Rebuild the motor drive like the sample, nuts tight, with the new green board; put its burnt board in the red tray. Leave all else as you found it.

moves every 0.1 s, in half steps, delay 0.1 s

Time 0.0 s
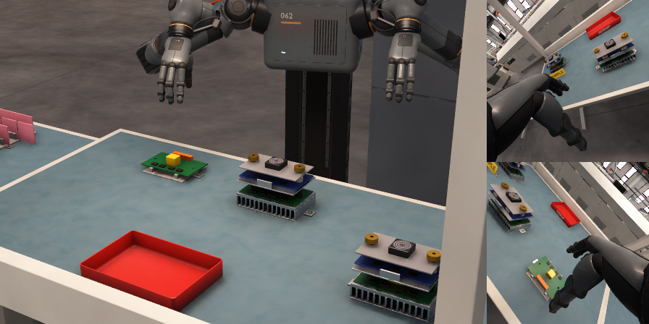C525 R461676744501600500477500403096t517487622i529606624m506607625r482607621e433679836 L594668723500600500522500597096t517513622i529394623m506393625r482393621e660674788

hold
B505500494
B518500481
R498502498 B533499465
L492506489 B542498454
B542498455
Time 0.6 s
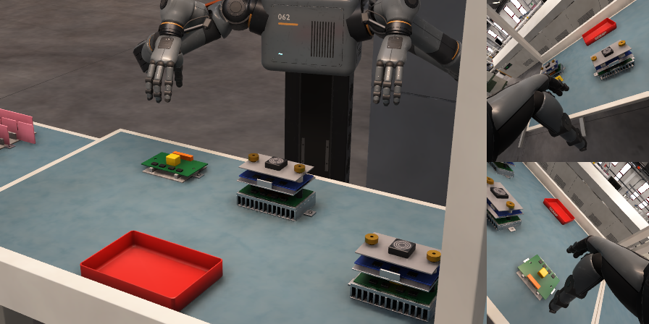C525 R451675743500600499470499404096t517487622i529606624m506607625r482607621e430679835 L582667712499600500529501596096t517513622i529394623m506393625r482393621e654674776

L496500499 B532499467
B515500486
R510490513 L512492514
hold
hold
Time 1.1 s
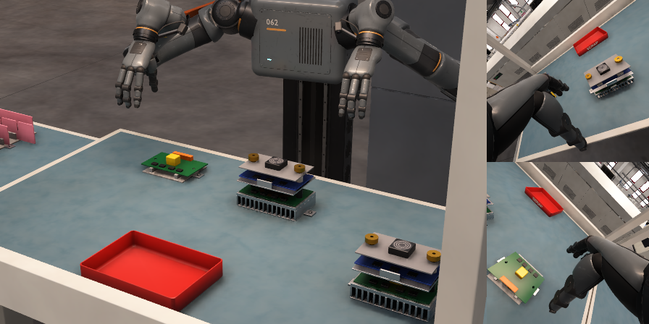C525 R437676740501600500463500407096t517487622i529606623m506607625r482607621e424679836 L565668699500600500537500593096t517513622i529394623m506393625r482393621e641674753

hold
hold
hold
hold
hold
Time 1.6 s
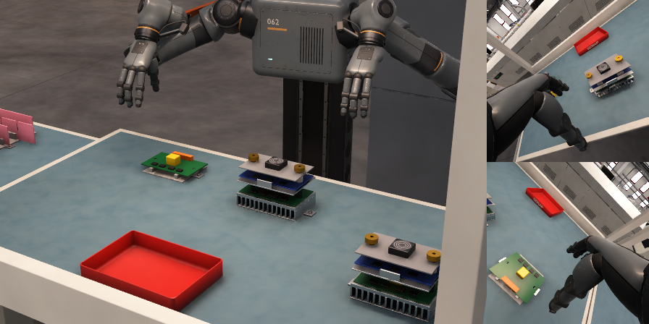C525 R438676740501600500463500407096t517487622i529606623m506607625r482607621e425679835 L566668699500600500537500593096t517513622i529394623m506393625r482393621e641674753

hold
hold
hold
Lr501516502
Lr504543493
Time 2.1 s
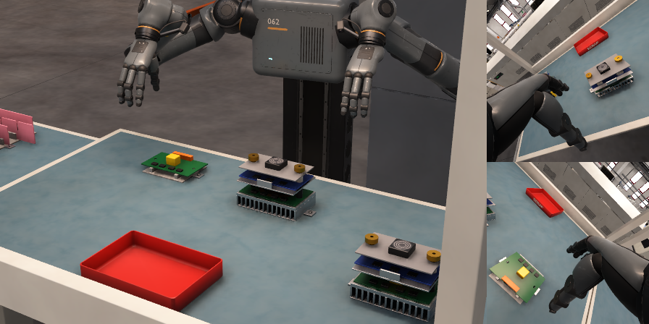C525 R438676740501600500463500407096t517487622i529606623m506607625r482607621e425679835 L566668699500600500537500593096t517513622i529394623m506393625r482394621e641674753

Lr505562466
Lr503547449
Lr501522459
hold
Lr500501493
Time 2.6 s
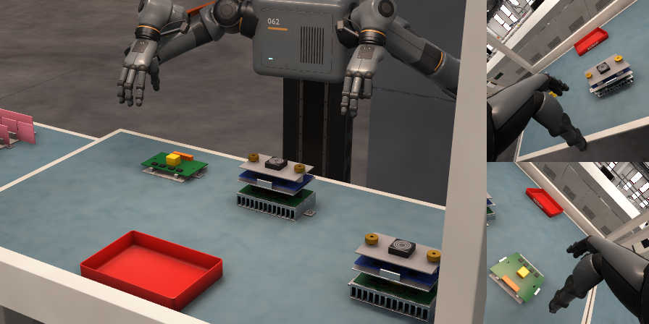C525 R438676740501600500463500407096t517487622i529606623m506607625r482607621e425679835 L566668699500600500537500593096t517513622i529394623m506393625r487460573e641674753

Lr500500495
hold
Rr501485501
Rr504457493
Rr505438466
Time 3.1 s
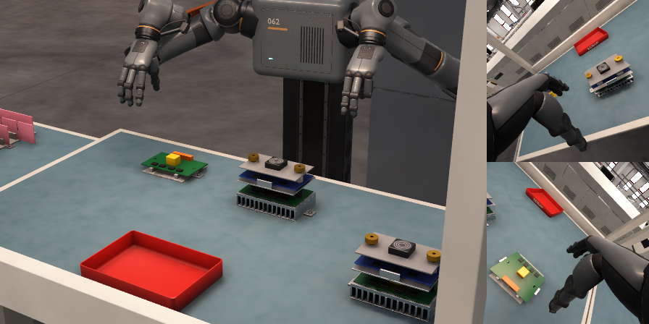C525 R438676740501600500463500407096t517487622i529606623m506607625r483597622e425679835 L566668699500600500537500593096t517513622i529394623m506393625r487460567e641674753

Rr503452449
Rr501478458
hold
Rr500499493
R502500500t500501501i500499501m500498500r500500496 Lt500498501i500501501m500502500
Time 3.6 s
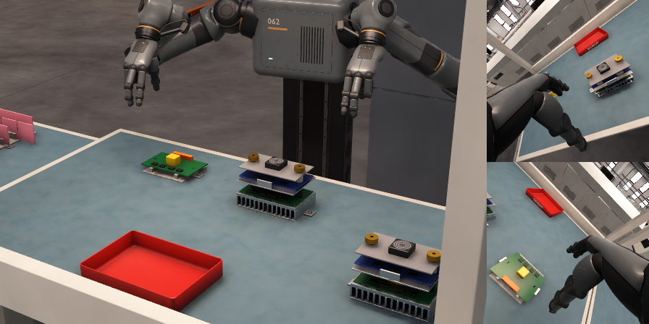C525 R438676740501600500463500407096t517487622i529606623m506607625r487540570e425679835 L566668699500600500537500593096t517513622i529394623m506393625r487460567e641674753

R514502489500504500500t500507502i499493501m500493500 L493502495500506500500t500493502i499507501m500507500
R532504474500508500500t500511502i499489501m500488500 L486506488500514500500t500489502i499511501m500512500
R553506455500512500500t500510501i499486500m500488500 L478512477500524500500t500490501i499514501m500512500
R573510439500514500500t500511500i499488500m500488500 L469516471500530500500t500488500i499512500m500512500
R582510434500516500500t500510500i499488500m500488500 L464520467500534500500t500490500i499511500m500512500
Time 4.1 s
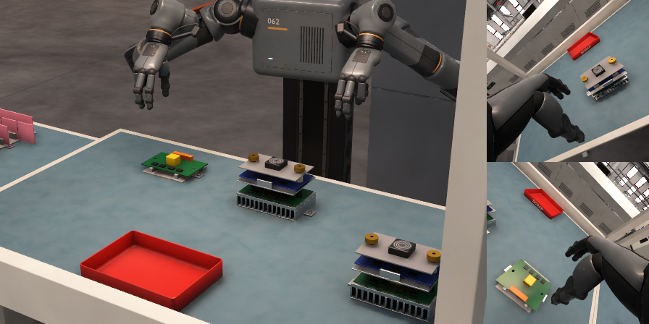C525 R447677733501600500456500410078t517498624i528592625m506594625r487540567e426678828 L562670695500600500549500587078t517501624i528408625m506406625r487460567e640674752

R584510433500518500500t500511500i499487500m500488500 L464518467500536502500t500490500i499511500m500512500
R583510436500518500500t500512500i499488500m500488500 L465518469500536502500t500488500i499511500m500512500
R583510436498518500500t500511500i499490500m500488500 L465518469498536500500t500490500i499511500m500512500
R585512435498518500500t500510500i500495500m500495500 L462518468498536500500t500490500i500505500m500505500
R585512435500518500500t500508500i500497500m500495500 L464518467500534502500t500492500i500504500m500505500
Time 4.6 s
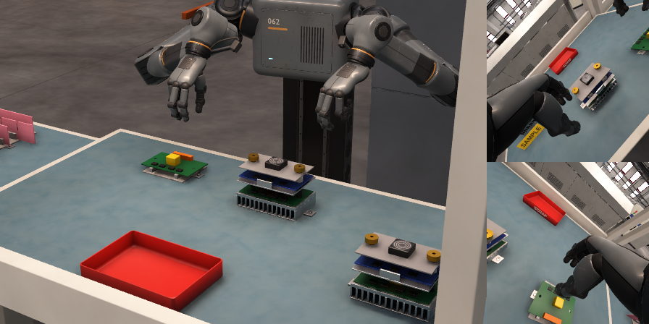C525 R470680715500600500442500419043t517515624i526574625m506575625r487540567e436676803 L552675686501600500576499565044t517485624i526425625m506425625r487460567e633675747

R584512433500518500500t500506499i500495499m500496499r500500499 L464516467500534502500t500494499i500505499m500504499r500500499
R584510433500518500500t500499500i500499500m500499500 L464516467498536500500t500501500i500502500m500501500
R583510436500516500500t500503500i500499500m500498500 L464518467498536500500t500497500i500502500m500502500
R581510438498516498500t501514497i500494499m500494498r500501498e578470444 L464518467500534500500t499500500i500499500m500500501
R568508446498514498500t500501500i500501500m500499500r500500501 L465516469500534500500t500499500
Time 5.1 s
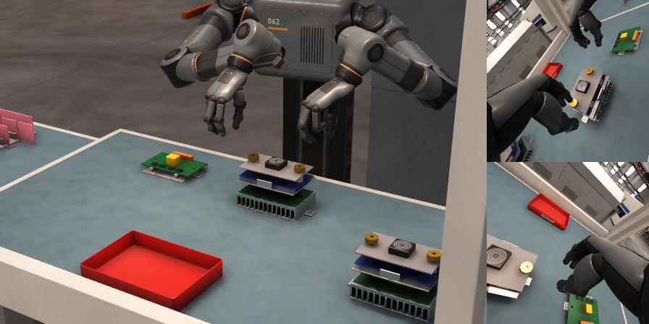C525 R493683697500600501429501430033t517522624i526571624m506572624r487540566e457671782 L542680677500600500593499536034t517479624i526429625m506428624r487460566e622674740

R548506462498510500500r500500501 L465516469498534502500
R527504479498506500500m500504501 L469514475498530502500
L477510484498522500500
Rm500501500 L487504492500512500500
L496500499500504500500
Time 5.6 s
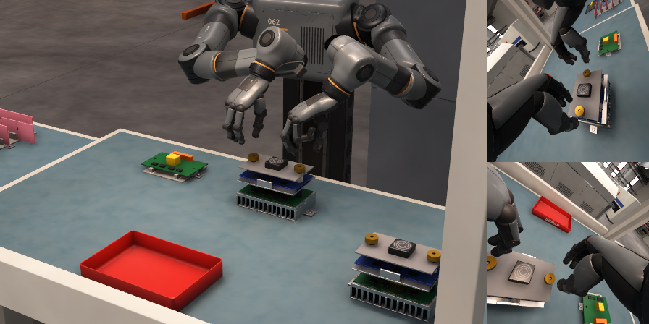C525 R503684690500600500424500435034t517522624i526572624m506572624r487540567e470666775 L534684670500600500599500510034t517479624i526428624m506428625r487460566e609671734

L500500500
R502500500
hold
hold
R506510499t500501500 L497510505t500499500m500501499
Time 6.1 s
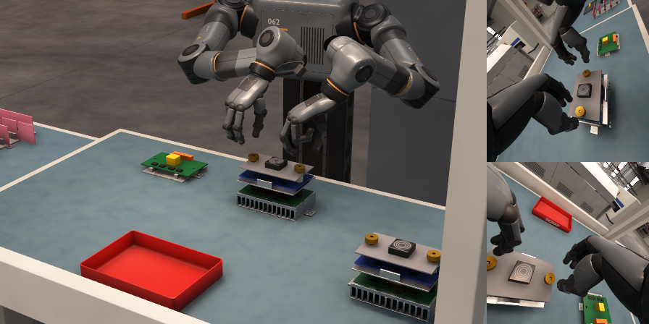C525 R503684689500600500424500435034t517522624i526572624m506572624r487540567e469667775 L533684670500600500600500509034t517479624i526428624m506428625r487460566e608671734

R513522496t500507499i500498500m500497500r500500499 L493522507t500494499i500502500m500504499
R519536495t500502500i500499500m500498500r500501500e506502499 L491536508500498500500t500498500i500501500m500502500
R519546495502498498500t500506499i500498500m500498500r500500499e498498500 L491544508t500495499i500502500m500502500
R510540496t501513497i500494499m500494498r500500497e496504503 L495540505t501489497i500505499m500505498r500499498
R504530499500500500500t500501500i500496500m500497500r500500501e500508502 L496528503t500499500i500502500m500503500r500500501
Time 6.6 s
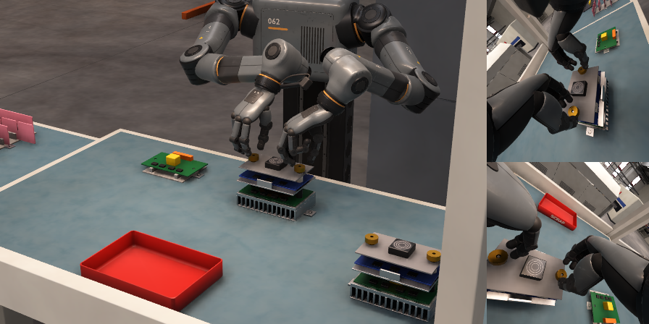C525 R507693688500600501425501434027t517527623i526570624m506570624r487540566e470667775 L532693672500600500599500510027t517474623i526430624m506431624r487460566e609674736

R500518502t500500501i500497500m500496500r500500501 L500514502t500499501i500503500m500504500r500500501
R500510502t500493502i500498501m500498501r500500502 L500508500t499506502i500502501m500503501
Ri500497501m500501501 Li500504501m500499501
Ri500496500 Li500504500m500499500
Ri499494500m500502500 Li499506500m500498500
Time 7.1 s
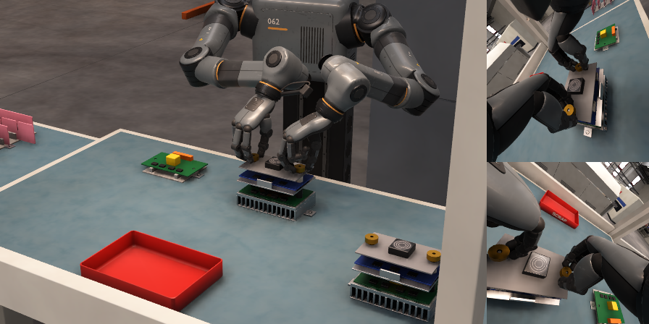C525 R507696688500600501424501435023t517526624i525564625m506566625r487540567e470669775 L531696672500600500599500510024t517475624i525435625m506434625r487460567e609676736

Ri499494500 Lt500497500i500502500m500501500
Rt500510497i500495498m500495498r500500499 Lt502481495i499510497m500509497r500500498
R500500500500492500500t502527491i499487494m500487495r500500497 L502500502500492500500t504465487i499518493m500517493r500500497
R502500502500456500500t505540481i498480490m500480491 L502500502500456500500t505463483i498521491m500517492
R500498502500416498500t504533486i499483493m500486494r500500497 L500498502500416498500t504471488i499517493m500513494r500500497
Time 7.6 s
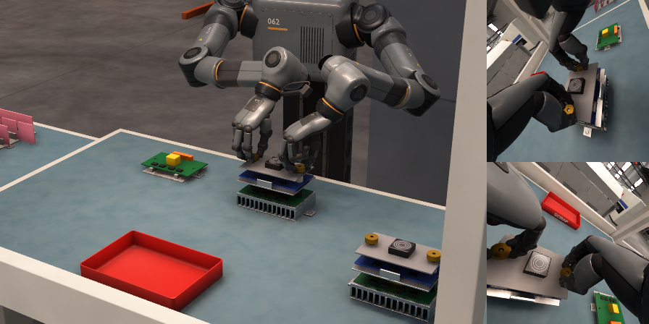C525 R507696688500600501429501429016t517530623i525561624m506564623r487540565e470669776 L531696672500600500598500517016t516470623i525437625m506437624r487460564e610677737

R498498502500398498500t504530488i499484494r500500497e419504538 L498498500500398498500t505470487i499518493m500514494r500500497
R498498502498394498500t505534485i499482493m500485493r500500497 L500498500498394500500t506466484i498520491m500517492r500500497
R498498500498394498500t505538481i498480491m500483492r500500497 L502498498498394500500t507462481i498522491m500519491r500500497
R498496500500402498500t504531487i499484494m500486494 L500498498500402500500t505469486i499518493m500515493
R498496498498440498500t501511497i500494498m500495498r500500501 L502496498500438500500t501489497i499506498m500505498r500500501
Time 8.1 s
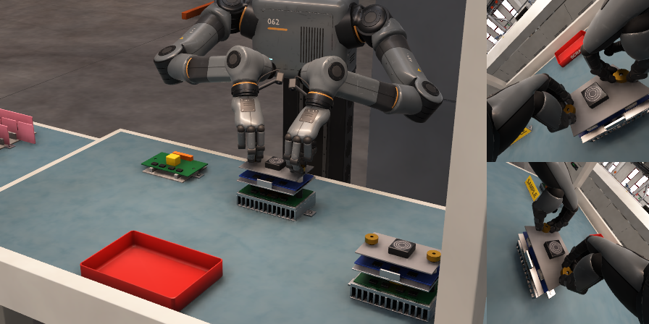C525 R507696689500600501517501401015t517531623i525561624m506564623r487540560e452670784 L531696672500600500543500590016t516469623i525437625m506437624r487460560e613683740

R500496498498478498500t500499500i500501500m500501500 Lt500501500i500499500m500499500
R500494498500496500500t499499500i500501500m500502500 L504496499t500501500
R500496498500508500500t499498500i500501500m500502500 L504496499500508500500t500501500i500498500m500498500
R500498498500546500500i500502500m500502500 L500498500500546500500t500502500i500498500m500498500
R500500500502584500500t499499499i500503500m500502500 L498500502500584500500t500503500i500497500m500497500
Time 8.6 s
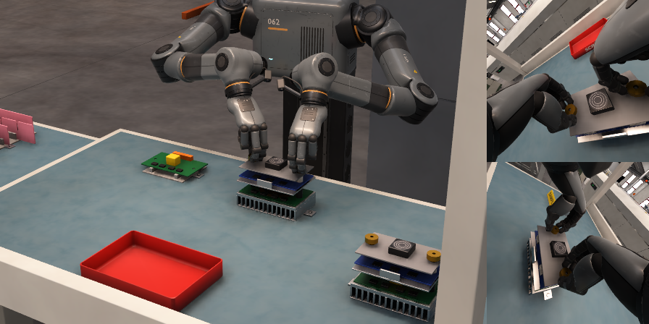C525 R507696689501600500527500404021t518527623i525563624m506565623r487540562e450669785 L531695672501600500533500595021t516472623i525434625m506435624r487460561e610683740

R502500500500602502500m500501500 L502500502500602500500m500499500
R502500498500606502500t500499499i500502499m500499500e559494466 L504500501500606502500m500499500r500500501
R502502498500606502500i500501500m500499500 L500500500500606502500r500500502e487474484
R500500500500598502500t500501501i500498500m500500501r500500505 L498500500500600502500t501497501i500504500r500500505
R500502502502562502500t500502501m500497501 L498500500500564502500t501495501i500502500
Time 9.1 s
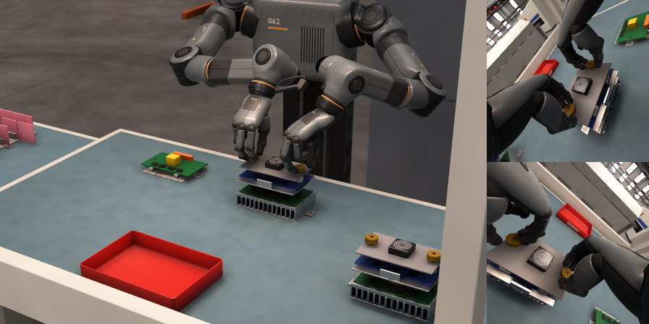C525 R507696688501600500438501422024t517526622i525566624m506566623r487540562e463669778 L532696672501600500596499529027t516475623i525431625m506432624r487460563e614678738

R500502502i500496500m500502501 Lt501495500
Rt500504500i500496500 L500500502t501494500
Rt499500500i500501500m500499500 L499500504500500500500t500494500
Rt501512497i500495498m500492498r500500499 Lt501492497i500506498m500503499
R498502500500500500500t502524492i499488496m500486495r500500497 Lt503475490i499514496m500511496r500500498
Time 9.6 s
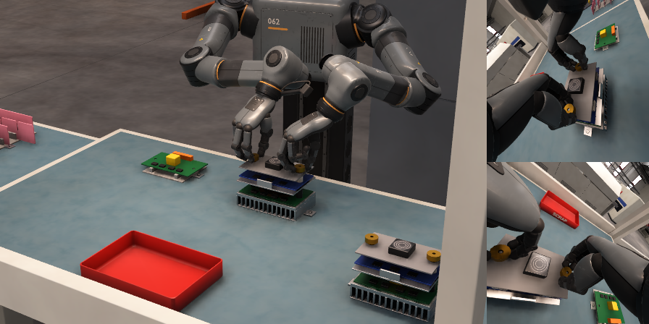C525 R507696688501600501425501434021t517528623i525564625m506566625r487540567e470668775 L532696672500600500599500510020t516469624i525433625m506432624r487460567e610676736

Rt503530488i499484494m500485493 L498500500t506462480i498521492m500518492r500500497
R498500502500494500500m500486494r500500497 L498498500500492500500t506459477i498522491m500519491
R498500500500456500500t504531487i499484494m500484493r500500497 L496498501500456500500i498522491m500519491r500500497
R498498500500416500500t504530488i499485495r500500497e428506530 L496498501500416500500t507460478r500500497
R498498502498398498500t504531487i499485495r500500497 L496498499500398500500
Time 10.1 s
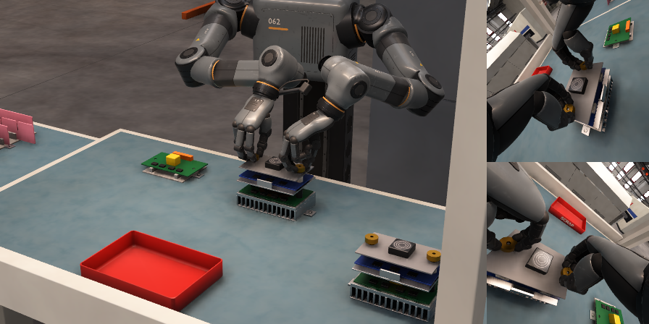C525 R507696688500600501441501419016t517530623i525562624m506564624r487541562e467669777 L532696672500600500595500532014t515466623i525436624m506434623r487460563e612677738

R498500500498394498500t505535484i499483493m500483492r500500497 L495498497500394500500r500500497
R498500500500394498500t505538481i498480492m500481491e444494532 L497498496500394500500
R498498498500402498500t504531486i499484494m500485493 L499498496498402500500t507469485i499516494m500515494
R498498498498438498500t501511497i500495498m500495498r500500501 L499496496498438500500t502489497i500506499m500505499r500500501
R499496496t500499500i500501500m500501500 L503496495t500501500i500499500m500499500
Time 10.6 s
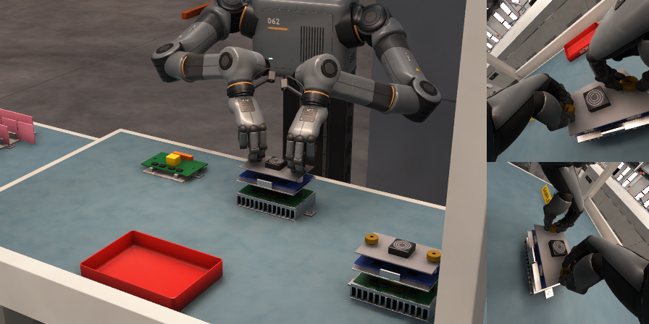C525 R507696689500600501530501405015t518531623i525562624m506563624r487541559e450669785 L531696672500600500530500595015t515467623i525436624m506434623r487460559e612682740

R501496496t499498500i500501500m500502500 Li500498500
Rt499499500i500502500m500502500 Lt500501500i500498500m500498500r500500501
Rt499499500i500502500m500503500 Li500498500m500498500
Rt499496499i501506500m500506500r500500501 Lt500505499i501495500m500494500r500500501
Rt499494499i501506500r500500504 Lt501510499i501491500m500493500r500500503
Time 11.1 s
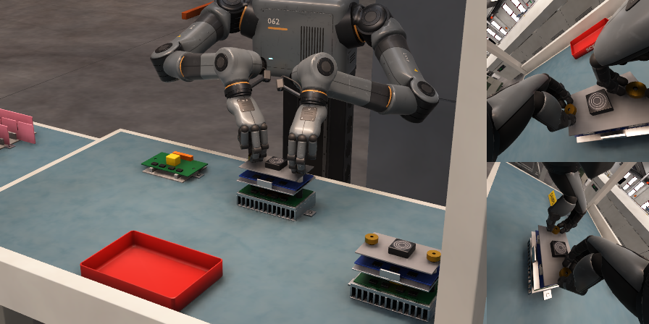C525 R507696689500600500534500406023t518526623i525565624m506566624r487541560e450668786 L531695672500600500526500597022t514471624i525433624m506432624r487460561e610683740

Rt499494500i500505500m500504500r500500505 Lt502510500i501493500m500496501r500500504
R500500502502504500500t499497501i500503501r500500505 L500500500500506500500t502505501i500498500m500500501r500500504
R498500502502534500500t500500501 L498500500500538500500i500502500
R500500500500564500500i500501500r500500502 L498500502500572500500t501499500r500500502
R502500500500578502500t500501500m500501501 L502500502500586500500
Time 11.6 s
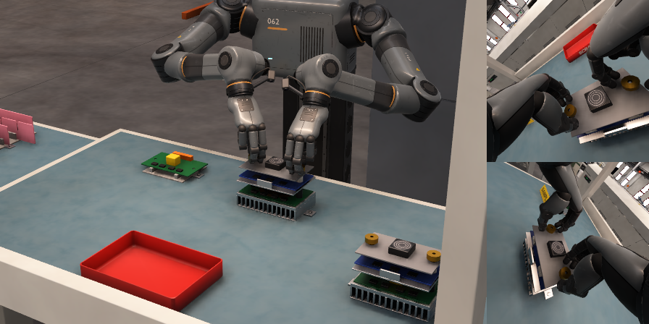C525 R506696689501600501517501401034t517521624i526572625m506571624r487540566e450669785 L531695672500600500545500589036t516480624i526427624m506428625r487460566e612682740

R504500499500574502500 L502500502500582500500t500499500
R502500500500546500500 L500498500500552502500
R498500500500516500500 L498498500500518502500
hold
L498498502500500500500
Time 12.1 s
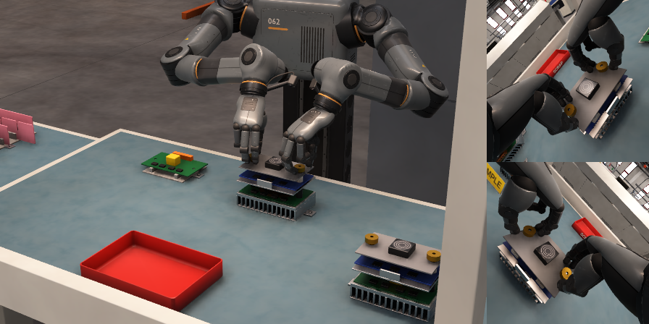C525 R507696688501600501474501404034t517522624i526572624m506572625r487540567e457670782 L531695672500600500581500559034t517479624i526428624m506428625r487460567e616679740

hold
hold
R502500500 L502502500
R502500500
L502500500
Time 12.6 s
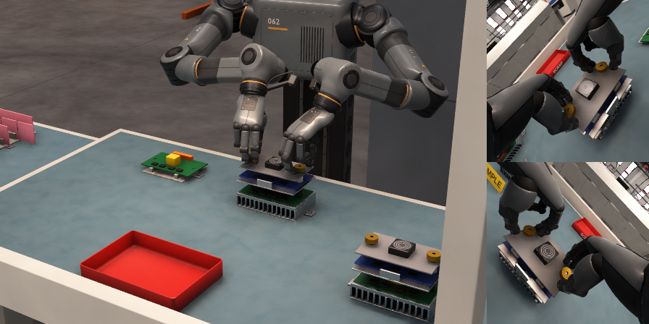C525 R507696689501600501474501403034t517522624i526572624m506572625r487540567e457670782 L531695672500600500581500559034t517479624i526428624m506428625r487460567e616679740

hold
hold
hold
R476500488493500507500
R455500473486500511500e483494507
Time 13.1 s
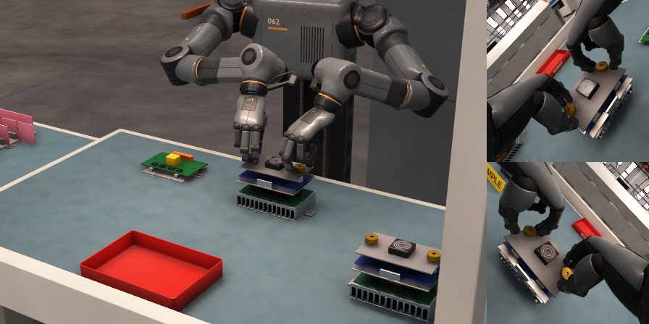C525 R507696688500600500474500403034t517522624i526572624m506572625r487540567e457670782 L532695672500600500581500559034t517479624i526428624m506428625r487460567e616679740

R465498461485500505500e490492502
R488498453485500496500 L494500499500500502500
R522500460485500484500t502507499 L473502496508500513500
R543502479490500477500t503507499 L455502495514500524500
R548504508498498478500t505504500 L459498483504500524500
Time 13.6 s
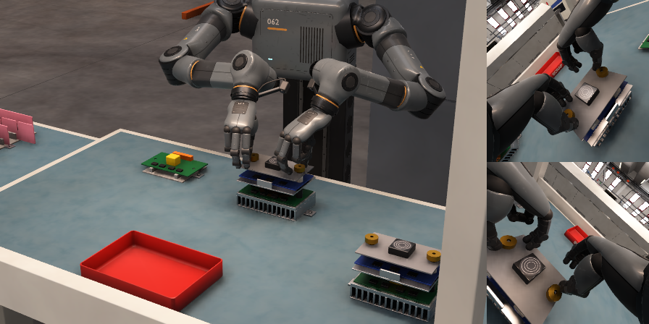C525 R503695678504599487473488404032t514524623i526572624m506572625r487540567e456670782 L527696672493600504581503559036t517480624i526428624m506428625r487460567e615680739

R536504533508498485500t504499501 L472494466490498516500
R505502542512500500500t502497501 L495496456482498501500t498494499
R475502535512500514500t500497501 L519500456478500487500t495493499
R462502512508500523500t497496500 L540504475485500482500t494498499
R456500489502502526500t494498500 L547506502497500482500t494502500
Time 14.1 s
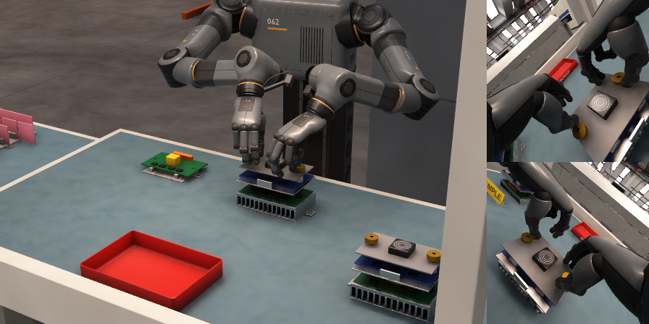C525 R506695686505600494474496403035t522521624i526572624m506572625r487540567e455672783 L525694663490599494580512558029t519473623i526428624m506428625r487460567e610680738

R466500467494502515500t494503499 L531506529511500492500t496505501
R487500456488500500500t496509499e507490493 L507506543521502503500t498507501
R518498461485498484500t500511499 L479502534520502511500t501506501
R541498479490498475500t504511499 L461500519515500518500t504503501
R546502509498500478500t506506500 L459498495503500516500t506498500
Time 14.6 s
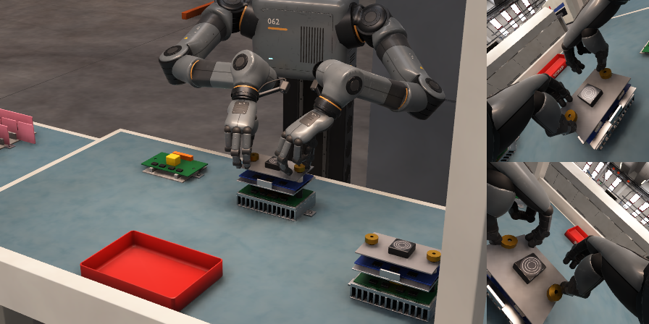C525 R503695678504599487474488404032t511524622i526572624m506572625r487540567e456669782 L527695671490599506581505559041t511485624i526428624m506428625r487460567e614680740

R534504531506500487500t506500501 L467498471489500508500t506492500
R507506539512500500500t504496502 L491498457479498497500t503488499
R477506534514500514500t502493502 L517500455478498487500t498487499
R460504513510500523500t498491502 L542502471483498483500t495487499
R451502488502502524500t494492501 L552504495495500483500t493497500
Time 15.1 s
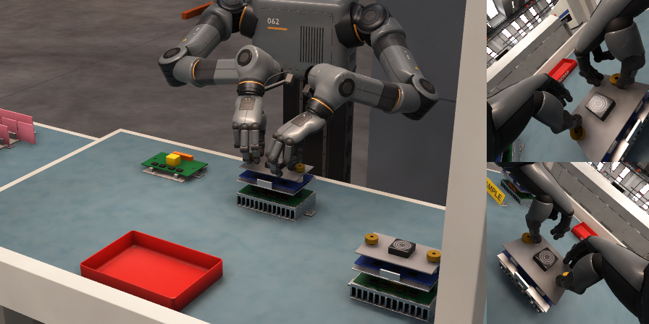C525 R507695687505600494474496403032t523524624i526572624m506572625r487540567e455671783 L524694664490599494580512559029t524473623i526428624m506428625r487460567e610681738

R466500465492502513500t493500499 L535508525511502492500t492505501
R490498453486500500500t495506499 L511508543520502501500t493511502
R522498462486498486500t499510499 L483506541520502511500t498517503
R544496483490498477500t503510499 L462506531517502517500t501520504
R549498512498498478500t507506500e504510501 L457510509507502515500t507520504
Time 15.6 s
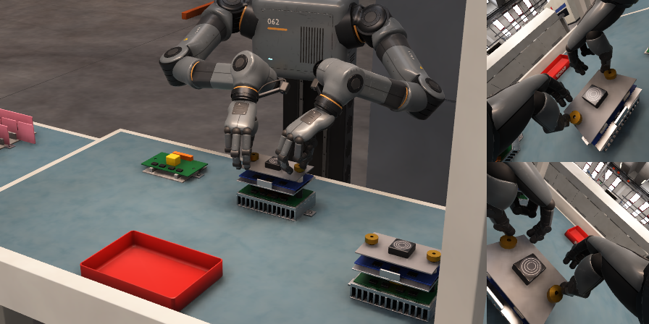C525 R503695678503599487474488404033t511523623i526572624m506572625r487540567e456670782 L528693669489599504580507559024t503468620i526428624m506428625r487460567e614680739

R532502535506500485500t506499500 L460512490493500509500t514517505
R497500543510502500500t503497501 L480514477483498497500t519512504
R469500535512500514500t500497500 L502516473482498487500t520505503
R457500511510500523500 L522518486488498486500t520499502
R453500487502502524500t497498500 L536520506498498486500t517496501
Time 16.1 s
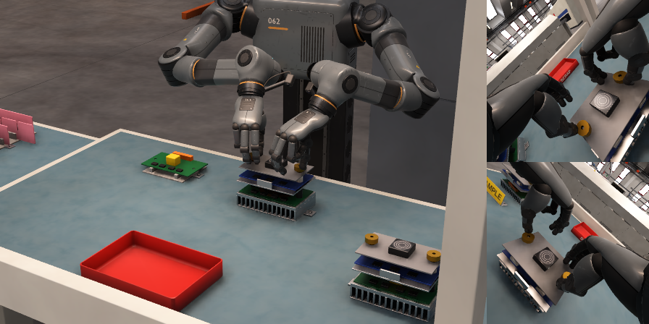C525 R506695687505600494474495403035t520521624i526572624m506572625r487540567e455671783 L526692663491599493581511558044t514488624i526428624m506428625r487460567e610679738

R468500465492502513500t497502500 L527520530511500494500t512497500
R492498453488500500500t498506500 L509518543521500503500t509501500
R522498460488498486500t500507500 L480516538522500513500t507500500
R543498477490498475500t503508500 L463504518515498520500t500496500
R548502506501498480500t506504500 L466498491503498516500t492496500
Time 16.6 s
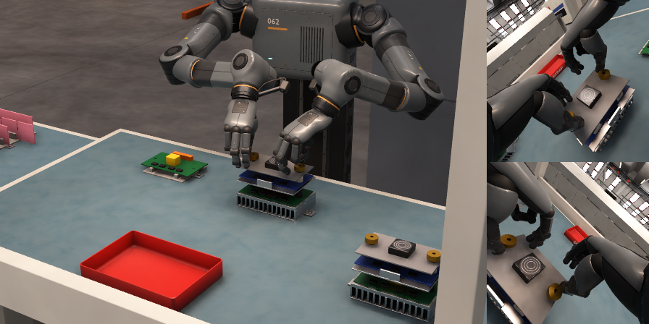C525 R503695679503599487473489404033t512523623i526572624m506572625r487540567e456669782 L526695671489599506581505558038t527482624i526428624m506428625r487460567e613681739

R544504531511498490500t506499500e504504499 L477496469489498508500t491497500
R520504547517500507500t504494501e496490499 L500496462479498497500t493498500
R492502552519500519500t502491501 L522496462478498487500t493499499
R487498533514500514500t500493501 L541502479485498482500t492502499
R497500509507500505500t498496500 L547506504495500483500t493505500
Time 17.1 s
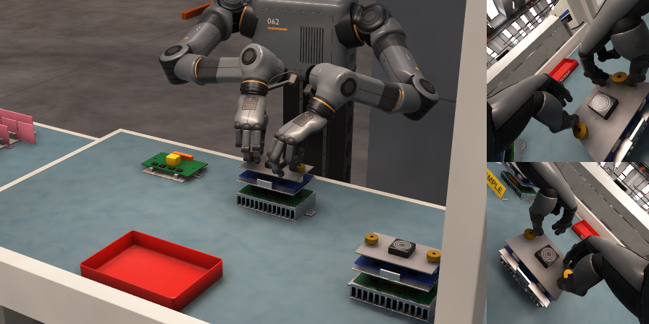C525 R507695688502600499474499403032t519523623i526572624m506572625r487540567e456669782 L525694663490599494580512559029t519473623i526428624m506428625r487460567e610681738

R502500500t498499500 L538506536508502485500t495508501
L521504555514500488500t498509501
R496498503 L505498540509500492500t500504501
L498498514t503500500
Lt503498500
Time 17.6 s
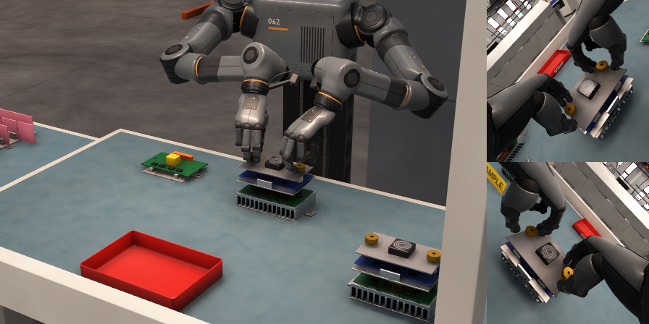C525 R508695689501600501474501403035t517521623i526572624m506572625r487540567e456668781 L532695672500600499581500559037t514481624i526428624m506428625r487460567e615680740

hold
hold
hold
R498500502 L496498503
hold
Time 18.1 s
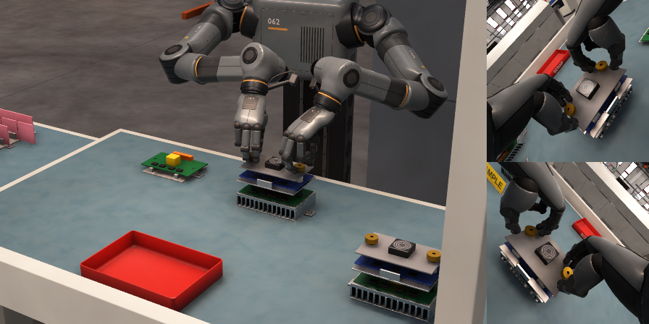C525 R507695689501600501474501403035t517521623i526572624m506572625r487540567e456668781 L532695672500600500581500559035t516479623i526428624m506428625r487460567e615680740

R498500500
hold
hold
R475500486493500507500
R453500471486500511500
R467498461485500505500 L498500500
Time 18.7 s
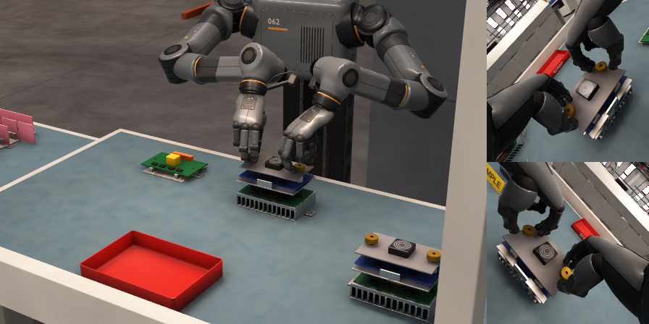C525 R505695688498600498474498403035t517521623i526572624m506572625r487540567e455668782 L531695672500600500581500559035t516479623i526428624m506428625r487460567e615680740

R490498455485500496500t500505500 L494500499502500502500
R522498462485500484500t501506500 L475502498509500515500
R545500480490498475500t502506500 L459502495512500526500
R548502508498498478500t504503500 L461500482506500523500
R536504533508500487500t504498500 L472496466492500513500t500497500
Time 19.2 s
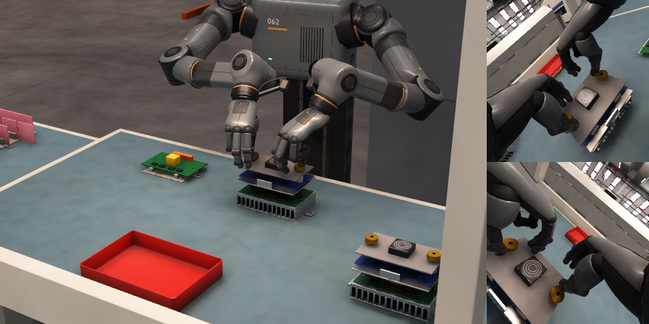C525 R504694678506599486474488404030t514526623i526572624m506572625r487540567e456670782 L525695672490599505581505559037t517481624i526428624m506428625r487460567e612681739

R507504543512500500500t502495501e487498506 L495494458482498501500t499495500
R478502538514500514500 L519498458478498487500
R460500513510502523500t498496500 L539504477485500482500t495499500
R456500489502500524500t497499500 L547508502497500482500t495503500
R472498468492500513500t497503499 L535508527511500492500t496506500
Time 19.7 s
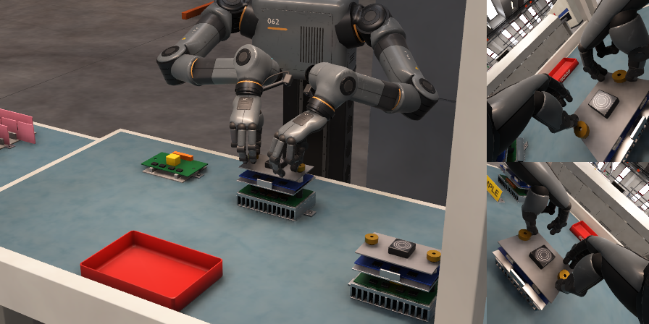C525 R504695687503600495474496404038t519518624i526572624m506572625r487540567e454669783 L525694664491599493581511558028t519472623i526428624m506428625r487460567e610680738

R495496456486500500500t499505499 L511506543521500503500t498510501
R523498466488500486500t501505499 L485504541520502511500t502511501
R542498485490500477500t503503500 L460500529515502518500t507508501
R540502512498498478500 L454496502503500516500t508501501
R526504532506498485500t502497501 L463496474489498508500t507494501
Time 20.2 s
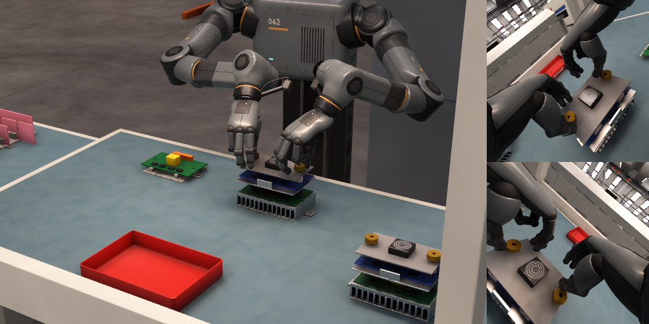C525 R506694678506599487474489404030t516525622i526572624m506572625r487540567e457670781 L526695671487599507580506559043t512487623i526428624m506428625r487460567e612682740

R499504541512500500500t500497501 L489498459481498495500t504490500
R475502535514500514500t499497501e483484505 L517500459478500487500t500488499
R461500510508500523500e486474498 L542502475485500482500t496490499
R461500486502500524500 L551506502497500482500t494497500
R478498467494500513500t499503499 L539508526511500492500t493504501
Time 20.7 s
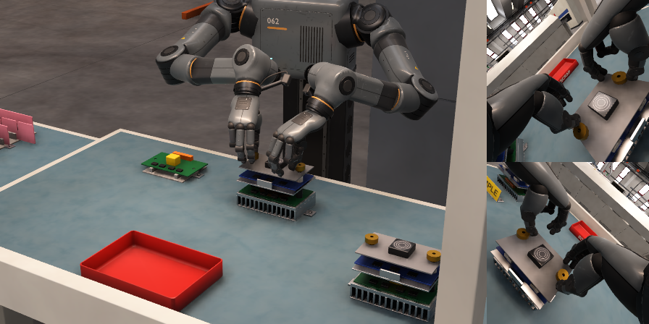C525 R503695687503600494474495404038t517518624i526572624m506572625r487540567e453669784 L525694664491599493581511558027t523471622i526428624m506428625r487460567e610680738

R501496457486500500500 L519508541520500501500t494512502
R525496467486500486500 L493504542520502511500t496521504
R545494489490498477500t501501500 L471500535517502517500t500529506
R546496519501498482500 L466498514504500513500t504534507
R531500539511500492500t501498500 L477502484491498506500t503534505
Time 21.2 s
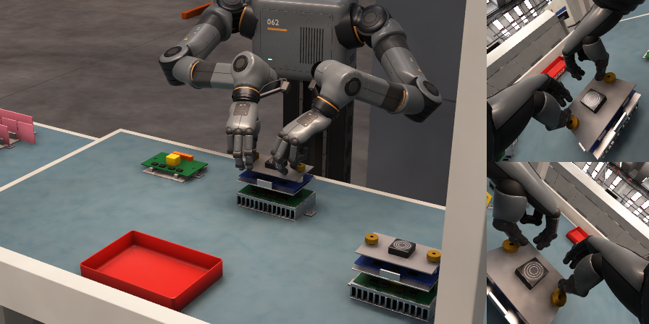C525 R505695677506599487474489404032t516524623i526572624m506572625r487540567e457670781 L525694670486599506580507559016t513460619i526428624m506428625r487460567e611681739

R510502549519500507500t500495501 L500502464481498495500t502527502
R490502548521500519500 L522506462477498486500t499519500
R487500531513500516500t499497500 L543510477485500482500
R497500509505500507500t499500500 L556512497497500482500t487512499
R508500499 L556512517511500490500t484516500
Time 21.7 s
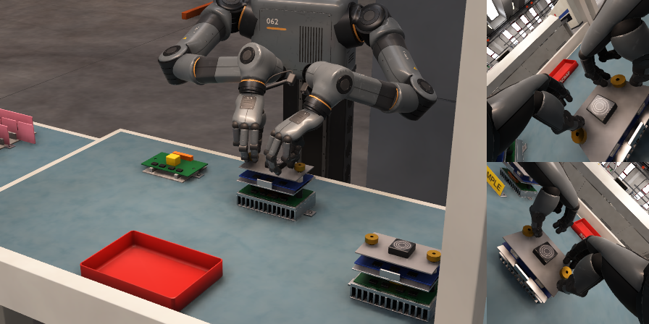C525 R506695689501600499474500404035t517521624i526572624m506572625r487540567e456669782 L522693665490599494580512558036t529480624i526428624m506428625r487460567e610680738

R514500498t500501500 L544510531518502499500t482522500
R514498498 L519506529520502509500t481529501
L494504515514502514500t480530500
L472502488502502514500t490509499
R492502499 L462500468489502506500t503488500
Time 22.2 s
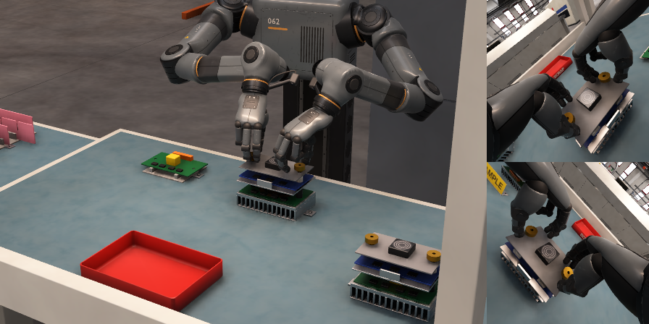C525 R509695689500600500474500403035t517521624i526572624m506572625r487540567e457669781 L527694672487599506580507560051t511495623i526428624m506428625r487460567e613682740

R486500502 L480498465481502495500t508483501
R490500504 L505496467478500487500t507473501
R494504499 L522502476485500484500t505466499
L528504499495500485500t505464498
L522502535506500487500t506473496
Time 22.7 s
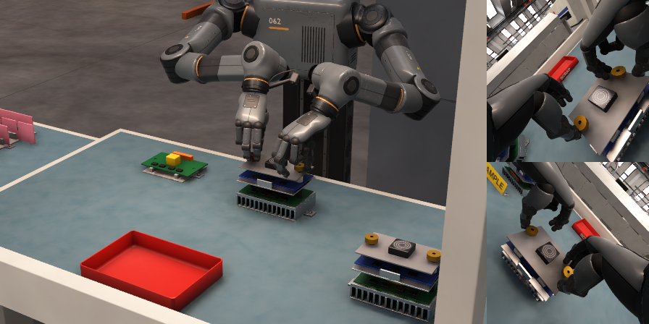C525 R508695689500600500474500403035t517521624i526572624m506572625r487540567e456669782 L527694664492600494580510559045t514489624i526428624m506428625r487460567e611680739

R501496504 L518496558513500490500
R505494503 L508494549511500494500
R505496503 L497494529t510497500
Lt508497500
Lt505499500
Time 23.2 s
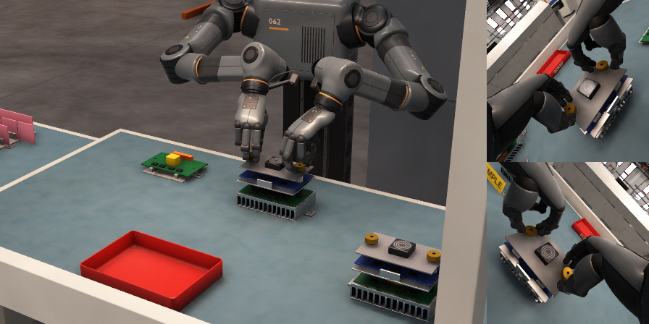C525 R507695689500600500474500403035t517521624i526572624m506572625r487540567e456669782 L532695672500600500581500558025t517469622i526428624m506428625r487460567e614680740

R500502498 L500502500t503501500
R504500499 Lt501502500
L502500502t499503500
Rt500505500i500496500m500494500 Lt496504501i500504500m500505500
R500502500 Lt496504501
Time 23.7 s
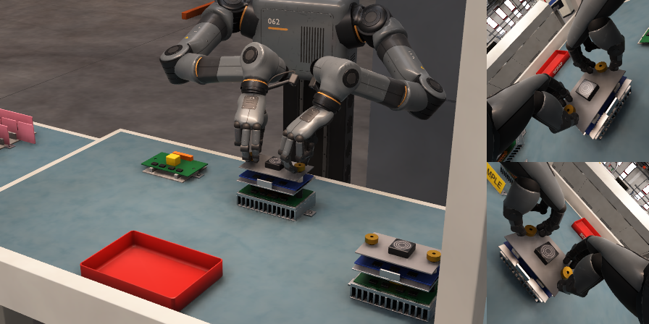C525 R507695689500600500474500404035t517521624i526572624m506572625r487540567e456669782 L531695672500600500581500558028t521472622i526428624m506428625r487460567e614680740

Rt500505500i500496500m500494499 Lt497504501i500504500m500505500
Rt500504500i500496500m500494499 Li500504500m500505500
Rt500504500i500496500m500494500 Li500504500m500505500
R498500502t500504500i500496500m500501500 Li500504500m500501500
Rt500499500i500496500m500501500 Li500504500
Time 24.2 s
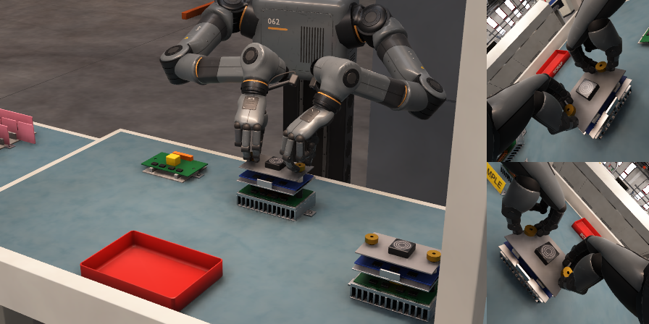C525 R507695689500600500474500403021t517527624i525566624m506565625r487540567e456669781 L531695672500600500581500559026t517477624i525434624m506434625r487460567e615680740

Ri500496500 L500502502i500505500
R498500500t500504499i500499500m500496499 L498502500t500497500i500501500m500503499
Rt501510498i500498499m500494498r500500498 Lt500492499i500502499m500505498r500500498
Rt501512497i500496498m500494498r500500497 Lt500488497i500504498m500507497r500500497
Rt500510498 Lt500489497i500505498m500507498r500500497
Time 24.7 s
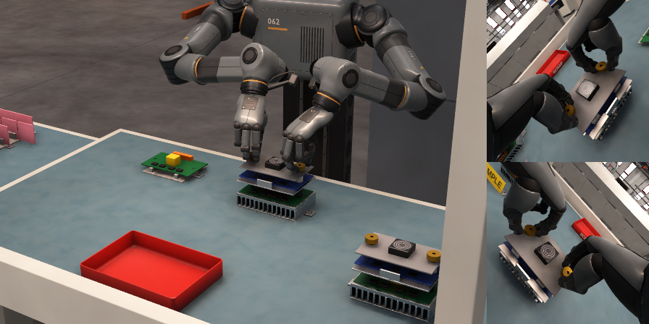C525 R507695689500600500474500403019t517529624i525564625m506565625r487540566e456669782 L531695672500600500581500559022t517474623i525437625m506435625r487460566e614680740

Rr500500497 L502498502t501490498i500506499m500508498r500500497
Rr500500497 Lr500500497
Lr500500497
Rm500494498r500500497 Lr500500497
Lm500508497r500500497
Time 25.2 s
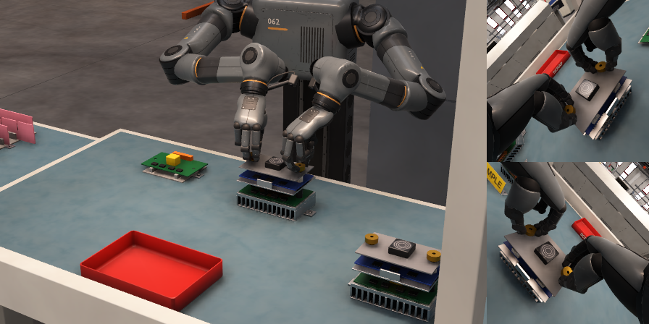C525 R507695689500600500474500403018t517529624i525563624m506565625r487541561e456669782 L531695672500600500581500559017t517470623i525438625m506436625r487460561e615680740

Rt501510497r500501497
Lr500499498
Rt501511497r500501498
Rt500511497i500495499r500501498
Rm500494498 Lr500499499
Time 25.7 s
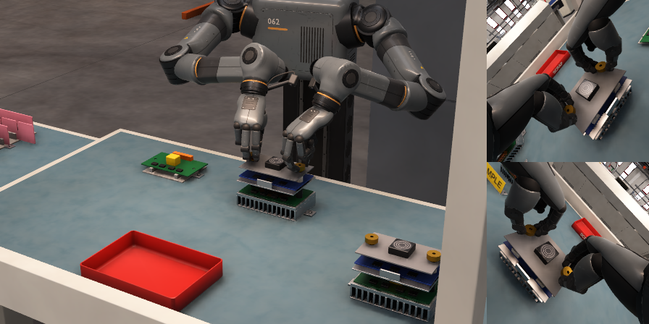C525 R507695689500600500474500403018t517530623i525563624m506564625r487542557e456669782 L531695672500600500581500559017t517470623i525438625m506436625r487459558e614680740

Rr500501499
Rt500512497m500493498
Rm500493497
R500490500e498490498 L500490502
R498474500e497484496 L500476502
R488468500e494484499 L513466504
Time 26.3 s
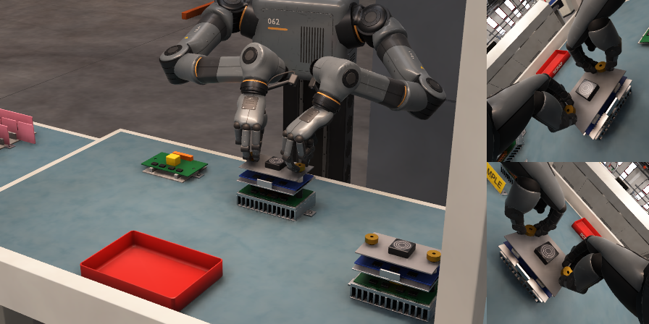C525 R507695689500600501474501403018t517530623i525563624m506564625r486543556e456668781 L531695672500600500581500559017t517470623i525438625m506436625r487458557e614680740

R469476499e485488505 L532466507
R450496494 L553494514t500495499i500504499m500506499r500499500
R429522487 L573524514t500496499i500503499m500504500
R423546486t502513497 L579548511t499507502i500498501m500497502r500502510e568514543
R429564487 L571564511t499504503i500500502m500501502
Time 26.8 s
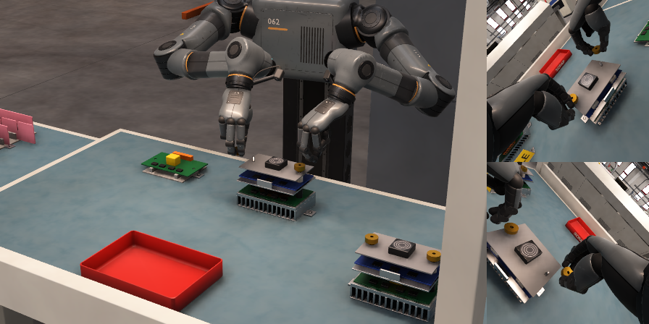C525 R496693687500600500474500403018t516530623i525563624m506564625r486543556e451667784 L542692674500600500581500559000t518460621i524445623m506445623r486457557e623680743

R442574491 L555572511t499503503m500502502
R471550497 L528548508t499498501i500503501
L508518501t500495500i500505500m500504500
Lt500494500
Lt500495500
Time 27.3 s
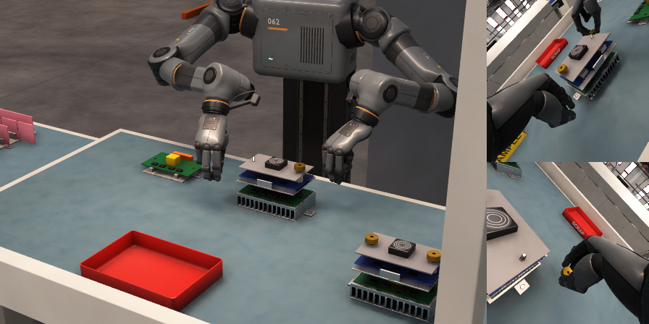C525 R484706685500600501474501403017t517530624i525563624m506565625r486543556e447672789 L554705676500600500581500559000t517463624i524446625m506447625r487460567e633684752

R500500500 Lt500496499i500503499m500502499
R496516499 L498486500t500500499i500500499m500499500
R489538498 L496468499t500509499i501491500m500489500
R488556498 L481448495t500517500i502483500m500484500
R489564496 L462432490t500517500i502482500m500481500
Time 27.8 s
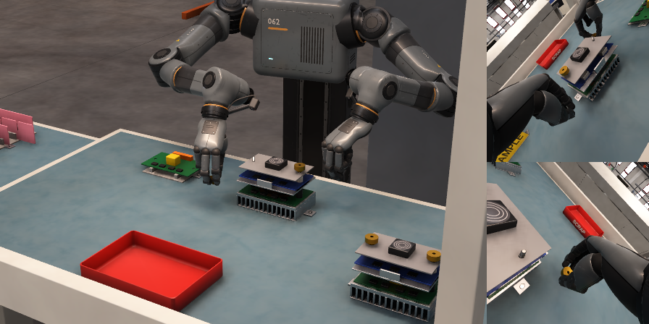C525 R483710685500600501474501403017t517530624i525563624m506565625r486543556e448674789 L553702676500600500581500559000t517462623i524446625m506447625r487460567e632683751

R491558497 L440436484m500488500
R496536499498500500500 L425452478
R498518502 L430472481
R500506502 L447486486
L470494493
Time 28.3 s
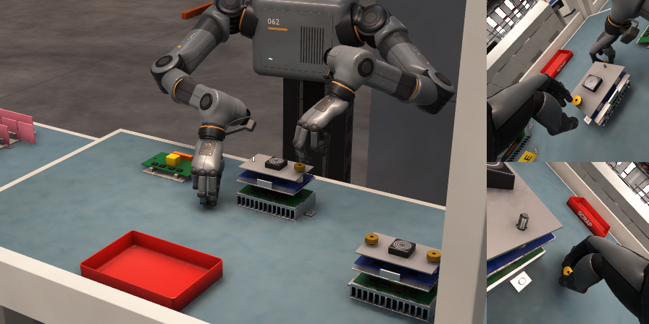C525 R482722684500600500474500403017t517530624i525563624m506564624r486543556e449679791 L538688671500600501581499559034t517478623i526428625m506428625r487460567e619677739

L489498498
hold
hold
hold
hold
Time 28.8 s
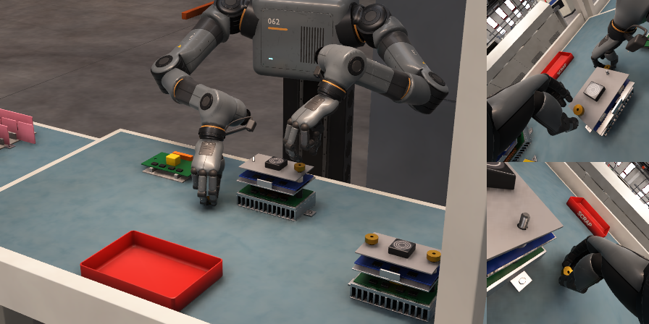C525 R482722684500600499474499403017t517530624i525563624m506565624r486543556e449679791 L534687671500600500581500559034t517478623i526428625m506428625r487460567e615676738

L500500498
L502502498
L502502498
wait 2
R500502500t500511497m500493498 L489512506
Rt500505498i500498499m500497499 L480524511
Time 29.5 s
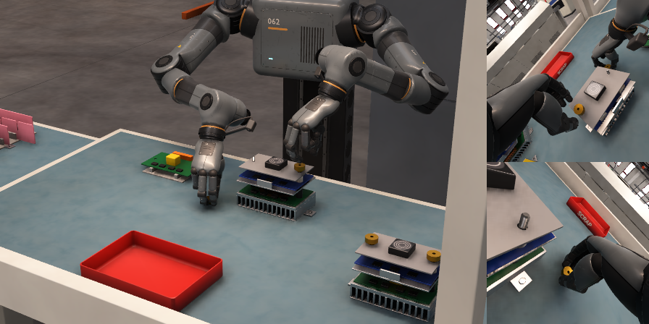C525 R482722684500600499474499403017t517530624i525563624m506565624r486543556e449679791 L534688670500600500581500559034t517478623i526428625m506428625r487460567e615676738

Rt500499500i500501500m500501500 L483532509
L494532503
Rt501499500i500502500m500502500 L500522500
Rt500498500i500503500m500502500
Rt500496500i500504500m500504500
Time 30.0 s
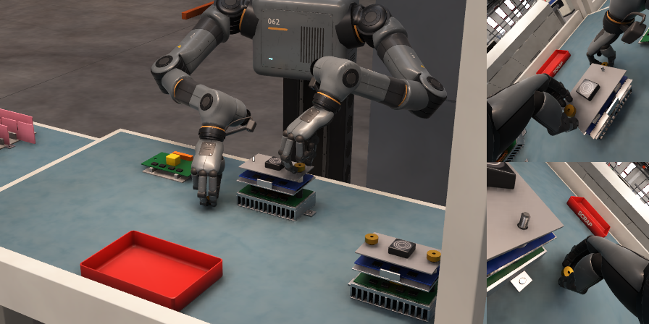C525 R482722684500600500474500403021t517528624i525565624m506567625r486543556e449679791 L531695672500600500581500559034t517478623i526428625m506428625r487460567e615679739

Rt500492500i501506500m500506500r500498504
Rt500492500m500504500r500499505
Rt500493500r500500506
Rt500498500r500499506 L496500501501500504500
Rt500501500r500499505 L474500500507500515500
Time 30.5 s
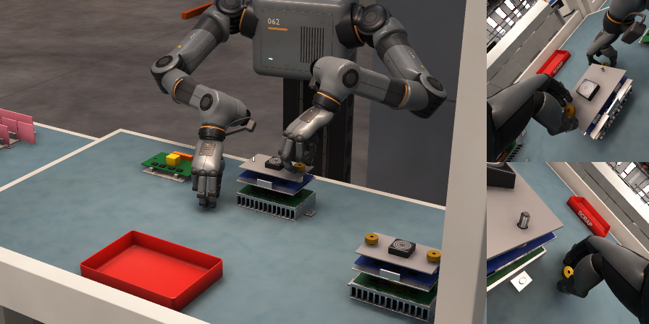C525 R482722684500600500474500403036t517519624i526571624m506572625r487542562e449679791 L531695672500600500581500559034t517478623i526428625m506428625r487460567e615679739

Rt500502500r500499504 L453500498512500524500
Rt500502500 L454500481504500524500
L468498465492500515500
L495498456484498501500t499495500
L521500458478498487500t497495500
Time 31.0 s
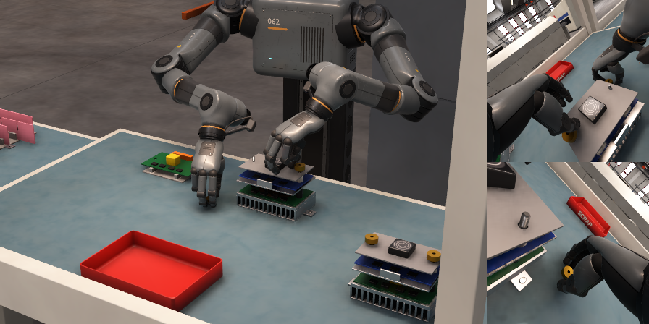C525 R481722684500600500474500403034t517521624i526571624m506572625r487540567e449679791 L521694668484599501580512558035t520480624i526428625m506428625r487460567e609682739

L541504479485500482500
L547504504497500484500t496501500
R502498500 L533504529509500492500t498504500
R502498502 L511504545519500503500t500507501
L483502541522500513500t502508501
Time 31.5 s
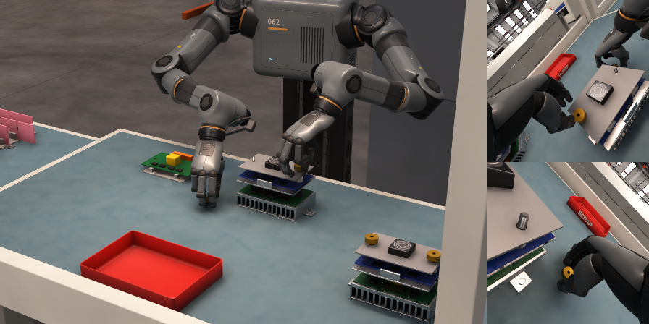C525 R482722684500600500474500403034t517521624i526571624m506572625r487541567e449679791 L530695667494600498581506559030t512475623i526428625m506428625r487460567e613680739

R498500502 L458498525515502518500t505503501
L452498494502500514500t505498500
R494502499 L464498467489500508500t502496500
L493500457481498497500t500495499
R504500499 L524500460478498487500t499497499
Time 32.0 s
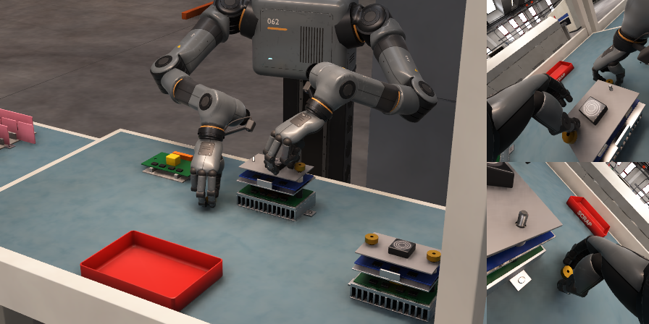C525 R481722684500600500474500403034t517521624i526571624m506572625r487541567e449679791 L521694667484599501580512558035t519480624i526428625m506428625r487460567e609682739

L544502483485498482500t498499499
L546504509497500484500t497502500
R502498500 L532504531511500492500
L509502543519500503500t500505501
R498500502 L476500538520502513500t502504501
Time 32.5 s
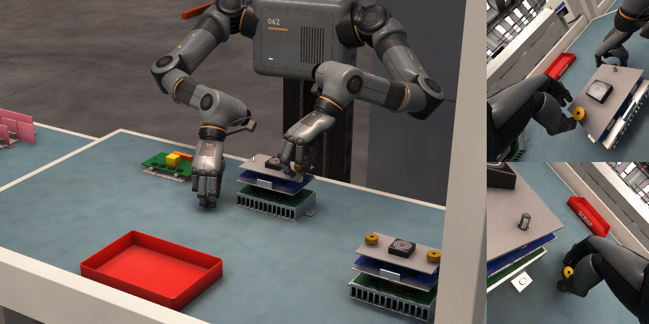C525 R482722684500600500474500403034t517521624i526571624m506572625r487541567e449679791 L530695667494600498581506559034t514478623i526428625m506428625r487460567e613680739

L457498521515502518500t503500501
L454498493502500514500
R496502499 L465498469489498508500t501494500
L495498458481498497500
R502498500 L522500462480498487500t499496499
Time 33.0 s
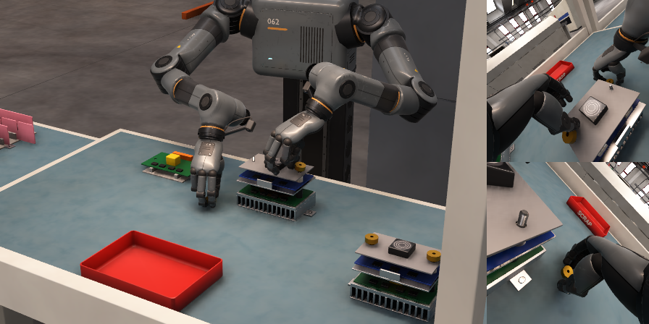C525 R481722684500600500474500403034t517521624i526571624m506572625r487541567e449679791 L521694667484599501580512559035t519479624i526428625m506428625r487460567e609682739

R504498499 L540502483487500484500t498499499
L544504509495500485500t498501500
R502500500 L537502538506500485500t499504500
L521500555514500488500t500504501
R498498502 L503498542511500494500t501503501
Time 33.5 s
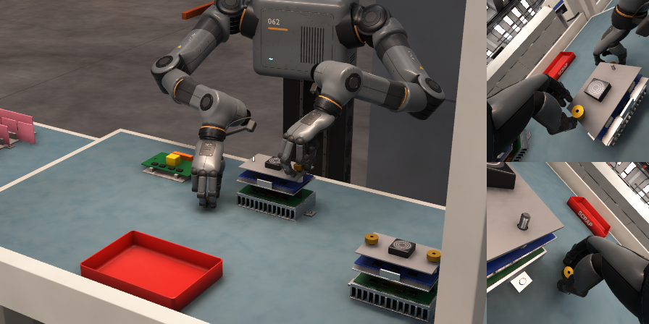C525 R482722684500600500474500403034t517521624i526571624m506572625r487541567e449679791 L531695668498600496581504558033t516477623i526428625m506428625r487460567e614680739

Lt501501500
hold
hold
Lt500497500i500502500m500503500
L500500502t500496500i500505500m500505500
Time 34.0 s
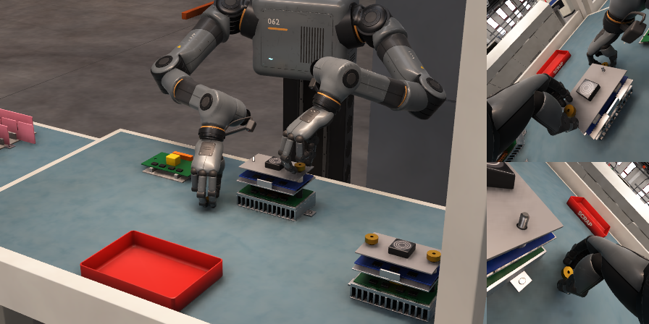C525 R482722684500600500474500403034t517521624i526571624m506572625r487541567e449679791 L531695672500600500581500559034t517478623i526428625m506428625r487460567e615680740

Lt500496500m500505500
L500502500t500496500i500505500m500505500
Lt500496500i500505500m500505500
Li500505500m500505500
Lt500499500i500505500m500505500
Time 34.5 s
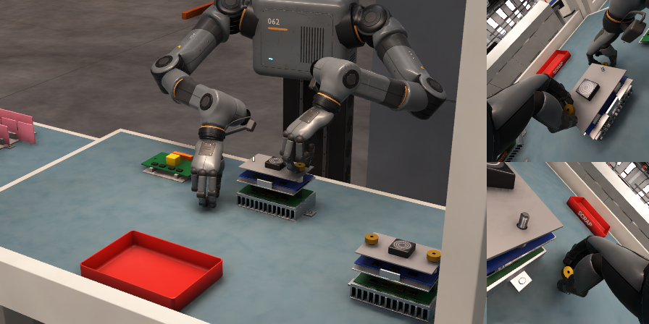C525 R482722684500600500474500403034t517521624i526571624m506572625r487541567e449679791 L531695672500600500581500559021t517473623i525435625m506436625r487460567e615680740

Lt500498500i500501500m500501500
Lt500493498i500502499m500503498r500500498
Lt501487497i500504498m500505497r500500497
Lt501487496i500505498
Lt501487497i499506499m500507498r500500497
Li499506499r500500497
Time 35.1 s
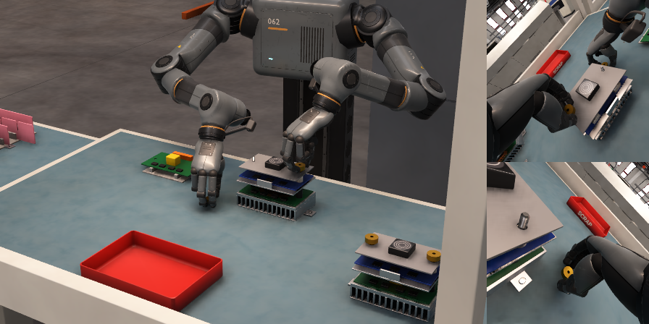C525 R482722684500600500474500403034t517521624i526571624m506572625r487541567e449679791 L531695672500600500581500559018t517471623i525437624m506437624r487460564e615680740

Lr500500497
Lm500507497r500500497
hold
Lr500499497
hold
hold
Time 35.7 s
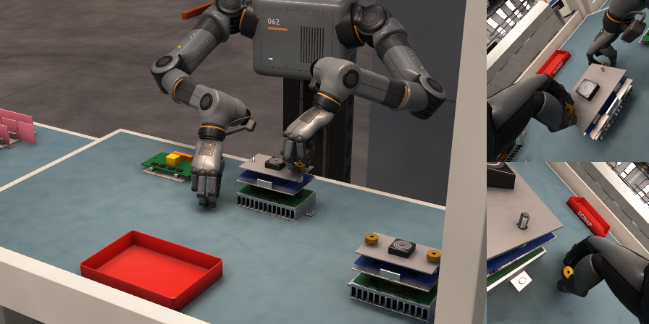C525 R482722684500600500474500403034t517521624i526571624m506572625r487541567e449679791 L531695672500600500581500559018t517471623i525437625m506437625r487459559e615680740

L500482500r500499499
L504468501
L521472505
L540486510
L564510510
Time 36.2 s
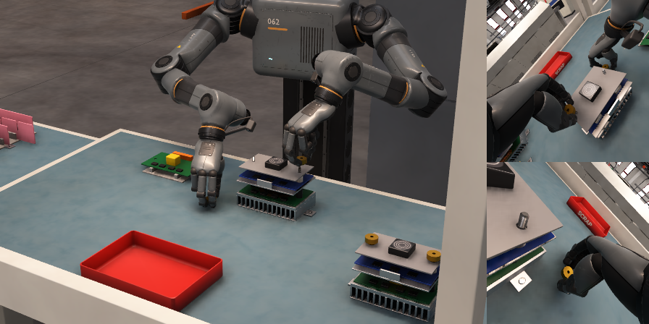C525 R481722684500600500474500403034t517521624i526571624m506572625r487541567e449679791 L533691672500600500581500559018t517471623i525437625m506437625r487458557e616679739

L579536513
L575556514
L565570512
L548582508
L533588505
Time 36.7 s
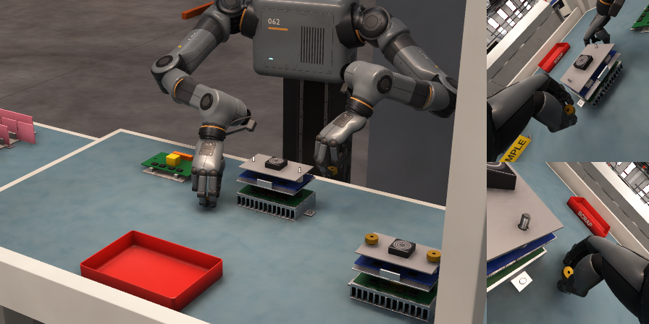C525 R482722684500600500474500403034t517521624i526571624m506572625r487541567e449679791 L552701675499600499581501559018t517471623i525437625m506437625r487458557e631684750

L517578503
L507564503
L502544502
L500526500
L500510500
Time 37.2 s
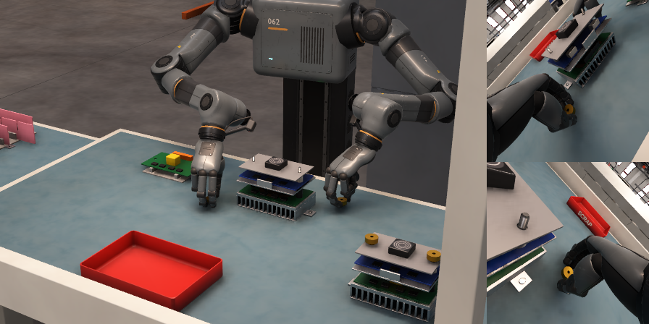C525 R482722684500600500474500403034t517521624i526571624m506572625r487541567e449679791 L557721676500600500581500559018t517471623i525437625m506437625r487458557e634690757

hold
hold
Lt501491498i500505499m500505499
L500500500t500497499i500502499m500502499
Lt500501500i500499500m500499500
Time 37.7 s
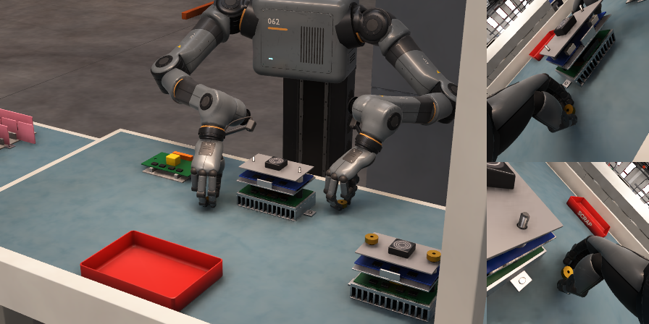C525 R482722684500600500474500403034t517521624i526571624m506572625r487541567e449679791 L557722676500600499581501559018t517472623i525437625m506437625r487458557e634690757

Lt500501500i500498500m500499500
Lt500501500i500498500m500498500
Lt500502500i500497500m500497500
Lt500506500i501493500m500493500r500501501
Li501493500m500493500r500501505
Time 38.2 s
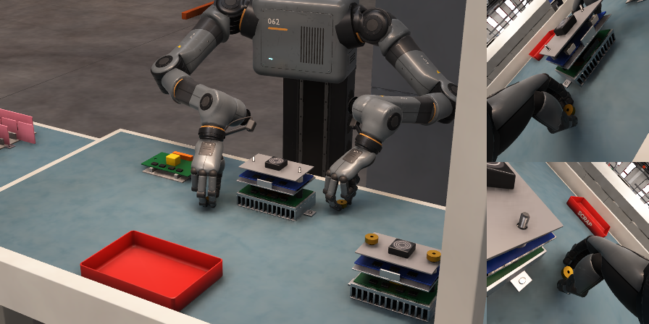C525 R482722684500600500474500403034t517521624i526571624m506572625r487541567e449679791 L557722676500600500581500559024t517474624i525434625m506434625r487458557e634690757

Lt500503500r500501505
Lr500501506
Lr500501505
hold
Lr500500502
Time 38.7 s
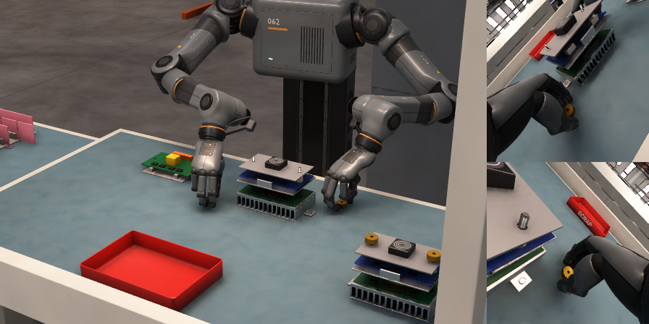C525 R482722684500600500474500403034t517521624i526571624m506572625r487541567e449679791 L557722676500600500581500559034t517479624i526428625m506428625r487460565e634690757

L498500502r500500501
hold
hold
hold
L500480500t500506500i500495500m500495500
L500460500t500508500i501492500m500492500
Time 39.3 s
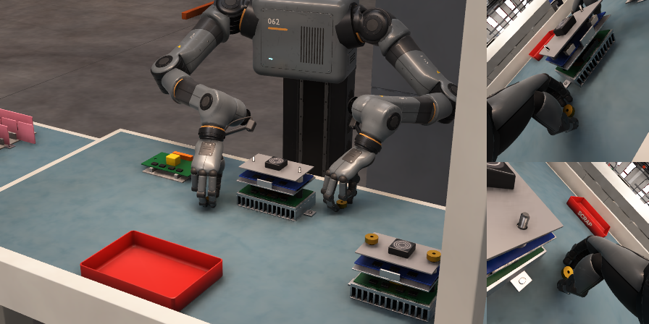C525 R482722684500600500474500403034t517521624i526571624m506572625r487541567e449679791 L556722676500600500581500559035t517479624i526428625m506428625r487460566e634690757

L498438500
L492422501500498500500
L478414502500492500500i500499500
L464418502500488500500
L448426503500484500500
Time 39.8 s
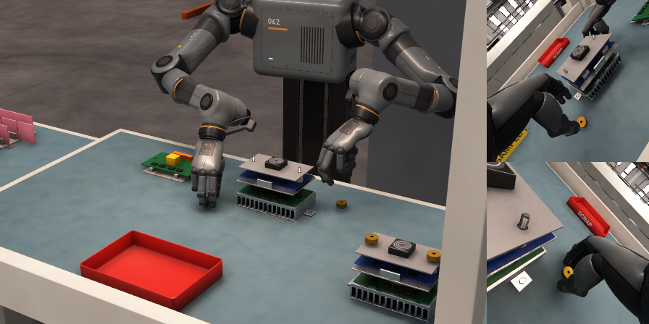C525 R482722684500600500474500403034t517521624i526571624m506572625r487541567e449679791 L553702676500600499579501562050t516486624i527420625m506420625r487460566e633685752

L434436505500480500500
L424448505500478500500
L417458504500476500500
L414470504500474500500
L416484506500474500500
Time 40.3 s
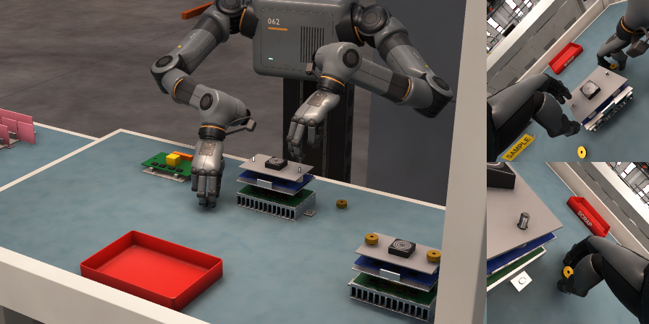C525 R482722684500600500474500403034t517521624i526571624m506572625r487541567e449679791 L533687677500600500564500577050t516486624i527420625m506420625r487460566e619680741

L434498505500480500500
L458508503500488500500
L480508501
L496504501498498502500
hold
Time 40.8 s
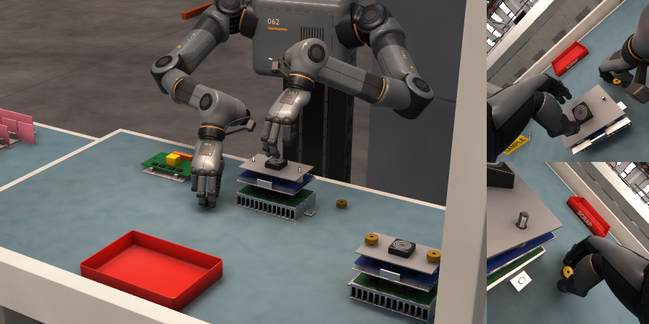C525 R481722684500600500474500403034t517521624i526571624m506572625r487541567e449679791 L520687678500600500553500585050t516486624i527420625m506420625r487460566e606679737

L502500500500500500500
L500500500
L498502502
L491506506
L486510511500502500500
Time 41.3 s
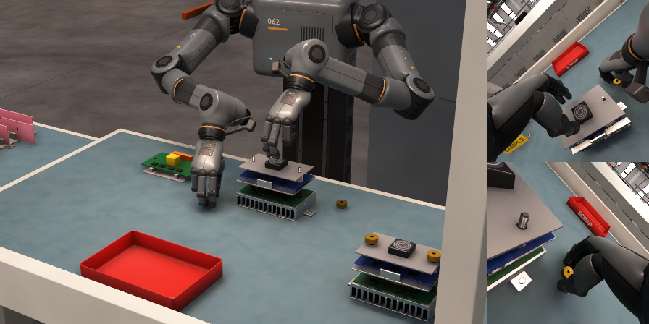C525 R482722684500600500474500403034t517521624i526571624m506572625r487541567e449679791 L520688678500600500553500585050t516486624i527420625m506420625r487460566e606679737

L487520508
L495530505
L498532502
L500526500t500497500i500503500m500503500
L500518500t500495500i500505500m500505500
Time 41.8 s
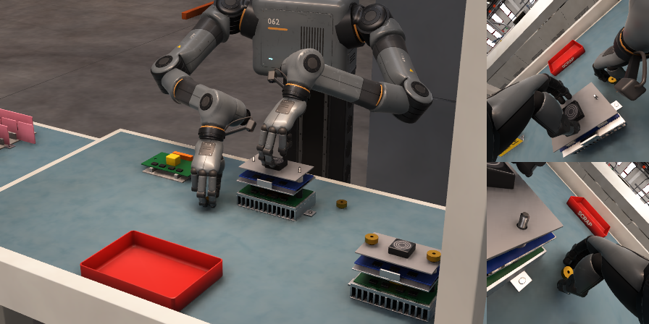C525 R482722684500600500474500403034t517521624i526571624m506572625r487541567e449679791 L518694680500600500554500584050t516486624i527420625m506420625r487460566e606682738

L500508500t500495500m500505500
Lt500496500i500505500m500505500
Lt500496500i500505500m500505500
Lt500496500i500505500m500505500
Lt501500500i500501500m500501500
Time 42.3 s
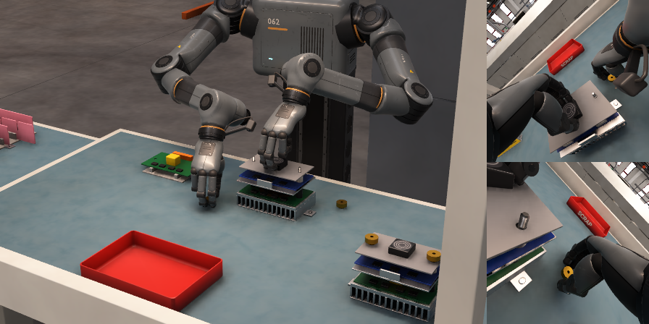C525 R482722684500600500474500403034t517521624i526571624m506572625r487541567e449679791 L518696680500600500554500584037t516481624i526427625m506427625r487460566e606683739

Lt501490498i500504499m500505498r500500499
Lt502480496i499509498m500509497r500500497
Lt502474493i499513497m500512496
Lm500512496r500500497
Lt502474493i499514497m500514496r500500497
Lr500500497
R500496500t500503500i500499501m500497500 L500496502r500500497
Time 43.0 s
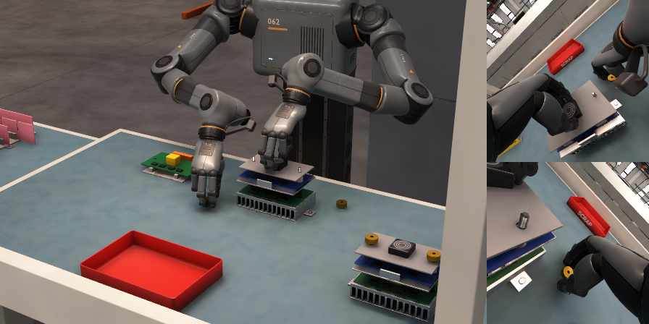C525 R482722684500600500474500403034t517521624i526571624m506572625r487541567e449679791 L518696680500600500554500584034t516479623i526428625m506428625r487460562e606683739

R500480500t500505500i500497501m500495500 L500478502
R504460501t500505500i500496500m500495500 L502458498m500514495r500499497
R519438507t500502500i500498500m500499500e494472489 L504450485500496500500e491470483
R536424510t500506499i500496499m500497499r500500499 L509458466502490500500
R551422514t500501500i500499500m500499500r500499500 L515482435500484500500r500499499
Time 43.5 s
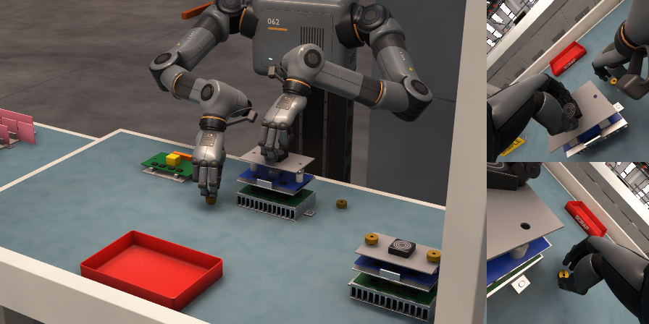C525 R483714685500600500474500403025t517526624i525568625m506567625r487541567e448675790 L518689678500600500553500585034t516479623i526428625m506428625r487459558e605679737

R561428514t500505499i500497499m500497499r500500499 L519508410500478500500
R567434515t500499500i500499500m500500501r500500501 L520528403500476500500
R568438517 L521542405498478500500
R553452515i500501501 L520556414498478500500
R538468510 L517568422498480500500
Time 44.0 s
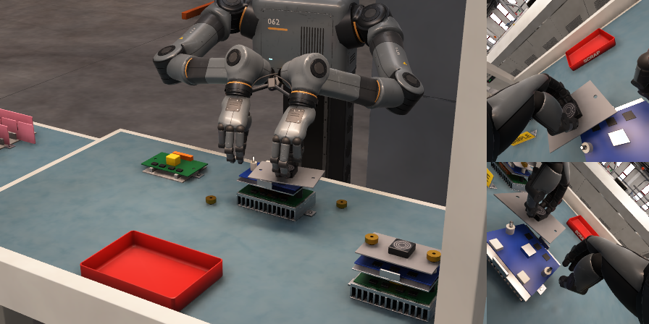C525 R500694689500600500474500403021t517529623i525566624m506566625r487540567e452669784 L523692656500600501536499593034t516479623i526428625m506428625r487458557e598674734

R519484505 L513580433498484500500
R504496501 L510588448498488500500
Rm500500499 L505586467498492500500
L503574483498494500500
L501554496
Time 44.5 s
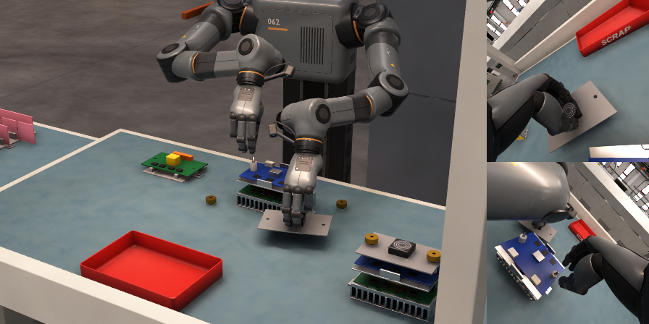C525 R505690690500600500474500403022t517528623i525567625m506566625r487540567e454668782 L527713639500600501522499597034t516479623i526428625m506428625r487458557e588676734

L500532502
L500512502
L500506502
hold
hold
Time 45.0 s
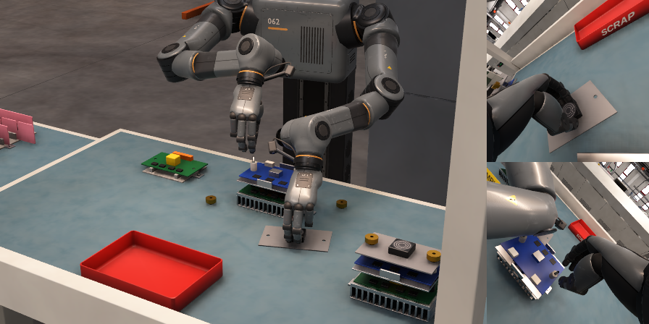C525 R505690690500600500474500403022t517528623i525567625m506566624r487540567e454668782 L527721639500600500521500598034t516479623i526428625m506429625r487458557e587678735

hold
hold
R500502498
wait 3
R507510495 L500504500t502486497i499507498m500507498
R514522489502500500500 Lt500501500i500501500m500501500
R513534492 Li500499500m500499500
R507538495 L500502500t500501500i500498500m500498500
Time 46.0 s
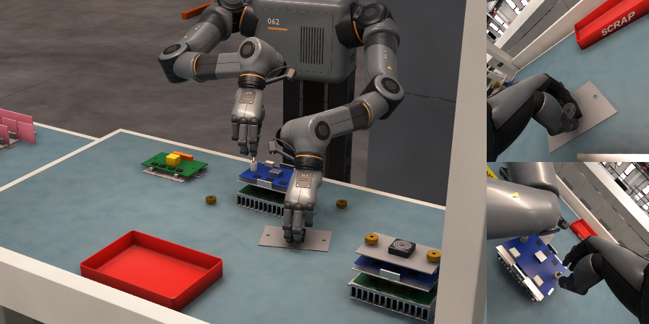C525 R506693689500600500474500403022t517528623i525567625m506566624r487540567e456668781 L527721638500600500521500598036t516480623i526428625m506428625r487458557e587678735

R502536498e499510504 Lt500501500i500497500m500497500
R500530500t500501500i500495499m500498500e497506505 L498500502t500502500i500497500m500497500
R500518500t500504500i499493499m500496500 Lt500506500i501494500m500492500r500501504
R500510502 L500498500t501505500m500492500r500501505
Ri500496500m500496500 L500496500t501503500m500493500r500501505
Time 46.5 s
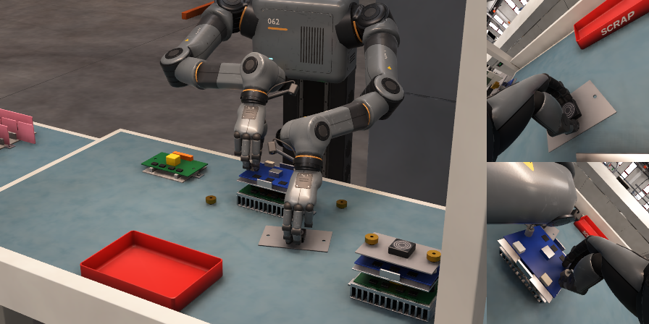C525 R507701688500600501474501403018t517529623i525563624m506564624r487540567e456671782 L527721639500600500521500598044t516484624i526424625m506424625r487458558e587678735

R500500500t500503500i500496500m500496500 Lm500498500r500501505
Rt500503500i500496500m500496500 Lm500501500r500501505
Rt500503500i500496500m500496500 L500500500m500502500
Rt500498500i500496500m500501500 Lm500502500
Rt500502500i500499500m500499500
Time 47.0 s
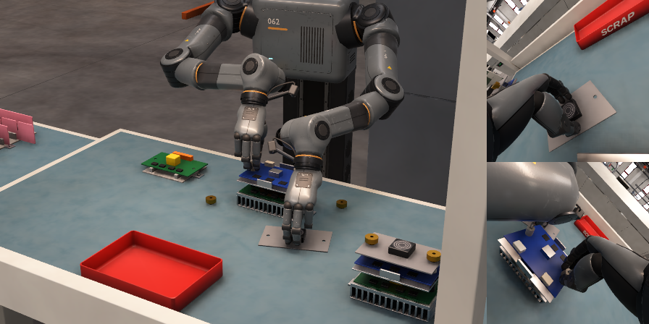C525 R507702689500600501474501403009t517532624i524557625m506559625r487540567e456671782 L527720639500600500521500598051t517487624i527420625m506419625r487460566e587678735

Rt501508498i500498499m500497499r500500498
Rt501511497m500495498r500500497
R500498500t501509497m500496498 L500496500t500497500i500503500m500503500
R500482500i500497499r500500497 L500480502t500491500i499508500m500509500
R500460500i500496498r500500497 L501460506500504500500t500488500i499512500m500512500e517486493
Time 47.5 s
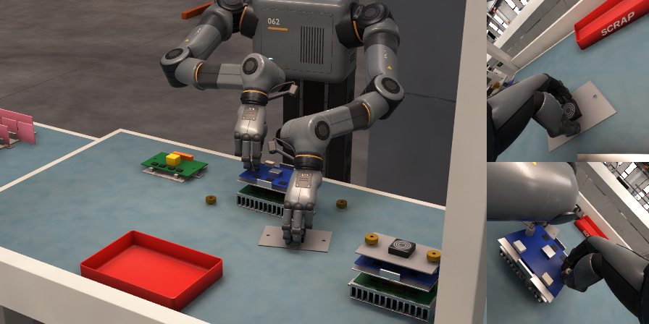C525 R507702689500600501474501403007t517534623i524556625m506559624r487540565e456671782 L527720639500600500521500598050t517487624i526421625m506420625r487460567e587678735

R500444500r500500497 L506444521500516498500t500489500i499510500m500511500
R498440502t500509498m500496498r500500497 L510436539500526498500t500497500m500505500
R489460508r500500497 L512442551500532500500t500497500m500503500
R476488514m500495498 L511450555500536500500t500499500i500501500
R458522525t501509497i500496499r500501497 L511458555502536500500t500494499i500503499m500504499r500499499
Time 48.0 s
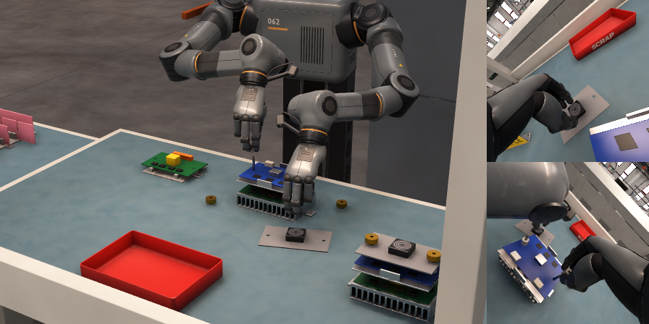C525 R506689689500600500474500403007t517534623i524556624m506559624r487540560e456667781 L529706646500600499538500593026t517475624i525433625m506433625r487460567e598677735

R447546533t501510497 L511462553502536500500t500499500i500501500m500501500r500499500
R443564536i500495499 L511464555502536500500t500499500m500499500
R449574533m500494497r500501499e458532550 L511464555502536500500r500500501
R460582527 L511466555502536500500
R471584519t501510497i500495498r500501499 L510472551502534500500
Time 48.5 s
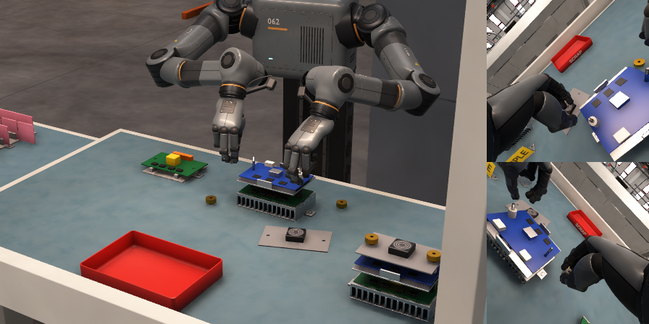C525 R493702697500600500474501403006t517535623i524556624m506559624r487542557e445674792 L531695661500600499566500575022t517473624i525434625m506434625r487459567e611676737

R482576511 L509478541500528502500
R493562505t501511497 L507484529502520500500
R498542500 L505492515502510500500
R500524500
R500510500
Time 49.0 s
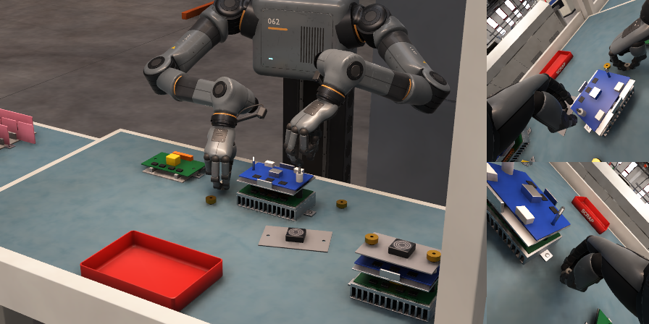C525 R489721700500600501474501403006t517534623i524556624m506559624r486543556e443682799 L533690671500600500581500558022t517473624i525434625m506434625r487460567e617676738

R500504500
hold
hold
hold
R500502500t501508498i500496499m500496499 L492510503
R500500500t500503499i500499499m500498499 L485522507
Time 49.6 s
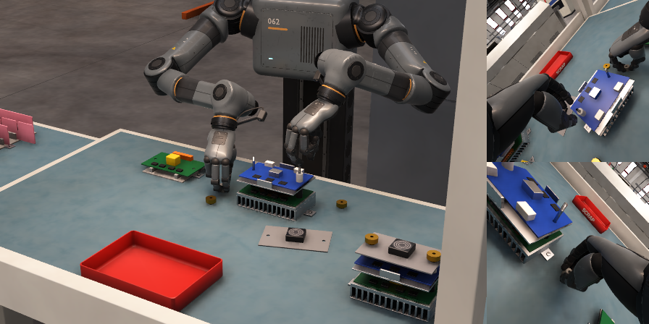C525 R489722700500600500474500403006t517534623i524555624m506559624r486543556e443683799 L533690671500600500581500558022t517473624i525434625m506434625r487460567e617676738

Rt500499500i500501500m500501500 L487534506
Rt500499500i500501500m500501500 L492540503
Rt500498500i500502500m500502500 L498536502
Rt500498500i500503500m500502500 L500528500t500497500i500503500m500503500
Rt500495500i501508500m500506500r500499502 L500520500t500495500i500505500m500505500
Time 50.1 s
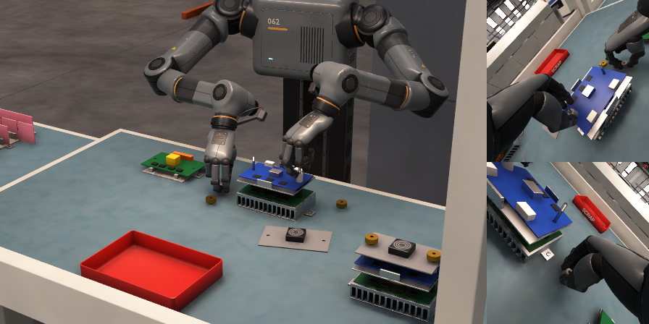C525 R489722700500600501474501403010t517532624i524557624m506561624r486543556e443682799 L531698672500600500581500558022t517473624i525434625m506434625r487460567e616680740

Ri501508500r500499505 L500510500t500495500i500505500m500505500
Rm500503500r500497506 Lt500496500i499505500m500505500
Rr500498506 Lt500496500i499505500m500505500
Rr500499505 Lt500498500i499505500m500505500
Rr500501504 Lt500501500i499506500m500501500
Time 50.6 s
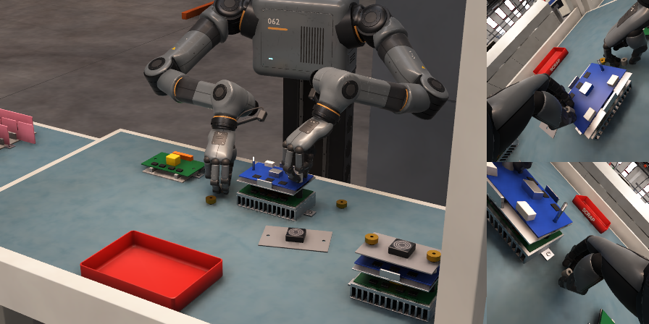C525 R489722700500600501474501403022t516528623i525566624m506566624r487540562e443683799 L531701672500600500581500558010t517467624i525441625m506440625r487460567e616681741

Lt500496499i500502499m500502499
Lt501490497i500503498m500504498r500500498
Rr500500501 Lt501488497r500500497
Li500504499
Lm500505498r500500497
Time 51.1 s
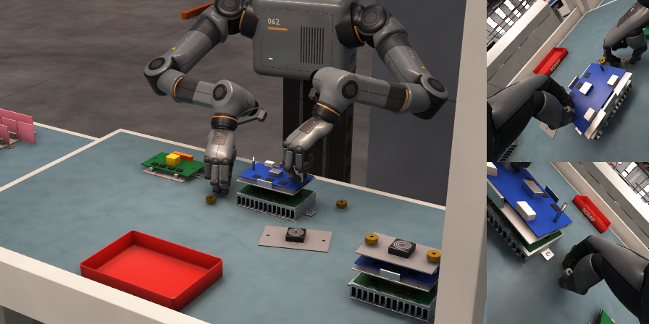C525 R489722700500600501474501403022t516527623i525566624m506566624r487541566e443682799 L531701672500600500581500558007t517466623i524443625m506442625r487459565e616681741

Li500505498r500500497
R500490500 L500490500r500500497
R500472500 L500472500
R506450497t500496500i500504500m500504500 L500452500r500500497e500474488
R517430491500504500500 L500440500
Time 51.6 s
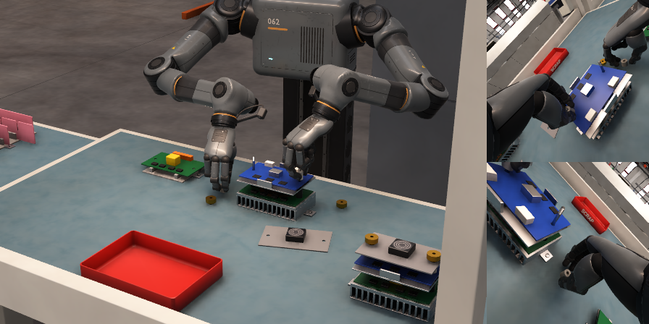C525 R489719700500600501474501403022t516527623i525566624m506566624r487540567e443682799 L531699672500600500581500558007t517466624i524443624m506442625r487459561e616680740

R531422481500510500500e521464456 L506450497
R548428470498514502500 L516474489r500499498
R561438462498516502500 L535506478
R568448456498520500500 L550536469
R571454454498522500500 L555556465r500499499
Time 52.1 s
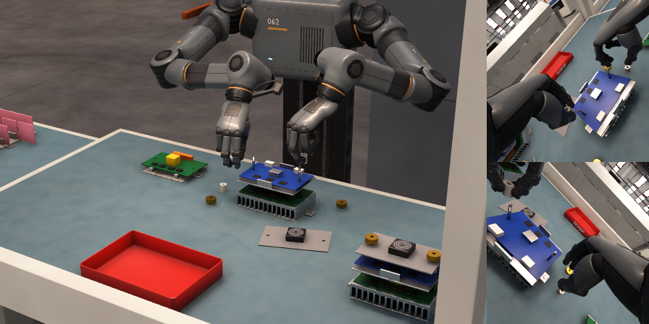C525 R498700694500600500465500407030t516523623i526570624m506570624r487540567e451673787 L535690669500600500581500558007t517466624i524443624m506442625r487459558e617675738

R571462454496520503500 L553568467
R562472461496518503500 L546576472
R548480472498514500500 L537584478
R528488483498508500500 L522580486
R509496492 L509570494t501489497
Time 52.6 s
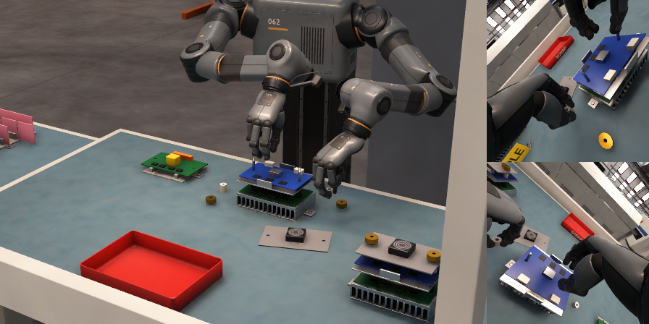C525 R516691682498600498448498414030t516523623i526570624m506570624r487540567e472665774 L548709661500600500581500558007t517466624i524443624m506442625r486458557e622680743

L502550500
L500532500
R500498502 L500516500
hold
hold
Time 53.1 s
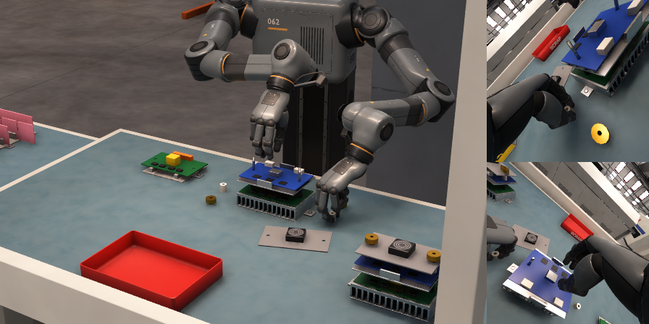C525 R517690681498600498447497415030t516523623i526570624m506570624r487540567e474664773 L549721660500600500581500558006t517465624i524443624m506442625r486458557e622684745

Lt501488496i499506498m500507497
Lt501487496i499507498
R503506495 Lt501494498i500503499m500503498
R511518490500502500500 L500500500t500501500i500499500m500500501
R513530490e510502500 Lm500499500
R509538492 Lt500501500i500498500m500498500
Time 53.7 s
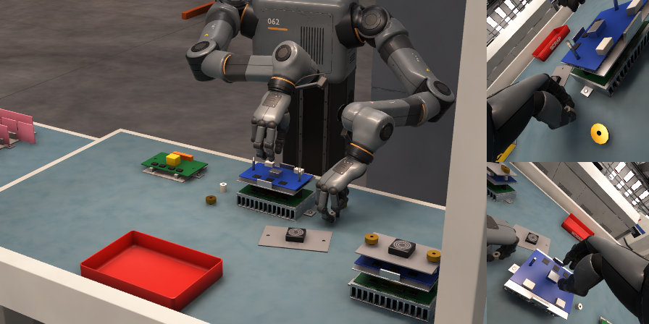C525 R518692681498600497447497415030t516523623i526570624m506570624r487540567e475664773 L549721660500600500581500558008t517466624i524443625m506442625r486458557e622684745

R503540495 Lt500502500i500498500m500498500
R500538498 Lt500503500i500497500m500497500
R500526500t500506500i500497500m500496500 Lt500506500i501493500m500493500r500501504
R500514502 Lt500504500r500501505
Rt500506500i500497500m500496500 Lm500496500r500501505
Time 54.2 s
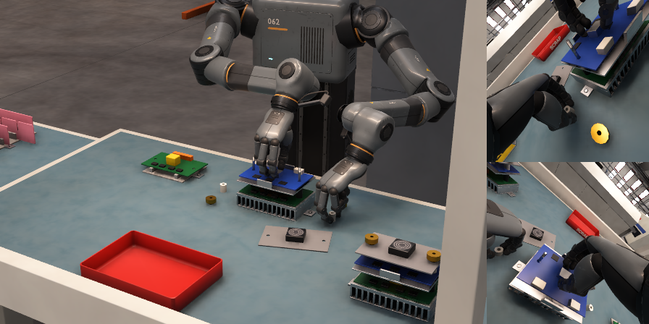C525 R519702679498600498447497415028t516524624i526569624m506569624r487540567e477667773 L549721660500600500581500558016t517470624i525438625m506437625r487458557e622684745

R500500500t500502500i500497500m500495500 Lm500499500r500501505
Rt500499500i500497500 Lr500501505
Ri500497500m500495500
Ri500497501m500501500 Lr500500502
Ri500497501m500501500
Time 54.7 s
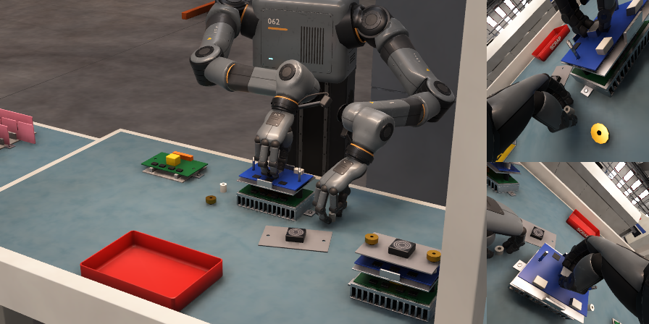C525 R519702679498600497447497415019t516528624i525564624m506562625r487540567e477667773 L549721660500600500581500558022t517472624i525434625m506433625r487460566e622684745

Ri500496500
Ri499494500
Rt501506499i500496499m500498499
R500488500t502516496i499493497m500493497r500500498
R500468500t503525491i499489495m500489495r500500497
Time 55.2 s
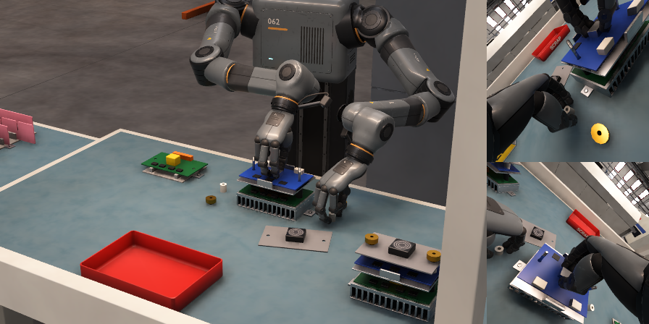C525 R519702679498600497447497415018t516527624i525560625m506563624r487540567e477667773 L549721660500600500581500558023t517473624i525434625m506433625r487460566e622684745

R500448502t503526491i499487495m500489496 L500488500t500499500m500501500
R498436502i499486495r500500497 L500468502t501492498i500503499m500504498r500500499
R483440505r500500497 L496442503500498500500t500498500i500502500m500503500r500500501
R457456511r500500497e459486509 L486418502500496498500t500495499i500502500m500503499r500501500
R430476518r500500497 L466410506502494498500t501488497i500506499m500506498r500500498
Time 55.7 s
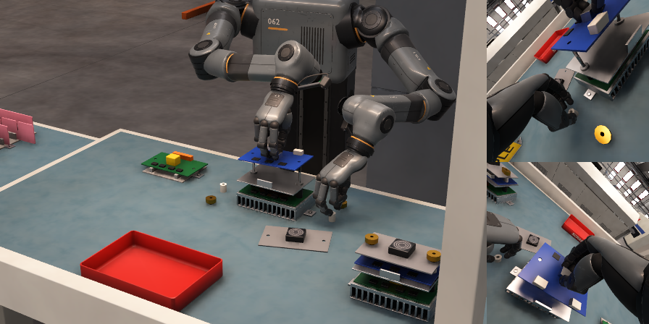C525 R518689680498600497447497415014t516530623i525561625m506561624r487541562e476662772 L549715660500600500581500559016t517468623i525436624m506436624r487460566e622682744

R408492521500500498500 L445416509504490497500t500499500i500501500m500501500r500499500
R398506523r500501497 L427430514505484495500t501495498i500503499m500504499r500499499
R398512523500500500500 L415446516507482493500t499508502i500498501m500497502r500500502
R403518524e432516542 L410462517505480493500
R403524524m500489495r500501499e435514545 L404474518505478495500m500497501
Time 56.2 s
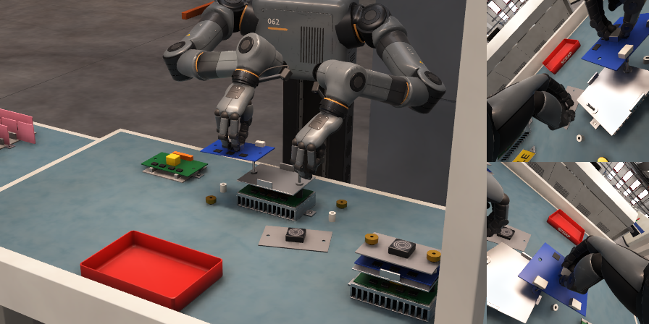C525 R494688685499600497447497415014t516530623i525560625m506561624r487541558e457666780 L534694663504600504573494568007t518463622i525439624m506440623r487459566e611674736

R405530524e443518548 L414484516505482495500
R406536522e449518549 L433492513503486495500
R410544521e454518550 L461498509502490498500
R418550522 L486500502
R426560518
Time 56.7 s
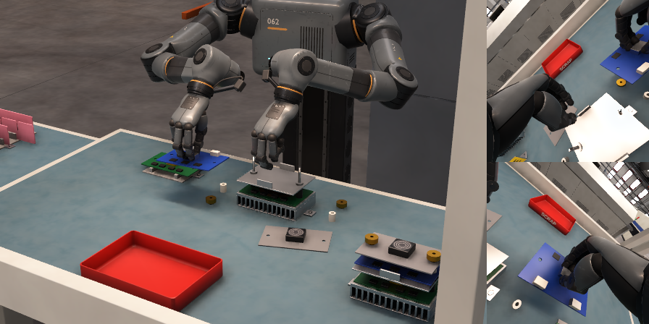C525 R468697691499600497447497415014t516530623i525560625m506561624r487542557e441671794 L513690667507599509561488578016t517469623i525437625m506437625r487460567e594670732

R436574515500500502500
R453578512
R477572506
R490558504
R500536502
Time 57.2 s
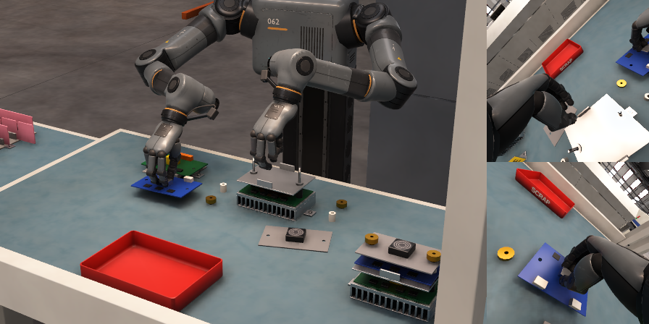C525 R453717695498600497447497415014t516530623i525560625m506561624r487542557e437678804 L513690667507599509561489578016t517469623i525437625m506437625r487460567e594670732

R500516500
R502506500
hold
hold
hold
Rt502513497i499493498m500495498 L493514505
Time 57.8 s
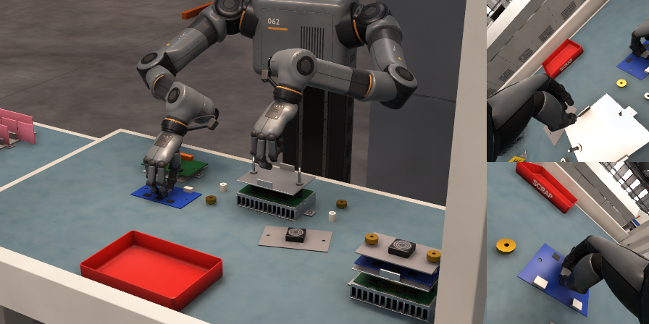C525 R453721695498600497447497415014t516530623i525560625m506561624r487542557e437680804 L514690667507599509561489578016t517469623i525437625m506437625r487460567e594670732

Rt501500500i500499500m500499500 L487532510
Rt500499500i500501500m500501500 L486544511
R498502500t500499500i500502500m500502500 L489550506
Rt500499500i500502500m500502500 L496546503
Rt500498500i500503500m500503500 L500538500t500497500i500503500m500503500
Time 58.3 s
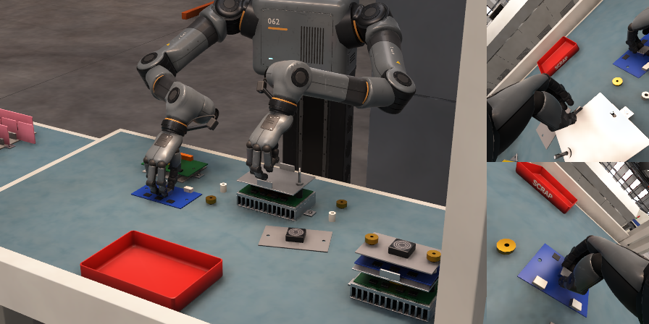C525 R453721695498600497447497415018t516528623i525562625m506562624r487542557e437680804 L511699669507599509561489578016t517469623i525437625m506437625r487460567e594674733

R500500500t500493500i501507500m500506500r500499503 L500522500t500495500i500505500m500505500
R500498500t500493500r500498506 L498510500i499505500m500505500
Rt500493500i501506500m500504500r500498507 Lt500496500i499506500m500505500
Rt500498500r500499506 Lt500496500i499506500m500505500
Rt500502500 Lt500496500i499506500m500505500
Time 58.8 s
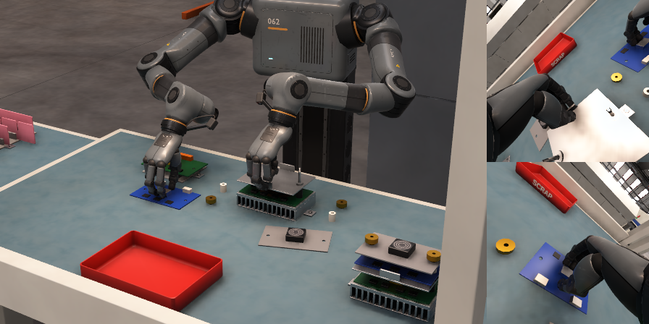C525 R452721695498600497447497415031t516521623i526569625m506569624r487540563e437680804 L511704669507599509561489578006t517465623i524443625m506443625r487460567e594677734

Rr500500502 Lt500496500i500501499m500505500
L502500502t501492497i499507497m500503498r500500499
Ri500499500 Lt503477490i499514494m500510494r500500497
Lt505465481i498522490m500517489
Lt506463478i498523488m500518488r500500497
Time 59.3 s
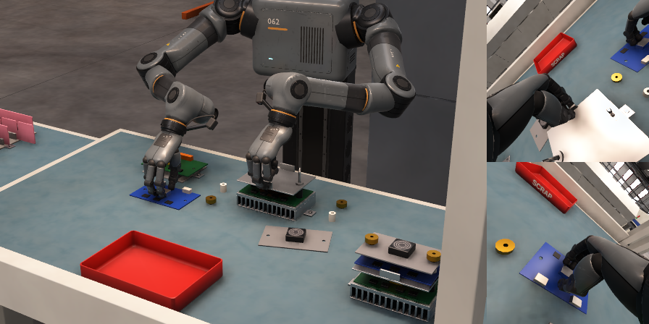C525 R452721695498600497447497415030t516523623i526570625m506570624r487540566e437680804 L511704669507599509561489578000t517461623i524445625m506446624r487460566e594677734

Lt506463479i498524489m500519489r500500497
Lm500518489r500500497
R503498504 Lr500500497
Li498524488r500500497
hold
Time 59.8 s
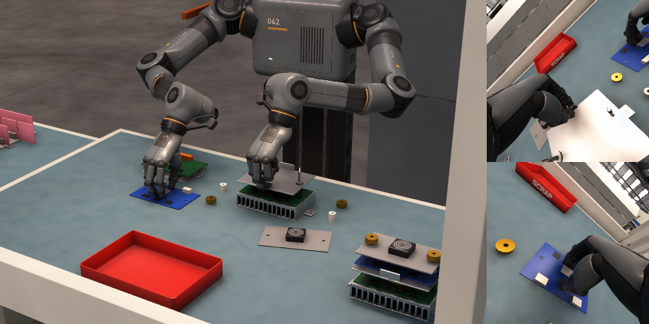C525 R453721695498600497447497415030t516523623i526570625m506570624r487540566e437680804 L511704669507599509561489578000t516460623i524445625m506447624r487460561e594677734

Lr500499497
hold
hold
R502480502t500502500i500499500m500499500e493486497 L500476502r500499499
R508460501500498500500t501510498i500495499m500496499r500500499 L500454502
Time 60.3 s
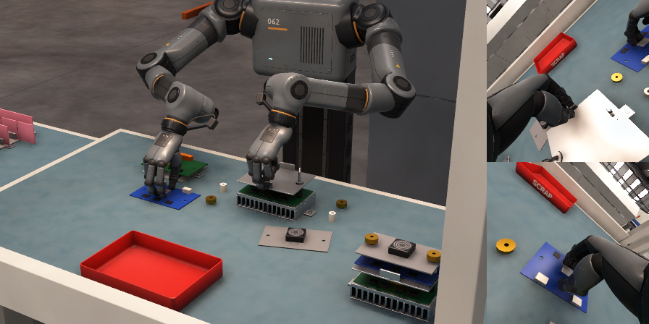C525 R453721695498600497447497415030t516523623i526570625m506570624r487540566e437680804 L511704669507599509561489578000t516460623i524445625m506447624r487459557e594677734

R528448497500496500500t500502500i500498500m500499500r500500501 L502434502
R554442495502492500500t501505499i500497499m500498500r500501500 L506426499e498462486
R574444494502488500500t502516496i499491498m500493498r500501498 L523438494
R586448492502486498500t500501500i500499500m500500501r500500501 L546458486
R590454491502486498500t501509498i500495499m500495499r500500499 L571480478
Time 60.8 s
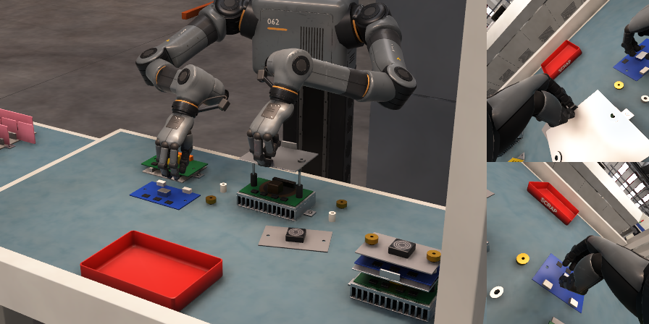C525 R463708694499600498452497412016t518532622i525564624m506565623r487541566e438676800 L513689668507599509561489578000t516461623i524446625m506447624r487458557e594670732

R592458491502486500500t499490503i500505502m500503502r500499501 L590492471
R592460491502484500500e530478461 L598506469
R589462489500484500500i500504501m500503501r500500501 L596514470
R590464491502486498500 L596520470
R586468492502486498500 L594526470
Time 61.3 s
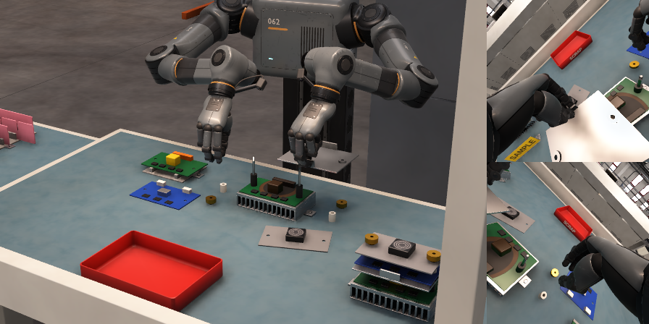C525 R488696692499600499465499406021t517528624i525566625m506566625r487540566e446671789 L536688661506599509561489578000t516461623i524446625m506447624r487458557e609670734

R572472492500488500500 L595532472
R548482496500492500500 L591538473
R524490500 L585548474
L579556475
L567566479
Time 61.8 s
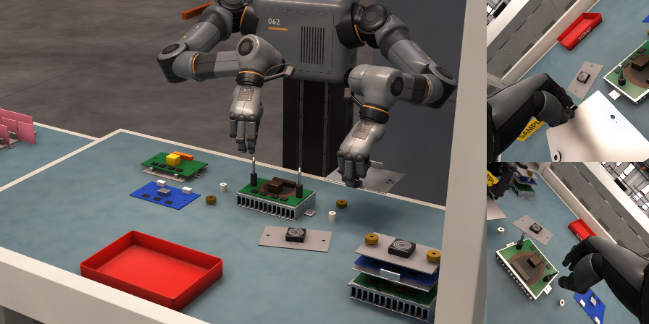C525 R505690690500600500474500404022t517527624i525566625m506566625r487540567e455668782 L562698653506599509561489578000t516461623i524446625m506447624r487458557e621673739

L556576483
R500500500 L535576490
L516568497
L504548501500500498500
L498526500
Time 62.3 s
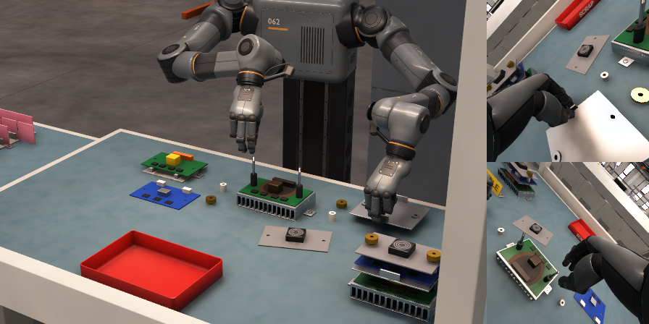C525 R505690690500600500473500404022t517527624i525566625m506566625r487540567e455668782 L575718649506599509561489578000t516461623i524446625m506447624r487458557e624679743

L498510500e502498500
hold
hold
hold
hold
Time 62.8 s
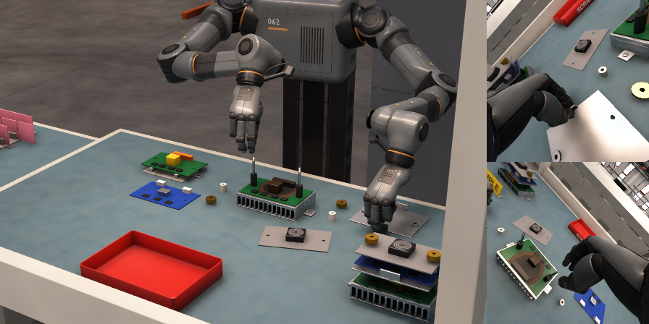C525 R505690690500600500473500404022t517527624i525566625m506566625r487540567e455668782 L575721649507599508561489578000t516461623i524446625m506447624r487458557e624679743

hold
R500500498
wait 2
Lt508462478m500517490r500499500
hold
R500504498 Lt505470486i499518492m500513493
R505524495 Lt501489497i499506498m500505498r500501500
R509546494502498500500 Lt500501500i500499500m500499500
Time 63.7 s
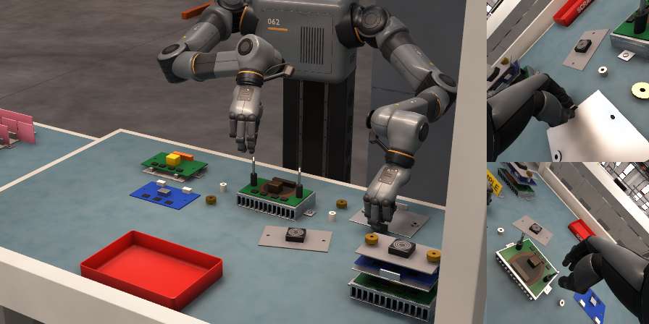C525 R504690690500600500473500404022t517527624i525566625m506566625r487540567e455668782 L575721648507599508561489578000t516461623i524446625m506447624r486457557e624679743

R513564494e507518503 Lt500501500i500499500
R511572492 Lt500501499i500498499m500498499
R505564495 L500502502t500501500i500498500m500498500
R502546500t500504500i500497500m500497500 Lt500505500i501493500m500494500r500500502
R500526500t500506500i500495500m500495500 L502500500t500508500i501491500m500492500r500501505
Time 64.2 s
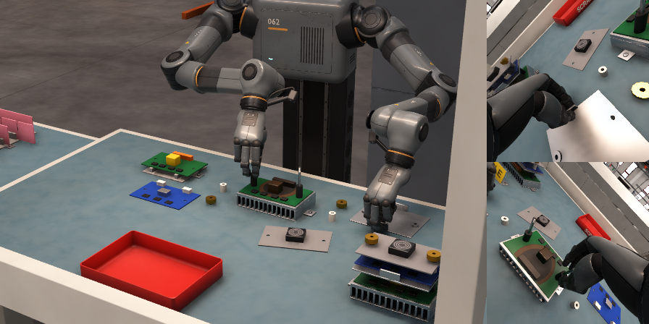C525 R507706688500600501474501403022t517527624i525566625m506566625r487540567e457674783 L575721649507599509561489578003t516464623i524444625m506445624r487458557e624679743

R500512500t500506500i500495500m500495500 L502498500t501508500i501491500r500502506
Rt500506500i499495500m500495500 L500498500t501503500i501493500r500501506
Rt500500499i499495500m500495500 Lm500499501r500501505
Ri499495500m500495500 Lt500498500i500500499
Ri499494500m500500499 Li500502500r500500502
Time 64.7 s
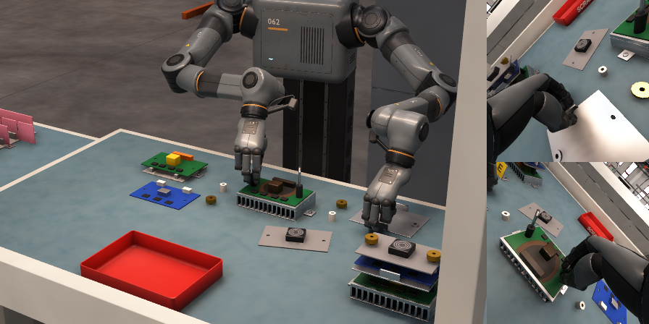C525 R507710689500600500474500403010t517533624i525559625m506560625r487540567e457676784 L575721649507599509561489578019t517471623i525434624m506437624r487460564e625679743

Ri499494500 Li500503500
Rt500504499i500499499m500497499
Rt501509498i500498498m500494499r500500498
Rt501507498i500499498m500495499r500500497
Rt501507499i500497499
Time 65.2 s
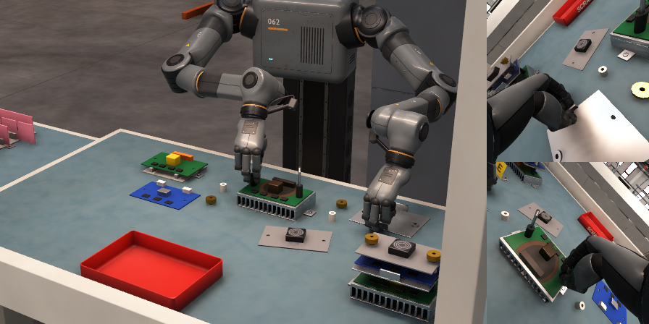C525 R507710688500600500474500403008t517532623i524555625m506558625r487540566e457676784 L575721649507599509561488578016t517470623i525437624m506437625r487460566e624679743

Rt500508498i500496499m500496498r500500497
R500488500m500495498r500500497 L500490500
R500470500 L500472500
R500448502r500500497 L493448505498502502500t500503500i500497500m500497499
R500430502 L478430512498504502500
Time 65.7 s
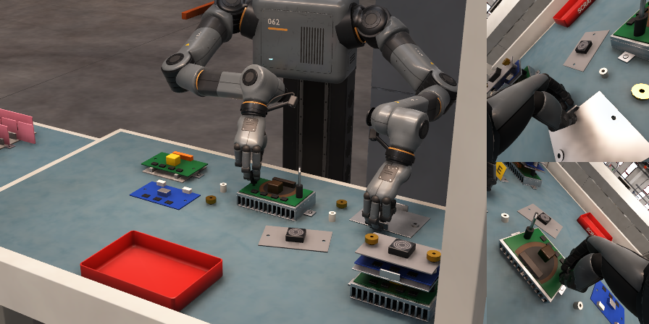C525 R507707688500600500474500403007t517533623i524555625m506557625r487540561e457675783 L575719648507599509561488578016t517470623i525437624m506437625r487460566e625678743

R500426502 L461428521498508502500m500497500
R500428500r500501498e500464488 L446436531498510502500
R497444509e493472495 L433446537496512503500
R492468528 L427452538497514505500
R484496549r500501498 L424460543497516505500
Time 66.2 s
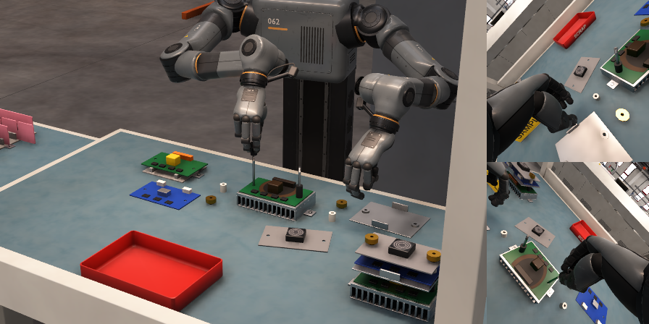C525 R507689689500600500474500403007t517533623i524555625m506558625r487541558e456667781 L563701655505600506567492573022t517472623i525434624m506434625r487460566e625674742

R479524566 L420466544497516505500
R477550571 L420470544497516505500
R480568560t501510497i500496498m500494497r500501500 L422472541497516505500
R487582545t501511497i500495498m500493497 L433478535497512505500
R491592532t501510497i500496498m500494497e480536540 L448486527497510505500
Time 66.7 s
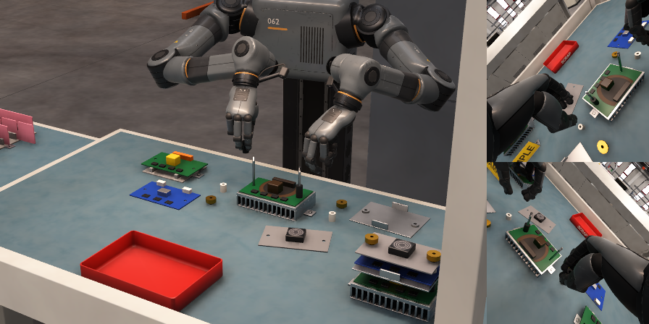C525 R502697705501600500474500403007t517533623i524555624m506558625r486542556e446676792 L541692666502600502578497563022t517472623i525434624m506434625r487460566e619675739

R495586519t500508498i500497499m500495498 L468494517
R499570506
R500552502
R500534502t501508498 L502500500
R500518500
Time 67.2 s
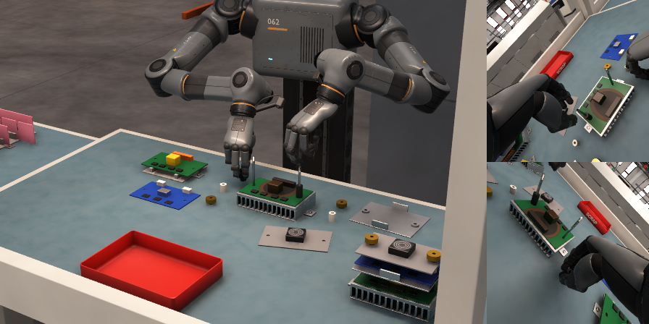C525 R500718710501600500474501403007t517533623i524555624m506557625r486543557e444684800 L533690670500600500581500559022t517472623i525434624m506434625r487460566e616676738

hold
hold
Rt500510497i500496498m500494497
Rt501511497i500495498m500493497
Rt501512496
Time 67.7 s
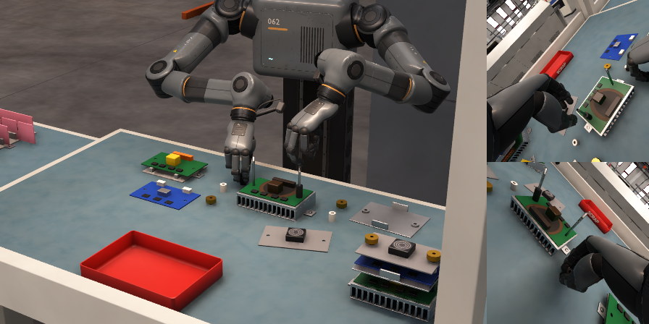C525 R501720710501600500474500403007t517533623i524555624m506557624r486543557e444685800 L533690670500600500581500559022t517472623i525434624m506434625r487460566e616676738

Rt501509498i500496499m500495498 L498504500
Rt500503499i500499499m500498499 L494522503500502500500
R500500500t500499500i500501500m500501500 L491544506
Rt500499500 L491564506
Rt500498500i500502500m500502500 L489572508
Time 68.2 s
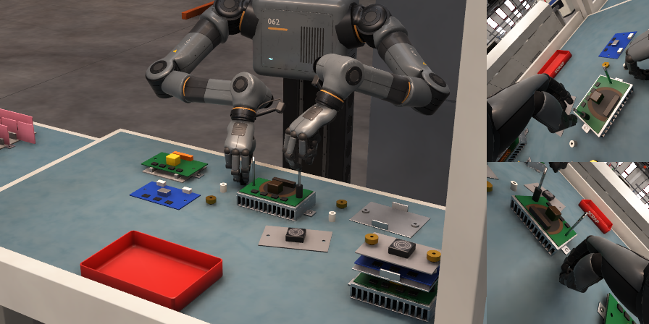C525 R501720710501600500474500403008t517532623i524556624m506558624r486543557e444685800 L532695671500600500581500558022t517472623i525434624m506434625r487460566e617678739

Rt500498500i500503500m500503500 L493564505
Rt500495500i501508500m500507500r500499501 L498548502t500497500i500501500m500503500
Ri501508500r500499505 L500528500t500495500i500504500m500505500
Rt500498500 L500510500m500505500
Rr500499505 Lt500496500i500504500m500505500
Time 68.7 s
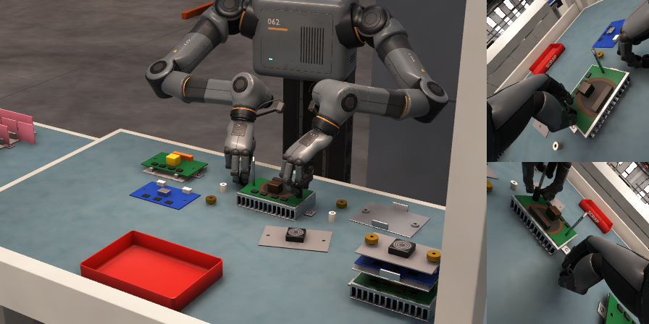C525 R501720710501600500474501403020t517527623i525563624m506564624r487542558e444685800 L531709672500600500581500558018t517470623i525435624m506436625r487460566e617684742

Rm500501500r500499505 Lt500496500i500504500m500505500
Rr500499504 Li500504500m500505500
Rr500499503 Lt500501500i500504500m500500499
Li500504500
Li500504500m500499499
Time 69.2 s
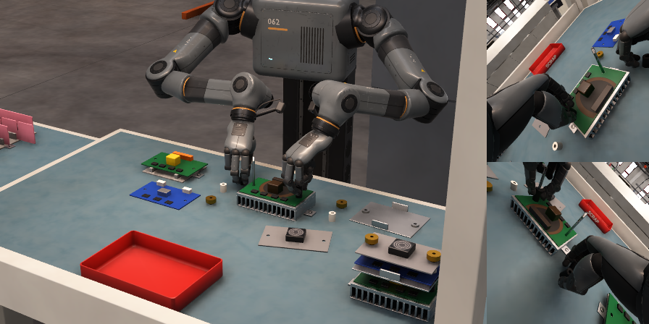C525 R501720710501600500474501403022t517527623i525565624m506566624r487541566e444685800 L531710672500600500581500558009t517467624i525441624m506441625r487460566e617684742

Rr500500501 Lt500498500i500499500m500501500
Lt501492498i500501499m500503499r500500499
R500496500 L500498500r500500497
R500478500 L500482500i500503499
R500456500t500497500i500504501m500504500 L500460500t500493498i500504499m500503499r500500497
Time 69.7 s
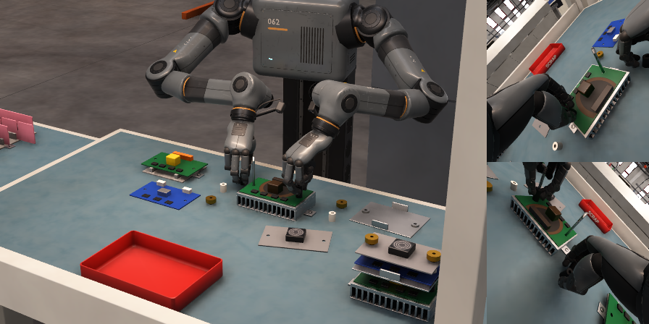C525 R501720710501600500474501403022t517527623i525565624m506566624r487540567e444685800 L531710672500600500581500558008t517466623i524442624m506441624r487460565e617684742

R500432500t500494500i501507501m500506500 L500438502t500492498m500504499r500500497
R503412495500502500500m500506500e500462474 L500424502r500500497
R513408480500506500500 L500424500i500504498m500505498r500500497
R522412460500510500500 L506428497t501491498i500505499r500500497
R535432440502518500500 L524444484
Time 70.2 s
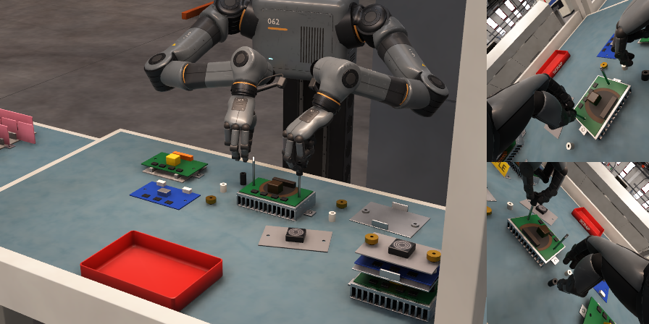C525 R502701708501600500472500404034t517522623i526572625m506572624r487540567e445677794 L531693672500600500581500558007t517465623i524443624m506441624r487460560e616678739

R544452424500522500500 L544458470t501490497m500505498r500499498
R549476415500524500500 L562478459i500505498
R549492415500526502500 L575490451r500499499
R539502433498520502500 L579502450i500506498m500506498r500499499e525482504
R528506451496514501500 L577508453t501490497r500499499
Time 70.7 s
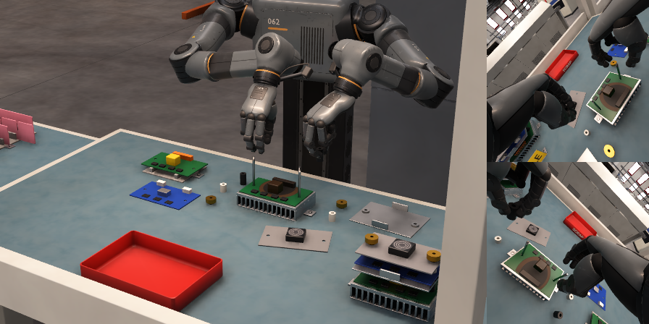C525 R513689688500600502453502412035t517521623i526572625m506573624r487540567e466666776 L544683664500600500581500558007t517465623i524443625m506441624r487459558e619672738

R512506476 L561508464t501488496m500506497r500499499
R501504494498502500500 L540506473
L518502487m500506497
R498500500 L506500497i499506497
hold
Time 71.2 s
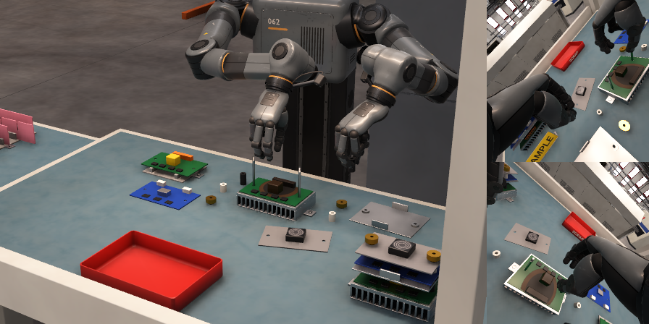C525 R517690681500600501448500415035t517521623i526572625m506573624r487540567e474663773 L558685654500600500581500558006t517465623i524443625m506442624r486457556e622669738

hold
R506522497
R511548492500502500500
R513566492e513520504
R511574492e511522504
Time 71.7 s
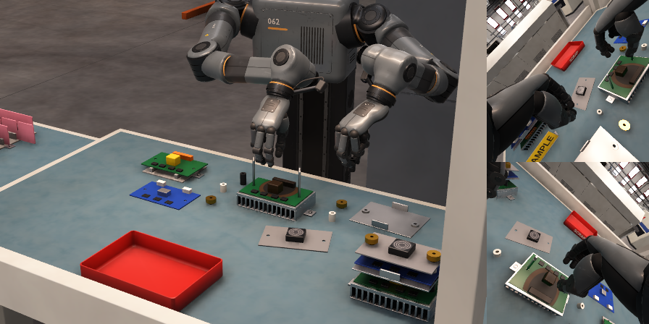C525 R518695680500600500447500415035t517521623i526572625m506573624r487540567e476665773 L559685655500600500581500558006t517465623i524443624m506442624r486457556e622669738

R506566497e507524505
R502548500t500503500i500496499m500498500
R500528500t500505500i499494499m500495500
Rt500505500
R500502502t500504500i500496500m500495500
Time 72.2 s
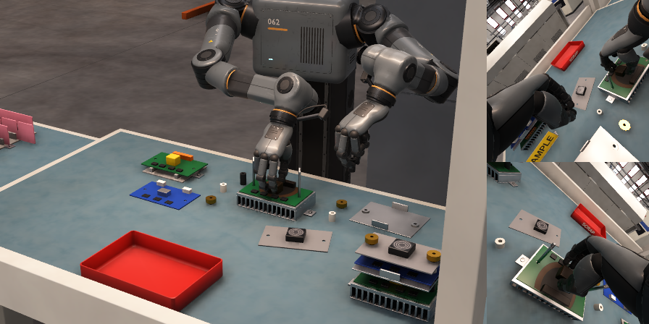C525 R519710679500600500447500415030t517524623i526569624m506571624r487540567e478670774 L559685654500600500581500558006t517465623i524443624m506442624r486457556e622669738

Rt500499500i500497500m500495500
Ri500502500m500495500
R500500500t500504499i500499500m500499499
Rt501514497i500495499m500495498r500500498
Rt502523493i499489497m500491496r500500497
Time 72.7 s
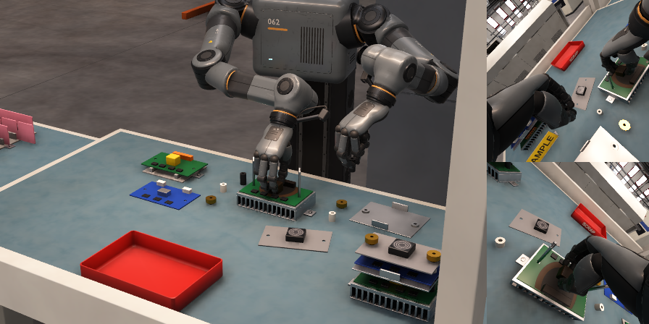C525 R519711679500600500447500415025t517525623i525567624m506565625r487540567e478670774 L559685654500600500581500558006t517465623i524443624m506442624r486457556e622669738

Rt502524492i499488496m500488495
Rt502524492m500488495r500500497
R500494500r500500497
R500476500r500500497
R500454500t503524492r500500497
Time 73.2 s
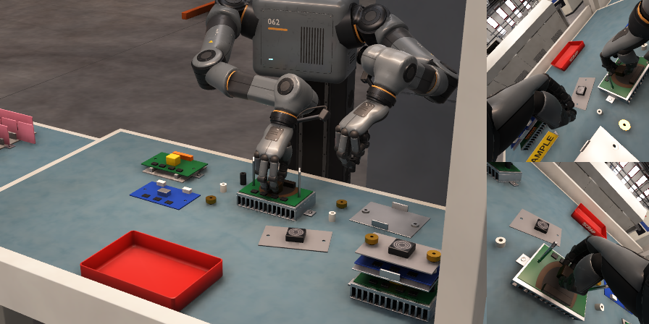C525 R519711679500600500447500415020t516528623i525565624m506565624r487540562e478670774 L559685654500600500581500558006t517465623i524443624m506442624r486457556e622669738

R500430500
R498416502r500501497
R500418502
R496430501500500498500e497464492
R474452502500502498500r500501498
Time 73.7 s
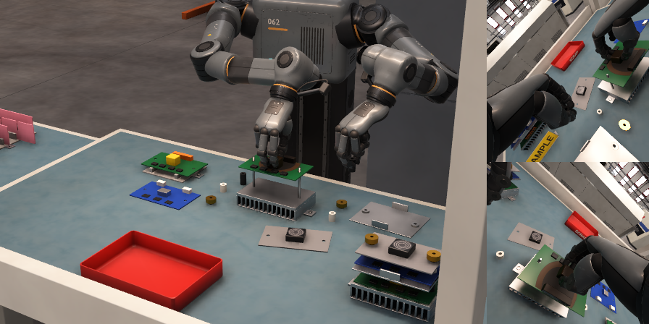C525 R519693679500600500447500415020t516528623i525565624m506565624r487541558e478663772 L559685654500600500581500558006t517465623i524443624m506442624r486457556e622669738

R446474505500506500500
R420494507500508500500
R402504508500508500500
R394510511500508500500
R394514511500508500500e438510527
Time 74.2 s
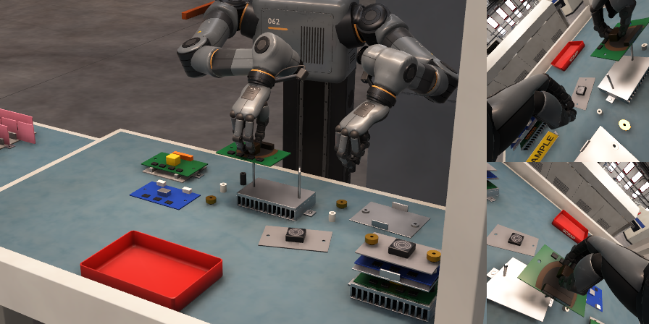C525 R503687680501600500443500418020t516528623i525565624m506565624r487542556e467662775 L559685654500600500581500558006t517465623i524443624m506442624r486457556e622669738

R398516509500508502500
R398518509500508502500
R398518511502510500500
R398518511502510500500 Lt502489496m500507497
R396520509500508500500
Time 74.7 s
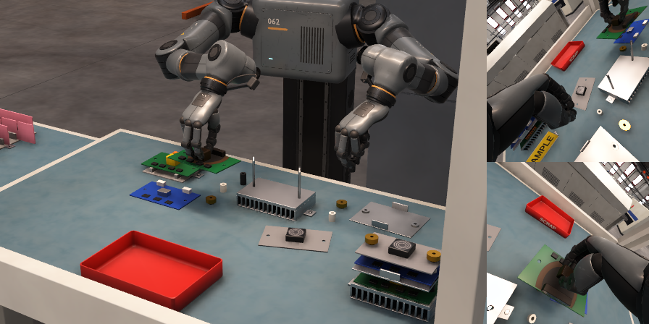C525 R474692683500600500436501423020t516528623i525565624m506565624r487542556e452666783 L559685654500600500581500558006t517465623i524443624m506442624r486457556e622669738

R398522511500508500500e461502531
R400520510500508500500
R400520508500508502500
R398522509498510502500
R398524511498510500500
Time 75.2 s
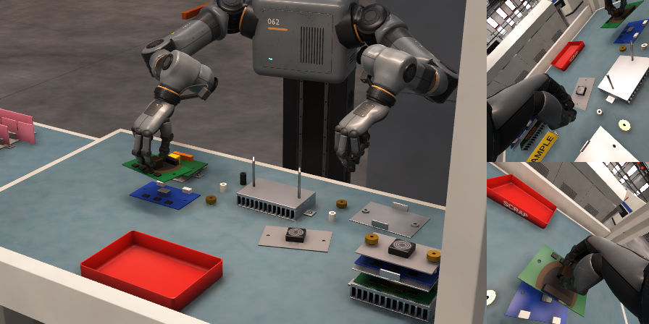C525 R446698685500600501430501428020t516528623i525565624m506565624r487542556e443667791 L559685654500600500581500558006t517465623i524443624m506442624r486457556e622669738

R398522511500508500500
R406522509500508500500e486494512
R422518509
R446512505500504500500
R472504503t504524492i499488497r500501500
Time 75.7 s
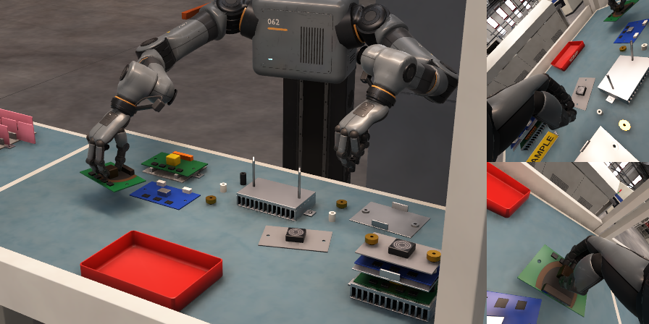C525 R420704687501600500425501434020t516528623i525565624m506565624r487542556e438667795 L558685654500600500581500558006t517465623i524443624m506442624r486457556e622669738

hold
R500498502
hold
hold
hold
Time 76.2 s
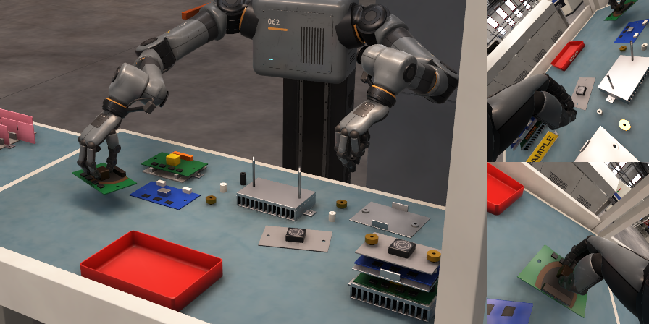C525 R416705688501600501424501435020t517528623i525565624m506565624r486543556e438667795 L559685654500600500581500558006t517465623i524443624m506442624r486457556e622669738

B503500503
B512500510
B525500520
B538501528
R502506489 B547501534
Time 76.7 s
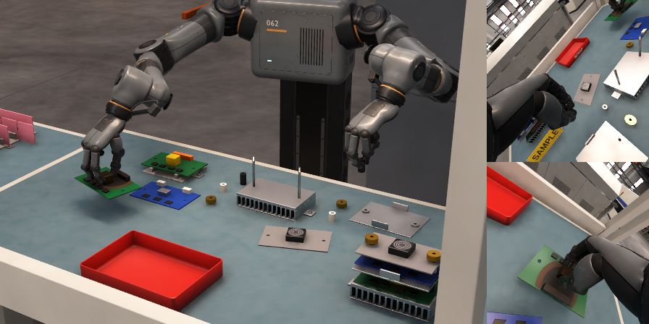C525 R421704676501600500427500431020t517528623i525565624m506565624r486543556e438667786 L565684649500600499578500562006t517465623i524443624m506442624r486457556e624669736

L501506494 B553501538
R502500498 B555502541
B555502543
B551502540
B543501532
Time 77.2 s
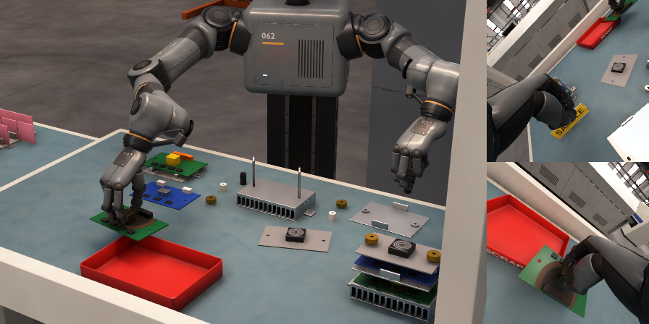C525 R440705628501600501439501421020t517528623i525565624m506565624r486543556e440667742 L587685625500600500568500574006t517465623i524443624m506442624r486457556e631669721

B533501525
B521500516
R496492511 L497492509 B509500507
hold
R497494507
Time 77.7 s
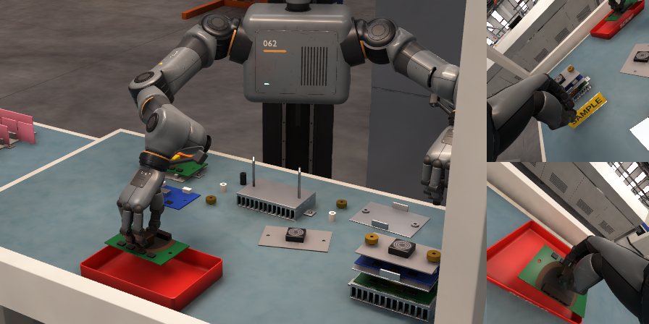C525 R450706609500600501444501417020t517528623i525565624m506565624r486543556e443667718 L596686615500600500563500578006t517465623i524443624m506442624r486457556e635669713

hold
hold
hold
Lt500489497i500505499
hold
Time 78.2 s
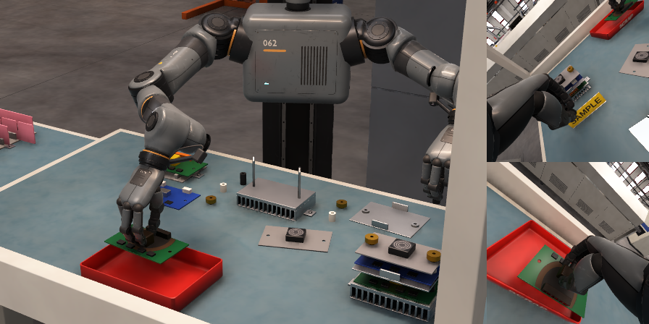C525 R450705609500600501445501417020t517528623i525565624m506565624r486543556e443667719 L597685615500600500562500578006t517465623i524443624m506442624r486457556e635669713

hold
hold
R501512494500496500500i499487495m500489496
R500528490498492500500
R501548492
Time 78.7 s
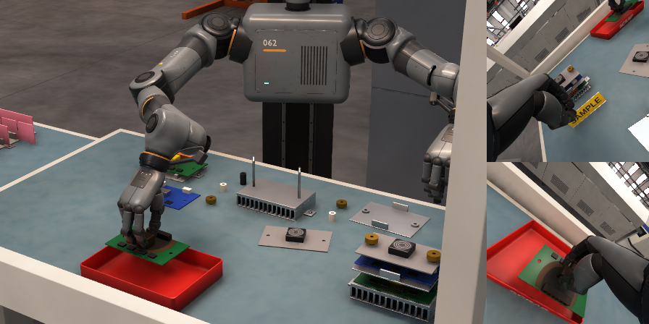C525 R451707608500600501447501415020t517528623i525565624m506565624r486543556e444667718 L597685616500600500562500578006t516466623i524443624m506442624r486457556e636669714

R500558498
R500548500
R500530500
R500512500
hold
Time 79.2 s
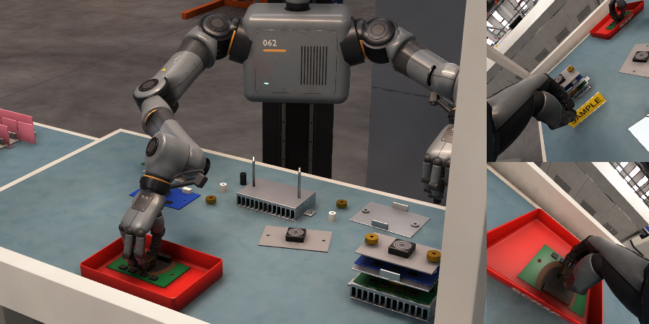C525 R451719607500600500448500415020t517528623i525565624m506565624r486543556e446672719 L597685616500600500562500578006t516466623i524443624m506442624r486457556e636669714

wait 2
R500502500t501512497i500494498m500495498
R500504500t500499500i500499500m500499500
Ri500501500m500501500
Rt500499500i500501500m500502500
Rt500499500i500502500m500502500
Rt500498500i500503500m500503500
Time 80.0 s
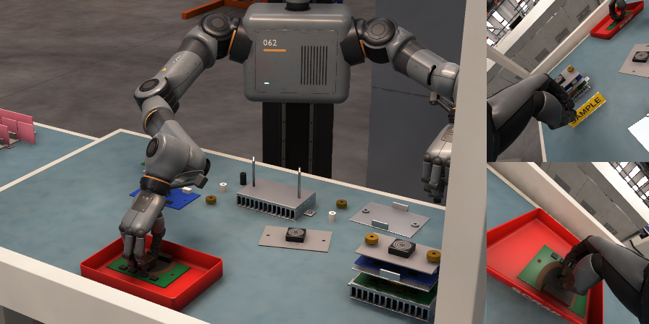C525 R451719608500600500448500415024t517526623i525567624m506566624r486543556e446672719 L597685616500600500562500578006t516466623i524443624m506442624r486457556e635669714

R500496502t500495500i501506500m500505500r500498504
R500492502r500497506
R500492500i500503500r500498507
Rr500499506
Rr500500504
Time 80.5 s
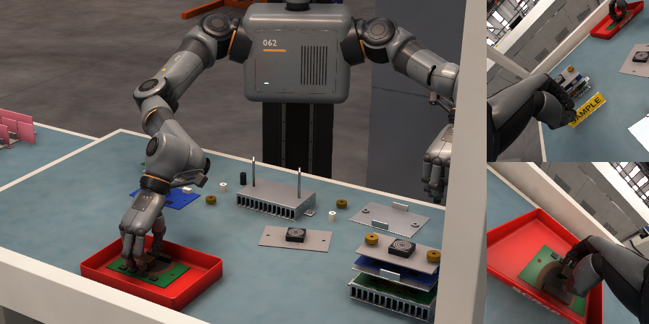C525 R451718608500600500448500415035t517521623i526573624m506572624r487540562e446672719 L597685616500600500562500578006t516466623i524443624m506442624r486457556e635669714

hold
R500496500r500500501
R500480502r500500501
R501462506
R510454525500496500500
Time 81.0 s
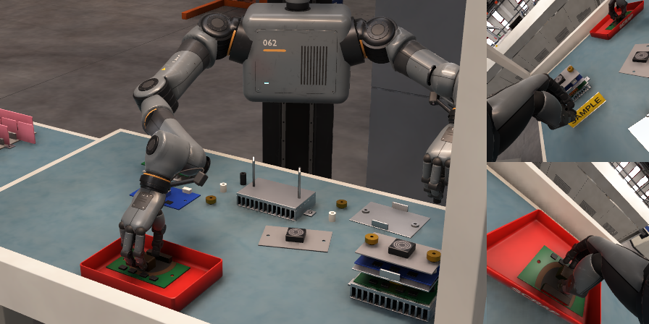C525 R451717608500600500448500415035t517521623i526573624m506572624r487540566e445672719 L597685616500600500562500578006t516466623i524443624m506442624r486457556e635669714

R522458547500492500500e452496530
R534468569500490500500e442502544
R541476586502488500500
R544484594502486500500
R546488596502486500500
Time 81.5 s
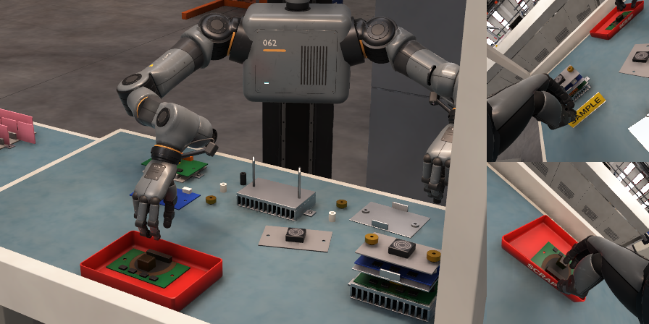C525 R458707622500600499454500411035t517521623i526573624m506572624r487540567e433672728 L597685616500600500562500578006t516466623i524443624m506442624r486457556e635669714

R546492596502486500500
R546494594502486500500 Lt502489497i500506498
R546498594502486500500e467498546
R544500592502486502500
R537500575502490502500
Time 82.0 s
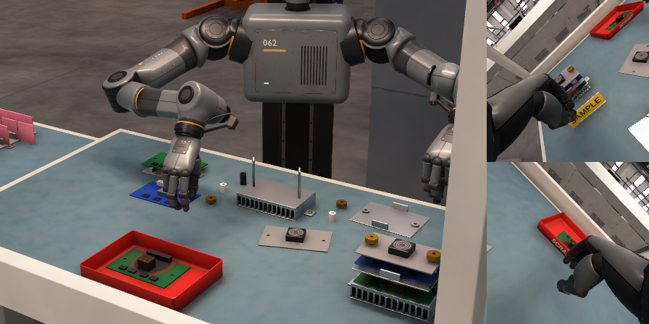C525 R470704648500600499466499406035t517521623i526573624m506572624r487540567e422674743 L597685616500600500562500578006t517466623i524444624m506442624r486457556e635669714

R525500553502492500500
R515502528
hold
hold
hold
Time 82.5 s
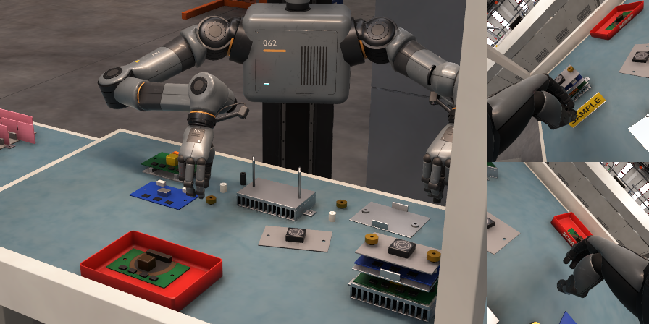C525 R476704661500600500472500404035t517521623i526573624m506572624r487540567e419674748 L597685616500600500562500578006t517466623i524444624m506443624r486457556e635669714

B499500499
B492500494
B480500484
B466501472
R496494511 L496490511 B454502463
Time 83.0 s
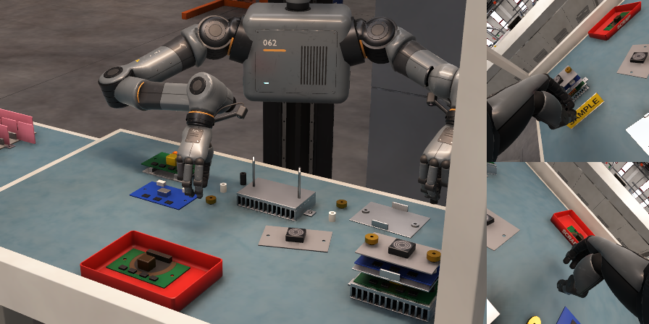C525 R474705664500600501470501405035t517521623i526573624m506572624r487540567e419674754 L594686617500600501564500577006t517466623i524444624m506443624r486457556e635669716

B445502457
B441502456
L502500500 B441502456
B446502459
B454502465
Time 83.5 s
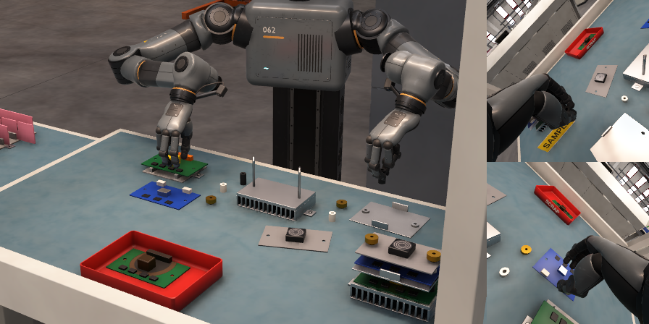C525 R459704707500600500455500411035t517521623i526573624m506572624r487540567e419674803 L570685641500600500575500566006t517466623i524444624m506443624r486457556e626669730

B465501474
L501506494 B477501485
R503502493 L505506493 B492500495
L503506493
hold
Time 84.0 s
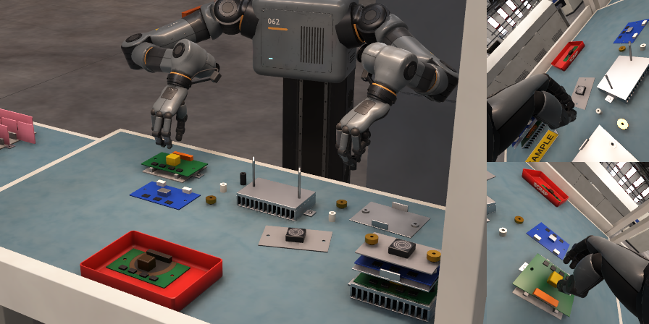C525 R455704731500600499447499415035t517521623i526573624m506572624r487540567e423674830 L560684656500600500581500559006t517466623i524444624m506443624r486457556e623669739

hold
hold
hold
R500500500 Lt500489496
hold
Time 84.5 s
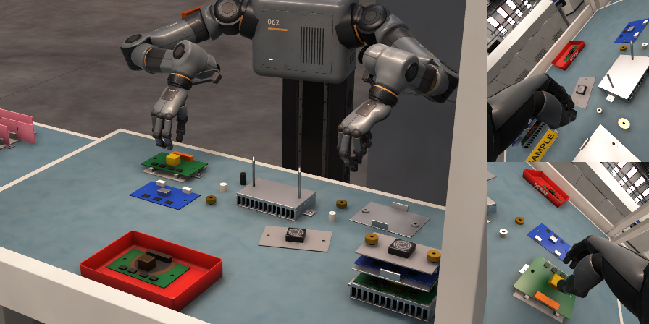C525 R455704730500600500448500415035t517521623i526573624m506572624r487540567e423674829 L560685655500600500581500559006t517466623i524444624m506443624r486457556e623669739

hold
hold
R498498511500502500500
R495498517
R496500513
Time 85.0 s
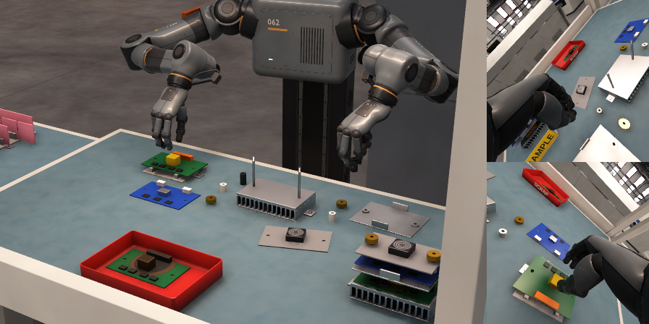C525 R455704730500600500447500415035t517521623i526573624m506572624r487540567e423674830 L560685655500600500581500559006t516466623i524444624m506442624r486457556e623669739

hold
hold
R500500500
R500502500
R500512500
R502526498500502500500
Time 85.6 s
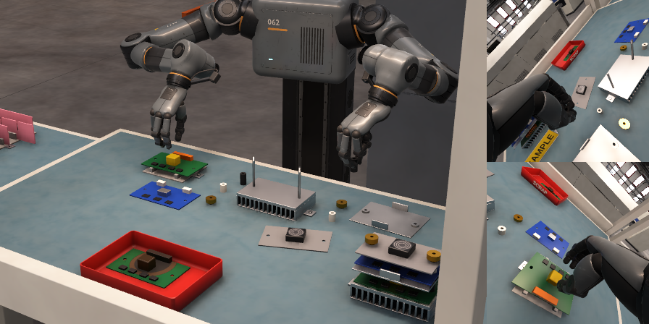C525 R454705732500600500447500415035t517521623i526573624m506572624r487540567e422673832 L560685654500600500581500559006t516466623i524444624m506442624r486457556e623669739

R502534498
R502538498
R502536498
R500528500t500502500i500499500m500498500
R500518502t500505500i500497500m500496500
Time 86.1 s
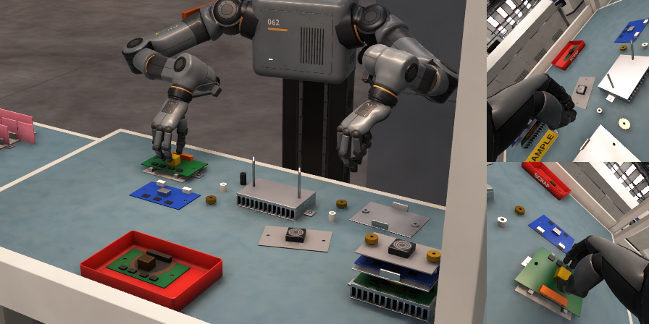C525 R454714731500600500446500416035t517521623i526573624m506572624r487540567e424677832 L560685654500600500581500559006t516466623i524444624m506442624r486457556e623669739

R500508500m500496500
R500502500t500504500i500497500m500496500
R500500500t500499500i500497500m500495500
Rt500498500i500497500
Ri500497500m500498500
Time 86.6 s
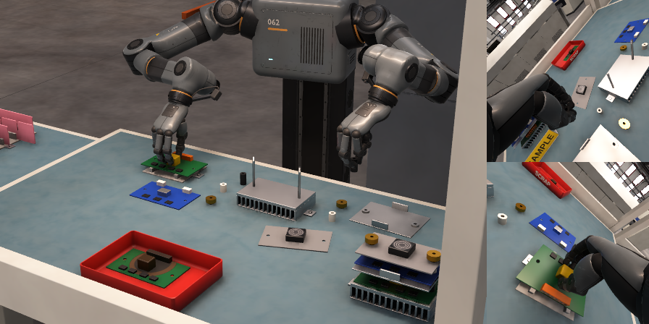C525 R454716731500600500446500416026t517525623i525568624m506566625r487540567e424678833 L560685654500600500581500559006t516466623i524444624m506442624r486457556e623669739

Ri500497500m500501500
Ri500497500
Ri500497500
Ri500497500
Ri500499500 Lt502489497
Rt500505499m500498499
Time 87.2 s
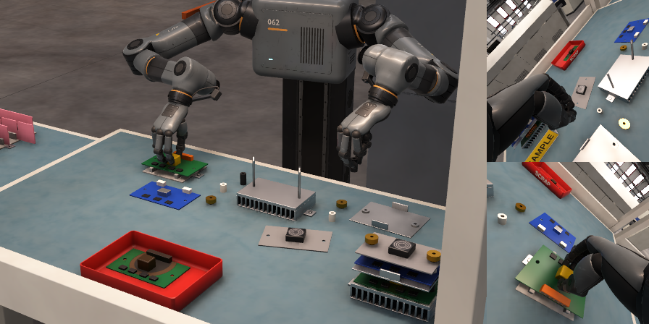C525 R454716731500600500446500416026t517523623i525564624m506566625r487540567e424678833 L560685654500600500581500559006t516466623i524444624m506442624r486457556e623669739

Rt501510498i500498499m500495498r500500497
Rt501514497i500495498m500494498
Rt501512498r500500497
Ri500494499m500495499r500500497
Rr500500497
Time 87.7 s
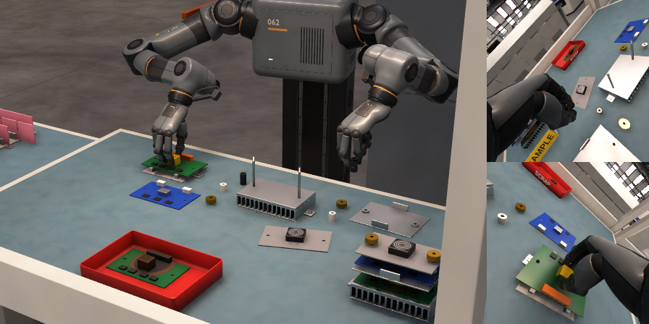C525 R454716731500600500446500416022t517526623i525564624m506564624r487540564e424678833 L560685654500600500581500559006t517466623i524444624m506443624r486457556e623669739

R500496500r500500497
R500478500r500500497
R504452497
R517430483r500501498
R533418464e508480436
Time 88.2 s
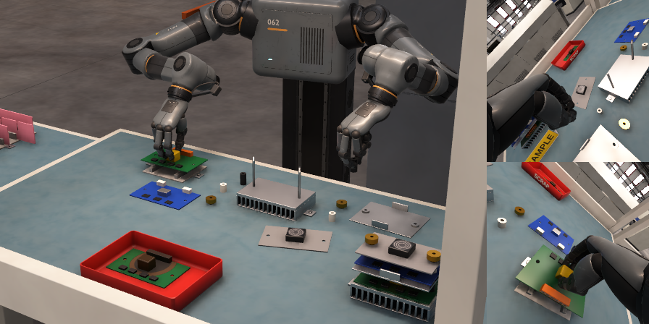C525 R454711731500600500446500416022t517526623i525564625m506564624r487540559e424677831 L559685654500600500581500559006t517466623i524444624m506443624r486457556e623669739

R548426445e518482414
R560442431r500501499e531488404
R565458426500500498500e542490402
R566466424e548488409
R568472424e554482412
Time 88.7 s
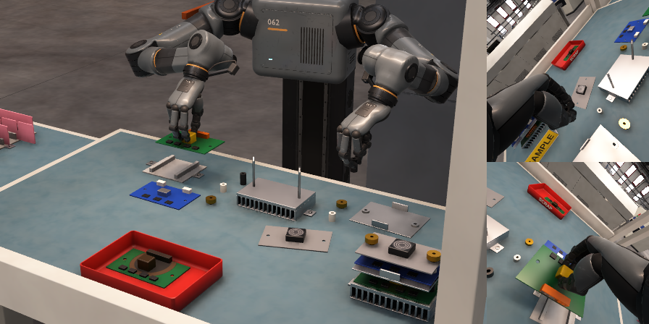C525 R468693716500600500446500416022t517526623i525564625m506564624r487542557e430673808 L560685654500600500581500559006t517466623i524444624m506443624r486457556e623669739

R570476421
R570482419
R570486421
R568490422
R570492419
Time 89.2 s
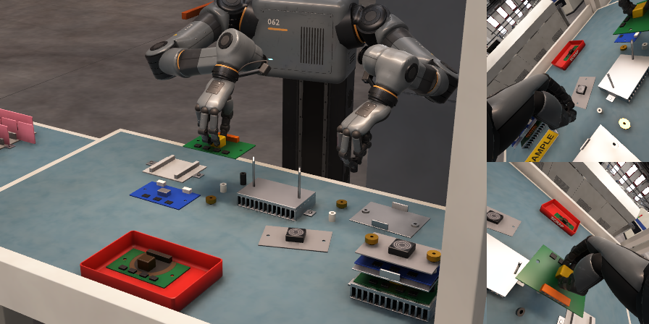C525 R487688694500600501446501416022t517526623i525564625m506564624r487542557e448667785 L560685654500600500581500559006t517466623i524444624m506443624r486457556e623669739

R570494419
R566496424
R555500438
R539500455498500498500
R518500477
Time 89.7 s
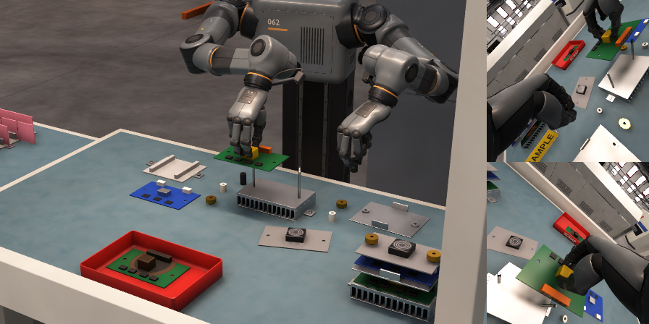C525 R506686673500600501446500416022t517526623i525564625m506564624r487542557e473658772 L560685654500600500581500559006t517466623i524444624m506443624r486457556e623669739

R503500493
hold
hold
hold
hold
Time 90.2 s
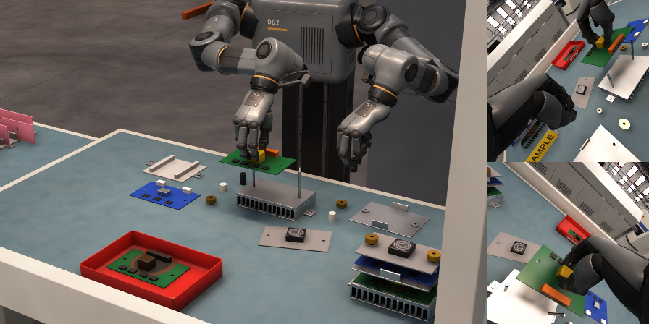C525 R508687670500600500446500416022t517526623i525564625m506564624r487542557e477657770 L559685654500600500581500559006t517466623i524444624m506443624r486457556e623669739

R512500510e494496499
R526504522500500502500
R540506532
R547510537500498502500 Lt500489497i500507497
R537512530
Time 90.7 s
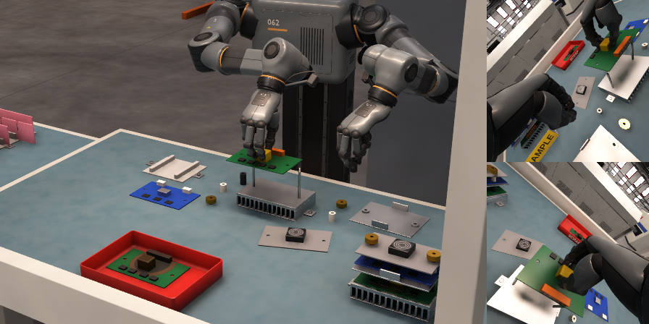C525 R513688674499600500446500416022t517526623i525564625m506564624r487542557e476658771 L559685654500600500581500559006t517466623i524444624m506443624r486457556e623669739

R521512519
R510514509
R502514502
R500516500
R500514500
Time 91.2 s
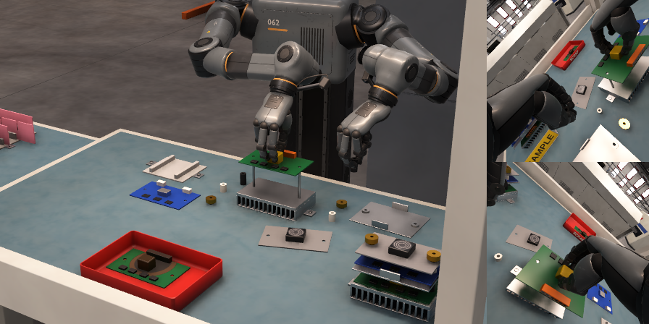C525 R519692679499600500447499415022t517526623i525564625m506564624r487542557e476661771 L560685654500600500581500559006t516466623i524445624m506443624r486457556e623669739

R498510502
hold
R500500500
R503498495 Lt502488496i500505498
R502498500
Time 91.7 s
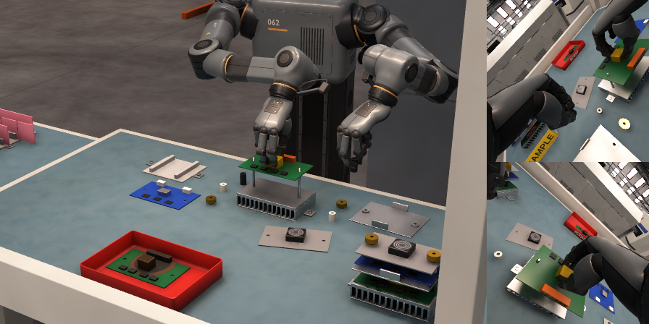C525 R519694679499600500447499415022t517526623i525564625m506564624r487542557e476662772 L560685654500600500581500559006t516466623i524445624m506443624r486457556e623669739

R501498506
R498500502
R495500497
R500500498
R504500501
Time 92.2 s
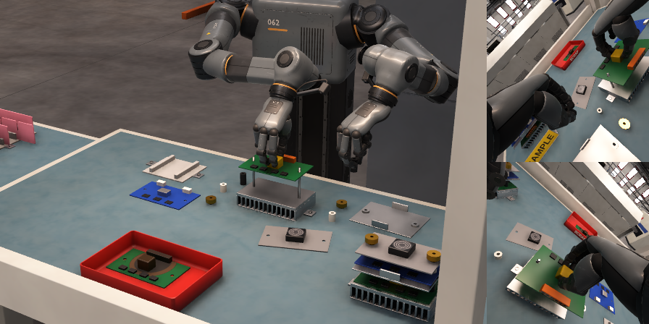C525 R519694679499600500447499415022t517526623i525564625m506564624r487542557e476663772 L560685654500600500581500559006t517466623i524444624m506443624r486457556e623669739

R502502502
R500504500
R498502500
hold
hold
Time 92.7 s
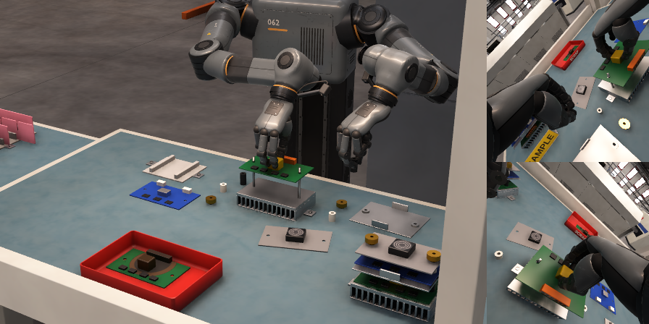C525 R519695679499600500447499415022t517526623i525564625m506564624r487542557e477663772 L560685654500600500581500559006t517466623i524444624m506443624r486457556e623669739

Rm500494497r500501499
R500502500
R500516500
R500534500
R500552500
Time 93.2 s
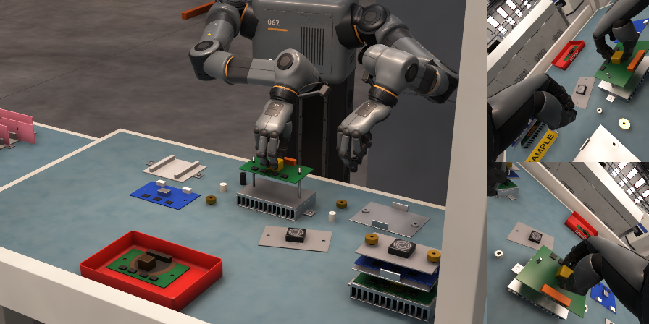C525 R519697679499600500447499415022t517526623i525564624m506564624r486543556e477664772 L560685654500600500581500559006t517466623i524444624m506443624r486457556e623669739

R500560500
R498552500e501518504
R498534500t501508498i500495499m500496499e498508502
R498518502t500503500i500498500m500499500
Rt500499500i500501500m500501500
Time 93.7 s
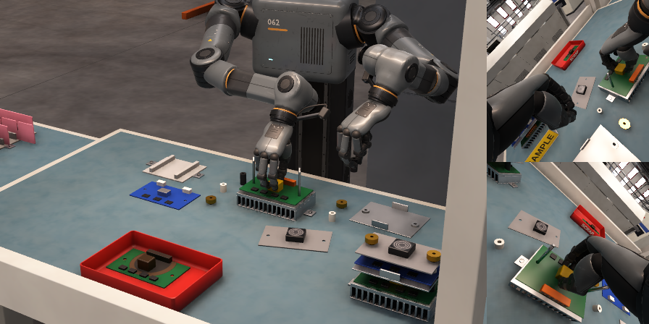C525 R519710679499600500447499415022t517525623i525564625m506564624r486543556e477669773 L560685654500600500581500559006t517466623i524444624m506443624r486457556e623669739

R500502500t500499500i500502500m500501500
Rt500498500i500502500m500502500
R500500500500500502500t500498500i500503500m500503500
Rt500495500i501507500m500506500r500499502
R500496500t500496500r500499505
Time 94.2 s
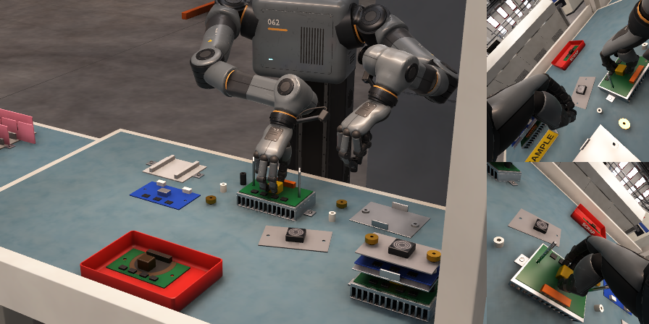C525 R519711679498600500447499415027t517523624i525566625m506566624r486543556e477669773 L560685654500600500581500559006t517466623i524444624m506443624r486457556e623669739

R500492502t500499500m500504500r500499505
Rr500499505
Rr500499505
Rr500499504
Rr500499503
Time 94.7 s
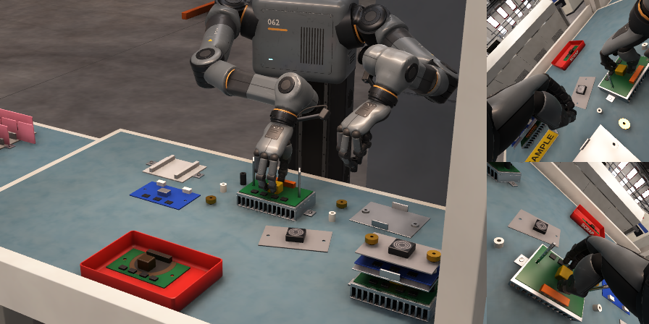C525 R519710679498600500447499415035t517520624i526572625m506572624r487541563e477669773 L560685654500600500581500559006t517466623i524444624m506443624r486457556e623669739

R500496500t500504500i500497500m500498500 L496500503
R500476500t500506500i499495500m500496500 L484500511
R498450502i499495500 L465502522
R490426516500496498500t500501500i500499500m500499500 L445502535
R481414534500490498500t500504499i500498499m500499500 L426502545
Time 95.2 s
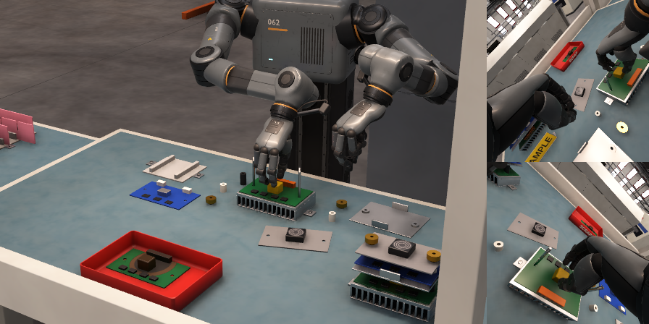C525 R519705679498600500447499415027t517525624i525568625m506569624r487540566e476667773 L556685657500600500581500559006t517466623i524444624m506443624r486457556e622670739

R465432559500484500500t500501500i500498500m500499500e424492521 L417502550
R452462579500480500500t500502500i500498500 L421502548500502500500
R445498586502478498500t501506498i500496499m500497499r500500498 L438502539
R447528586502476500500t500500501i500499500m500499500r500500501 L458502527
R454554577502478500500t500502500i500499500r500500501 L478502514
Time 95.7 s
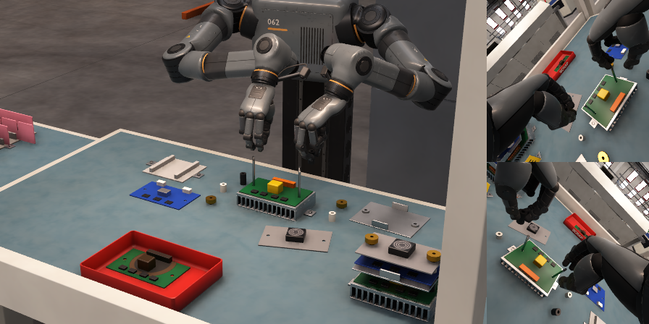C525 R509691695500600499460499408021t517529623i525565624m506567624r487540566e456668781 L536686669500600500581500558006t517466623i524444624m506443624r486457556e617674738

R464572565502482500500t500505499i500498500m500498500r500500499 L494500503
R477570542502488500500t500498500i500501500m500500501r500500501e460528551
R489556520r500500501
R497532507r500500501
hold
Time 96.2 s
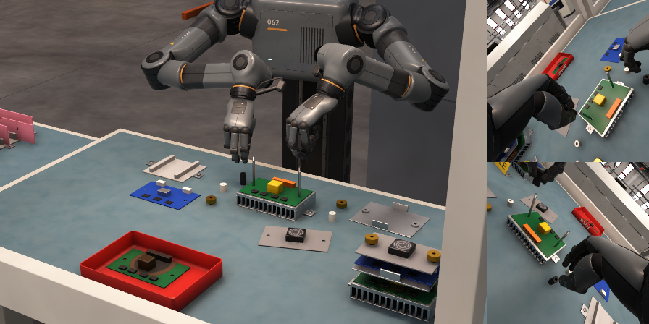C525 R500707710500600499474499404020t517529623i525565624m506566625r487540567e442678796 L533686671500600500581500558006t517466623i524444624m506443624r486457556e616674737

hold
Lt502489497
L498500502
L493508505498500500500
L487516510
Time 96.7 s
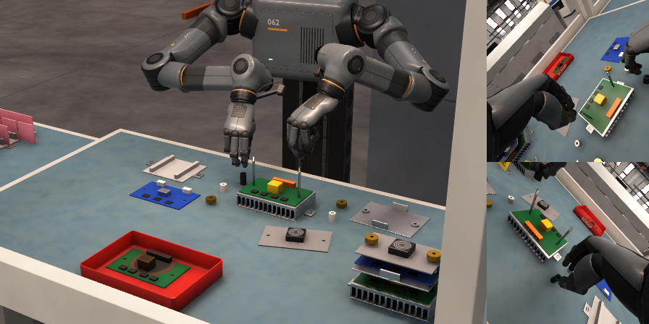C525 R500708710500600500474500404022t517527623i525566624m506566625r487540567e442678797 L533686670500600500581500558006t517466623i524444624m506443624r486457556e616674738

L489518510498498500500
L493516505
L498516502
L500514500
L500508500
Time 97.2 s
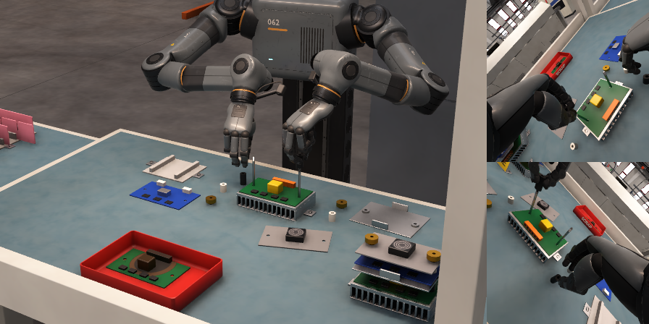C525 R500708710500600500474500404022t517527623i525566624m506566625r487540567e442678797 L531691672500600499581501559006t517466623i524444624m506443624r486457556e616677739

hold
hold
R500512502500498500500 L500518500
R502526502 L500540500
R500536502 L500562500
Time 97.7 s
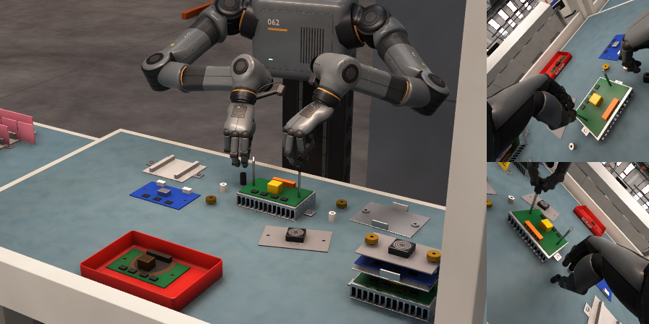C525 R500709710500600500474500403022t517527623i525566624m506566625r487540567e442679797 L531693672500600499581501559006t517466623i524444624m506443624r486457556e616678739

R500538500 L500568500
R500534500 L500558500
R502526500t500503500i500498500m500497500 L500538500t501491498i500504499m500505498
R500518502t500505500i500496500m500494500 L500520500t500497499i500501499m500502499
R500508502t500505500 L500508502t500501500i500499500m500499500
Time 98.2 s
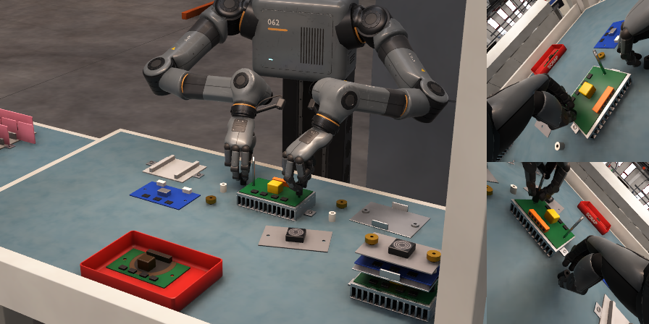C525 R501718710500600500474500403021t517528624i525565624m506566625r487540567e442683799 L531709672500600499581501559006t517466623i524444624m506443624r486457556e617684743

R500502500t500505500i500496500m500494499 Lt500501500i500499500
Rt500504500i500496500m500494499 Lt500502500i500498500m500498500
Rt500504500i500496500m500495500 Lt500502500i500498500m500497500
Rt500499500i500496500m500501500 Lt500505500i501493500m500494500r500501502
Ri500496500m500501499 Lt500504500i501493501m500494501r500501505
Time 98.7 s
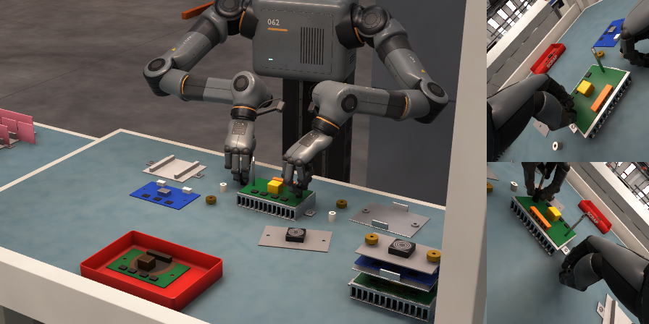C525 R501719710500600500474500403009t517533624i525559624m506558625r487540567e442683799 L531710672500600498581501559012t517469624i525442624m506440624r486457556e617684743

Ri500495500m500501499 Lr500501505
Rt500506498i500500499m500496499 Lm500498500r500501506
Rt501511497i500499499m500494499r500500497 Li500499500r500501505
R500498500t501509498i500500499m500496499 L500496500r500501504
R500482498t501508498i500497499m500496498r500500497 L500476500
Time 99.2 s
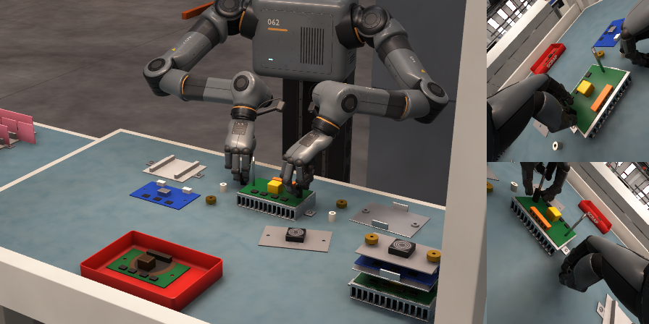C525 R501719710500600500474500403008t517533623i524557624m506558625r487540566e442683799 L531710672500600499581501559022t517473624i525435625m506434624r487459564e617684743

R501464494t500509498i500496499m500495498r500500497 L500452500r500500501
R503442481r500500497 L500430500r500500501
R507426466500500502500r500500497e514462461 L502418500t500497500i500503500m500502500
R509422456m500494497r500500497e517454457 L511424494i500502500m500501500
R508424448498500502500t501509497 L528440485502496498500t501492498i500504499m500503499r500500498
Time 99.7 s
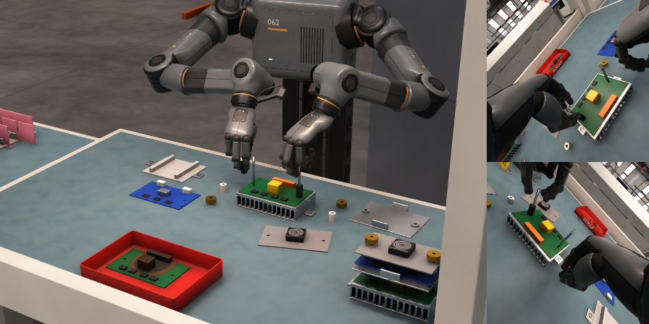C525 R501708706500600500474500403007t517535624i524557625m506559625r487540561e444678794 L531696672500600498581501559021t517472624i525435625m506435624r487460566e616679740

R509428446r500501497 L554470471503492495500t500499500i500501500m500500501r500500501
R510432448 L578498457505488495500t500495499i500503500m500502500r500500499
R507446458498500500500 L587524453505486495500t500502501i500499501m500501501r500500501
R505464471r500501499 L587538453505486495500i500499500m500501500
R502482486 L584546454505486495500
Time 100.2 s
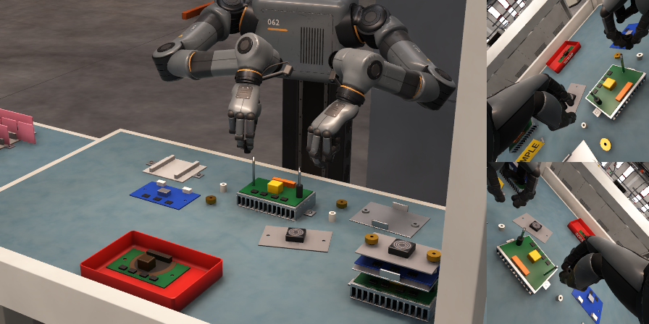C525 R503689692498600499474499403007t517535623i524557625m506558625r487541557e452667783 L547690663503600502575496566013t517467623i525438625m506437625r487460566e621674739

R499494496498500500500 L582550456503488495500
L580554456503488495500
L574556459503488495500
L558552470503490495500
L537542482502494498500
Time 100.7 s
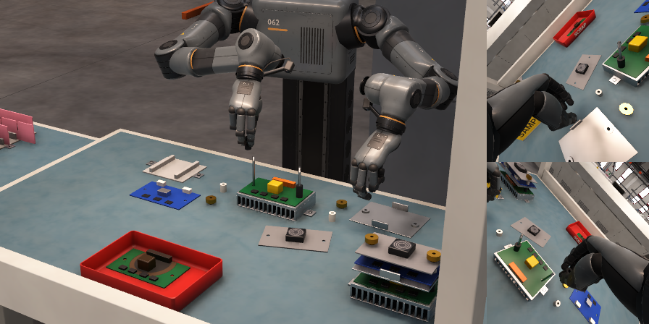C525 R504687690498600498474498403007t517535623i524557625m506558625r487542557e453665782 L570704651506600507567490574016t517469624i525437625m506437625r487460567e625675742

L517522491
hold
hold
hold
R510506496
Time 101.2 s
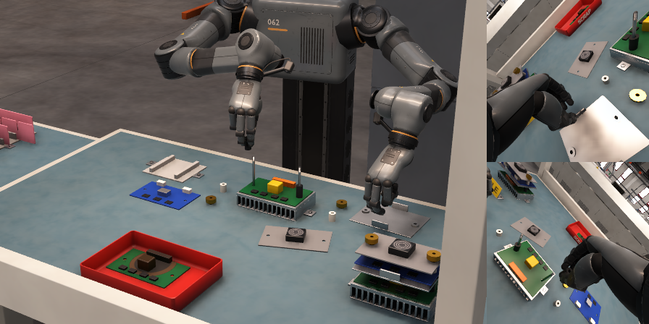C525 R504687690498600498474498403007t517535623i524557625m506558625r487542557e453665782 L575710649507599508565489575016t517469624i525437625m506437625r487460567e625676742

R519514491498500500500
R517518493
R510518496
R502516500
R500514500
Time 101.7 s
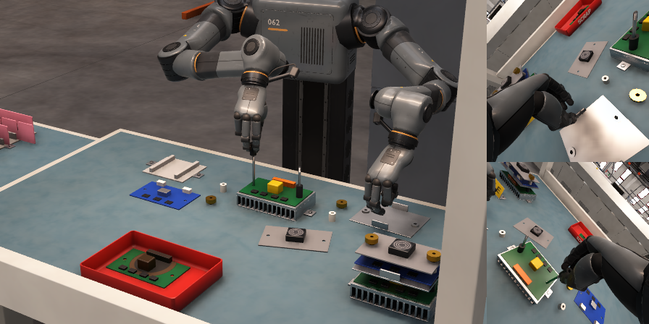C525 R507690689498600497474497403007t517535623i524557625m506558625r487542557e455667781 L575710649507599508565489575016t517469624i525437625m506437625r487460567e625676742

R500508500
hold
hold
hold
hold
Rt501508498i500496498m500494497r500501500
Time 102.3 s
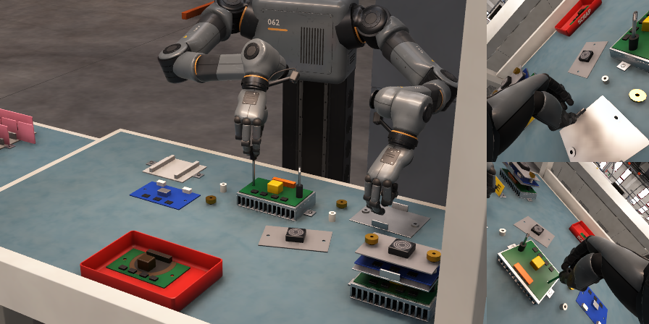C525 R507692689498600497474497403007t517535623i524557625m506558625r487542557e455668781 L575710649507599508565489575016t517469624i525437625m506437625r487460567e625676742

R500510500 L500506500
R500530500 L500518502
R500550500 L499530504502500500500
R498572502e498524511 L498536502e501506504
R500568500 L500536500
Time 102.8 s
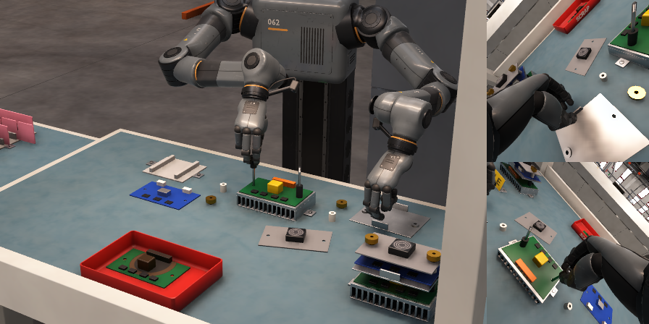C525 R507700689498600497474497403007t517534624i524557624m506557624r486543557e455671782 L575714649507599509565489575016t517469624i525437625m506437625r487460567e624677743

R498550500 L502530500
R500528502 L500522500
R500512502
hold
hold
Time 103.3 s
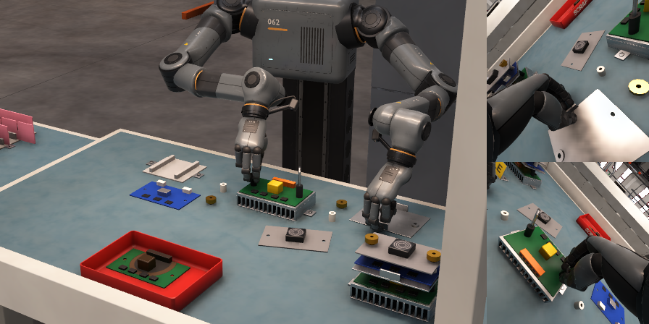C525 R507710689498600497474497403007t517534624i524557624m506557624r486543557e455675784 L575720649507599509565488575016t517469624i525437625m506437625r487460567e624679743

hold
hold
hold
R500498500
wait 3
Rt500505499i500498500m500498499 L500502502t500495500i500505500m500505500
R500502502t501500500i500499500m500499500
Rt500499500i500501500m500501500 L500502500t500495500i500505500m500505500
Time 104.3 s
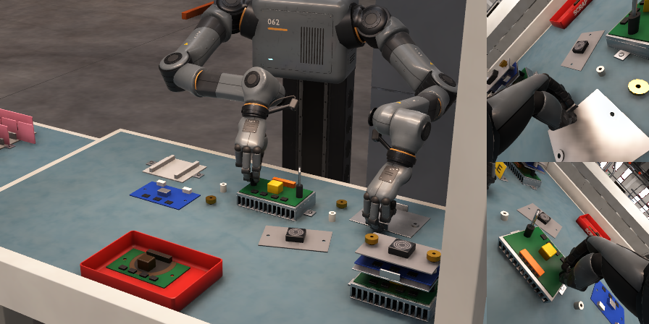C525 R507710689498600497474497403007t517534624i524557624m506558624r486543557e455675784 L575721649507599509565488575011t517467624i525439625m506440625r487460567e624679743

R500500500t500498500i500502500m500502500 Lt500495500i500505500m500505500
Rt500498500i500503500m500502500 Lt500495500i500505500m500505500
Rt500497500i500503500m500503500 Lt500495500i500500499m500505500
Rt500496500i501506500m500506500r500499504 Lt500493497i500504498m500503498
Rr500499505 Lt502477490i499512495m500510494r500500498
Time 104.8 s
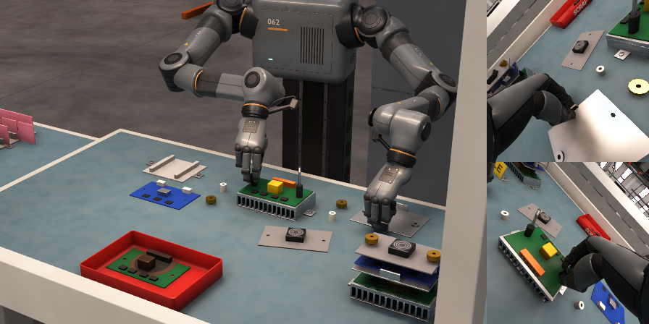C525 R507710689498600497474497403014t518530624i525561624m506561624r486543557e455675784 L575721649507599509565489575001t517462624i524443625m506446625r487460567e624679743

Ri500504500r500499505 Lt505465480i498519492m500516489r500500497
Rr500499505 Lt506462478i498521491m500518489
R500496500i500501500r500499505 L500494500i498521490m500518489r500500497
R500478502r500499504 L498478500r500500497
R500458502 L492458503r500500497
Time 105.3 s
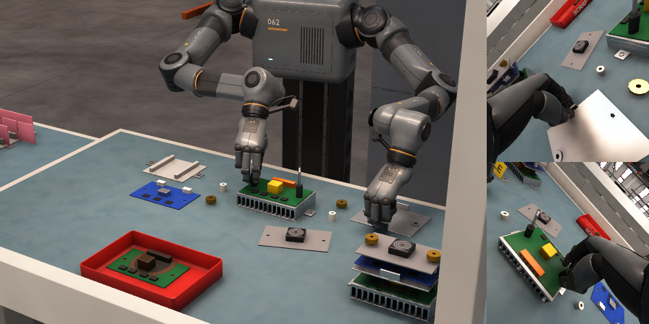C525 R507709689498600497474497403021t517528624i525565624m506565624r487541565e455675784 L575720649507599509565489575000t517460623i524445624m506446624r487460563e624679743

R498436502 L477434508r500500497
R498424500t499497499i500503500m500503500 L461420510
R496430501t499496499i500504500m500505500e498466488 L443420513500498498500r500499497
R488444502500502500500t500496500e493470493 L432428515
R461468507500508500500t500498500e479484508 L422440517502498500500
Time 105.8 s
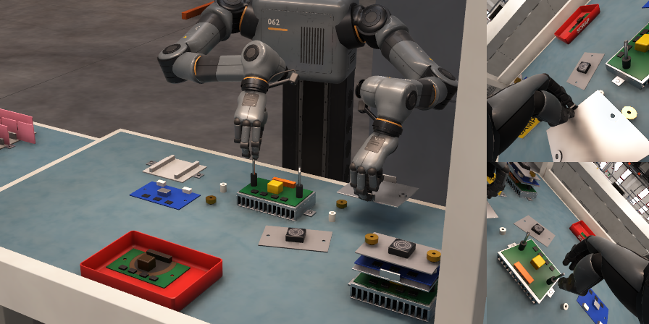C525 R506692689498600497474497403028t517525623i526569624m506569624r487540567e455668781 L565702651508599508564489576000t516460623i524445624m506446624r487459558e622674740

R433490509500512500500 L416446520t507463478r500499499
R413512512500512500500 L411454523500498500500
R405522514500514500500 L411460523500498500500
R403530514500516500500 L408466521502498500500
R407532511500514500500 L408474521502498500500
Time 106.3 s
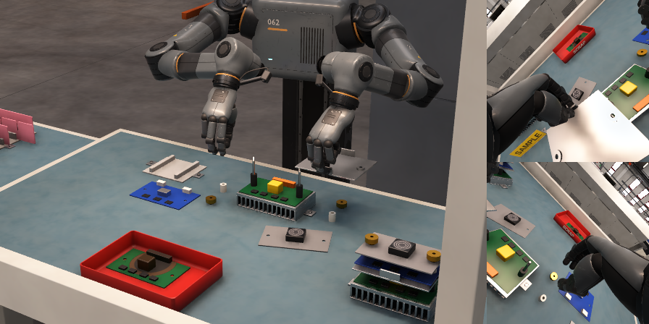C525 R485693692498600497463497407030t517524623i526570624m506570624r487540567e446668788 L541689657507599509563488577000t517460623i524445624m506446624r487458557e611670735

R409538511500514500500 L407484524500498500500
R409540513500514500500e466508540 L410494521
R411542513498514500500 L432506517500498500500
R417544512498514500500 L457516511
R439540508500510500500 L483514505
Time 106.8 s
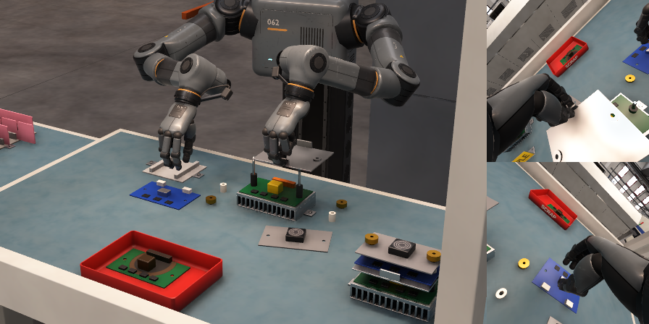C525 R460704695498600497451496413030t517524623i526570624m506570624r487540567e436672799 L519687662508599510561488578000t517460623i524445624m506446624r487458557e595668731

R460530505500506500500
R482516503
hold
R500500502
L500500500
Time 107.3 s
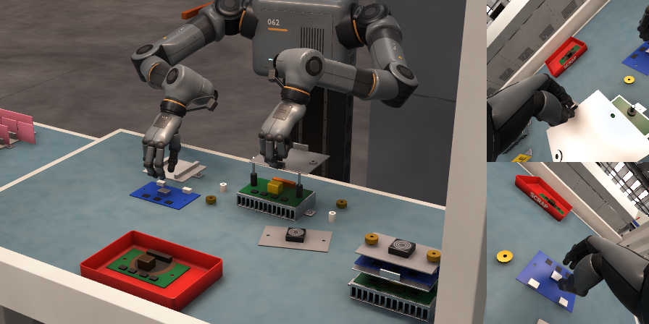C525 R453709696498600497448496415030t517524623i526570624m506570624r487540567e434674804 L518689663508599509561488578000t517460623i524445624m506446624r487458557e594669732

L498500502
L486504514501498504500
L474508525501498508500
L470510529501498508500
L472512525501498506500e503512506
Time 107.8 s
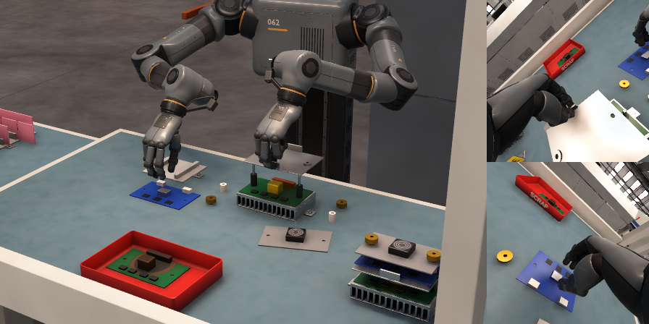C525 R453709696498600497448496415030t517524623i526570624m506570624r487540567e434674804 L514690666504599510561490579000t517460623i524445624m506446624r487458557e594671732

L484516515
L497516505
L500516500
L500516500
L502510500
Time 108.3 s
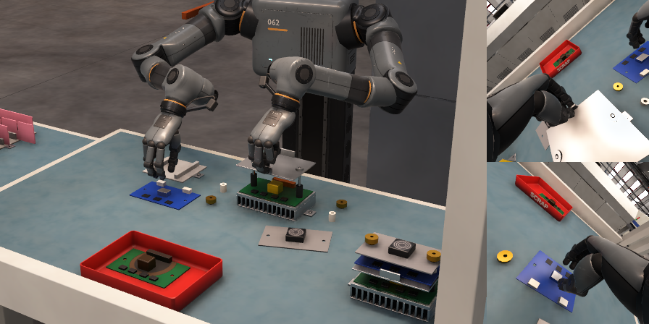C525 R453709696498600497448496415030t517524623i526570624m506570624r487540567e434674804 L511695668502599510560491579000t517460623i524445624m506446624r487458557e594674733

L504504499
L500500500
L496500503
L499500504
L503500504
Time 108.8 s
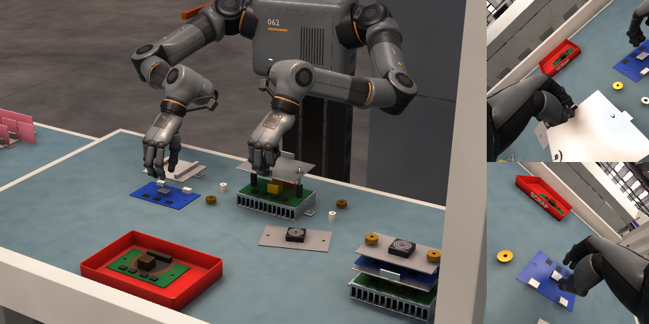C525 R453709696498600497448496415030t517524623i526570624m506570624r487540567e434674804 L511696669502599510560491579000t517460623i524445624m506446624r487458557e595674734

L502500498
L499500496
L498498500
L499500504
L501502504
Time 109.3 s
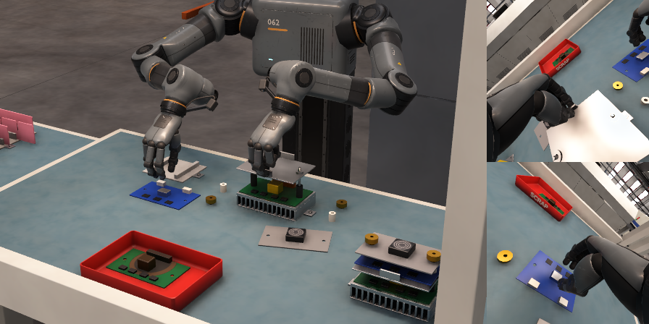C525 R453709696498600497448496415030t517524623i526570624m506570624r487540567e434674804 L511696669502599510560491579000t517460623i524445624m506446624r487458557e595675734

L502504500
hold
L500500500t508463479r500499499
hold
hold
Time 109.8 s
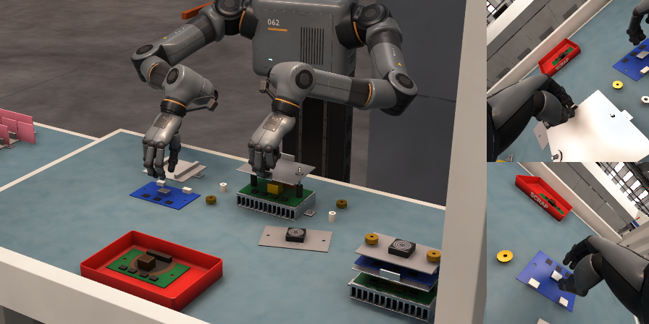C525 R453709696498600497448496415030t517524623i526570624m506570624r487540567e434674804 L511697669502599510560491579000t517460623i524445624m506446624r486457557e595675734

R497512496500502500500 L500514500
R494526491 L500528500
R497536492 L500530500
R497540496 L500524502
R498536500 L500514502
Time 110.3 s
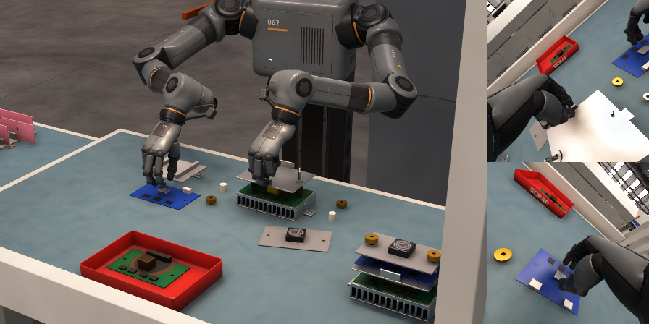C525 R452716694498600497447497415030t517524623i526570624m506570624r487540567e435676803 L511703668502599510560491579000t517460623i524445624m506446624r486457556e595677735

R500528500
R500516500
hold
hold
R500502502t500503500i500499500m500498500 L500500502t506471485i499516492m500513493
Rt500505500i500496500m500496500 L500502502t502490496i500506498m500505498
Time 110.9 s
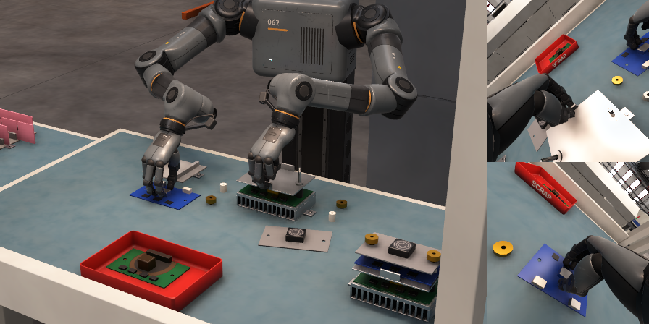C525 R452721694498600497447496415030t517524623i526570624m506570624r487540567e436679803 L511704669502599510560491579000t517460623i524445624m506446624r486457556e595678735

R500502500 L500502500t500501500i500499500m500499500
Rt500504500i500496500m500496500 Lt500501500i500499500m500499500
Rt500503500i500496500m500496500 Lt500501500i500498500m500498500
Rt500503500i500496500m500496500 Lt500501500i500498500m500498500
Rt500503500i500496500m500496500 L500496500t500506500i501494500m500494500r500501502
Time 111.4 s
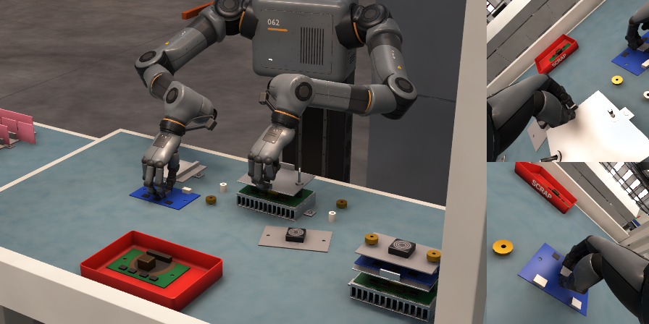C525 R452721694498600497447496415019t517529623i525565624m506565624r487540567e436679804 L511704669502599510560491579002t517462623i524443625m506444624r486457556e595678735

Rt500501500i500501500m500501500 L500492500t500507500i501494500m500493500r500501505
Rt500505498i500499499m500499499r500500499 Li500496500m500495500r500501505
Rt501511497i500496499m500496498r500500497 Lr500501505
Rt501512497i499494499m500494498 L500498500r500501505
Rt501511497i499494498r500500497 Lr500501505
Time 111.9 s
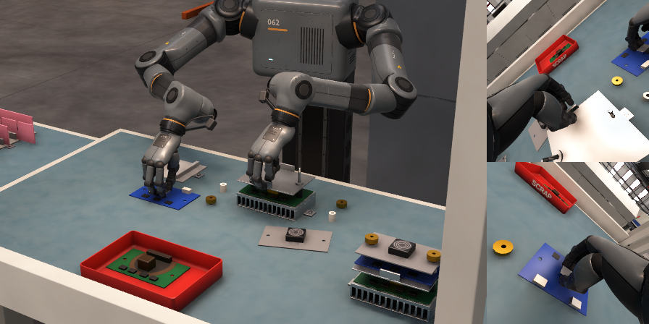C525 R452721694498600497447496415017t517531623i525564624m506564624r487540565e436679804 L511703669502599510560491579016t517469623i525437625m506437624r487458562e595678735

R502496500t501511497i499493498m500494498r500500497 L500496502t500503500i500497500m500497500
R504480499r500500497e495486497 L502478502
R512460496r500500497 L506456499498500500500m500497500
R531446489 L530444495496506501500
R553438479t501512497r500501497 L555446489496512503500
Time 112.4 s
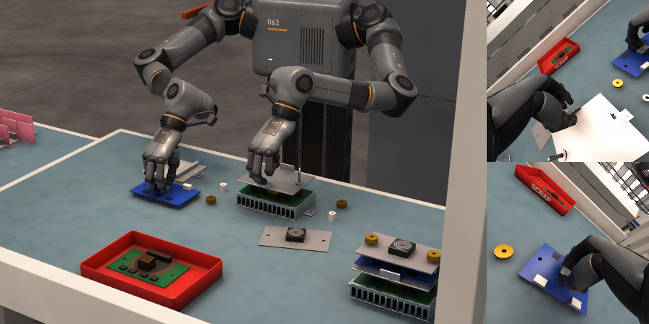C525 R453717694498600497447496415015t517531623i525563624m506563624r487540561e436677803 L511698668502600510560491579021t517472623i525434625m506435624r487459566e595676734

R570440472 L582470482496516503500
R578446469 L598496480494520501500
R582454468r500501498 L602520479492522501500
R582460468e548474447 L596536480492522503500
R582464468 L585554484494520503500
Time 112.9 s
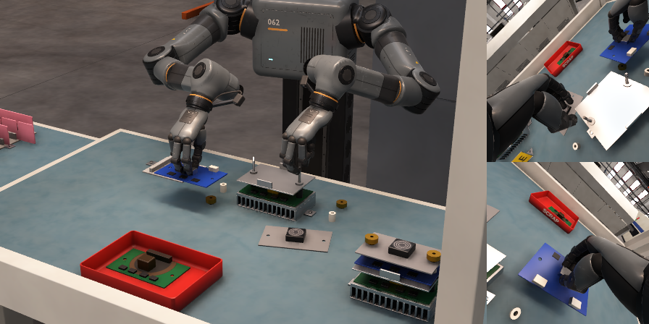C525 R471702686498600497447496415015t517531623i525563624m506563624r487542557e445672790 L533693664501600504572497569022t517472623i525434625m506434624r487459566e611675737

R582466466 L571566486496516501500
R584468466 L547566490498510500500
R586470466 L521552494498504500500
R586472467 L506528499
R580474468 L500508502
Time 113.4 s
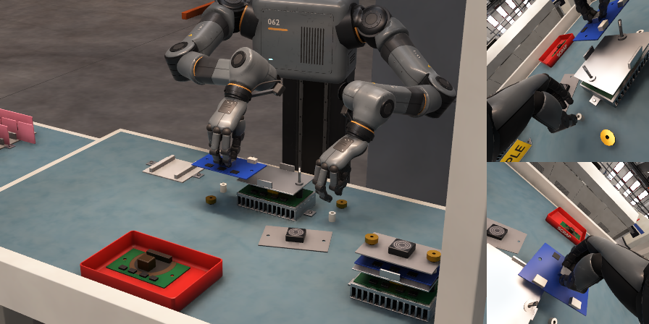C525 R495693677498600497447496415015t517531623i525563624m506563624r486542556e462665777 L549709660500600500581500559022t517472623i525434625m506434624r487459566e622681743

R565480475
R546486484e542478485
R521492492e517484493
hold
R498500500
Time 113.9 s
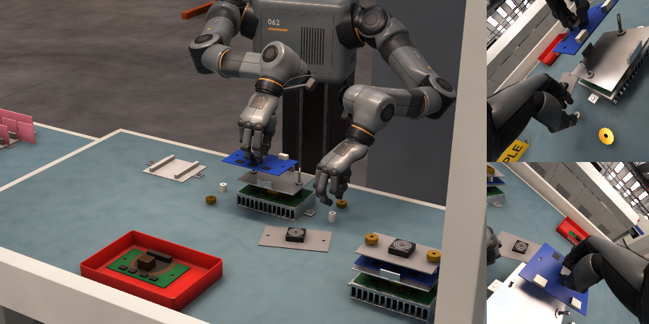C525 R510689671497600497447496415015t517531623i525563624m506563624r486542556e477658771 L549710660500600500581500559022t517472623i525434625m506434624r487459566e622682744

hold
R503500504
R517502515
R531506529500498500500
R541508538
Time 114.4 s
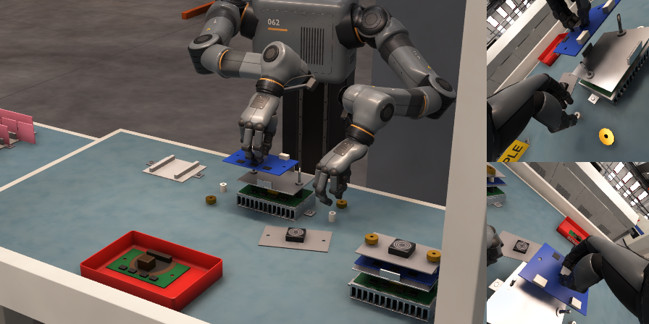C525 R511689672497600497447496415015t517531623i525563624m506563624r486542556e476659771 L549710660500600500581500559022t517472623i525434625m506434624r487459566e622681743

R543510538
R531516525
R512520510
R500520502
R498518500
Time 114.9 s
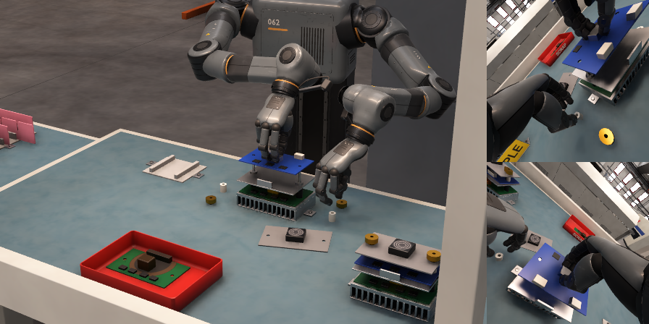C525 R520693680497600497448496415015t517531623i525563624m506563624r486542556e476664772 L549710660500600500581500559022t517472623i525434625m506434624r487459566e622681743

R498510500
R498504502
R500502500
R503502495
R502500500
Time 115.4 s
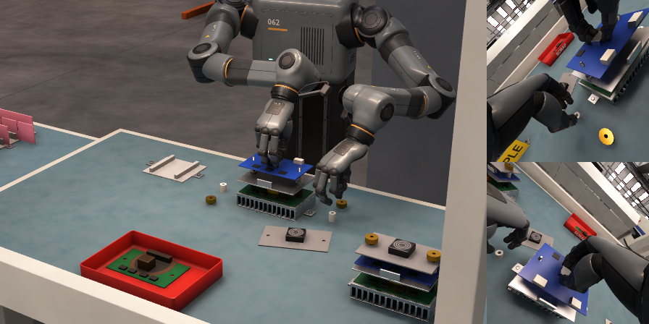C525 R519696680498600497448496415015t517531623i525563624m506563624r486542556e475665772 L549710660500600500581500559022t517472623i525434625m506434624r487459566e622681743

R501500504
R498500500t503512496r500501500
R495500497
R500500498
R504500501
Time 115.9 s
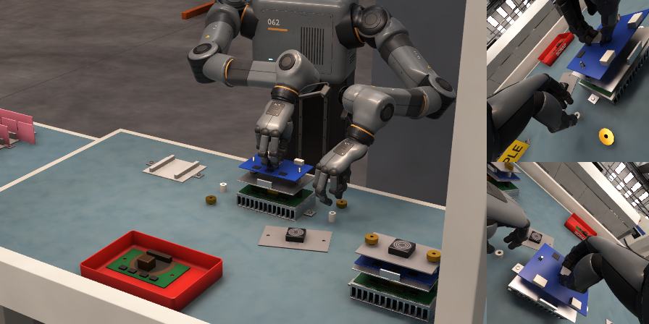C525 R519696680498600497448496415016t517530623i525562624m506563624r486543556e476665772 L549710660500600500581500559022t517472623i525434625m506434624r487459566e622681743

R502502502
R500504500
hold
hold
hold
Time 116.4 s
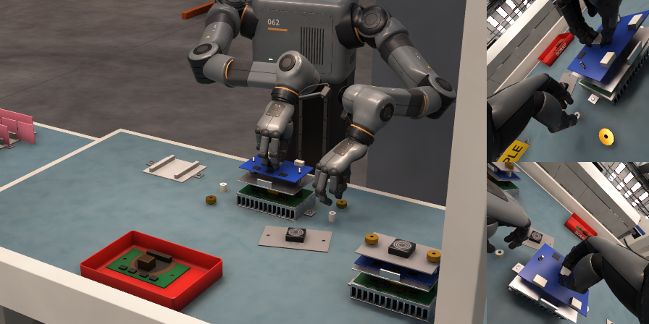C525 R520697680498600497448496415015t517531623i525562624m506562624r486543556e476666772 L549710660500600500581500559022t517472623i525434625m506434624r487459566e622681743

R500512500 L500512500
R500524500 L502524498500502500500
R500526500 L502534498
R500520500t501509498i500496499m500496499 L502538500
R500514500t500503500i500499500m500499500 L500536502
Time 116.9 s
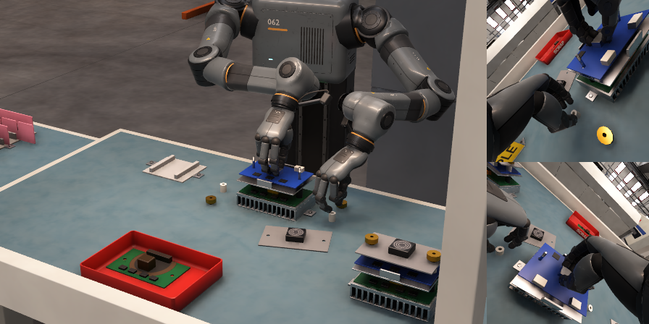C525 R520701680498600497448496415015t517531623i525562624m506562624r486543556e476668773 L549716660500600500581500558022t517472623i525434625m506434624r487459566e621683744

Rt500499500i500501500m500501500 L500526500t500498500i500502500m500502500
Rt500499500i500501500 L500516500t500495500i500505500m500504500
Rt501498500i500502500m500502500 L500510500m500504500
Rt500498500i500502500m500503500 Lt500496500i500505500m500504500
Rt500495500i500505500m500505500r500499502 Lt500497500i500505500m500504500
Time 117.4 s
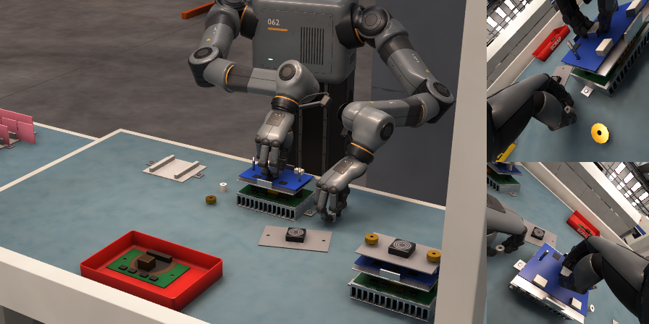C525 R520702680498600497448496415020t517529623i525565625m506565624r486543556e476668773 L550721660500600500581500558014t517468623i525438625m506438624r487459566e621685745

R500498500t500494500r500499505 Lt500497500i500505500m500504500
R500494500t500493500i500505500m500503500r500499505 Lt500496500i499505500m500505500
Rt500497500r500499505 Lt500499500i500501500m500501500
Rr500499505 Lt500495498i500503499m500501499r500500499
Rt500501500r500499504 Lt501489497i500505498m500503498r500500497
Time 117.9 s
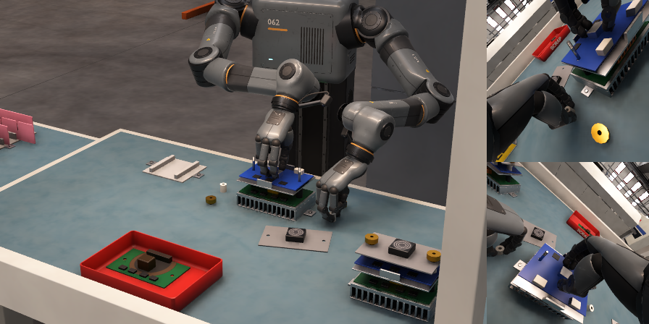C525 R520702680498600497448496415031t517522623i526570624m506569624r487541562e476668773 L550721660500600500581500558009t517467624i524442625m506441625r487459566e621685745

Rr500499503 Lt501487495i500506497m500505497
R498496500t500503500i500498500m500498500 L498496500t501488496r500500497
R498478502t500502500i500499500m500499500e495484497 L496484503t502488496i499507497m500506497r500500497e505490495
R497458505t500506499i500498499m500498499r500500499 L491466508
R484448513500494500500t500503500i500497500m500498500r500500501 L480446515m500506498r500500497
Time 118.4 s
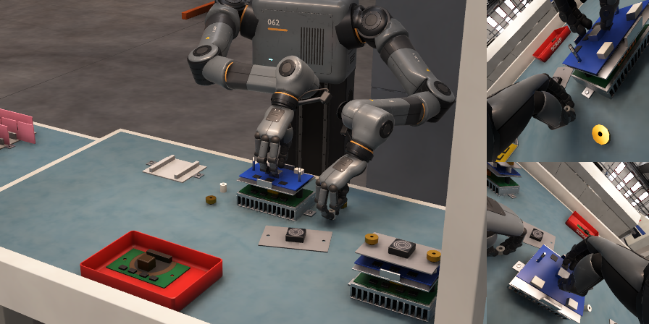C525 R519698680497600497448496415028t517525623i526569624m506568624r487540566e475667773 L549719660500600500581500559006t517465623i524443624m506441624r487459562e622684745

R463454522502490500500i500499500r500500501 L471430521
R439480536502484498500t500499501i500501501 L463424524498500500500r500499497
R421508548502480498500t500501500i500500501 L460422525
R417530552504480497500t500506498i500497499m500497499r500500498e406534558 L460426527498500500500
R421544550504480497500t500502500i500498500m500499500r500500499e413528563 L462430525t501488497r500499498
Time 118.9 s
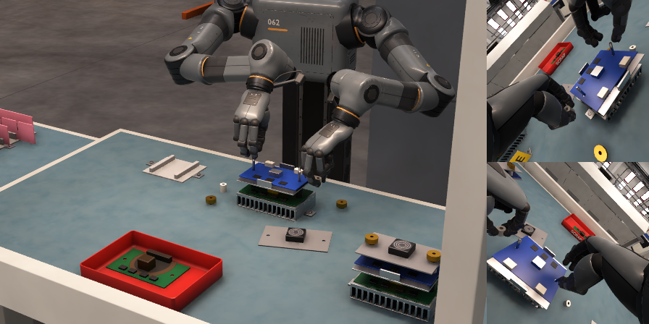C525 R505693689499600498460497409023t517527623i525568625m506566624r487540567e460668779 L540699666500600498581501559006t517465623i524443624m506442624r487458558e621680742

R431556546502480500500t500499501i500499500r500500501 L473446519
R439562538502482500500t500497501r500500501 L480464513500500500500
R456558528502488500500 L489482508
R476544514502494500500m500501500
R493526505 L504498499
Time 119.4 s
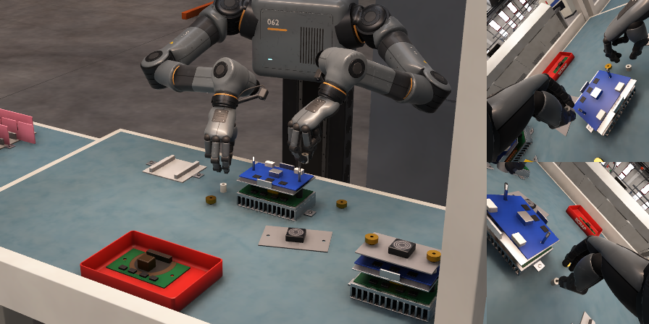C525 R489708699500600499474499403022t517528623i525566625m506565624r487540567e442677796 L534689670500600498581502559006t517465623i524443624m506442624r486458556e617676739

R498508500 L502500500
L500500500
hold
L498500500
L491506506
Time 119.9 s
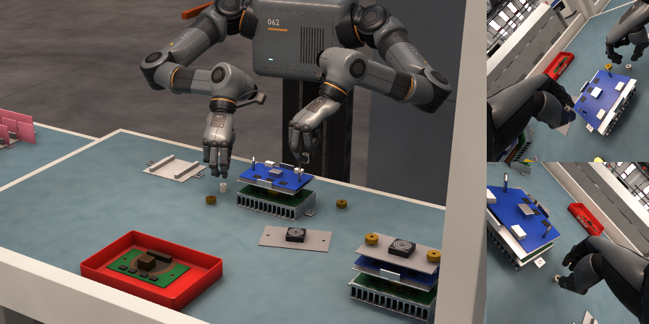C525 R488710700500600500475500403022t517528623i525566625m506566624r487540567e441678797 L534688670499600498581502559006t517465623i524443624m506442624r486458556e617676739

L484514511498500502500
L485518509
R500500502 L491518506
L496518503
L500516500
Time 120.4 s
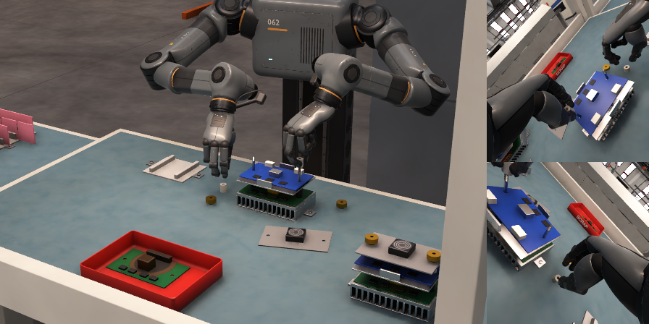C525 R488710700500600500475500403022t517528623i525566625m506566624r487540567e441678797 L531692672499600497581503559006t517465623i524443624m506442624r486458556e617678739

L500508500
hold
hold
R500512500 L500516500
R500526500 L500532500
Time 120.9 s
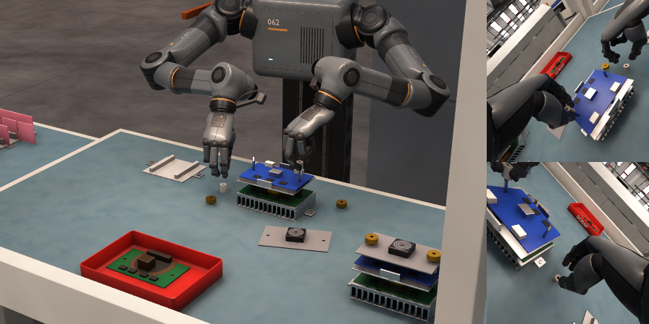C525 R488710700500600500475500403022t517528623i525566625m506566624r487540567e441678797 L531694672498600497581503559006t517465623i524443624m506442624r486458556e617679740

R502534500 L500536500
R502538500 L500542500t501491497i500505499m500504498
R500538500 L499522496t500497499i500502499m500502499
R498528500t500502500i500497500m500498500 L500506500t500501500i500499500m500499500
R498516500t500505500i499495500m500496500 L500500502500500500500i500498500m500498500
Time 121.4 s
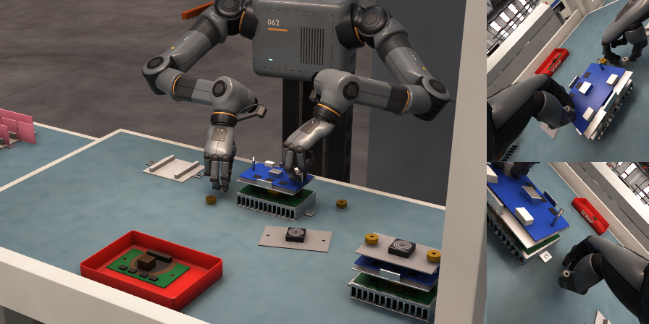C525 R488720700500600500475500403022t517528623i525566625m506566624r487540567e442682799 L531702672499600497581503558007t517466624i524443624m506442624r486458556e618682742

R500508500i499494500m500496500 Lt500501500i500498500m500498500
Rt500504500i499494500m500496500 Lt500502500i500498500m500498500
Rt500504500i499494500m500496500 Lt500506500i501494500m500494500r500501502
Rt500504500i499494500m500496500 Li501493500m500494500r500501505
Rt500499500i499493499m500495500 Lm500496500r500501505
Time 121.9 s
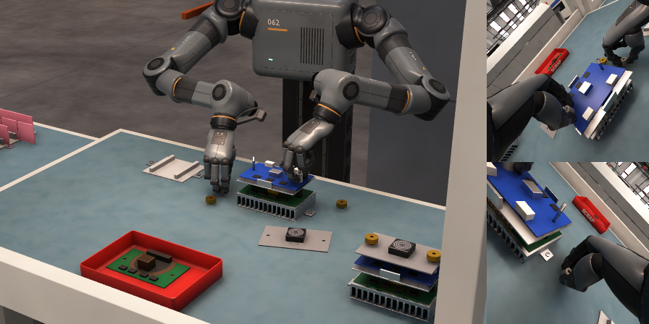C525 R488721700500600500475500403010t517533624i524558625m506560624r487540567e442683799 L531702672499600497581503558017t517470624i525438624m506437624r487458557e618682742

Rt500503499i500497499m500499500 Li500498500r500501506
Rt501509497i500497498m500498498r500500498 Lr500501505
Rt502516495i500496498m500497498r500500497 Lr500501504
Ri500494498m500496498r500500497 Lr500500503
R500498500m500495498r500500497 L500496500
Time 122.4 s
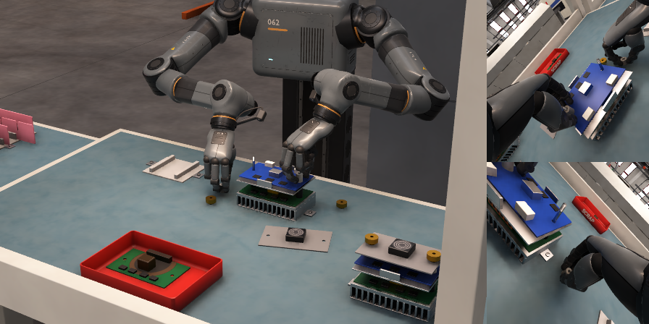C525 R488721700500600500475500403006t517535623i524557625m506559624r487540564e442683799 L531702672499600497581503558022t517473624i525434624m506434624r487460566e618682742

R504484499t501511496i499492497m500494497r500500497 L500478500
R510466496t501511497r500500497 L502456500t500503500i500497500m500497500
R520446489r500500497e508474474 L502434498500498500500t500509500i501491500m500491500
R532430483500500502500e516466463 L499422492500494500500t500513500i501486500m500486500
R537424480i500494498m500495498r500501497e523466458 L496440478502486500500t500511500
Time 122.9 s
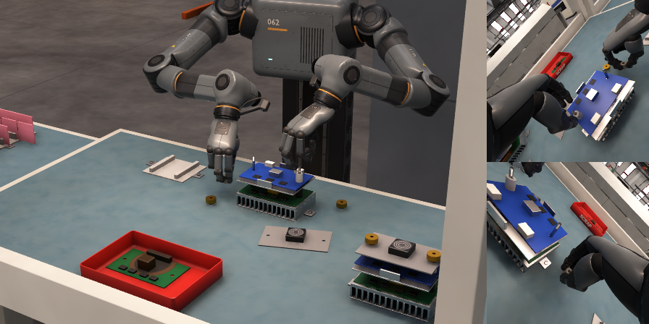C525 R491712698500600500474500403006t517535623i524556625m506559624r487540560e443680796 L531690671498600497580503560033t517478624i526428624m506428624r487460567e617678740

R539424477498500502500e527466457 L496466464502478500500
R538426475e530464459 L494494452500472500500
R539430477498500500500r500501499 L493518444500466500500
R532442483 L492536442500464500500
R520462489 L493544444500464500500
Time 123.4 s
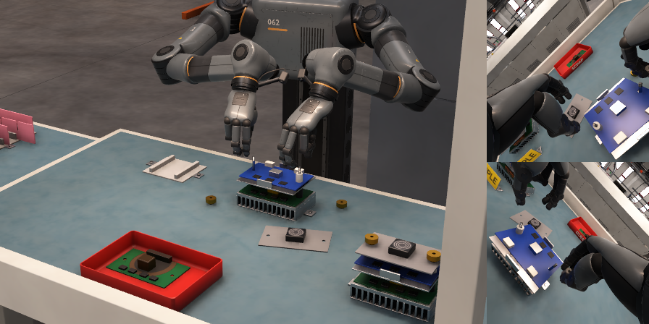C525 R502692692499600498475498403006t517535623i524556625m506559624r487542557e450670785 L530687660499600499563502578050t516486624i527420624m506420624r487460567e609673735

R509482494 L493552444500464500500
L490560443500464500500
L490564443500464500500
L493564444500466500500
R500500500 L495554456500472500500
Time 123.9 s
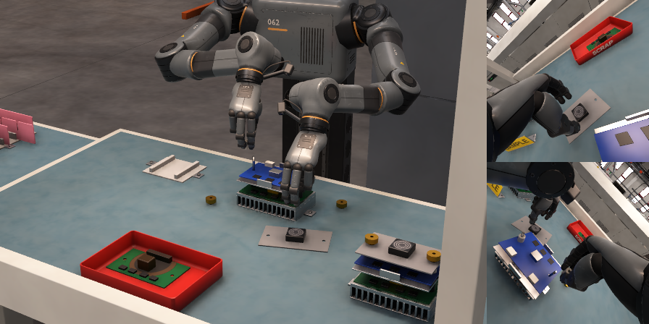C525 R504689691499600498474498403006t517535623i524556625m506559624r487542557e453667782 L528702644500600500533500594050t516486624i527420624m506419624r487460567e597674734

L497538470498480500500
L497520484
hold
hold
hold
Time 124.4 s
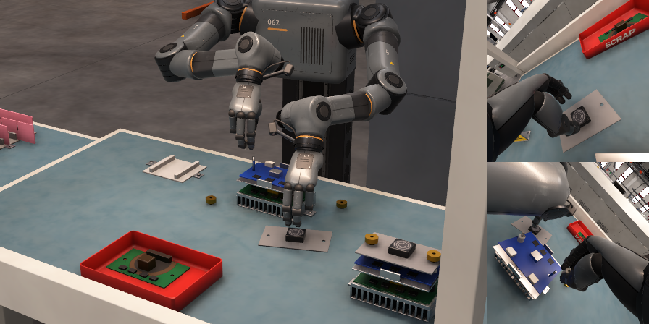C525 R504689691499600498474498403006t517535623i524556625m506559624r487542557e453667782 L527709638499600499522501598050t516486624i527420624m506419624r487460567e588674733

hold
hold
R511506494
R521514490498502500500
R517518493
R510518496
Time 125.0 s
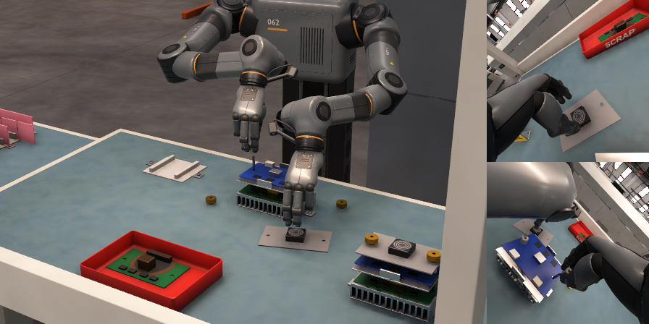C525 R507691689498600498474497404006t517535623i524556625m506559624r487542557e455668781 L527709638500600499522501598050t516486624i527420624m506419624r487460567e588674734

R502516498500500498500
R500514500
hold
R500502502
R500500500
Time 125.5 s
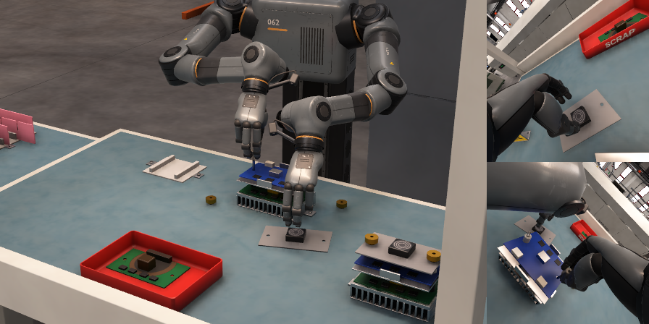C525 R507694689499600498474497404006t517535623i524556625m506559624r487542557e456670781 L527709638500600499522501598050t516486624i527420624m506419624r487460567e588674734

R500500500
R500502500 L500502502
R500516500 L500512502502498500500
R500530500 L502524502
R500532500 L500534500
R500528500t501509497i500495498m500496498 L500540500
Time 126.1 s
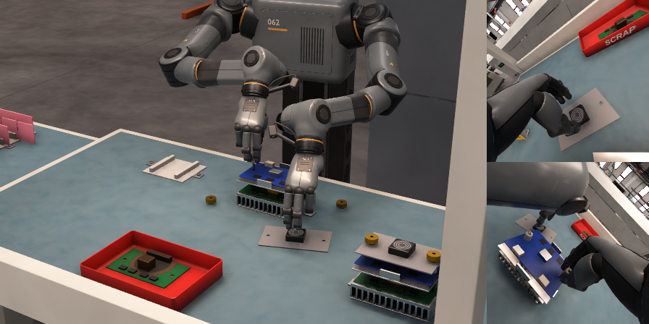C525 R507698689499600498474498404006t517535623i524556625m506559624r487542557e456671782 L527712638500600500521500598050t516486624i527420624m506419624r487460567e588675734

R500518502t500503499i500498499m500499499 L500534500
Rt500499500i500501500m500501500 L500526500t500495500i500503500m500502500
Rt500499500i500501500m500501500 L500516502t500493500i500505500m500504500
R498500500t500498500i500502500m500502500 L500508502m500504500
Rt500498500i500502500m500502500 Lt500495500i500504500m500504500
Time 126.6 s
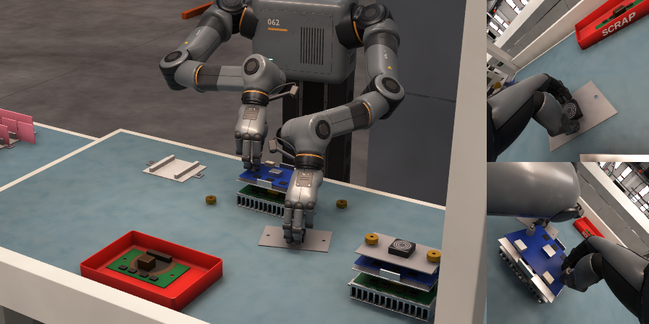C525 R507702689499600497474497404009t517533623i524557625m506560624r487542557e456673783 L527720638500600500521500598045t517483624i526422624m506421624r487460567e587678735

R500500500t500494500i501507500m500506500r500499501 Lt500496500i500504500m500504500
Rt500495500i501508500r500499505 Lt500502500i500504501m500504501
Rt500497500m500503500r500498506 Lt500500499i500499500m500499500
Rr500499506 Lt501494499i500501500m500501500r500500499
Rr500500505 Lt501487498i500503499m500503499r500500497
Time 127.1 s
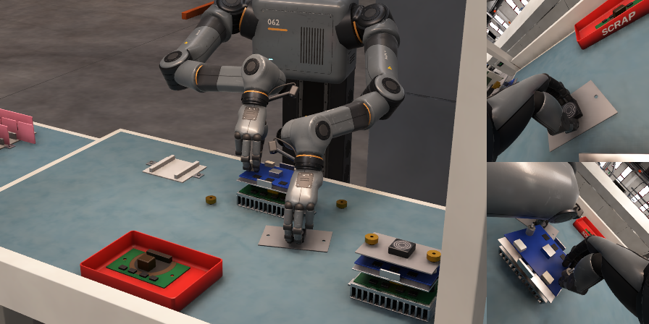C525 R507702689499600498474497404022t517528623i525566625m506566624r487541561e456673783 L528720638500600500521500598039t516481624i526426625m506426625r487460567e587678735

Lt501486498i500506499m500506499
R500500500r500500502 L500500500t501488498m500506498r500500497
Lt501488498i499508499m500507498r500500497
Lr500500497
Lr500500497
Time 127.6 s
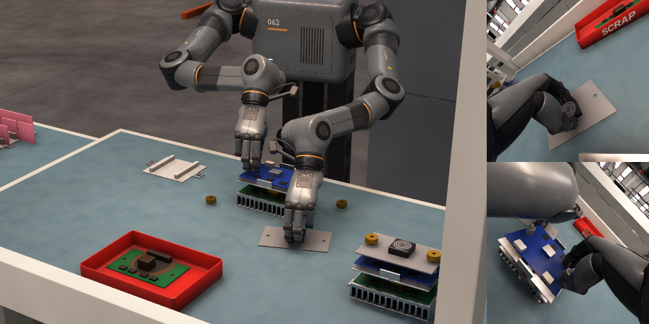C525 R507702689499600498474497404022t517528623i525566625m506566624r487540566e456673783 L528720638500600500521500598035t517478623i526426625m506426624r487460562e587678735

Lr500500497
hold
Lr500499497
hold
hold
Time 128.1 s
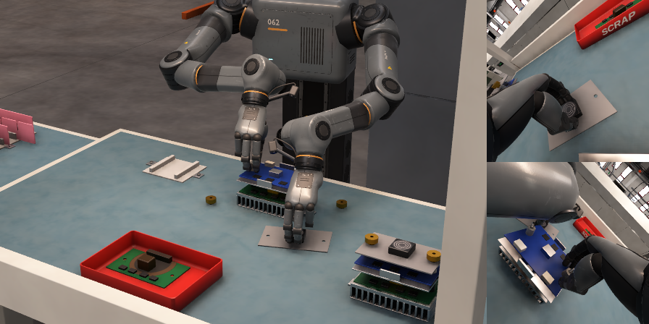C525 R507702689499600498474497404022t517528623i525566625m506566624r487540566e456673783 L528720638500600500521500598035t517478624i526426625m506426624r487459558e587678735

R500480500 L500482500r500499499
R500460500t500497500i500503500m500503500e497476492 L498462502500502498500
R500454502t500494500i501506500m500506500 L495436509500504500500e514478489
R494460501 L493422519500506500500e521476490
R477482498i500503500 L484420537500512500500
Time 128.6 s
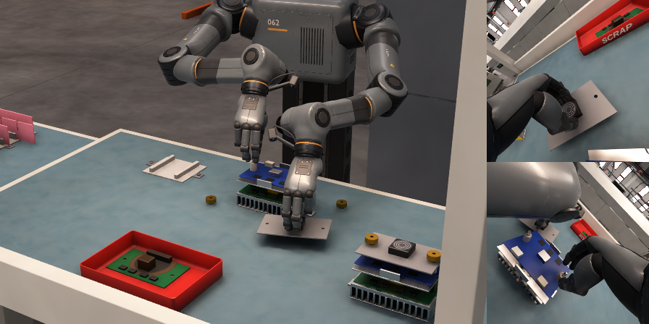C525 R507695689499600498474497404030t516524623i526571625m506570624r487540566e455670782 L527711640500600500523500597035t516478624i526426625m506426624r486458556e589676734

R456510493502500500500 L476428553500518500500
R438536490 L472440563502520500500
R427550486502500500500 L469444568502522500500
R423558486 L467454572500524500500
R429556489 L469462570500524500500
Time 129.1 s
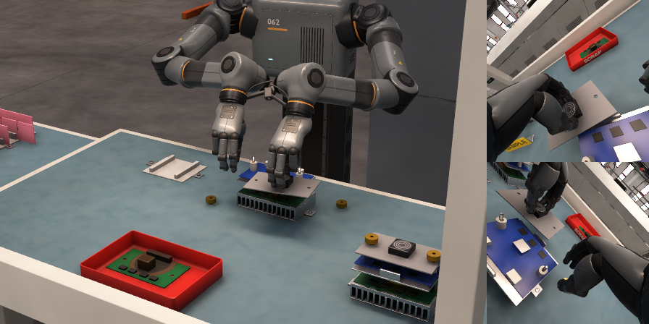C525 R492701686499600499474499404034t516522623i526572625m506572624r487540566e450671785 L520693656500600500540500592035t516478624i526427625m506426624r486458556e595674733

R444546491500500500500 L475472559502520500500
R461532494 L483482541502514500500
R479516497 L493492519
L499498506
hold
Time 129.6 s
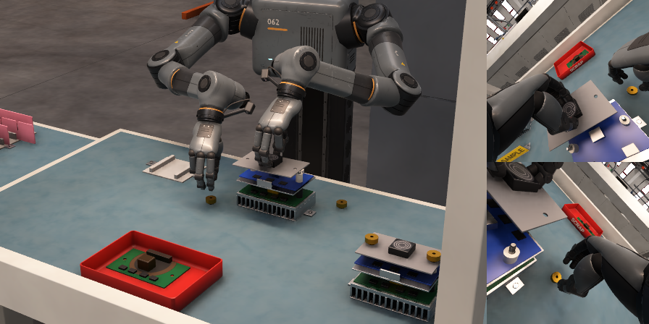C525 R481711684500600500474500403034t516522623i526572625m506572624r487540566e447675790 L515688667500600500551500586035t516478624i526427625m506426624r486458556e597675734

L500498500
L500498502500502500500
L503500516502502500500
L509502531
L516502546504500501500
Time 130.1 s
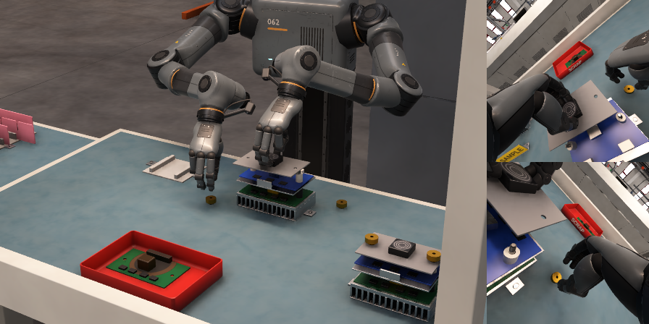C525 R481711684500600500474499403034t516522623i526572625m506572624r487540566e447675790 L515688669500600501552499585035t516478624i526427625m506426624r486458556e598676734

L517502556506502501500e534512509
L514506546e528510508
L507510527
L502512512
L500514502
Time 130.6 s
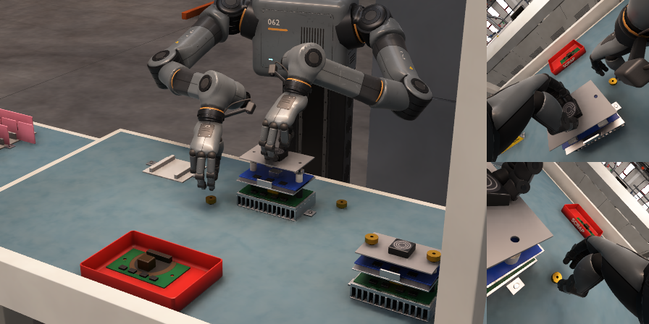C525 R481710684499600499474499403034t516522623i526572625m506572624r487540566e447675790 L518690680500600504553497585035t516478624i526427625m506426624r486458556e605680737

L500516500502500500500
L500516500
L502510500
hold
L498502500
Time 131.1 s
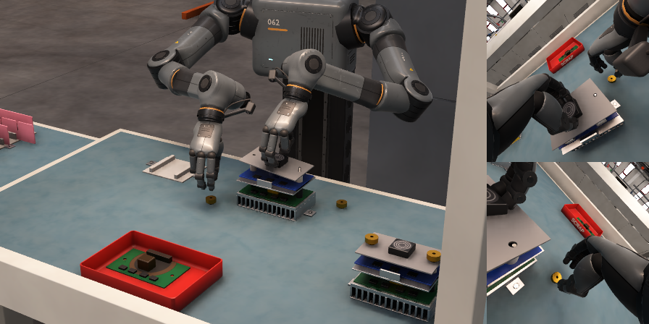C525 R481710684499600499474499403034t516522623i526572625m506572624r487540566e447675790 L518694680500600505553496585035t516478624i526427625m506426624r486458556e606681738

L496500503
L499498504
L503498504
L502500500
L500500498
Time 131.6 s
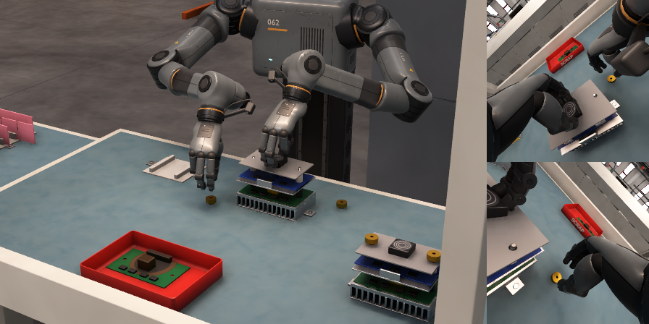C525 R481711684500600500474499404034t516522623i526572625m506572624r487540566e447675790 L518694680500600505553496585035t517478624i526426625m506426624r486458556e606681738

L498498502
L499500506
L501502504
L502504500
hold
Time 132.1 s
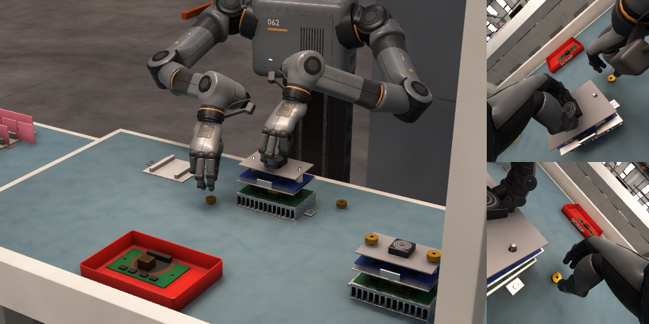C525 R481711684499600500474499403034t516522623i526572625m506572624r487540566e447675790 L518695680500600505553496585035t517478624i526426625m506426624r486458556e606681738

hold
hold
L500492502
L500486502
L500488502
hold
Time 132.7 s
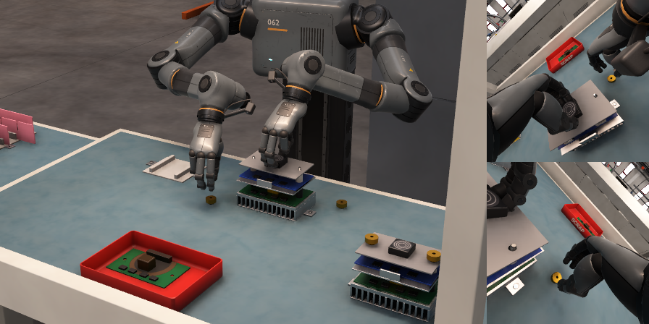C525 R481711684499600500474499403034t516522623i526572625m506572624r487540566e447675790 L518694680500600505553496585035t517478624i526426625m506426624r486458556e605681738

hold
hold
L502500502496500501500
L502502502494502501500
L502506502
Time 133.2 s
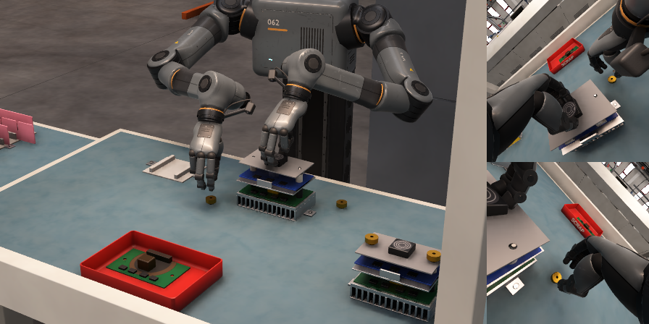C525 R481711684500600500474499403034t516522623i526572625m506572624r487540566e447675790 L518694680499600503553498585035t517478624i526426625m506426624r486458556e606681738

L502506502498500500500
L502504502
L504502499
L500500500
L496500503t500487497m500505499r500499500
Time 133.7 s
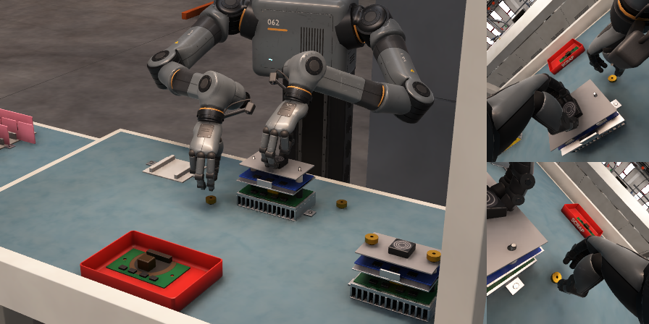C525 R481711684500600500474499403034t516522623i526572625m506572624r487540566e447675790 L519695680499600501553499585035t517478624i526426625m506426624r486458556e607682739

L501500504
L505500503
L504500499
L500500498
L498500502
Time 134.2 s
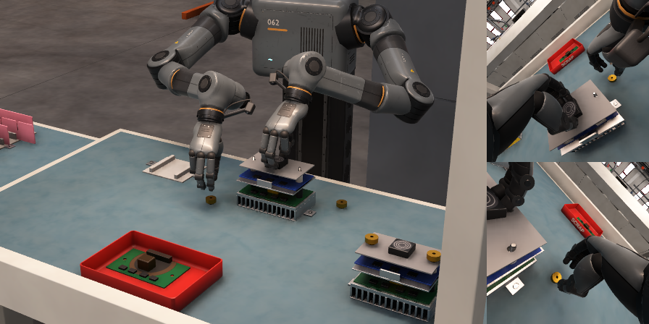C525 R481711684500600500474499404034t516522623i526572625m506572624r487540566e447675790 L519695680499600501553499585035t517477623i526426625m506425624r486457556e607682739

L499500504
L500502502
L502504502
hold
L502502500
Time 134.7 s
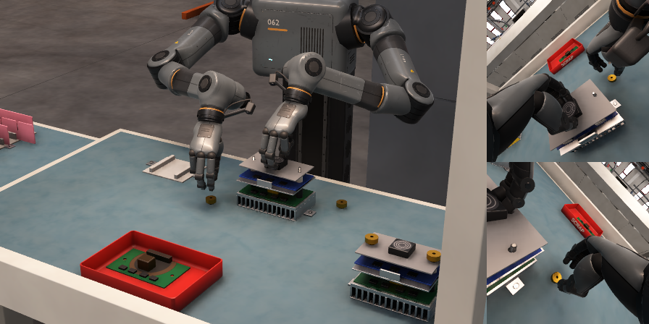C525 R481711684500600499474499403034t516522623i526572625m506572624r487540566e447675790 L518696680499600501553500585035t516477623i526425625m506425625r486457556e607683739

R500500500
hold
R500502500502500500500 Lt500491498i500506499m500505499
R500512500 L500504500t500497500i500502500m500502500
R502524500 Lt500501500i500499500m500499500
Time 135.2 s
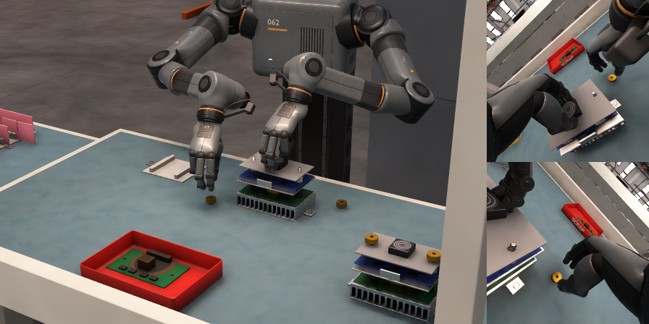C525 R481711684500600500474500403034t516522623i526572625m506572624r487540566e447675790 L518696680499600501553499585036t516477623i526425625m506425625r486457556e607683739

R502534500 Lt500501500
R502538498e503508504 Lt500502500i500498500m500498500
R500536500 Lt500502500i500497500m500497500
R498528500t500503500i500497500m500498500 Lt500507500i501494500m500494500r500501502
R500518500t500505500i499495500m500496500 L500498502t500509500i501494500m500496500r500501505
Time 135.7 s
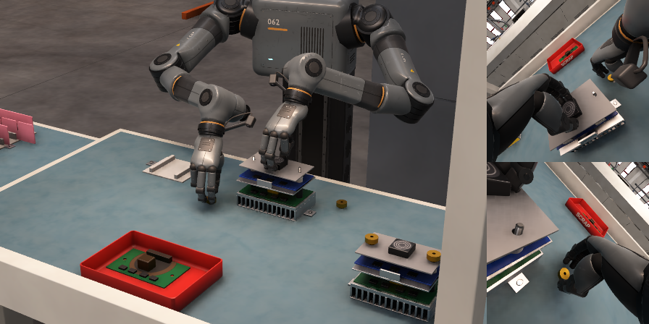C525 R481720684500600500474500403034t516522623i526572625m506572624r487540566e448677790 L519696680499600501553499585041t516480623i526423625m506422625r486457556e607683739

R502508500t500505500i499495500 L500494500t501509500i501495500m500499500r500501505
Rt500504500i499494500m500496500 Lt501504500r500501505
R500500500t500504500i499494500m500496500 Lt501500500i500501500r500501505
Ri499494499m500496500 Lt500498500i500502500r500501504
Rt500499500i500499499m500496500 Lr500501503
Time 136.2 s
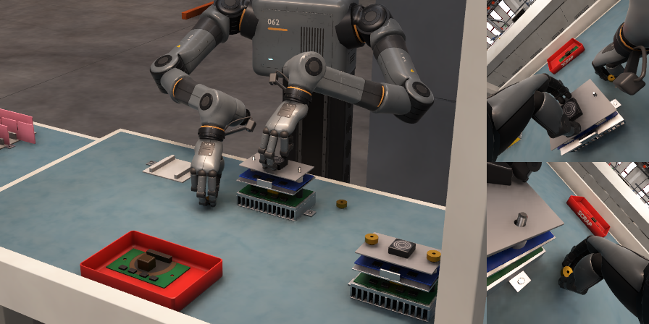C525 R481722684500600500474500403021t516528624i525564625m506566624r487540566e448678791 L519695680499600501553499585053t517488623i527418625m506420625r487459564e607682739

Rm500496501 Li500502500
Rt501502500i500499500m500501500 Li500501500
Rt501508498i500496499m500499499r500500499
Rt501512497i500495499m500498498r500500497
Rt501510498
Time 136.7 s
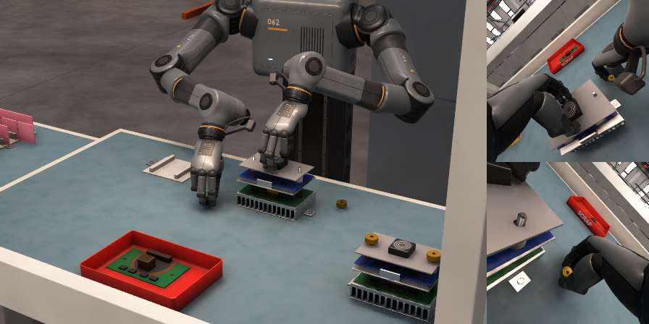C525 R481722684500600500474500403019t517528623i525563624m506564624r487540566e448678790 L518695680499600501553499585051t517487623i527420625m506420625r487460566e607682739

Rm500496499r500500497
Ri500495499r500500497 Lt500497500i500503500m500503500
L500498500t500495500i500505500m500505500
Rt501508498r500500497 L498498498i500505500m500505500
Lt500496500i499505500m500505500
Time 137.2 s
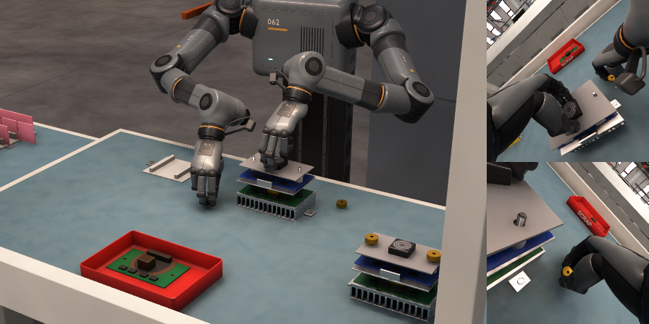C525 R481722684500600500474500403018t516529623i525563625m506564624r487540561e448678791 L518695680499600501553499585044t517484624i526423625m506423625r487460566e607682739

Rr500501497 Lt500496500i499506500m500505500
Li499506500m500505500
Lt499500500i500502500m500501500
Rr500501499 Lt500495499i500503499m500502499r500500499
Lt501489498i500505498m500504498r500500497
Lt501487498i500507499m500506498
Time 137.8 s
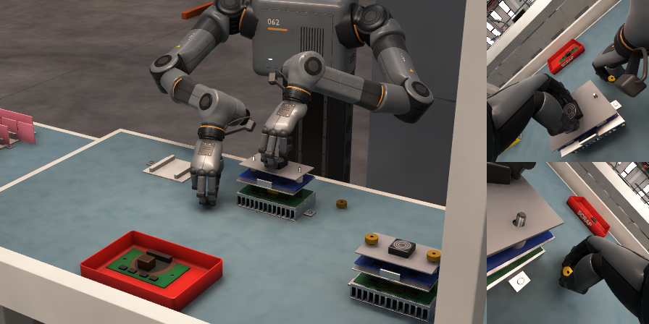C525 R481722684500600500474500403018t516529623i525563625m506564624r487542557e448678791 L518695680499600501553499585037t517481623i526427625m506427625r487460566e606682738

Lr500500497
Lt501487498i499508499m500507499r500500497
Lm500507498r500500497
Lr500500497
L500498500502500498500
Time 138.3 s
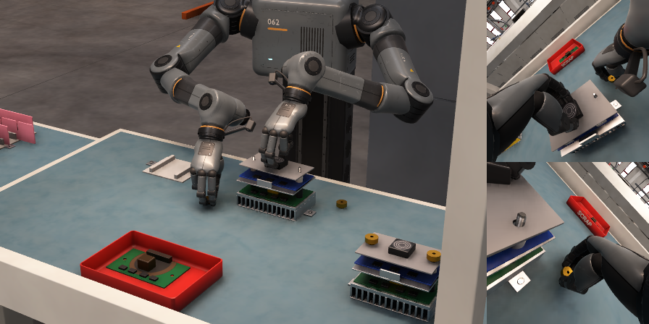C525 R481722684500600500474500403018t516529623i525563625m506564624r487542557e448678791 L518695680499600501553499585036t517480623i526428625m506428625r487460561e606682739

L498496500503500493500r500499497
L498496500503500493500
L498494500503500495500
L498496500503500495500r500499499
hold
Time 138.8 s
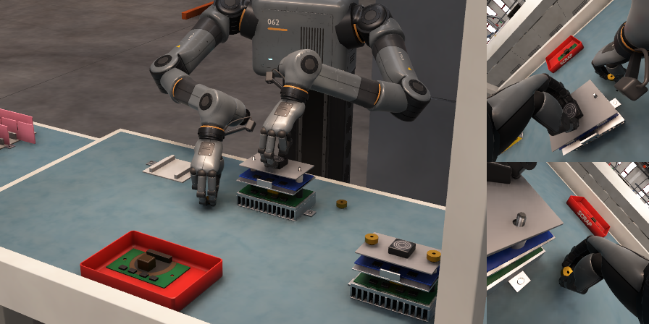C525 R481722684500600500474500403018t516529623i525563625m506564624r487542557e448678790 L518694680504600504553494585035t517480624i526428625m506428624r487459558e604680737

hold
L500498498500500502500
L499498496501498504500
L500498498
hold
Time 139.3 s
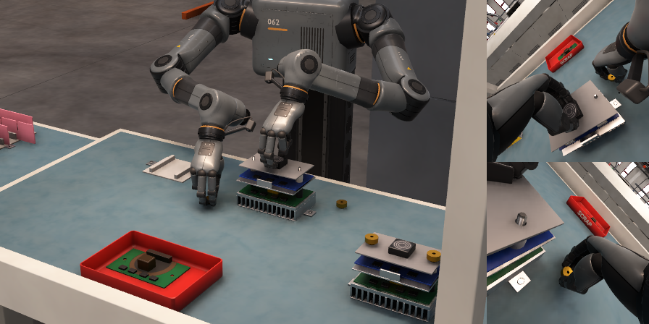C525 R481722684500600500474500403018t516529623i525563625m506564624r487542557e448678790 L518694679503600505552494585036t517480624i526428625m506428624r487458557e604680737

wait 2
L500500500502500500500
hold
L498500500
hold
L500502500
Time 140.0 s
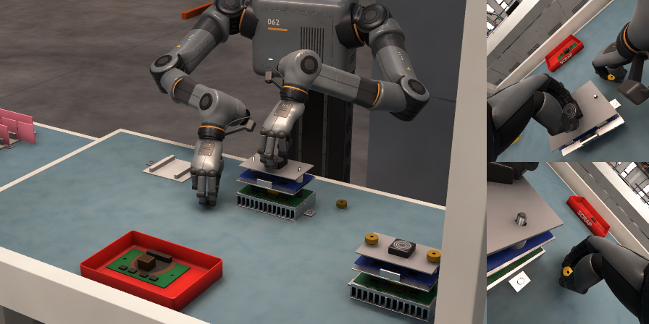C525 R481722684500600500474500403018t516529623i525563625m506564624r487542557e448678790 L518694679503600506552493585036t517480624i526428625m506428624r487458557e603680737

hold
L502504500
L500506500
hold
hold
R500500500
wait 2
L500502500
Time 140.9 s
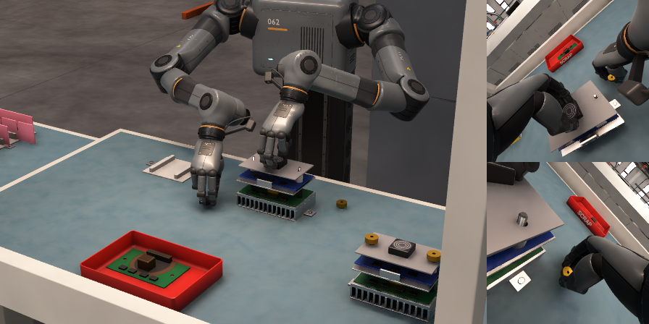C525 R481722684500600500474500403018t516529623i525563625m506564625r487542557e448678791 L517695679503600506552494585035t517480624i526428625m506428624r487458557e603680737

L500498500
L502496500
L502496500498500500500
hold
hold
hold
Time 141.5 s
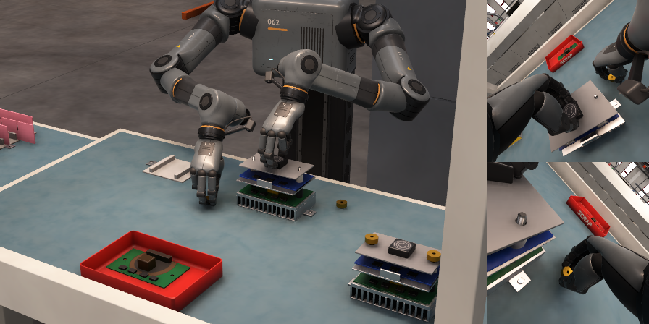C525 R481722684500600500474500403018t516529623i525563625m506564625r487542557e448678791 L518694679503600505552494585035t517480624i526428625m506428624r487458557e604680737

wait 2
L500500500
L500502500t502487497m500505499r500499499
Rt500507498m500496498r500501499 L500504502
L500506502
hold
L500500500
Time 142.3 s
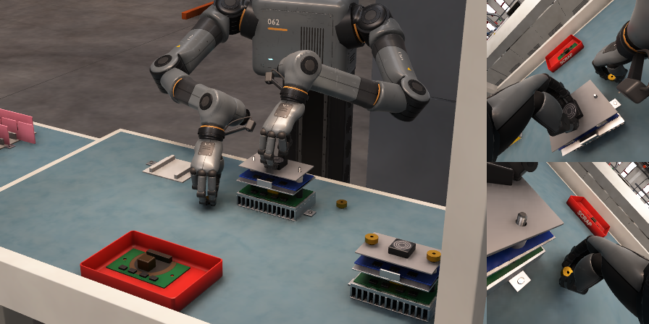C525 R481722684500600500474500403018t516529623i525562624m506564624r486543557e448678791 L518695679503600505552494585036t517480623i526428625m506428625r486457556e604681737

hold
hold
Lt501493499i500504499m500503499
L500500500t500499500i500501500m500501500
Lt500501500i500499500m500499500
Lt500501500i500498500m500498500
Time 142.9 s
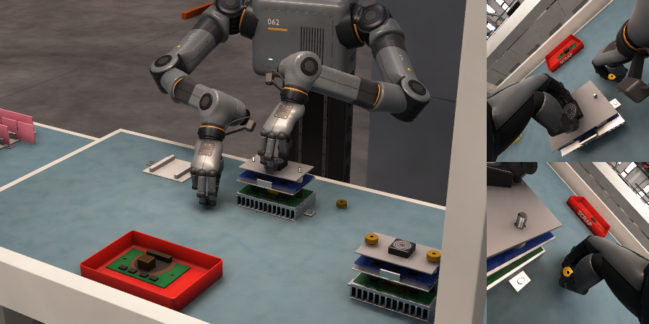C525 R481722684500600500474500403018t515529623i525562624m506564624r486543556e448678791 L518695679503600505552494585038t517482623i526428625m506427625r486457556e604681737

Lt500502500i500497500m500497500
Rt502508499 Lt500502500i500497500m500497500
Lt500506500i501493500m500494500r500502504
Lt500504500r500503506
Lt500502500i500497500r500502507
Lr500501506
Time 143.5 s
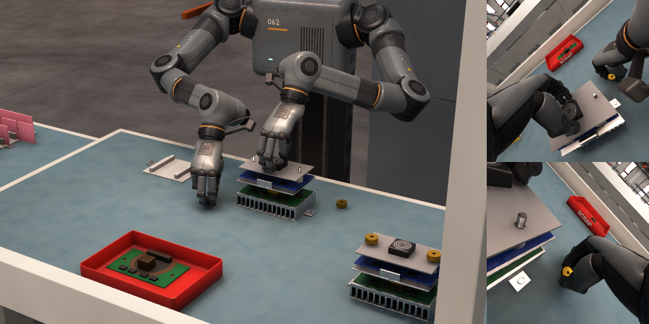C525 R481722684500600500474500403018t516529624i525562624m506564624r486543556e448678791 L518695679503600505552494585050t517487623i527420625m506420625r487459561e604681737

Lr500500504
Lr500500503
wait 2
L500498500
L500494500
L500494500
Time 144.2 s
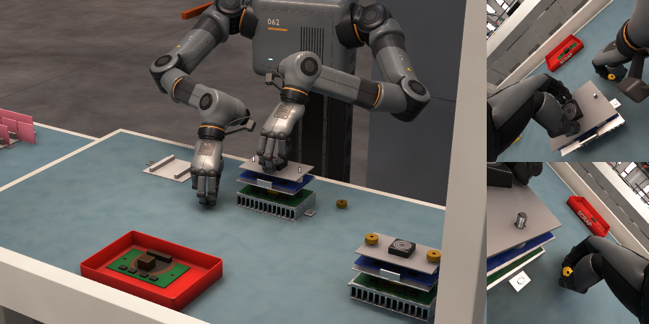C525 R481722684500600500474500403018t516529624i525562624m506564624r486543556e448678791 L518695679503600505552494585050t517487623i527420625m506420625r487460567e604681737

L500496500
hold
hold
hold
L500482502t500495500i500505500m500505500
L504464501
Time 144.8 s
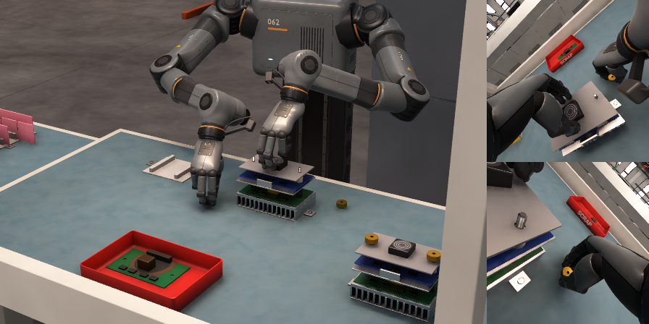C525 R481722684500600500474500403018t516529624i525562624m506564624r486543556e448678791 L518694679503600505552494585050t517487623i527420625m506420625r487460567e604680737

L522456498500506500500t500495500i499506500m500505500
L542460497498514500500t500496500i500504500m500504500
L568480495498520502500t499500500i500502500m500501500
L585504496498524502500t500497499i500503499m500502499
L588522495496524503500t500499500i500501500m500501500
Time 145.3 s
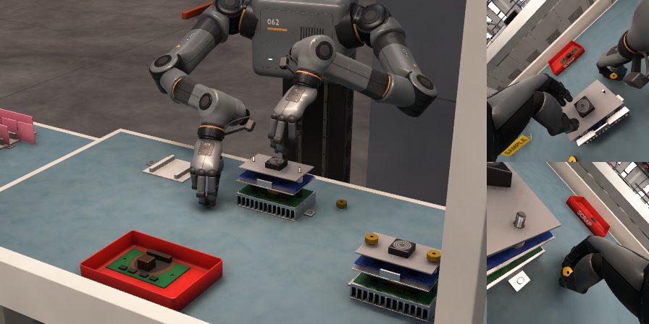C525 R481722684500600500474500403018t516529624i525562624m506564624r486543556e448678791 L527685679503600504560495580037t517481623i526427625m506427625r487460567e610678737

L586536494496524503500t500498500i500502500m500502500
L580548495498524502500t500494499i500503499m500503499r500500498
L570556494498522500500t500499500i500499500m500501500r500500501
L560566496498518500500i500498500m500499500r500500501
L550570496500514500500t500502501r500500501
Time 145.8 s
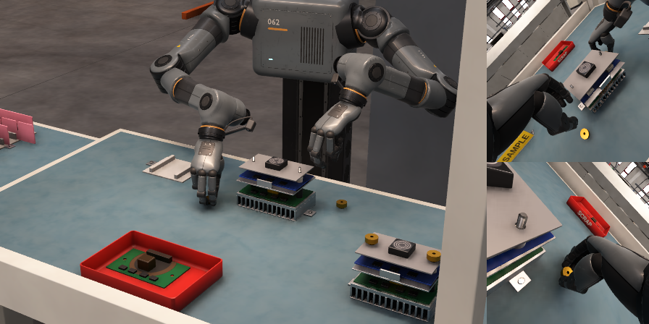C525 R481722684500600500474500403018t516529624i525562624m506564624r486543556e448678791 L549696677501600500577499564030t517476623i526430624m506429624r487460566e629682748

L532558497500508500500
L516544499
L504524501
L500508500500500500500
hold
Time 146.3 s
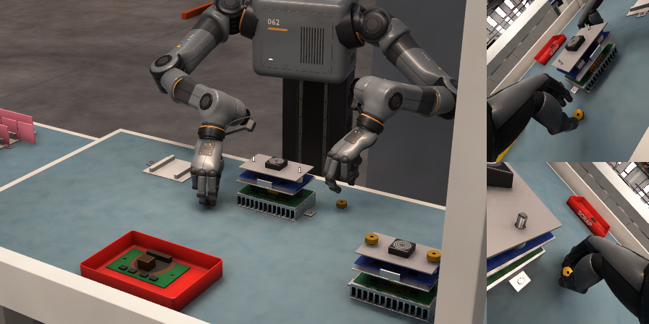C525 R481722684500600500474500403018t516529624i525562624m506564624r486543556e448678791 L557710676500600500581500559034t517478624i526428625m506428624r487460567e634686755

L498498500
L498500500
L498512500
L498524498
L500534500
L500538500
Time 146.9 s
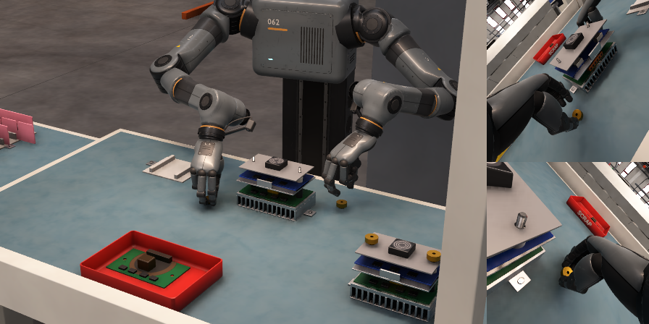C525 R481722684500600500474500403018t516529624i525562624m506564624r486543556e448678791 L557713676500600500581500559034t517478624i526428625m506428624r487460567e634687755

L500536500500500502500
L500528500t500496500i500503500m500502500
L500518500t500494500i500505500m500504500
L500508500m500504500
Ri500495498m500498499 Lt500495500i500505500m500504500
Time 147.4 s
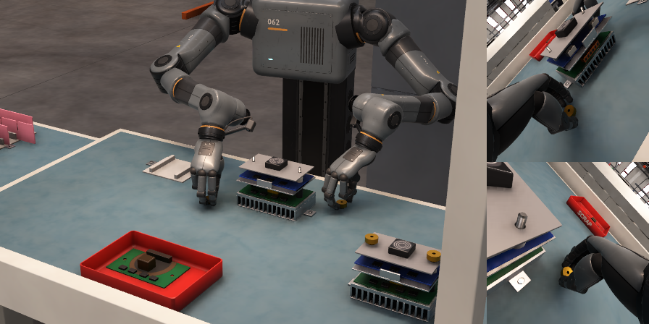C525 R481722684500600500474500403018t516529624i525562624m506564624r486543556e448678791 L557721676500600500581500559029t517475624i526430625m506429624r487460567e633690757

Lt500496500i500505500m500504500
Lt500496500i500505500m500504500
Lt500501500i500500499m500504500
Lt500499499i500501499m500499500
Lt501493498i500503499m500501499r500500499
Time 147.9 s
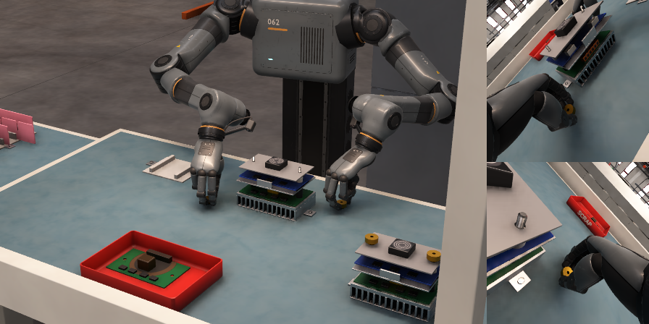C525 R481722684500600500474500403018t516529624i525562624m506564624r486543556e448678791 L557721676500600500581500559020t516472624i525435625m506435625r487460567e633690757

Lt501488497i499506499m500503499r500500497
Lt501490498m500504499
Lr500500497
Lm500504498r500500497
R500496500 L500498500t501491498r500500497
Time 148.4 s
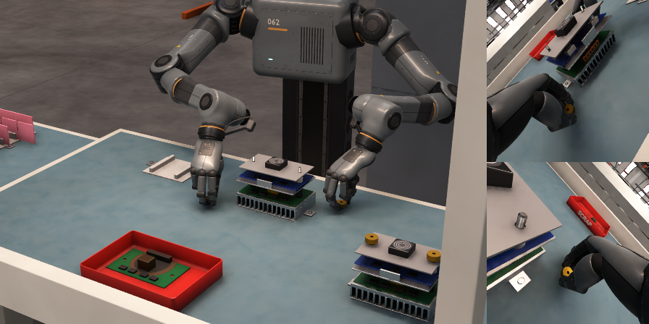C525 R481722684500600500474500403018t516529624i525562624m506564624r486543556e448678791 L557721676500600500581500559018t516470623i525436624m506435624r487460564e633690757

R500478500 L500480502t501490498r500500497
R502456502 L498458500m500504499r500500497
R511432504 L489432498t502490497i500506499
R523418506 L479414495r500499498
R540414512t502509497m500497499 L460414490498500500500t502490497m500505498r500499498
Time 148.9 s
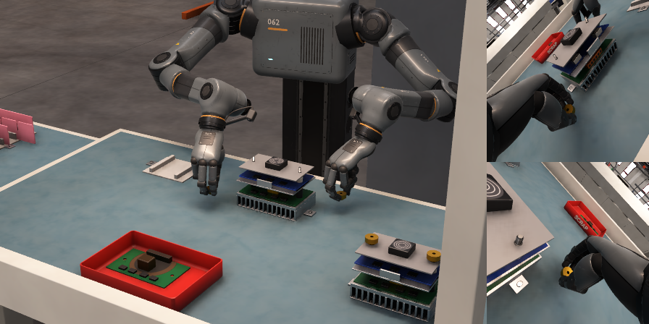C525 R482713684500600500474500403018t516529624i525562624m506564624r486543556e447675790 L556713676499600500581500559018t516470624i525436625m506435624r487460559e633688754

R558422517500500502500e509466478 L445422487
R568432519 L433430485498500500500r500499499
R570444521500500502500t502509498 L430442483496500501500
R564458518498500502500t501508498i500495499 L439456486
R545474513 L456474491
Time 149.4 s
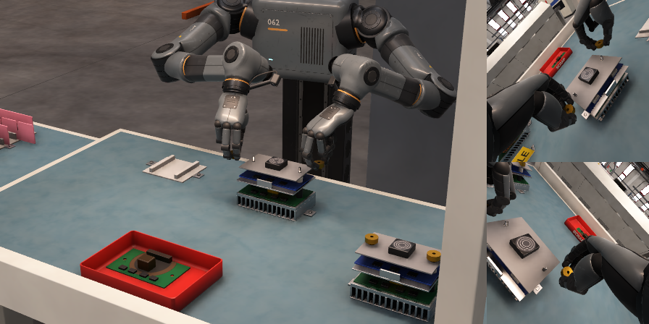C525 R498693689498600500474499403018t516529623i525562624m506564624r486543556e451668784 L540692672499600498581502559018t517470623i525436625m506435624r487458557e621680742

R524488508 L477488496
L493496497
hold
hold
hold
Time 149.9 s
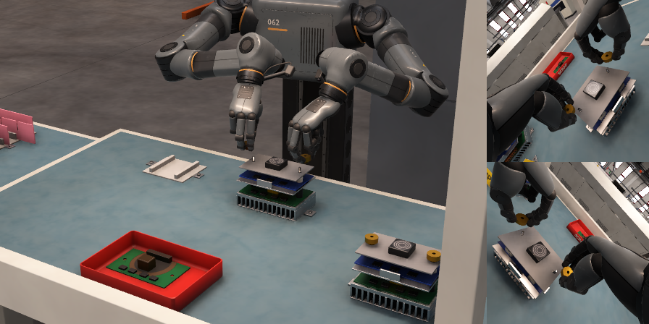C525 R504689691498600499474499404018t516529623i525562624m506564624r486543556e453667782 L534689671499600498581502559018t517470623i525436625m506435624r487458557e616678739

hold
R511506494 L491508506498500502500
R522514488 L482516511
R518518489 L485520509
R507518495498500500500 L492518503
R502520500 L496518503
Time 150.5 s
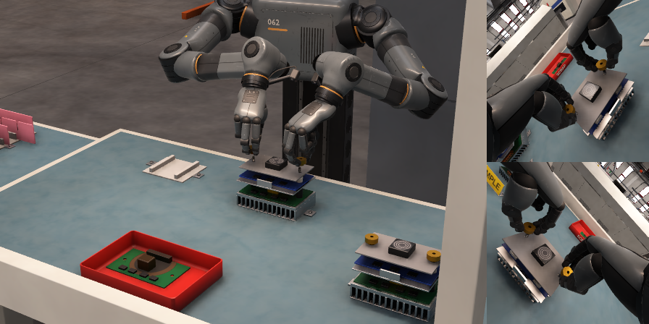C525 R507692689497600499474499404018t516529623i525562624m506564624r486543556e456667780 L532692672498600497581503559018t517470623i525436625m506435624r487458557e616680740

R500516502 L498516502i499507498r500499499
R498510500 L500516502502502500500t502488497
hold
hold
hold
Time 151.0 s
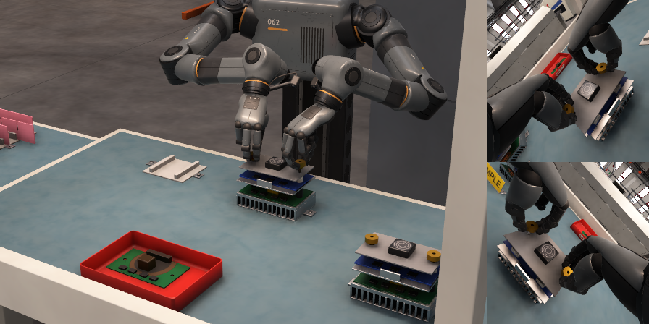C525 R507695689497600498474498403018t516529623i525562624m506564624r486543556e456669781 L531693672498600496581504558017t517469623i525437625m506435623r486457556e616681741

hold
hold
L500502500
L500496500
L500498502500500502500
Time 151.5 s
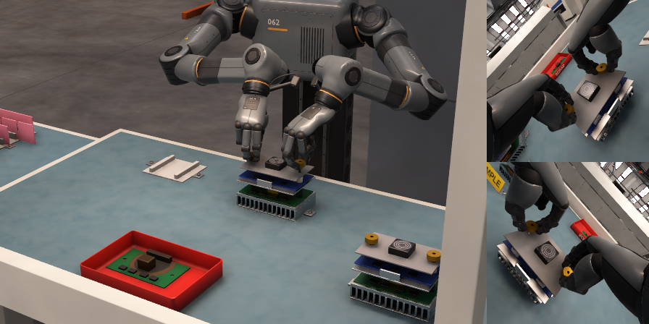C525 R507696689498600498474498404018t516529623i525562624m506565624r486543556e456669781 L531693672498600497581504558017t517469623i525437625m506435624r486457556e615681740

L501504504499500504500
L501510504
L498512502498500500500
L498510500
hold
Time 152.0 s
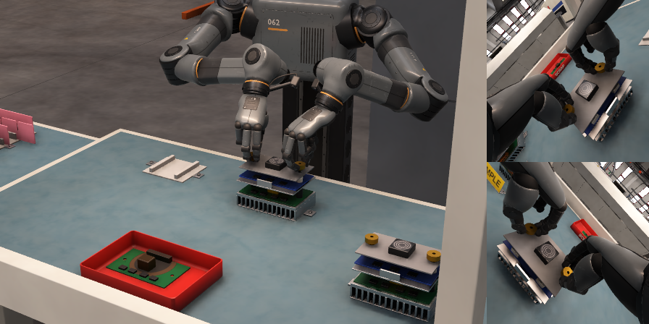C525 R507696689498600499474498404018t516529623i525562624m506564624r486543556e456669781 L531695673496600496581505558017t517469623i525437625m506435624r486457556e616682742

hold
R500498500t501504499i500497499m500498499 L500500500t500495499i500504499m500503500
Rt500499500i500499500m500499500 Lt500501500i500501500m500501500
Ri500501500m500501500 L500498500i500499500m500499500
Rt500499500i500502500m500502500 Lt500501500i500498500m500498500
Rt500498500i500503500m500503500 Lt500501500i500497500m500497500
Rt500498500i500503500m500503500 Lt500502500i500497500m500497500
Rt500494500i501507500m500505500r500499504 Lt500507500i501493500m500494500r500501504
Rt500496500i501507500r500497506 Lm500496500r500503506
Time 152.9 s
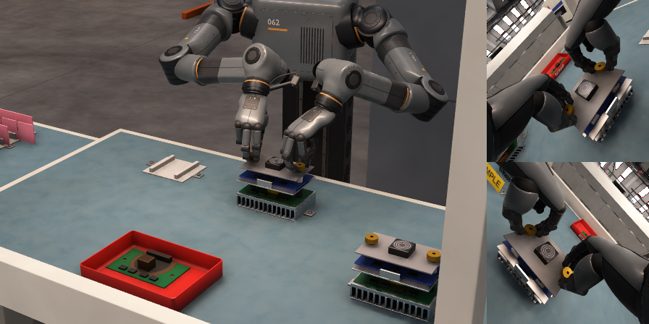C525 R507695689497600498474498404024t516526623i525565624m506567624r486543556e456669781 L531695672496600496581505558023t517472624i525434625m506432624r486457556e616682742

Rm500503500r500497507 Lm500498500r500502507
Rr500499505 Lr500501506
Rr500500504 L499500496r500500504
Rt501499500 L495498470496500501500r500500503
Rr500500502 L487498445492500503500
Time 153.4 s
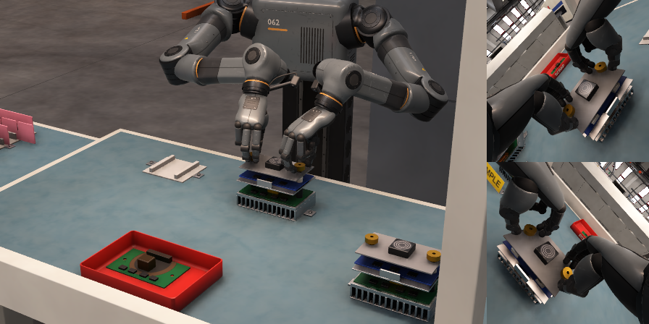C525 R507695689497600498474498404033t516522623i526572624m506571624r487540565e456669781 L531695672496600496581505558034t517478624i526428625m506428624r487460565e616682741

L472498452495500509500
R501500496500500498500 L458498477498500514500
R506498477491500485500 L457496509509500517500t501497500
R512498460484500476500 L467498534519502517500t503497500
R497498456481500485500 L491502546520502509500t505499500
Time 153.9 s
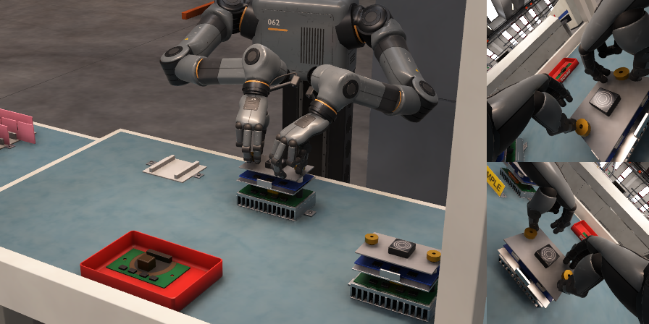C525 R508695686502600496474497404034t517521623i526572624m506572624r487540567e456670781 L524694664487599496580513558034t513478623i526428625m506428624r487460566e609682739

R477496461484500499500t499502500 L519506543516500497500t505503501
R463496482492500513500 L540506522504500487500t502506501
R454500506502502524500t497504500 L546504494491500481500t500508501
R464504528511502520500t495500500e481484505 L532502470483498483500t497508501
R487506543516500510500t495495501 L511500454478498489500t494505500
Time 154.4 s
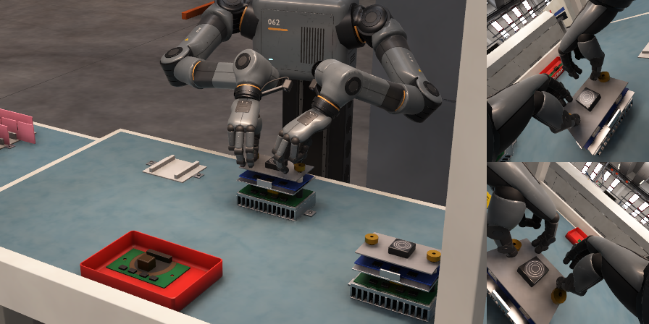C525 R503694679500599487474487404029t520527623i526572624m506572624r487540567e456670781 L528695671491600503581506558033t524477624i526428625m506428624r487460566e613682740

R518508537511498494500t496492501 L483500458484500503500t493498500
R538508522505498481500t499491501 L462498478496500513500t495492499
R544504497496498476500t502491501 L459498509509500517500t498490499
R540500473489498480500t506496501 L467498534519502517500t502490499
R516498461487500492500t508503501 L493504546520502509500t505494500e512508508
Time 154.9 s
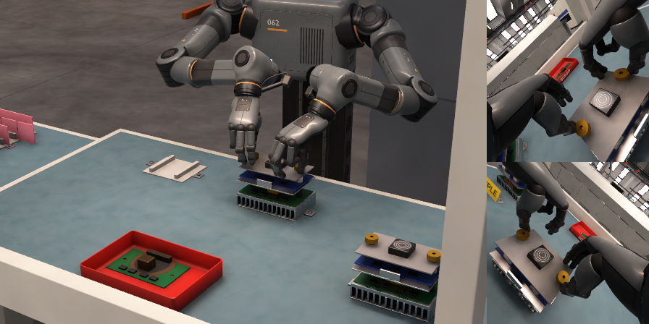C525 R506695685507599493474495404040t510515623i526572624m506572624r487540567e454672783 L523694664488599496581513558037t511481623i526428625m506428624r487460566e609682739

R486498462489502508500t506508500 L523506541516500499500t505500501
R464498480497502519500t504511499 L540506520504500489500t504504501
R454498504504502526500t500511499 L545506492493498481500t501509502
R460502527510502521500t496507499 L531506468483498483500t496513502
R483506543514500510500t494499500 L514502453478498489500t493515502
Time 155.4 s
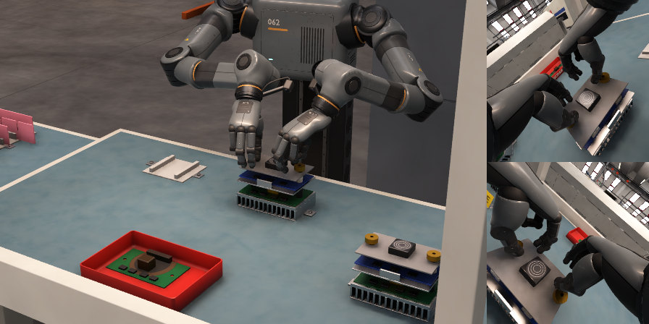C525 R503694679500599487474488404030t524526623i526572624m506572624r487540567e456670781 L527695671490599504581506558024t526468622i526428625m506428624r487460566e613682740

R516510536513498494500t493494501 L498504452484498501500t485512501
R545510515507498483500t495491501e499508504 L487508460494500511500t480505500
R552508485498498478500t497494501 L487512484507500515500t477501500
R542504463489498482500t501495501 L493512507516502513500t476495499
R514502453487500494500 L510512525519504507500t481497499
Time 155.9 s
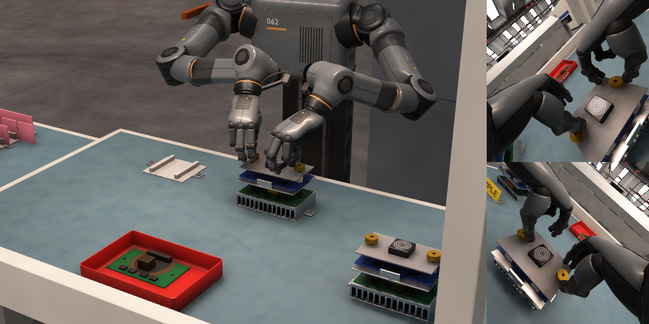C525 R506695686507599493473495404037t512519623i526572624m506572624r487540567e454671783 L521693666487599496580513559040t526484624i526428625m506428624r487460566e609682739

R485500456489502508500t503506500 L528512532516504497500t488500499
R460498480497502519500t501507500 L543510517504502487500
R450498506504502526500t500507499 L547508492491502481500t492514501
R462502529510502521500t496502499 L541506465481500483500t490519502
R491506542514500510500t495497500 L530504446478498487500t486524502
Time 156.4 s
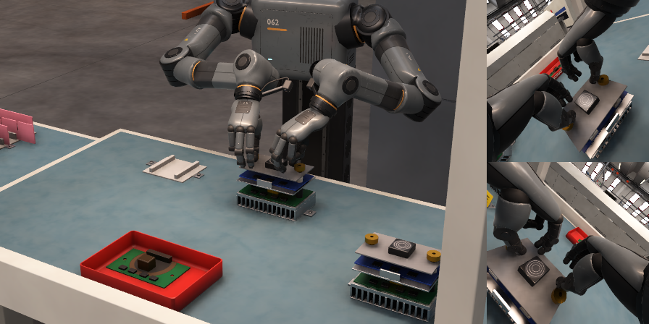C525 R502694679500599487474488404029t521526623i526572624m506572624r487540567e456670781 L525695672490599504581506558019t520464621i526428625m506428624r487460566e612682740

R524506533511498494500t498497500 L512504447484498499500t482525501
R548504510505498483500t500498500 L498506462496500511500t479527501
R553504489496498478500t501498500 L484508501509502517500t488525500
R540498471489500480500 L475500531517502515500t503503501
R502496461487502492500t505505500e509496492 L487500543517502505500t510490501
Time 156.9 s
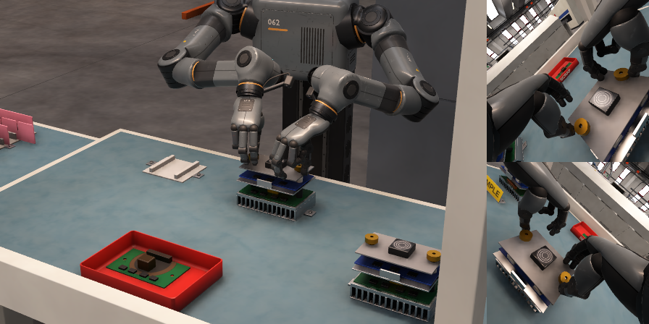C525 R508696685507599493475495403038t514517623i526572624m506572624r487540567e455673783 L524695664487599496580513558046t504490623i526428625m506428624r487460566e610682739

R474498464489502506500t501502500 L506504548515502493500t517487502
R455496487495502519500 L523502541503502479500t521485502
R447494513504502524500 L532498523489500473500t520483500
R463500533511502518500 L524498508491498481500t512486498
R491506544516500510500t496495501 L510502500t501498500
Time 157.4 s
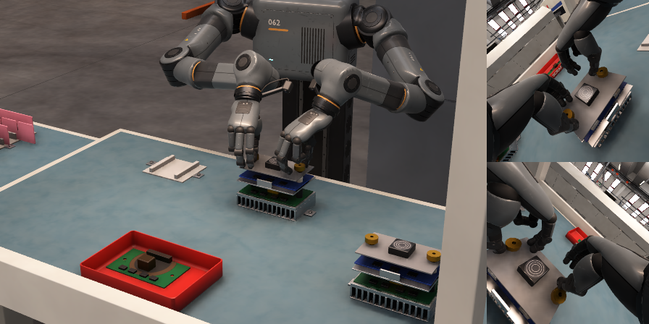C525 R502695679500599487474488404029t520526623i526572624m506572624r487540567e455670781 L529695672496600501582502558034t519478624i526428625m506428624r487460566e614681740

R529504542516500499500t498496501 L508502497500500498500t496503501
R552502532515500491500 L510500498t494505501
R541500517509498492500t501499500 L508498501500498500500
R515498506t501500500 L506498501
Rt501501500 L500500500
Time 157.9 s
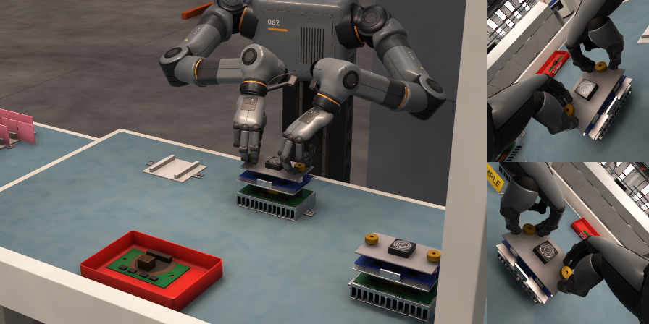C525 R507696689500600500474500403035t516521624i526572624m506572624r487540567e456671781 L531695672500600500581500558033t517477624i526428625m506428624r487460566e615681740

hold
hold
R500500500
R498502500
R496502501 L496500501
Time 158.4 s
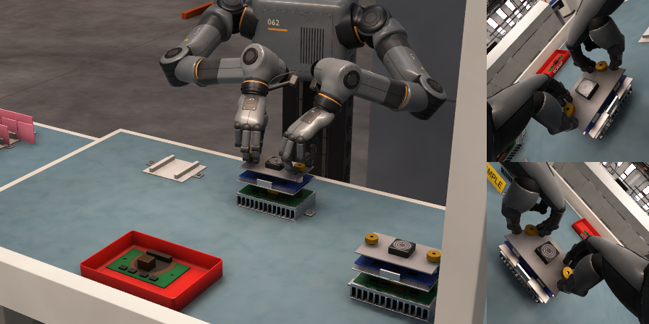C525 R507696689500600500474500403034t517522624i526572624m506572624r487540567e456670781 L532696672500600500581500559034t517478624i526428625m506428624r487460566e615681740

L496500501
hold
hold
L495498470491500506500
L487496445486500511500
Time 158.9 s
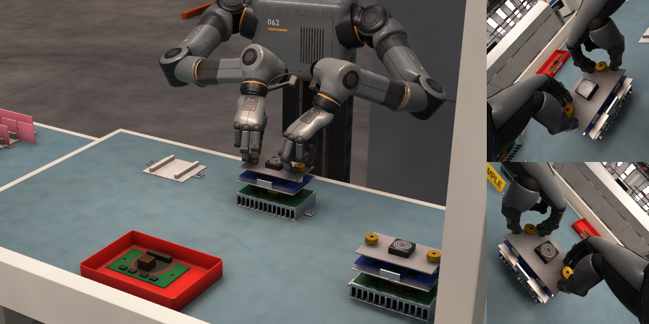C525 R507696689500600500474500403034t517522624i526572624m506572624r487540567e456671781 L531696672500600500581500559034t517478624i526428625m506428624r487460566e615681740

L472496454490500514500
R499500496500500498500 L458496479497502517500
R506500477490500487500 L457498509509502517500t501497500
R511498458480500479500 L467498534519502515500t502497500
R498496454480500487500e502506502 L491500546520500509500t504499500
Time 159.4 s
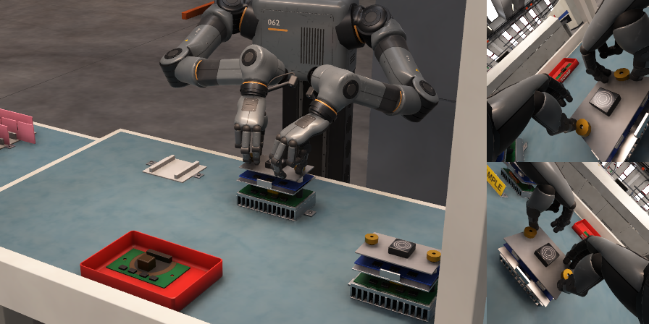C525 R508696686504600497474498403034t517521624i526572624m506572624r487540567e456671781 L524695664487599496581513558034t514478623i526428625m506428624r487460566e609682739

R479496461484502503500e500494498 L519504543516500497500t504503500
R463498482492502515500t498504499e492488499 L538506520504500487500
R454500506504502524500t496504499 L543506493493500481500t500507501
R464504528511502520500t494500499 L532504470483498485500t497508501
R489506542514500510500t495496500 L514502453478498491500t494508501
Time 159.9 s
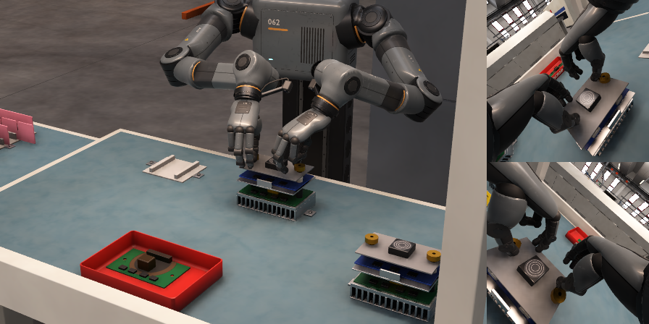C525 R502695679500599487473488404029t520527623i526572624m506572624r487540567e456670781 L527695671491600503581506558030t525475623i526428625m506428624r487460566e612682740

R522508535511498494500t497494500 L490502455484500501500t490499500
R539506514505498481500t500495501 L465502473496500513500t493491499
R541504491496498476500 L456500503509502517500t496488499
R532500472488500478500t506501501 L463498533519502517500t500488499
R510498462487500492500t507506500 L489502546520502509500t505491500
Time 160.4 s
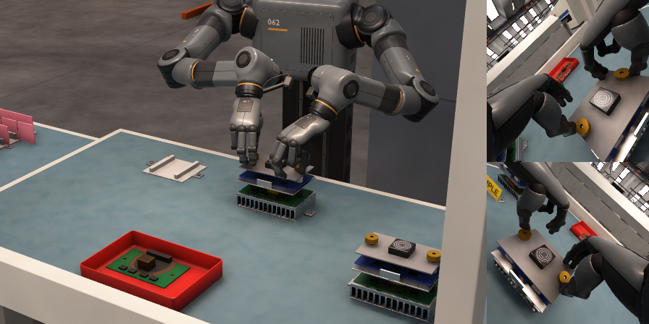C525 R507696685507600493474495404040t511515623i526572624m506572624r487540567e455672783 L524695663487599495580513558039t510483623i526428625m506428624r487460566e609682739

R481496461489502508500t505509500 L519506543516500497500t506498501
R462496478495502519500t502510499 L538508520504500487500t505503501
R452500502504502526500t498510499 L544508495493500481500t502509502
R459504531512502522500t495504499e479482506 L534504470483498483500t497514502
R484506549516500513500t494498500 L521502454478498489500t492520504
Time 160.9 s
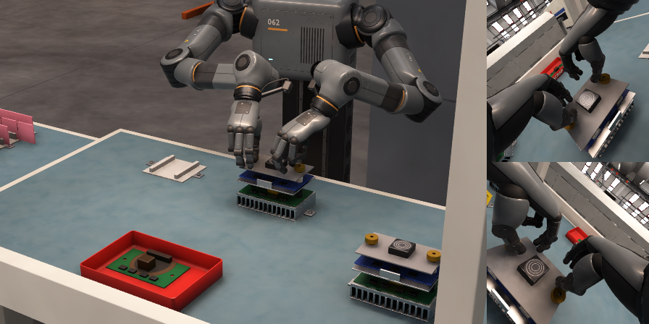C525 R502695679500599487474488404028t522527623i526572624m506572624r487540567e456671781 L526695671490599503582506558018t525463620i526428625m506428624r487460566e612682740

R531502539516498499500t497496500 L505502455486498500500t487521503
R562502522514498489500t499496501 L491504469498498511500t484523503
R550502510509500490500 L480508501509500517500t488521501
Rt500498500 L477506530519502517500t492516500
R495496505t500499500 L490506548521504507500t497513500
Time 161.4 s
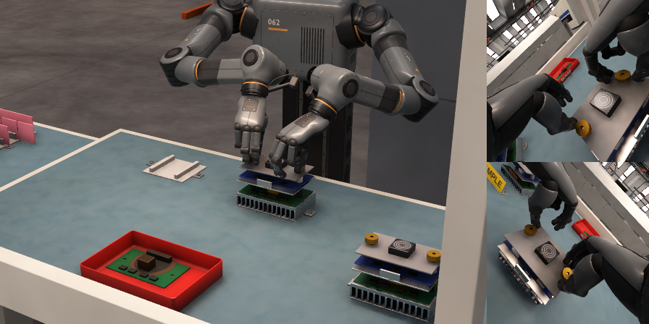C525 R508696688500600500474500403033t517522624i526572624m506572624r487540567e456670781 L524694663487599495580514559035t513479623i526428625m506428624r487460566e609682739

R491496506500500500500 L509508551518504497500t503513501
R493496507 L527506538506500489500t509516503
L538506520493498483500t514522504
L530504497483496485500t517525504
R503496506 L512500476480496489500t516515502
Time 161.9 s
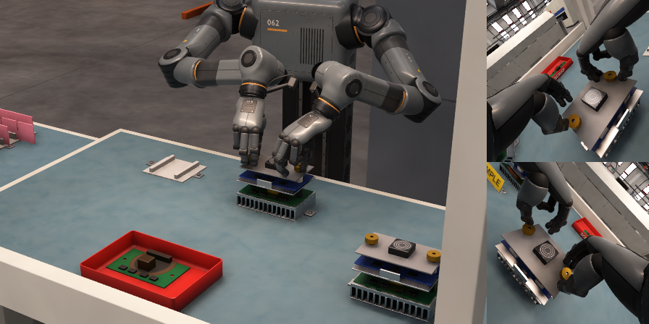C525 R507697688500600500474500403034t517521623i526572624m506572624r487540567e456671781 L528695668491600503582506557036t503480622i526428625m506428624r487460566e612681740

R502500498 L512500472486498490500t508495500
L515506491495498493500t502487500
L509504527505498495500t499487500
L501498555513500496500t498492500
L499496541512500498500
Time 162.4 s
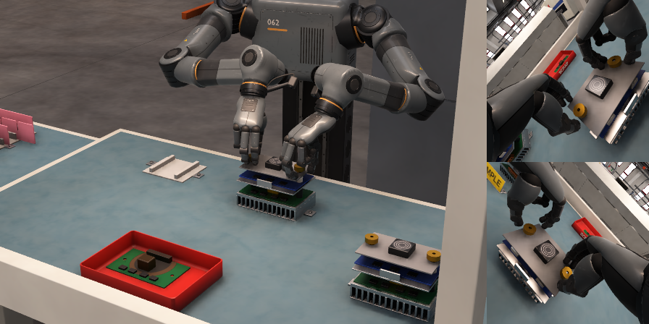C525 R507696689500600500474500403034t517521623i526572624m506572624r487540567e456671782 L531696667499600494581504558038t518482624i526428625m506428624r487460566e614681740

L498500514
hold
hold
hold
hold
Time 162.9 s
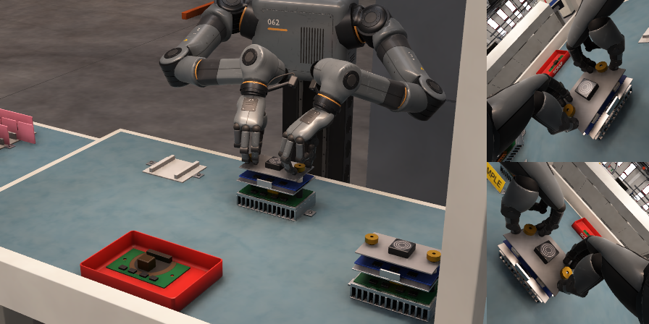C525 R507696689500600500474500403034t517521623i526572624m506572624r487540567e456670781 L531696672500600500581501558034t517479624i526428625m506428624r487460566e615681740

hold
R500500502 L500500500
hold
hold
R500498500 L495496472493500505500
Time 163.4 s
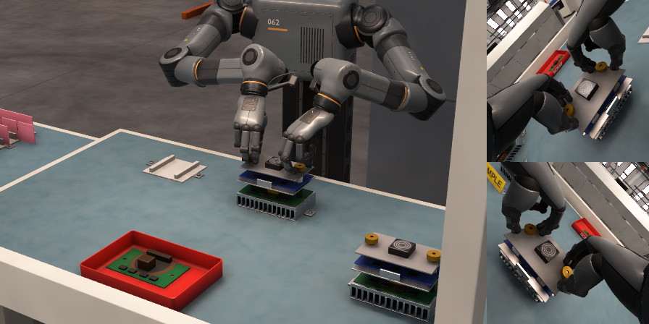C525 R507696689500600500474500403034t517521623i526572624m506572624r487540567e456671782 L531696672500600499581501558034t517479624i526428625m506428624r487460566e615681740

L487496445485500509500
L470496454490500512500
L456496477497500517500t501497499
L459498509509502519500t502497499
L467498534519502517500t503496499
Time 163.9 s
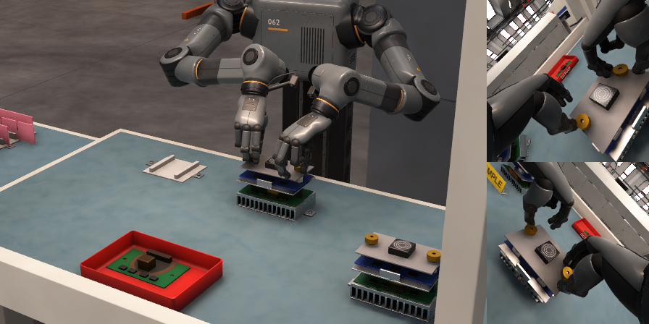C525 R507696689500600500474500403034t517521623i526572624m506572624r487540567e456670781 L526695663491599493581512558037t515481624i526428625m506428624r487460566e610681739

L491502546520502509500t504499500e511506506
L519504543516500497500t504503501
L540502520504500487500
L545504492491500483500t500505501
R502500500 L531502468481498485500t498504501
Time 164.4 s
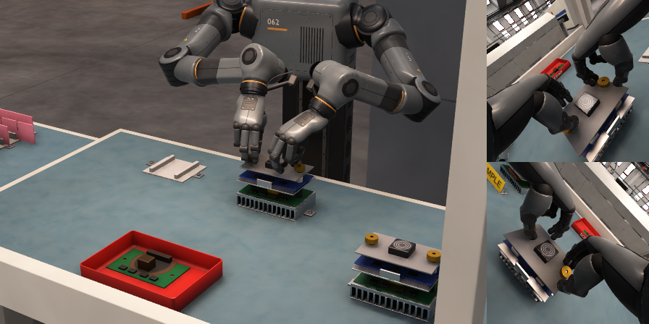C525 R507696689500600500474500403034t517521623i526572624m506572624r487540567e456670782 L525695672487599505581507558031t520476623i526428625m506428624r487460566e612682740

L514500453478498489500t494503500
R503502495 L487500456486500502500
L459500474496500513500t495493499
R496502499 L453498508509502517500t497492499
L463496535517502517500t500492499
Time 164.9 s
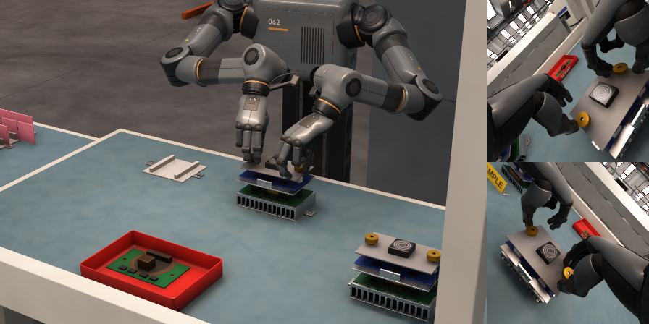C525 R508696689500600500474500403034t517521623i526572624m506572624r487540567e456670781 L527695663491599493580512558040t515484624i526428625m506428624r487460566e611681739

L489498546520502509500t504495500
L518504546516500497500t505501501
L538504520504500487500t504505502
L545504492491500483500t502508502
L535504468483498485500t498510502
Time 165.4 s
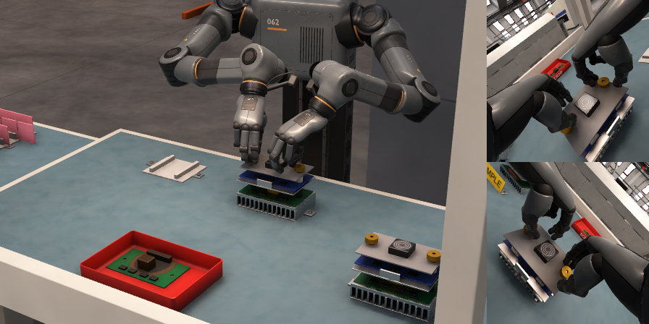C525 R507696689500600500474500403034t517521623i526572624m506572624r487540567e456670782 L525695672487599505581507558026t520470622i526428625m506428624r487460566e612682740

R504500497 L525502453478498489500t493511501
R505502495 L525502457482498491500t487506500
L523506478495500493500t487495499
L506506521507500495500t496495499
R495498505 L495498554513500496500t500496500
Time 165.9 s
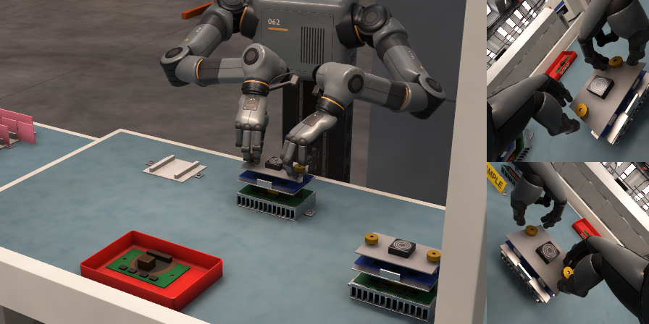C525 R508696689500600500474500403034t517521623i526572624m506572624r487540567e456670781 L532696664498600493581506558039t516483624i526428625m506428624r487460566e614680740

L493494544t502497500
R498498502 L497498517504500499500t502498500
hold
hold
hold
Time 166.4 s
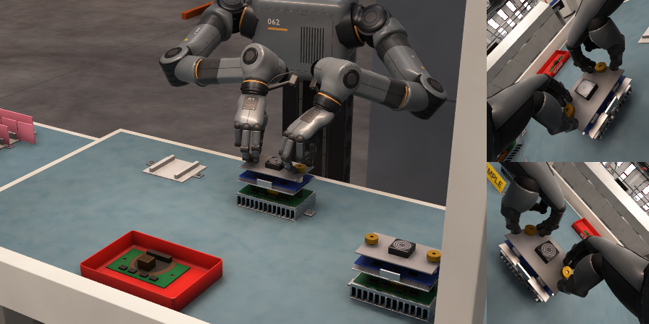C525 R507696689500600500474500403034t517521623i526572624m506572624r487540567e456670781 L531696672499600499581501559035t516479624i526428625m506428624r487460566e615681740

hold
hold
hold
hold
L493498471492500503500
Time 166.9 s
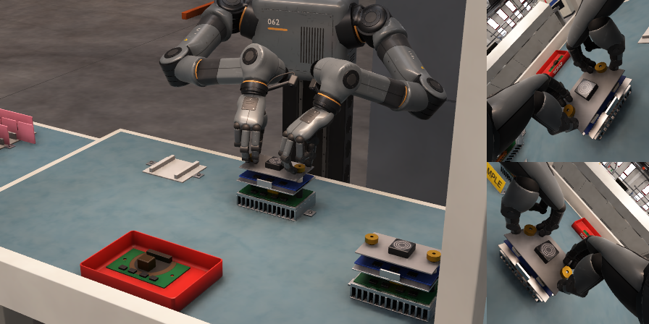C525 R507696689500600500474500403034t517521623i526572624m506572624r487540567e456670782 L531695672499600499581501559035t517479624i526428625m506428624r487460566e615681740

L485496446485500509500
L470496454488500514500
L458498479497502519500t500495499
L453498510511502520500
L460498537521502519500t503494500
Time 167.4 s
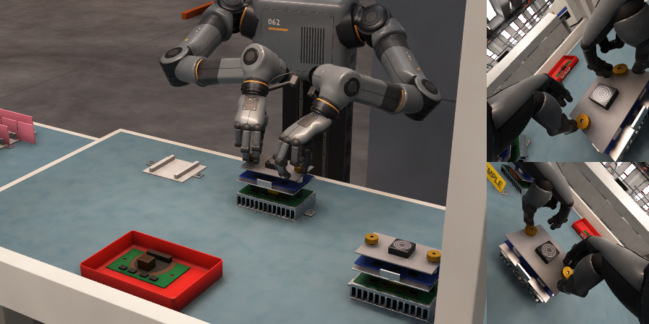C525 R507696689500600500474500403034t517521623i526572624m506572624r487540567e456670781 L526695663490599493581512558038t514482624i526428625m506428624r487460566e610681739

L489502555519502505500t505498500
L525504553512500488500t503500501
L549502526500500478500t500502500
L555502499488500474500
L536502494489500482500
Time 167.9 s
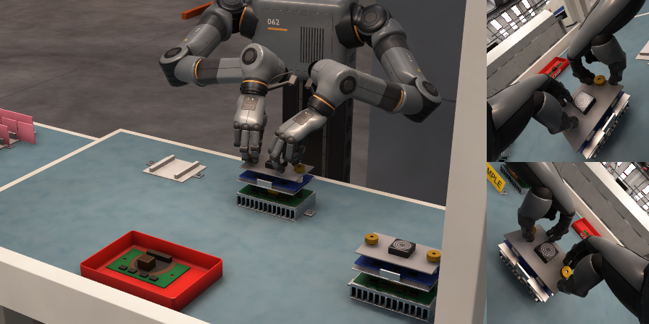C525 R507696689500600500474500403034t517521623i526572624m506572624r487540567e456670782 L526695673491600504581505558033t518477624i526426625m506428624r487460566e613682740

R500500500 L512500498
hold
hold
hold
hold
L500500500
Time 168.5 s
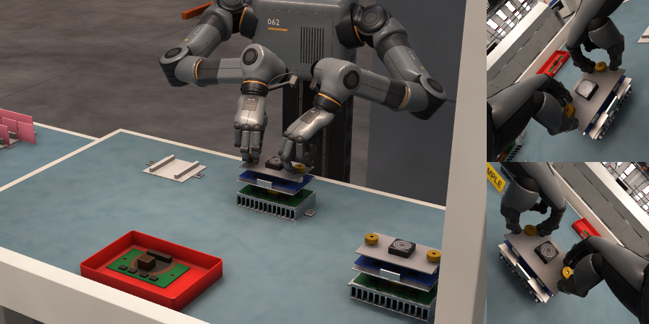C525 R507696689500600500474500403034t517521623i526572624m506572624r487540567e456670781 L531696672500600499581501558034t517479623i526428625m506428624r487460566e615681740

L500502498
hold
L500500500
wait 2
R498500502500466500500t500501500i500499500 L500500500500462500500i500501500
R498500502500432500500t501509498i500496499m500496499r500500499 L500500500502424500500t501491499i500505499m500504499r500500499
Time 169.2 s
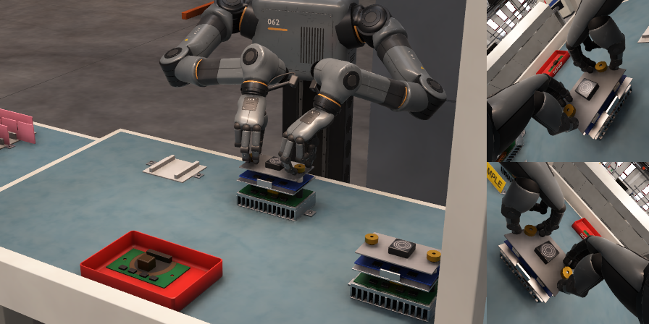C525 R507696689500600500474500403034t517521623i526572624m506572624r487540567e456670781 L531696672499600499581501558034t517479623i526428625m506428624r487460566e615681740

R498500502500420500500t500502500i500499500m500498500r500500501 L496498501500412500500t500498500i500503500m500502500r500500501
R498498502500426498500t500504500i500499500r500501500 L496498501500416500500t500495499i500503499m500502499r500501500
R498500500500454498500t501515496i499493499m500493498r500500498e483488507 L498500500500446500500t501483496i499509498m500508498r500500498
R500502498500484500500t500502500i500497500m500496500r500499500 L500502500t500498501i500504501m500504501r500499500
Rt500496501i500497501m500497501r500499501 Lt500505501i500502501r500500501
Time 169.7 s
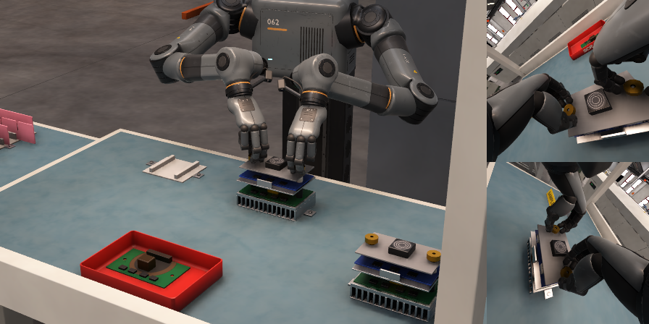C525 R507696690500600500533500406023t517529623i525568624m506568624r487541566e449669786 L531696672500600500528500596022t517471622i525434624m506432623r487460566e610684740

Rt500505499i500498500m500498500r500500501 L502502498t501494499i500502500m500501500r500500501
Rt502523492i499490497m500491496r500501498 L500504498500500500500t502476491i499511496m500510495r500500498
Rt503527490i499489496m500489495r500500497 Lt505461482i499518493m500517492r500500497
Rt502519494i500493498m500493497r500500497 Lt505465483m500514493r500500497
R502500500500508500500t503523492i499489497m500489496r500500497 L500498500500508500500t506463481i498519492m500515493r500500497
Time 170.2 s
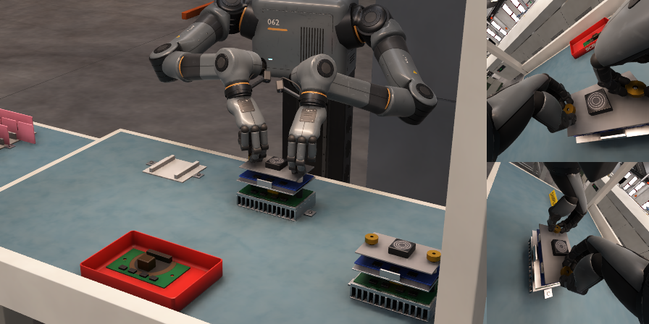C525 R507696690500600500534500406016t517531622i525564624m506564623r487540565e449669785 L531696672500600500526500596016t516469622i525436624m506437623r487459565e609684740

R502500500500544500500t504528489i499487496m500487495r500500497 L500498500500544500500r500500497
R502500498500584500500t504531487i499485495m500485494r500500497 L500500500500584500500r500500497
R502500498500604500500t505535484i499483494m500482492r500500497 L502500500500604500500r500500497
R502500498500606500500t506538480i498481492m500480490 L502500500500606500500
R502500498500606500500r500501497 L500500500500606500500t505465482r500499497
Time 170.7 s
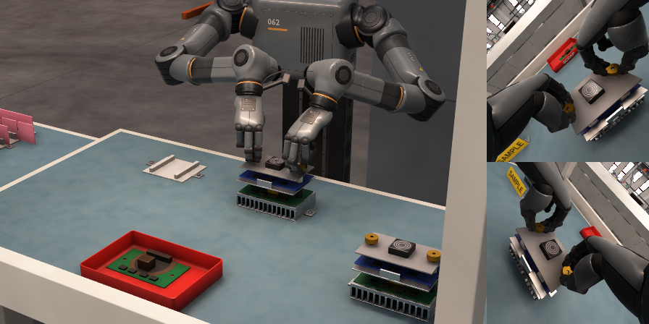C525 R507696689500600500482500402015t516532622i525563624m506564624r487540560e454670782 L532696672500600500572500570015t517467622i525435624m506437623r487460560e615681741

R500500498500600502500t505530487i499486495m500485494r500501499 L498498500498598500500t503473489i499515495m500512495r500499499
R500500500500562502500t501510497i500495499m500495498r500500501 L498498502498562502500t501490497i500505498m500504498r500500501
R500498502500522502500t500499500i500501500m500501500 L498496502t499500500i500499500m500499500
R498498502t500499500i500501500m500501500 Lt498501500i500499500m500498500
R498498502500492500500t500498500i500501500m500501500 L497496505500494500500t498501500i500499500m500498500
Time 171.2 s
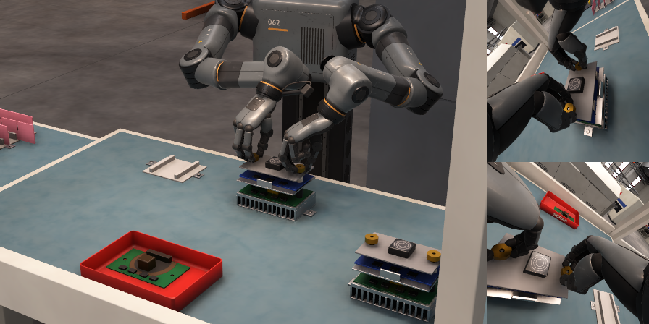C525 R507696689500600500424500435018t516531623i525565624m506566624r487541559e470670775 L532696672499600499599501510017t519468622i525434624m506437623r487459559e611675736

R498498502500456500500t500498500i500502500m500502500e454498516 L498498502500456498500t499501499i500498500m500498500
R498498502500416500500 L498500502502416498500i500499500
R499498504500398500500i500501500 L496500503500398500500
R498500502500394498500t500498500i500499500r500500501 L496498501500394502500i500501500
R498500500500396498500t500497500i500500501r500500504e444494532 L500500498500396502500i500502500m500501500
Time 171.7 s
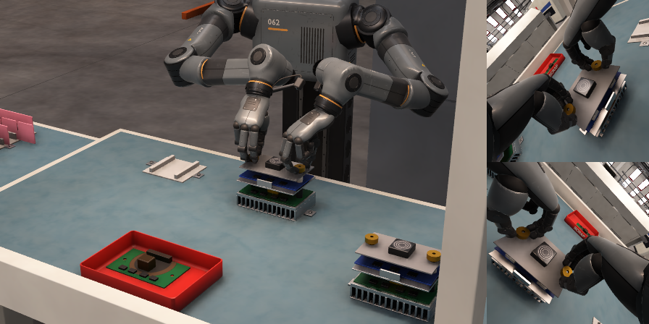C525 R507696689499600501468500405023t516528623i525567624m506568624r487541560e457670781 L531696672500600500581500559022t517471622i525432624m506433623r487459560e616679740

R500498500500402498500t501501501i500499501m500498501r500500507 L500502498500402500500t500500501i500500501m500500501r500501507
R500500500500438498500t501503501i500496500m500496500 L500502500498438500500t501486497i500506499m500506499r500500505
Ri499494499m500495500 L498502500498478498500t503470489i499514495m500513495r500499501
R502502500t500504500i499494500m500495500r500500501 L504502499500496498500t505461482i498519493m500518492r500500497
Rt500501500i500499500m500499500 L502500498m500517492r500500497
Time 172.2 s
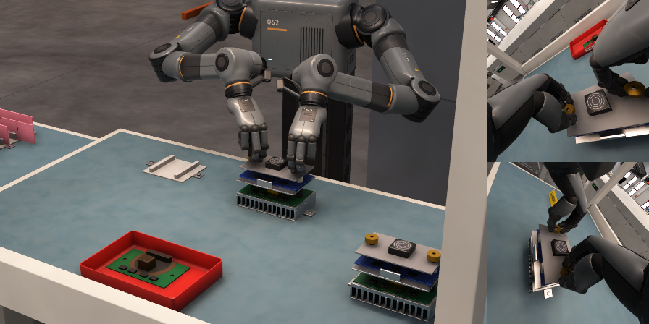C525 R507696689499600500534500406020t517529624i525564625m506566625r487540567e449669785 L531696672499600499526501596017t517469622i525436624m506435623r487459564e611682740

Rt502518494i499492497m500492496r500500498 Lt505462481i498519493m500520491r500500497
Rt504534485i499485493m500485492r500500497 Lr500500497
R502500500500498500500t506543477i498479490m500479489 L504500497r500499497
R500500500500506500500t506541478i498479491r500500497 L504502497500508500500
R500500498500544500500m500479490r500500497 L504502497500546498500
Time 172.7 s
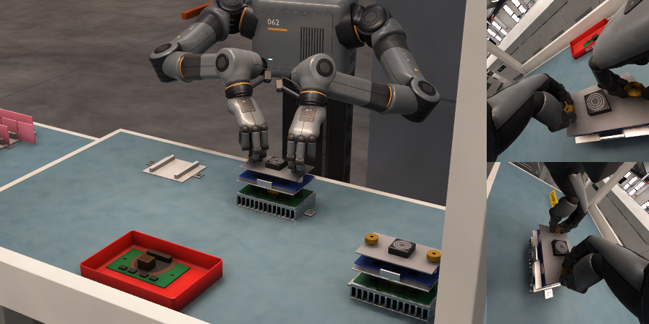C525 R507696690500600500534500406014t517532623i525561624m506564624r487540564e449669785 L531696672499600499526501596015t518468622i525437624m506436624r487459559e611682740

R500500498500586500500r500500497 L504502499500586498500t504462480r500499498
R500500498500604500500r500500497 L504502499500604500500
R500500498500606500500 L504502497500606500500
R498500498500606502500m500478489r500501497 L504502497500606500500
R498500500500598502500t505531486i499484494m500483492r500500498e577486463 L502502498498602500500t501471487i499515495m500515494
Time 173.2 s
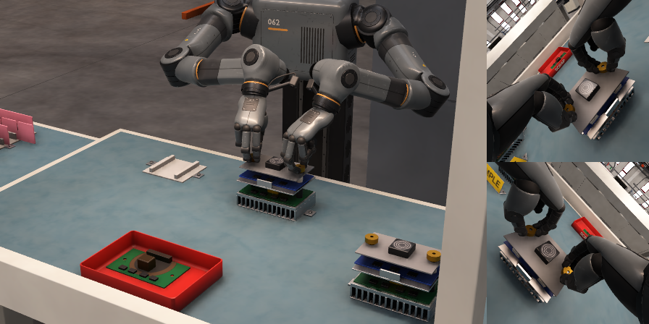C525 R507696689501600500463500407014t516533623i525562624m506565624r487541560e458671780 L531696672500600500583500555015t520467622i525436624m506436623r486458556e616678739

R498498502500560502500t501511497i500494499m500494498r500500501 L500500498498564500500t499490497i500505499m500505498
R498498502502522500500t500499500i500501500m500500501 L500498500500524500500t498501500i500499500m500499500
R497498505502504500500t500499500m500501500 Lt497501500m500498500
R499498504502492500500t500499499i500501499m500501499 L498500502500494500500t497501500i500500499m500497500
R498500502500454500500t500499499i500501499m500501499 L498500502500456500500t498501500i500499500m500497500
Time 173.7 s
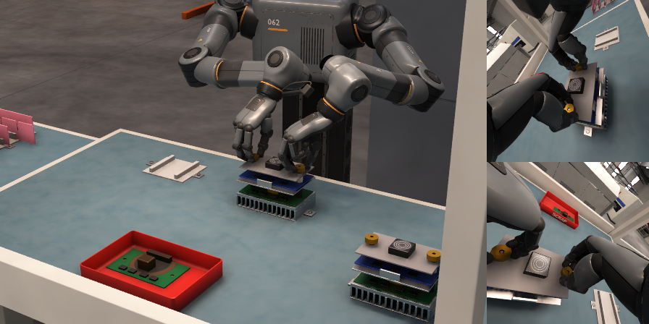C525 R507696689500600500424500435019t516530623i525564624m506567625r487541560e469669775 L532696672500600500599500510019t521470623i525434624m506435624r486458556e612674736

R498498502500422500500t500495500i500504500m500503500r500500501 L498500502500424500500t499501499i500498500m500497500e530526521
R499498504500442500500t501494500i500505500m500503500r500499504 L496498503500444502500i500498500m500499500
Rt501495501i500505501m500501500r500499505 Li500499500m500501500
Rt500498501i500502501m500499500r500500504 Lt500501500i500501500r500500501
Ri500499500r500500503 L504502497500500500500t500501500i500502500
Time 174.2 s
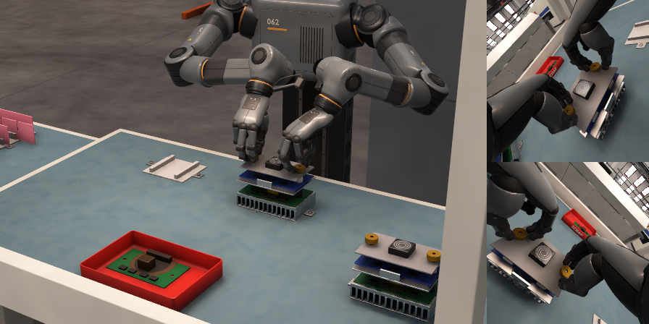C525 R507696689500600499455499411029t517525623i526569624m506570625r487540563e460670779 L531695672499600500588501548024t519472622i525432624m506432624r486458556e616677739

R502500500500498500500t500501500i500498500m500499500 L504500499
hold
Lt499501501m500499500r500501503
Lt499502501i500499500r500502506
R498500500 L498500500t498502501i500498501m500499501r500502506
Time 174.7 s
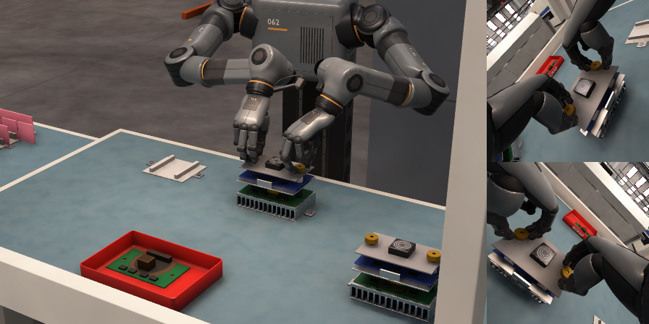C525 R507696689500600500456500410027t517525623i525569625m506569625r487540566e460670779 L531696672499600500588501548023t519473622i525434624m506433624r487458558e616677739

R498500500500476500500 L498500500500476500500m500499501r500501505
R498500502502434500500 L498500500500434498500r500500504
R498500502502406500500e444494532 L498500502500404498500
R498498502500396498500 L496498501500396500500
R498498500498418498500t500504500i499495500m500495500 L498498498500418502500t500495500i499506500m500505500r500500501
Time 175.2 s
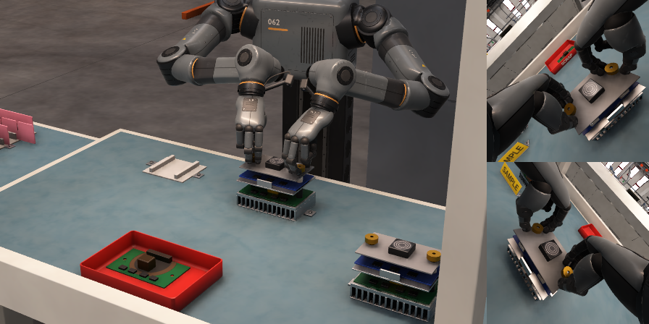C525 R507696689499600501497501400027t517525623i525569625m506569625r487540566e452670783 L532696672500600500560500580027t517475623i525432625m506432625r487460566e616680740

R500500498498460498500 L498500498498460500500
Rt500504500i499494500m500495500 Li499507500m500505500
R502500502t500499500i499494500m500495500 L504502501500500500500t500501500i499507500m500501500
Rt500501500i500499500m500499500 Lt500492498i500505498m500504498
Rt502517495i499491497m500492496r500501499 Lt502475491i499514494m500512494r500500497
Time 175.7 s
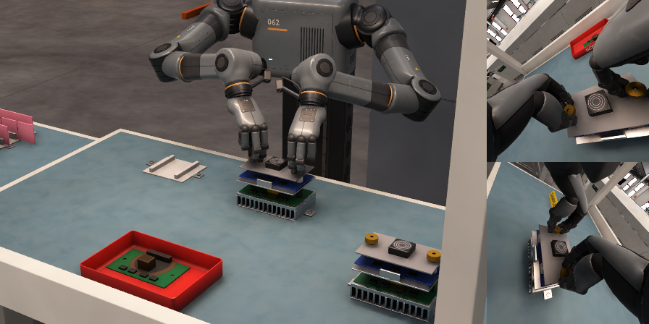C525 R507696689500600500534500406020t516527624i525564625m506564625r487540566e449669786 L531696672499600499526501596020t517472624i525437626m506436625r487460567e611681739

Rt504534486i499484493m500485492r500500497 L502502502t504461482i498521491m500519491
Rt506543478i498478490m500480489 Lt505459479i498523490m500520490r500500497
R500498500500524500500r500500497 L502500500500524498500i498523490m500521490r500500497
R500498500500566500500i498478490m500479489r500500497 L502500502500568498500r500500497
R502500500500596502500r500500497 L504500501500596500500r500500497
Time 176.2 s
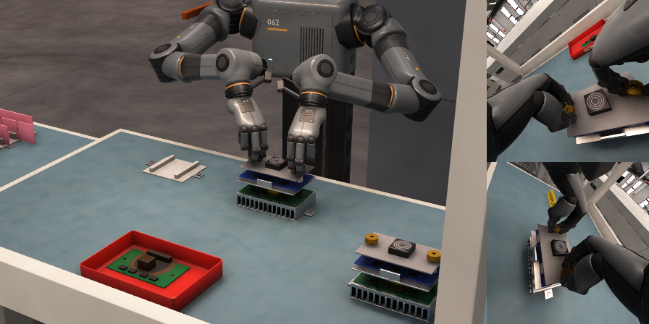C525 R507696689500600500527500404015t515531623i525562624m506563624r487540563e449669785 L531696672500600499533501594015t518469623i525438625m506438624r487460563e612681739

R502500498500606502500r500500497 L504500501500606500500i498524490r500500497
R500500500500606500500e566492461 L504500501500608500500
R498500500500606500500t509540479i498479491r500501497 L504500501500608500500t498462480r500499497
R498498502500582502500t505522492i499489496m500488495r500500499 L502498502500584502500t497480493i499513496m500510496r500500499
R499498504502540502500t501500500i500499500m500499500r500500501 L500498502500542502500t499501500i500501500m500501500r500500501
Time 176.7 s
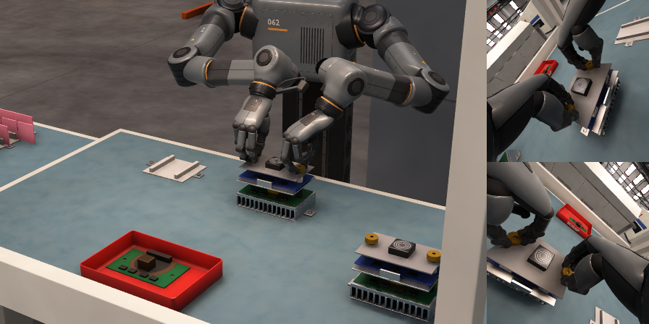C525 R507696688500600499437500422015t514531622i525561624m506563624r487541559e464669777 L531696672500600500596500528012t524467622i525437625m506438624r487459559e615675737

R499496504t500499500i500501500m500501500 Lt498501500i500500499m500499500
Rt500499500i500501500 L499498504t498502500i500500499m500498500
R499498504500500500500t500499499i500501499m500501499 Lt498501500i500500499m500497500r500500501
Rt500498500i500501500m500502500 Lt499502500i500499500m500497500
Rt502492500i501507500m500508500r500500503 Lt497508500i501492500m500491500r500500503
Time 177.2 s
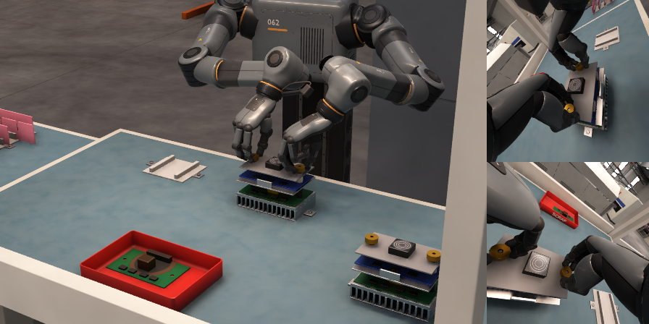C525 R507696689500600500424500435021t514528623i525565625m506566624r487541560e469668775 L532696672499600500599501510019t524471623i525435625m506436624r487459560e612673736

Ri501509500m500507500r500500505 Lt494509501m500491500r500500505
Rt502495501i501507500m500503500r500500505 Lt495506501i500495500m500494500
Ri500502500r500500504 Lm500499500r500500504
R500490500t501501501i500499500 L500490500t498500500
R500470502t501501500 L502472500
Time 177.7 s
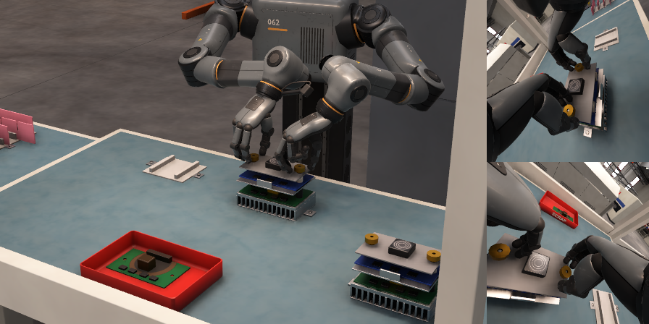C525 R507696689500600500424500435036t516521623i526574625m506572624r487540565e469668775 L531696672499600500600501510036t518479624i526427625m506427624r487459565e612673736

R494450511500492500500 L510454498500494500500
R484440523500478500500 L526442496500484500500
R475444533500470500500 L537442492500474500500
R470454537500466500500 L545452490500470498500
R468462538500466500500e438498531 L549460488500468498500
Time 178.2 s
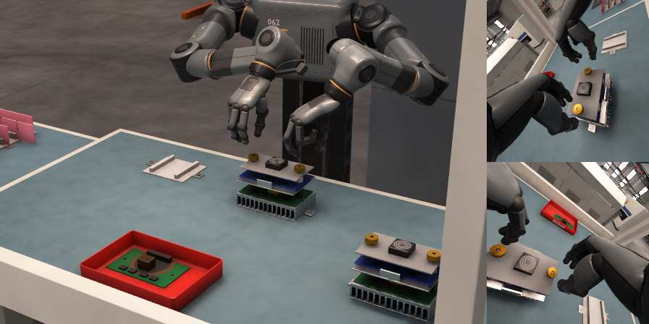C525 R504684693500600500434500425034t517522623i526572625m506572624r487540566e462666777 L536684671499600500598501521035t517479624i526427625m506427624r487460566e615669736

R470468537500466500500e439498534 L549466488500468500500
R470472537502464500500 L547470488500468500500
R470474537502464500500 L549474488500468500500
R473478533500470500500 L541480491500474500500
R480484526500478500500 L529486493500480500500
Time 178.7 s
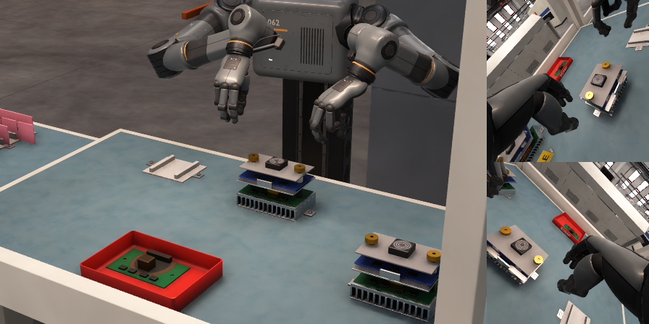C525 R495675704500600500463500407034t517522623i526572625m506572624r487540566e446666786 L550675667500600500587501550035t517479624i526427625m506427624r487460566e625666739

R488490516500486500500 L517492495500488500500
L508496497
R498500500
R498502500502500500500
hold
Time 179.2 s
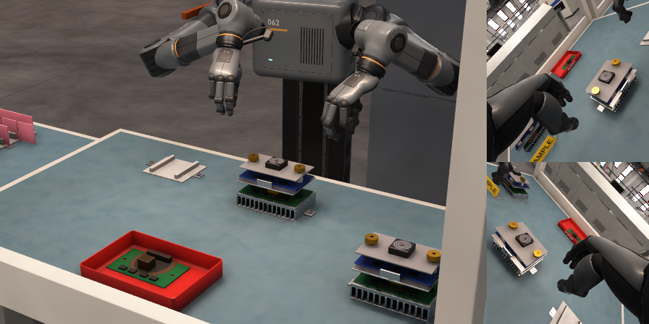C525 R492672707500600499474499404034t517522623i526572625m506572624r487540566e442667790 L554673666499600499581501558035t517479624i526427625m506427624r487460566e627665740

R500500500
hold
hold
hold
hold
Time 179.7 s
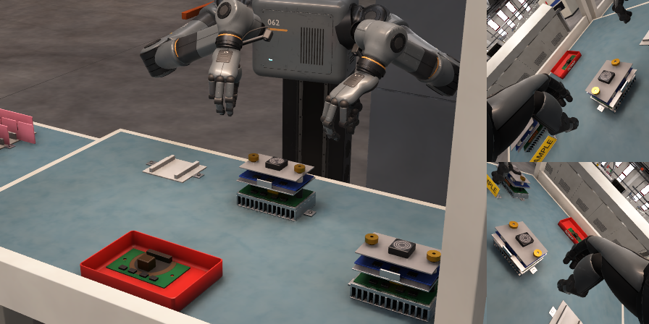C525 R492673707500600500474500403034t517522623i526572625m506572624r487540566e442667790 L554673666499600499582501558035t517479624i526427625m506427624r487460566e627665740

hold
hold
hold
hold
hold
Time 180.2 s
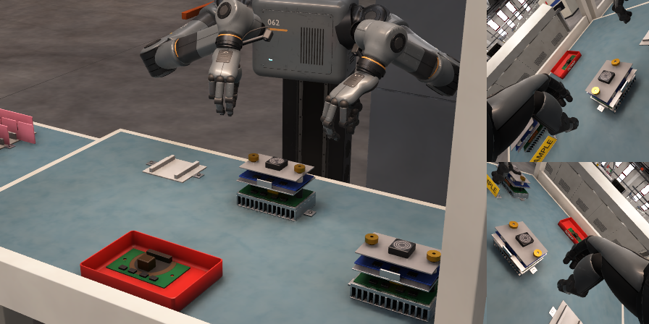C525 R492673707500600500474500403034t517522623i526572625m506572624r487540566e442667790 L554672666499600499582501558035t517479624i526427625m506427624r487460566e627665740

done
